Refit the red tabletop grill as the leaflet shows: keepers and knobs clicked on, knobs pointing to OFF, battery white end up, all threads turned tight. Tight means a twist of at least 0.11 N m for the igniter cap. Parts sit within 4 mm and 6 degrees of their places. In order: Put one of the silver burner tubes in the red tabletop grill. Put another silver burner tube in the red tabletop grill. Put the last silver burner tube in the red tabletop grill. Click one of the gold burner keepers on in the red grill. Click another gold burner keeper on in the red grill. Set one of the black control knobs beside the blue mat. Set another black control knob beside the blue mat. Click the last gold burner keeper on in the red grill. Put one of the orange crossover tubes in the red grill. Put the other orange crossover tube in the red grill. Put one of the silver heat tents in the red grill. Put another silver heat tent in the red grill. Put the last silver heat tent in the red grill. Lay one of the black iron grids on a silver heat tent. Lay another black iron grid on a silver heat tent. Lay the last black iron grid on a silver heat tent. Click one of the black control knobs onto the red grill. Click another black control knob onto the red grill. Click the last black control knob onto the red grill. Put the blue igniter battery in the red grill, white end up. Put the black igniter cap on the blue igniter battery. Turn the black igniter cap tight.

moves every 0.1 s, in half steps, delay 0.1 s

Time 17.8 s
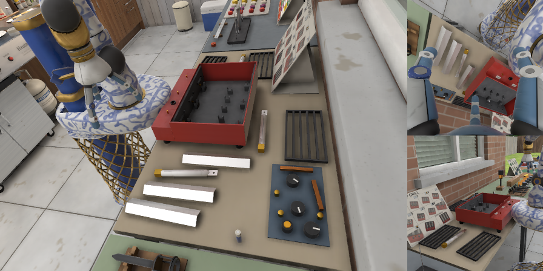C543 R416596394501600500525500597142t500418647i571541647m429541647e383512465

hold
R500494500
R500480500e500482500
R500464500e500464500
R500452500e500454500
R500450500e498456501
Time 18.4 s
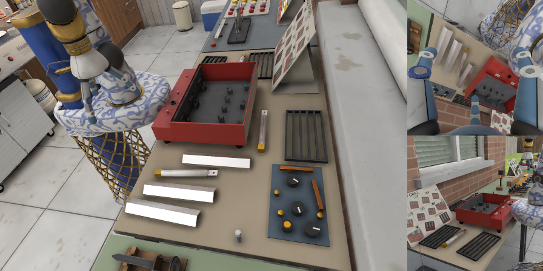C543 R416591394501600500525500597142t500418647i571541647m429541647e383509465

R500452500e498458501
R500462500e502458499
R500480500e504466498
hold
hold
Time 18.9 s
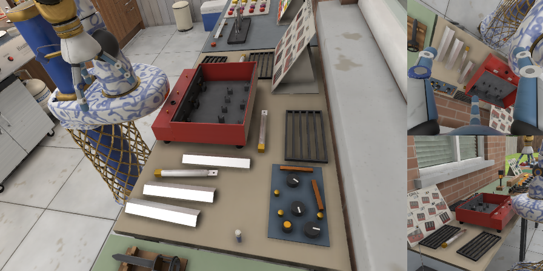C543 R416582394501600500525500597142t500418647i571541647m429541647e383498465

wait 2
Rt500502500i497498500m503498500
Rt500504500i493496501m507496501
Rt500518505i478488506m522488506
Rt500519505i478488505m522488505
Rt500517503i478487503m522487503
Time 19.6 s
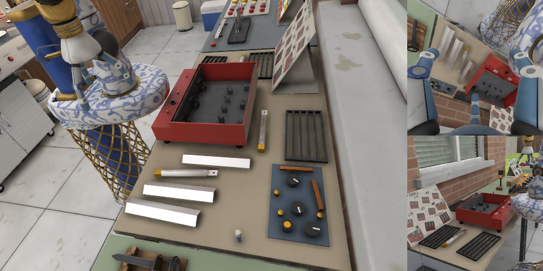C543 R416582394501600500525500597130t500425648i562536649m438536649e383498465

Rt500510500i478487500m522487500
Rt500508499i479487498m521487498
Rt500509499i480489498m520489498
Rt500512498i483490497m517490497
Rt500513497i484491497m516491497
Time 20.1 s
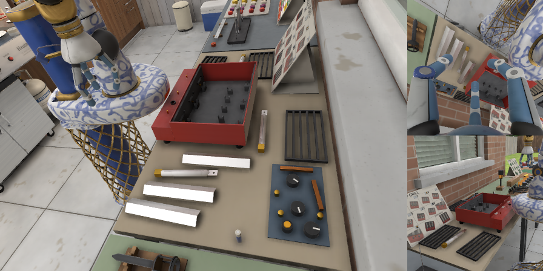C543 R416582394501600500525500597063t500447651i528516651m472516651e383498465

Rt500510497i487492497m513492497
hold
Rt500502499
R499502498499500503500
R499506492498502510500
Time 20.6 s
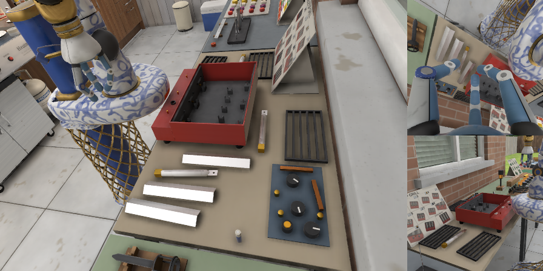C543 R416582394501600500525500597027t500460647i511506647m489506647e383498465

R497514484494502518500
R497522477491502525500e551496482
R496534471490502533500e567496473
R498546464490502537500
R502560458491498539500
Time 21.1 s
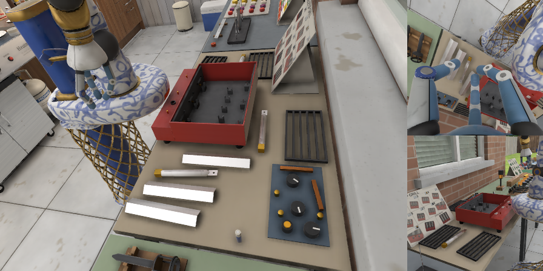C543 R415587389482598495526509596026t500461647i510506647m490506647e393497461

R503576457492494538500e575518426
R509594459495490533500e563526410
R515612463499488522500e548536394
R526628474503486512500e536546387
R538638488506484499500e515556383
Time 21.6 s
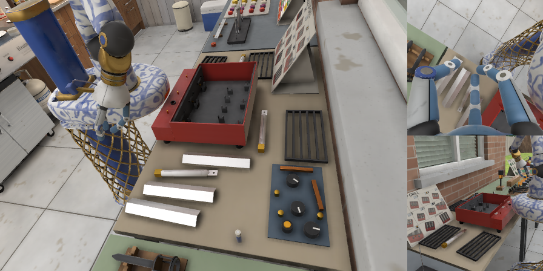C543 R416609378454588489515520597026t500460647i510506647m490506647e412502439

R552638504508486488500e492562384
R564628518509488476500e471564391
R575612527510492467500e456566402
R581590531511498460500e444564415
R584564529510502457500e439560433
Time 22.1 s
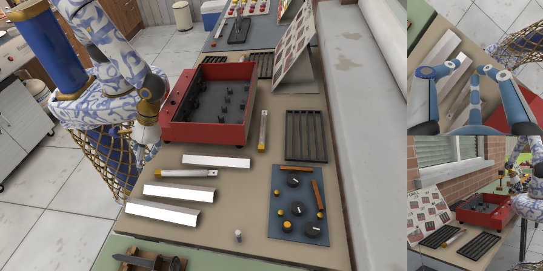C543 R430643380464593492507511599026t500460647i510506647m490506647e410520409

R580542524508504457500e438554446
R571522518506506463500e446546460
R555510511505506472500e455536471
R537502506502504480500e469524483
R519500503502502488500
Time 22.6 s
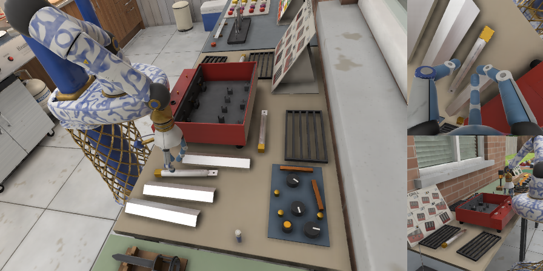C543 R450654386495600500512501599026t500460647i510506647m490506647e397533396

hold
R500500500
hold
hold
R497518499
R497538497500502500500
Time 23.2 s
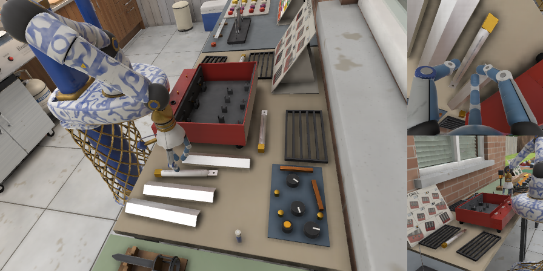C543 R452654386500600500513500599026t500460647i510506647m490506647e395534395

R499544498
R500540500
R500536500
R500532500
R500520500
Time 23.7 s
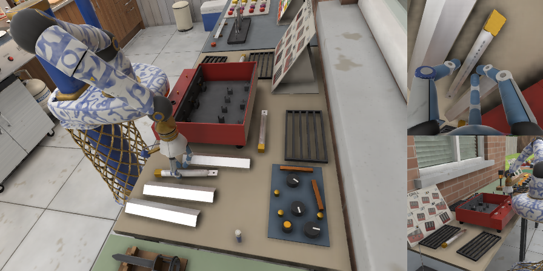C543 R452665385500600500514500599026t500460647i510506647m490506647e398541391

hold
hold
Rt500503500i497498500m503498500
Rt500506500i495497500m505497500
Ri495497500m505497500
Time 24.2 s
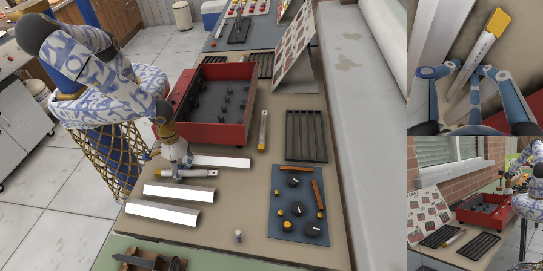C543 R452667385500600500514500599023t500462647i509505647m491505647e399542390

Rt500506499i495498499m505498499
Rt500506500
Rt500504499i493497496m507497496
Rt500509497i486493491m514493491
Rt500514495i480489486m520489486
Rt500515494i479489485m521489485
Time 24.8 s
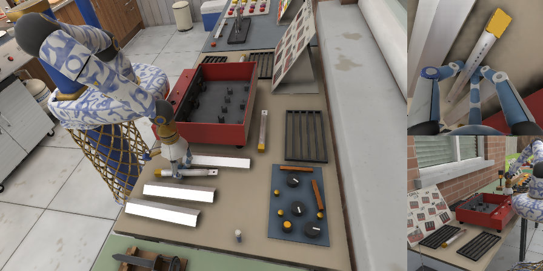C543 R452667385500600500514500599013t500469646i506502647m494503647e399542390

Rm521489485
R500500500t500515495
hold
hold
R500498500
R500490500
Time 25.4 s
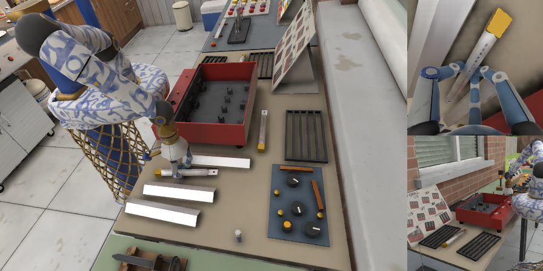C543 R452667385500600500514500599012t500470646i505502647m495502647e399542390

R500472500e486484508
R499452503e478472516
R501432506e476458525
R504418509e475448533
R508410518500502500500e480444539
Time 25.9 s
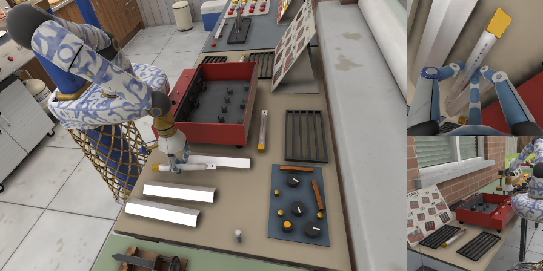C543 R452658386500600500514500599012t500470646i505502647m495502647e396536394

R512410528e483446542
R521416543500502500500e493448544
R529422557
R535432572501504502500
R541446585
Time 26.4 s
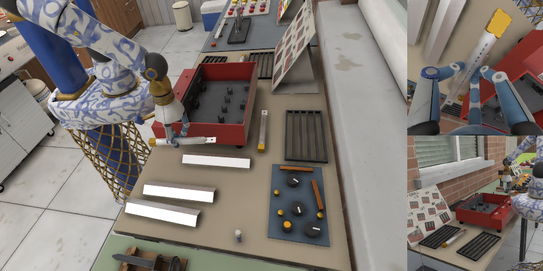C543 R456635395501600499516501599012t500470646i505502647m495502647e393521406

R546460598503504501500
R551472604502504499500e546478530
R554486610502506499500e556486524
R555496613502506499500e567492524
R555502613502506499500
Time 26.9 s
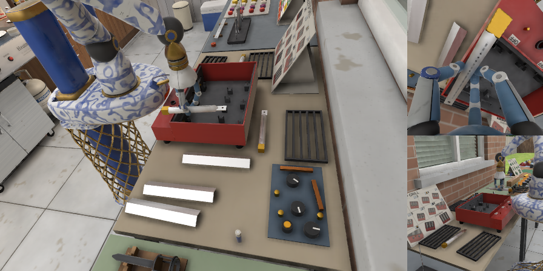C543 R469626421500600499520501598012t500470646i505502647m495502647e404513416

R554508612502504499500
R551516609502504499500
R549524603502504499500
R546538591502504499500
R538550577502504499500e582536515
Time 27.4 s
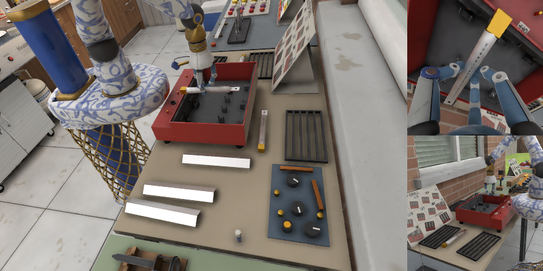C543 R482629450500600499524501597012t500470646i505502647m495502647e426514423

R524552551
R510544524
R503524507
R501508502
hold
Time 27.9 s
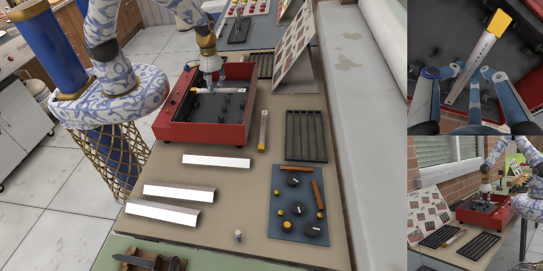C543 R488641462499600500526501597012t500470646i505502647m495502647e441522426

hold
hold
hold
R500508500500502500500
R501518502
R501524502
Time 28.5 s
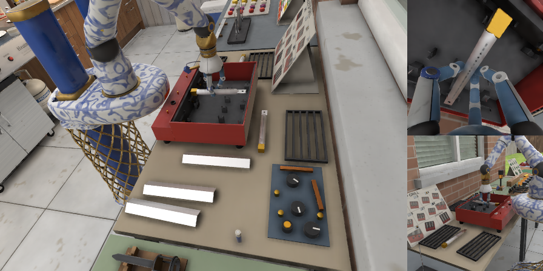C543 R488642462500600500527500596012t500470646i505502647m495502647e442522426

R500528500
R500532500502502499500
R500532500
R500526500500500500500
R498520501
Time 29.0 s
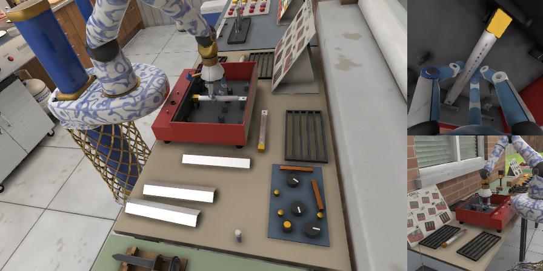C543 R488651462500600501528500596012t500470646i505502647m495502647e447526426

R498518501
R500516500
R500508500
hold
hold
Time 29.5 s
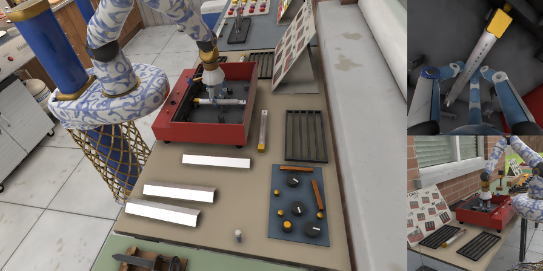C543 R488655462500600500527500596012t500470646i505502647m495502647e450529427

R500500500t500491500i504503500m496503500
Rt500490500
Rt500490500
Ri503502500m497502500
Rt500500501
Ri501501500m499501500
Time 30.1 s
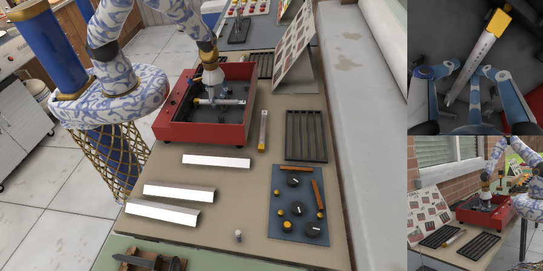C543 R488655462500600500527500596026t500459646i510505646m491505646e450529427

Rt500502500
Rm498502501
hold
Rm497503501
Rm497503501
hold
Rm498501501
R500496500m499499501
R500488500m500498501
R500468500m501498500
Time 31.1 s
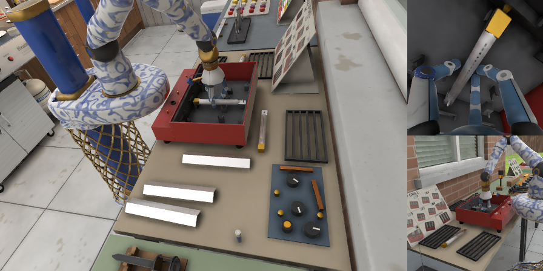C543 R488654462500600500527500596027t500461646i510506646m488507647e449528427

R502450504500502500500
R506432515500508500500m501500499e467468503
R514422529500516500500e471468513
R524424551500528500500
R531436572501540502500
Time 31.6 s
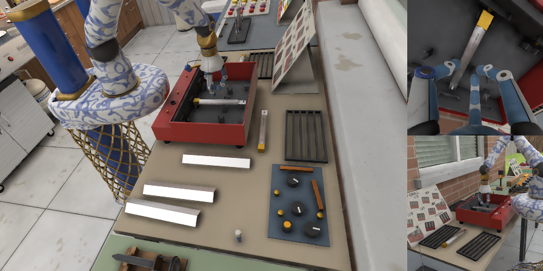C543 R489640465500600500533500594026t500461646i510506646m490506647e442521428

R540450589501548502500
R545464600500554500500
R548476608500558500500
R550484611502562499500e549520573
R552492615501564497500e550528576
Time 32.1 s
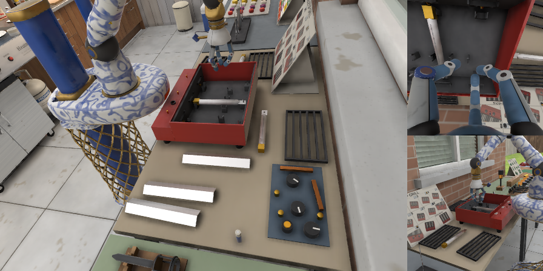C543 R500627489499600500571501571026t500461646i510506646m490506647e449519445

R550498618501564497500e551534583
R551504618501564497500
R552512615501564497500
R550524611501562497500
R548534608501558497500
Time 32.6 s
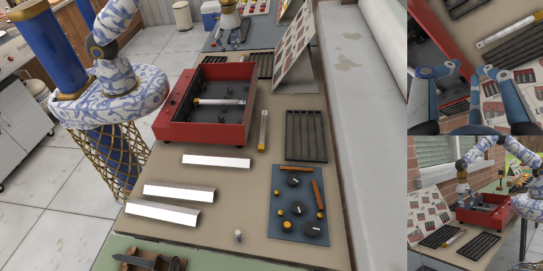C543 R513627520499600500598501519026t500461646i510506646m490506647e462529468

R544550597501554497500
R538564584501546497500
R529580564501536497500e524584561
R522590545500526496500e520580546
R514580522500514496500
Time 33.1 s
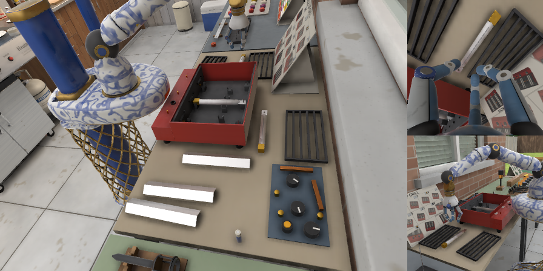C543 R523642544498600500596501474026t500461646i510506646m490506647e470550491

R508560509
R503534501
R502512499502500499500
hold
hold
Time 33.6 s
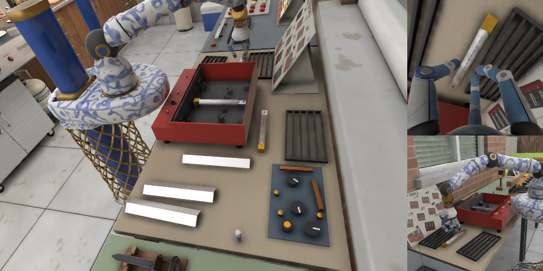C543 R525655548500600500595500467026t500461646i510506646m490506647e472560495

R499500498
hold
R497510499
R493526503
R493538503
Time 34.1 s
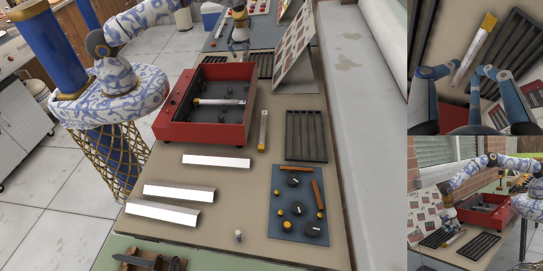C543 R525656548500600500595500467026t500461646i510506646m490506647e472560495

R496540502
R498538501
R500534500
R500526500
hold
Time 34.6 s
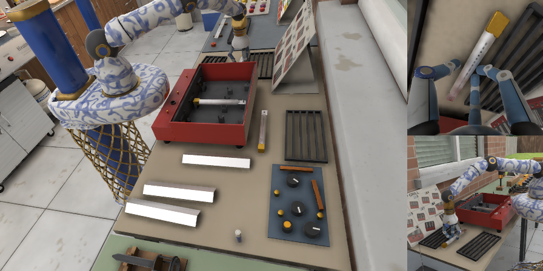C543 R524666548500600500595500467026t500461646i510506646m490506647e473566497

hold
hold
Rt500504500i496498500m504498500
hold
R500500500t500504500i496498500m505497500
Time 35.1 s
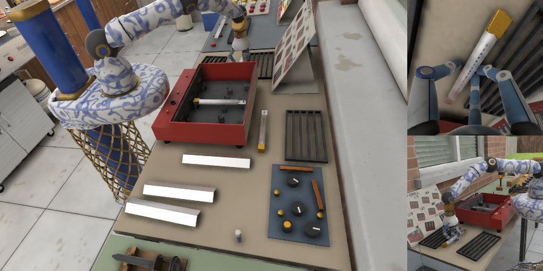C543 R524667548500600500595500467022t500463646i509505647m491505647e473566497

R500502500t500504500i496497500m505497500
Rt500504500
Rt500504500
Rt500502500i494497497m506497497
R498504501500498500500t500508498i487493492m513493492
Rt500514495i481490486m519489486
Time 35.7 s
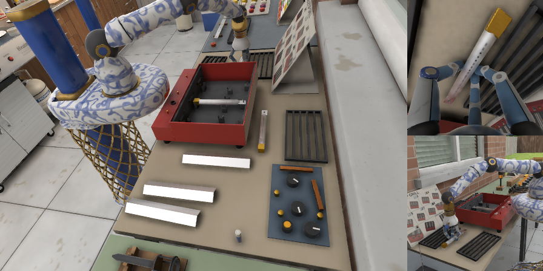C543 R524667548500600500595500467015t500467647i507503648m494503648e473566497

R498502501500500500500t500515494i479489484m521489484
R498498501t500515495i479489485m521489485
R498492501t500515495
R500472500
R501450497
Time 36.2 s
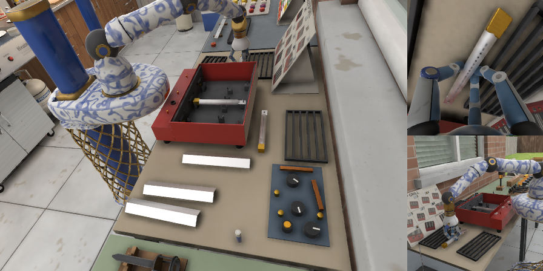C543 R523667548500600500595500468012t500469646i505502647m495502647e472566497

R498426494500498500500
R496414491500494500500
R493406483500486500500
R487406475498478501500e485434461
R478408459498466501500
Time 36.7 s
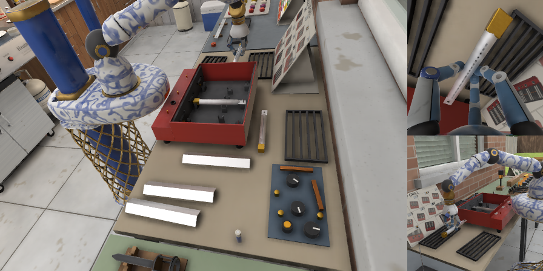C543 R523648546501600500596499473012t500469646i505502647m495502647e470552493

R472414445499456503500
R465430428499442503500
R461448419499432503500
R456468412499428503500
R454482409499426503500e474458413
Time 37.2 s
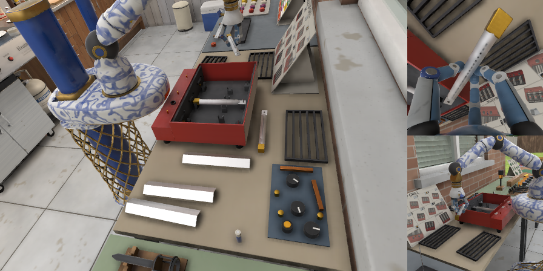C543 R515628531501600500599499517012t500469646i505502647m495502647e464533475

R455494406499424503500
R455502406499422503500
R454512409499424503500
R456522412498428501500
R461540419498434501500e487504434
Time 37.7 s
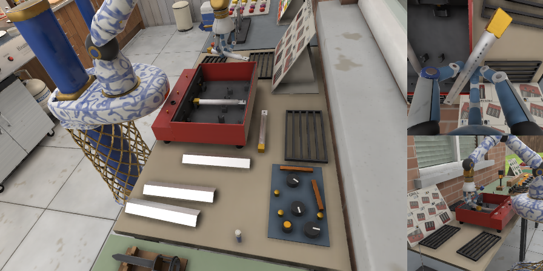C543 R503627507501600501565499576012t500469646i505502647m495502647e456523454

R466554430497442503500
R477556456499462503500
R487548480498482501500
R495528493498494501500
hold
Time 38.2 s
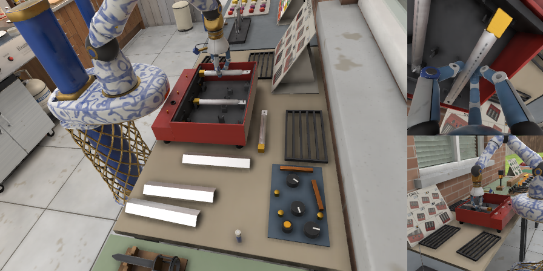C543 R496640492501600500528500596012t500469646i505502647m495502647e455526443

hold
hold
R500508504
R499516509499500503500
R499524507
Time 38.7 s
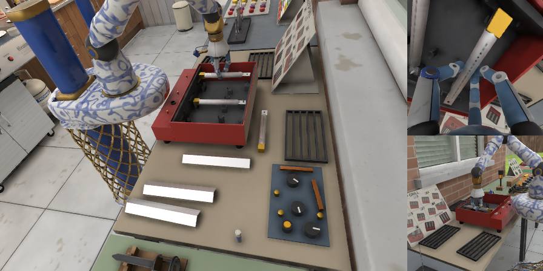C543 R496642491500600499527500596012t500469646i505502647m495502647e457527443

R500528504
R501530502
R500530500
R500526500
R500520500
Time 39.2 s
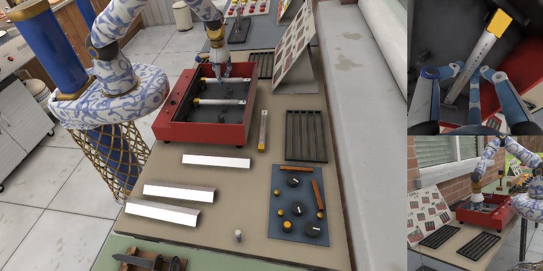C543 R496650493499600499527501596012t500469646i505502647m495502647e461532445

R500516500
R498514501
R500508500
R500502500
hold
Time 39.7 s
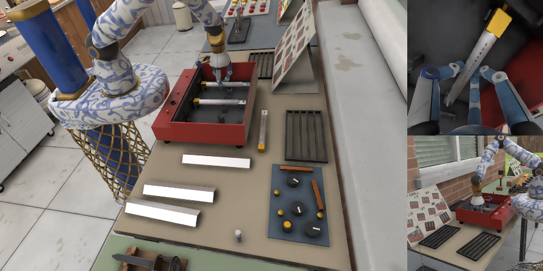C543 R496655493499600499527501596012t500469646i506502647m495502647e463534446

hold
R500500500t500491500i503504500m496503500
Rt500490500
Rt500490500i503504500m496503500
Ri503502500m497503500
Rt500500501i502501500
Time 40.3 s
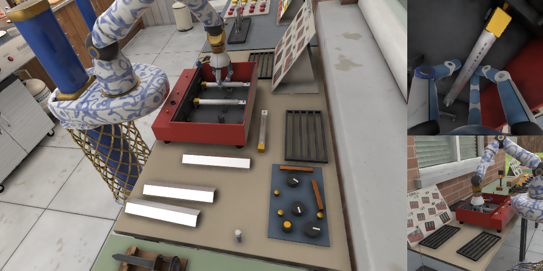C543 R496655493499600499527501596023t500460646i508505647m492504647e463534446

Rt500502500m499501500
Rt500502500
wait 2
R500494500
R500486500
R499468498
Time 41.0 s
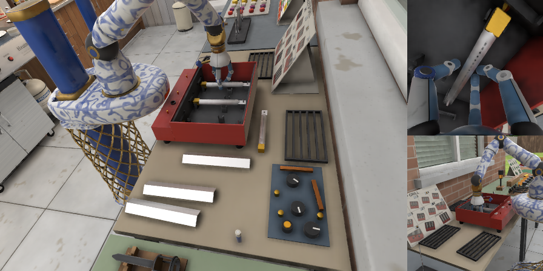C543 R496654493499600499527501596026t500460646i510506647m490506647e463534446

R500448496e476476484
R504426489500504500500e465466478
R510414478500512500500
R520414461500524500500
R532420443500534500500
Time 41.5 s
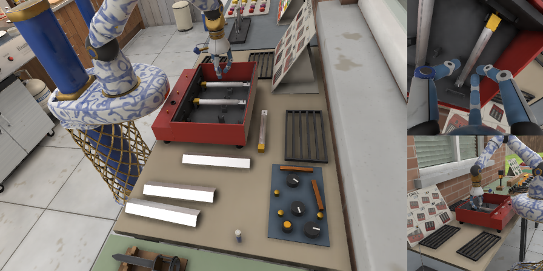C543 R498637489500600499533501594026t500461646i510506647m490506647e455526442

R541434424500546500500
R549450407500554500500
R555464396500560500500
R557476389500564500500e496512469
R560488385500568500500e506522469
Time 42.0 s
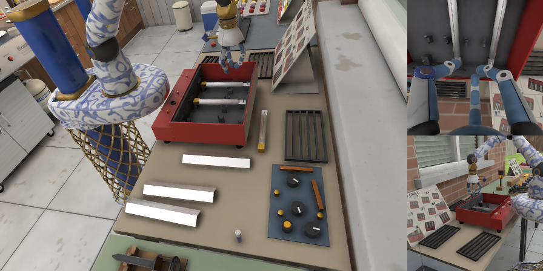C543 R510622467500600500572500570026t500461646i510506647m490506647e446520436

R562496382500570500500e514528472
R562502382499572498500e520532476
R561508383497570499500e525540478
R558524386497566499500
R552546397499562498500
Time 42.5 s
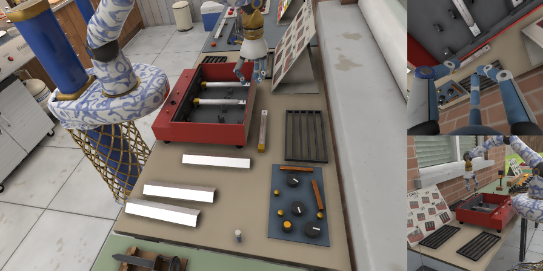C543 R526622435499600501599501513026t500461646i510506647m490506647e450528428

R539570418498552496500
R527590436497538497500
R514600461497524499500
R505602481499514498500
R498586494
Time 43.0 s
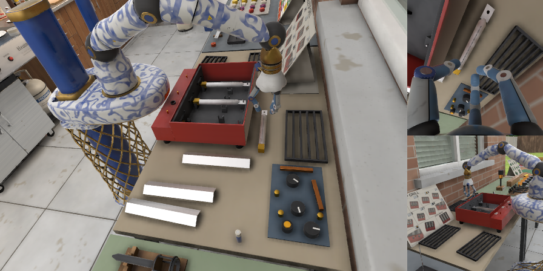C543 R534644418499600501597501475026t500461646i510506647m490506647e460545423

R494564502e507528491
R497534503
R498512501499500498500
hold
hold
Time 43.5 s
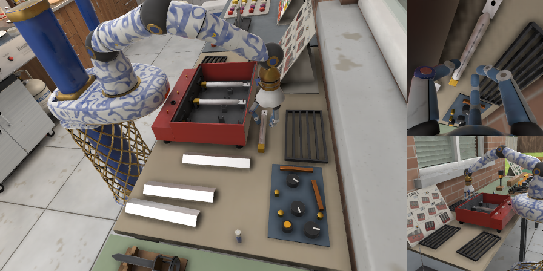C543 R533655418500600500597500474026t500461646i510506647m490506647e462552422

R499498498502498510500
R497500499503496518500
R496512500504496520500
R496524500504498515500
R497530499501498508500
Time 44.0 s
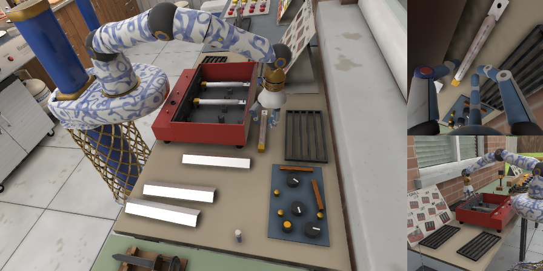C543 R532656418489599503596512476026t500461646i510506647m490506647e465558423

R500530500
R500530500500500500500
R500530500
R500528500
R501524502
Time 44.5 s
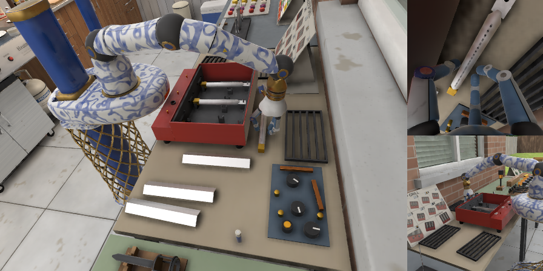C543 R532665417486599504596514477026t500461646i510506647m490506647e468566424

R500516500
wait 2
Ri501502501m499502501
Rt500502500i498499500m502499500
Rt500504500i496498500m504498500
Rt500505500
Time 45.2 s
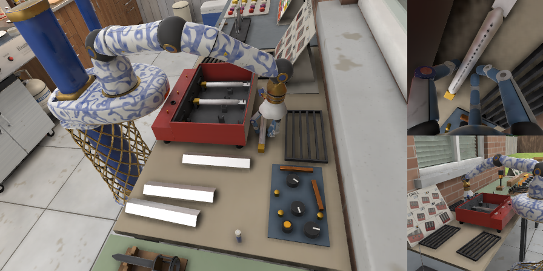C543 R532667418487599503596514477024t500461646i509505646m491505646e468568424

R500504500t500499500i496498500m504498500
Rt500501500i499500500m501500500
R498506501t500504499i494498497m506497497
Rt500512497i488494492m512494492
Rt500516495i482491487m518490487
Ri482491488
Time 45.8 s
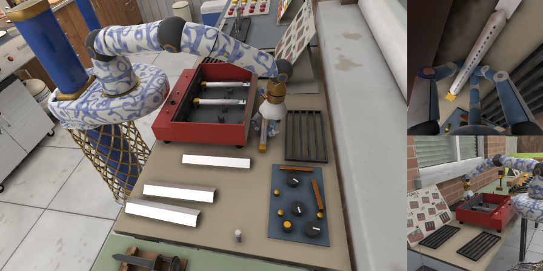C543 R532667417487599503596514477014t500467646i506502646m494502646e468568424

R500502500t500513496m518491488
R500498500
R500492500
R502474499
R504450500
R506428499
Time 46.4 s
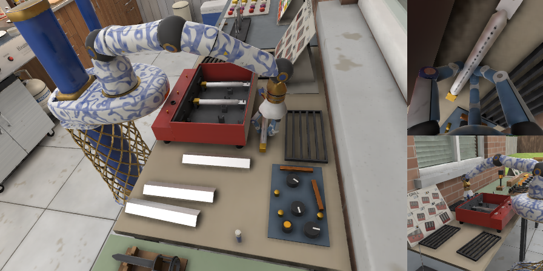C543 R532665417487599503596514477012t500468645i506501645m495501645e468567424

R507414497
R506408498500502500500e489458500
R502408499500506500500e485456500
R493406499498512501500e480450500
R480406500498520501500e470436500
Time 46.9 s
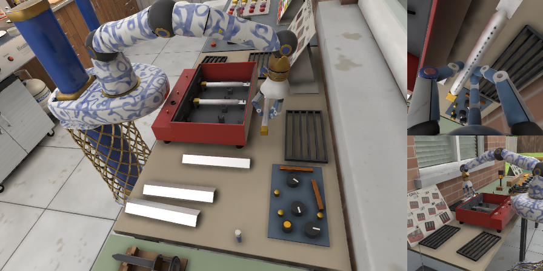C543 R534644417487599504596513475012t500468645i506501645m495501645e465555425

R459410505499538498500
R438420507498554496500
R419444509498564496500
R407468512499572498500
R401488512502576499500
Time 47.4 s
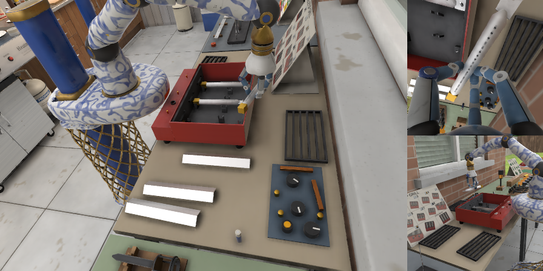C543 R522623418492600505580510441012t500468645i506501645m495501645e451532424

R400498515502576499500
R401508512503576501500
R403514513504576500500
R405524512504572500500
R407536512505570502500e455472513
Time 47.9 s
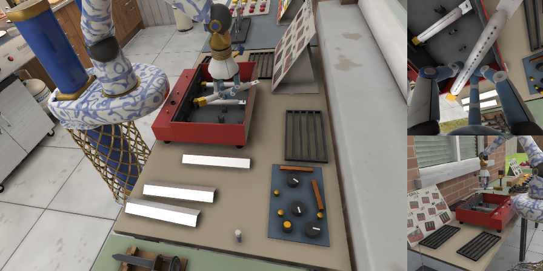C543 R496623422499600510524510403012t500468645i506501645m495501645e432513431

R420556512507560501500
R436572508507548501500
R461568506503530503500
R482552503501514502500
R494528502500504500500
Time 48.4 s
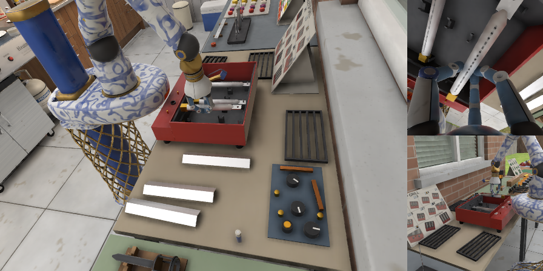C543 R478638424504599513475514404012t500468645i506501645m495501645e428511430

hold
hold
R500498500
R500500500
R503510501
R505522502
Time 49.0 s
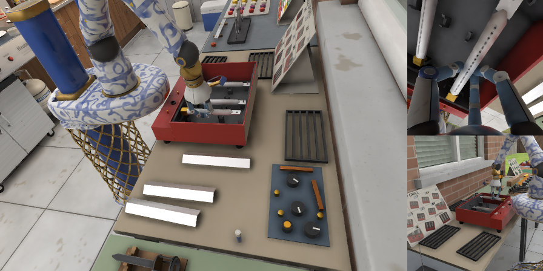C543 R477642424504599513474514405012t500468645i506501645m495501645e429513429

R504532500
R500536500
R498534501
R500530500
R500524500
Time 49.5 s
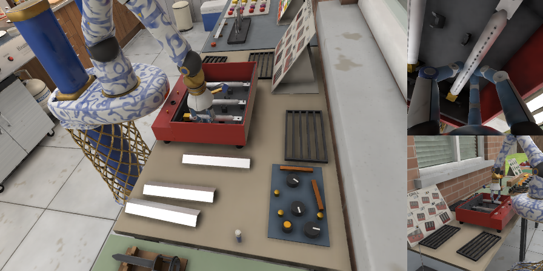C543 R478650425504599513474514405012t500468645i506501645m495501645e435518426

R500518500
R500510500
hold
hold
Rt500493500i500502499m500502499
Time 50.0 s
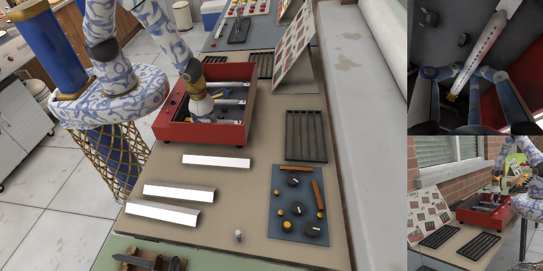C543 R478654425504599513474514404012t500468645i506501645m495501645e438520424

R500500500t500490500i504504501m496504501
Rt500490500i504504501m496504501
Ri503503501m497503501
Rt500500501
Rt500502501
hold
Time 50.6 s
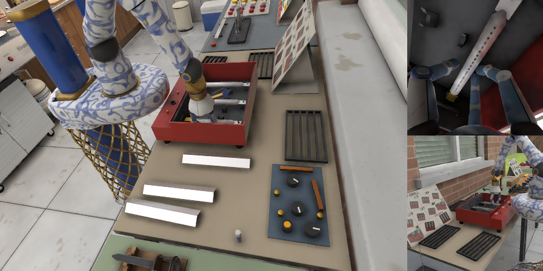C543 R478655425504599513474514404027t500458646i510506646m491505646e438520424

hold
Rt500501500
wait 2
R500494500
R500488500
R500476500
R500462500
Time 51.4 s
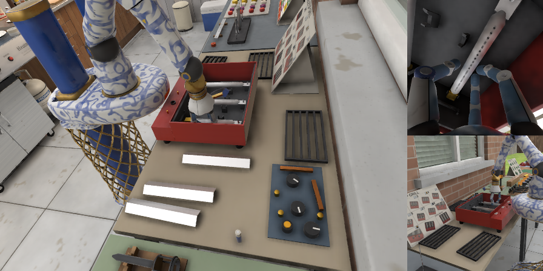C543 R478653425504599513474514404026t500461646i510506647m490506647e437520425

R498446501
R500434500
R500430500
R500432500e459470526
R499444498499500503500e467476521
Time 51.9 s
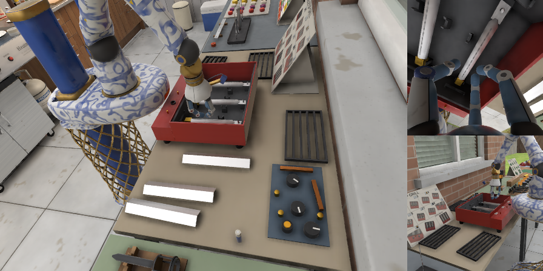C543 R478639425504599513474514404026t500461646i510506647m490506647e428511431

R499458498e479484518
R502478499
hold
hold
R500500500
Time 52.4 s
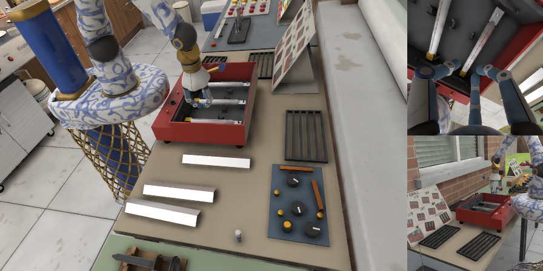C543 R478629425503599512474513404026t500461646i510506647m490506647e423507435

hold
B500495500
B500486500
B499476500
B499468500
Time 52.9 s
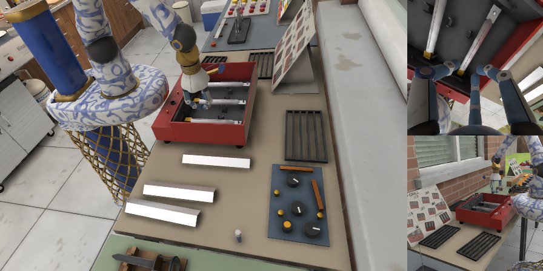C543 R477629421503599512474513404026t500461646i510506647m490506647e423507432

B499461500
B499455500
B499450501
B499448501
B499448500
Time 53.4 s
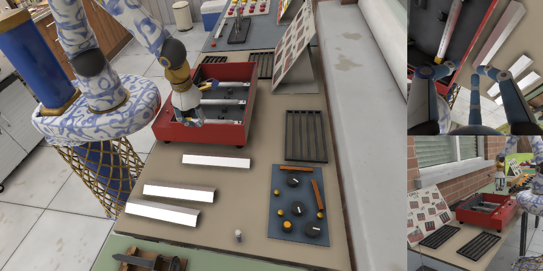C543 R471629399503599513474513404026t500461646i510506647m490506647e417507412

B499450500
B499453500
B499459500
B499467500
B499477500
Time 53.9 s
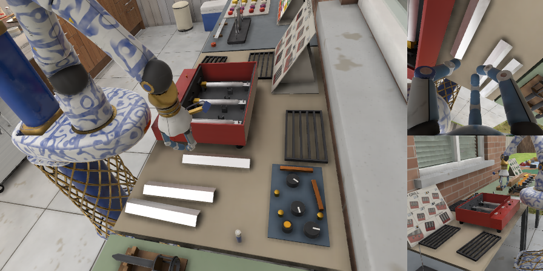C543 R464629375503599513474513404026t500461646i510506647m490506647e410507387

B499486500
hold
hold
hold
hold
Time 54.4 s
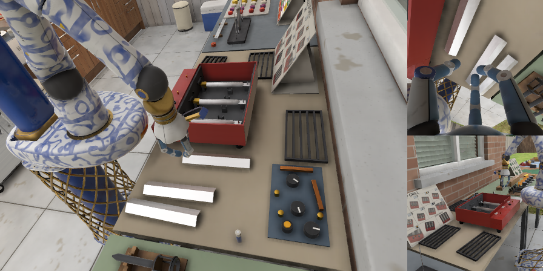C543 R463629371503599513474513404026t500461646i510506647m490506647e408507381

hold
hold
R521500489497496499500t500501500i506504500m493504500
R544500475497490497500t500507500
R570500459495482498500t500511500
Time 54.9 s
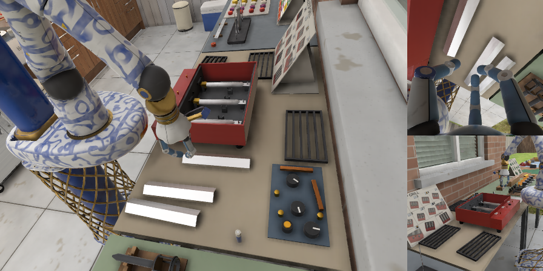C543 R465629369504599512476512404029t500461646i513507646m488507646e409508381

R589500449494478496500t500512500
R602500443491476495500t500512500
R607500439491476495500t500503500i499499500m501499500
R610502438489474496500t500503499i493496497m507496497e561564465
R612506437489474496500t500502500i501500500m499500500
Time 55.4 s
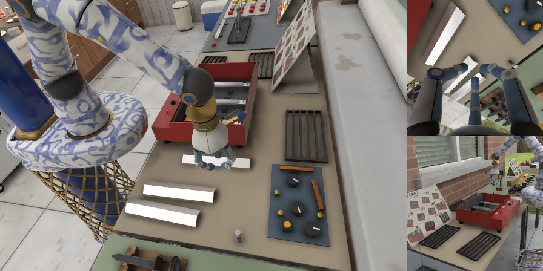C543 R490629355504600507497507400024t500476646i515509646m484509646e422519373

R610516438489474496500t500504500m498501500
R605530440489474496500t500504500
R595550447491478495500t500503499i496498498m505498498
R581568455491482495500t500508496i487493493m513493493
R559584466492486497500t500501500i498499500m501499500
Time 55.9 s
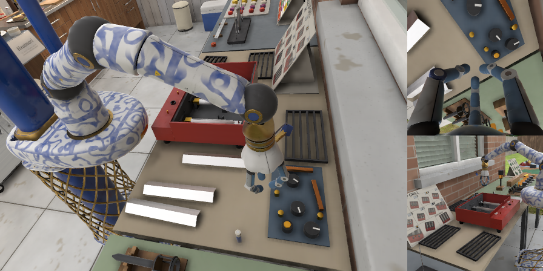C543 R517638340505600501519500402018t500481646i514508645m487508645e440543366

R538590477495490498500t500504499i496498499m503498499
R520580487497494497500t500497503i508505504m492505504
R511560495
R504532500
Rm497501501
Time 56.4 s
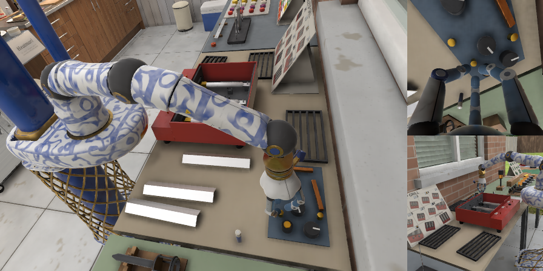C543 R524657336506600499525497403019t500482647i515509646m485509646e450566365

hold
Ri501500500
R500502500
R501516502
R502530504499500498500
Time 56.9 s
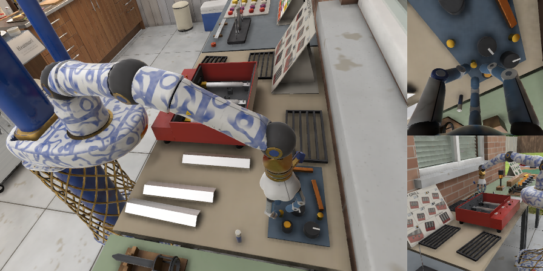C543 R525658336506600498525496403022t500481647i516510646m484509646e450566365

R501536502
R500530500
R500516500
hold
hold
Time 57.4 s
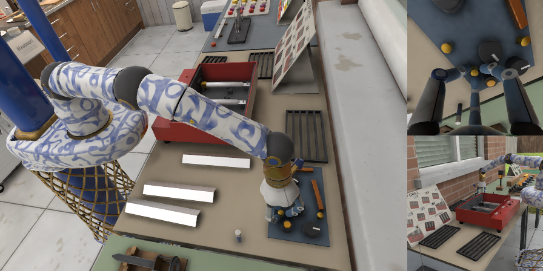C543 R525665336507600498525496403022t500481647i517510646m484509646e451571366

R500500500
Rt500504499i498499500m502499500
Rt500506499i496498500m504498500
hold
Rt500504500i496498500m504498500
Rt500504500i496498500m504498500
Rt500499500i499500500m501500500
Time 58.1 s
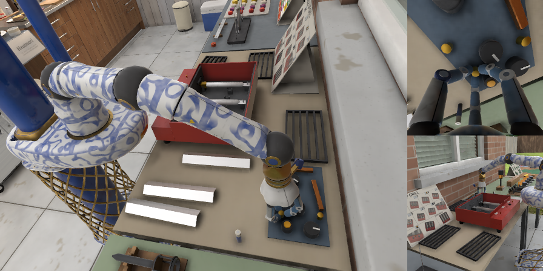C543 R525665336507600498525496403013t500487646i513508647m487508647e451570366

Rt500504497i494496496m506496496
Rt500509495i488493492m512493492
Rt500513493i484491490m516491490
Rt500512494i485492491
hold
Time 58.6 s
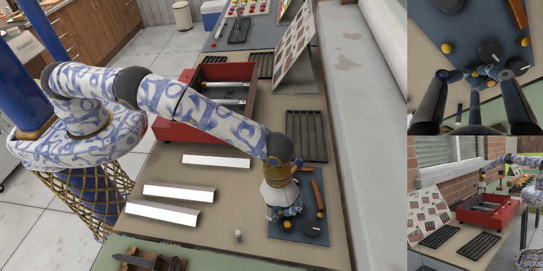C543 R525665336507600498525496403010t500488646i512506646m488506646e451571366

R500496500
R500490500
R498472501
R498452501
R499430507500498500500e489454496
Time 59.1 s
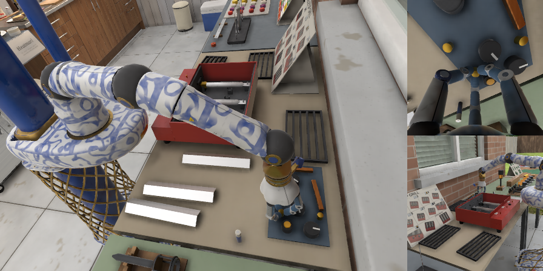C543 R525662336507600498525496403009t500488645i511507646m489506646e450568366

R499418518500496500500
R500414535500492500500
R499418553500490500500
R499428570500486500500
R499436583500484500500
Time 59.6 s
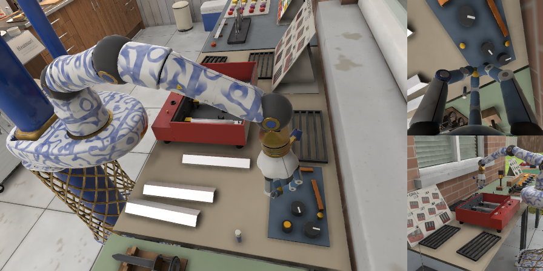C543 R525642343508600497530495405009t500488645i511507646m489506646e446551368

R499448594500480500500
R498458601498478501500
R499468609498478501500
R499474616500476500500e495464539
R498482618500476500500e497470538
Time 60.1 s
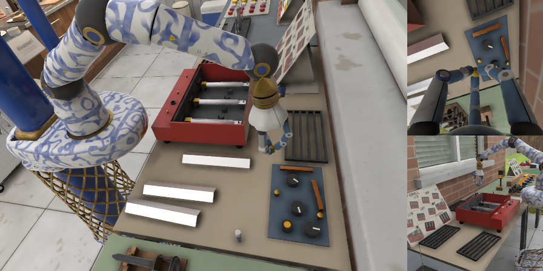C543 R524629368509600497547493412009t500488645i511507646m489506646e443535379

R499488620497474499500e499476544
R499494624497474499500
R498496627497474499500
R498498627499474498500
R498500627499474498500
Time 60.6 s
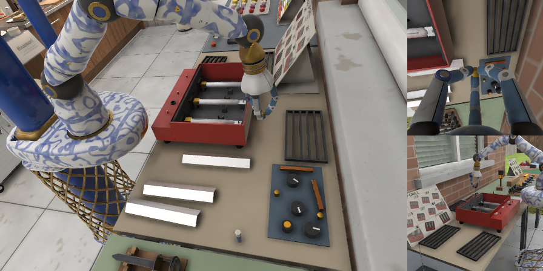C543 R524626401511599497566491425009t500488645i511507646m489506646e443529391

R498500627497474499500i486491491
R498500627497474499500
R498502627497474499500e518514553
R499504624497474499500
R500508622499474498500t500508496i491494495m509495495
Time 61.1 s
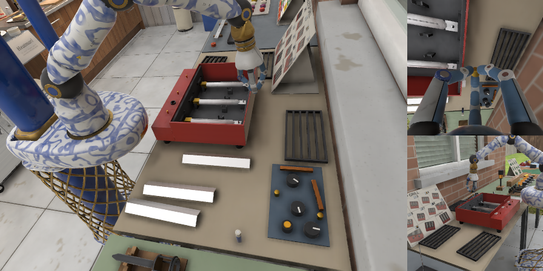C543 R523626435513599497582488443009t500488646i512506646m489506646e447530406

R498510618499476498500
R499514616497476497500
R499520614497476497500i490494495
R498530607497478499500
R499538594499482498500t500509496i488493494m511493494
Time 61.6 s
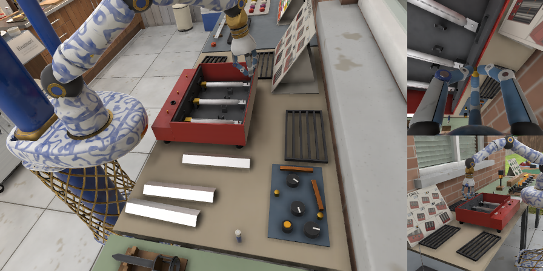C543 R522630466514599498592486464010t500488646i512506646m489507646e452538423

R499542564499486498500t500510495i487492492m513492493
R500540535499492498500t500511494i485491491m514491492e510532519
R499524513
Rt500512494
Rm514492492
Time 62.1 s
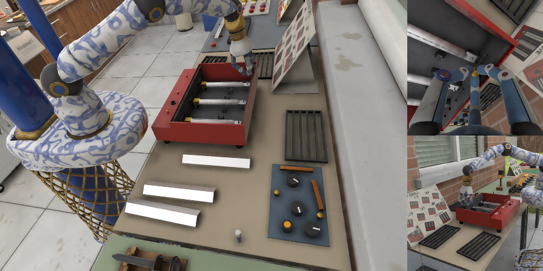C543 R522640481515599498595485474009t500488646i512506646m489506646e455548433

hold
hold
R500500500
R500506500502500499500
R498516501506500499500
R496522500511500500500
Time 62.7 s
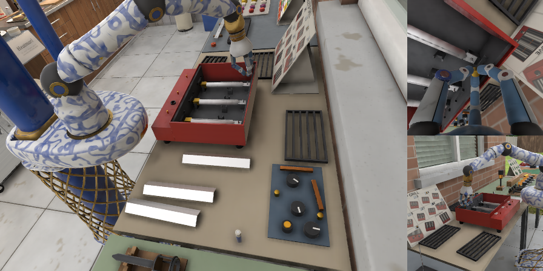C543 R522640481515599498595485474009t500488646i512506646m489506646e455547433

R494524501511498500500
R496522500509498501500
R498520501507500501500
R500516500
R499514498502500499500
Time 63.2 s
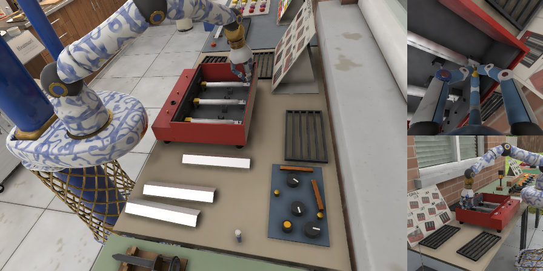C543 R521646482515599506595487473009t500488646i512506646m489506646e456548429

R499510498
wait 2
R500500500
hold
Rt500506497i492496496m507496496
Rt500499500i499500500m501500500
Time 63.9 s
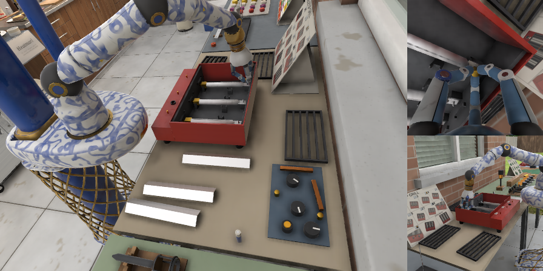C543 R521648482516599507595487473009t500488646i512506646m489506646e457549429

Ri501500500m499500500
Rt500499500i501501500m499501500
Rt500499500i501501500m498501500
Rt500498500i501501500
Rt500499499i501501499m498502500
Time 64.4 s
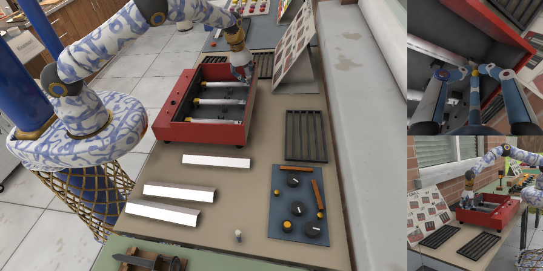C543 R521648482516599507595487473014t500485646i514508647m487507646e457549429

Ri501500499m498502500
Rm497502500
hold
R502496499496500502500m497502501
R502490499490500502500
R503484501486500502500i499500500m498503501
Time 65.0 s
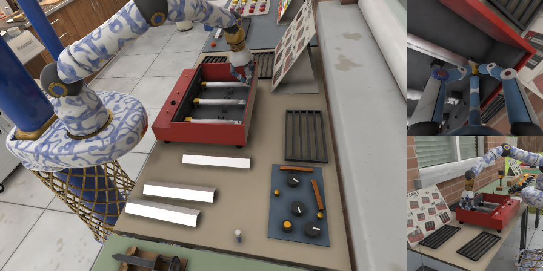C543 R521648482515599506595487473016t500485645i515508646m486507645e457549430

R503482503486500502500m499502501
R503486503488500503500
Rm500501500
R500498500m501501500
hold
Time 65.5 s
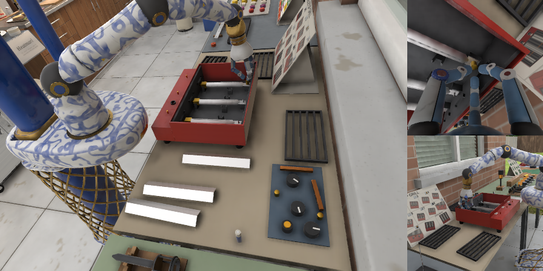C543 R522645482513599496596486474017t500485645i514508646m484508646e456551435

Rm501501500
Rt500502501i497499501m503499501
hold
Rt500503501m504498500
Rt500504501i496498500m505497500
Rt500504500i496497500m505497500
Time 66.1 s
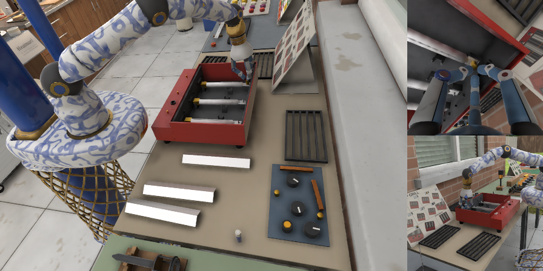C543 R522644482513599496596486474011t500487646i512507647m488507647e456551435

Rt500505500i495497500m505498500
Rt500505500i495497500m505497500
Rt500505500i495497500m505497500
R500504500t500504498i495497497m505497497
R500514500t500505497i493496496m507496496
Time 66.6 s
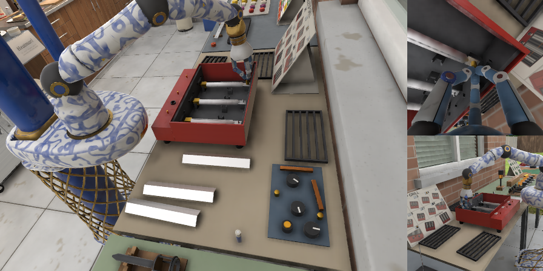C543 R521645482513599496596486474000t500493648i507504648m493504648e456551435

R500522500t500506497i493496496
R500524500
R499522498t500508497i490494495m509494495
hold
R501512497
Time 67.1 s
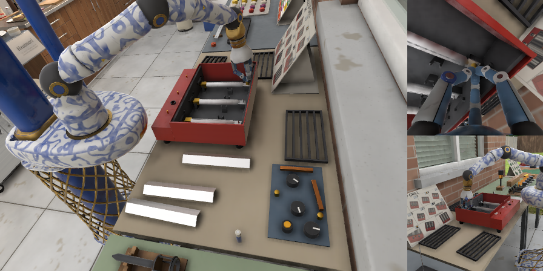C543 R521647482514599496596486474000t500493647i506504647m493504647e456553436

R501500497
R501486497
R502474499
R500472500t500508496i490494494m510494494
R498486501t500509495i489493493m511493493
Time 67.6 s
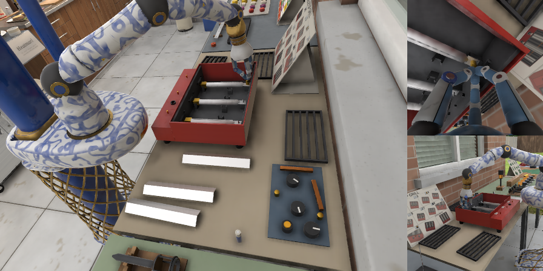C543 R522644482513599496596486474000t500493647i506504648m494504647e456551435

Rt500510494i488493492m512493492
Rt500511494i487492491m514492491
Rt500511494i486491491
R500486496t500509495i488493492m512493492
R501466491t500499497i498498496m502498496
R501450471500498500500t500488499i509505499m491505499
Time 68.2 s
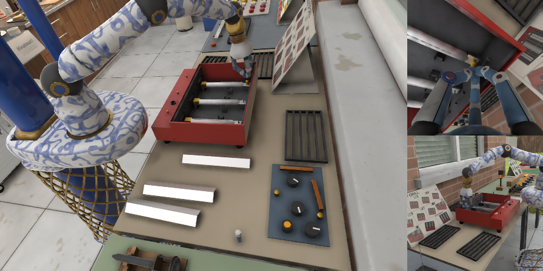C543 R522642482513599496596486474000t500494647i506504647m494504647e455550435

R501446441499496503500t500485500i513508500m488507500e491458449
R502452412499494503500t500488501i511507501e492456431
R502464397500492504500t500495501
R501474391500492504500i502501500
R503482386500492504500
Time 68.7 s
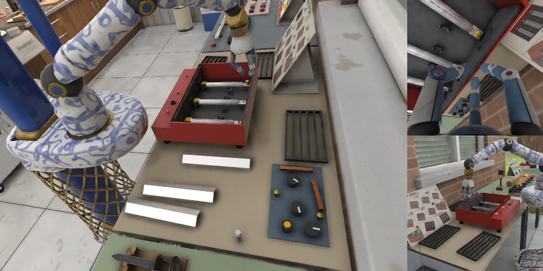C543 R522630465512599496597487479025t500479647i518510647m483510646e453539422

R503486379500492504500
R502490377501490506500
R501494376501490506500
R504496372498490505500e488498427
R503498370498490505500
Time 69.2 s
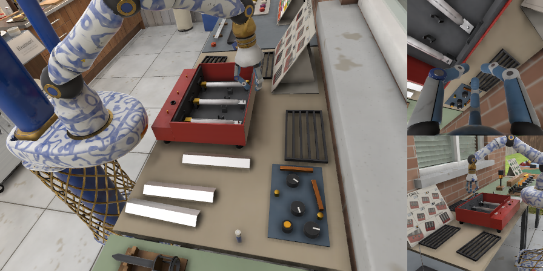C543 R523626433509600498599491487026t500479647i518510646m482510647e449532403

R504500368500490504500
R502502368500490504500
R502506368500492504500
R502512373500492504500
R504520377500490504500
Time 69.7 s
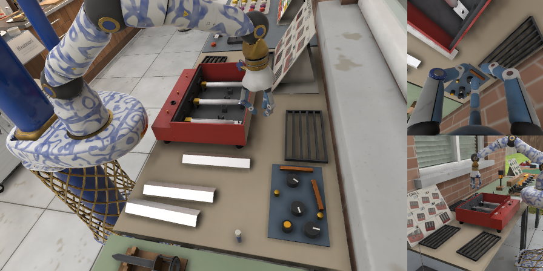C543 R524627398505600499600495496026t500479647i518510646m482510647e446535385

R504526381500490504500e501544445
R503534386500492504500e501552447
R502546393499492503500
R502558403501492502500
R502572419
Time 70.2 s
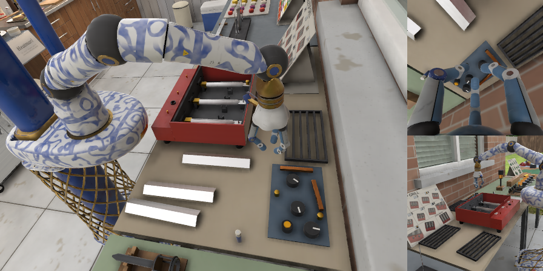C543 R525635367501600500600499505026t500479647i518510646m482510647e446547371

R504586438498496501500
R502584460
R501568482
R500544496
R500520500
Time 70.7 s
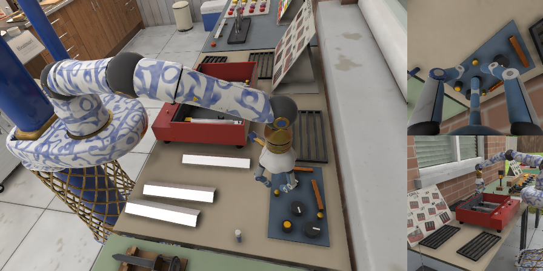C543 R525655352500600500600500508026t500479647i518510646m482510647e450564366

hold
hold
hold
hold
R503514501
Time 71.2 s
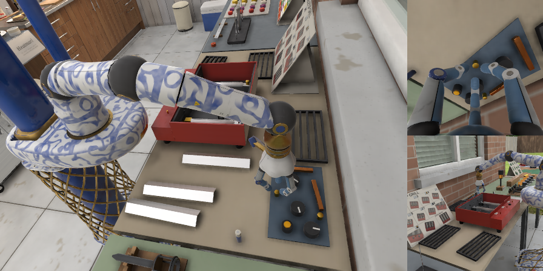C543 R525658352500600500600500508026t500479647i518510646m482510647e450565366

R504530500503498501500
R503536501
R500532500500500500500
R500518500
hold
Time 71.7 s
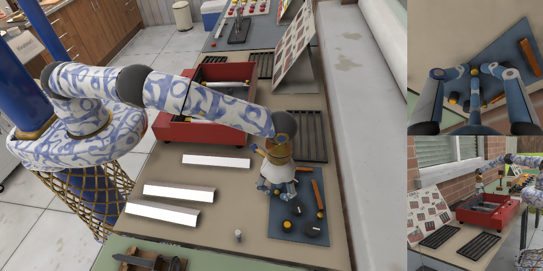C543 R526665352500600500600500509026t500479647i518510646m482510647e452571367

hold
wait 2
Rt500503500i498499500m502499500
Rt500506500i496498500m504498500
Rm504498500
Rt500506500i496497500m505497500
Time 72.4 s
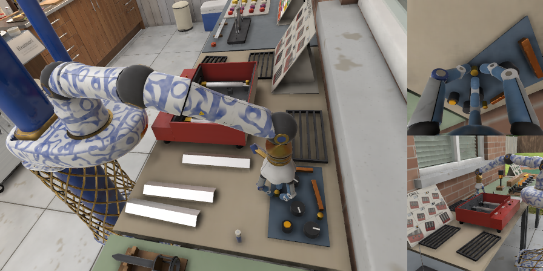C543 R526665352500600500600500509020t500483647i516509647m484509647e452571367

Rt500506500i496497500m505497500
Rt500506500i496497500m505497500
Rt500501499i499500499m501499499
Rt500506497i493496496m507496496
Rt500510494i487492492m513493492
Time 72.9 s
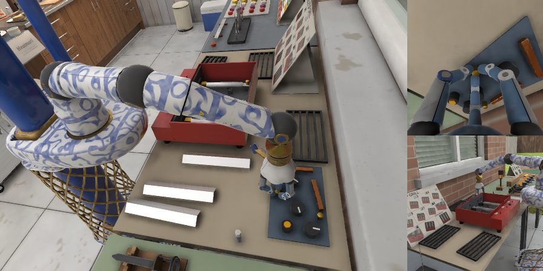C543 R526665352500600500600500509012t500487647i513508647m488507647e452571367

Rt500514493i483490490m517490490
Rt500513493m516491490
hold
hold
R500498500m515492491
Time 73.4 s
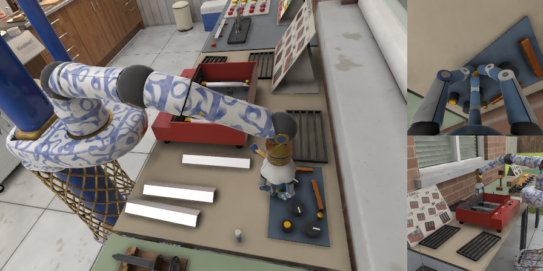C543 R526665352500600500600500509009t500489646i512507646m489506646e452571367

R500492500
R500474500
R498452501
R497432503
R498418510500502500500e483448496
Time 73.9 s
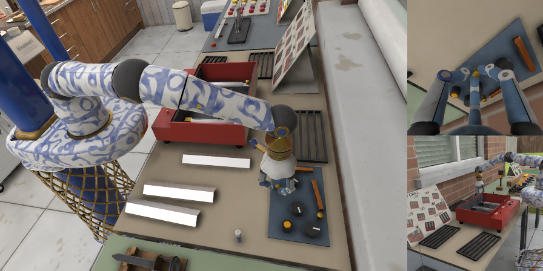C543 R526658353500600500600500509008t500490646i512507646m489505646e451567367

R493412520
R489412531500504500500t500511494i484490490m515494491
R486418548499508498500
R482424564500510496500
R476438580500510496500
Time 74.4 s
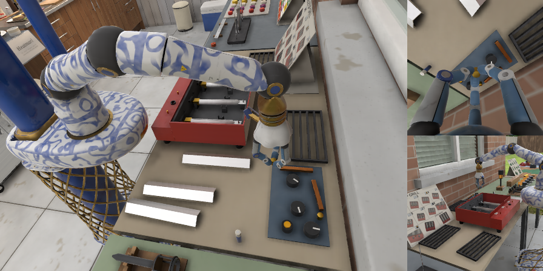C543 R523636361502600499600498504008t500490646i512507646m490505645e446549368

R471452595500512496500
R468468607500516496500m515495492
R465482613500516496500
R465494617502516495500e483452546
R465502617502516495500e487460547
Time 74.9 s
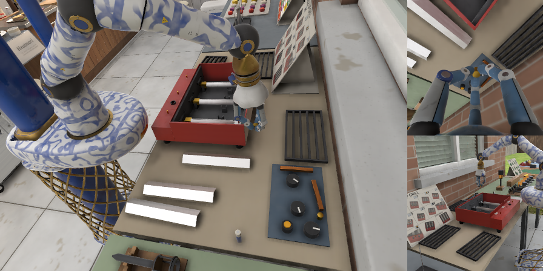C543 R515626387507600498599492491008t500490646i513507646m490506645e438529378

R464510615502516495500e492468551
R467518610501516493500e498476555
R471532600502514495500
R473542585501512497500
R482546555501508497500
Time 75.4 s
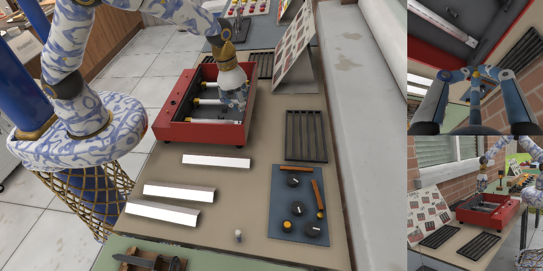C543 R507632416512599497596487477008t500490646i513507646m490506645e437522392

R490542528501504497500
R497526508
hold
hold
R500498500
R500500500t501511494i482491489
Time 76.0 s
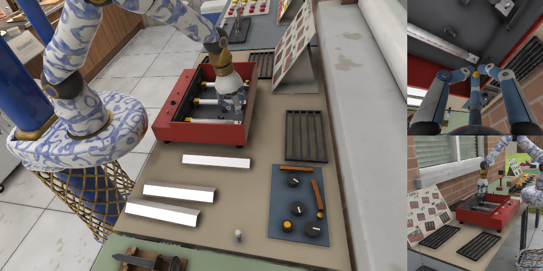C543 R505639422514599497596486474008t500490646i513507646m490506645e440523398

R500510500502500499500
R499522498504500498500
R498528496504500500500
R498528496504500500500
R499526498504500498500
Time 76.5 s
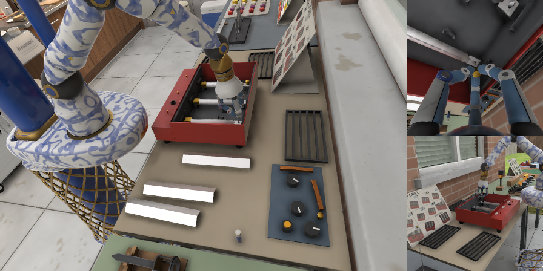C543 R505644421514599499596487474008t500490646i513507646m490506645e442525397

R498522501
R498518501502500499500
R499512498t501510495m514495493
R499506498
hold
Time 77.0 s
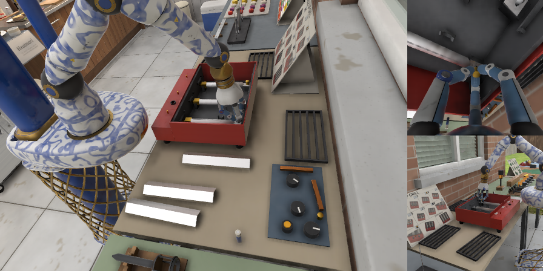C543 R505648421514599501595486474008t500490646i512507646m490506646e444528396

hold
hold
Rt501505497i490495495m508497496
Rt500499500i499500500m501500500
Ri501500500m499500500
Rt500499500i501501500m499501500
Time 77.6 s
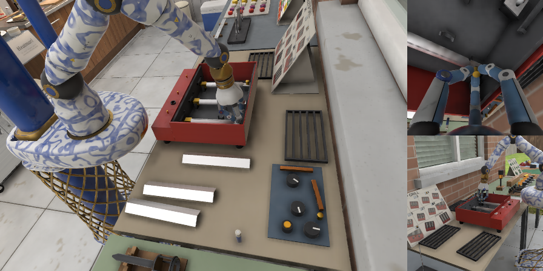C543 R505649421514599501595486474011t500488646i514508647m489507646e444528396

Rt500498500i501501500m498501500
Rt500497500i502501500m498502500
Ri502501499
Rm498501500
Ri499500500m498501500
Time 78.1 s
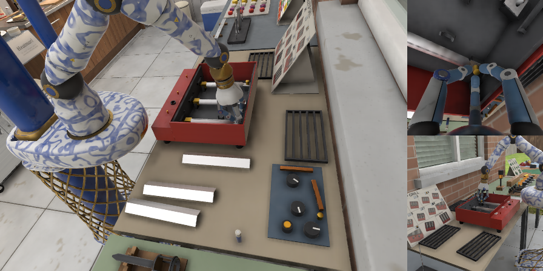C543 R505649421515599501595486474017t500485646i516509646m487508646e444528396

hold
R502496499498500501500m498502500
R503488501496500502500
R503480501494500501500
R503478501494500501500t500498500m500500501
R503484501
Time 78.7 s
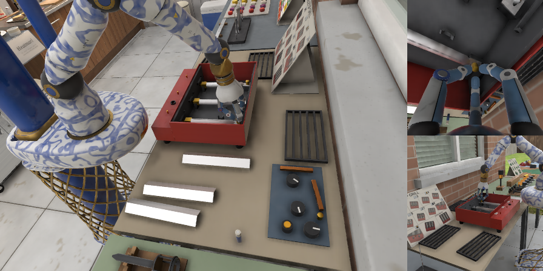C543 R505646421514599497595486474018t500485646i515509647m485510646e443527398

R503494501498500501500t500498500i501500500
hold
hold
hold
Rt500504500i495498500m505497500
hold
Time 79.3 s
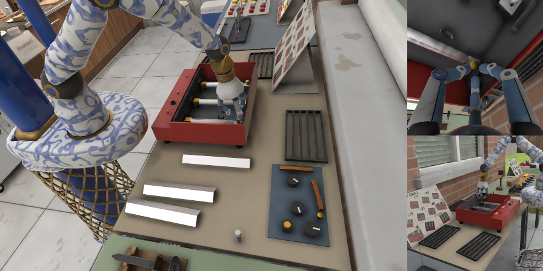C543 R506644421514599496596486474019t500483646i516509647m485509647e443526399

Rt500504501i495497500m505497500
Rt500504501i495497500m505497500
R500498500t500505500i495497500m505497500
Rt500506500i495497500m505497500
Rt500506499i495497499m505497499
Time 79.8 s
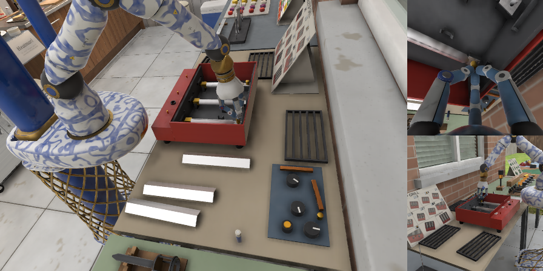C543 R506644421514599496596486474003t500490647i508505647m493504647e443526399

Rt500502499i497498498m503498498
R500506500t500505497i493496496m507496496
R500516500
R500522500t500505498
R500524500
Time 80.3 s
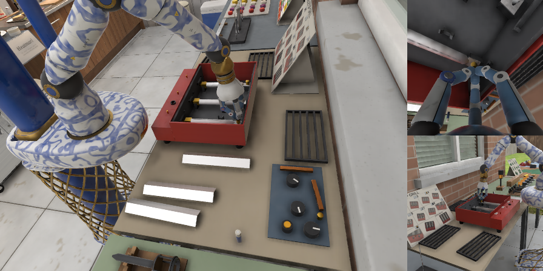C543 R506646421514599496596486474000t500492647i507504647m494503647e444527399

R498520501
Rt500506497i491495495m510495495
R498510501
R500498500e498500490
R500484500
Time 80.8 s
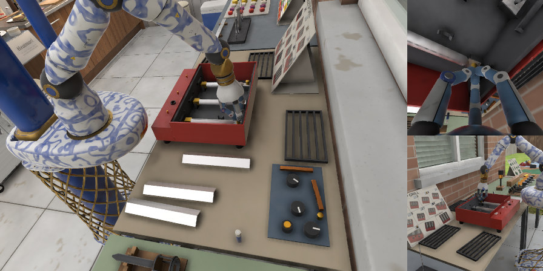C543 R506647421514599496595485474000t500493647i506504647m494504647e444527400

R500472500t500506497
R500472500t500507497i490494495m510494494
R499486498t500508496i489494494m511493493
Rt500509496i488493493m512493493
Rt500510495i487493492m514492492
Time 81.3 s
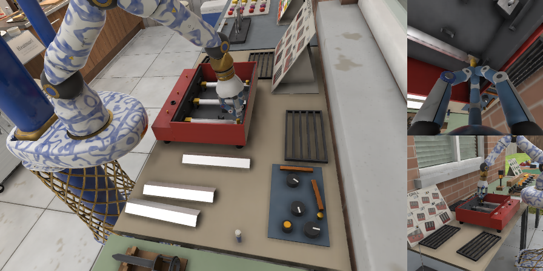C543 R506643421514599496596486474000t500493647i506503647m494503647e442525398

Rt500511494i486492491m515492491
R500494500t500508496i489494493m512493493
R500484500t500503498i495497497m506497497
R500478500
R500478500i495497497
R500482500
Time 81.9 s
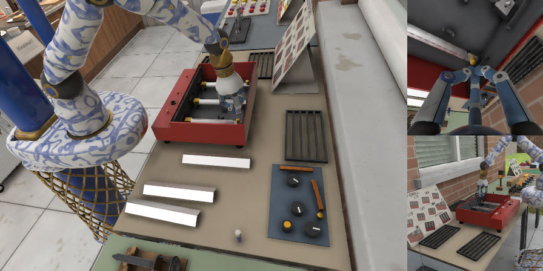C543 R506639421514599496596486474000t500492647i507503647m494503648e441524398

Rm506497497
hold
hold
Rt500493499i506504500m494504500
hold
Rt500493499
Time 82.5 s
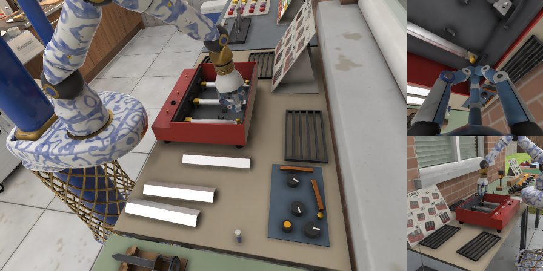C543 R506637421514599496596486474001t500491647i507504647m493504648e440523398

Rt500492499i506503500m494503500
Rt500491500i505503500m495503500
Rt500490500i505503499m495503499
Rt500488501i505503499m495503499
Rt500487501i505503499m495503499
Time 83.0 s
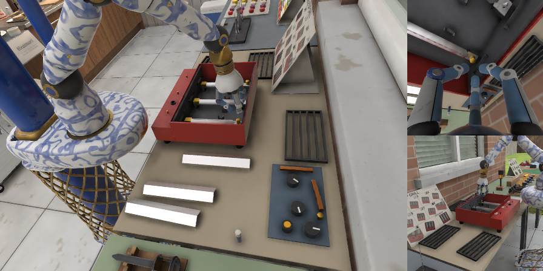C543 R506638421514599496596486474023t500477646i516509647m485509647e440523398

Rt500491501i506504500m494504500
Ri507504500m495503500
Ri508505500
Ri508505501
R499496498i506504501
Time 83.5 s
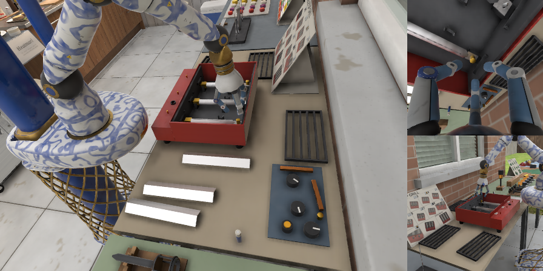C543 R506638421514599496596486474044t500465647i525514646m478513646e440523398

R502480490498498501500
R508464477497496499500
R516456450495490498500
R523458423493486499500
R529470405491482499500
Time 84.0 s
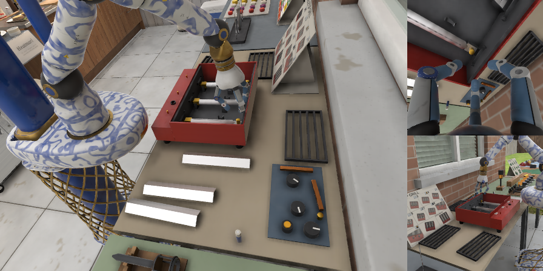C543 R507631416515599495596485478049t500464647i530518647m477513646e437521395

R532482397488480498500e496512454
R535488389488480498500
R536492385488480498500
R537500384487478499500
R537506384487478499500
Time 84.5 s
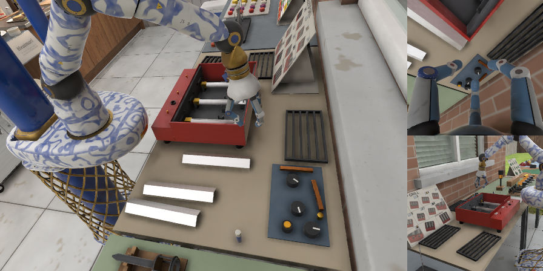C543 R516626388517598489598483497049t500464647i530518647m477513646e436524383

R540514385487480499500
R540524389488480498500
R538536397488482498500
R537548404488484498500
R536560415490488498500
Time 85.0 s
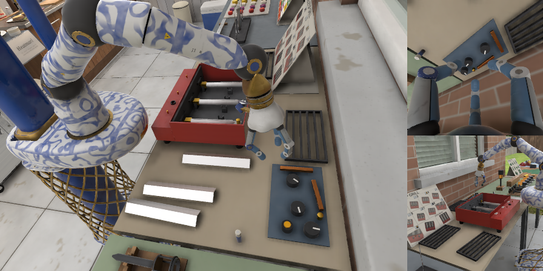C543 R526631358519597483597484518049t500464647i530518647m477513646e440536372

R535572429492490497500e529580472
R532580443495492498500e530586478
R529582457495496498500e527586486
R523570473497498497500e523568499
R515554485e517548504
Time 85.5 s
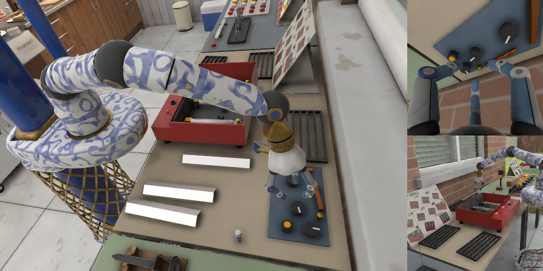C543 R535650340521596479595485527049t500464647i530518647m477513646e448558366

R508528494e510526502
R504510498
hold
hold
R504516498
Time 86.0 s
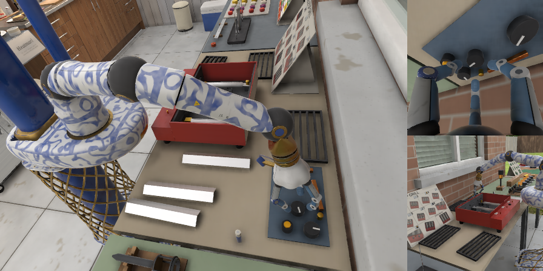C543 R537657338522595478595484527049t500464647i530518647m477513646e450565366

R507532497
R508536494
R508530494498500501500
R503518497
hold
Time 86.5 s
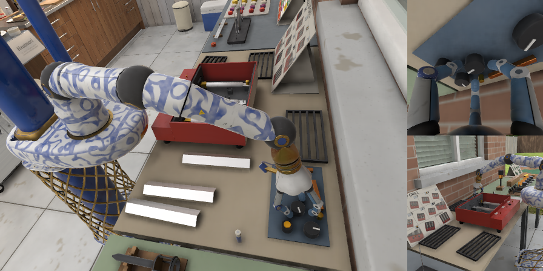C543 R539664336522595478595485527049t500464647i530518647m477513646e452572367

Ri501500500
hold
Rt500510500
Rt500506502i495497501
Rt500507502
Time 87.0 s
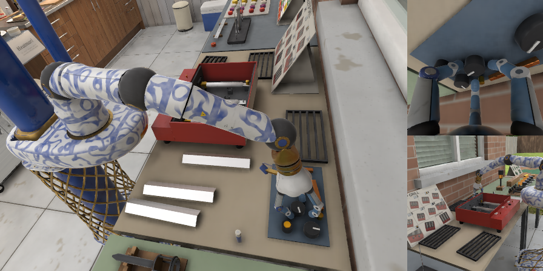C543 R539665336522595478595485527046t500469647i531518647m477513646e452573367

Rt500507502i495497502
Ri495497501
Rt500508501i495497501
Rt500509500i495496501
Rt500510500i496495501
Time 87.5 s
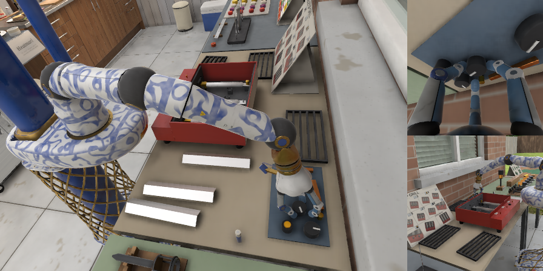C543 R538664336521595478595485527039t500475651i527517650m477513646e452572367

R502504499t500512498i496494501
Ri496493500
Rt500510497i495492499
Ri494492499
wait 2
R503504501
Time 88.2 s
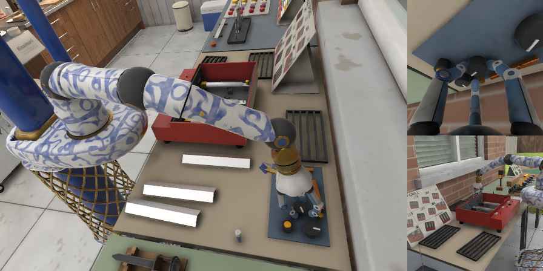C543 R538664336522595478595485527038t500477652i527517652m477513646e452572367

R503498501
R498488505
R492476508t500508498i492491498
R487462510t500506498i491491498
R481454512500502500500
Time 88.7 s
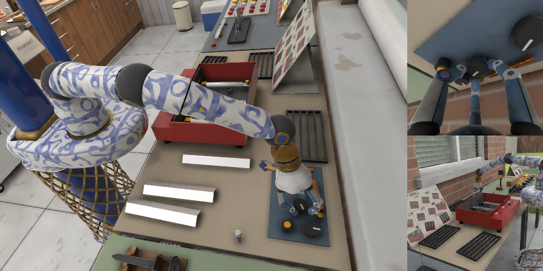C543 R538661337522595478595485527038t500479652i529518653m477513646e451569367

R473448514500506500500
R462446518503508501500i492492499
R447448523503512501500
R430454524501518502500e460416504
R408468529501526502500
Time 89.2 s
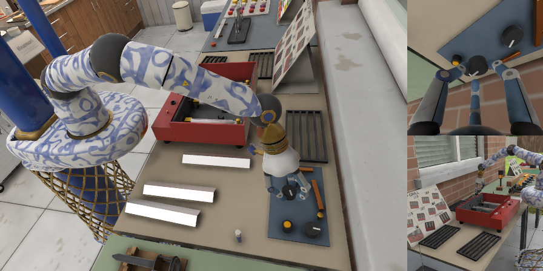C543 R529648341521595477596484522038t500478652i529518654m477513646e445550367

R393484529503532503500
R386508523502536504500
R390534517501536502500
R416564503501528502500
R446582490501520502500
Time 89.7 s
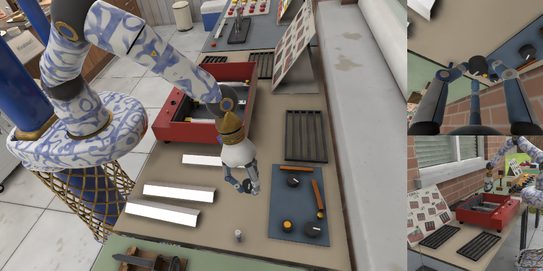C543 R502647347514595472598484494038t500479652i529518654m477513646e436530373

R476578484e528542490
R493558488501504502500
R499536492
R501520497
R500510500
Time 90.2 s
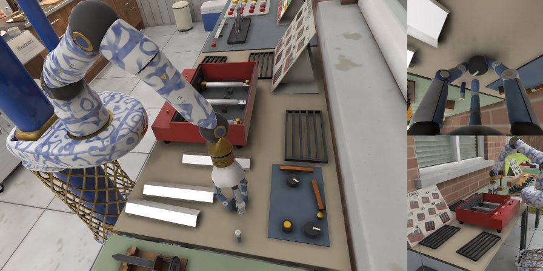C543 R495664344510595471598485485038t500479652i529518654m477513646e442538372

R500510500i494492498
Ri495491499
Ri496491499
Ri498492499
hold
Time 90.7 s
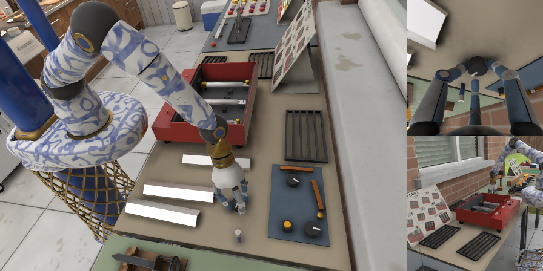C543 R496665345511595472598484485037t500478652i526518653m477513646e442539372

Rt500492499i507500499
Rt500493498i508498498
Rt500493498i509496498
Rt500493498i510495498
Rt500491498i510494498
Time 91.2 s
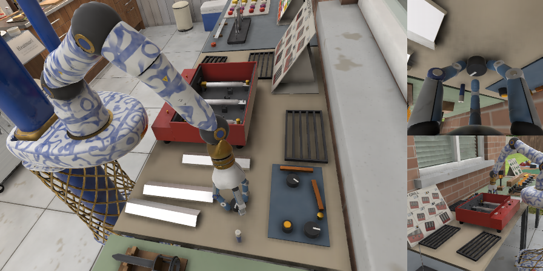C543 R496665344511595471598484485043t500471650i528517650m477513646e442539372

Rt500489499i509495498
Rt500484500i508498497
Rt500482502i505502498
Ri502508498
Ri496506499
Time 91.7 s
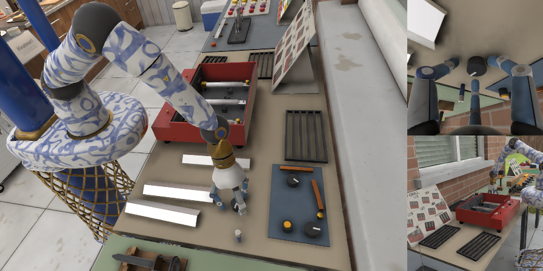C543 R496665344510595471598485485057t500456649i537514646m477513646e442539372

Ri495503500
Rt500492502i496499501
Rt500494502
R497506499t500495502
R498500501
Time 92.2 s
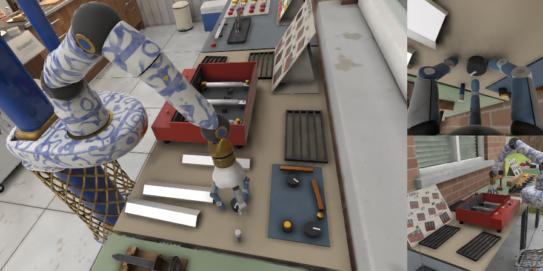C543 R496665344509595471598486485056t500455651i532518646m477513646e442539372

R497490503
R496478506t500495499
R498466510t500503498
R503460507499496498500t500506498
R515460500499488498500t500509498
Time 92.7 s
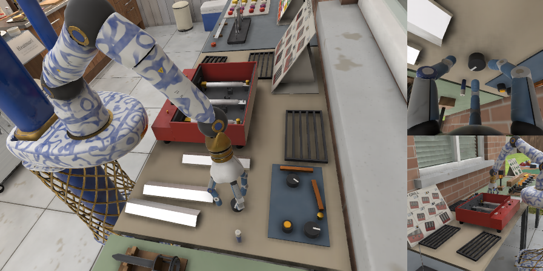C543 R495659346510595471598485485057t500452650i531518646m477513646e440535373

R542466482501470497500t500509497
R571474463500454496500t500507497
R590484451499444494500t500505498
R598492445496440491500t500502499
R599498442493440490500
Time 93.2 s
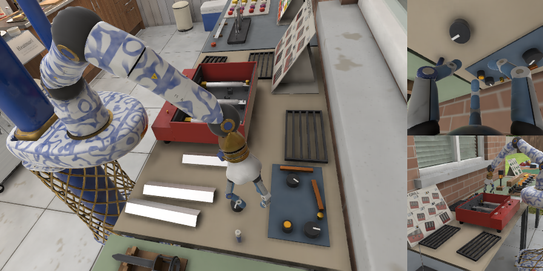C543 R511652339523595477596482520050t500464647i531518646m477513646e436538365

R599502440491440489500
R595506442490444487500
R586510448489452485500
R566516461491466489500
R544518475492480492500
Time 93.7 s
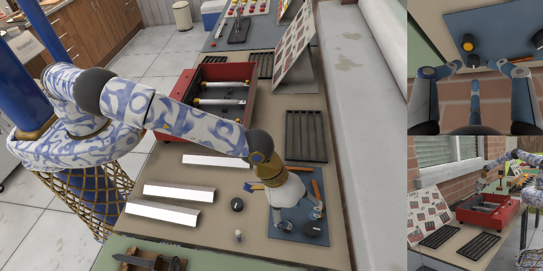C543 R536654325540591486573477564050t500464647i531518646m477513646e438562352

R523512488496490495500
R508506494
hold
hold
R503512501
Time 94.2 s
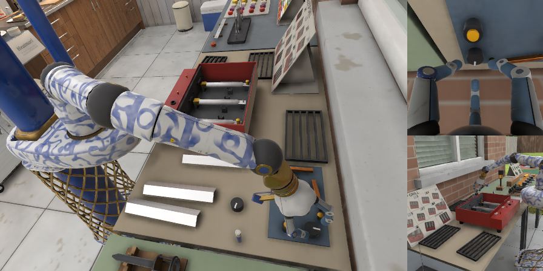C543 R540656323543589487568477570050t500464647i531518646m477513646e440570352

R506522499
R512528497
R512526497499500498500
R509524496
R509518496
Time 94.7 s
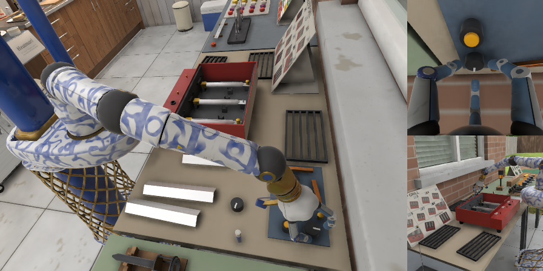C543 R542662322544589487568477570050t500464647i531518646m477513646e442576354

R507510497
R502504499
hold
hold
hold
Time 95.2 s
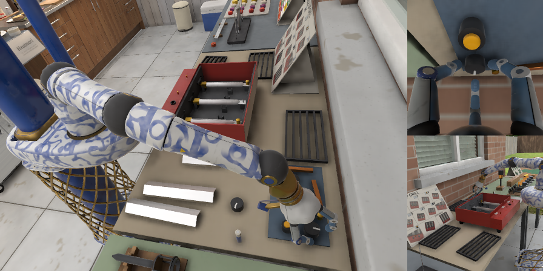C543 R543664322544589487568477570050t500464647i531518646m477513646e443580355

hold
Rt500506503i495497502
hold
Rt500507502i495497501
Rt500509500i495497501
Rt500511500i495497501
Ri495497501
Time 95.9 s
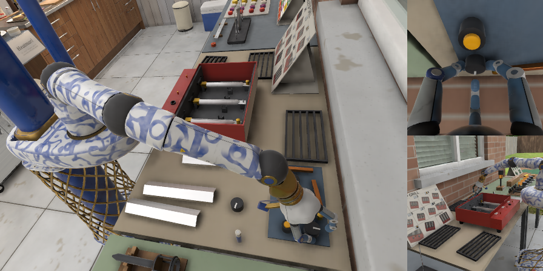C543 R543664322544589487568477570041t500472650i527515649m477513646e443579355

Rt500510500i495496501
Rt500512498i496494501
Rt500512497i496491500
Rt500510497i495490499
Rt500508498i494489498
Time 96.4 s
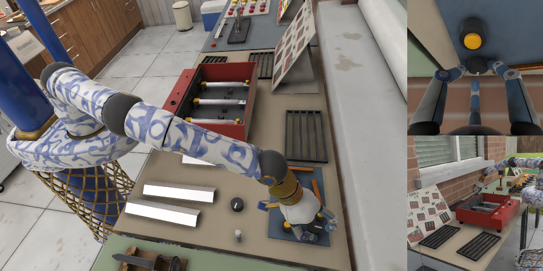C543 R543663321544589487568477570038t500479651i527519652m477513646e443579355

hold
hold
R501498502
R501494502
R493486503
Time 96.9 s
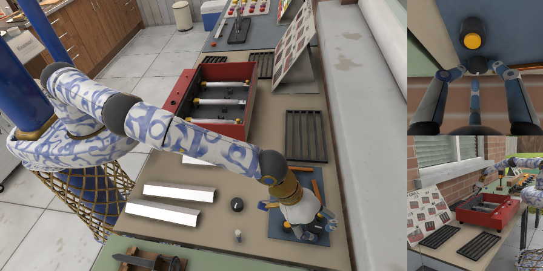C543 R543663322544589487568477570038t500478652i527518652m477513646e443579355

R485476504e484468483
R481466506e479460481
R479460507
R478456509501498502500
R473454514501496502500
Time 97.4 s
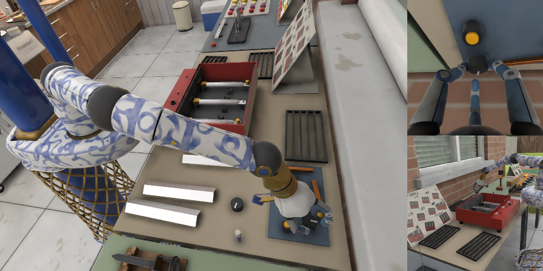C543 R540657323544589486568477570038t500479652i528518653m477513646e439570352

R463454525501490502500
R452454536502482504500
R440462554500470504500
R432474570501458506500
R426490586502448506500e432470468
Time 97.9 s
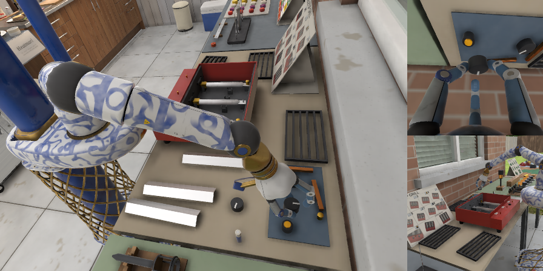C543 R529645331544589491559479578038t500479652i528518653m477513646e429553348

R425506595503442503500
R433522598502440499500
R448538596504444498500
R470558582504456498500
R490572567503468497500
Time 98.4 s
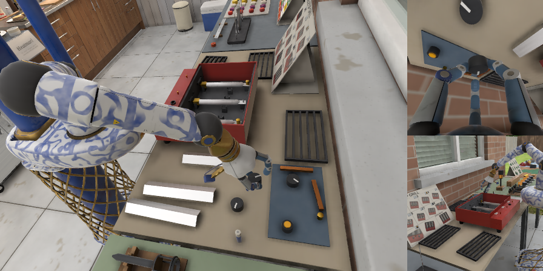C543 R511648355542590513515479597038t500479652i528518653m477513646e415549341

R505566548503480497500
R512552528502490499500
R508534509
R503518503
R500508500
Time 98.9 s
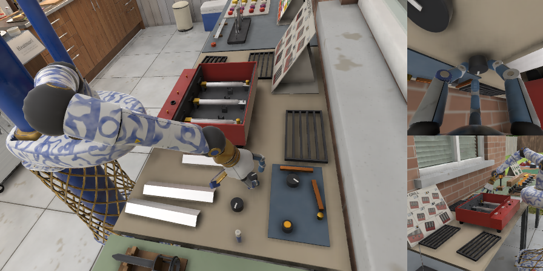C543 R511663366540589521499478597038t500479652i528518653m477513646e421560340

R500506500
hold
hold
Rt500493499i507500498
Ri508498498
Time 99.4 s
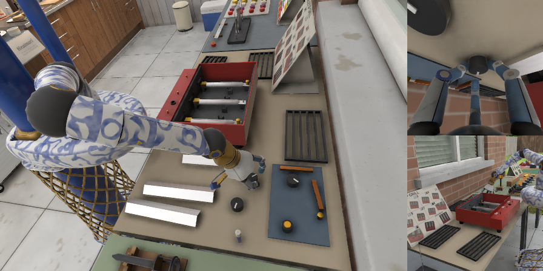C543 R511665366540589521499478597038t500479652i527518652m477513646e421561340

Rt500493498i508497498
Rt500493498i508497498
Rt500490499i508498498
Rt500487500i507500498
Rt500487500i505503498
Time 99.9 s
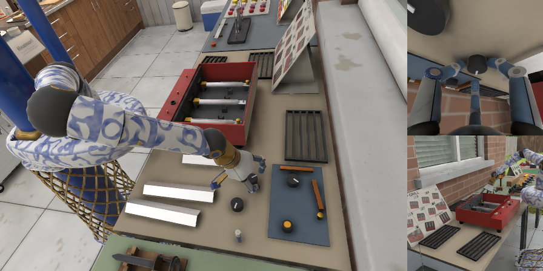C543 R511665367540589521499477597048t500467649i533516648m477513646e421561340

Rt500490500i503506498
Rt500486500i497505498
Rt500484500i495501499
Rt500484500i495498500
Rt500488501i497497501
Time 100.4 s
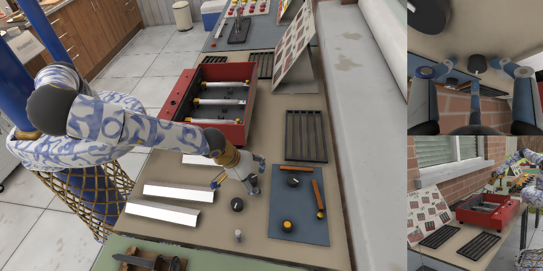C543 R511664367540589521499478598060t500452649i534521646m477513646e421560340

Rt500495502
R497500497t500498501
R494494496
R491482495t500497500
R487472495
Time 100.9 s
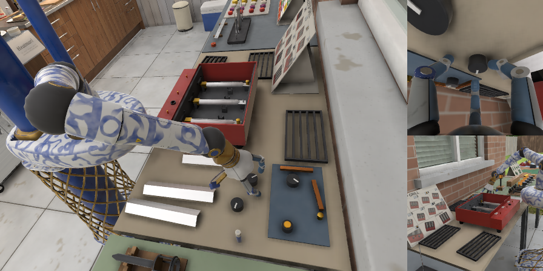C543 R511664366540589520499478598061t500446651i531518647m477513646e421559340

R487472495t500499501
R491478495e479494492
hold
R497496499
hold
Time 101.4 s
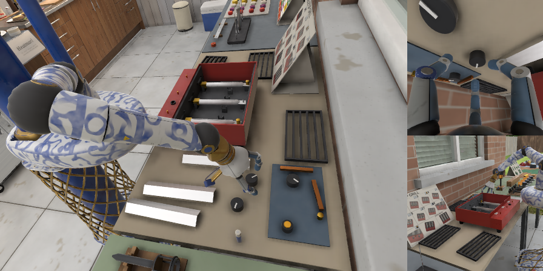C543 R508658365540589521499478597062t500444652i531518647m477513646e416556339

hold
Rt500519499i493496500
Rt500521499i494496501
Rt500521498i493496501
Rt500517496i493496500
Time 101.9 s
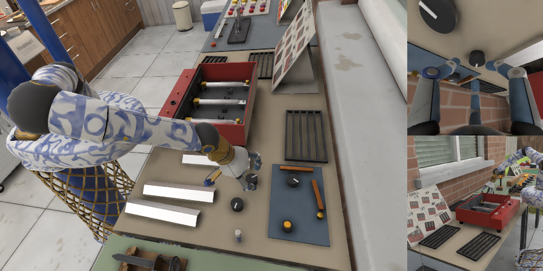C543 R508658365540589521499478597047t500462651i526515647m477513646e416556339

Rt500512496
hold
hold
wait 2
R510488483501504497500
R526478463500510496500
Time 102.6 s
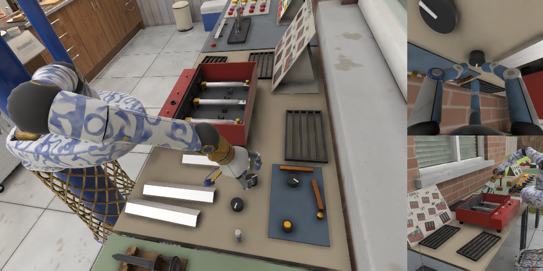C543 R508658365540589521499478597033t500477647i520511647m477513646e416556339

R548480440501516493500
R572486424502520490500
R586494411503524488500
R593498408503526486500
R596504413503526486500
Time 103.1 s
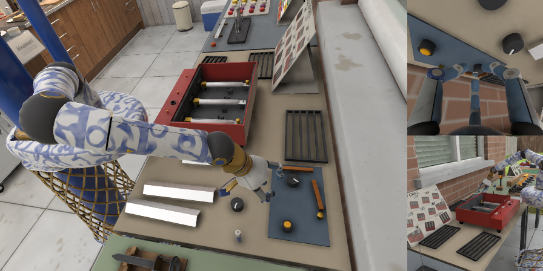C543 R522654348549586516512475596033t500477647i520511647m477513646e419564338

R591510422503524486500
R573516443502518488500
R552518465501512491500
R529512486
R511504495
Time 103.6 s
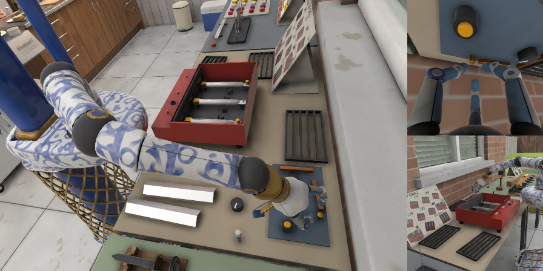C543 R543657331559580510525470592032t500477647i520511647m477513646e431581344

R502500499
R500500500
R500502500
R507512501
R514524503
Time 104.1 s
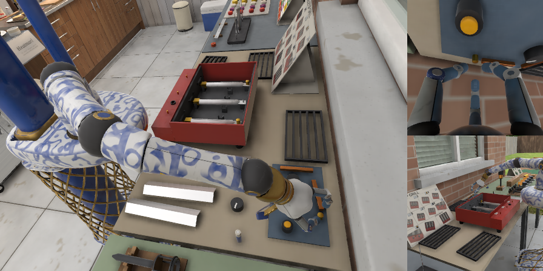C543 R544658330560580509526470592032t500477647i520511647m477513646e432582344

R517528504
R517526504500502500500
R517522504
R514520503
R509510501
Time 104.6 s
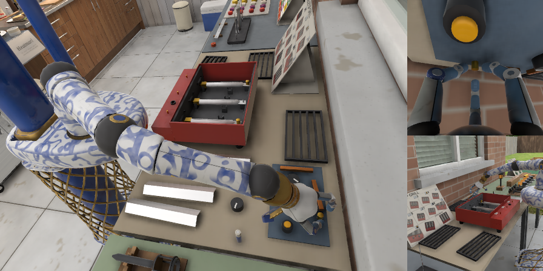C543 R549664331560580509526470592032t500477647i520511647m477513646e437589349

hold
hold
Rt500500501
Rt500506502i494497500
Rt500509500i492495498
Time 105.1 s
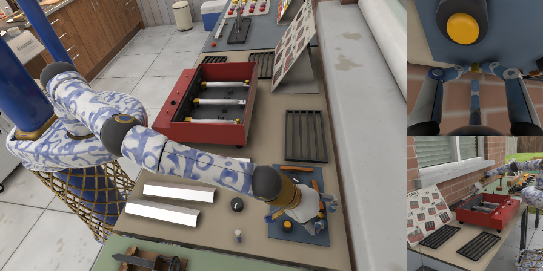C543 R549665331560580509527470592031t500478647i520511647m477513646e438590351

hold
Rt500504499
R500500500t500503500
hold
hold
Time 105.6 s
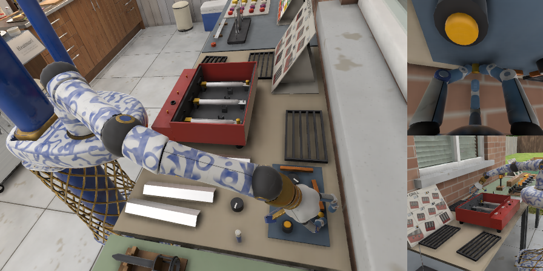C543 R550665331560580509526470592022t500485647i514509646m477513646e439590351

hold
hold
hold
R500496500
R498492501
R491484499
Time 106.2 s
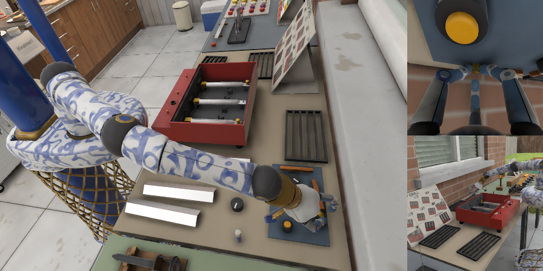C543 R550665331560580509526470592022t500485648i514509646m477513646e438590351

R481478497
R472470497e467470468
R468464496
R464458498501498502500
R459456500
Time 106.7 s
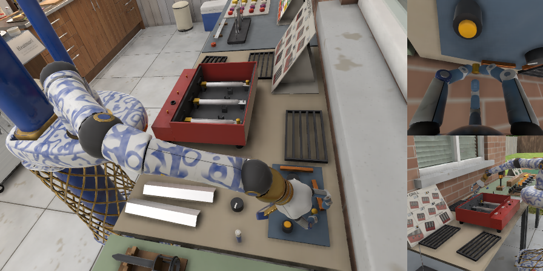C543 R544658331560580508527470592022t500485648i514509646m477513646e432583344

R451452502500496500500
R441450505500494500500
R426454516501490502500
R417464529503486501500
R423498544503482501500
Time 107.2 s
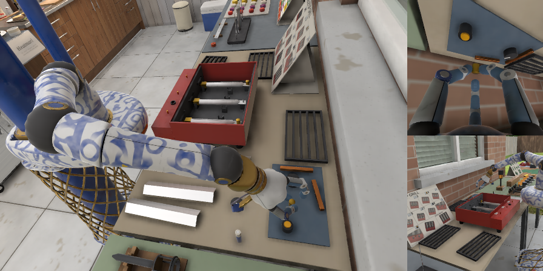C543 R528646333559580511522471593022t500485648i514509646m477513646e417567337

R441536556503480501500
R483568553503484501500e499542492
R521580539500490500500
R535570526500494500500
R530548515
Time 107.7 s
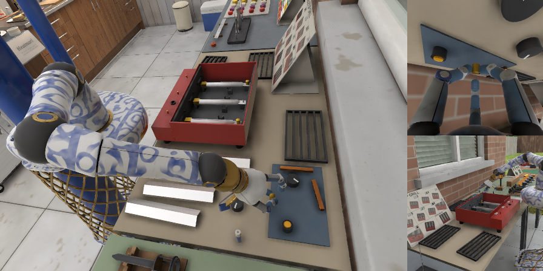C543 R522659345557580519510470595022t500485648i514509646m477513646e412570334

R516530506
R505520502
R500510500
R500504500
R500502500
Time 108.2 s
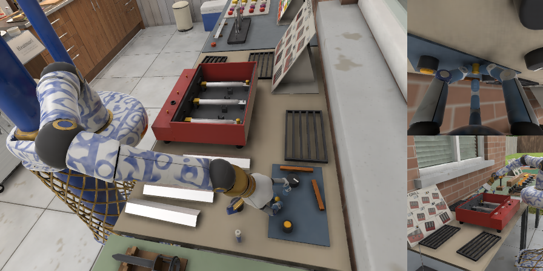C543 R525665346557580519510470595022t500485648i514509646m477513646e417577335

hold
hold
Rt500493499i506504500
Rt500494498i505503499
Rt500494498i505503499
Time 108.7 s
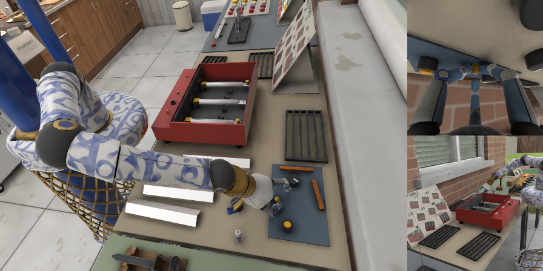C543 R525665346557580519510470595026t500483647i516510646m477513646e417577335

Rt500493498i503502500
Rt500491499i501500501
Rt500488501
Rt500488504
Rt500494504i499500500
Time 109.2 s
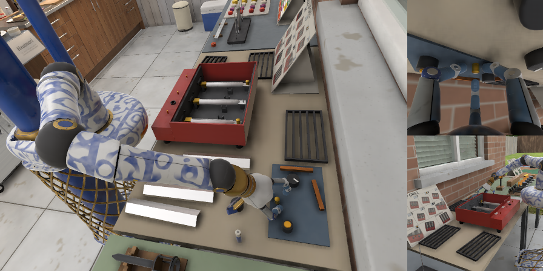C543 R525665346557580519510470595035t500473644i519512646m477513646e417577335

Rt500498504i499500500
hold
Rt500497502
hold
R500502500
R490488498
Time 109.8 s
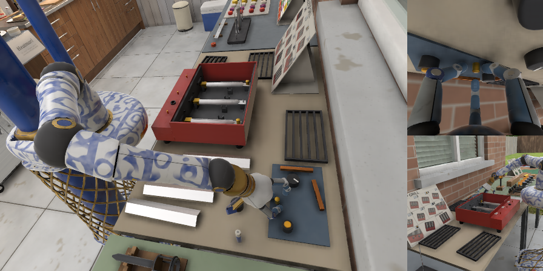C543 R524665346557580519510471595033t500475647i518512646m477513646e417576335

R481474495502502504500
R482466494502510519500
R490470498502518534500i501500500
R505482502499526548500
R515492504496530556500
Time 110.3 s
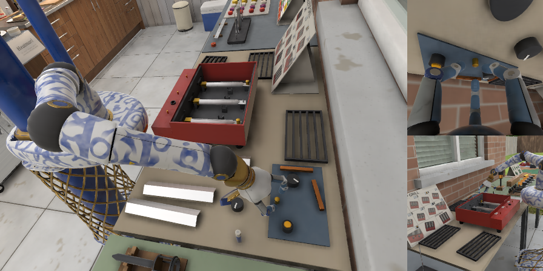C543 R521659345545588515524472593036t500471648i519512646m477513646e418567337

R519494505491534556500e609502577
R520496507490534552500
R516496506490528543500
R511498506489520531500
R505500502492510517500
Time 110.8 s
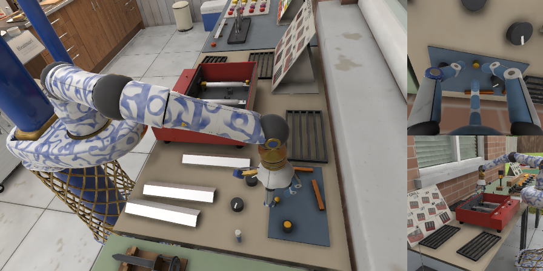C543 R524658346505600502555495583036t500471648i519512646m477513646e443568356

R503500501496504506500
hold
hold
Rt500508498i499499500m502499500
Rm504498500
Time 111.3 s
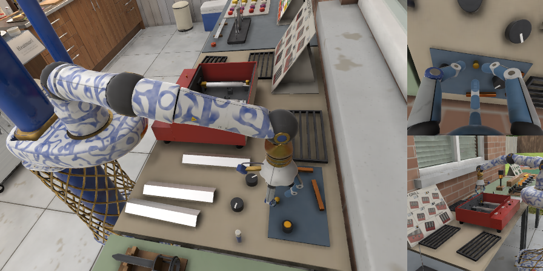C543 R524658346500600500558500582036t500471648i519512646m477513646e448571361

Rm504498500
Rt500503499i498498499m502498499
R500502500t500508497i491494496m508495496
R501514502t500502500i499499500m502499500
R500528504t500504498i495497498m506496498
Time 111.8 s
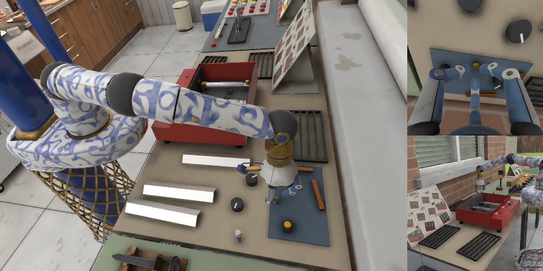C543 R524659346500600500558500582019t500482645i514508644m484509644e448571361

R500532504t500496501i505503502m497502502
R501528502i504502502
R500516500t500496502
Ri502501501
hold
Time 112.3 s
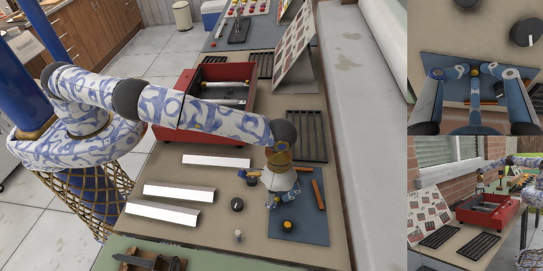C543 R524665347500600500558500582025t500479646i518510646m482510646e449575362

R500500500
Rt500503500i498499500m502499500
Rt500505500i496498500m503498500
Rt500505500m504498500
Rt500505500i496498500m504498500
Rt500505500i496498500m504498500
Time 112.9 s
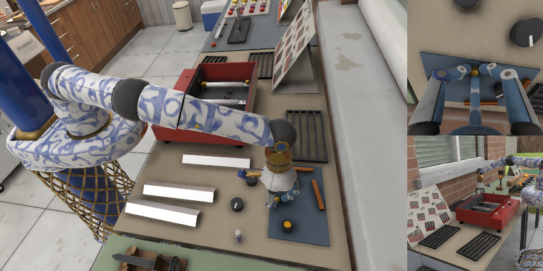C543 R524665347500600500558500582018t500484647i515508646m485509646e449575362

Rt500505500i496498500m504498500
Rt500505500i496498500m504498500
Rt500503498i497498498m503498498
Rt500507495i490494494m509494494
Rt500512493i485491490m515491490
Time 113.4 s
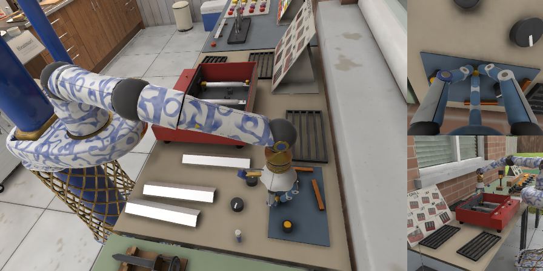C543 R524665347500600500558500582012t500487647i512507647m488508647e449575362

Rt500513493i484491490m515491490
Rm515491491
Rt500512494
R500496500
R500490500i485492491
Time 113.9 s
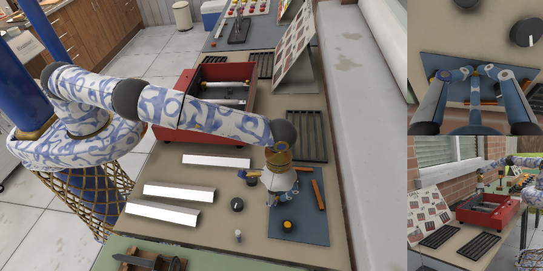C543 R524665347500600500558500582009t500488646i511506646m489507646e449575362

R500472500
R500452500
R499430507500502500500
R498416516500506500500
R496412530500510500500
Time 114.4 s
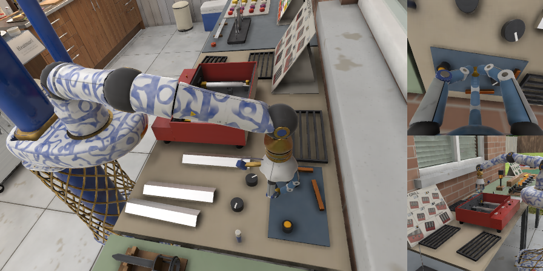C543 R524653348501600499559500581009t500488646i511506646m489507646e447568361

R494414546502516499500e482436503
R493422564501520497500e482434508
R493432579501526497500e484432518
R490446593501532497500e488434527
R488458605501534497500e491440534
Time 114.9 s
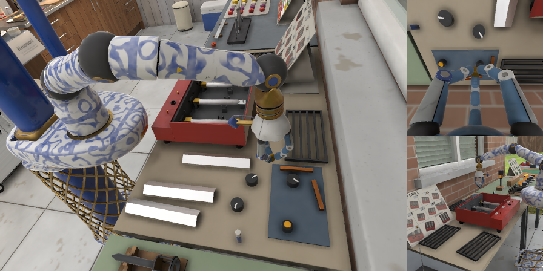C543 R523633363503600499573499569009t500488646i511506646m489507646e443550364

R488468614501536497500
R488476618503540497500
R489486622502542495500
R488494625502542495500
R487498627502542495500e510472559
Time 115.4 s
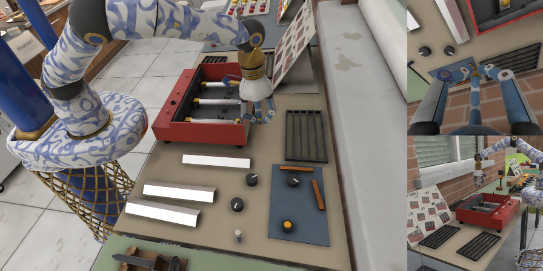C543 R520626394506600497592495539009t500488646i511506646m489507646e441535376

R487500627504542494500
R488504625504540494500
R487508623505540496500
R488512618505540496500
R488518614504538494500
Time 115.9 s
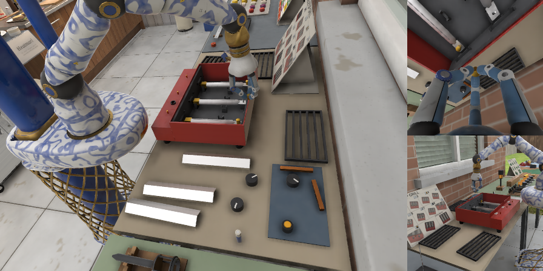C543 R516628427510599497600490502009t500488646i511506646m489507646e445529394

R489528607504536494500e517510565
R491538595504532494500e519518559
R493542566503522497500i484493491e517520545
R496540537501512497500e514518527
R497526512e508512509
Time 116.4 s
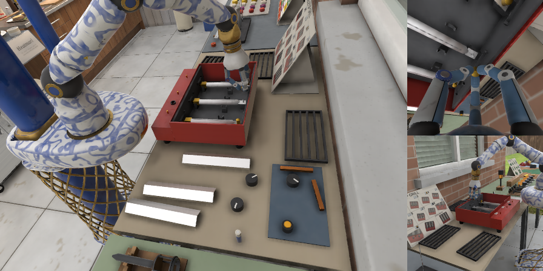C543 R514636451512599495596487475009t500488646i511506646m489507646e449532410

R499508503502500499500e503502501
hold
R500498500
R500502500
R500510500
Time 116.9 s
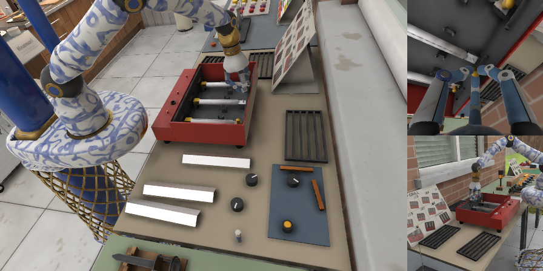C543 R514639452513599496596486474009t500489646i511507646m488507646e450534412

R498520501499500503500
R496526500
R496528500499500503500
R498524501
R500520500
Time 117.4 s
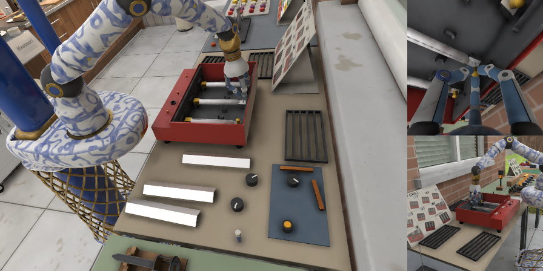C543 R513645452511599495596488474009t500489646i511507646m488507646e452536413

R500516500
R498512501
hold
hold
hold
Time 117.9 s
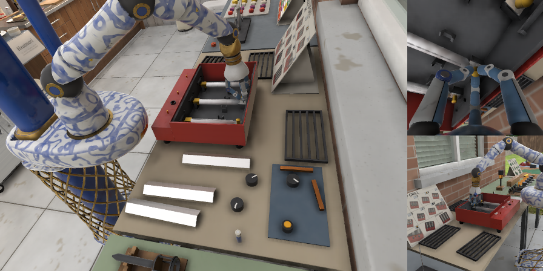C543 R513648452511599495596488474009t500489646i511507646m488507646e453539414

hold
Rt500509496i488494494m511493494
Rt500503499i496498498m504498498
Rt500499500i501500500m499500500
Ri501501500m499501500
Rt500498500i501501500m499501500
Rt500498499i502501499m499501499
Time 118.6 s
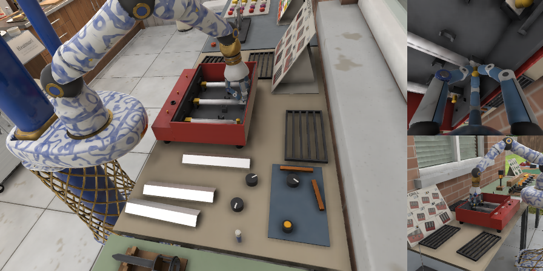C543 R513648452511599495596488474013t500487647i513508646m487508646e453538414

Rm499501499
Rt500498500
Rt500498501i501501501m499500501
R502492499t500498501
R501486497501500497500i501500501
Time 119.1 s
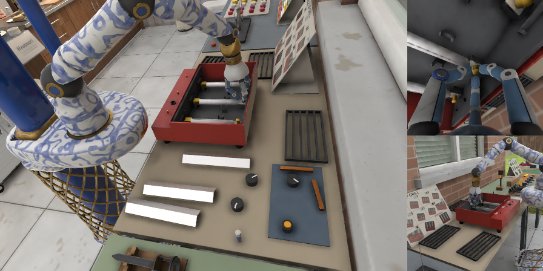C543 R513648452511599495596488474018t500484646i515509646m485509646e453538414

R501484497t500499500
R501484497501500497500t500499500
R502490499
hold
hold
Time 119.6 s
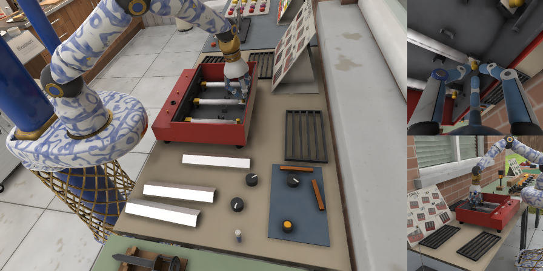C543 R513645452513599496596486474019t500482647i515509647m485509646e452536413

Rt500503500i498499500m502499500
Rt500505500i496498500m504498500
Rt500505500i496498500m504498500
Rt500505500i495498500m504497500
Rt500505500i495497500m504497500
Rt500505500i495497500m504497500
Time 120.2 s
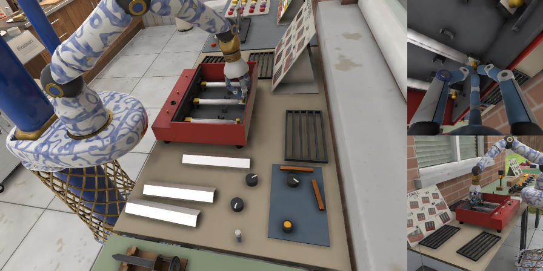C543 R513645452513599496596486474008t500489647i511506647m489506647e452536413

Rt500505500i495497500m505498500
Rt500505500i495497500m505498500
R500500500t500503499i496498498m504498498
R500510500t500505497i494496496m506496496
R500520500t500506497i493496496m506496496
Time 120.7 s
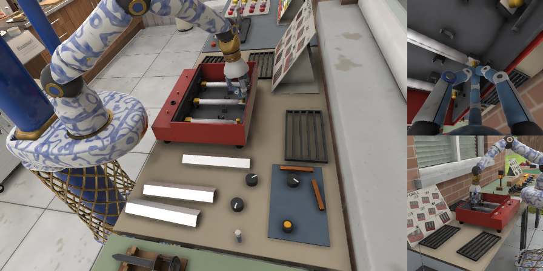C543 R513645452513599496596486474000t500493647i507504648m493504647e452536413

R500524500m506496497
R500522500
R499520498500500500500t500507497i491494495m509494496
R499516498
R499506498
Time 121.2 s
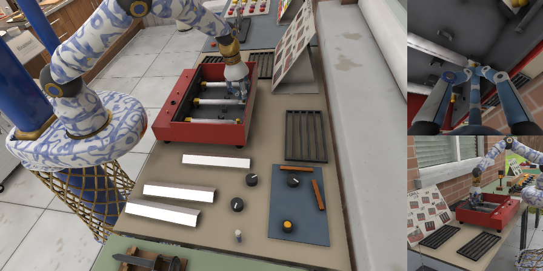C543 R513647452514599496595485474000t500494647i506504647m493504647e453537414

R500492500m509495495
R500478500
R500470500t500508496i490494494
R499480498t500509496i489493494m510494494
Rt500510495i488493493m511493493
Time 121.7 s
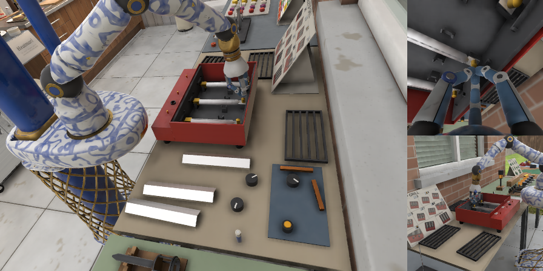C543 R513643452514599496596486474000t500494647i506504647m494504647e451535413

Ri487492492m512493492
Rt500511494i486491491m513492491
R500496500t500512493i485491490m514491490
R500484500t500506497i493495496m507496496e497496493
R500470500t500504498i494497497m505497497e492490491
R500466500i495497497
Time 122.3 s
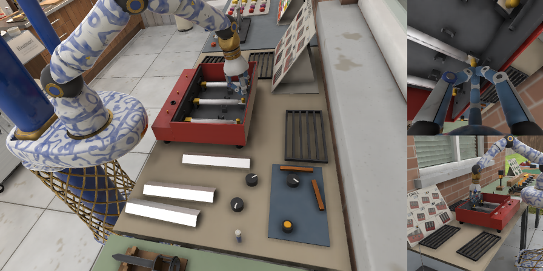C543 R513641452513599496596486474000t500494647i506504647m494504647e451534412

R500468500
R500480500
R500492500
Rm505497497
hold
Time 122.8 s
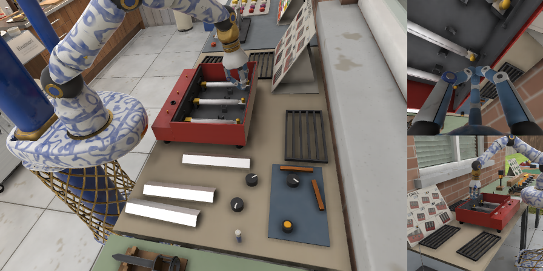C543 R513635452513599496596486474000t500494647i506504648m493504647e449532411

Rt500493499i506503500m494503500
hold
Rt500493499i506503500m494503500
Rt500491500i505503500m495503500
Rt500492500i505503499m495503499
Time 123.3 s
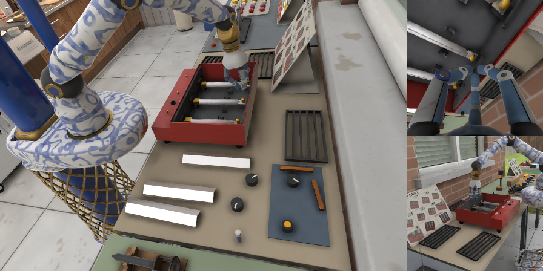C543 R513635452513599496596486474012t500486646i512507647m488507647e449532411

Ri505503499m494503499
Rm493504500
Ri503501500m492505501
Rm491505501
Rm491505501
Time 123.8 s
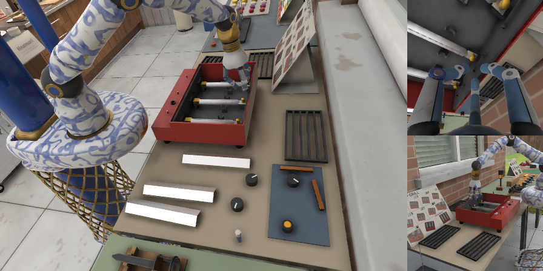C543 R513635452513599496596486474028t500479646i517510646m478513647e449532411

Rm491505501
Rm491505501
Rm491505500
R499496498m491505500
R503482486499494498500m491505499
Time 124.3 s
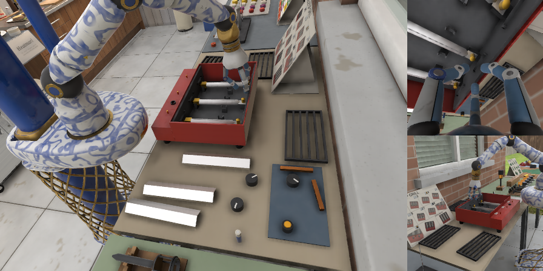C543 R513635452513599496596486474039t500479646i518510646m465520648e449532411

R508466468497488499500m491505499
R515462437495476498500m492505499
R522468410493464499500
R527478391492456497500
R528486382490454498500e486500426
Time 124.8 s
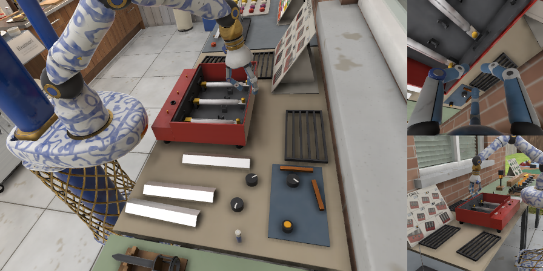C543 R517627436516599496599484495047t500479646i518510646m454527647e445528404

R530494376489452496500e487508425
R531498374488452497500m499500500e488514427
R533506375488452497500
R534516377488452497500
R535530383488454497500
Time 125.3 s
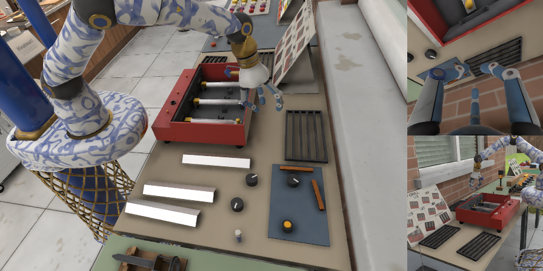C543 R526627403521598495590482540048t500479646i518510646m453527647e443531384

R534544392488458497500
R534562407489466496500
R532576423489472496500
R530588444492480497500
R527592462495486498500e526578485
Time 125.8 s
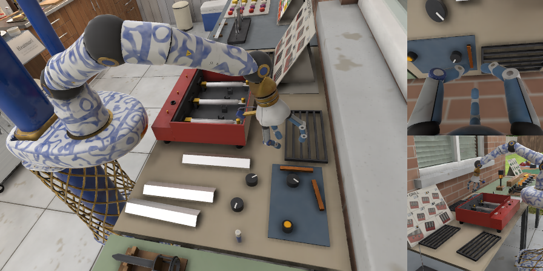C543 R535643378526596493572486568048t500479646i518510646m453527647e445545371

R520582481
R514562492499498498500
R506532499
hold
hold
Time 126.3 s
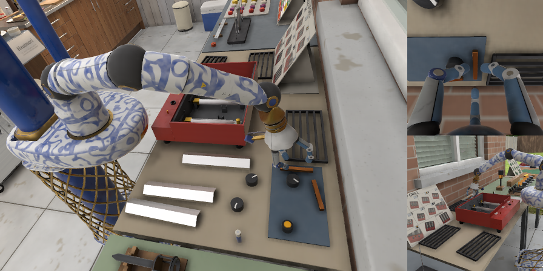C543 R539659373526596493568486572048t500479646i518510646m453527647e451560369

hold
R503516501
R505532502
R503536501
R500530500
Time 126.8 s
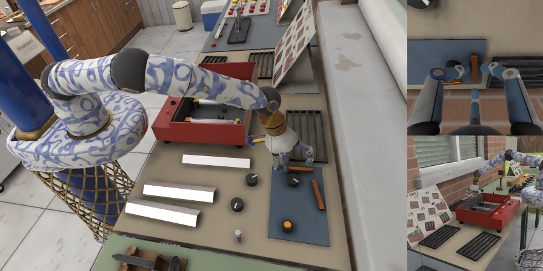C543 R540663374526596493569486571048t500479646i518510646m453527647e451562370

R500518500499498498500
hold
R500502500500500500500t500500501
Rt500499502i500501501
Ri500502501
Ri495498501
Rt500501500i489493495
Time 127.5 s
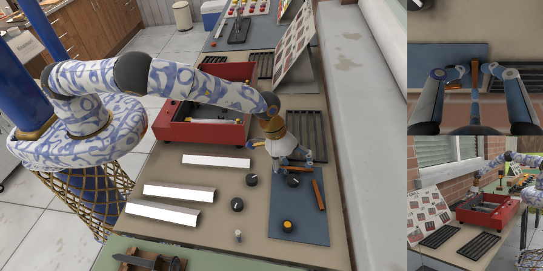C543 R539665374527596493568486572047t500480647i518511647m453527647e452565370

Rt500512497
Rt500514496i489493494
Rt500512496i490494493
Ri491491493
Rt500507497
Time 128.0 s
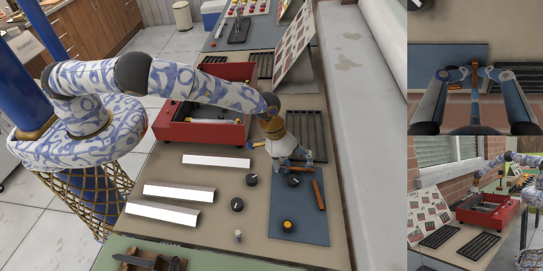C543 R539666374527596493568486572037t500487646i508509644m453527647e452565370

Ri495489495
hold
Ri496489496
hold
hold
R486500504
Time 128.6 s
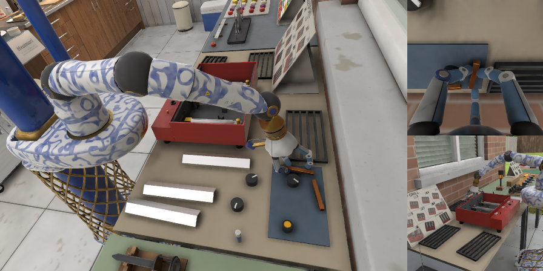C543 R540666374527596493568486572036t500487646i506508643m453527647e452565370

R471500508
R459500511
R457500512
R459500511
R466500508
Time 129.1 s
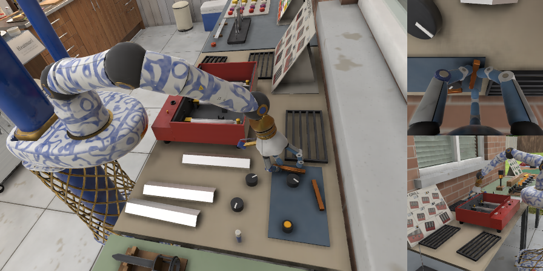C543 R532666376527596493568486572036t500486646i507508643m453527647e450558369

R480500504
hold
hold
hold
Rt500491500i505503500
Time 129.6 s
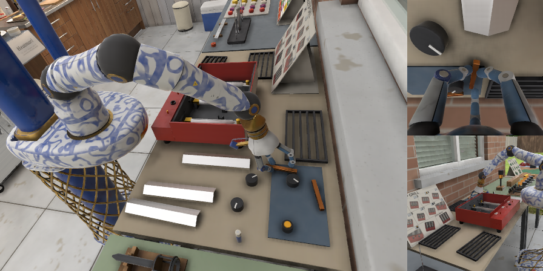C543 R528666377527596493568486572036t500486646i507508643m453527647e448554369

Rt500494498
Rt500494498i505503499
Rt500497500i505503499
Rt500499501i508502502
Rt500500502i506501504
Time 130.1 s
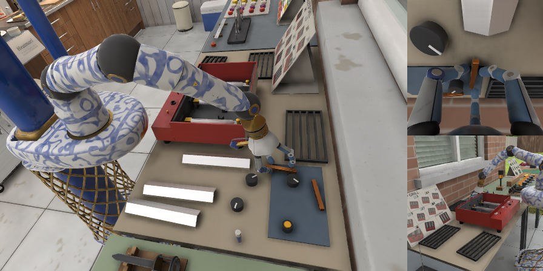C543 R528666377527596493568486572046t500479645i513511642m453527647e448554369

Ri503499503
Ri501499502
hold
Ri501499501
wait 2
R500482500t500497500i502501500m505497500e492492492
R502464499499496503500m510495500
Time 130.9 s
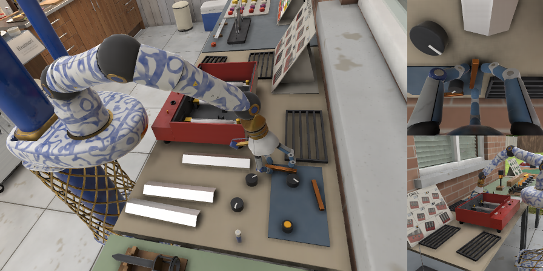C543 R528666377527596493568486572048t500479647i519511646m453527647e448554369

R510464498498484512500m510494500
R522476495499470524500m510494500
R529488492500462530500m510494500
R527496493503460532500m511494500
R522500495502466525500m511494500
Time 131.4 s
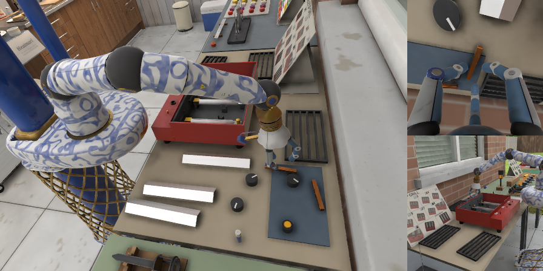C543 R532659376511599497552497586040t500476647i520512646m468518647e450560368

R514502498503476516500t500501500m505497500
R508502499501488508500t500505498i494497498m504498498
R502502499499496503500t500500499i501500500m504498500
Rt500498500m504498500
Rt500497501i503502501
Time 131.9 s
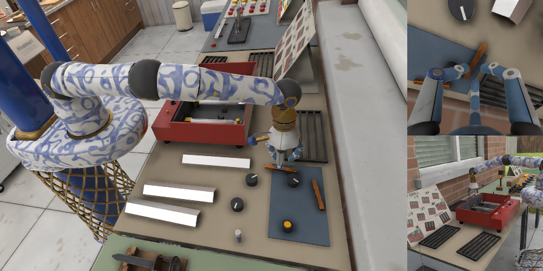C543 R534659376500600500538500592031t500478646i519511646m477513646e456572375

R500500500
R498514501500498500500
R496528502500496500500
R496534502500496500500
R498530501
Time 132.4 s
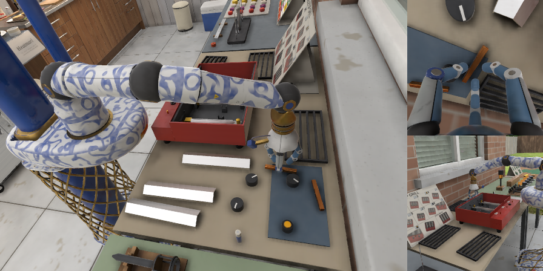C543 R533663376500600500537500593032t500476647i521512646m479512646e456573375

R500518500
hold
hold
Rt500503500i498499500m502499500
Rt500505500i496498500m504498500
Rt500505500m504498500
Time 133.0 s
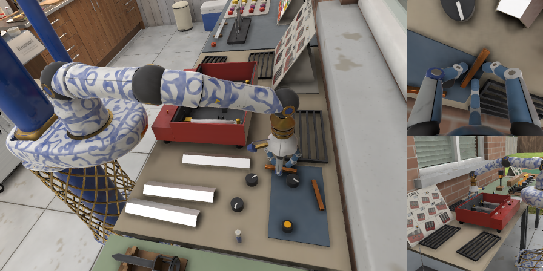C543 R533666376500600500536500593031t500476647i520512646m480512646e457576375

Rt500505500i496498500m504498500
Rt500505500i496497500m504498500
Rt500505500i496497500m504497500
Rt500503500i496497500m504497500
Rt500500499i499499500m504497500
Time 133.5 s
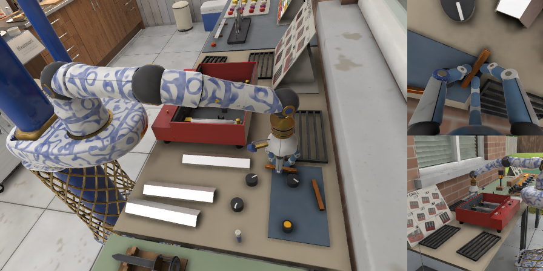C543 R533666376500600500536500593019t500484647i516510647m485509647e457576375

Rm505496499
Rt500500499m503497499
Rt500507498i492495497m505496497
Rt500513495i487492493m509494494
Rt500516493i483489490m514491491
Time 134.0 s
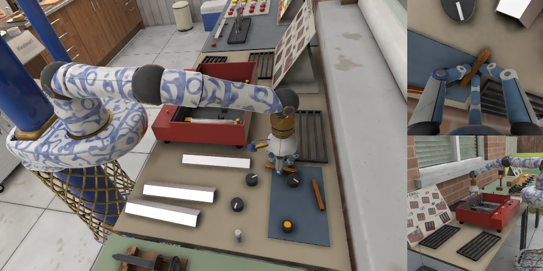C543 R533666376500600500536500593016t500483647i515509647m489507647e457576375

Ri489490493m512490492
Ri495491496m507490494
R500496500i491492494m510491493
R500490500
R501472502
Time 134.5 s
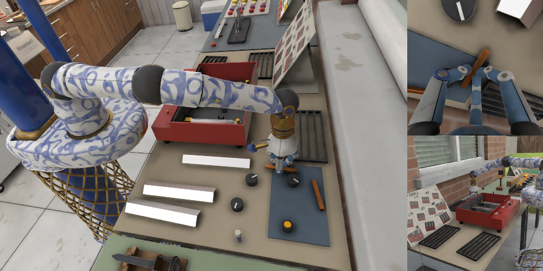C543 R533666376500600500536500593007t500484647i507507644m494507644e457576375

R501452506
R499430513500502500500
R498418520500506500500e488448497
R494412531500512500500e486444497
R490414543500516500500
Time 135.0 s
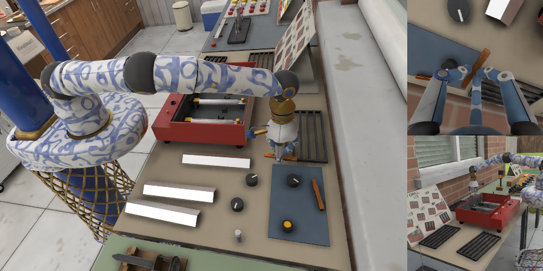C543 R533652378500600500538500593007t500485647i507507644m494507644e455566374

R484420559501524502500
R479428572501530502500
R473440585503536501500
R467452597503542501500
R464464604501546502500
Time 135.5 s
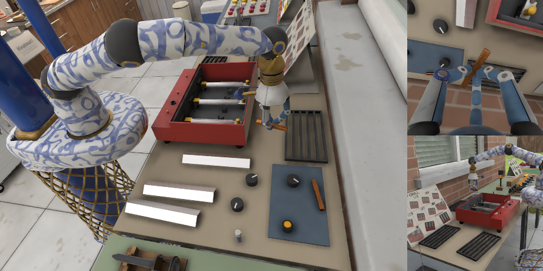C543 R529632395501600500558500581007t500485647i507507644m494507644e451549378

R462474610501550502500
R461484617502552499500e494460548
R458492620502554499500e496466552
R458498620503556501500e499472559
R458504620503556501500e501478563
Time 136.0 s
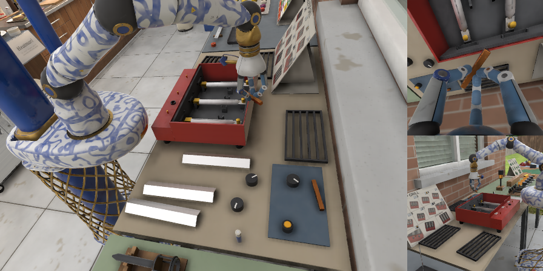C543 R518626424501600499588500547007t500485647i507507644m494507644e449536391

R458510616501554502500e503486564
R459516613500552500500e504492566
R461526608502550499500e505500567
R463536603502548499500e507508567
R470550587502542499500
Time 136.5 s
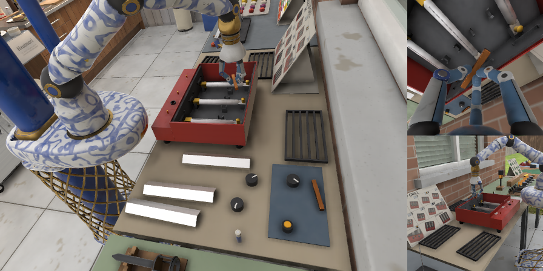C543 R507630455500600499600500499007t500485647i507507644m494507644e450533409

R475562569502532499500
R484562544502520499500
R492550521502510499500
R498528505
hold
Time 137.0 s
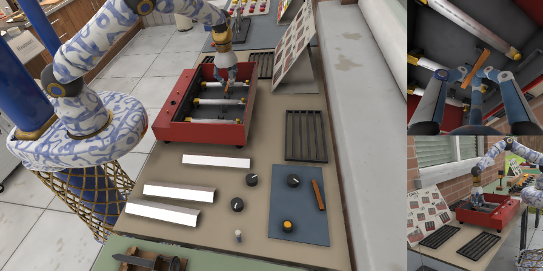C543 R502645471500600500596500474007t500485647i507507644m494507644e453539421

R500500500
hold
R500500500501500502500
R500504500502500506500
R500510500502500510500
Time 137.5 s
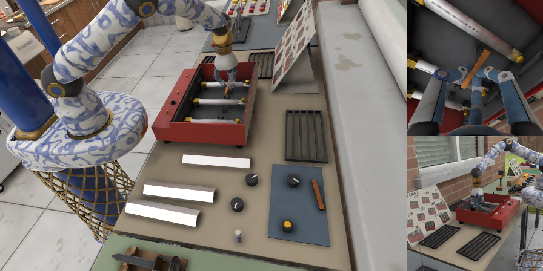C543 R502646471499600500596501473007t500485647i507507644m494507644e453540421

R500514500504500514500
R500516500504500514500
R499520498503500507500
R500522500
R500520500
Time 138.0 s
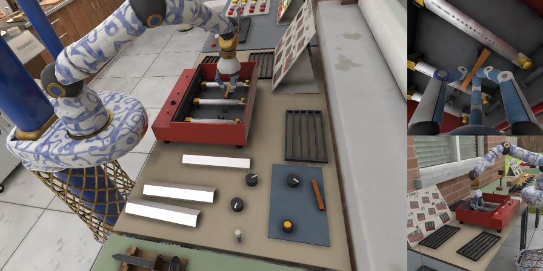C543 R501651471490599503596510474007t500485647i507507644m494507644e457546420

R500516500
R500510500
hold
hold
Rt500510495i493494495m507493495
Rt500504499i498498499m502497499
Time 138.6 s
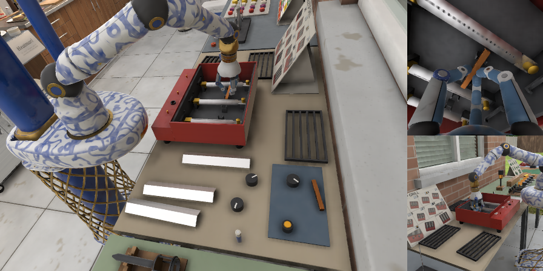C543 R501653471490599503596510474007t500485647i507507644m494507644e458548421

Rt500499500i501500500m499500500
Rt500499500i501501500m499501500
Rt500498500i502501500m498501500
Ri502501500m498501500
Rt500496499i506502500m493503500
Ri507502501m492502501
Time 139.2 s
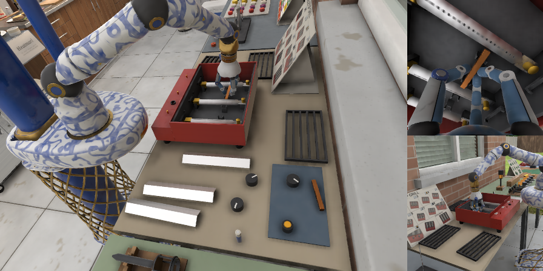C543 R501654471490599503596510474013t500481647i509509644m492509644e458548421

Ri507501502m492501502
Ri505501502
R500496500m497500501
R499484498i502500501
R499472498m498500501
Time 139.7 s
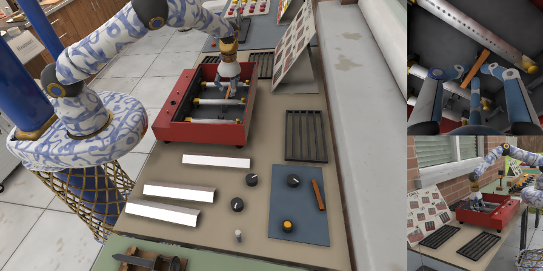C543 R501653471490599503596510474025t500478646i517511646m483510646e458548421

R500464500
R500466500i501500500m499500500
R500480500
hold
hold
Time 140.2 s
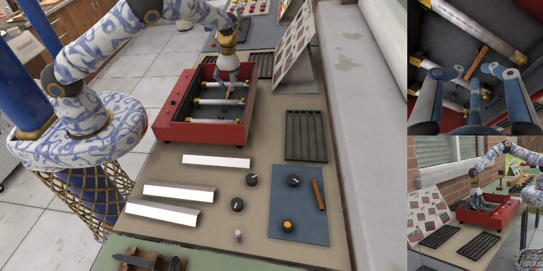C543 R501646471490599503596510474027t500478646i518511646m482510646e456544420

hold
Rt500493500i504502500m495503500
Rt500489502i507504501
Rt500488502i508505502
Rt500488502i508505502
Rt500488501i508505502
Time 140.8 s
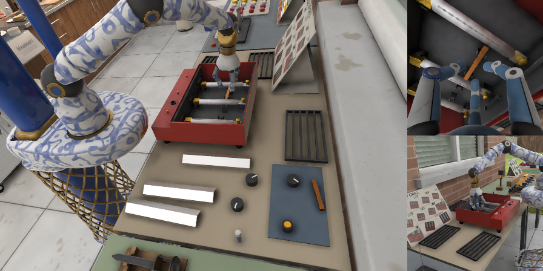C543 R501646471490599503596510474041t500468648i524514647m477513646e456544420

Rt500488501i509505502
Rt500488500i509505501
Rt500488500i509505501
Rt500488499i509505500
Rt500488499i509505500
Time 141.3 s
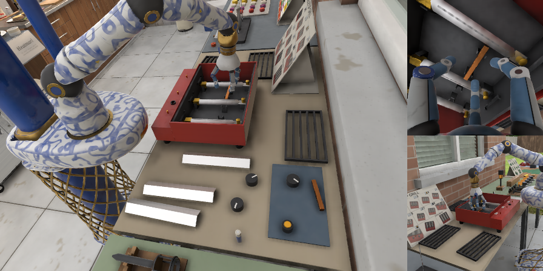C543 R501646471490599503596510474064t500449649i537521650m477513646e456544420

Rt500488498i509505500
Rt500489498i509505499
R499496498t500491499i512507498
R500478496t500494500i511506498
R503458486499496498500t500495500i511506497
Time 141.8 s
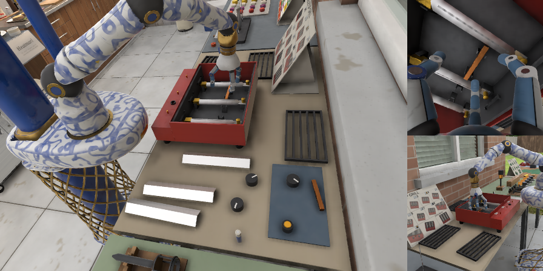C543 R501646471490599503596510474086t500431647i550529649m477513646e456544420

R508444464499490494500i507504498e484464468
R513440440501482491500t500498500
R520446420500476489500
R522458410499474487500
R523470401496472485500
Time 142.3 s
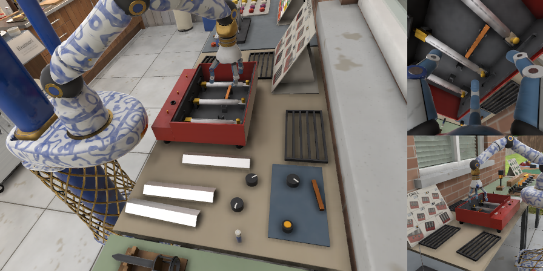C543 R505633459497600503599504485098t500426647i561535647m477513646e451534410

R525476396496470485500
R526482393496468485500e470480435
R528488388495466483500
R528492383493466483500
R528494383493466483500
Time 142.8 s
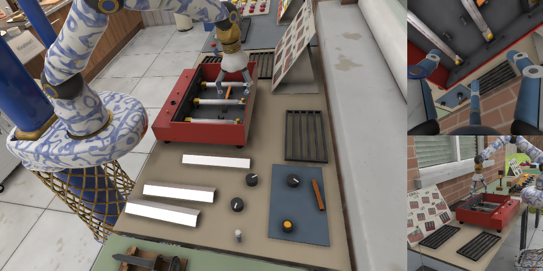C543 R512627431511599501598489514098t500426647i561535647m477513646e442527394

R530496381490466482500
R529500379490466481500
R530504381488468481500e477512436
R533508384488468483500e481520436
R538510386488468483500e486526441
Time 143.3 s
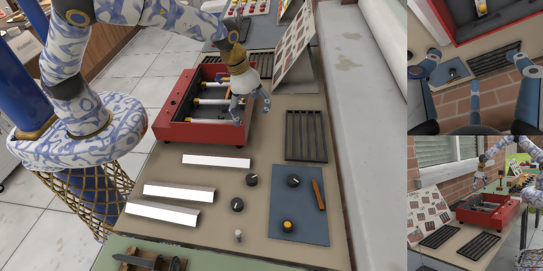C543 R521626399527596499586476545098t500426647i561535647m477513646e435527377

R540516389486470482500e490534446
R539522394487472484500
R544528399487474484500
R549536405485476485500
R552544413486480487500
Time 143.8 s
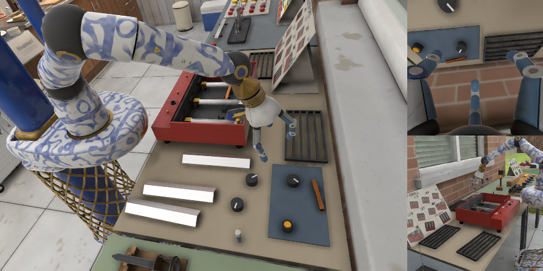C543 R532631370541591498566472569098t500426647i561535647m477513646e433538362

R555552426488482488500
R558560436489486489500
R559566451492490492500
R559568464495492493500
R547560478496496495500
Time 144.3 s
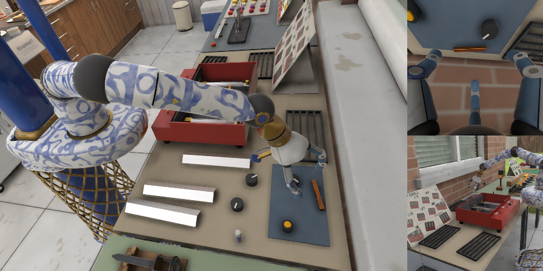C543 R546646351550587497552474581098t500426647i561535647m477513646e440559356

R535546491
R520524500
R508508503
hold
hold
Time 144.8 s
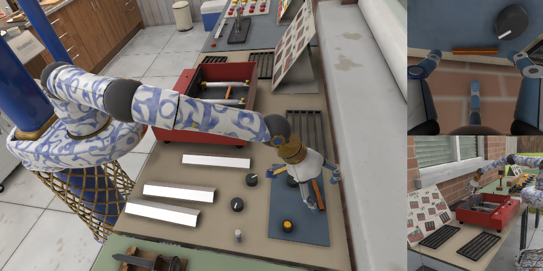C543 R554655348551586496549474583098t500426647i561535647m477513646e446573359

hold
R509510501
R514520498
R519526498
R516524497
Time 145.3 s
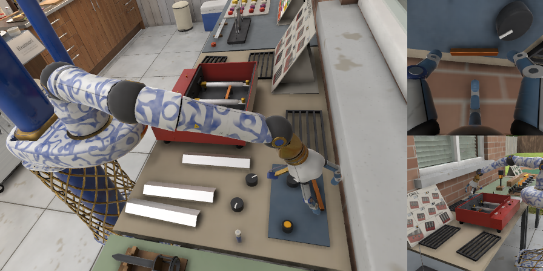C543 R556658348551586496550474583098t500426647i561535647m477513646e447576360

R514520498
R512516497
R506512499
R503506501t500499499
Rt500496499
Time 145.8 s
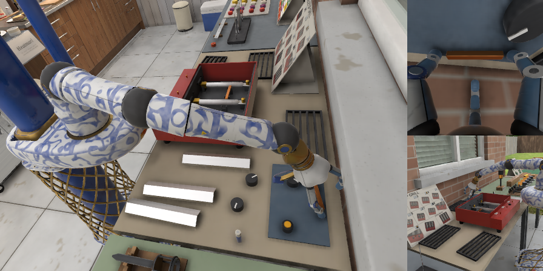C543 R559662347551586496550474583099t500426647i562535646m477513646e451583364

Rt500494498
Rt500507500i492496501
Rt500519503i487493502
Rt500519503i488493502
Rt500510502i496497501
Rt500501500i498496500
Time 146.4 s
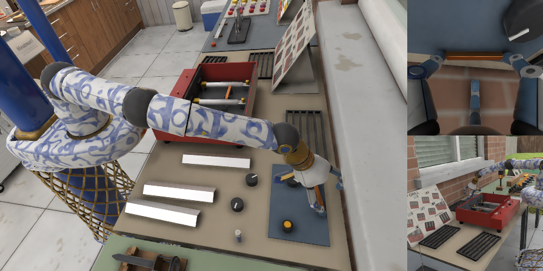C543 R559662347551586496550475583087t500434648i553532648m477513646e451583365

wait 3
Rt500501501i498498501
hold
Rt500500501i498499500
Ri497498500
Rt500499499i497499500
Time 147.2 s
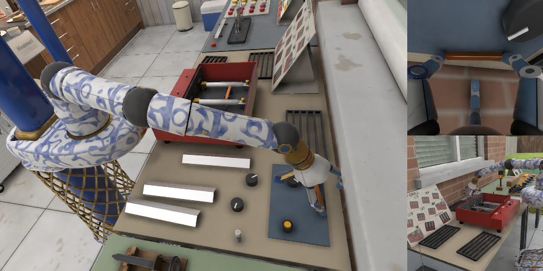C543 R559662348551586495550475583087t500433648i553531648m477513646e451583365

Rt499499499
R499500498t499499499i497499500
R497494499t499498500
R490486502t499501500i496497500
R482476503t500513501i489494500
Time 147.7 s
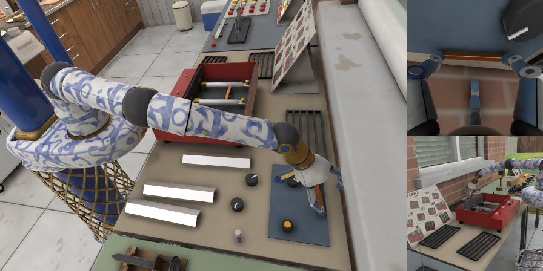C543 R559662348551586496550475583087t500431647i550531648m477513646e451583364

R477468503t500514501
R476464504e477458473
R475462507
R473462507
R472462505
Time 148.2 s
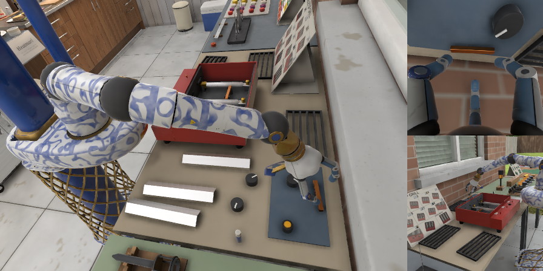C543 R553653349552585496550474583071t500445648i540526648m477513646e445571358

R469460504
R452462505501498502500
R429468507501496502500
R401488503
R390514501503496501500
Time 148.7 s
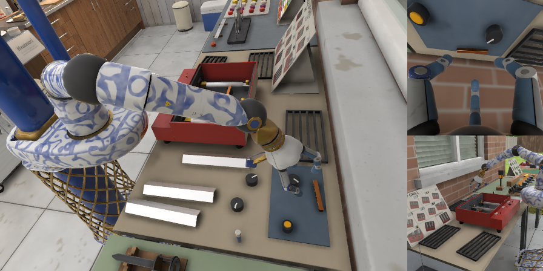C543 R539644350552585496549475583070t500445648i540526648m477513646e436555353

R428552500503494501500
R478580501e511536489
R513578501e528556495
R522554499e525550498
R513532499
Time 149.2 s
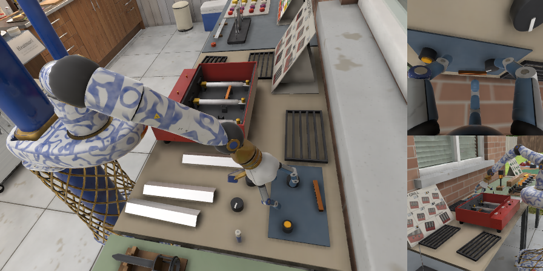C543 R529659350552586498547474584070t500445648i540526648m477513646e432553350

R506520499
R502510499
R500506500
hold
Rt500501500
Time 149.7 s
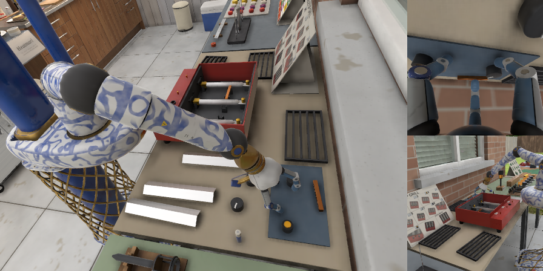C543 R530663350551586498547474584070t500445648i540526648m477513646e434558350

hold
Rt500501500
Rt500491499i512504499
Rt500484498i513505499
Rt500482497i513506499
Rt500482496i510505499
Rt500483496i507504500
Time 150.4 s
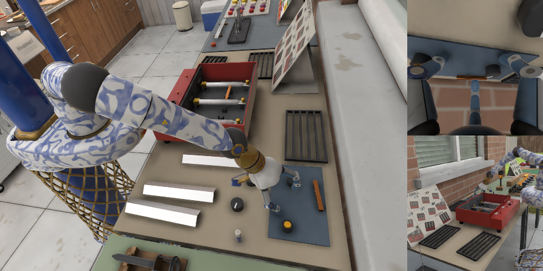C543 R531662350552586498547474585084t500436647i552530647m477513646e434558351

Rt500489497i506503499
Rt500497501i508503499
Rt500506504i510503498
Rt500508504i510502498
Rt500508504i509501498
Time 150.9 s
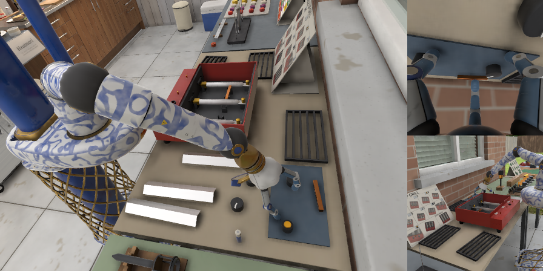C543 R530662350551586497547475585098t500424645i559535646m477513646e434557351

Rt500508504i502501500
Ri497500502
Rt500503502
Rt500497500i496499501
R499500503t500491497
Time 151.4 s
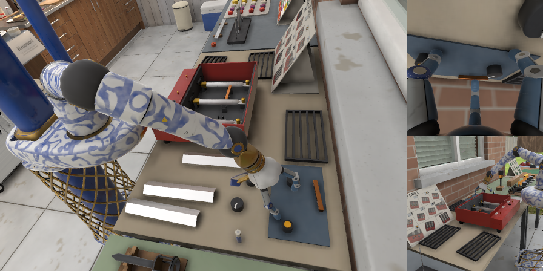C543 R530662349551586496548476585100t500426648i564536646m477513646e435557352

R494494501t500486494
R487482499t500486493
R481470502t500499498
R477460501t500510503
R478452501t500513504
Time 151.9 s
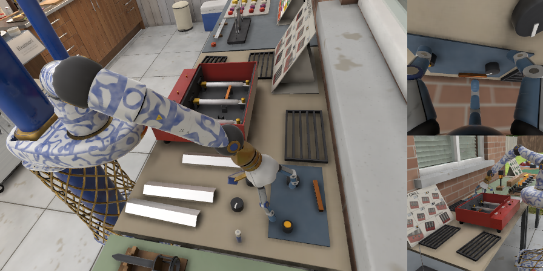C543 R528658350551586497547474584108t500412642i561535646m477513646e432553351

R502436499500502500500t500510503
R531430496500506500500t500506501
R573456493500508500500
R605494490500508500500t500501500
R611528490499506498500
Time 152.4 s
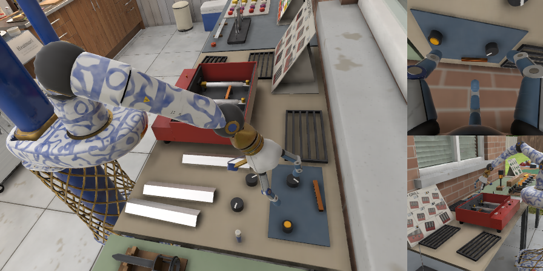C543 R533644349552586496550474583098t500427647i561535646m477513646e430548352

R596546490499506498500t500499500
R569548492
R543544495
R522526495
hold
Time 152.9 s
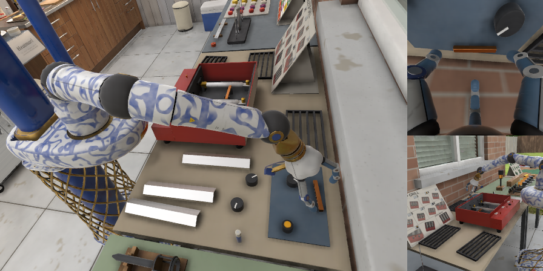C543 R554654347551586495553474581098t500426647i561535646m477513646e446571359

hold
hold
R504512500499502498500
R509524501499504498500
R513528501
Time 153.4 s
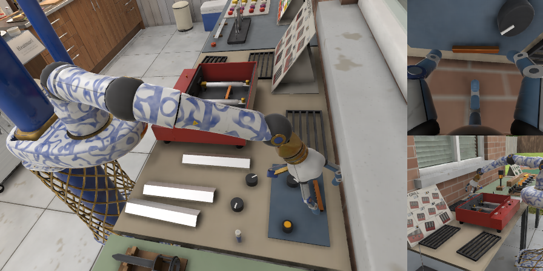C543 R555656347552585494553474581098t500426646i561535646m477513646e447573360

R515524500
R514524498500502500500
R512520497
R508510499
Rt500498500
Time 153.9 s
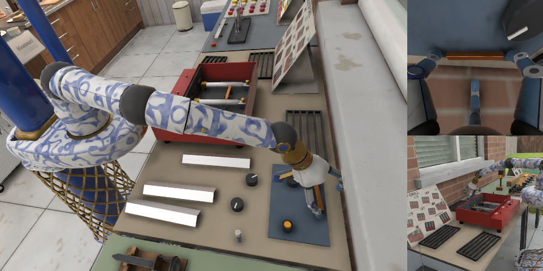C543 R559662347552585493554474580099t500426646i562535646m477513646e450581364

Rt500496500i500501501
Ri499501502
R502508499t500509501i490496501
Rt500517502i487493502
hold
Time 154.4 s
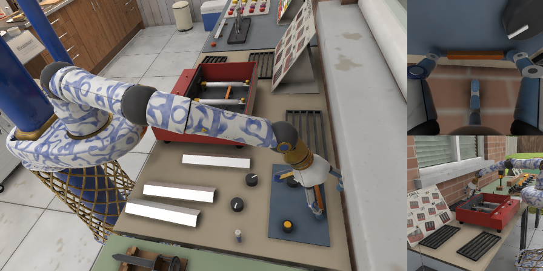C543 R559662346551585493554474580099t500424647i561536647m477513646e451582364

Ri493496501
Rt500505501i496497501
Rt500503501
Ri495496501
Rt500503501
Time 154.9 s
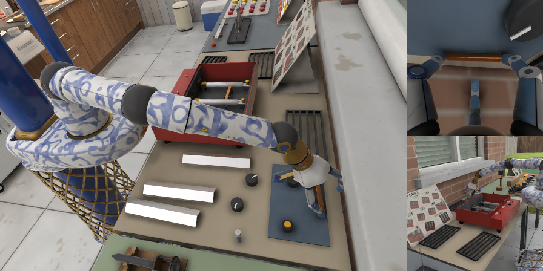C543 R559662346551585492555475580087t500433648i551532648m477513646e451581365

Rt500503501i495496500
hold
Ri495495500
hold
Rt500503500
hold
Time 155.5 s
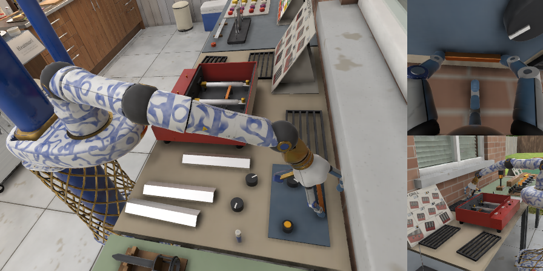C543 R559662346551585491555475580086t500432648i548531648m477513646e451581365

R500504500
R498502501t499503501
R496498502t499503501
R493496503t499503501
R490492502t499504501i495494500
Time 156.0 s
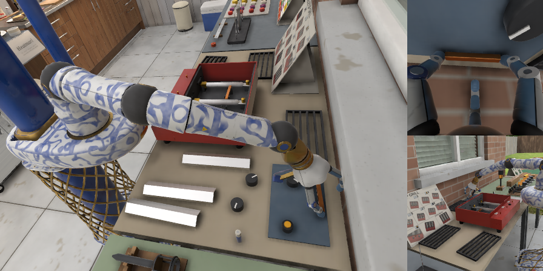C543 R559662347552585492555475580086t500432648i548531648m477513646e451581364

R490490502t499505501e490484487
R492488501t499507501e490488487
R493488503t499507501i496494500
Rt499507501
Rt499507501i497493500
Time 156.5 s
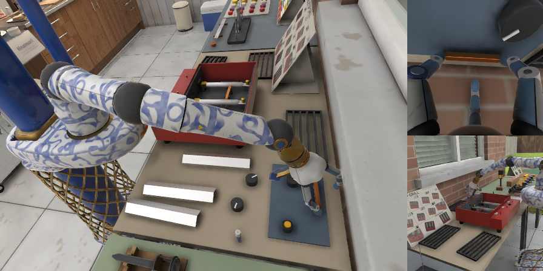C543 R556660347552585492554474580085t500432648i548531648m477513646e448577361

hold
hold
R492484501
R482472503500498500500
R463468505498496501500
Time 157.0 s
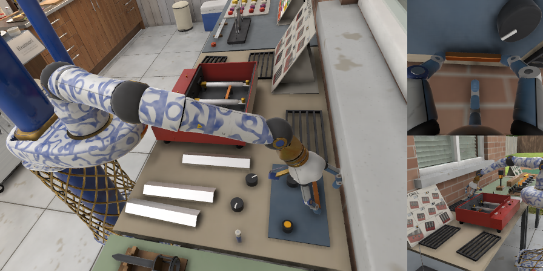C543 R556659347552585493554474580085t500433648i549531648m477513646e448575361

R449476507499496503500
R434486509500494504500
R425496508500492504500
R424504506500492504500
R430510508500492504500e464464481
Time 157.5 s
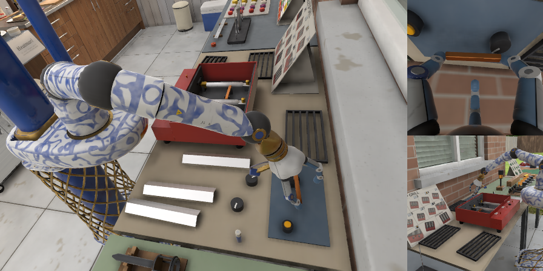C543 R542653349551586493551476582086t500433648i550531648m477513646e439559355

R447522508
R465534504501496502500
R482538503
R492532501
R498518501501500502500
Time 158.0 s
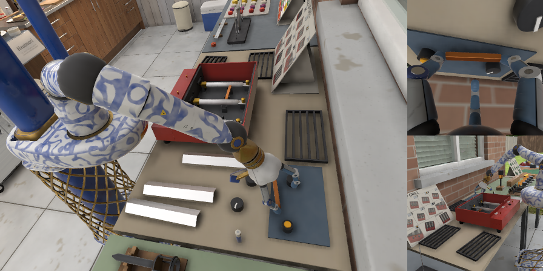C543 R530660350550586495548477585086t500433648i550531648m477513646e435554353

hold
hold
hold
Rt500490498i508504499
Rt500487497i510506499
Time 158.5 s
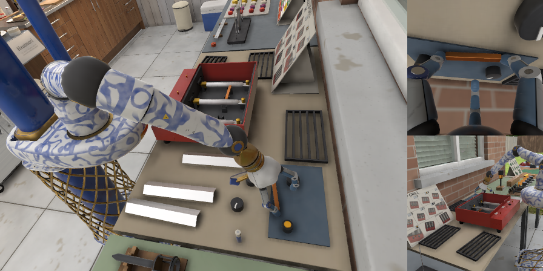C543 R529662350550587496548477585086t500433648i550531648m477513646e435556352

Rt500484495i511507498
Rt500492498i511507497
Rt500497500i508504498
Rt500503502i502499500
Rt500506502i499497501
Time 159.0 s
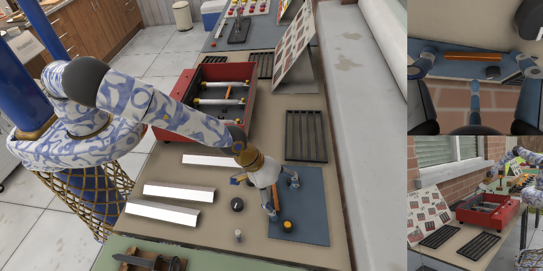C543 R529662350549587496548477585107t500418645i564539646m477513646e435556352

Rt500507501i497497501
Rt500506501i498498501
hold
Rt500502500
Rt500501500
R498496501t500512500i498499500m502499500
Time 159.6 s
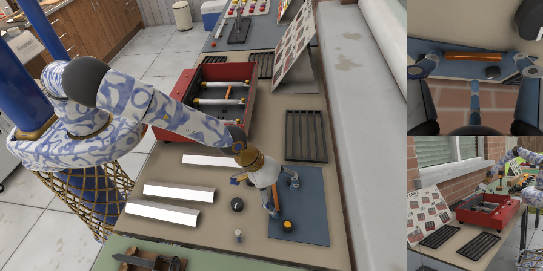C543 R529662350549587496548477585099t500426647i562536647m477513646e435556353

R489482500t500517500i494496500m503499500
R483468501501502502500t500520500i491494500
R482468499508516508500t500516500i491494500
R487478499517532514500t500511500i490494500
R496490500524544520500t500509500i490495500
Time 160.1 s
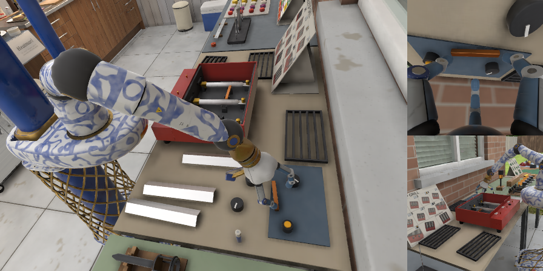C543 R526657350547588495553476582076t500448647i553531647m479512646e433551353

R501500497524550525500t500512500i490494500
R504506498522552525500t500512500i490494500
R504506498519554524500t500512500i490494500
R503506497517554525500t500512500i489494500e535534522
R503508497514556527500t500508500i489494500
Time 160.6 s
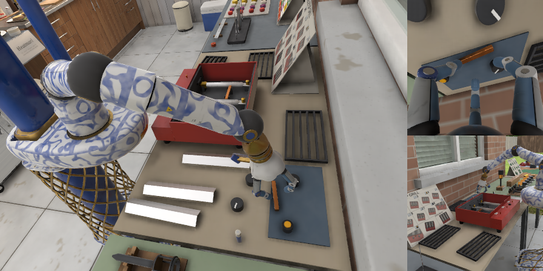C543 R526657350526596497587478544052t500466647i539522647m480512646e438556355

R503508497509556527500t500506500i489494500
R502506499507552525500i489494500
R502504499504542520500t500504499i497498499m504497499
R502504499502530514500t500510496i491495495m511493495
R500502500501516506500t500501500i499499500m500499500
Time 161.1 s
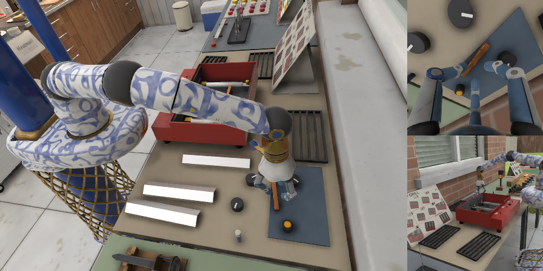C543 R525659350503600500600497498034t500476647i524514647m480512646e448566364

Rt500497501i498499501m496502501
Rm493504503
hold
R500502500
R499514503
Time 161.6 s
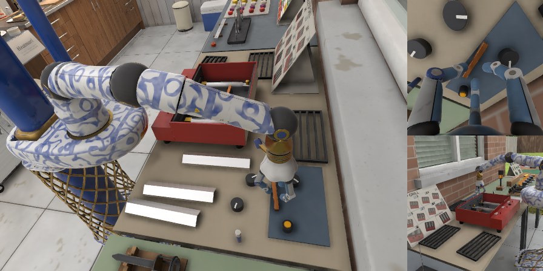C543 R525659350500600500600500491032t500476646i521512646m480512647e450568365

R501530506501502502500
R501536506
R502530504
R499518503
hold
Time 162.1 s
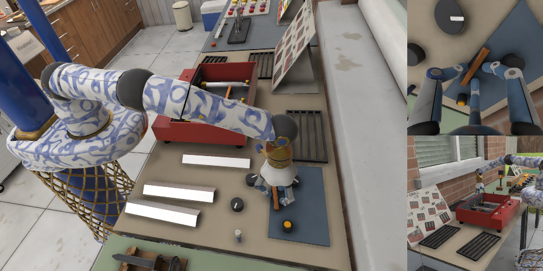C543 R525666351499600500599501490032t500476646i521512646m479512647e451573366

hold
Rt500504500i496498500m504498500
hold
Rt500505500i496497500m505498500
Rt500504500i496497500m505497500
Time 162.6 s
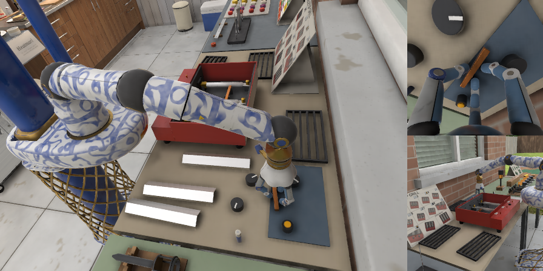C543 R525666351500600500599500490027t500479646i518511646m480511647e451573366

Rt500505500i496497500m505497499
Rt500505500i496498500m506497499
Rt500499500i499500500m506497499
Rt500499500m505497500
Ri501500500m505497500
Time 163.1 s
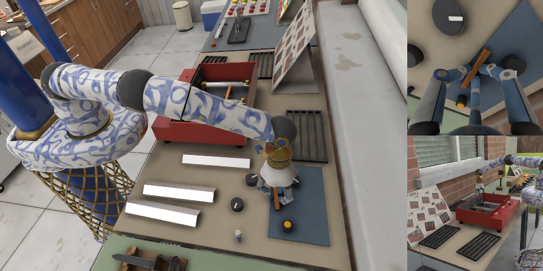C543 R525666351500600500599500490018t500483647i514509647m486509647e451573366

Rm505497500
Rm506496500
Rm506496499
Rm507495499
Rt500503499i497498499m506496497
Rt500509496i491494495m512492493
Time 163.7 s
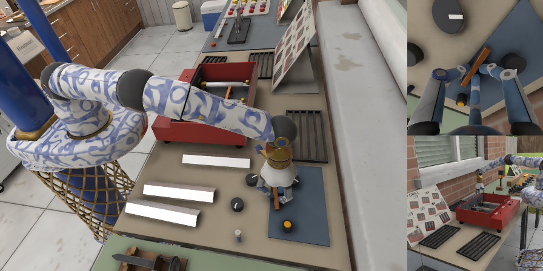C543 R526666350500600500599500490017t500482647i515509647m489507649e451573366

Rt500513494i485491492m517489489
R499502503500500500500t500514493i486491492m515489489
Rt500514493i491492494m509489492
R500500500i493492495
R500496500t500513494m508488493
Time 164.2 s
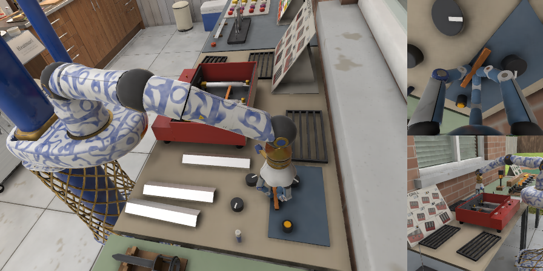C543 R525666351500600500599500490007t500483646i508506644m496506645e451573366

R500482500
R500462500i490493494m512490491
R499440498e491466493
R499420498e485456491
R500420500
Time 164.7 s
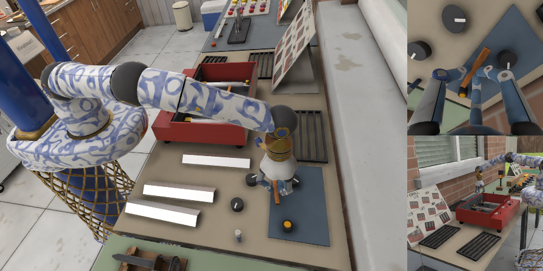C543 R525657351500600500599500490007t500483646i508506644m496506645e450568366

R501432502
R500456500
hold
R500496500
hold
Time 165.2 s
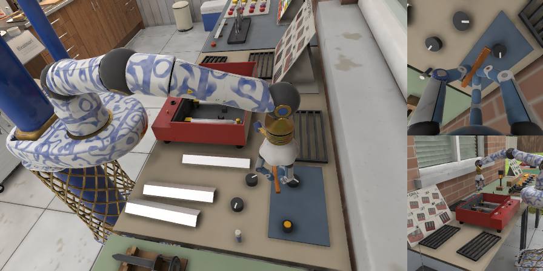C543 R525645351500600500599500490007t500483646i508506644m496506645e448560365

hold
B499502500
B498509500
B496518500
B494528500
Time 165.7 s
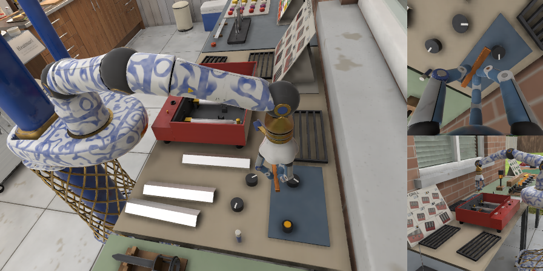C543 R525645353500600500599500490007t500483646i508506644m496506645e448560367

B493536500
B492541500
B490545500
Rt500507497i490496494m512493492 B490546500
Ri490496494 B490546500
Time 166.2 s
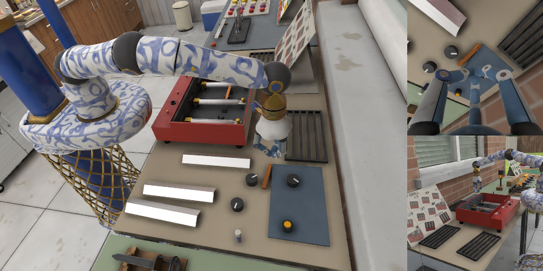C543 R526645374500600500599500490000t500491643i507502643m496502644e449560386

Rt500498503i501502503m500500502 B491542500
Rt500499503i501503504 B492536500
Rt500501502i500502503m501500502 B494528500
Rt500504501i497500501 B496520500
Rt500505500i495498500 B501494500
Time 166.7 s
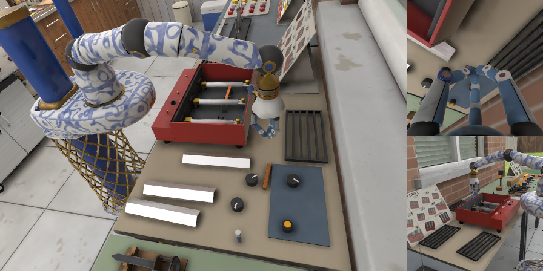C543 R527644394500600500599500490002t500490647i509505647m495503647e450560407

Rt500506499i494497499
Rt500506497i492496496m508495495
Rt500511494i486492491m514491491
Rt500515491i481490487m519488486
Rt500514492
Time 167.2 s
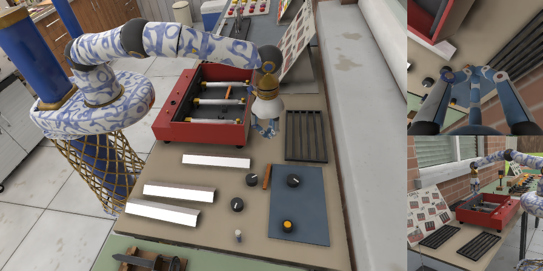C543 R527644392500600500599500490000t500493647i507503647m495504648e449560406

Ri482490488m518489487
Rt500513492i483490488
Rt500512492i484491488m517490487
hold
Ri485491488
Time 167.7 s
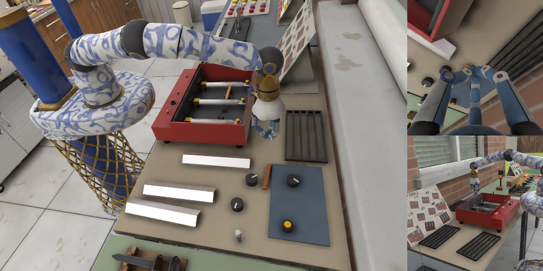C543 R527645391500600500599500490000t500493646i507503647m496503647e449560406

Rt500512493m516491488
Rt500511493i485491489
Ri486491489m515491488
hold
R499500494500502500500t500509493i487492490m514493489
R496500476499508498500t500500497i496497495m504498495
R492500451498514494500t500487500i510505500m490507500
R487504423498524490500t500481502i517509502m482512502
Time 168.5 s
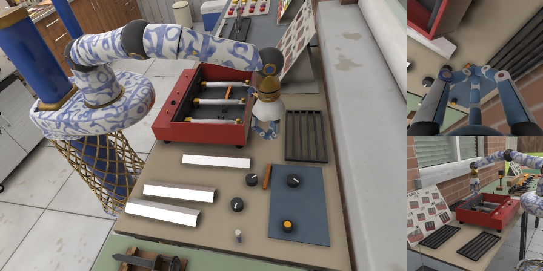C543 R527645389500600500599500487000t500492644i507502645m495503645e449560405

R486516410498528490500t500484502
R489546422498524490500t500493501m489506502
R492566445499516492500i503502500m496501500
R496564469498510496500t500501500i500501500m500499500
R500546489i499501500
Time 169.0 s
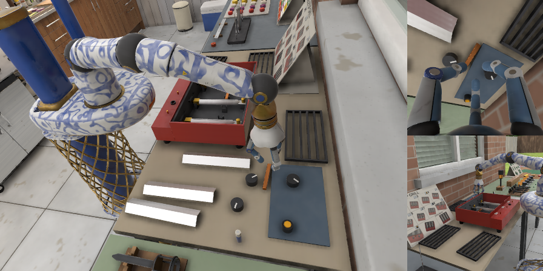C543 R524653370508600498594492468036t500474646i523511647m478514647e446567398

R500524500t500501500i498500500
Rt500501500m501499500
hold
Ri499500500
R500504500t500501500
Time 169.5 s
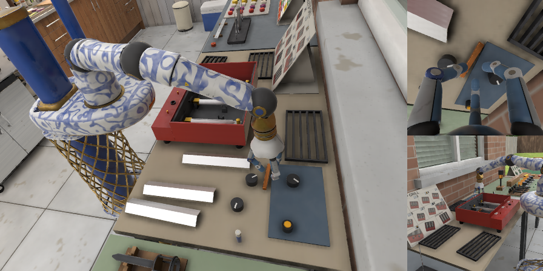C543 R524659369508600497594491466033t500476646i521511646m479513647e446571398

R497518503
R494530507502500499500i499500500m501499500
R493534505
R493528505
R492514508501500502500
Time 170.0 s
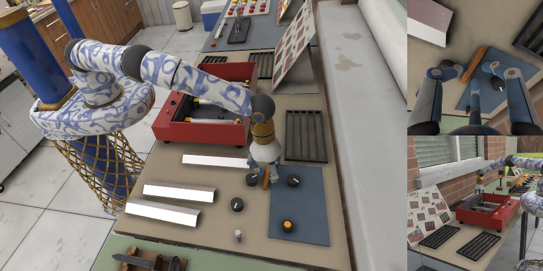C543 R523665369508600498594491466031t500477646i520511646m480512647e446573398

R491504510502500504500
R492502512503500507500
R496504511501500508500
R498504510502500510500
R498504505503500507500
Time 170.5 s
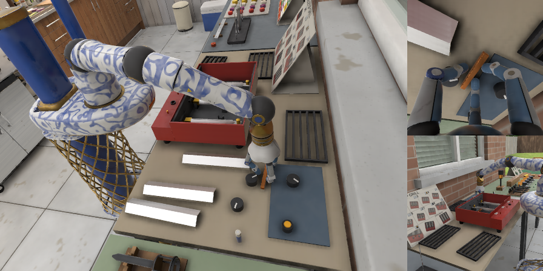C543 R521667372504600499594496466030t500477646i519511646m480512647e447574399

hold
R498502501501500502500
Rm499500500
hold
R499500498
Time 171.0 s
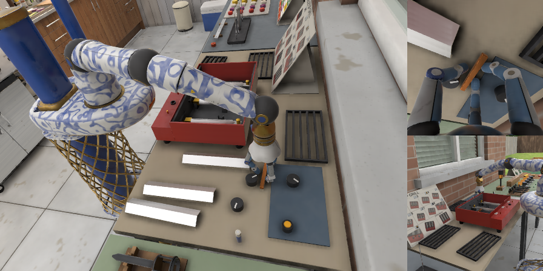C543 R521667373500600500594500466030t500477646i520511646m480512647e449577400

R499500492
R498500486m499499500
hold
hold
Ri500501500
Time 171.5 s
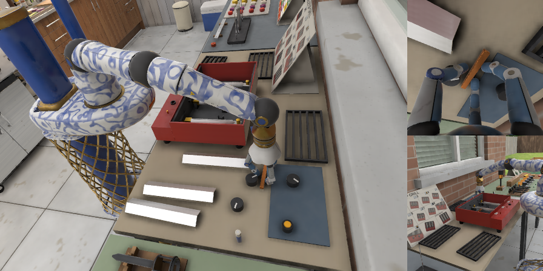C543 R520667371500600500594500466030t500477646i520511646m480511646e449578400

Rm500501500
Rt500503500i497499500m503499500
Rt500504500i496499500m504498500
Ri496498500
Rt500504500i496498500m504498500
Rt500504500i496498500m504498500
Rt500504500i496498500m504498500
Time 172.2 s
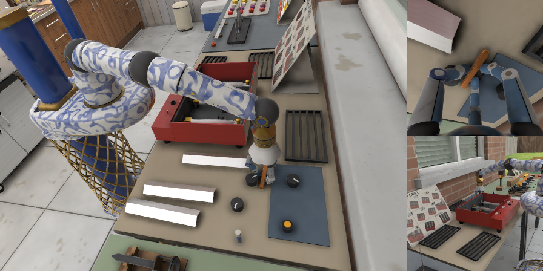C543 R520667371500600500594500466021t500481646i516509646m484509646e449578400

Rt500499500i496498500m504497500
Ri501500500m504497500
Ri501500500m505497500
Rm505497500
Rt500502499i497498499m502498498
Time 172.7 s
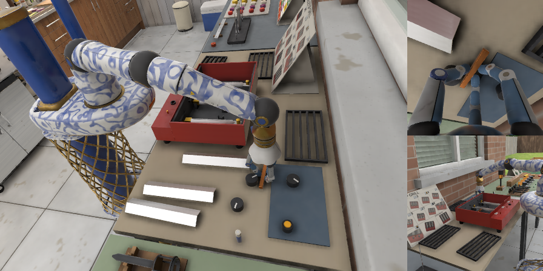C543 R520667371500600500594500466017t500481647i514508647m489507647e449578400

Rt500508497i491495495m507495495
Rt500512495i485491492m512492492
Rt500513494i486491492m513491492
Rt500513494i492492495m510491493
Rt500514493m509491493
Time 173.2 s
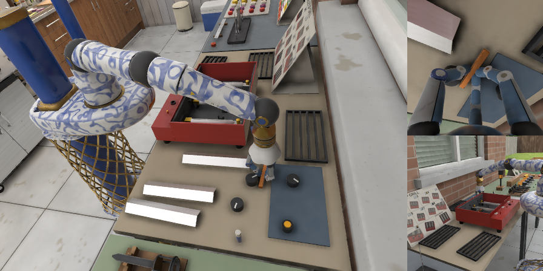C543 R520667371500600500594500466007t500482646i506506644m494505645e449578400

R500498500i494492495
R500496500m508490493
R500486500
R500466500
R498444501t500513494i495491495m507489493
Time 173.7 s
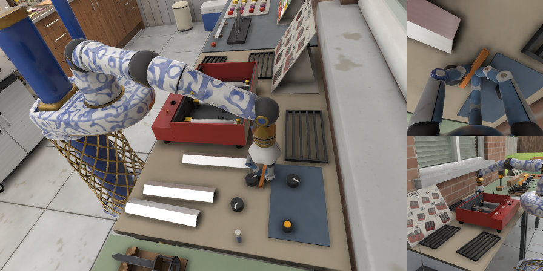C543 R520666371500600500594500466007t500482646i507505644m494505644e449577400

R496422506e485444489
R495408513
R491402524i495491496m506489494
R484406539501498502500
R476412556
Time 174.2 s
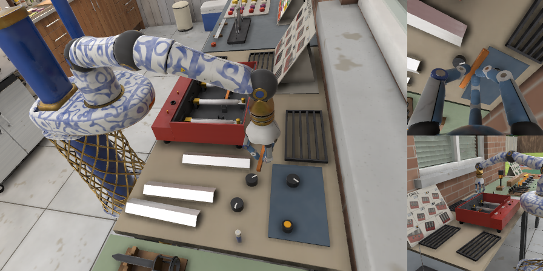C543 R519646374501600500594499466007t500482646i507505644m494505644e444561399

R471422574500498500500
R466438593t500514493i497491496m505488494
R459456607503498501500e463422525
R456474617503496503500e467432529
R454488622503496501500e474440535
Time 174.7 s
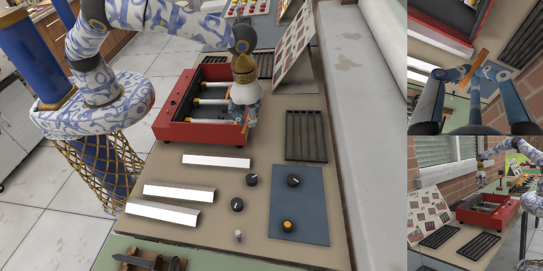C543 R511628394501600499595499468007t500482646i507505644m494504644e435536404

R453500624503496501500
R453512624t500515493i498491497m504488495
R455524619503498501500
R459540609503496501500
R465560591
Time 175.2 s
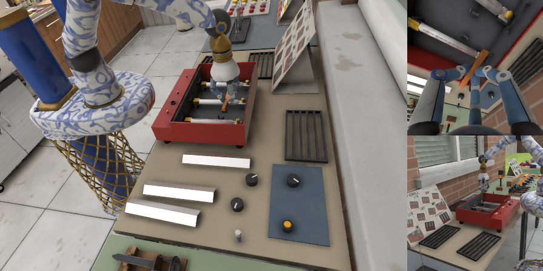C543 R499629426501600500595499470007t500482646i507504644m494504645e430523415

R475570569e533518516
R484566539t500516492i499491497m504489495e533526506
R492550517
R498526505
hold
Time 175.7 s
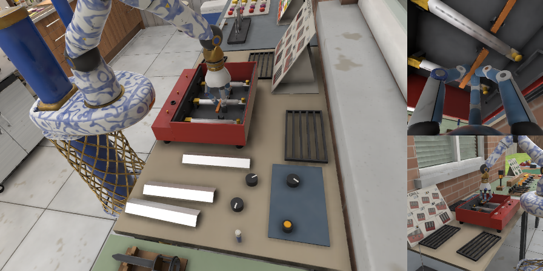C543 R493645441500600500596500472007t500482646i507504644m494504645e437526419

R500500500
hold
R502502499501498502500
R505508496504496505500
R506516493508494508500
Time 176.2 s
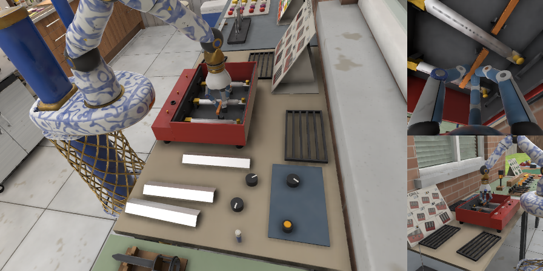C543 R493646441500600501596501473007t500482646i507504644m494504645e438527419

R507524495505496507500
R504526498502498504500
R500524500
R500520500
hold
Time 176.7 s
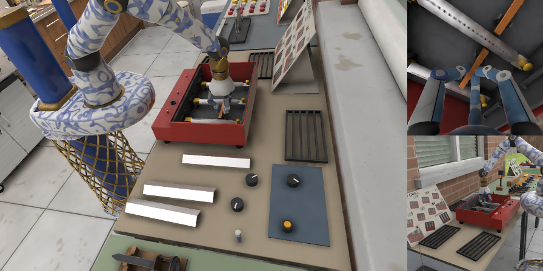C543 R494653441495600504597505475007t500482646i507504644m494504645e442533416

R500502500
hold
hold
Rt500511495i499496498m504494497
Rt500503499i500499500m501498499
Rt500499500i501500500m499500500
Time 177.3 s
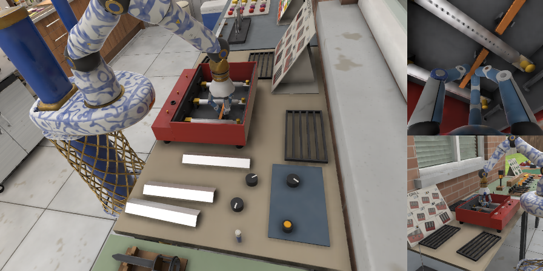C543 R494653441496600504597505475007t500482646i507505644m494505645e442534416

Rt500498500i501500500m498500500
Rt500498500i502501500m498501500
Rt500498500i503501500m497501500
Rt500497499i504502500m496502500
Ri503501500m497501500
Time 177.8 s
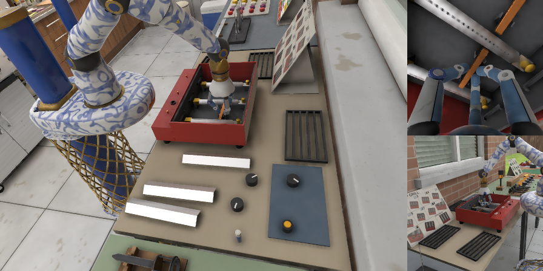C543 R494653441496600504597505475014t500478647i510506644m491506645e442534416

Rt500499500i506503501m493504501
Rt500502500i506503501m493503501
R500496500i505503502
R500482500t500502500i503502501m496502501
R500468500i502501501
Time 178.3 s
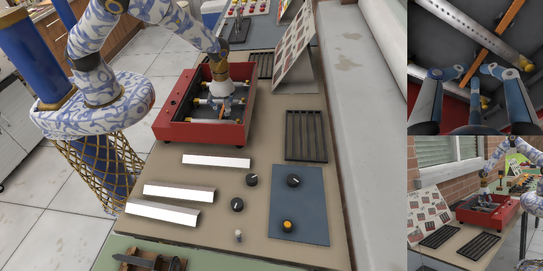C543 R494653441496600504597505475025t500478646i517510646m483510646e442534416

R499464498
R499470498
R500484500
hold
R500500500
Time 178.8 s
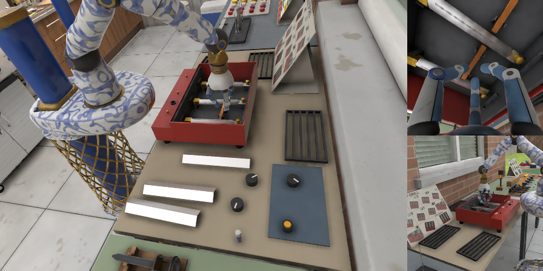C543 R494646440496600504597505475026t500478646i518510646m482511646e439530417

hold
Rt500493500i496498501m504498501
Rt500488503
Rt500488503
Rt500488502i496497500m504497500
Rt500488501i495497499m505497499
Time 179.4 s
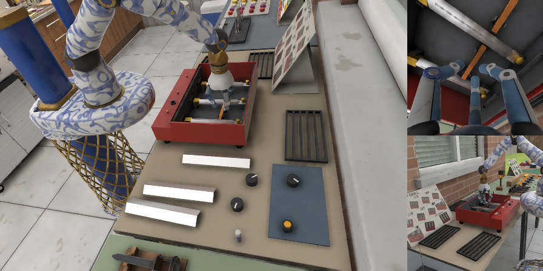C543 R494646440496600504597505475029t500467649i514509647m485509647e439530417

Rt500488501
Rt500488500
Rt500487500
Rt500488499
Rt500489499
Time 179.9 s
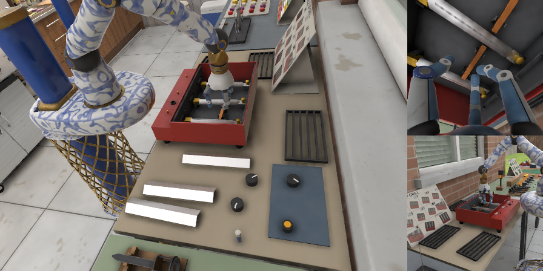C543 R494646440496600504597505475036t500447650i510506647m489506647e439530417

Rt500491498
Rt500491498
hold
R500492500t500498499
R498472496500502500500
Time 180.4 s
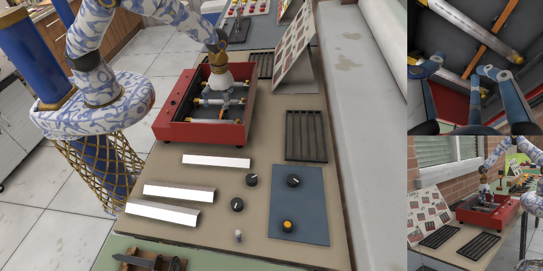C543 R494646440496600504597505475044t500434647i510506647m489506647e439530417

R495452489500508500500e473478494
R491434469498524501500
R487430449498540501500
R480440432498552501500
R476458419496562502500
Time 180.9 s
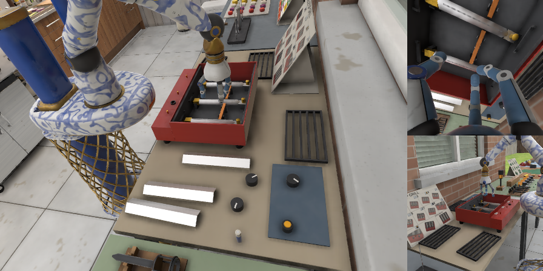C543 R492631433497600504589505455044t500434647i510506647m490506647e431522416

R477474410496568502500
R476484408496572502500
R474492404496574500500e475490487
R474498403496576500500e478496485
R473500401496576500500e483498486
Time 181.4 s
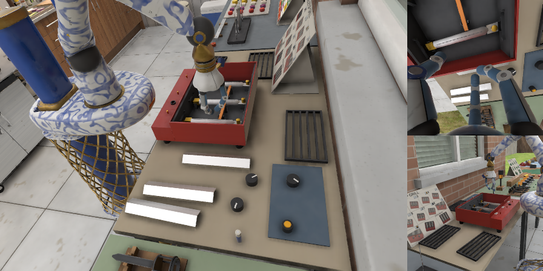C543 R486626408498600502544503410044t500434647i510506647m490506647e421516415

R473506405496574500500
R475520411497572497500
R480542422497564497500
R488570451497544499500
R496590480498522501500
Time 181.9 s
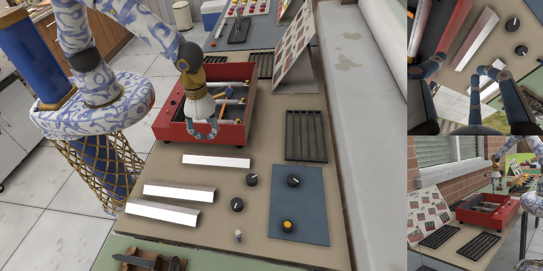C543 R480632385500600501481501402044t500434647i510506647m490506647e419518410

R500596500498508501500
R501590508e534546479
R502574510
R501550508499498498500
R500524504
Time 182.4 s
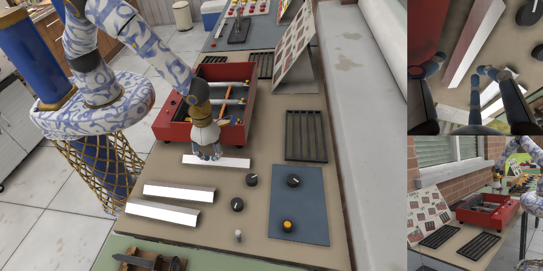C543 R480655385500600500475500403044t500434647i510506646m490506647e429530403

R499508503
hold
hold
R502514499
R502530499
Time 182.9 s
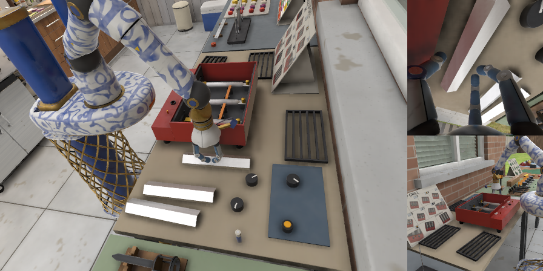C543 R480657385500600500475500403044t500434647i510506646m490506647e430532403

R502538499
R502536499
R500532500
R500528500
R500516500
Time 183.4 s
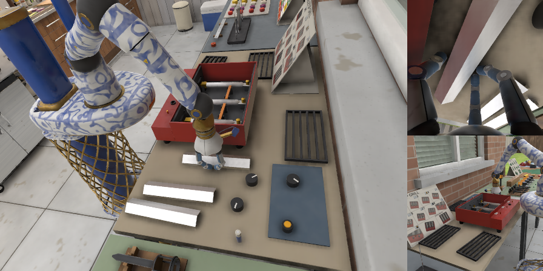C543 R480667385500600500475500403044t500434647i510506646m490506647e434538401

hold
Ri501501501
hold
Rt500509500i498499501m502499501
Rt500512500i496498501m503498501
Ri496498500m504498500
Rt500502500i495497500m501500500
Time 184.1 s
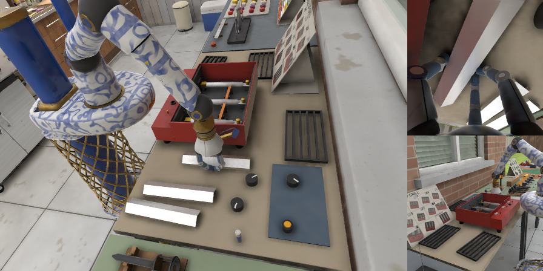C543 R480667385500600500475500403038t500440647i509505647m491505647e435539401

Rt500508500i493495496m507496496
Rt500519499i483490488m517490488
R497506503t500529496i476485479m525485480
Rt500530496i476484479m525485479
hold
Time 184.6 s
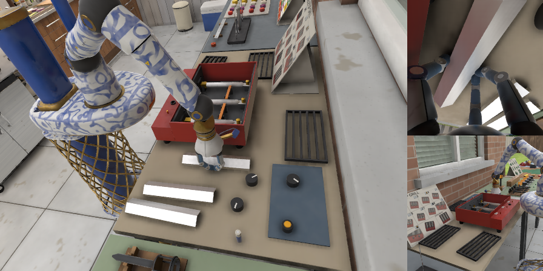C543 R480668385500600500475500403032t500443646i505505646m495505645e435539401

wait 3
R498500501
R498492501
R497472499i478483480
R498448494
R497424493
R499412492
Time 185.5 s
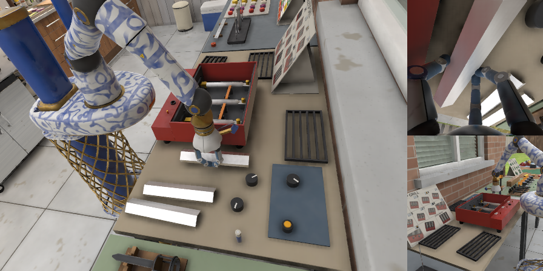C543 R480660384500600500475500403032t500443646i505505646m495505645e432535402

R498406494e457450512
R498404501
R499402513
R505402533i479482481
R510412559
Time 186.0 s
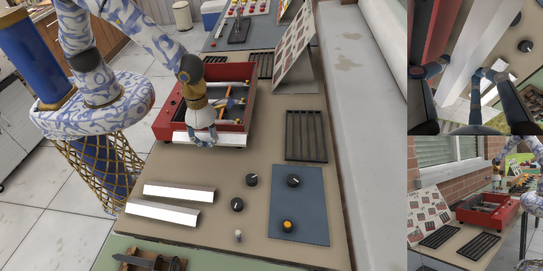C543 R480635385501600500475500403032t500443646i505505646m495505645e422521408

R512428584
R514452605
R517472621501502502500e500476552
R520490628e509486546
R520500628e515492546
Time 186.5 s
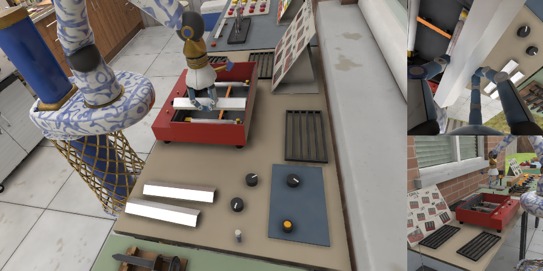C543 R483621411500600499474499403031t500443646i505504646m495505645e418510423

R519508627e521498543
R518514623e525502539
R516526615502502499500e535510535
R515538602e541516530
R511546571i479481481
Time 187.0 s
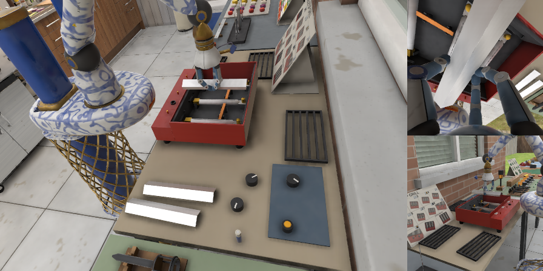C543 R488626444500600499473499404031t500443646i505504646m495505645e424510434

R506544539
R501526513
hold
R500498500
R500498500
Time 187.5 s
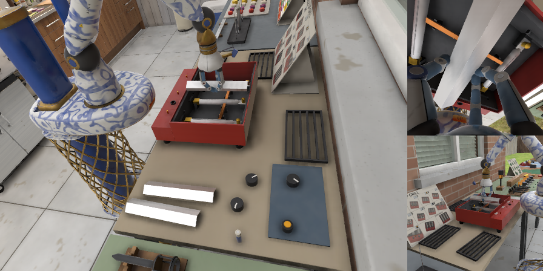C543 R489633451500600500473500404031t500443646i505504646m495505645e432514437

R500500500
R498510501501500497500
R499520503502500495500
R499530503500500496500t500528496i480480481
R498534501
R498534501
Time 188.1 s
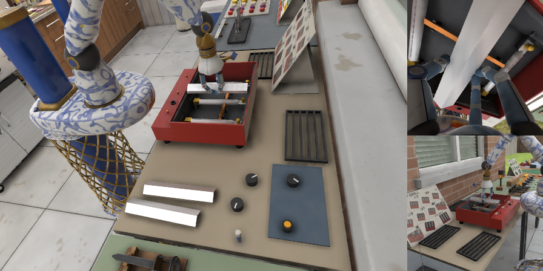C543 R489638452502600500473501404031t500443646i506504646m495505645e433515438

R500528500
R500524500
R500518500
R500510500
hold
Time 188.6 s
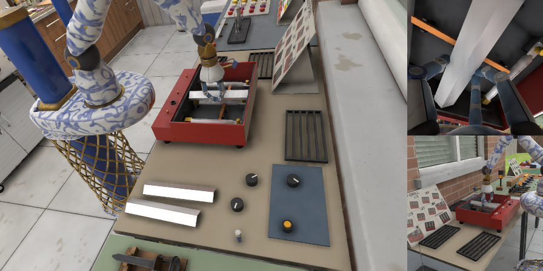C543 R489645452502600500473500404031t500442646i506504646m495504645e438519438

hold
R500488500
R500472500
R500464500
R499466498
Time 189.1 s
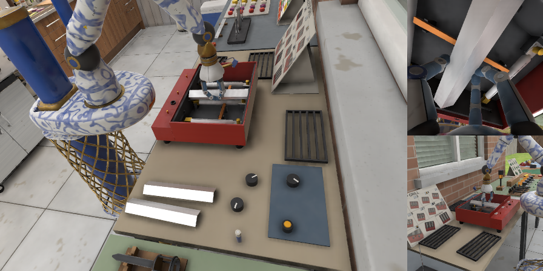C543 R489643452503600500473501404031t500442646i506504646m496504645e436518438

R500478500
hold
hold
hold
R497510499e505508491
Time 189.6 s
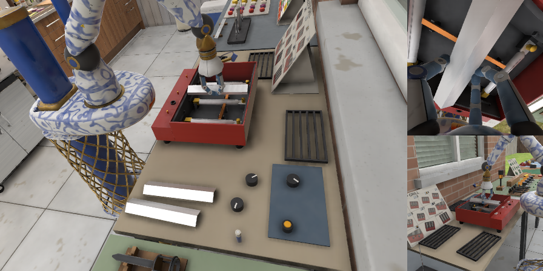C543 R489638452503600500473501404031t500442646i506504646m496504645e433516438

R497520497500502500500i481480482
R498524496
R499522498
R500522500
R500518500
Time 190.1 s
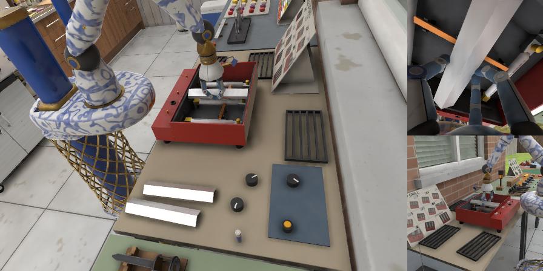C543 R489643451502600500472500404031t500442646i506504646m496504645e436518438

hold
R498502501
hold
hold
Rt500503500i495494495m505495496
Rt500485498i506503500m494502502
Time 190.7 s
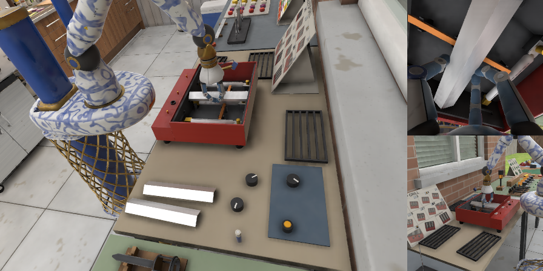C543 R489646451502600500472500404031t500442646i506504646m496504645e438519438

Rt500482497i506504500
R500500500t500482496i504503501
Rt500494500i501501501
Rt500506502
Rt500510503i499499500
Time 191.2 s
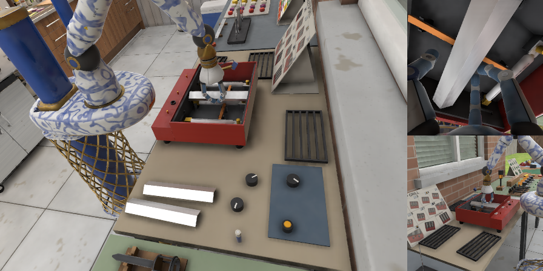C543 R489646451503600500472500404052t500422643i512507646m490506647e438519438

Rt500509502
hold
hold
R500494500
R500486500
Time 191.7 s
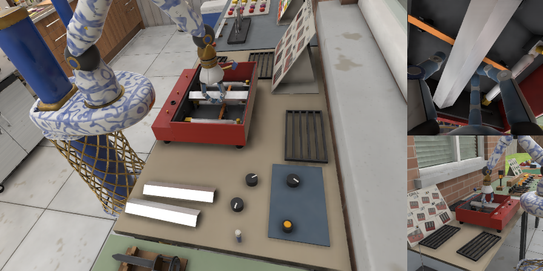C543 R489646451503600500472500404044t500433646i511506646m490506647e438519438

R499470498
R497454493
R486442471
R475440446
R463452424
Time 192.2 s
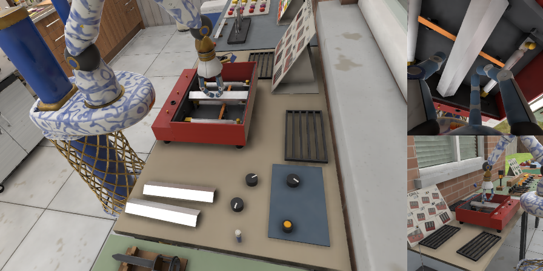C543 R487637449503600500473500404044t500434646i511506646m490506647e431514437

R458466411
R453476405499502503500e453482466
R451482401
R449486396
R448492394501500502500
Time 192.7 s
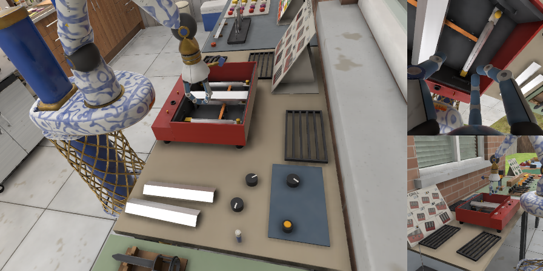C543 R476628426503600500472501404044t500434646i511506646m490506647e417507429

R447494390
R446496388499500503500
R446498388499502503500
R445502386e472512455
R445506386e474516450
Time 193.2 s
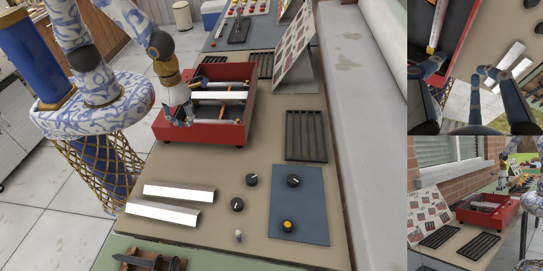C543 R462626396502600500471501404044t500434646i511506646m490506647e408507420

R445510386499500503500e478520449
R448514389
R450522393
R450530398498502501500
R452538403
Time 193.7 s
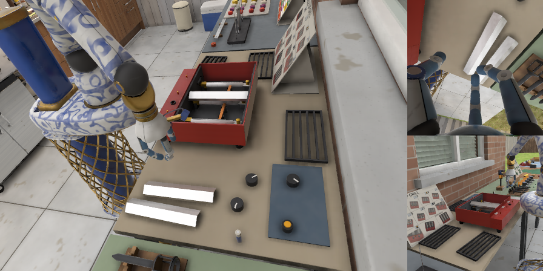C543 R448629366501600501471501404044t500434646i511506646m490506647e402513406

R458550411
R462564421e490556437
R471578438
R481584456
R490574476
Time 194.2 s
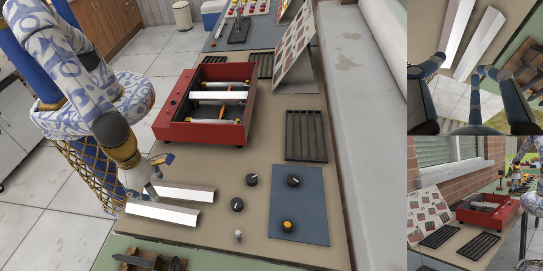C543 R437644344500600501470501404044t500434646i511506646m490506647e399526390

R496556491
R502530499
hold
hold
R500500500500500500500
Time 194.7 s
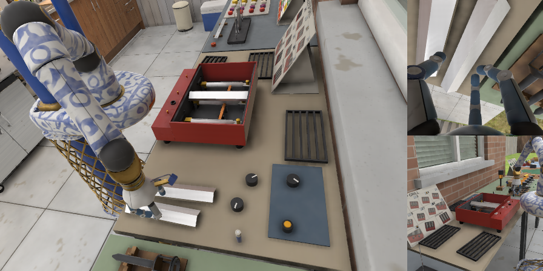C543 R436657340500600500470500404044t500434646i511506646m490506647e401534384

R500500500
hold
R500502500
R500516500
R499530498
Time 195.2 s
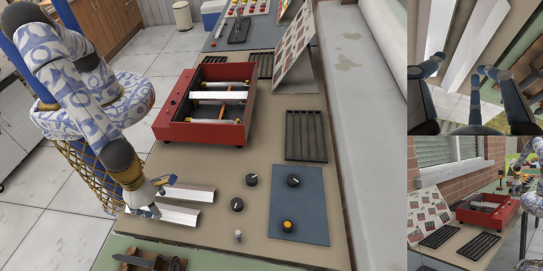C543 R436657340500600500470500404044t500434646i511506646m490506647e401535384

R499536498
R500534500
R502532499
R500528500
R498516501
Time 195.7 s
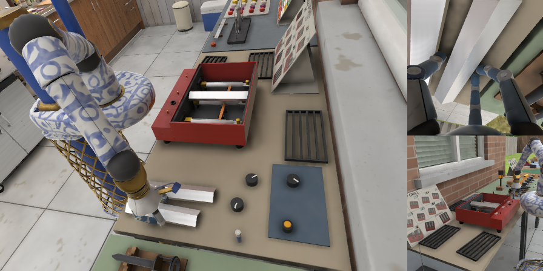C543 R436666340500600500470500404044t500434646i511506646m490506647e403540381

R500504500
R501504502i499501501m498500501
hold
Rt500511500i498500500m501499500
Rt500513500i496498500m504498500
Rt500511500
Rt500504501i499499500m500499500
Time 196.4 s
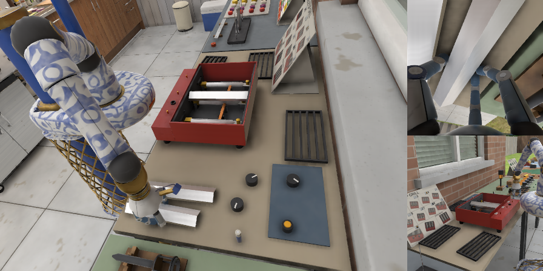C543 R436667340500600500470500404038t500440646i509505646m491505646e404541381

Rt500513500i489493493m510493493
Rt500523499i480488485m520488485
Rt500530496i475485479m525485479
Ri478485481m522485481
Rt500529496i478484481m523485481
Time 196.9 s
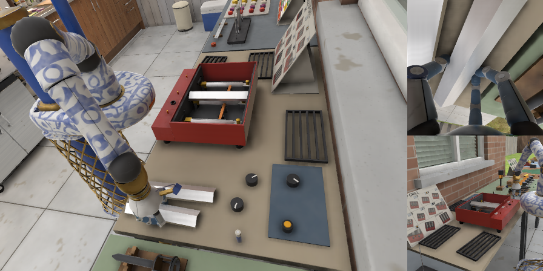C543 R436668340500600500470500404032t500443646i505505645m495505645e404542380

Ri477485481
R499498498
R499492498
R500474500
R501452502e487468514
R502430506e482454523
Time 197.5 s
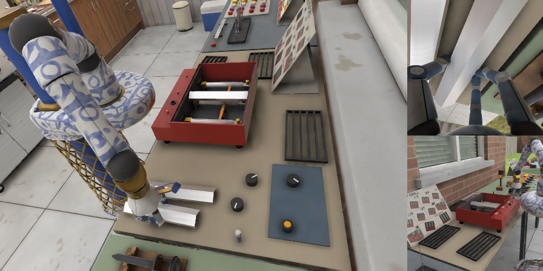C543 R436664340500600500470500404032t500444646i505505645m495505645e404540381

R505416511e483446531
R513412525
R520414537
R528422551
R536430565
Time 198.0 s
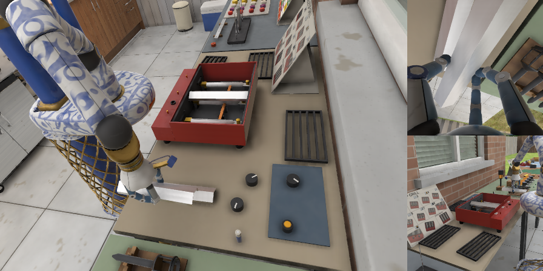C543 R439643346500600500470500404032t500444646i505505645m495505645e400526391

R545444579
R551456589501498502500
R553468595e517470549
R556478600502498499500
R557488604
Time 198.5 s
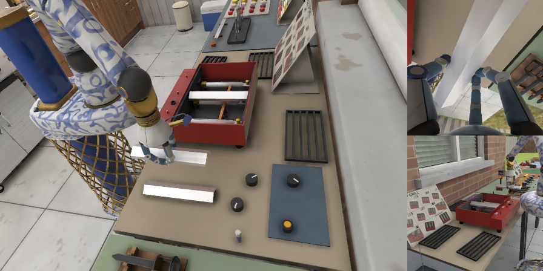C543 R452631369500600499471499404032t500444646i505505645m495505645e404514406

R562492609
R562496609502498499500
R561500607
R559502603
R557504602e535504526
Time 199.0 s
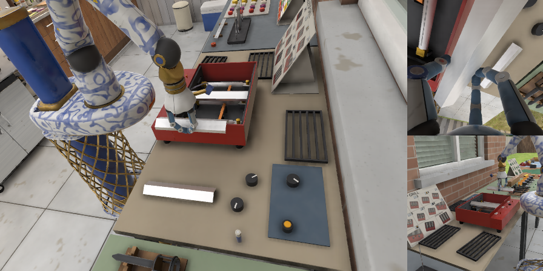C543 R468630397500600499473500404032t500444646i505505645m495505645e412510418

R554506596502498499500
R549508590
R539512570
R526514545
R513508520
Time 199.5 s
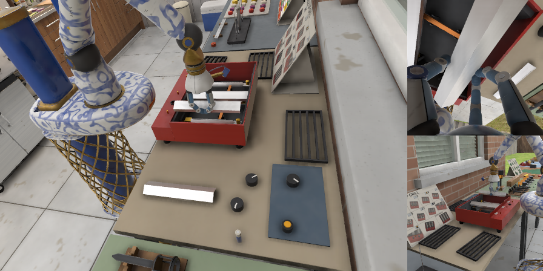C543 R480632420500600500473500404032t500444646i505505645m495505645e422512425

hold
hold
hold
hold
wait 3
R497510499502498499500
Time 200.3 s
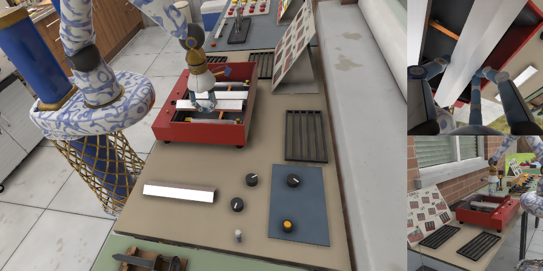C543 R481633421501600500473500404032t500444646i505505645m495505645e423512426

R497522499
R500532500503500501500
R503536501
R500534500
R500530500
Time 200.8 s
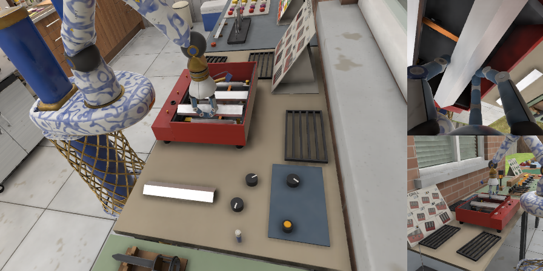C543 R481640421500600501474501403032t500444646i505505645m495505645e427516424

R498524501
R500518500
R498510501
R500502500
hold
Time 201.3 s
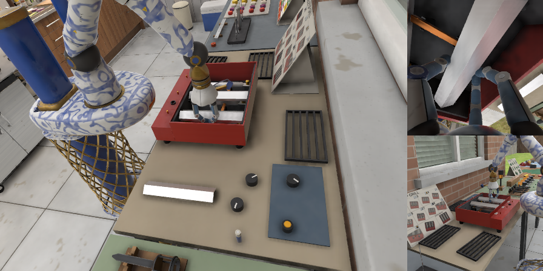C543 R481646421500600501474501403032t500444646i505505645m495505645e431519423

hold
Rt500503500i496495497m504495497
Rt500485498i505500502m495500502
Rt500482497
Rt500481495
Rt500493500i504500501m496500501
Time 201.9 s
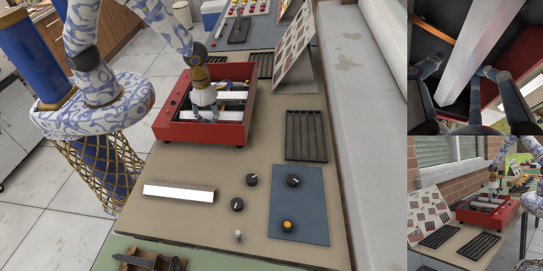C543 R481646421500600501474501403046t500429644i509506646m491506646e431519423

Rt500504502i505500501m496500501
Rt500508503m496500501
Rt500507502i503499500
Ri499499499m500499500
Ri496498498m503498499
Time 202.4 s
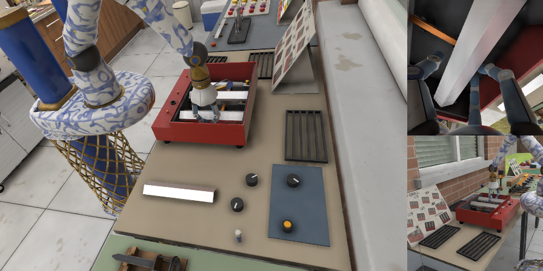C543 R481646421500600501474501403050t500431646i513506647m487507647e431519423

Ri493498498m505498498
Ri492497498m507497498
Ri493498498m507497497
R500496500i496498499
R500488500i500498500m502498498
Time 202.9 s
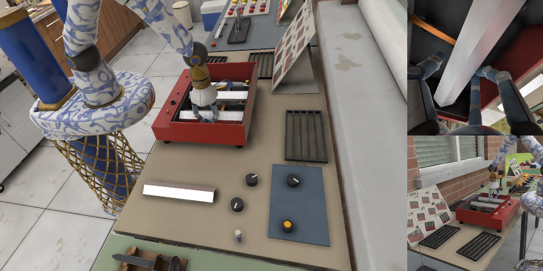C543 R481646421500600501474501403041t500432646i506505646m493505646e431519423

R500468500i503499501m499499500e478484499
R496448495t500501500i503500500m498500500
R486436473m497502501
R474432450i502501500
R461444425
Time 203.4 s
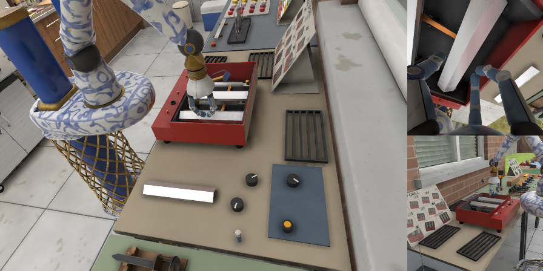C543 R479634418501600501474501403043t500433646i509505646m491505646e424514423

R454460409
R449478396498498501500
R444488389e461500465
R441498386e466508456
R442506384e473514453
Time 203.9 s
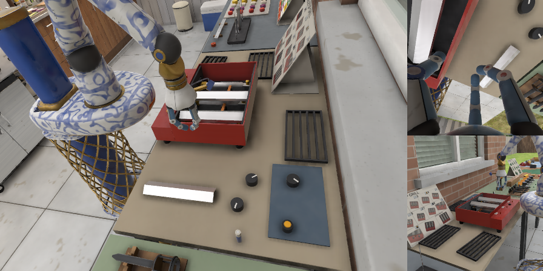C543 R466626391501600501475501403044t500433646i510505646m490506646e410509418

R445520387e481522450
R446536395e486530443
R452556408498500501500e494540440
R461574423e502548438
R475588446e512554443
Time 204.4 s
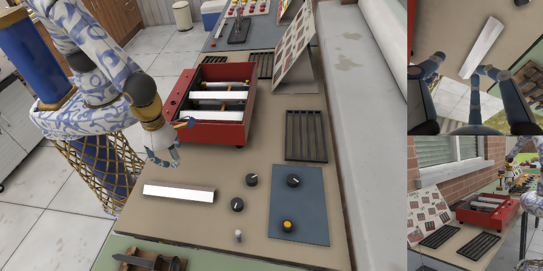C543 R452636364500600501475501403044t500433646i510505646m490506646e405516403

R483594466e517556449
R492582482
R498562494
R500532500
R501510502
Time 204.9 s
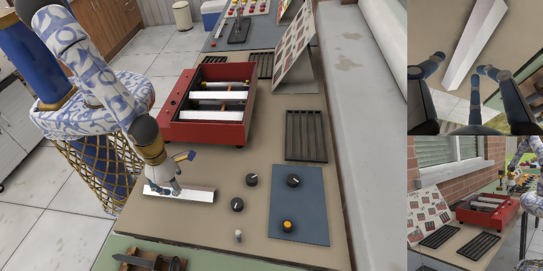C543 R448656357500600501475501403044t500433646i510505646m490506646e409530390

hold
hold
R499516498
R499532498498498501500
R499538498
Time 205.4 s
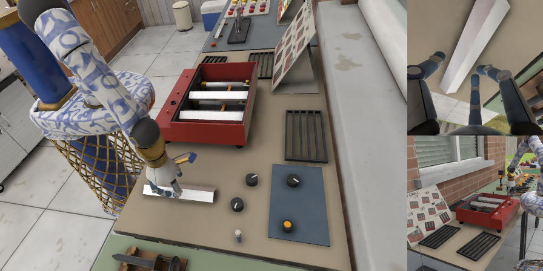C543 R448659356500600500475500403044t500433646i510505646m490506646e410531390

R500536500
R500534500
R500528500
R500516500
hold
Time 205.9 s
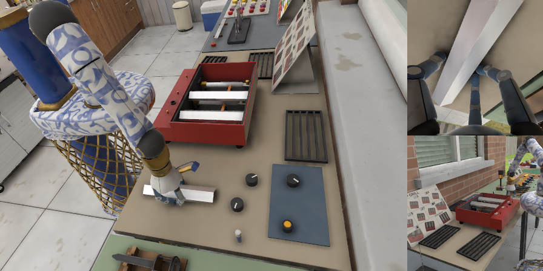C543 R448667356500600500476499403044t500433646i510505646m490506646e414537387

Ri500501501m500500501
Ri500502502m499501502
Rt500511501i498500501m501499501
Rt500513500i496498500m504498500
Rt500511500i495498500m505497500
Rt500502500i495498500m501500500
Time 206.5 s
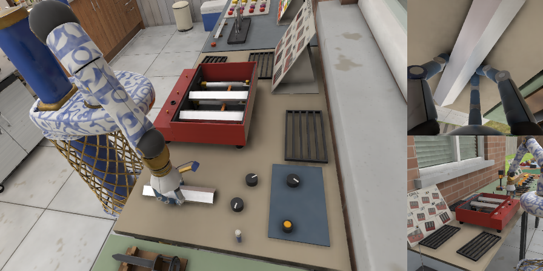C543 R448667356500600499476499403037t500440647i509505647m491505647e414537387

Rt500508500i494497496m506497496
Rt500519499i484491488m516491488
Rt500529497i476486480m523485481
Rt500530496i476484479m525485479
Ri477484480m524485480
Ri476485479
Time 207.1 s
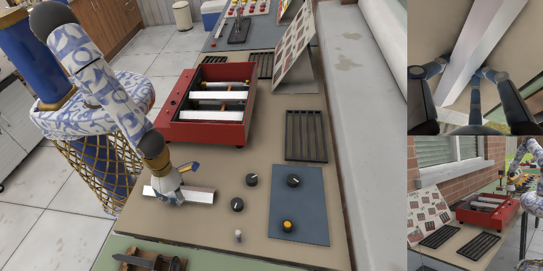C543 R448668356500600500476500403032t500443646i505505645m495505645e414537387

R500498500i476485480
R500492500
R500472500i476484480
R501448502
R501424508
R505410517e471444534
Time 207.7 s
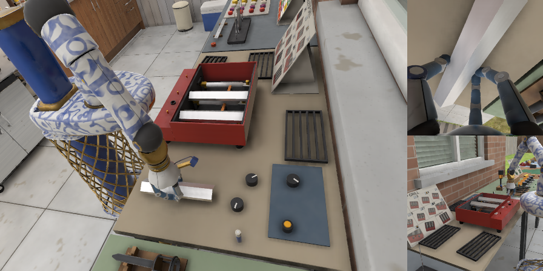C543 R449660356500600499476499403032t500443646i505505645m495505645e412534389

R512406532
R519412549
R526422567
R534434584
R539448596
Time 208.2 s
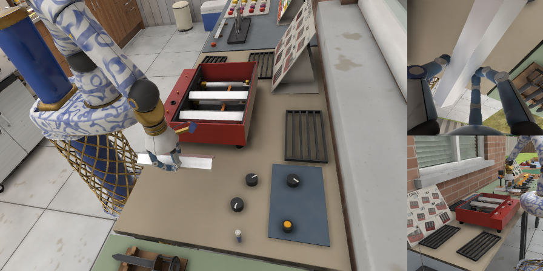C543 R453638369500600499476499403032t500443646i505505645m495505645e407518402

R541460606
R544472614e512474554
R546482617e516482548
R547490621e524488546
R548496623e530492546
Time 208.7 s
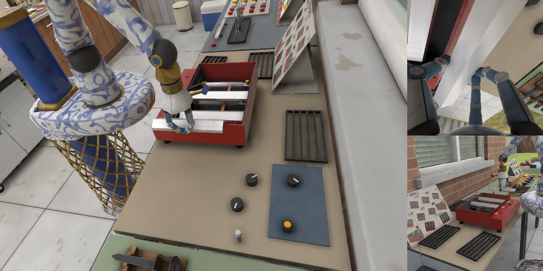C543 R465630398500600499476499403032t500443646i505505645m495505645e410509418

R551498624e531498543
R549498625502502499500e535502542
R549498625e537504541
R549498625e540508542
R549500625e541514541
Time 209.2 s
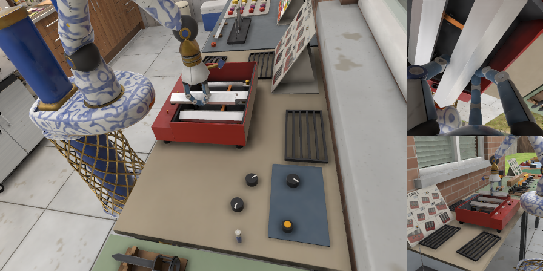C543 R478629432500600499475499403032t500443646i505505645m495505645e419508430

R549498625e544518542
R551498624e546520546
R551498624e546524548
R547502621e547530549
R543506612e546532548
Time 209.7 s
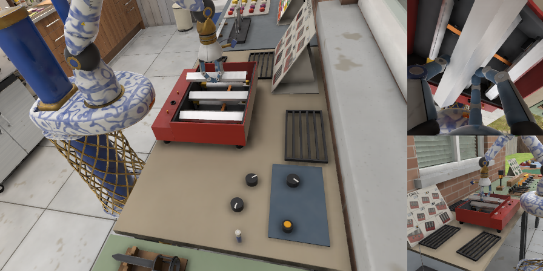C543 R491630465499600499475499403032t500443646i505505645m495505645e431513443

R534514584e538530538
R523520553e528526525
R509514522e515514511
R502504506e505504502
Re500498500
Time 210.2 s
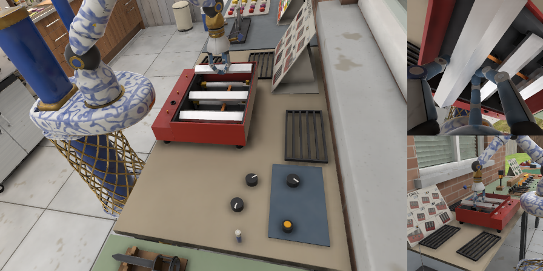C543 R497633481499600499475499403032t500443646i505505645m495505645e440520452

hold
R498500501
R499510503
R500520504501500497500
R499530503
R498534501
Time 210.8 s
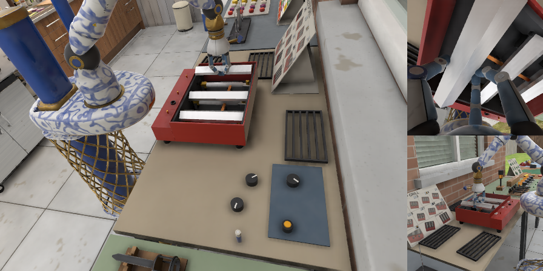C543 R497636482500600500475500403032t500443646i505505645m495505645e441521452

R499532498
R500530500
R498524501
R500518500
R500510500
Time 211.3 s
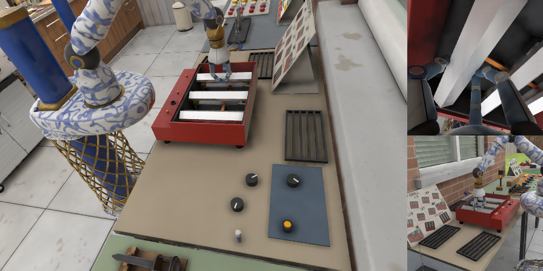C543 R497644482501600500475500403032t500443646i505505645m495505645e445525454

R500502500
hold
hold
Rt500503501i493494495m506494496
Rt500485498i505501501m495501501
R500500500t500481496m495501501
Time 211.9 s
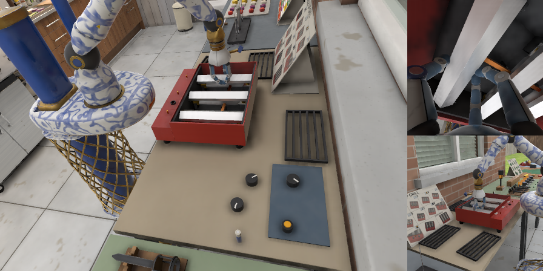C543 R497646482501600500475500403033t500441646i506505646m494505645e446526454

Rt500480495m496501501
Rt500494500i503501501m497501501
Rt500505503i504500501
Rt500509504i502500501m499500501
Rt500507502i500499500
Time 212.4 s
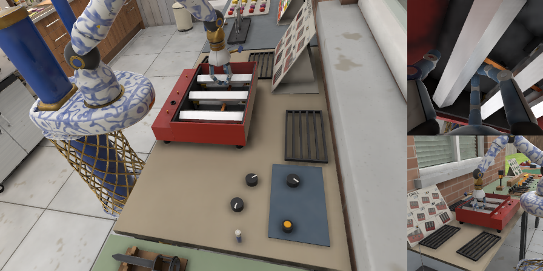C543 R497646482501600500475500403050t500427645i511506647m490506647e446526454

Rm500499500
hold
Ri498499499
Ri497499499
R500498500i496499499m501500500
R500494500i496499499
R500488500i498499499
R500476500i500499500
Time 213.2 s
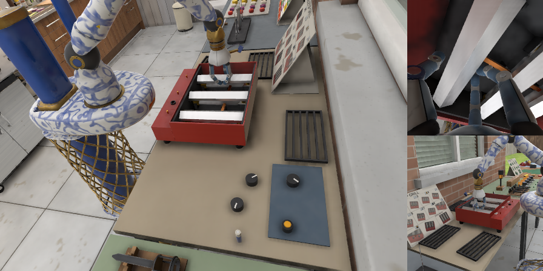C543 R497646482501600500475500403044t500432646i508506646m490506647e445525454

R500462500i503499500e484484487
R499446498
R499436498t500501501i502501501
R500442500
R500458500t500502500
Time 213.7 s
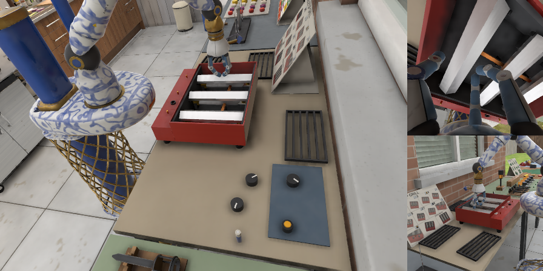C543 R497634482501600500475500403045t500432646i510505646m490506647e440520452

R500478500t500501500
R500492500
hold
hold
Rt500521501
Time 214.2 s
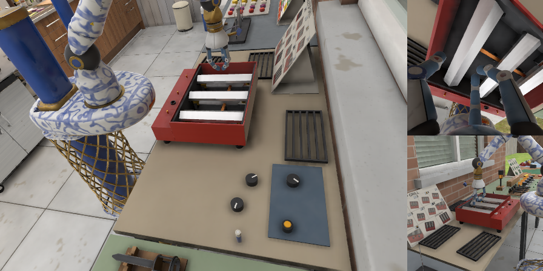C543 R497628482501600500475500403044t500433647i510506647m490506647e437518451

hold
Rt500518500
Rt500508499
hold
hold
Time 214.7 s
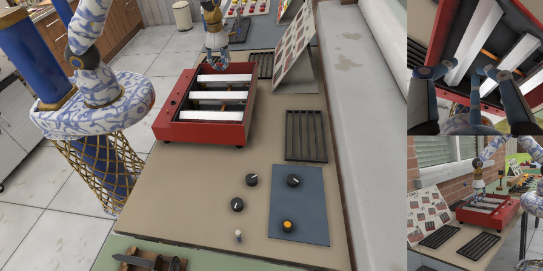C543 R497628482501600500475500403029t500457647i510506647m490506647e438518451

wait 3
B500502500
B501510500
B502520500
B503530500
B504538500
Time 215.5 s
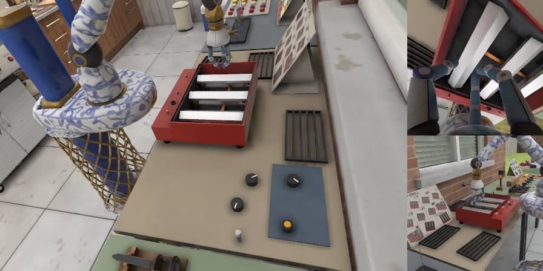C543 R499628487501600500475500403029t500457647i510506647m490506647e439518455

B505544500
B505548500
B505549500
B505548500
B505543500
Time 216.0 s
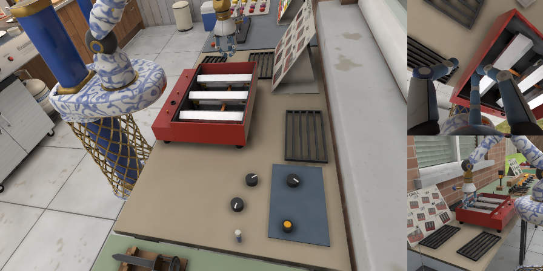C543 R507628510501600500475500403029t500457647i510506647m490506647e447518477

B505537500
B503529500
B502519500
B501508500
hold
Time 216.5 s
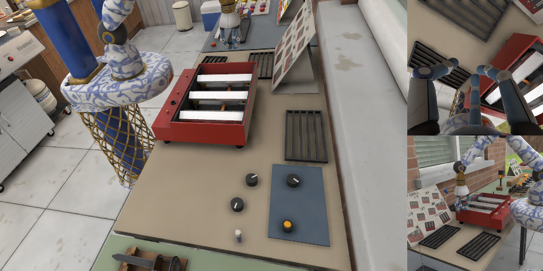C543 R513629525501600500475500403029t500457647i510506647m490506647e453518494

hold
hold
hold
hold
R491500508500486500500
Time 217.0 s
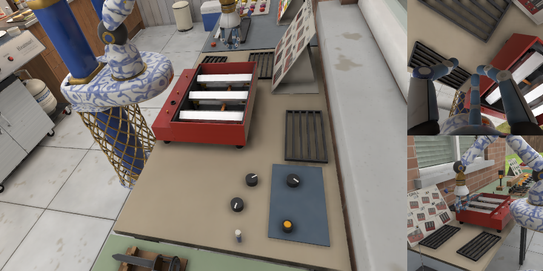C543 R513628525501600500475500403029t500457647i510506647m490506647e453518494

R478500520500470500500
R467500534500454500500
R457500542500442500500
R451500547500434500500
R450498550498430501500
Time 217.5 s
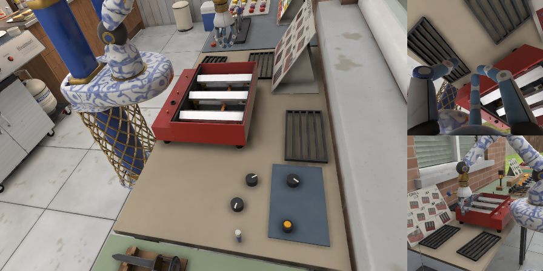C543 R505629532501600500512500401029t500457647i510506647m490506647e451516495

R448502551498428501500e497498503
R446508551499426503500
R448520551501426502500
R450536550501428502500
R454560546501436502500
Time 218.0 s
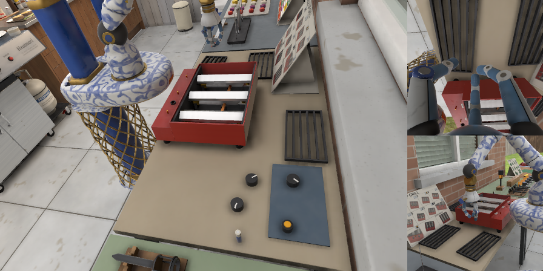C543 R491632546501600500572499430029t500457647i510506647m490506647e451515497

R462580538501448502500
R472592527502464499500
R483594516502478499500e544552536
R491578508500490500500e536546528
R496556502500496500500
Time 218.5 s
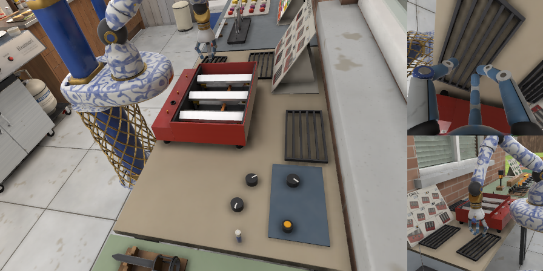C543 R483654553500600500592500461029t500457647i510506647m490506647e461526506

R497528499
R500508500
hold
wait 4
R503498501
hold
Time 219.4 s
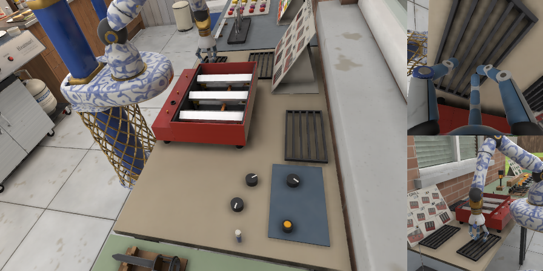C543 R483660553500600500592500461029t500457647i510506647m490506647e464531509

hold
hold
R500512500
R500524500
R501530502
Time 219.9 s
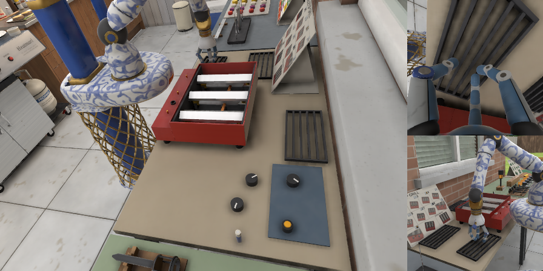C543 R483661553500600500592500461029t500457647i510506647m490506647e464531509

R498528501
R499526498502502499500
R500522500
R500512500500500500500
Rm499502500
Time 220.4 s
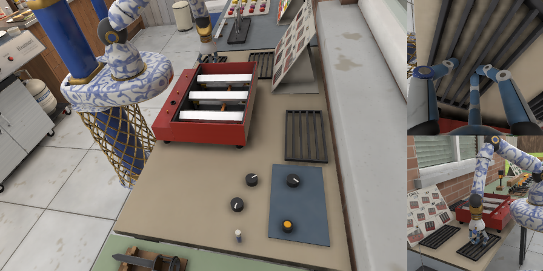C543 R483667554501600500592500461027t500457647i510505646m491505646e466536513

Rt500499499i501503500m498503500
Ri501504500m497504500
Rt500503500i498499501m499501501
Rt500504501i497499501m498502501
hold
Rt500499500i496498500
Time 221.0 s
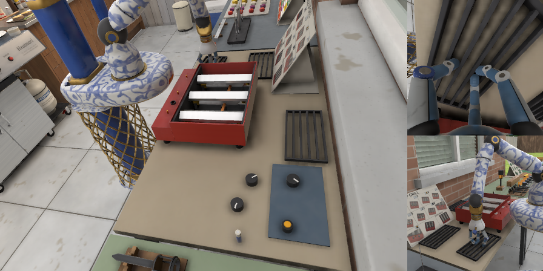C543 R483667554501600500592500461025t500459647i508505647m489505646e466536513

Rt500501499i499499499m500501500
Rt500513497i486492491m514493493
Rt500526492i474486479m526487481
R499504498t500534487i469481470m531483472
R501504497500500500500i470481469
Ri469481470m529483473
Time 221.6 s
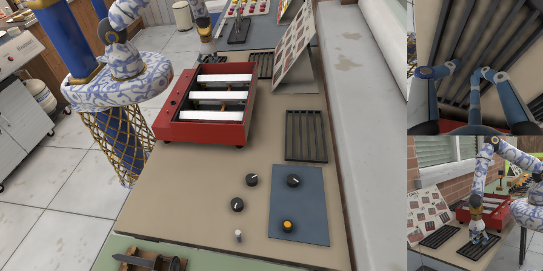C543 R483668554500600501592500461018t500462646i504504645m494504644e467536513

R501502497
Ri470481470
R501500497
R501494497
R501474497
R501448497
R500424500
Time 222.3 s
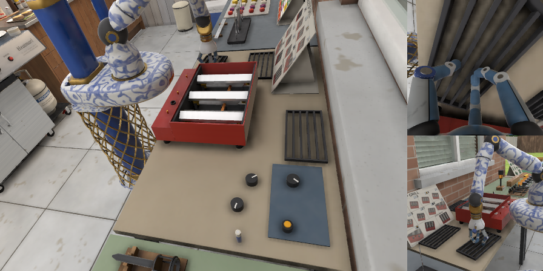C543 R483665554500600500592500461018t500462646i504504645m494504644e466535512

R500404500e469450459
R501398497500498500500e466450456
R501400493500496500500e464454457
R503402486501488502500e461458456
R507400475499480503500e459460450
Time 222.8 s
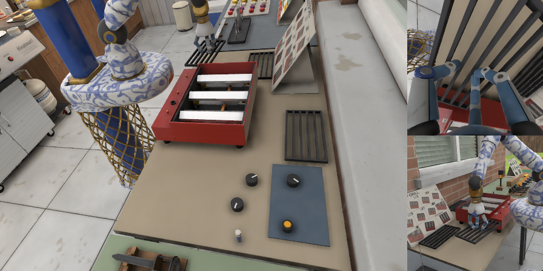C543 R483641553501600500593499463018t500462646i503504645m494504644e457522502

R512406456499464503500
R517416438500450500500
R523438423500438500500
R526460413499428503500
R526480408499424503500
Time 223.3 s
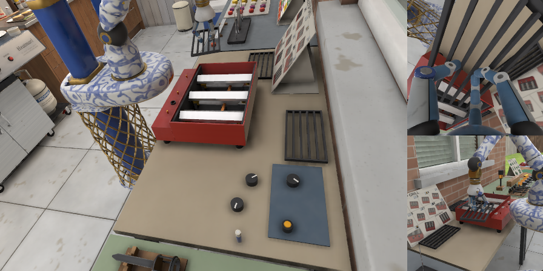C543 R488622538502600501600498505018t500462646i503504645m494504644e446512487

R526492408499424503500e497518423
R524498409498424501500e501526421
R525502411498426501500e499528426
R525506411498428501500
R525508415498428501500
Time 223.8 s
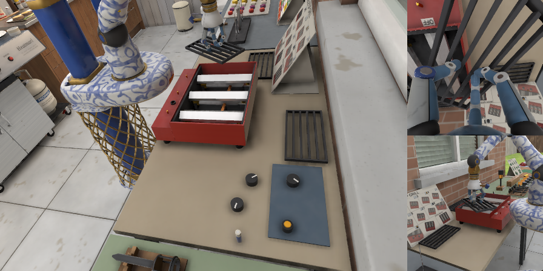C543 R495622514500600501573499568018t500463646i503504645m494504644e444516466

R524516418498432501500
R522526425498438501500
R514532446498454501500
R508532468497472499500
R503520488497488499500
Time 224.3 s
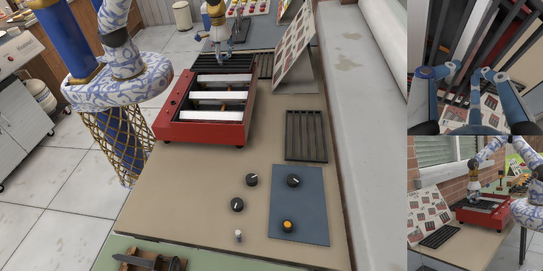C543 R500630495500600501529499596018t500462646i504504645m494504644e444526450

hold
R498494501500500500500
hold
hold
R498504496496500495500
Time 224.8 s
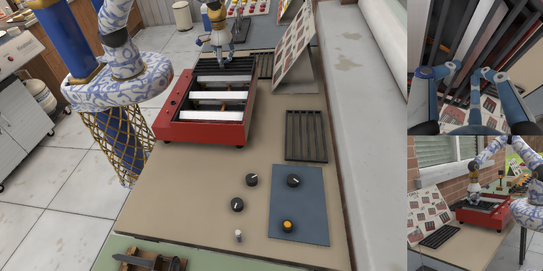C543 R500632494500600501526499597018t500462646i503504645m494504644e445528449

R496514495494498492500e499498503
R492514497e501500502
R494508501e503502501
R494504501499500503500e504504500
R494504502500500504500e508508499
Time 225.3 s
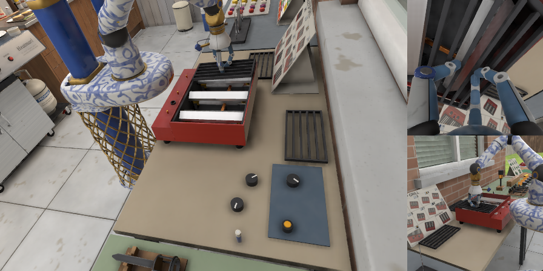C543 R500636494504600499525500597018t500463646i503504645m494504644e445528449

R499504503500500504500e511510500
R502504504500500504500e512510503
R502500504e508506503
Re502500504
hold
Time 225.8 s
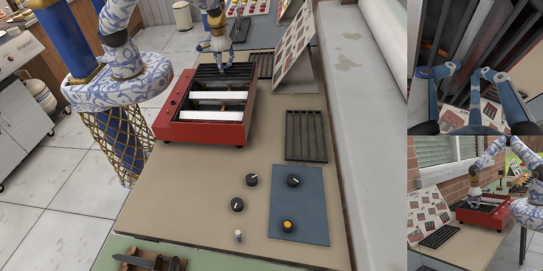C543 R500638494500600500525500597018t500462646i504504645m494504644e448531449

hold
R500500500500500500500t500510497i485489488m513492492
Rt500492500i507502502m496502503
R500500500t500489500
Rt500489500
Rt500495500i505502502m496502502
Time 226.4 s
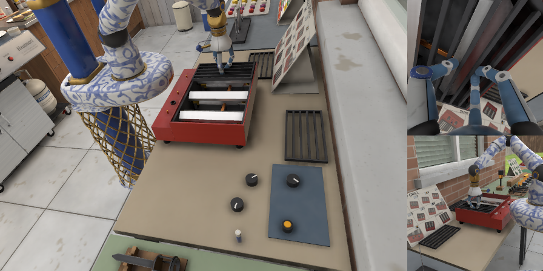C543 R500638494501600500525500597025t500457645i508505646m492504646e448531449

Rt500498500i506503502m494504502
Rt500501501i508505503m492505503
Rt500504501i508506503m491507504
Rt500506501m492507504
Rt500506500i504504502m495506503
hold
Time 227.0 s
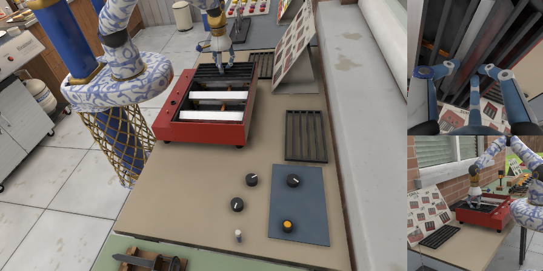C543 R500638494500600500525500597030t500461646i513507647m487507648e448531449

Rt500496499i496498499m504498498
Rt500493499i493496498m507496497
R502498504t500492498i492495498m509495496
R501488502t500497500i491496497m509497496
R501470502500498500500t500501500
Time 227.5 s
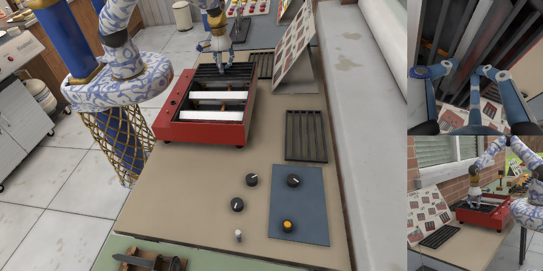C543 R500637495500600500525500597025t500456644i508504646m493504645e448531449

R505456507500492500500t500503501i499500499m500501500
R526454530500472500500t500502501i502502500m497502501
R548462556498450501500t500500501i503502500
R561476572498436501500t500499501m497502501
R565486576500430500500i502501501m498501501
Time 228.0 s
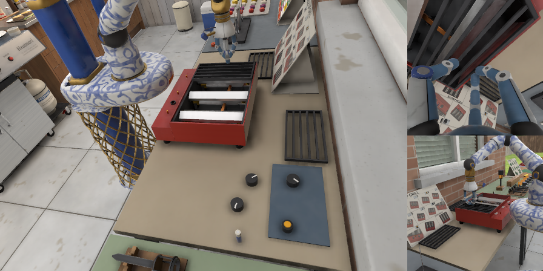C543 R506627503500600500499500600026t500457646i509505646m491505646e450530452

R568492578500428500500e567554541
R570496581499426498500e570558551
R570504583499424498500
R570514583499424498500
R570530581499426498500
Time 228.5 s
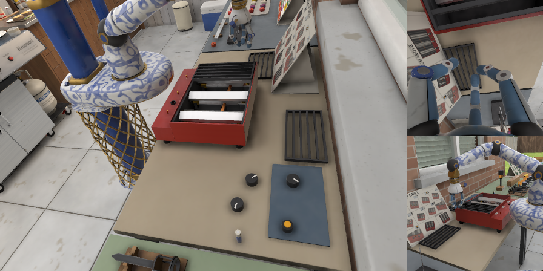C543 R524627524499600500436500577029t500457646i510506647m490506646e468544465

R566546578501430497500
R556568565501440497500
R544586551500452496500e532580560
R531596537500466496500
R521598524500478496500
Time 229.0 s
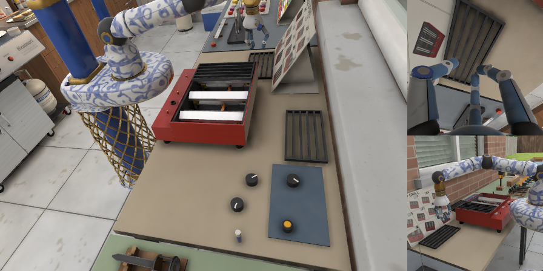C543 R538643541499600500405499532029t500457646i510506647m490506646e480563485

R511582511501490497500
R505560502501496497500
R502532499
hold
hold
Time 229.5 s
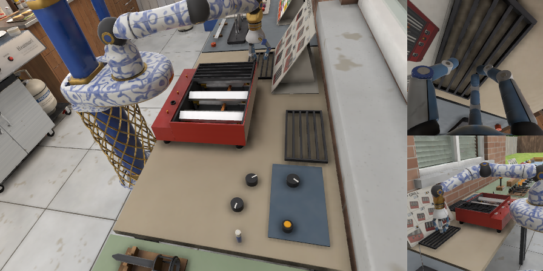C543 R541660543500600500403500524029t500457646i510506647m490506646e482575491

hold
Re499490503
R500500500e498472516
Re498464525
R499500498e496458530
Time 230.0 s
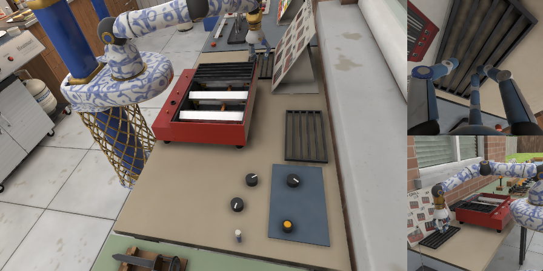C543 R541660544500600500403500525029t500457646i510506647m490506646e482572492

Re493460535
Re492460538
R497500499499500503500e489460550
Re489468546
hold
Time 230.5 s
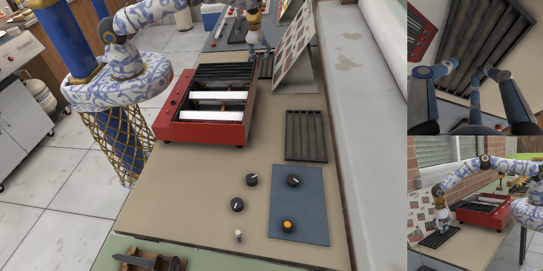C543 R540660544500600500403500525029t500457646i510506647m490506646e480562501

hold
hold
R499512503
R499524503
R499530503
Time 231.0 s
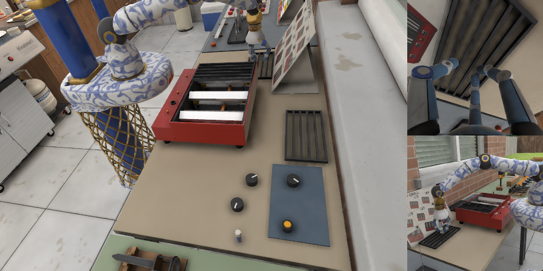C543 R541661544500600500403500525029t500457646i510506647m490506646e479561504

R499528503
R498526501
R500522500
R500512500
Ri500502500m500502501
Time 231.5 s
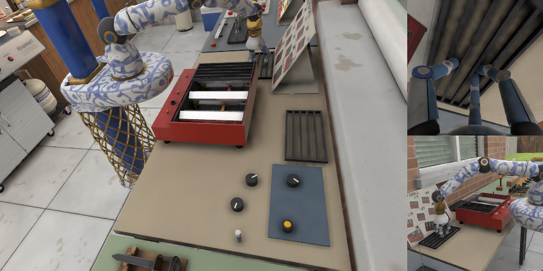C543 R541667544500600500403500525027t500457646i510505646m490505646e480566505

Rm499503501
Ri501504501m499504502
Rt500502500i498500500m500501500
Rt500504500i496499500
Rt500504500
Rt500499500i496498500
Rt500499500i496498500
Ri496498500
R500506500t500513497i487493491m513494492
Rt500525493i475486479m526487481
Rt500534487i469481468m532482470
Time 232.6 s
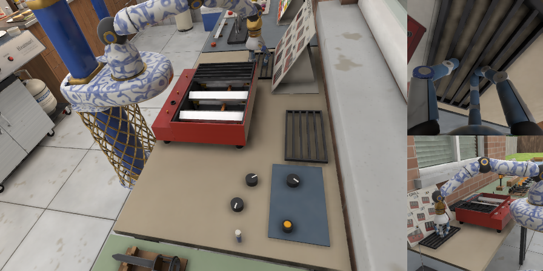C543 R540667544500600500403500525021t500459646i505503646m492504645e480566505

Rt500532488i470482469m531483471
Ri469481469m531483472
R498502501
R498500501
R498494501
R498474501
R498450501
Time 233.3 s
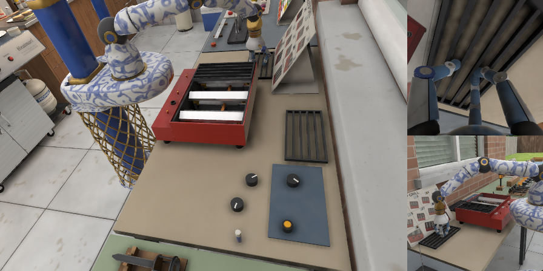C543 R540667544500600500403500525017t500462646i504503645m494503644e480566505

R502420499501502497500
R498402496
R497396493499502498500
R491398484500506500500
R482402468500512500500
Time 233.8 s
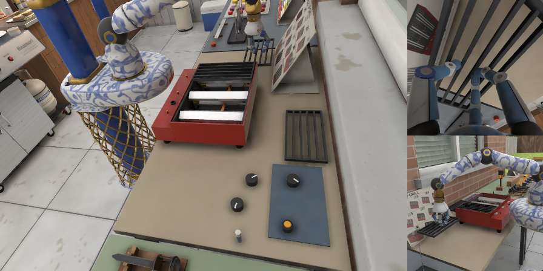C543 R540647543500600500404500526017t500462646i504504645m494504644e477553503

R475408452500518500500
R465420434500526500500
R458436416500534500500
R449456400498540501500
R443472392498542501500
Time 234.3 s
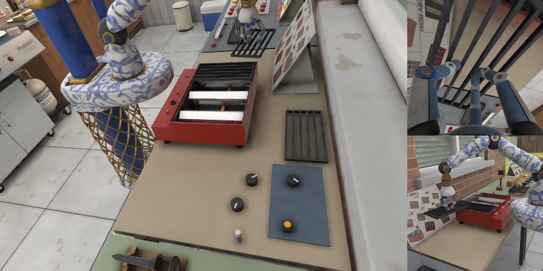C543 R532628527501600501412500548017t500462646i504504645m494504644e467533492

R440486386500544500500
R439492383500546500500
R439494383498548501500
R440494384499546503500
R440494386499546503500
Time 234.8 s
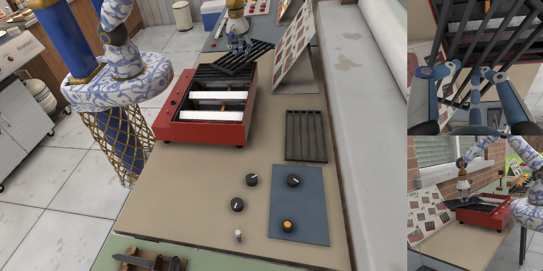C543 R516626496501600500439500579017t500462646i504504645m494504644e452519479

R440494384498546501500
R440494386498546501500
R441494388498544501500
R443496392498544501500
R441498393498544501500
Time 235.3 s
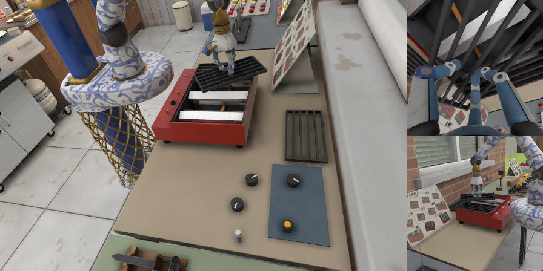C543 R501626466500600501476499597017t500462646i504504645m494504644e439512470

R444498394498542501500
R447500396498540501500
R449504402498540501500
R453508409498538501500
R461512430498528501500
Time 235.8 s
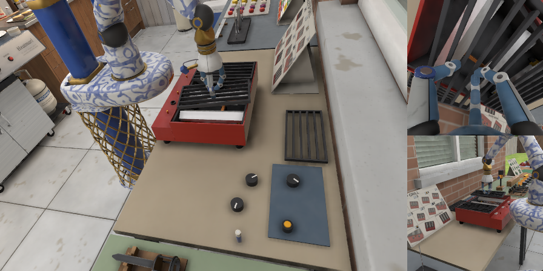C543 R487628439500600501515499599017t500462646i504504645m494504644e432511462

R476514454498518501500
R489508479
hold
hold
hold
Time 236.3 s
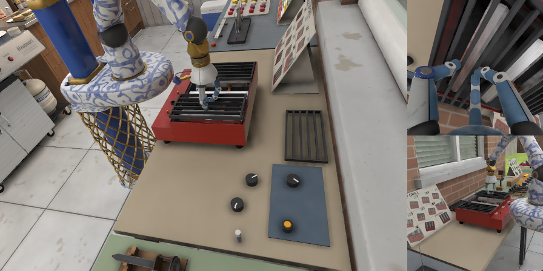C543 R483632430500600501526499597017t500462646i504504645m494504644e431513457

R503502501496502495500
R506510504495502493500
R503512503496500495500
R497508503
R494504502499500503500
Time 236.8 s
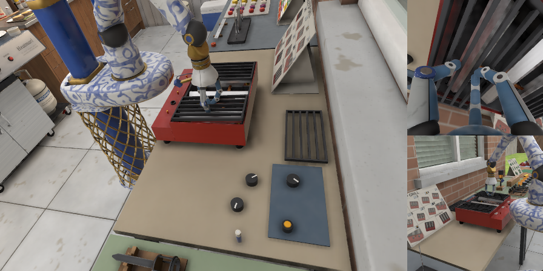C543 R484635430503600499526500596017t500462646i504504645m494504644e432513457

R496502500501500506500
R498504496
R499504494500500504500
hold
hold
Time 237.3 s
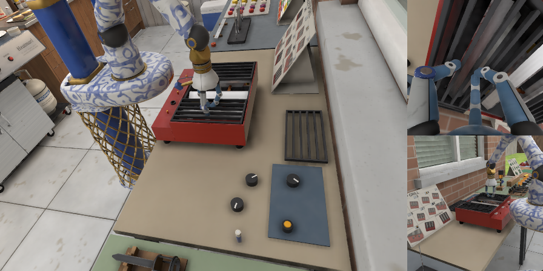C543 R483638430499600500526500596017t500462646i504504645m494504644e434515456

Rm530482471
hold
R500500500500500500500t500509497i484489487m514491490
Rt500492500i506502501m496502502
Rt500489500
Rt500489500i505502501
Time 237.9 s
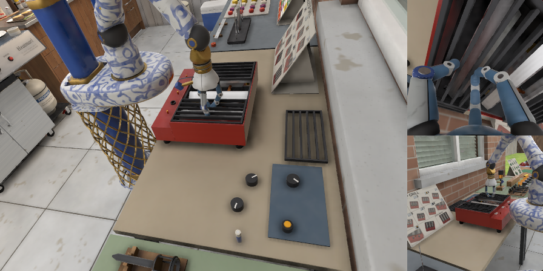C543 R483638430499600500526500596023t500458646i506505646m493505645e434515456

R498500501t500495500i504501501m496501502
Rt500498501i506502502m495502503
Rt500502501i507503502m493504503
Rt500505501i506504503m493505503
Rt500507500i504504502
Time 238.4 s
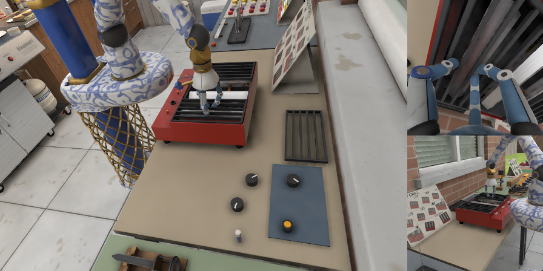C543 R483637430499600500526500596030t500458646i512506647m489506647e434515456

Rt500504500i501504502m497504502
hold
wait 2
R502498504t500496499i494497497m506497497
R502490504t500494498i492496495m508497495
R501476502t500493498i491496495m509496495
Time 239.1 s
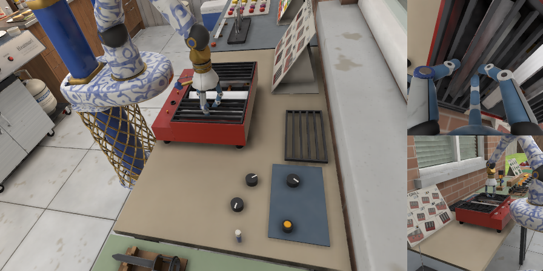C543 R483637430499600500526500596028t500459646i511506647m489506647e434515456

R498464501t500499500i498499499m503499499
R498460501t500501501i502501501m498501501
R500462500t500502502i503502502m497501502
R499476498
Rm498501501
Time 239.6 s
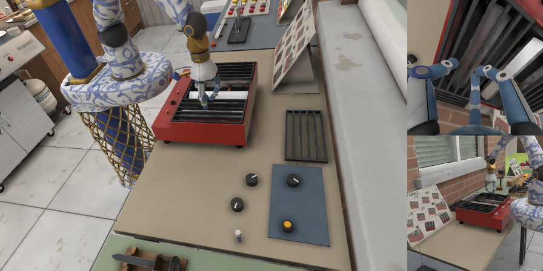C543 R483628430500600500526500596027t500457646i509505646m491505646e430511459

R500500500
hold
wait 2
B500498500
B499491500
B497481500
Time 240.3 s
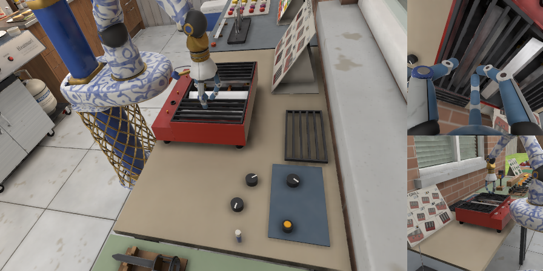C543 R483628429499600500526500596028t500457646i510506646m490506647e430511459

B496471500
B496463500
B495457500
B494454500
B494454500
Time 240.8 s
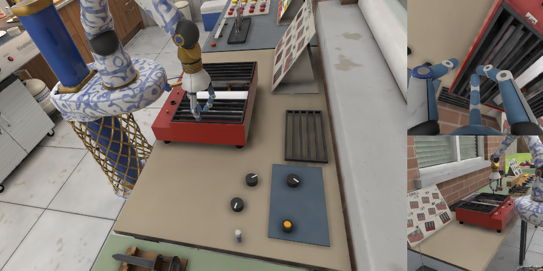C543 R476628412499600500526500596028t500457646i510506646m490506647e424511444

B495456500
B495460500
B496467500
B497476500
B498487500
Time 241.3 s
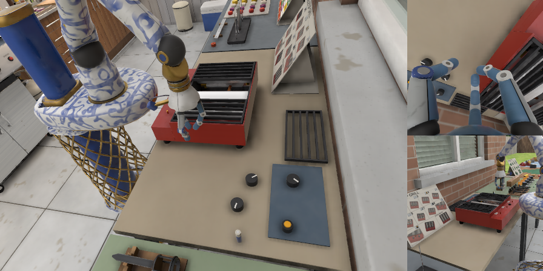C543 R468628393499600500526500596028t500457646i510506646m490506647e416511424

B500492500
B503487500
B506474500
B509462499
B511453499
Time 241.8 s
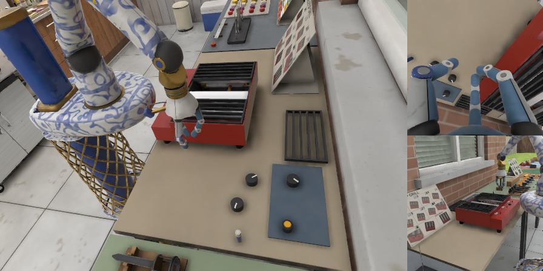C543 R467628383499600500526501596028t500457646i510506646m490506647e414511415

B513448499
B513446499
B512448499
B510455500
B508465500
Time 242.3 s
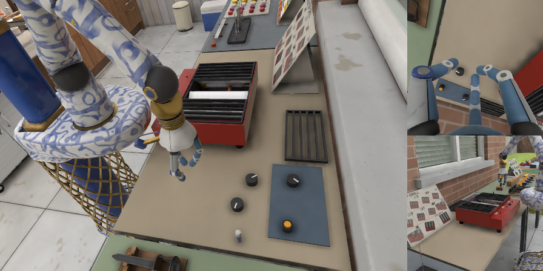C543 R467628354499600500527500596028t500457646i510506646m490506647e414511387

B505478500
hold
hold
hold
hold
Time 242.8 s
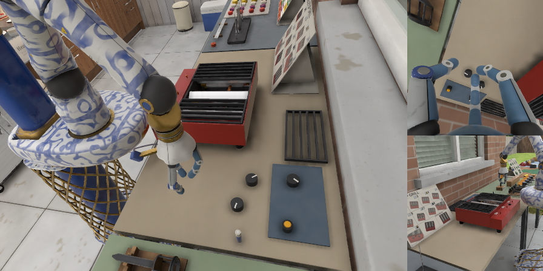C543 R466628347499600500527500596028t500457646i510506646m490506647e413511377

hold
hold
hold
hold
R518500516500488500500
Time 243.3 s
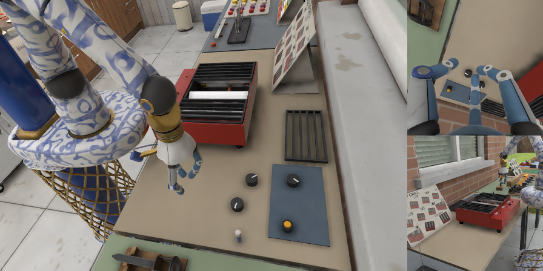C543 R466628347499600500527500596028t500457646i510506646m490506647e413511377

R539500535500474500500
R561500556500462500500
R575498568500452500500
R585500576500446500500
R590500581500442500500
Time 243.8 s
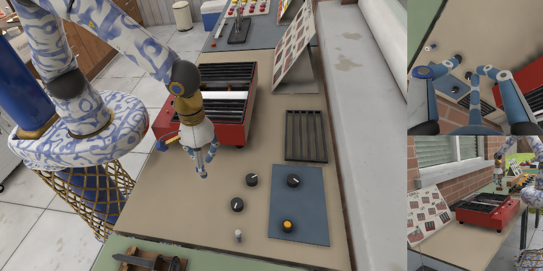C543 R480628360499600500496500600028t500457646i510506646m490506647e419513379

R593500584502440499500
R594500586501440497500
R596502587501440497500
R597502589499438498500
R597508589499438498500
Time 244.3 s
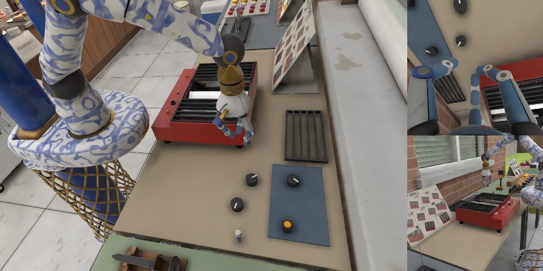C543 R505628383499600500444500583028t500457646i510506646m490506647e434522382

R596516587501438497500
R592528582501442497500
R586538578499446498500
R578554571499450498500
R568568562501456497500
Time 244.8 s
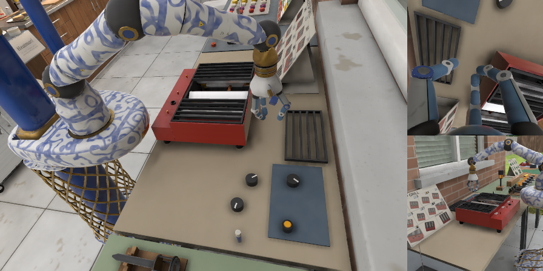C543 R529635405499600500409499542028t500457646i510506646m490506647e453541390

R553584547501468497500
R538592532499478498500
R522582516499486498500
R509562507
R503532501
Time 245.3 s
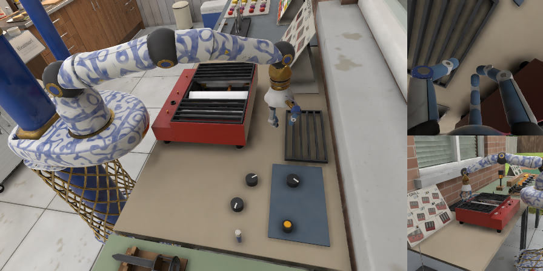C543 R539656415498600500402499519028t500457646i510506646m490506647e464566401

R502510499
hold
R499500498
R500502500
R498512501501500497500
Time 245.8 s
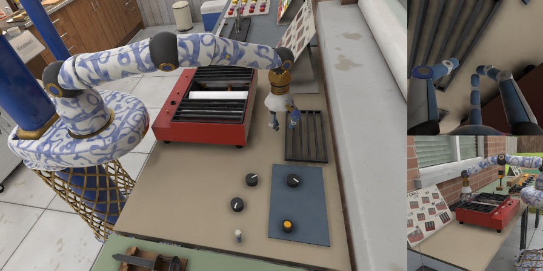C543 R540659415499600500402500519028t500457646i510506646m490506647e464569401

R497524503
R496528502
R499528503
R500524500
R498522501
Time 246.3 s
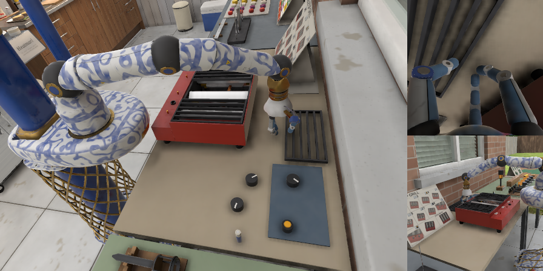C543 R539665416500600500402500519028t500457646i510506646m490506647e465571401

R486512502502500504500
R474500505501500508500
R460496509502500510500t500502500
R450496511504500514500t500509499
R446494510503500516500t500515499
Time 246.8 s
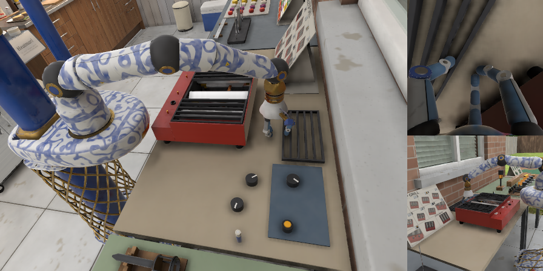C543 R533667417495600501402495519032t500451647i510506646m490506646e464570400

R448494510503500516500t500518498
R456496508502500514500t500519497
R466494506503500512500t500515496
R482482503t500506497
R494468502t500496499
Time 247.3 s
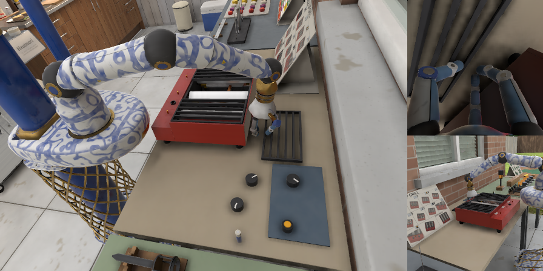C543 R522665419484599503403484519021t500468645i510506646m490506646e463565397

R513464499498500496500t500485501
R534470492499502492500t500488502
R560484487495506485500t500494502
R577500486496508480500
R571506489496506480500
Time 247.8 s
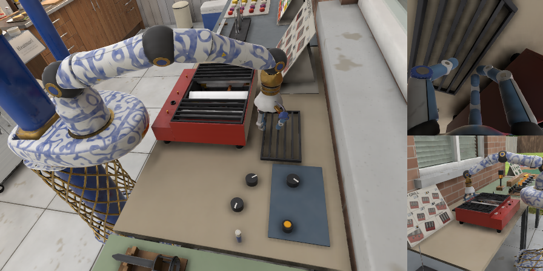C543 R531659417492600502403492522029t500456646i510506646m490506646e463563398

R552504490496504486500
R528502494497504493500
R508502499498502496500
hold
hold
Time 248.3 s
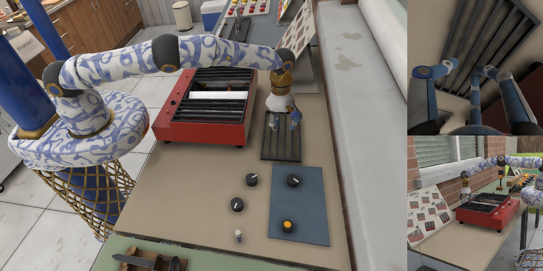C543 R541660416500600500403500525028t500456647i510506646m490506646e465571402

hold
hold
R501500497
hold
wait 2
R493510503
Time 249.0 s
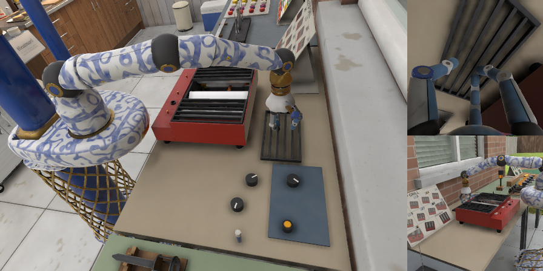C543 R541660415500600500403500525028t500456647i510506646m490506646e465570402

R485520505
R486526504
R492528501
R496528502
R498522501
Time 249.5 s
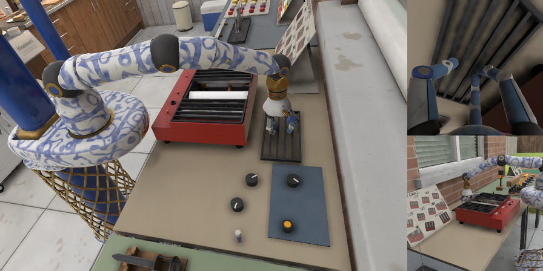C543 R538665416500600500403500525028t500456647i510506646m490506646e465571401

R498512501
R498506501
Ri502503501m499503501
Ri502504502m499504502
Rt500503500i501501501m502500501
Rt500505500m504499501
Rm504498500
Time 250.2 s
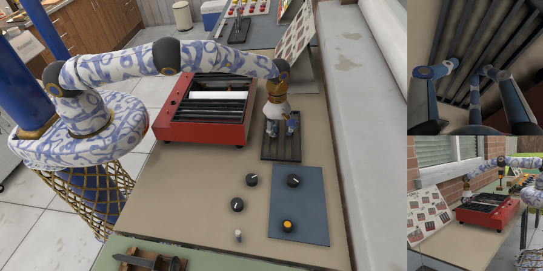C543 R539667416500600500403500525027t500458647i510505646m491505646e465572402

Rt500499500m505498500
Rt500507498i491497495m508496495
Rt500520495i478489485m520488485
Rt500532488i469483473m529483472
Rt500533487i468482470m531482468
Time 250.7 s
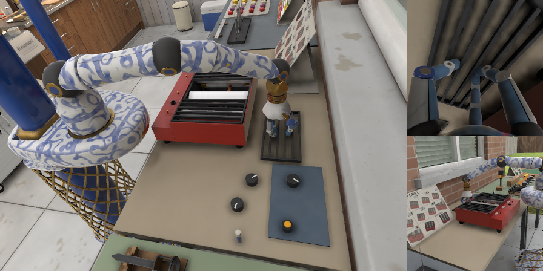C543 R539668416500600500403501525019t500461646i507503645m496503645e465572401

Rm531481469
hold
Ri469482471
hold
R497500499
R497494499
R497472499
R498448501m531481469
R500420500
R500400500
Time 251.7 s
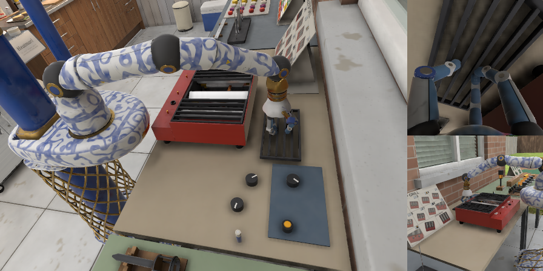C543 R538663416500600500403500525017t500462646i506504645m496503645e464569401

R500394500
R496396502
R491400508499508498500
R480402519499520498500
R457422542500542500500
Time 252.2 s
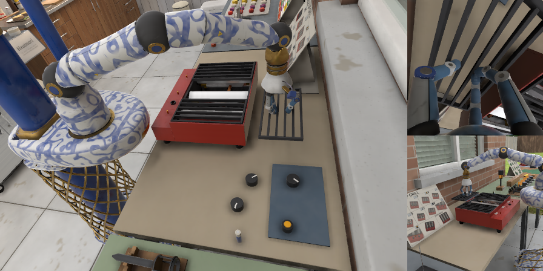C543 R538639417500600500404500527017t500462646i506503645m496503645e460554400

R436446563502560499500
R423472575502572499500
R420486578500578500500
R419494581500580500500
R417494581500580500500
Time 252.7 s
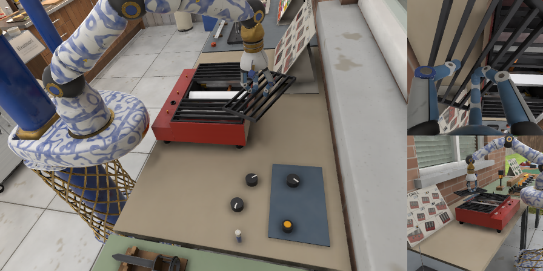C543 R522628433501600500432500573017t500462646i506504645m496503645e451533406

R417494580500580500500
R419494579501578502500
R421496575501576502500
R428500570500572500500
R445508554498554501500
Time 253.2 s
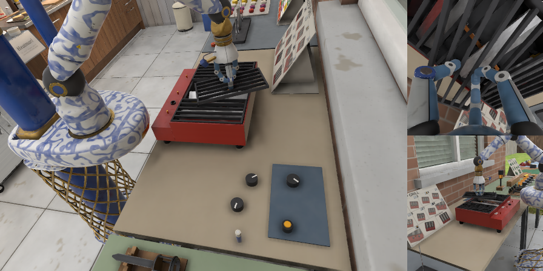C543 R500629454500600500498500600017t500462646i506504645m496503645e440521419

R465514535498534501500
R485510515500516500500
hold
R497494499
hold
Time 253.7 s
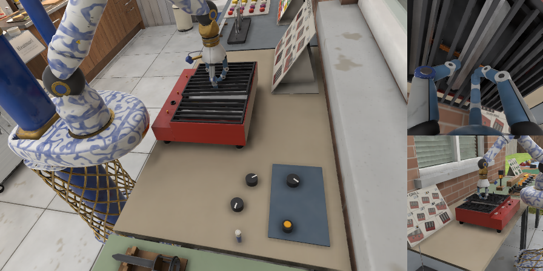C543 R492632462501600500527499596017t500462646i506504645m496503645e437519426

hold
R503494501506500498500
R504496500510500493500
R502502499
R499506498
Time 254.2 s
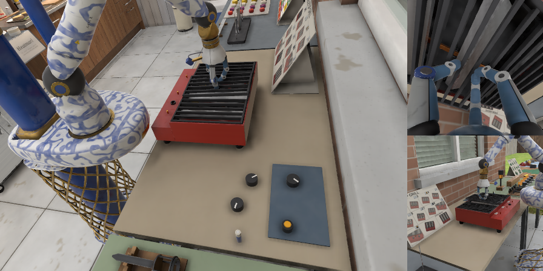C543 R493633462504600505526494596017t500462646i506504645m496503645e437519424

R498504496500500500500
R495500493
R491498495
R491500500499500503500
R494504502498500505500
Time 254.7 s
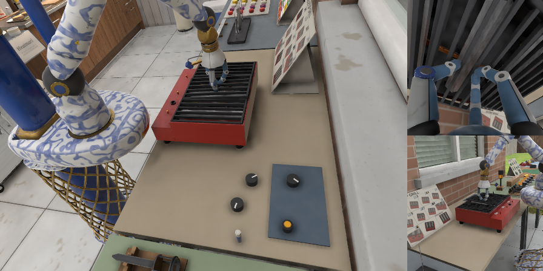C543 R492635462504600506526493596017t500462646i506504645m496503645e437519424

R501506502497500508500
R503508503492500508500
R503506503489500505500
R501502502490500502500
hold
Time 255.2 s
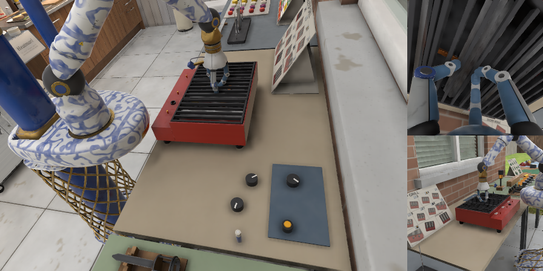C543 R492638462498600500527500596017t500462646i506504644m496503645e441523426

hold
R500504500500500500500t500510497i485491489m516489487
Rt500492500i504502502m494502501
R499502498500500500500t500489500
Rt500489500
Rt500494500i505503502m494503502
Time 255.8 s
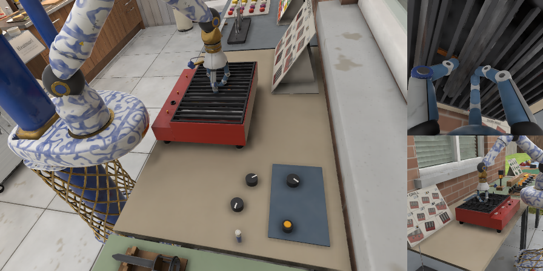C543 R492638462498600500527501596023t500457646i507504645m493504645e441523427

Rt500496500i507505503m492505503
Rt500499501i509507504m489507505
Rt500501501i511508505m488508505
Rt500503501m489509505
Rt500503501i508507504m492508504
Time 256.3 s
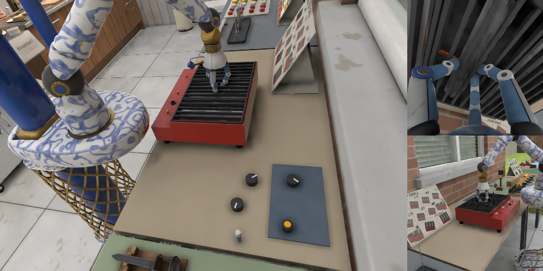C543 R492638462499600500527500596030t500460646i512507648m487507648e441523427

hold
Rt500497500i493497497m507497497
R500504504t500495499i490494495m511494494
R500500504t500495499i489494495
R498494501t500495499i491496496m512495494
R499482498t500498499i494497497m507496496
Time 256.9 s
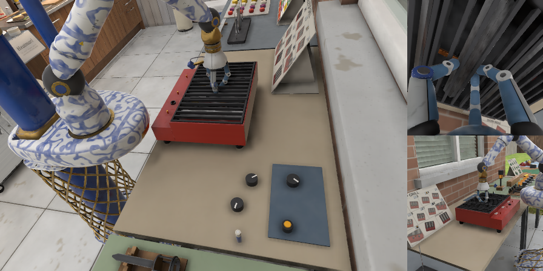C543 R492638462498600500527500596025t500458645i508505646m492505645e441523427

R499472498t500501500m501499499
R499470498t500502501m497501501
R499472498m496502502
Rt500500501
R500494500m499501501
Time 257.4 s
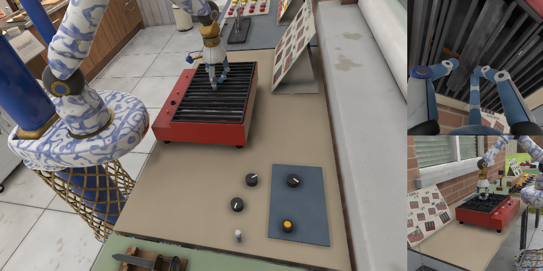C543 R492632462498600500527501596023t500458646i505503644m491504645e438520426

hold
hold
R509490481500502500500t500512501i523513503m484510500
R517480458499504498500
R527480432499508498500t500509500
R535486411498510496500
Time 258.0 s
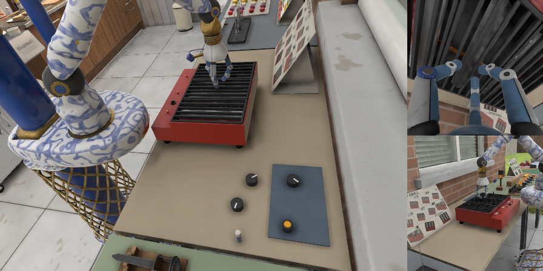C543 R493629458499600500528500596036t500466647i518510646m480512647e437519424

R542490397500510496500
R543492392499510494500m499501500
R544494390498510494500
R547496386498512494500
R550498383498512494500
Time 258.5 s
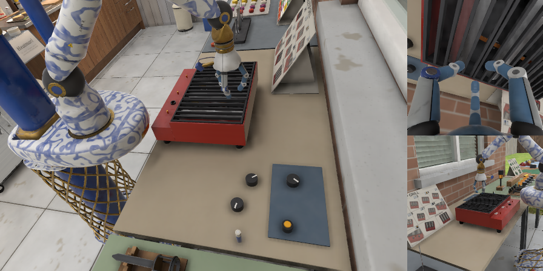C543 R504626432503600499537500593045t500469646i526515647m474515647e438518413

R549500381498512494500
R547504382499512494500
R549506381499512494500
R550512383499512494500
R550520389499512494500
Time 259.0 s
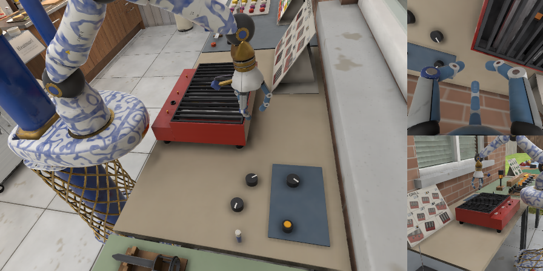C543 R518627400507600498547498588046t500469646i527515647m473516647e442524400

R548530394498510494500
R548540399498510494500
R546552410499508494500
R544564420499508494500
R540578437498506494500
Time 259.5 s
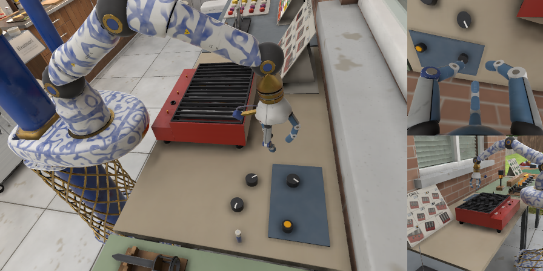C543 R531636372511599497554496584046t500469646i527515647m473516647e451540387

R535586454498504496500
R524576474498502496500
R515558489
R508530499
hold
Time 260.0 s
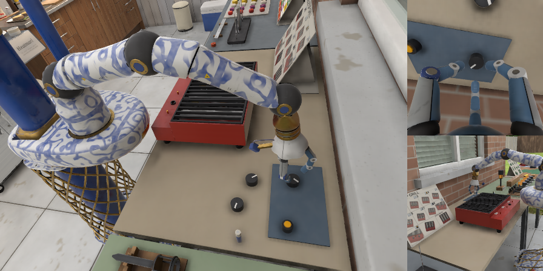C543 R538655361513599496557496582046t500469646i527515647m473516647e458561382

hold
hold
hold
R501512502
R503524503502502499500
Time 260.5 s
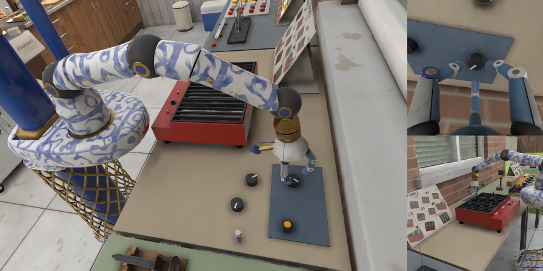C543 R539656361513599496557496582046t500469646i527515647m473516647e458561382

R503530503
R501530502
R500526500
R500522500
R500512500
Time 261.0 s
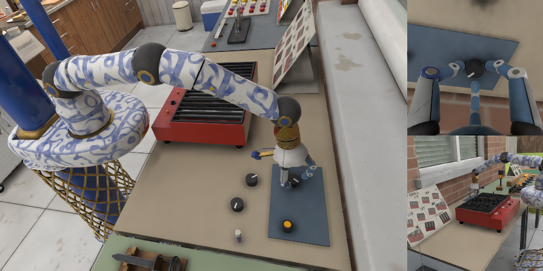C543 R539663362513599497558495581046t500469646i527515647m473516647e459567382

hold
hold
Rt500503500i497499500m502498500
Rt500505500i495498500m504497500
Ri495497500
Rt500505500i495497500m504498500
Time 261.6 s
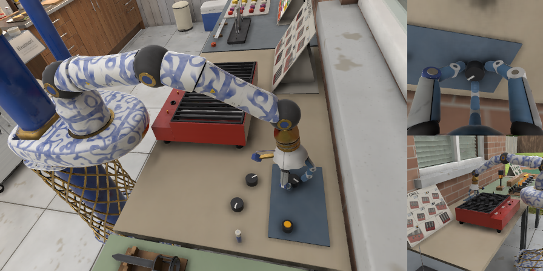C543 R540665362514599497558495581041t500472646i524514647m475514647e459568382

Rt500505500i495497500m504498500
Rt500499500i499499500m504498500
Rt500506497i492495496m508496496
Rt500513494i484490491m516491492
hold
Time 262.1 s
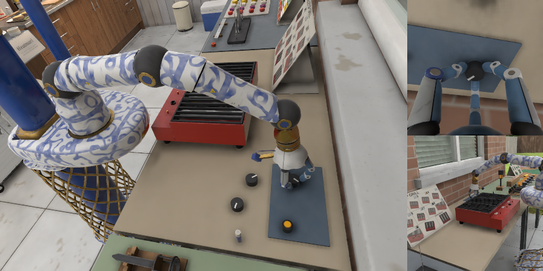C543 R540665362514599497558495581033t500475646i521511647m479512646e459568382

Ri485492493
Rm514492493
R500496500t500511496
R500490500
R494472502
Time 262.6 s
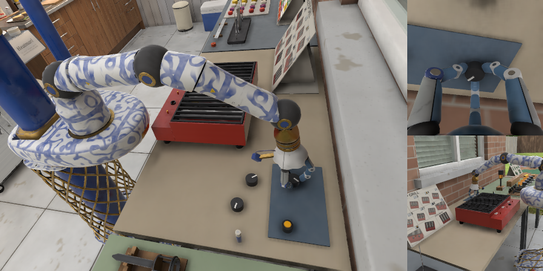C543 R540664362514599497558495581031t500476646i520511646m479512646e459568382

R489450505
R481426511500498500500t500512495i484491492m514491493
R474416520i486491493m512492494
R466414537499496503500t500513495i486489493m512491494
R460418550499494503500t500515494i484488491m515490492
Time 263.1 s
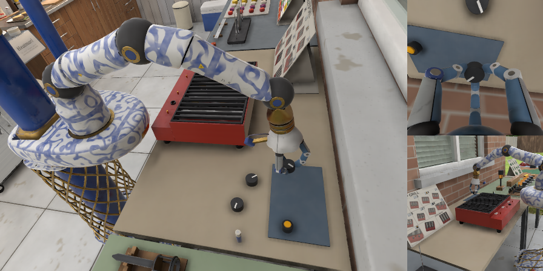C543 R535648365514599496557495582030t500476646i519513646m480511645e455552383

R453428564501490502500t500516493i482486490m517489491
R447438575501488502500t500517492i482486489m518489490
R446448587502488504500t500517493m518489491
R443456594502488504500
R439468600502486504500
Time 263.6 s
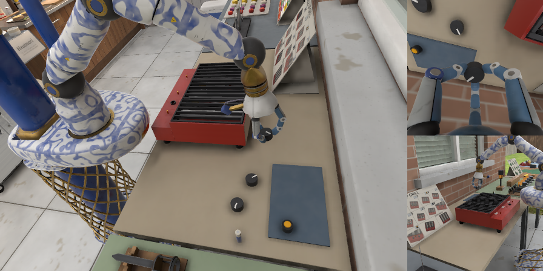C543 R522631384514599497549496587030t500476646i518512646m481511645e445529391

R439474605500486504500
R437482612500484504500i482485489m517489491
R436488615501484502500
R435494617501484502500
R436496619502484504500
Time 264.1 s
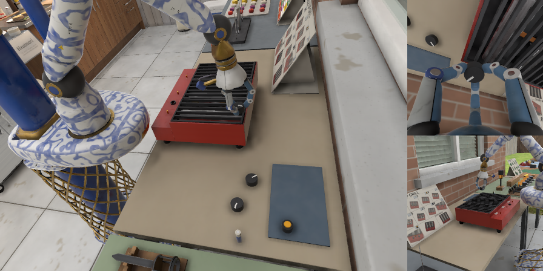C543 R505626412513599499537496593030t500475646i519512646m481511645e434515403

R436498619502482504500
R433500618501482502500i483485489m516488491
R435500617501482502500
R436500619502484504500
R437500617502484504500
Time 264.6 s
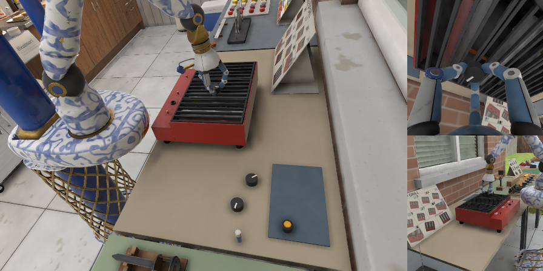C543 R488626444512599501522497597030t500475646i519511646m481511645e426509416

R437502617501484502500
R436504615501484502500
R439504611501484502500t500518492i483484489
R442506608503484501500
R442510608503484501500
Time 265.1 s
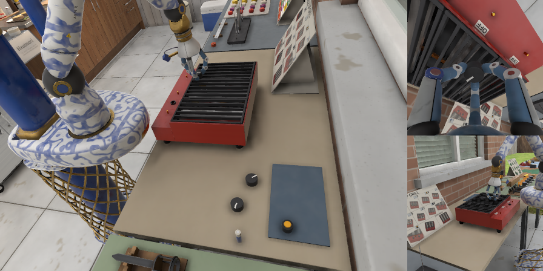C543 R471627475510599502508497600030t500475646i519511646m481511645e423509428

R443514605502486499500
R448520597502486499500
R461526571501490502500
R475528543501494502500i484484490m515488492
R487518521
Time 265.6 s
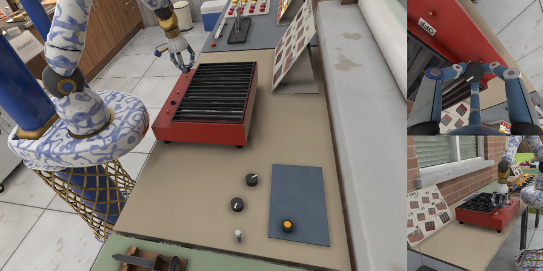C543 R458632498509600503497497600030t500475646i519511646m481511645e423514442

R496506506502498499500
hold
hold
R500510500498500505500
R501518502498500510500
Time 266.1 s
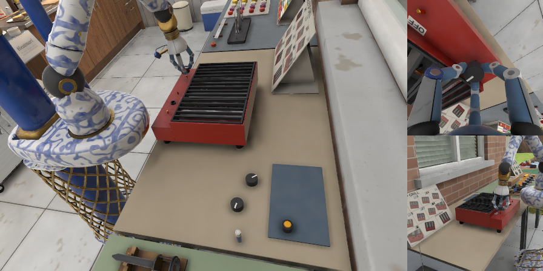C543 R457634500509599504496496600030t500475646i519510646m481510645e424515444

R502520504498500510500
R501518502499500507500m514488492
R501514502
R500512500
hold
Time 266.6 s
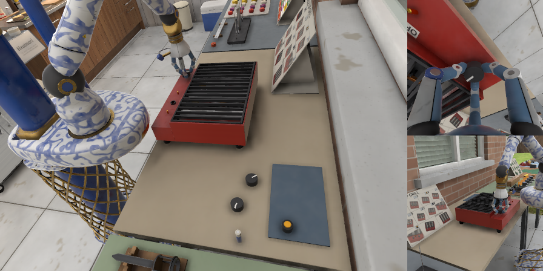C543 R457639500503600502496498600030t500475646i519510646m481510645e429520446

hold
hold
R499508498i484484490m513488493
R500518500
R500524500
R500522500
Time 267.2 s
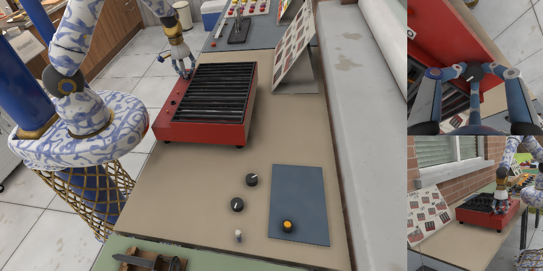C543 R457641500503600502496498600030t500475646i519510646m481510645e429521447

hold
Rt500518493i480489489m518490490
R502512499
R502504499
R502498499
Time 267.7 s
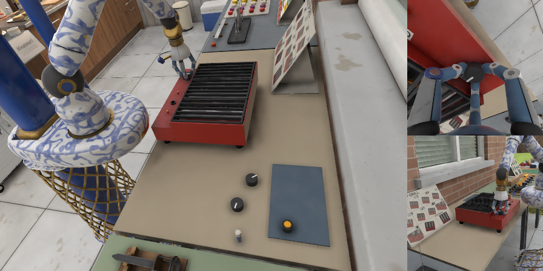C543 R457642500503600502496498600029t500475646i519511645m482511645e430521448

R502494499
R500494500
R500494500500500500500
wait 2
R500498500t500513495i484491492m514492493
Rt500505499i494497498m505497498
Rt500499500i501500500m499500500
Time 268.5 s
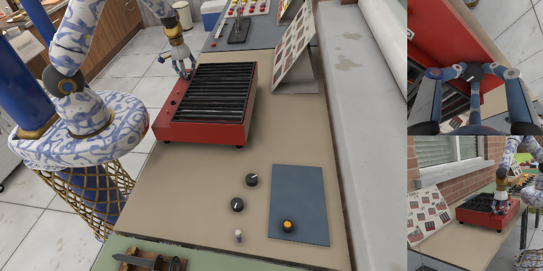C543 R457642500503600502496498600030t500475646i519511646m481511645e430521447

R500496500t500499500i501501500m499501500
R500480500t500498500i501501500m499501500
R500462500t500498499i501501499m498501499
R499452498t500497499i504502499m496502500
R499456498i505502500m495503501
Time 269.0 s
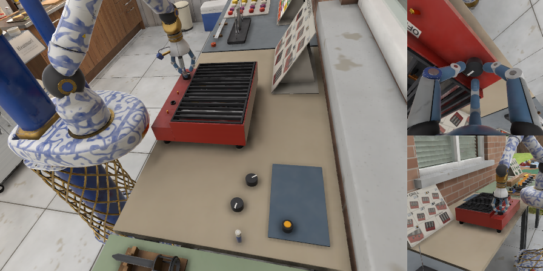C543 R457636500503600502496498600036t500471646i521513646m479512645e428519446

R502474499t500499500m495503501
hold
hold
hold
B500499500
B496494500
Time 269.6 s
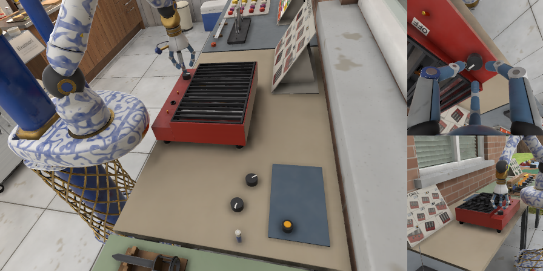C543 R457632500503600502496498600045t500469646i526515646m473515646e426517443

B489486500
B484480500
B485481500
R500500500 B491489500
hold
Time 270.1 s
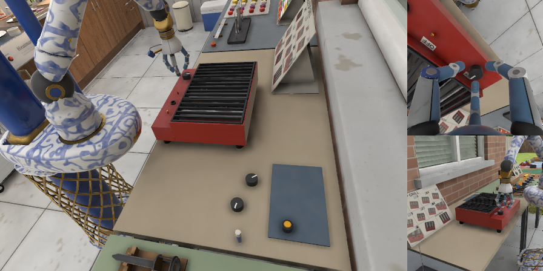C543 R449632495503600502496498600045t500469646i526515646m473516646e419517438

hold
hold
hold
hold
R509490481500506500500
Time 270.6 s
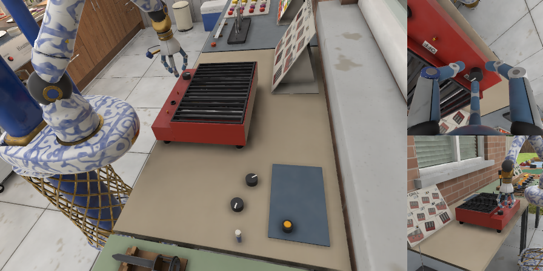C543 R449632494503600502496498600045t500469646i526515646m473516646e418517437

R519478457500512500500
R531476430500518500500
R543484412501524502500
R548490399499528503500
R547492392499528503500
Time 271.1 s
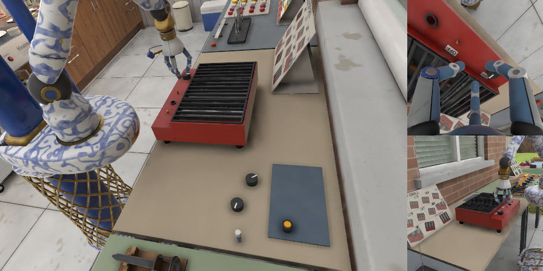C543 R455628481503600502509497600045t500469646i526515646m473516646e417512429

R548494390498530501500
R552496388498532501500
R555496385499532503500
R554498383501532502500
R555500380500532500500
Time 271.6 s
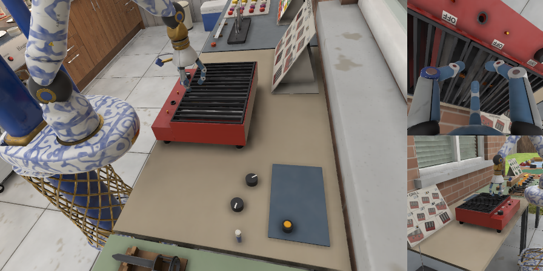C543 R469626452502600502536498593045t500469646i526515646m473516646e417510416

R554500379498532501500
R556500378498534501500
R557502380498534501500
R557504380498534501500
R555508380498532501500
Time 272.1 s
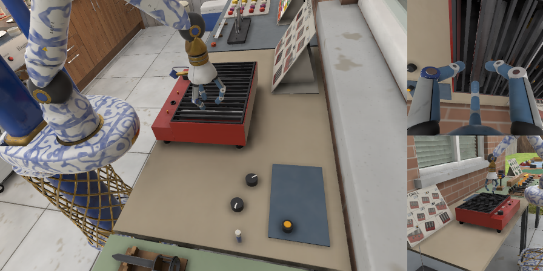C543 R484626420501600501562498578045t500469646i526515646m473516646e422512404

R554514383498532501500
R553522386499532498500
R551530391499530498500
R547540397497528499500
R544552405498526501500
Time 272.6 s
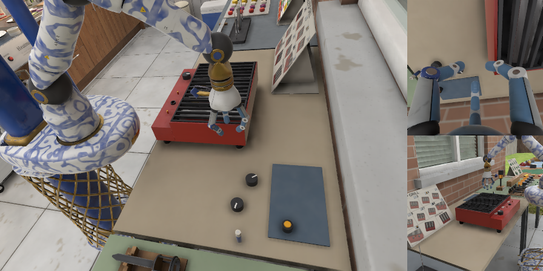C543 R499631389500600501582499557045t500469646i526515646m473516646e432521393

R540566417499524498500
R531580435499518498500
R523588453499514498500
R513578475
R507562491
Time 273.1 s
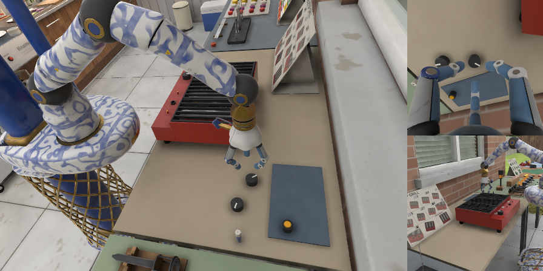C543 R508649368499600501592501540045t500469646i526515646m473516646e443540383

R502534499
R501512502499502498500
hold
hold
hold
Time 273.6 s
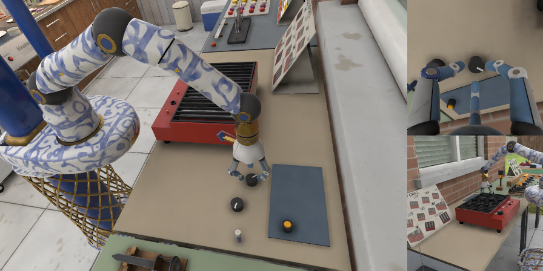C543 R509658367500600501592500538045t500469646i526515646m473516646e446545382

hold
R503516501
R504534500498500501500
R504540500
R503534501
R500518500
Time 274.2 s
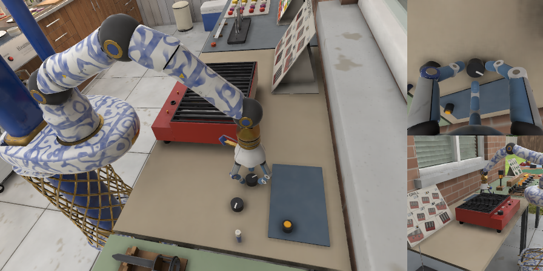C543 R510664367499600500592501538045t500469646i526515646m473516646e448549382

R500506500
hold
hold
Rt500504500i496498500m504498500
hold
Rt500504500i496498500m504498500
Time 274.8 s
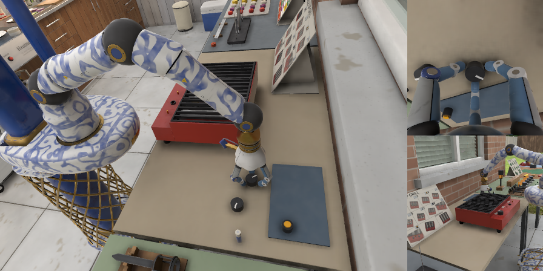C543 R510666367500600500592500538042t500471646i525514646m475515646e449551382

Rt500504500i496498500m504497500
Rt500504500i496498500m504498500
Rt500499500i501500500m504497500
Rt500505498i493495497m507496497
Rt500512495i484490492m515491492
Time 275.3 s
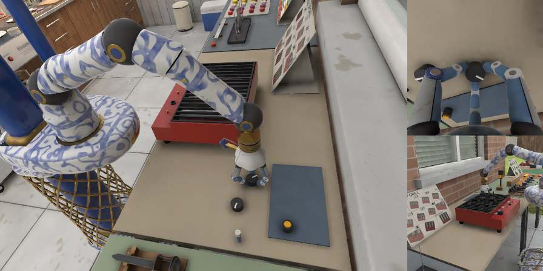C543 R510666367500600500592500538035t500474647i522513647m479512647e449551382

Rt500516494i481489491m517490491
hold
hold
Rt500514494i482490491
R498498501m517491491
R498494501t500515493i482489490m517490491
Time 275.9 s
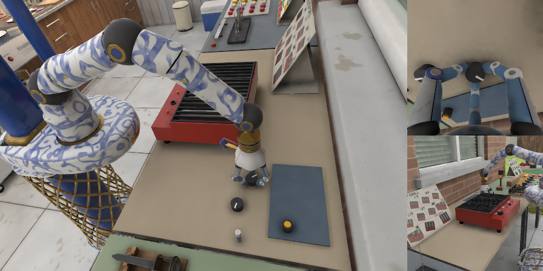C543 R510666367500600500592500538031t500476646i520512646m480511646e449551382

R500482500i481488490m518490491
R500464500
R497442503t500516493m518490490
R493422509500502500500i480488489
R487414521500504500500
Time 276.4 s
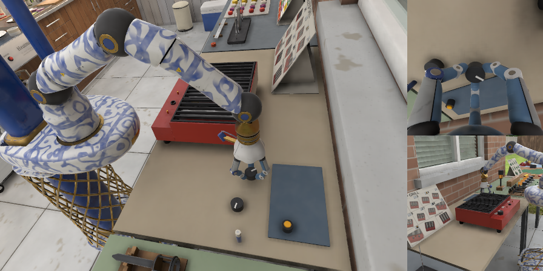C543 R509657368500600500593500538031t500476646i520512646m480511645e447546383

R481414532500506500500
R472420547501508502500
R464428559501510502500
R457440573501514502500
R451450582501516502500
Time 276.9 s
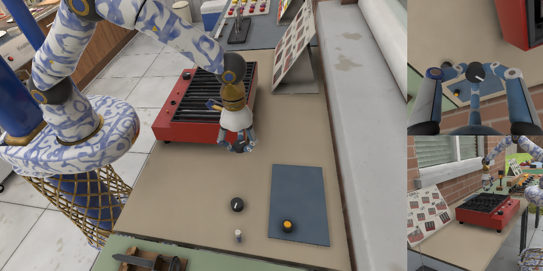C543 R502636379501600500595499531031t500476646i520512646m480511645e437528390

R445460589501516502500
R443470594501516502500
R441478600501518502500
R440484604501520502500
R438490608501520502500
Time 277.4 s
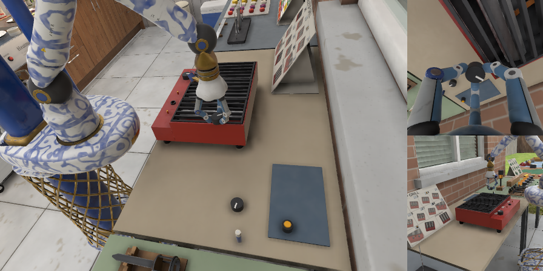C543 R487627404501600500599499515031t500476646i520512646m480511645e425514403

R436496608501520502500
R436500608501520502500
R435500607501520502500
R437502606501518502500i481487490
R439504605501518502500
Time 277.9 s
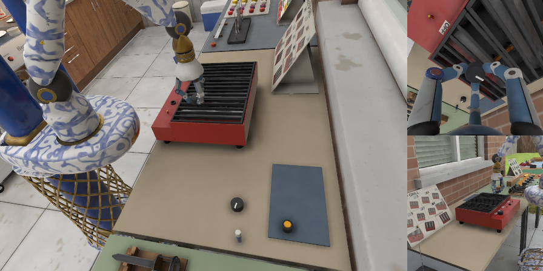C543 R470626433500600499600500497031t500476646i520512646m480511645e414508415

R440506602501518502500
R441508600500518500500
R444512596502518499500
R446518591503518501500
R454524574501514502500
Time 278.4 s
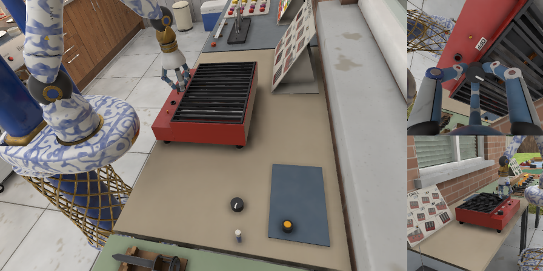C543 R454629459500600499598500480031t500476646i520511646m481511645e408507427

R468528553500510500500
R484524529
R494512511
R499502503503500501500
hold
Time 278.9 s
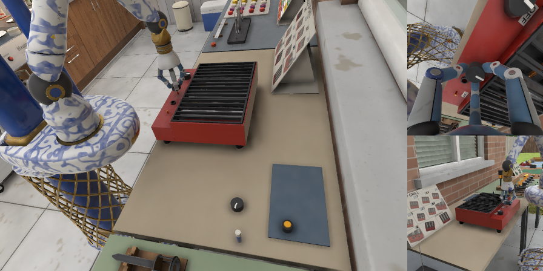C543 R448634469499600499597500474031t500476646i520511646m481511645e408510435

hold
R502508499504498505500
R504516498506498508500
R504518498506498508500
R500514500
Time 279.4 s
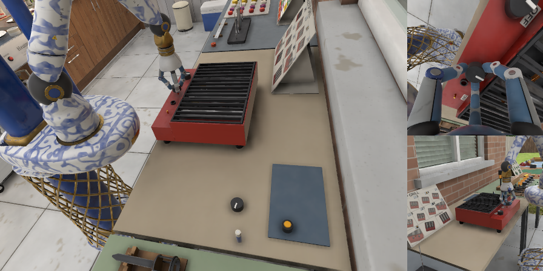C543 R449636469495600502597505475031t500476646i520511646m481511645e411511434

R498512501
R500510500
hold
Ri480487489m517489491
hold
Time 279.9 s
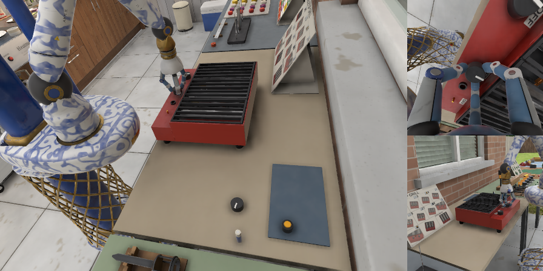C543 R449639469494600503597506476031t500476646i520511646m481511645e414512434

hold
R500510500
R497518499
R500522500
R500520500
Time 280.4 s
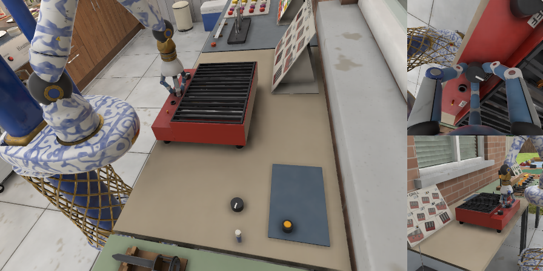C543 R449641469494600503597506476030t500476646i520511646m481511645e415513435

R500518500
Ri480489490m519490490
R499510498
R500502500
R500496500
R500492500
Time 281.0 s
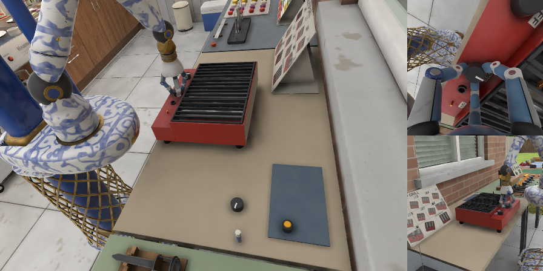C543 R449642469494600503597506476030t500476646i520511645m481510645e415514435

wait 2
Rt500512495i484491492m515492493
R500496500t500504499i494497498m505497498
Rt500499500i501500500m499500500
R500494500t500499500i501501500m499501500
R499474498t500499500i501501500m499501500
R501450493t500498499i501501499m499501499
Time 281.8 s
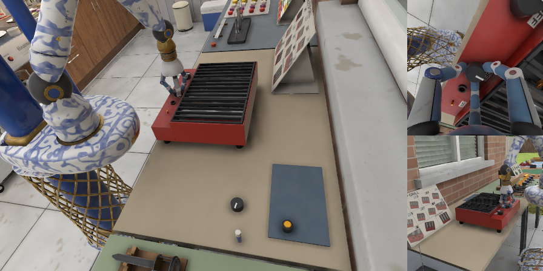C543 R449641470494600503597506476035t500474646i522513646m479512646e415513435

R510436472500498500500t500497499i502501499m498501499
R520436446500496500500t500497500i504502500m496502500
R533454414500494500500t500498501m496502501
R542478390497490499500t500498501m497502501
R545494378497488499500
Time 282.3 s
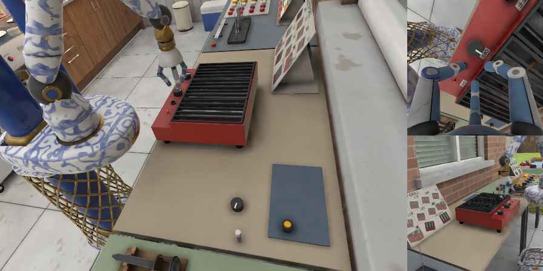C543 R453627459495600504597506478042t500470646i525515646m475514646e408506424

R546500375497490499500
R546500375499490498500
R547500377499488498500
R547500377497488499500
R546500375497490499500
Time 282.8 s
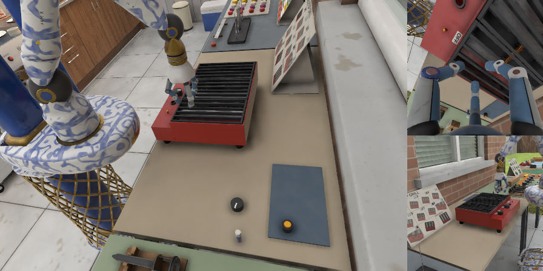C543 R466626426496600503599504489045t500469647i526515646m474515646e411506412

R548500375498490496500
R548502375498490496500
R547502377497490497500
R547504377497490497500
R546510380498488496500
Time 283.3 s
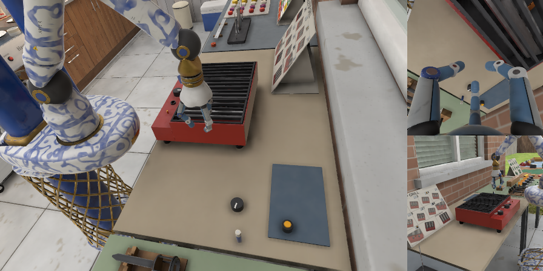C543 R479626393497600502600503498045t500469647i526515646m474515646e419510400

R544518381499490498500
R543530388497490499500
R542540395497490497500
R536556406498492496500
R532570418498494496500
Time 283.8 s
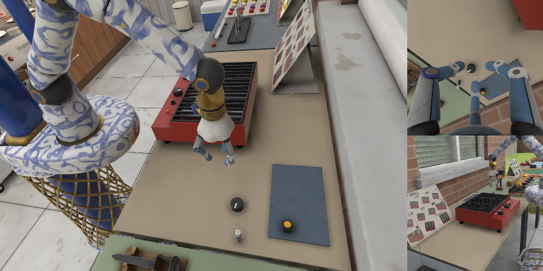C543 R490632362498600501600502508045t500469647i526515646m474515646e430522385

R526586439498496496500
R517592460498496496500
R509580481
R504560494
R503532501
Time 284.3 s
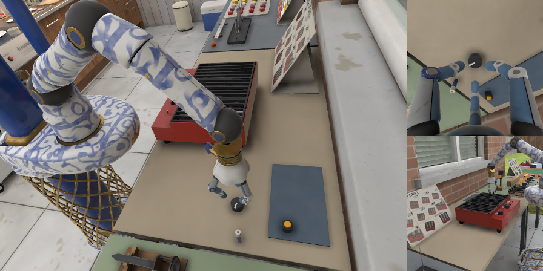C543 R496654347499600501599500513045t500469647i526515646m474515646e439539373

R501512502
hold
hold
hold
hold
R500516500500502500500
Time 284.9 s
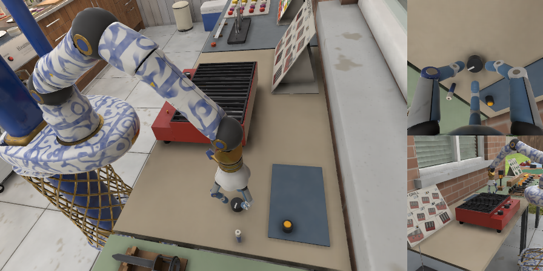C543 R496658347500600500599500512045t500469647i526515646m474515646e440541373

R500534500500504500500
R500540500
R500534500
R500520500
hold
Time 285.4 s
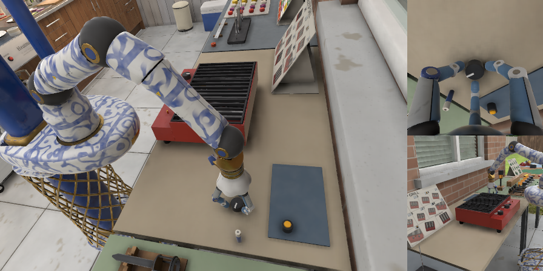C543 R496665347500600500599500511045t500469647i526515646m474515646e443546372

hold
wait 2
Rt500503500i499499500m502499500
Rt500505500i497498500m503498500
Rt500505500m503498500
Rt500505500i497498500m503498500
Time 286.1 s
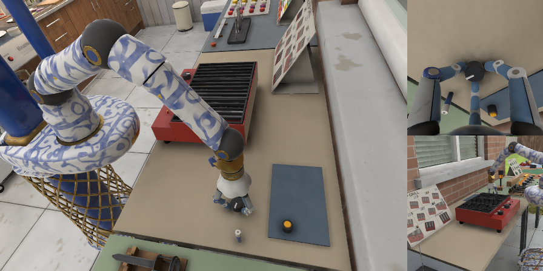C543 R496666347500600500599500511040t500473647i525514646m476514646e443547372

Rt500505500i497498500m503498500
Rt500505500i496498500m503498500
Rt500503499i497498499m503498499
Rt500509496i489494495m512493495
Rt500515492i481489490m519489490
Rt500517492i479488489m521488489
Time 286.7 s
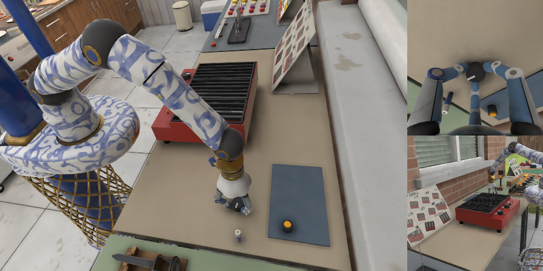C543 R496666347500600500599500511033t500477647i522513646m478513646e443547372

Rt500515493
hold
hold
R500498500
R500490500
R500472500
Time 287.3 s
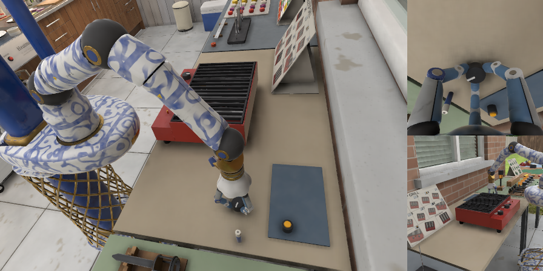C543 R496666347500600500599500511031t500478646i521512645m479512646e443547372

R498452501
R494430507498498501500
R491416515499492503500e476442526
R485410526501486502500e469436529
R477414538501480502500
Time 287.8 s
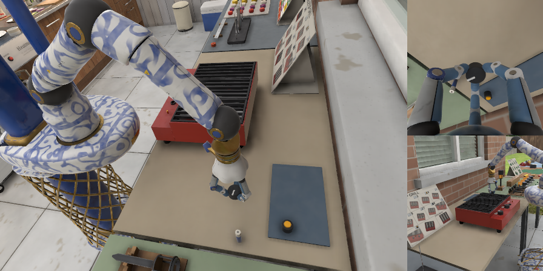C543 R495649349500600500599500515031t500478646i521512645m479512646e439537375

R467422554501470502500
R459430568501464502500
R452442582501458502500
R447454590501452502500
R443466599501446502500
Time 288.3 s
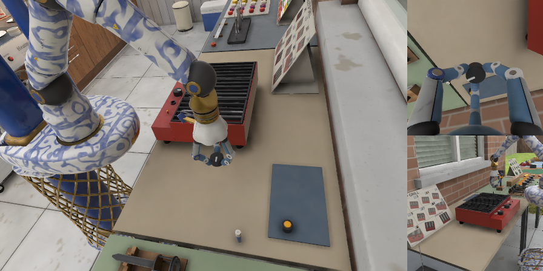C543 R485631366500600499590500544031t500478646i521512645m479512646e426518384

R440476602501444502500
R437484606501444502500m521490490
R436490608502442504500
R435496611503440503500
R435500611503440501500
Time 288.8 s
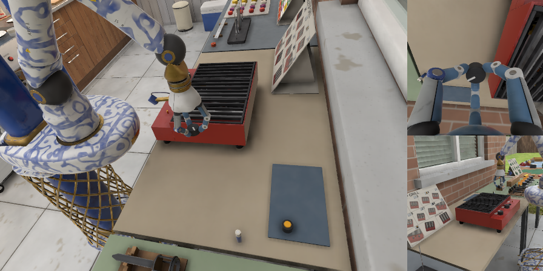C543 R468626393500600499557500582031t500479646i521512646m479512646e411506395

R435504611501440502500
R436506608501442502500
R437508606501444502500
R438510603503444501500
R441514600503446501500
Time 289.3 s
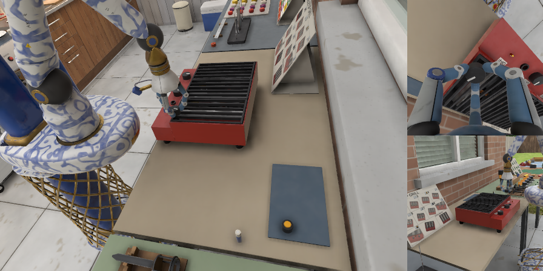C543 R451627421501600499508501600031t500479646i521512646m479512646e402502404

R447520590502452504500
R459528568502464504500
R475530543503476501500
R487518521
R494506507
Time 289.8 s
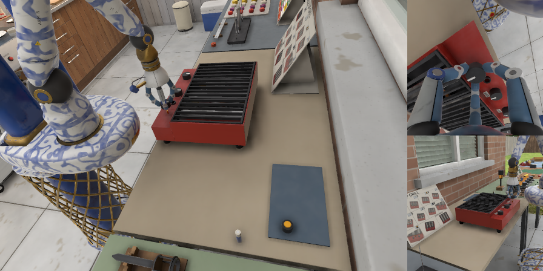C543 R441633439500600500474500597031t500479646i521512646m479512646e405503410

hold
hold
R503510497502500504500
R504518494504500505500
R505520496504500505500
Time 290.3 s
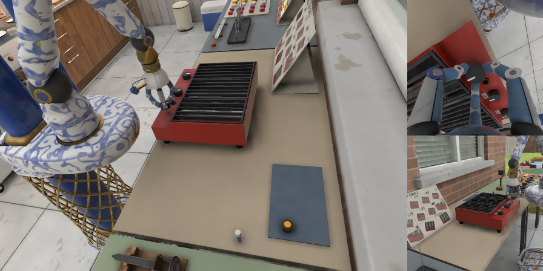C543 R440635439498600501474499597031t500479646i521512646m479512646e407504410

R501516497502500504500
R500514500
R500512500
hold
hold
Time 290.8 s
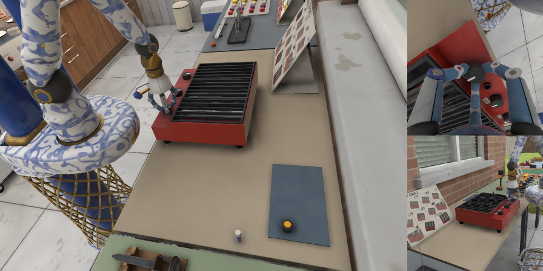C543 R441639439496600502474497597031t500479646i521512646m479512646e412506410

hold
R500508500t500514494i479490489m520489489
R500518500
R500522500
R500520500
R500520500
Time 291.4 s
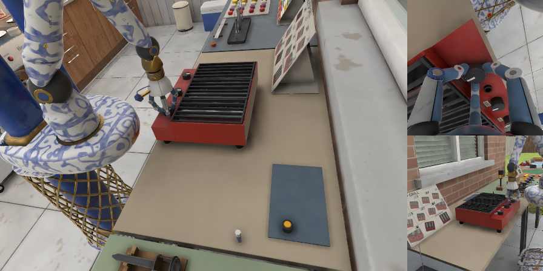C543 R441642439496600502474497597030t500479645i521512645m479512645e415507411

R501514502t500514494i481489491m519489491
R501508502
R501502502
R500496500
R500492500
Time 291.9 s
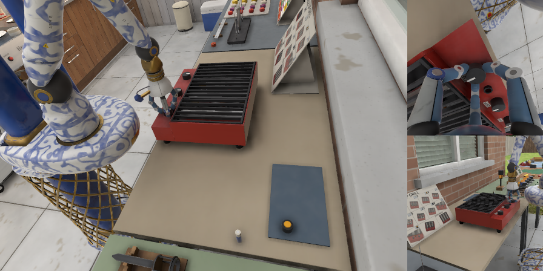C543 R441642439496600502474497597030t500479645i521512645m479512645e415508411

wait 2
Rt500512495i485492493m515492493
R502498499t500504498i495497498m505497498
Rt500499500i501500500m499500500
R502494499t500499500i501501500m499501500
R502474499t500498500i501501500m499501500
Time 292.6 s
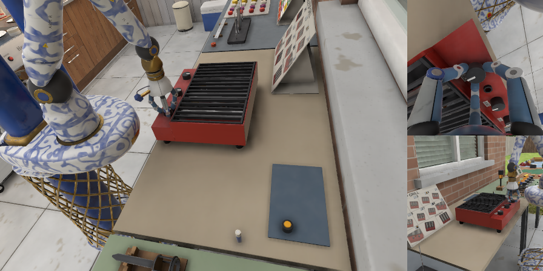C543 R441641439496600502474497597034t500477646i523512646m478513646e414507411

R502452495t500498500i501501500m498501500
R511438471t500498500i501501500m498501500
R523436447t500496500
R535448424t500496500i501501500
R541462408498500501500i501501500m499501500
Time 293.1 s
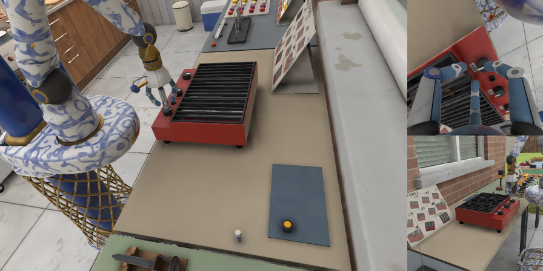C543 R444628431497600503474497597040t500473646i525514646m475514646e403502406

R545474398
R545480393
R548486390m499500501
R551490386497502499500
R554494383
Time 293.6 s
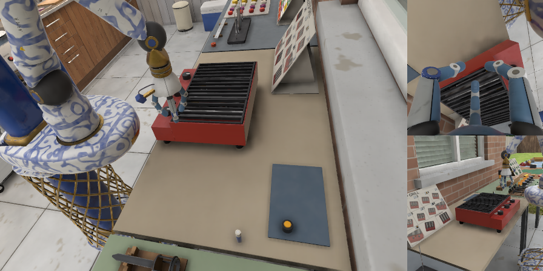C543 R457622404497600502474497596043t500471646i525515646m474515646e401502397

R553498381
R554500379497500497500
R555502376
R555504376
R554510379
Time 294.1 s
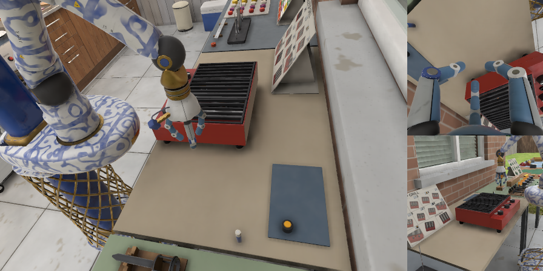C543 R471621372498600502474498597043t500471646i525515646m474515647e408507384

R553516381498500496500
R552522384
R551530386
R549538392
R544552400497500497500
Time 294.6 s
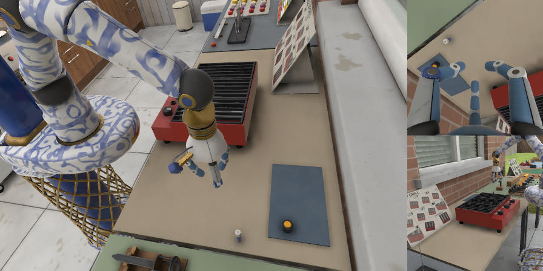C543 R485626342498600502474498597043t500471646i525515646m474515647e419521367

R540564411
R533580429
R523588448
R515580469
R507564486
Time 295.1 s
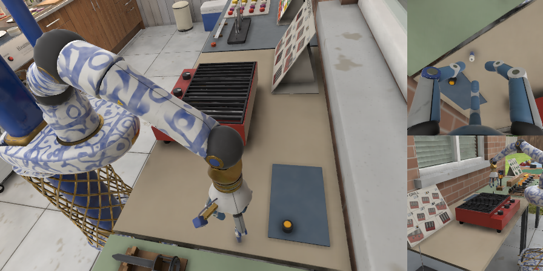C543 R494645322499600501474499597043t500471646i526515646m474515647e429543355

R503538497
hold
hold
hold
Rt500505501i496498501m505497500
Rt500509501i492495501
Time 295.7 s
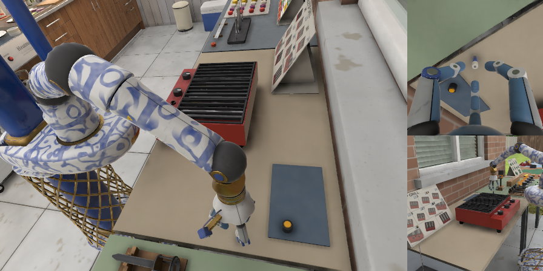C543 R495651321500600500474500597043t500471646i526515646m474515647e431549353

Rt500505500i496498500m505497500
Rt500505500i495497500m505497500
Rt500503499i496498499m504498499
Rt500509497i489494496m510495496
Rt500503499i497498499m503498499
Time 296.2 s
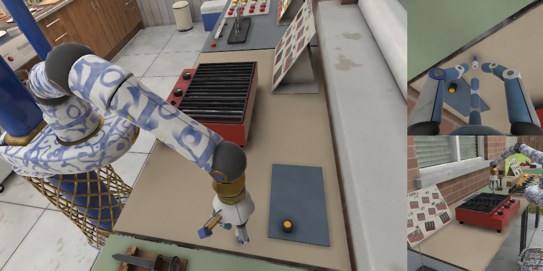C543 R495651321500600500474500597027t500479647i519511647m481511647e431549354

Rt500499501i501501501m500500501
Rm497502502
Ri503502501
R498508501t500499500
R498520501499502498500
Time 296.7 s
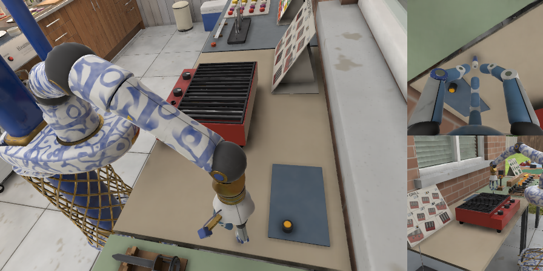C543 R495651321500600500474500597023t500481647i516510647m483510646e431549354

R500530500
R500530500
R500522500
hold
R500502500
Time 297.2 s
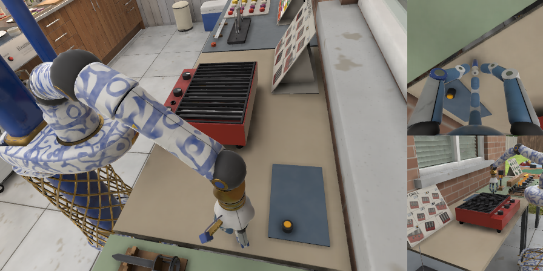C543 R495658321500600500475500597024t500480646i517510647m483510647e432552353

R500500500
hold
Rt500505500i496497500m504497500
hold
Rt500505500i496497500m504497500
Rt500505500i495498500m505498500
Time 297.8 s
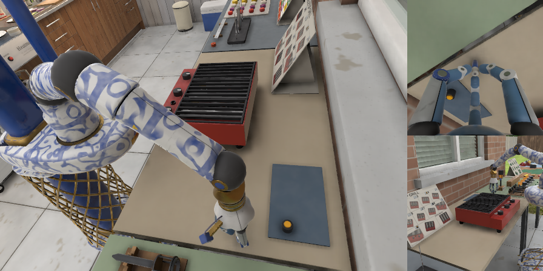C543 R495658321500600500475500597016t500485646i514508647m486508647e432552353

Rt500505500i495498500m505498500
Rt500503500i498499500m505497500
Rt500504497i494496496m506496496
Rt500508495i488492492m512493492
Rt500513493i483490489m516491489
Ri484491490
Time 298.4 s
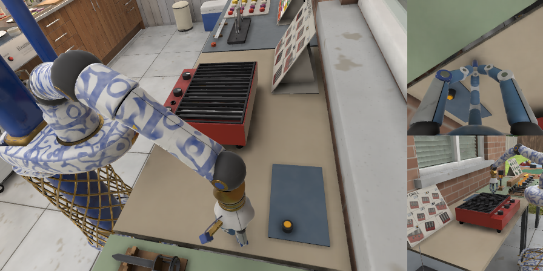C543 R495658321500600500475500597009t500488646i512506646m489506647e432552353

hold
hold
R500498500t500511494
R500494500
R500482500
R500462500
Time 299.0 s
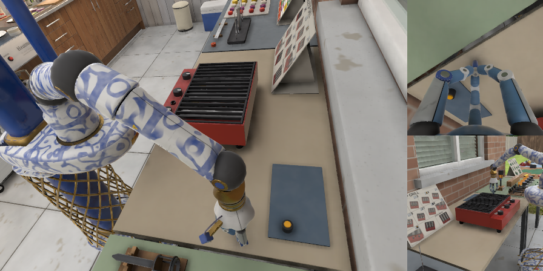C543 R495658321501600500475500597008t500488646i511506646m490506646e432552353

R497440503
R495420509
R493412518
R489410531
R483414547501500502500
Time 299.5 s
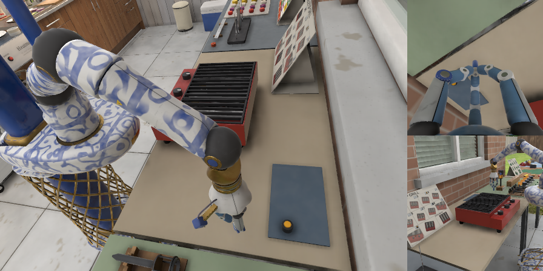C543 R494641323501600500475501597008t500488646i511506646m490506646e428541356

R479420562
R473430575
R469442585e468430557
R464452594e465436561
R462460604
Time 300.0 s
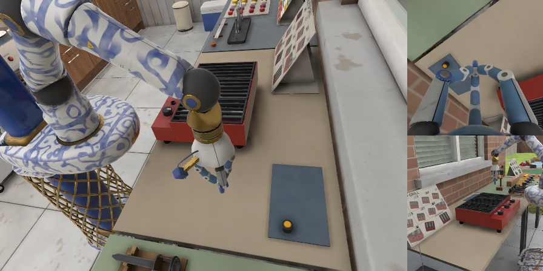C543 R488621340501600499475501597008t500488646i511506646m490506646e419521367

R460470609
R460478613
R459486618
R456492621
R455496622
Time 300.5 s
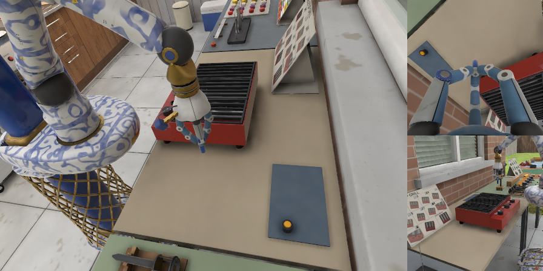C543 R477614369501600499475501597008t500488646i511506646m490506646e409508383

R455498622
R455500624
R455502624
R455504622
R456506621i483494490
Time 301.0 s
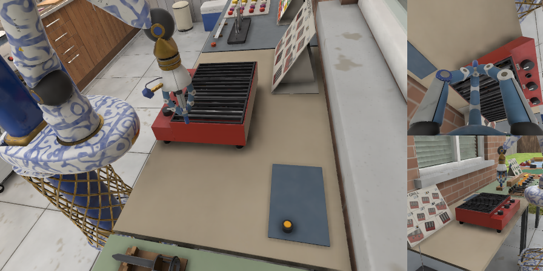C543 R465614401501600499475501597008t500489646i512505646m489506646e400501397

R458508620
R459510618
R460514613502500499500
R459520611
R463530605
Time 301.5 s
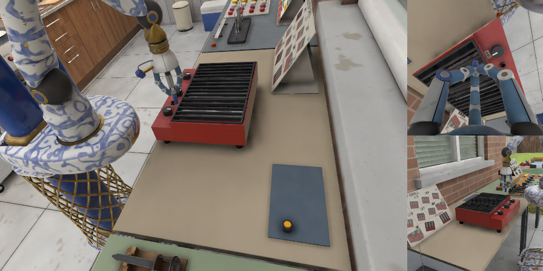C543 R453616432501600499475501597008t500489646i512505646m489506646e397500406

R466542598
R474550576
R483550547
R492536521
R496516506i482494491m516492490
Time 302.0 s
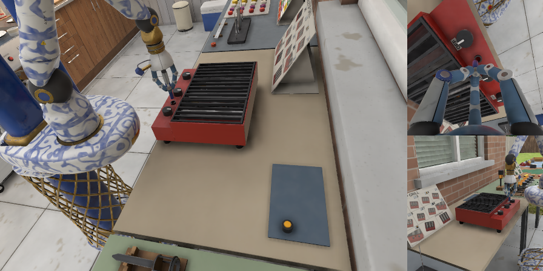C543 R445627454500600499475501597008t500489646i512505646m489505646e408504413

hold
R500500500
hold
R502504499503500501500
R502508499504498505500i482494490m517493490
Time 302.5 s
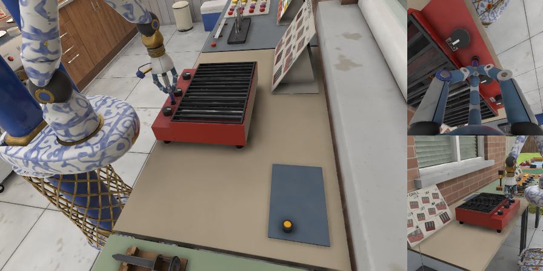C543 R445629455500600500475501597008t500489645i511506646m489505646e409505414

R501512497505498507500
R499514498
R500510500
hold
Rt500509496i483493490m518494490
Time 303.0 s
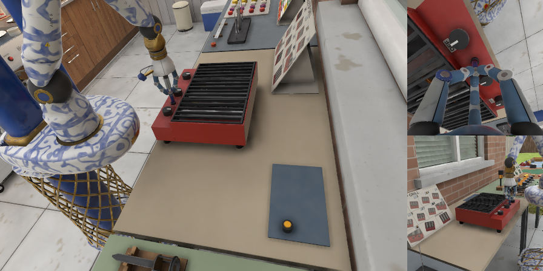C543 R445631454498600502474497597008t500490645i511506646m489505646e412506413

R500508500
hold
R500504500
R500496500
R499496498
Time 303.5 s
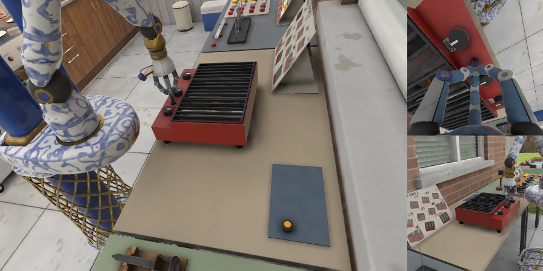C543 R445631455498600502474497597008t500489645i512506646m489505646e412506413

R499500498
R499506498
R500508500
R498506501
hold
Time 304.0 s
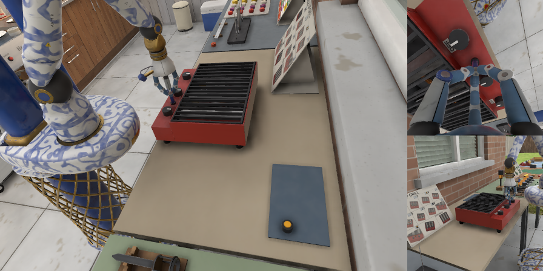C543 R445632454497600502475497597008t500489646i512506646m489505646e412507413

hold
R500500500
hold
R500506500i482494490m518495490
R500516500
R500522500
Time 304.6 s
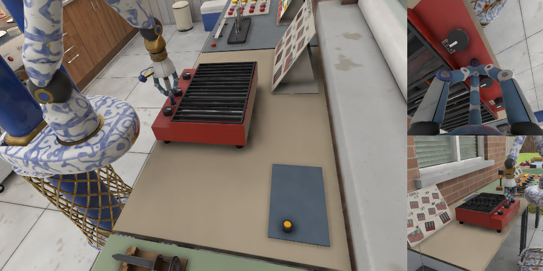C543 R445633454497600502474497597008t500489646i511506646m489506646e413507413

R500526500
R500526500
R498524501
R498518501
hold
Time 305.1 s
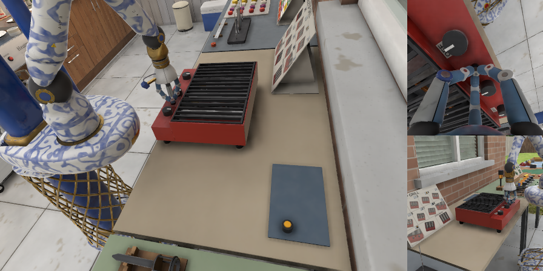C543 R445640454497600502475497597008t500490646i511506646m489506646e418510416

hold
hold
Rt500504498i491497496m510498496
Rt500501500i499500500m501500500
Rt500499500i501500500m499500500
Rt500499500i501501500m499501500
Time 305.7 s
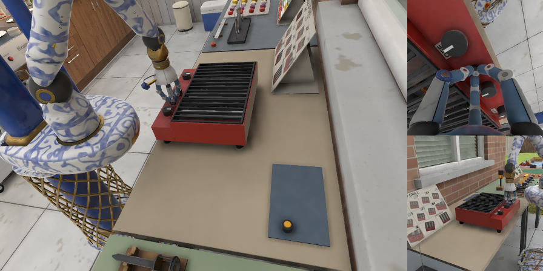C543 R445641454498600502475497597010t500488646i513507647m488506647e418510416

R500500500t500498499i501501499m499501499
Rt500498499i502502499m498502499
Rt500490500i507505500m493505500
R500500500t500488501i509506501m491506501
Rm492505501
Ri504502500
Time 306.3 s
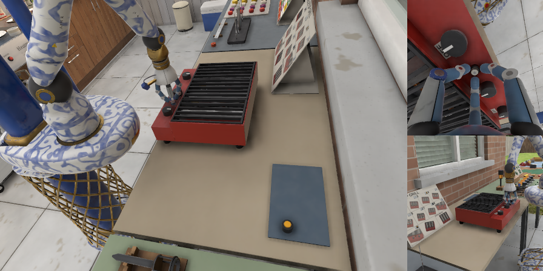C543 R445641454498600502475497597027t500478646i519511646m482510646e419511416

hold
Rt500499500
R499486498
R501464497
R509442485
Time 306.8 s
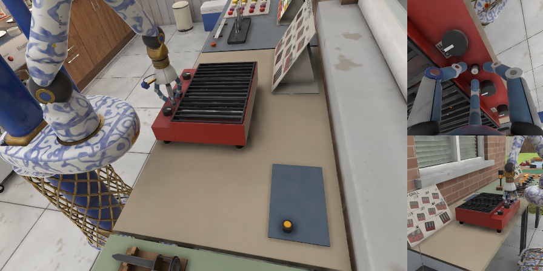C543 R445639454497600502475497597037t500474647i523513646m477513647e418510416

R521430467499500498500
R535432444498500496500
R547446423
R558466407497500497500
R567482397496500495500
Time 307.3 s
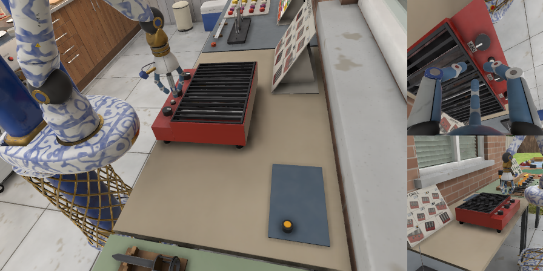C543 R453623441500600502474498597037t500473647i523513646m477513647e406503407

R569492392498502494500
R568496390498500494500
R569500387497500493500
R570500389497500493500
R572500388497500493500
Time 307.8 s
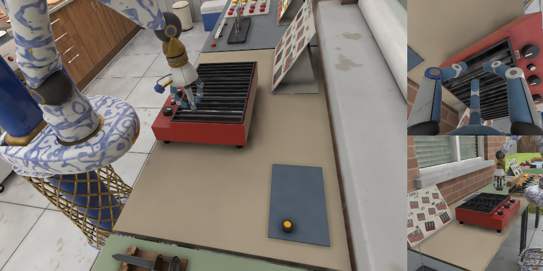C543 R472621412505600500475501597037t500473647i523513646m477513647e408505397

R572500388495500493500
R571500387495500493500
R571500387497500493500
R569502387497502493500
R570504389497502493500
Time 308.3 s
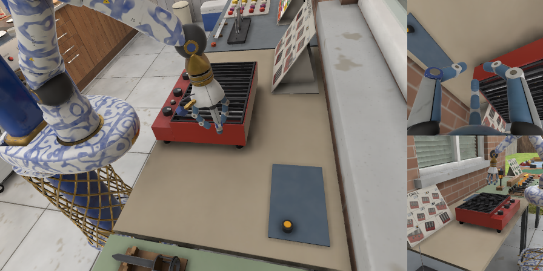C543 R491621382509600498475504597037t500473647i523513646m477513647e416512384

R571508391497500493500
R571512391497500493500
R570520394497500493500
R567528397497500493500
R563538403497500493500
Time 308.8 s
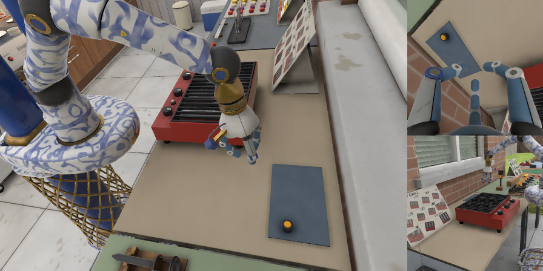C543 R509624354514599497475507597037t500473647i523513646m477513647e426525370

R559548409497500493500
R554560418497500493500
R549572427497502493500
R540584441
R530594459
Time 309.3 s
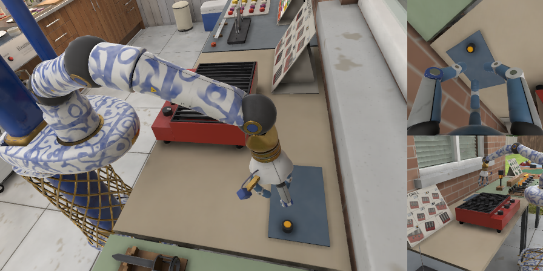C543 R523639331518598496476509597037t500473647i523513646m477513647e437549360

R518590477497500497500
R511574491
R506548499498500496500
R503522501
hold
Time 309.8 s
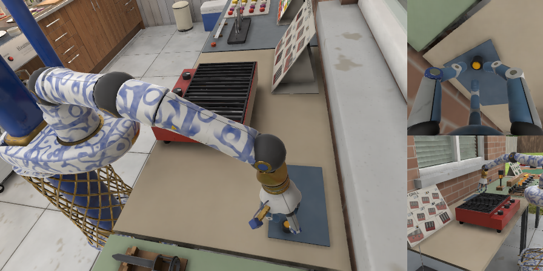C543 R526657327520598495476510596037t500473647i523513646m477513647e442569359

hold
hold
R503514501
R503528501
R502534499
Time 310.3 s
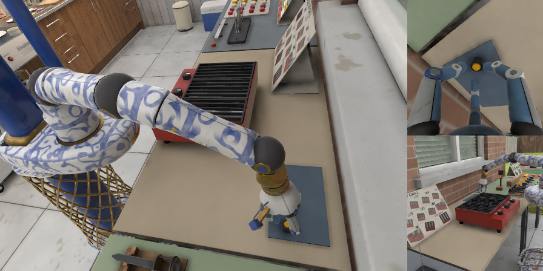C543 R527659327520598495476510596037t500473647i523513646m477513647e443569359

R502528499
R500516500
hold
hold
hold
Rt500505500i496498500m505497500
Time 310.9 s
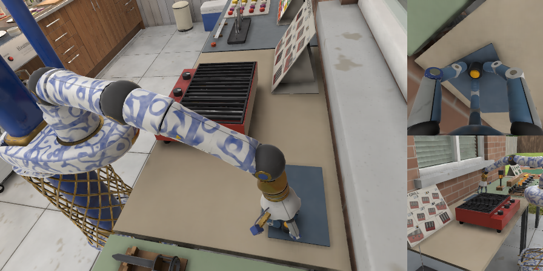C543 R527664327520598495476510596037t500473647i523513646m477513647e443574359

hold
Rt500505500i496498500m505497500
Rt500505500i496498500m505497500
Rt500505500i496497500m505497500
Rt500504498i495497498m506497497
Rt500510495i487492493m514492492
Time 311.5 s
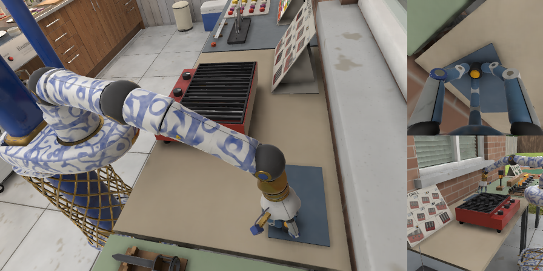C543 R527664327520598495476510596026t500479648i519511647m482510648e443574359

Rt500516491i479488487m521488486
Rt500517492i478488487m521488487
Rt500516492
Rm520489488
R500496500
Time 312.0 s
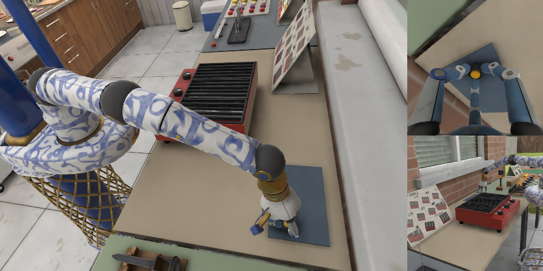C543 R527664327520598495476510596023t500481646i518510646m484509646e443574359

R500482500
R498458501
R497436503498498501500
R493418509498494501500
R485410522499488503500
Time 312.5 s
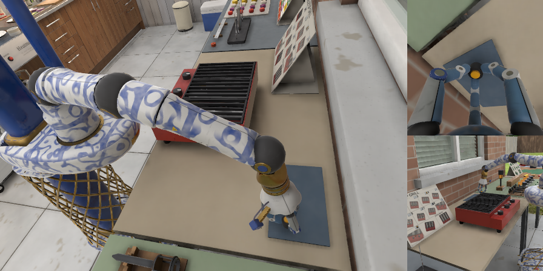C543 R527656327520598494475511596023t500481646i518510646m484509646e442568359

R478408534500484504500
R470412548498476505500
R462422562496468506500
R452432575497460508500
R446444587497456508500
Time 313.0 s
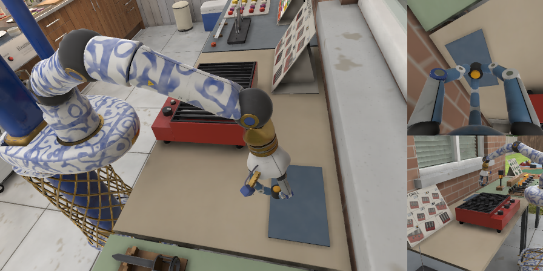C543 R520634337519598495458513590023t500481646i518510646m484509646e435544361

R442456593497452508500i479488487m521490488
R439466600498448510500
R434474605498444510500
R431482608498442510500
R430490611498440510500
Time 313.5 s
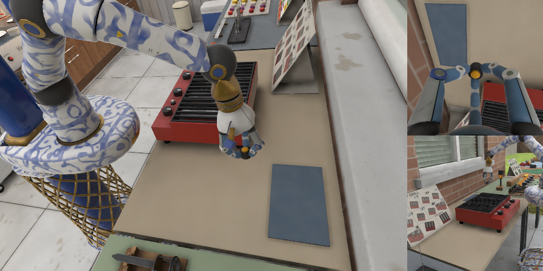C543 R504623362514599498423513562023t500481646i518510646m484509646e423524368

R429496613499440509500
R428498616499440509500
R428500616499438509500
R428500616501438508500
R428500616503438507500e484484513
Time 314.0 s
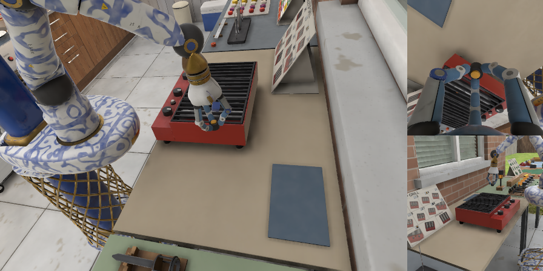C543 R485621391508600501401508513023t500481646i518510646m484509646e414513377

R427502614503438507500e493500490
R429504613505440507500e505514472
R431506613504440505500e519526468
R432508610504442505500e530526483
R434510609506444504500e544532490
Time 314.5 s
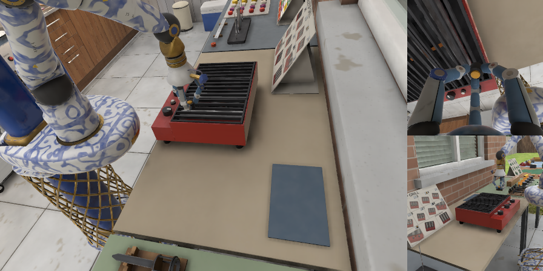C543 R466622421502600504409503459023t500481646i518510646m484509646e413513376

R437514606508444503500e552534499
R439524600508446503500
R441534595508450503500
R453540577506460504500i478488487m520490489
R470544548505474502500
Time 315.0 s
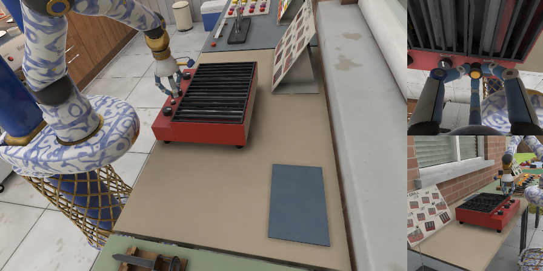C543 R449628448496600508439504421023t500481646i518510646m484509646e426520380

R484536522503488501500
R492516508
R499502503502500499500
hold
hold
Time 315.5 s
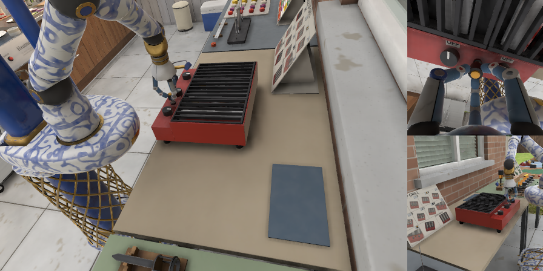C543 R444635455494599509449505414023t500481646i518510646m484509646e432524385

R499512498503500501500t501514493i479489487
R498524496m519491489
R500524496503500501500
R500516500502502499500
R500508500500518500500t501513494i480490488m518491490
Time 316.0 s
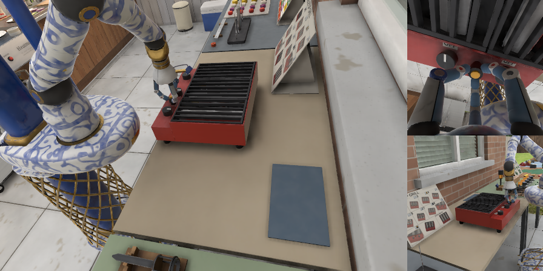C543 R444638454494599511450506414023t500481646i518510646m484509646e434526385

R500502500500538500500
R500502500500560500500i480490489
R498502501500578500500
R498502501496594502500
R498502501494606502500
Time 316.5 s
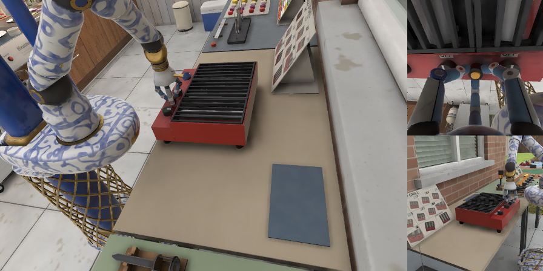C543 R445639454499599512419506442023t500481646i518511646m484510646e430520390

R498502501493610503500
R500500500492610506500
R502500499492610508500
R502500499492610508500
R502500499495610509500
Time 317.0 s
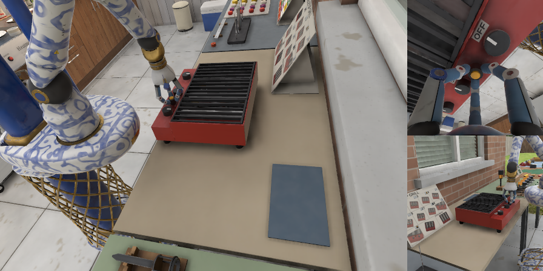C543 R445640454503600504406502535023t500481646i518510646m484509646e423512406

R501500497497610508500
R499498498498610505500
R499498498499610503500
R499500498498610501500
R499500498498610501500
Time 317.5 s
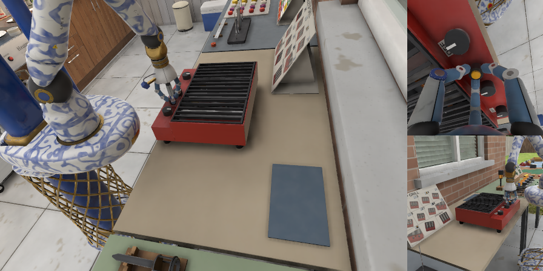C543 R445640454500600500481500598023t500482646i518511646m484510646e419510414

R499498498501610502500
R497498499501610502500
R497500499500610500500
R497500499498610501500i479489487m517490491
R497500499498608501500
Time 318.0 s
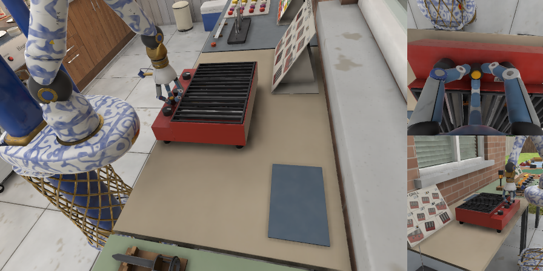C543 R445640454500600500573500568023t500482646i518511646m485510646e414509421

R499498498500610500500
R499498498500610500500
R499500498500610500500
R500500500500610500500
R500498500500610500500t501512495i478491488m515491492
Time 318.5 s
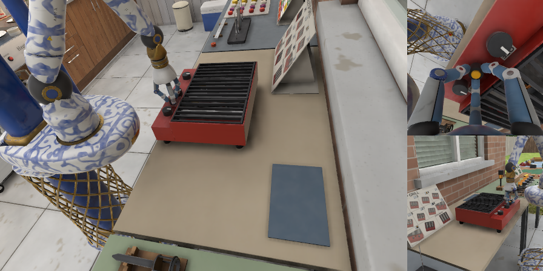C543 R444640454499600500596501474022t500482646i519510646m485510646e410508428

R500498500500610500500
R499500498497610499500
R499500498497610499500
R499500498497608499500
R499500498500600500500t501513494
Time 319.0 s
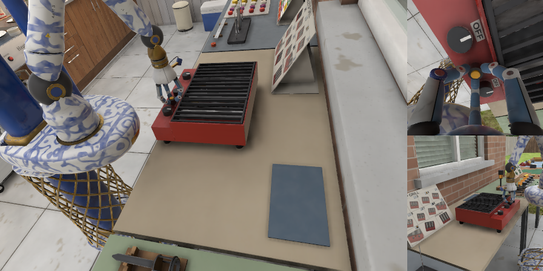C543 R444640455499600500528501404023t500481646i518510646m484509646e406508434

R499500498500588500500
R501500497498570501500
R499500498497550499500
R499500498497526499500
hold
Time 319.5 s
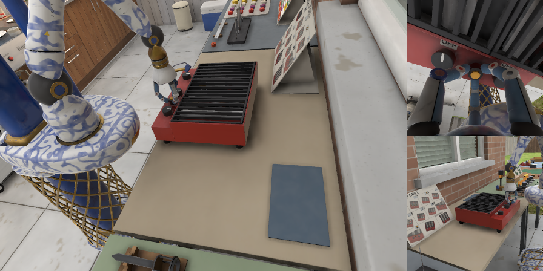C543 R444640455499600501457500410023t500481646i517510646m484509646e403509439

R500498496500500500500
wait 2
R499500498t501510495i484492491m513494494
Rt500503499i494497498m505498499
Rt500499500i501500500m499500500
Rt500499500i501501500m499501500
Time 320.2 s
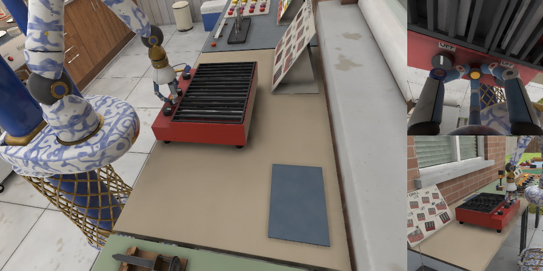C543 R444640455499600501454500411024t500480646i518510646m483509646e403509439

Rt500499500i501501500m499501500
R499500498t500498500i502501500m498501500
Ri502502500m498502500
Rt500498499i501501499
Rm499501500
hold
R500498500500498500500t500500501i501500501m499501500
R502494499500482500500t500500501
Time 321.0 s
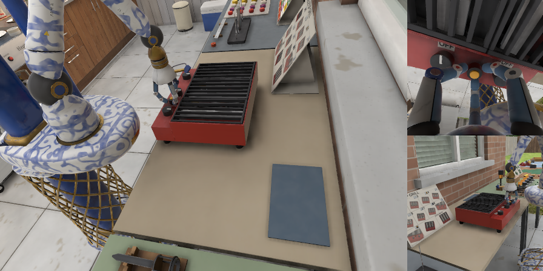C543 R444640454499600500454500411031t500476646i520512646m480511647e403509439

R501490497500462500500m499501500
R501492497500440500500
R500498500500422500500
R501500502500406500500
R500500500503396501500
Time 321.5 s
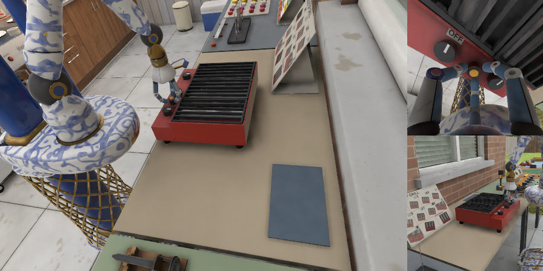C543 R444638454499600500494500400033t500475647i521512647m479512647e403508436

R500498500503392501500
R500498500500390500500
R500500500500390500500
R500500500501390502500
R502500499503390501500
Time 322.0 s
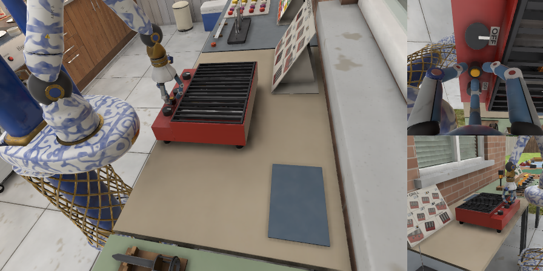C543 R444638454500600500580500440033t500475647i521512647m479512647e407507430

R500500500503392501500
R500500500500392500500
R500498500500390500500
R500498500500390500500
R500500500501390502500
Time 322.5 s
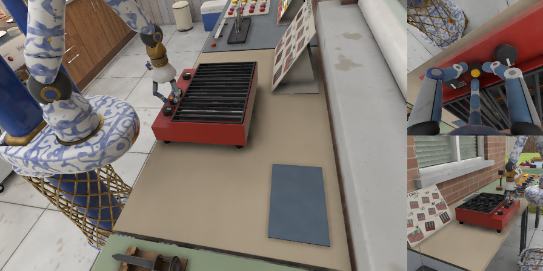C543 R445638454499600500593501537033t500475647i521512647m479512647e411508424

R500500500501390502500
R500500500502390499500
R498500501502392499500
R500500500500390500500
R500500500500390500500
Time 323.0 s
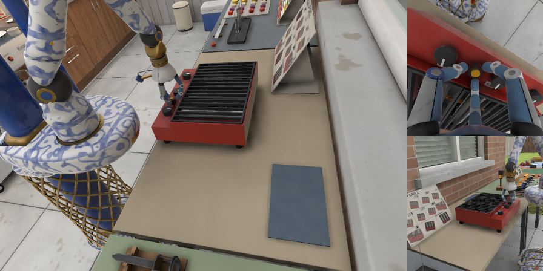C543 R444638454500600500518500598033t500475647i521512647m479512647e415509418

R500500500501390502500
R500500500501392502500
R500500500502392499500e524514464
R500500500502390499500
R499500498502390499500
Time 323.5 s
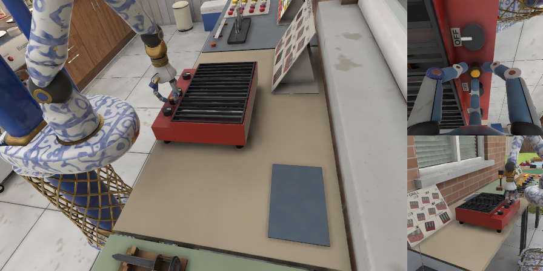C543 R445638454499600500426499568033t500475647i521512647m479512647e421511410

R500500500500390500500
R500500500500390500500
R500500500502392499500
R500500500502392499500
R500498500500400500500
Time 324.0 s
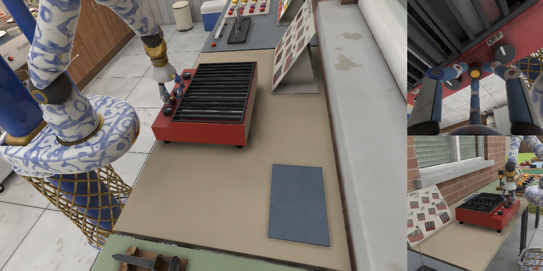C543 R445638454499600500404499473033t500475647i521512647m479512647e428516400

R500500500500412500500
R500504500502430499500
R500506500502450499500
R500504500500474500500
hold
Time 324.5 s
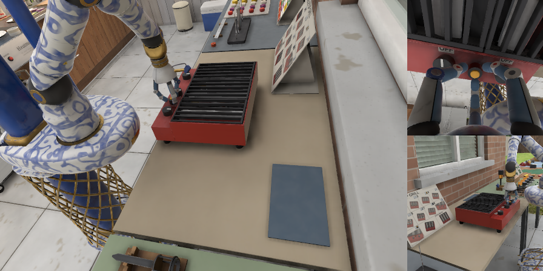C543 R445639454499600501447500415033t500475647i521512647m479512647e433522394

hold
hold
Rt500505500i495497500m504498500
hold
Rt500505500i495497500m504498500
Rt500501500m501500500
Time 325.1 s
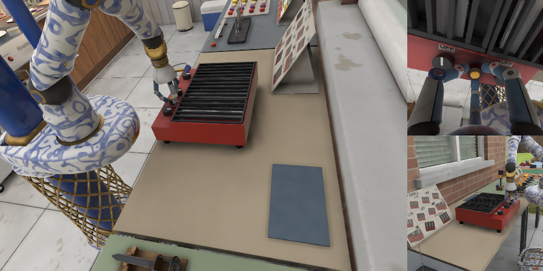C543 R445639454499600500449500414027t500479647i518511647m481511647e433522394

Rt500506497i492496496m507496496
Rt500512494i486492492m515492492
Rt500516492i481489488m520489489
Rm519489490
R500498500500508500500
R500498500500526500500
R498498501500548500500i482490490
R498498501500570500500
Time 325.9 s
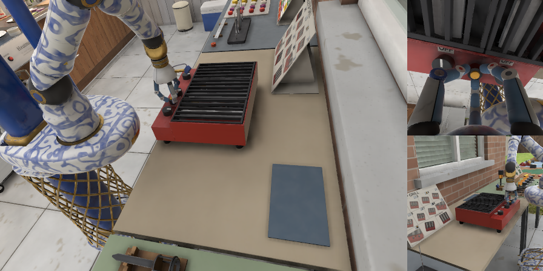C543 R445639454499600500442500418023t500481646i516509646m482510646e433522395

R500498500500588500500
R500498500500600500500
R500498500498608501500
R500498500498610501500
R500498500498610501500
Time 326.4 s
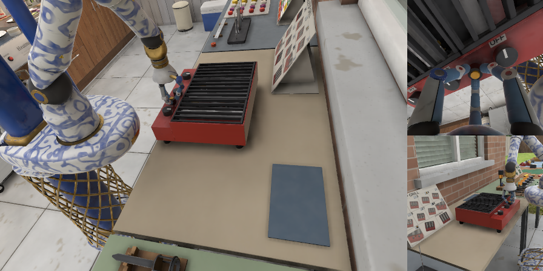C543 R445640454499600500401499486023t500481646i517509646m483510646e427516402

R499498498500610500500
R499498498500610500500i480491489m517488490
R500498500498608501500
R500498500498610501500
R500498500498610501500
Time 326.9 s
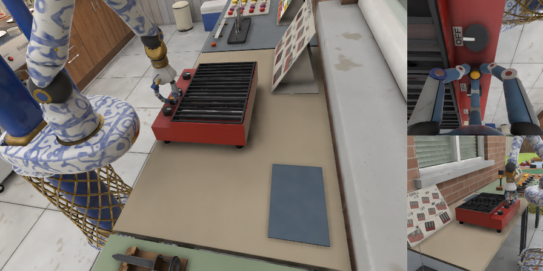C543 R445640454499600500436499576023t500481646i517509646m483510646e421512411

R500498500498610501500
R500498500500610500500
R501498497500610500500
R501498497498610501500
R499500498498610501500
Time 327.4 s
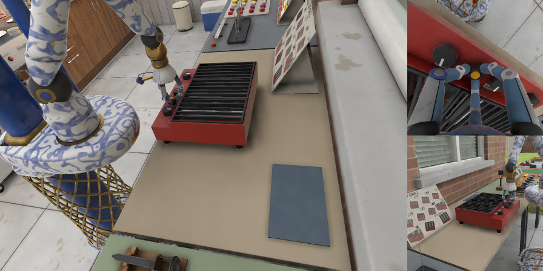C543 R444640454499600501531500595023t500481646i517510646m483510646e416509418

R501498497497610499500
R501500497498610501500
R501500497500610500500
R501498497500610500500
R499498498498610501500
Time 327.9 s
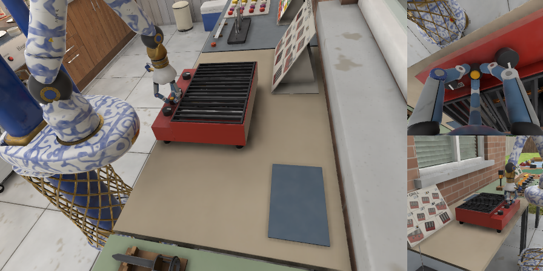C543 R445640454499600500597501524023t500481646i517509646m483510646e412508425

R500498496498610501500
R500498496500610500500
R498500496499610498500
R498500496497610499500
R498498496498610501500
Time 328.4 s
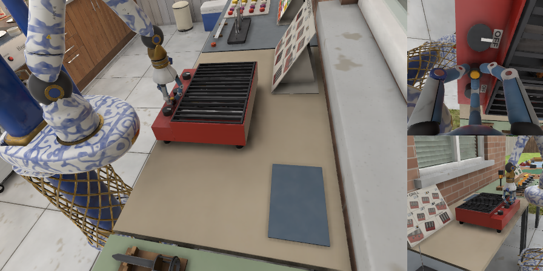C543 R445640455499600501571501430023t500480646i517509646m483510646e408508431

R498498496498610501500
R498500496498604501500
R498500496498594501500
R498500496500580500500
R498500496500560500500
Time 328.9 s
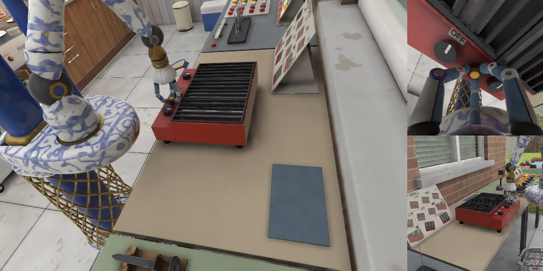C543 R445640454499600500483500401023t500480646i517509646m483509646e404509437

R498500496498538501500
R498500496498516501500
hold
hold
Rt500508497i490496495m509495496
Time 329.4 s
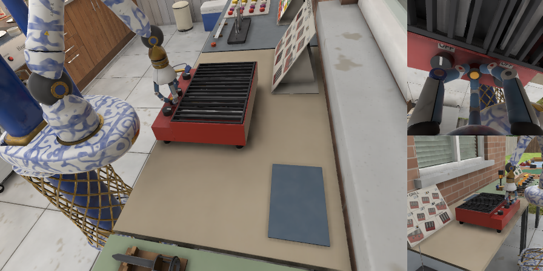C543 R445640454500600501453500412023t500480646i516509646m482508646e402509439

Rt500501500i500500501m501500500
Rt500499500i501500500m500501500
Rt500499500i501501500m499501500
R499500498t500499499i502501499m499501499
Rt500498499i502502499m498502499
hold
Ri501501500m499501500
R498496501500490500500
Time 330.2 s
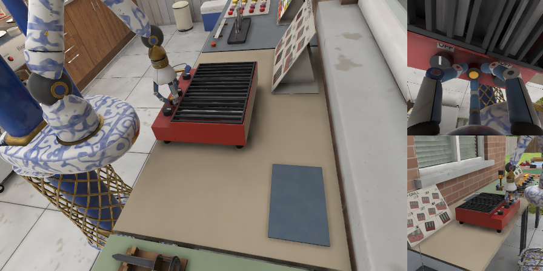C543 R445640454499600500454500411031t500475646i519511646m479511646e402509439

R498492501500474500500i502501500
R498490501500452500500i502501501m500501501
R500494500500430500500
R500498500501412502500
R500500500501400502500
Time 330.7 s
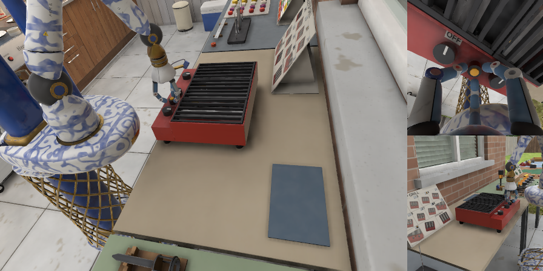C543 R444638454500600500486500401033t500475646i521512647m478512646e402508437

R500500500503394501500
R500498500502390499500
R502498499502390499500
R500500500501390502500
R500500500501390502500
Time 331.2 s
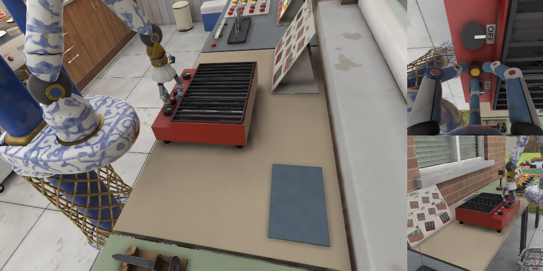C543 R444638454500600500574500433033t500475646i522512647m478512647e406507431

R500500500502390499500
R500498500502392499500
R500498500500392500500
R500500500501390502500
R500500500501390502500
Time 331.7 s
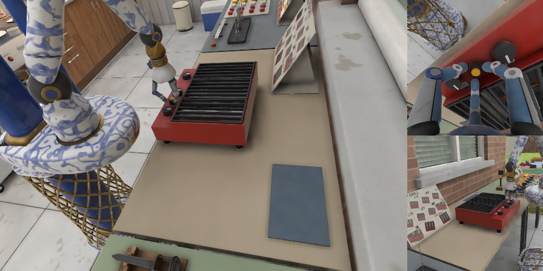C543 R444638454500600500596500527033t500475646i522512647m478512647e410507425

R500500500500390500500
R500500500502390499500m500501500
R500500500500390500500
R500500500500390500500
R500500500501390502500
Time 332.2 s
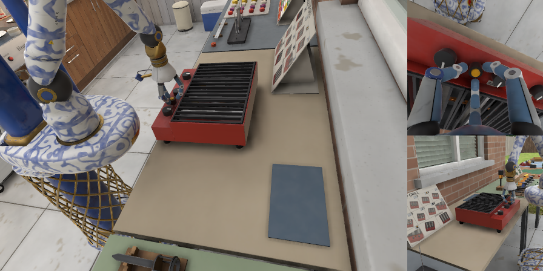C543 R444638454500600500528500596034t500475646i522512647m479513647e415508419

R500500500501392502500
R500500500502392499500
R498500501502390499500
R500500500500390500500
R500500500500390500500
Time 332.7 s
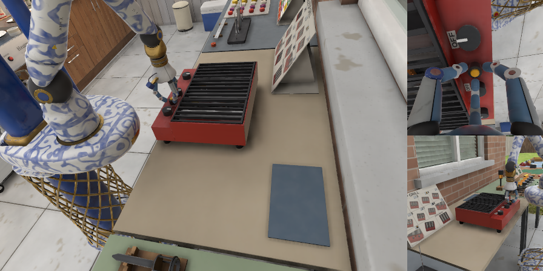C543 R444638454499600500433499575034t500475646i522512647m479513647e420510411

R500500500502390499500
R500498500502390499500
R500498500500390500500
R500500500500392500500
R500500500502396499500
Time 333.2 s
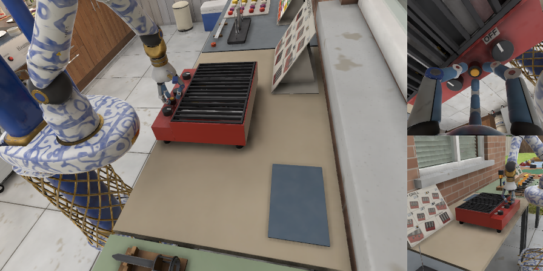C543 R444638454499600500402499482034t500475646i522512647m479513647e426515403

R500500500502404499500
R500502500500420500500
R500506500500440500500
R500506500500462500500
hold
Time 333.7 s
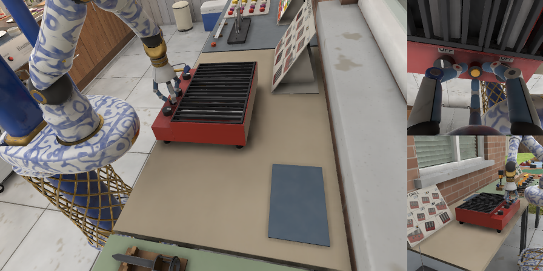C543 R444639454499600500444500417034t500475646i522512647m479513647e431520396

hold
R500500500
hold
Rt500504501i495497500m504497500
hold
Rt500504500i495497500m504497500
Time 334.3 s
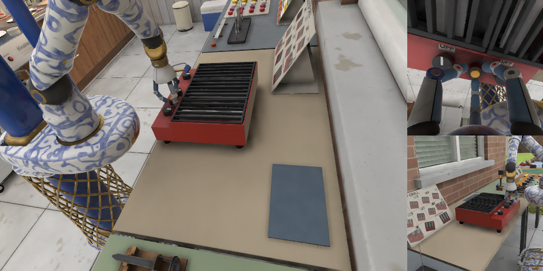C543 R444639454499600500449500414030t500477647i520511647m480512647e432521396

Rt500506500i499500500m505497500
Rt500504499i495497498m504498499
Rt500509496i487493494m511494495
Rt500511494i484491491m514492492
hold
R500500500500508500500i485492492
R500500500500526500500i486492493
R500500500500548500500
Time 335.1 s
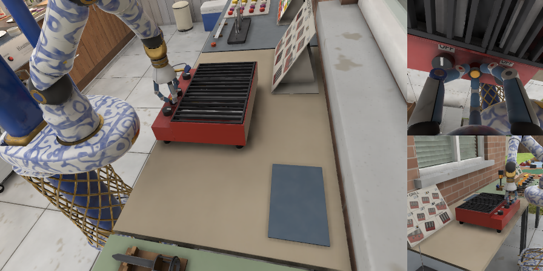C543 R444639454499600500448500415023t500480646i517509647m483510646e432521396

R498500501500570500500
R498500501500588500500t500511495i485492492m514492492
R500500500500598500500t500513495i482491491m515491492
R499500498500604500500t500514493i480491489m516490490
R499500498498606501500t500515493i479490489m517489490
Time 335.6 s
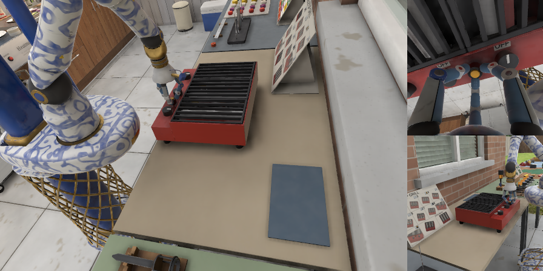C543 R444639454499600500406500466023t500480646i518509647m484510646e428516402

R499500498498608501500i480490489
R500500500498608501500
R499500498500608500500
R500500500500606500500
R499500498498606501500
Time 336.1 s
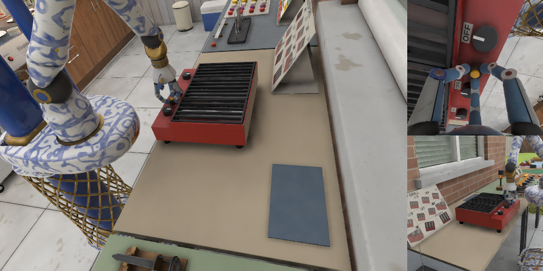C543 R444640454499600500420499560023t500480646i517509646m483510646e422512410

R499500498498608501500
R499500498498608501500
R499500498500606500500
R499500498500606500500
R499500498498608501500
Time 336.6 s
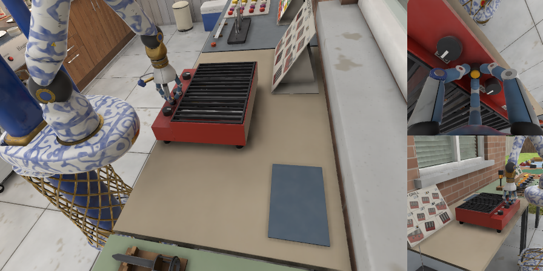C543 R444640454499600500505500600023t500481646i517510646m483510646e417509418

R499500498498608501500
R499500498500606500500
R499500498500606500500
R499500498498608501500
R499500498498602501500m519488489
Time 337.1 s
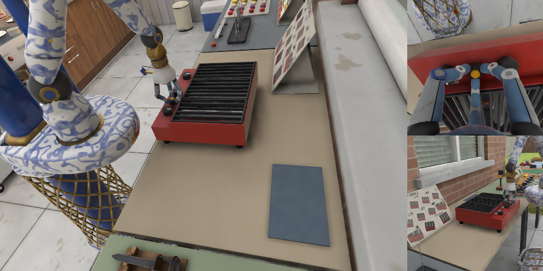C543 R444640454500600501586500550023t500481646i517510647m483510646e412508424

R499500498500594500500
R499500498500578500500
R498500496500560500500
R498500496498538501500
R499500498498516501500
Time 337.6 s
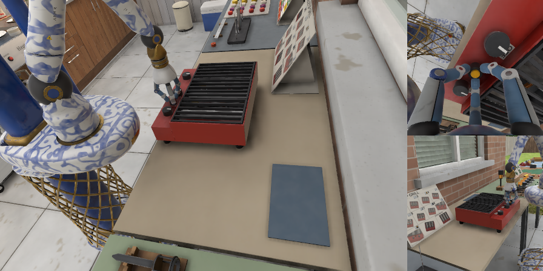C543 R445640454499600501597501474023t500481646i517509647m484510646e409508429

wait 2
Rt500509496i486494493m511492494
Rt500503499i495498498m504497498
Rt500499500i501500500m499500500
Rt500499500i501500500m499501500
Rt500499500i501501500m499501500
Rt500498500i501501500m498501500
Rt500497500i502501500m497501500
Rm498501500
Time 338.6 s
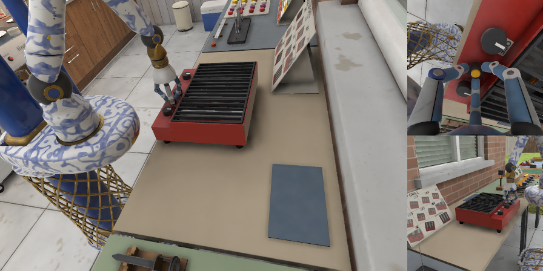C543 R444640454499600500595501467029t500478647i521511647m482512646e409508430

Rt500499500
Ri501501500m499500500
R500498500500498500500i500501499m499500500
R500494500500482500500
R500490500502464499500t500499500m499500500
R500492500502440499500
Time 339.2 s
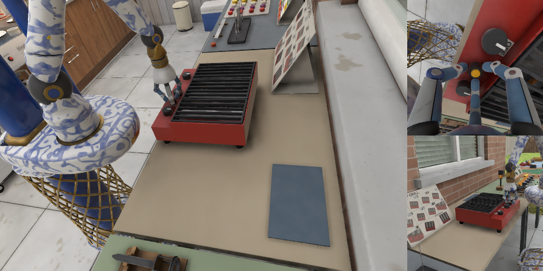C543 R444639454499600500596501472033t500476647i522512646m479512646e409508429

R500498500500422500500
R500500500500406500500
R500500500501398502500
R499498498501394502500
R500500500500394500500
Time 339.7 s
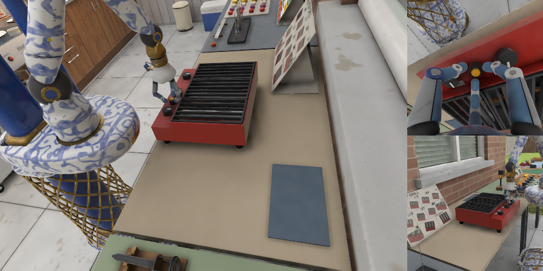C543 R444638454499600500590501544034t500475647i522512646m479512646e411508424

R500500500502394499500
R500500500502392499500
R502500499500392500500
R500500500500394500500
R500500500500394500500
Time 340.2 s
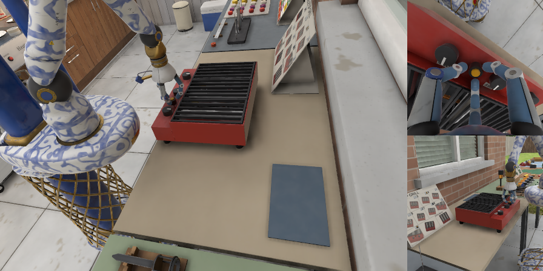C543 R444638454500600500512500599034t500475647i522512646m479512646e415509418

R500500500501394502500
R501500502501394502500
R500500500502392499500
R498500501502392499500
R499498498500394500500
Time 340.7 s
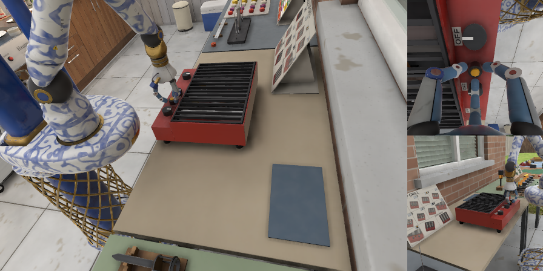C543 R444639454499600500424499565034t500475647i522512646m479512646e420511411

R500500500500394500500
R500500500502394499500
R500500500502394499500
R500500500500394500500
R500500500500400500500
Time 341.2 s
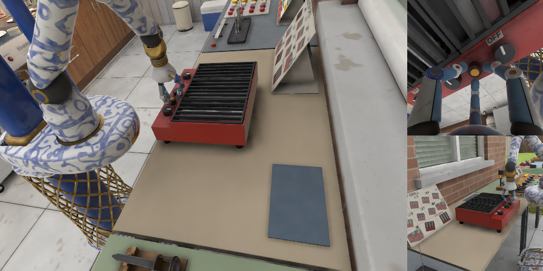C543 R444638454499600500404499472034t500475647i522512646m479512646e426515403

R500500500502412499500
R500504500502432499500
R500508500500452500500
R501508502500474500500
R500508500
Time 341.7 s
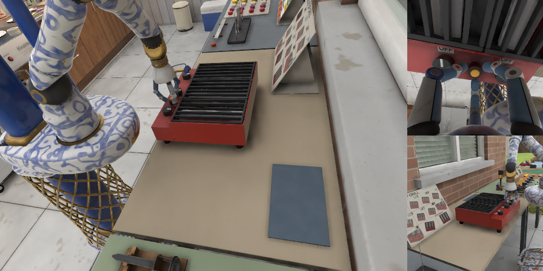C543 R444639454499600500446500416034t500475647i522512646m479512646e431520396

hold
R498502501500500500500
hold
hold
Rt500503500i498499500m502499500
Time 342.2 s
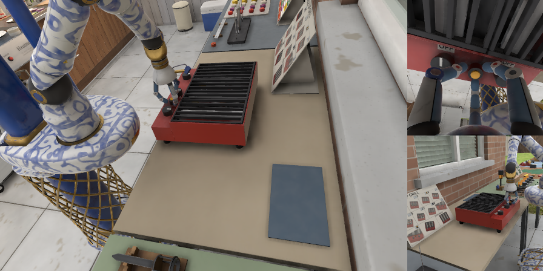C543 R444641454499600500450500414034t500475647i522512646m479512646e432521397

Rt500505500i496498500m504498500
Rt500505500
Rt500505500i496498500m504498500
Rt500501500i500501500m504498500
Rt500502499i498499499m501499499
Rt500508496i490494495m509495495
Rt500513494i484490492m515491492
R500500500500502500500t500513494
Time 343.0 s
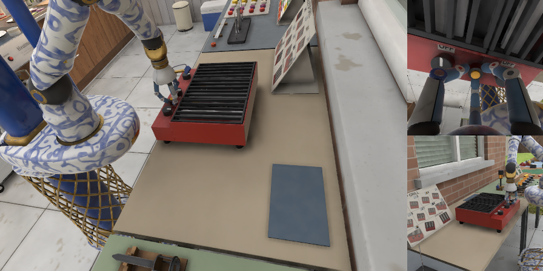C543 R444641454499600500450500414025t500480647i518511646m483510646e432521397

R500498500500518500500
R500498500500538500500
R499498498500560500500
R499498498500578500500
R499500498500592500500t500513494i484492492m514491492
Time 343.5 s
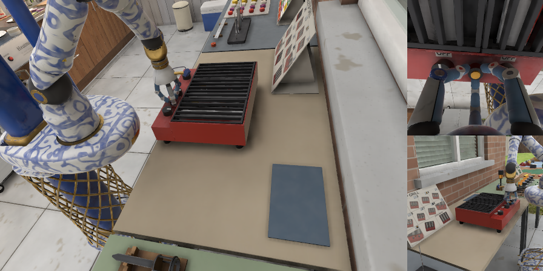C543 R444641454499600500429500429023t500481646i518509646m484510646e431519399

R499500498498598501500t500515493i482491490m516490490
R499498498498600501500t500516492i480490489m518489489
R499498498500602500500t500517491i479489488m519489488
R499498498500602500500t500517492
R499498498498602501500
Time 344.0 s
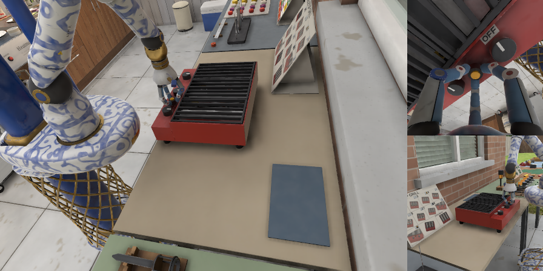C543 R445641454500600500401500511022t500481646i517509646m484509646e425514407

R497498499498596501500
R497498499500588500500
R497498497500570500500
R497498497501552502500i478492489m517486489
R497498497501544502500
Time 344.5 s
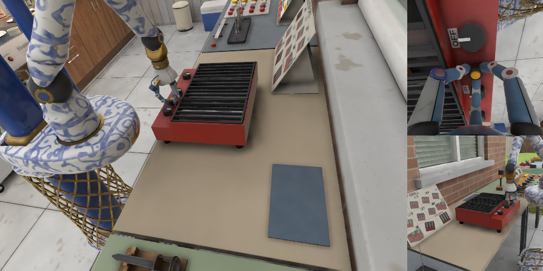C543 R445641454500600500440500580022t500481646i519507646m486512645e421511414

R497498499498542501500i477494488m516484489
R497498499498540501500
R496498500500538500500i476495488m515482488
R495498498500524500500i475497488m514480489
R497498499500510500500
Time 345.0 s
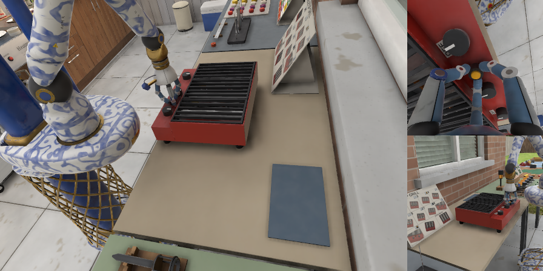C543 R445641454500600500474500597023t500481646i519505646m487514645e419511416

Ri476499489m514477488
hold
Ri476501489m513475487
hold
R500496500
R498496501i475502489m512474487
hold
Rt501517492i475503490m512473487
hold
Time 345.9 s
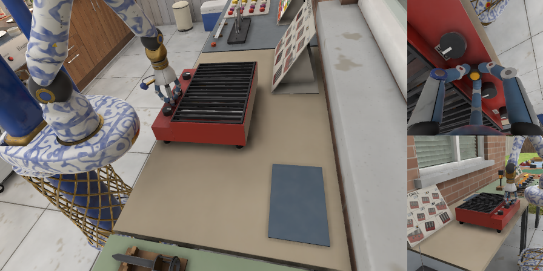C543 R444641454500600500477500597022t500481646i517506645m485513646e418510417

Rt501517491i476504489
R502496499500510500500
R502496499500526500500
R502496499500528500500
hold
R498496496498508501500t501519491i490490494
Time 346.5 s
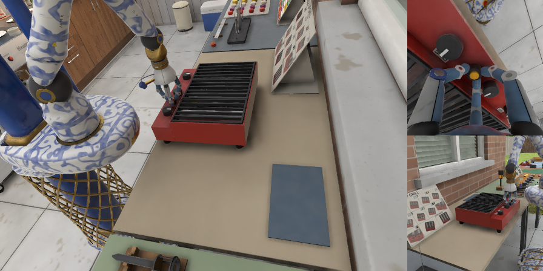C543 R444641455500600501489499599022t500479647i508517643m486512646e418510417

Rt500519490i502485499m516483487
Rt500518491i506481501m516500494
R496498500500500500500t500516492i499479495m515511497
hold
Rt500517492i496478494m513510499
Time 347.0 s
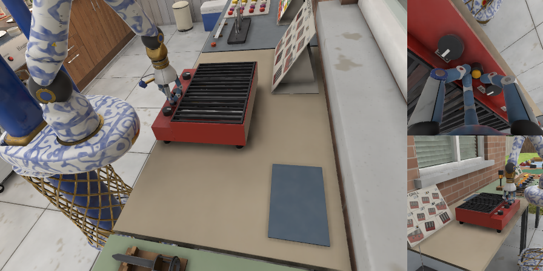C543 R445640454500600500492500600020t500482646i500520640m491488637e418510417

Rt500515493i496483496m509507499
Rt500506497i504487501m501511504
Rt500496499i515494505m491517507
Rt500493500i521497507m486520509
Rt500493501i524498508m483523510
Ri525498507m485523508
Rt500499500i518494503m490515503
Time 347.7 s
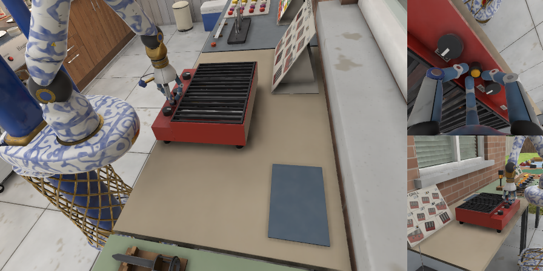C543 R445640454500600500492500600029t500476646i513518645m479502645e417510417

Ri504495500m502506500
R500494500500490500500i497497499m506500499
R500486500500474500500
R499484498500452500500m504497499
R499492498500430500500i498500500
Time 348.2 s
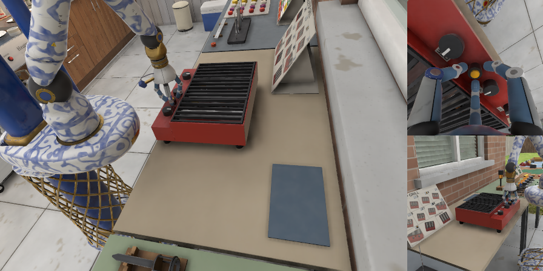C543 R444639454500600500483500599037t500475646i523513647m477514647e417509416

R500498500501412502500m501499500
R500500500501402502500
R500500500502396499500
R500500500502394499500
R500500500500394500500
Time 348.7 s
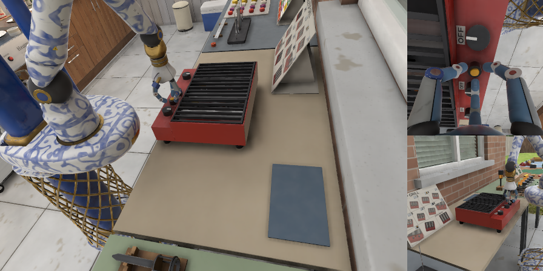C543 R444638454499600500417499556034t500475646i522513647m478513647e421511410

R500500500500394500500
R500500500502394499500
R500500500502394499500
R500500500502398499500
R500500500500406500500
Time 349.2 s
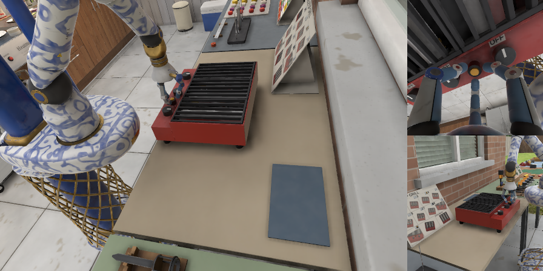C543 R444638454499600500407499463034t500475646i522513647m478513647e427516401

R500502500500422500500
R500504500500440500500
R500508500502462499500
R500510500500484500500
R500508500500496500500
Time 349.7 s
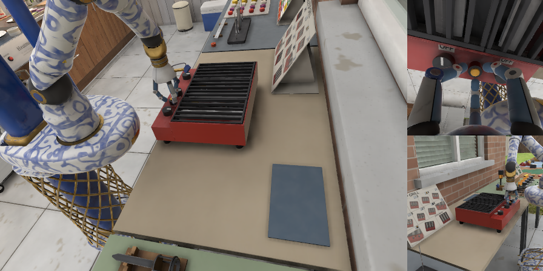C543 R444639454499600500448500414034t500475646i522513647m478513647e432520396

hold
hold
hold
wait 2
Rt500502500i498498500m502498500
Rt500504500i496497500m504497500
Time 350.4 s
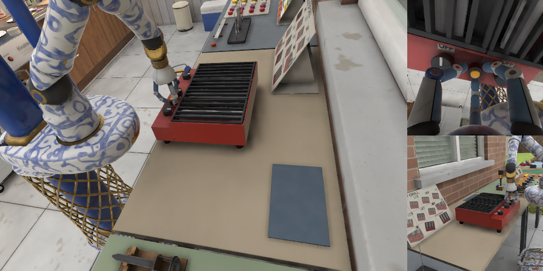C543 R444640454499600500450500413034t500475646i521513647m479513647e432521396

hold
Rt500504500i496498500m505498500
Rt500499500i499500500m505498500
Rt500503499i495497498m504498498
Rt500509496i487492493m512493493
Rt500513495i484491491m515491491
R500500500500502500500
R500500500500514500500
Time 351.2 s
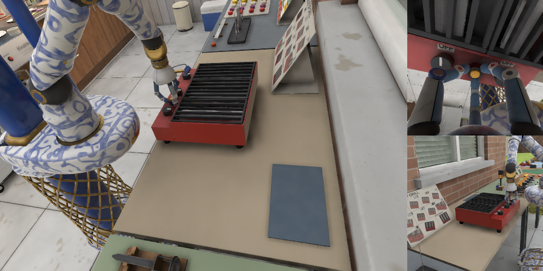C543 R444640454499600500450500414024t500480646i517510646m483509646e432521396

R500500500500526500500t500511495i485491492m515492492
R500500500500530500500i484491492
R500500500500532500500t500513494i481491490m516489490
R500498500500532500500t500515493i479491489m517487489
R500498500500530500500i477492488m517485489
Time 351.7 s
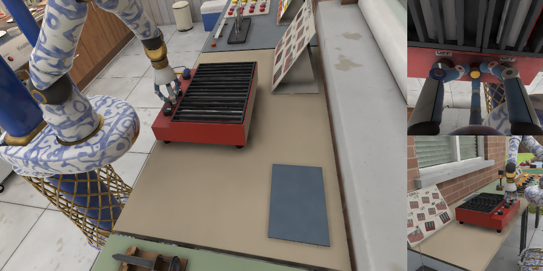C543 R444640454499600500433500426023t500480646i519508646m485511646e431520398

R499500498500518500500t500516492i476493488m516484489
Ri476495488m515483489
R500498500500502500500m515482489
hold
R500500500500504500500i475496488m514481489
R500500500498516501500
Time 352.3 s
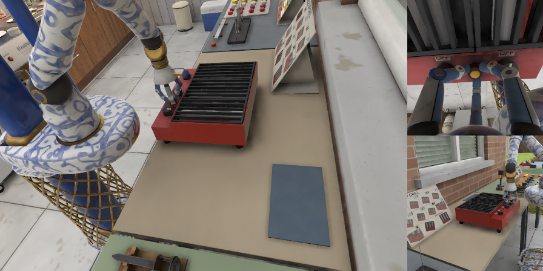C543 R444640454499600501423500436023t500480646i519506646m486512646e430519399

R500498500498528501500i475497488m514480489
R500498500500524500500
Rm513479488
hold
hold
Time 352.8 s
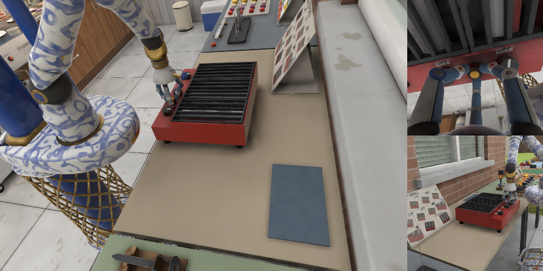C543 R444640454499600500415499447023t500480646i517508646m485512646e429518400

Rt500508496i488497495m509491495
Rt500499500i499500500m501502500
Ri501500500m501503500
Rt500498500i500501500m500502500
Rt500498500i500501500m499502500
R499500498t500498500i500501500
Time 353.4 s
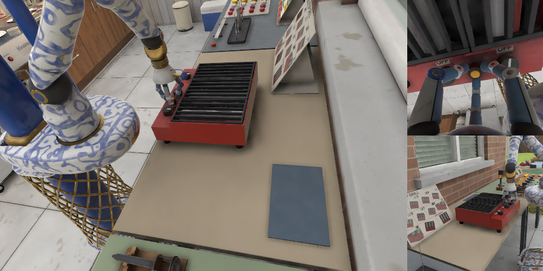C543 R444640454499600500415499447028t500478646i520509647m483513646e429518401

Rt500499500i500501499
Ri500501499
R500492500t500501500
R500476500i501501500m498500500
R500456500t500499500i501501500
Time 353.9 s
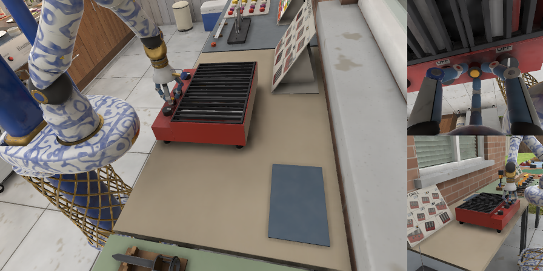C543 R444639454499600500415500448029t500477646i520510646m482514646e429517400

R500436500i501502500m497499500
R502424499
R499420498i501502501m498499500
R499430498498500501500e462480477
R500448500e474488485
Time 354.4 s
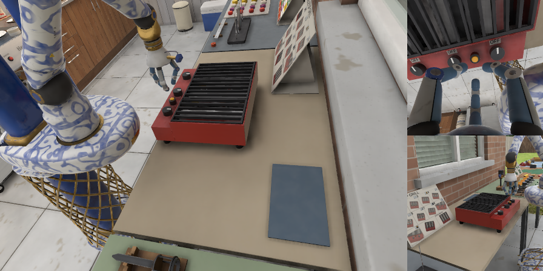C543 R444621454500600501415500448033t500476646i521512646m479513647e418510395

R502470499
R500488500
hold
R500500500
hold
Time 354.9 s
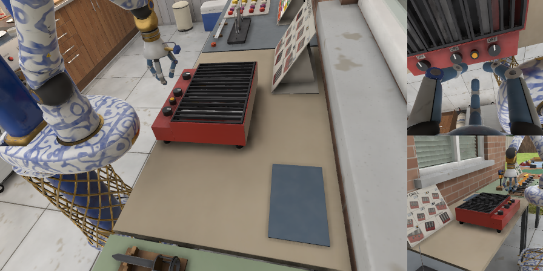C543 R444615454499600500415500447034t500476646i522513647m479513647e414508393

hold
hold
hold
hold
R500500500
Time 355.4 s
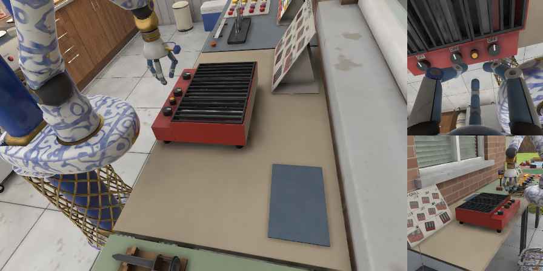C543 R444615454499600500415499447034t500476646i522513647m479513647e414508393

hold
hold
hold
hold
hold
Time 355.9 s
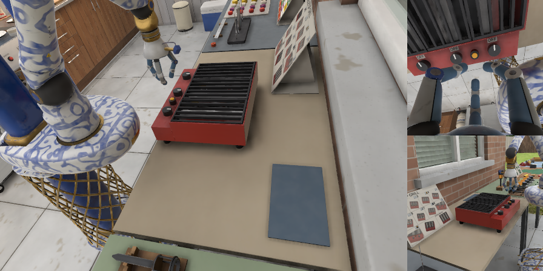C543 R444615454499600500415499447034t500476646i522513647m479513647e414508393

done
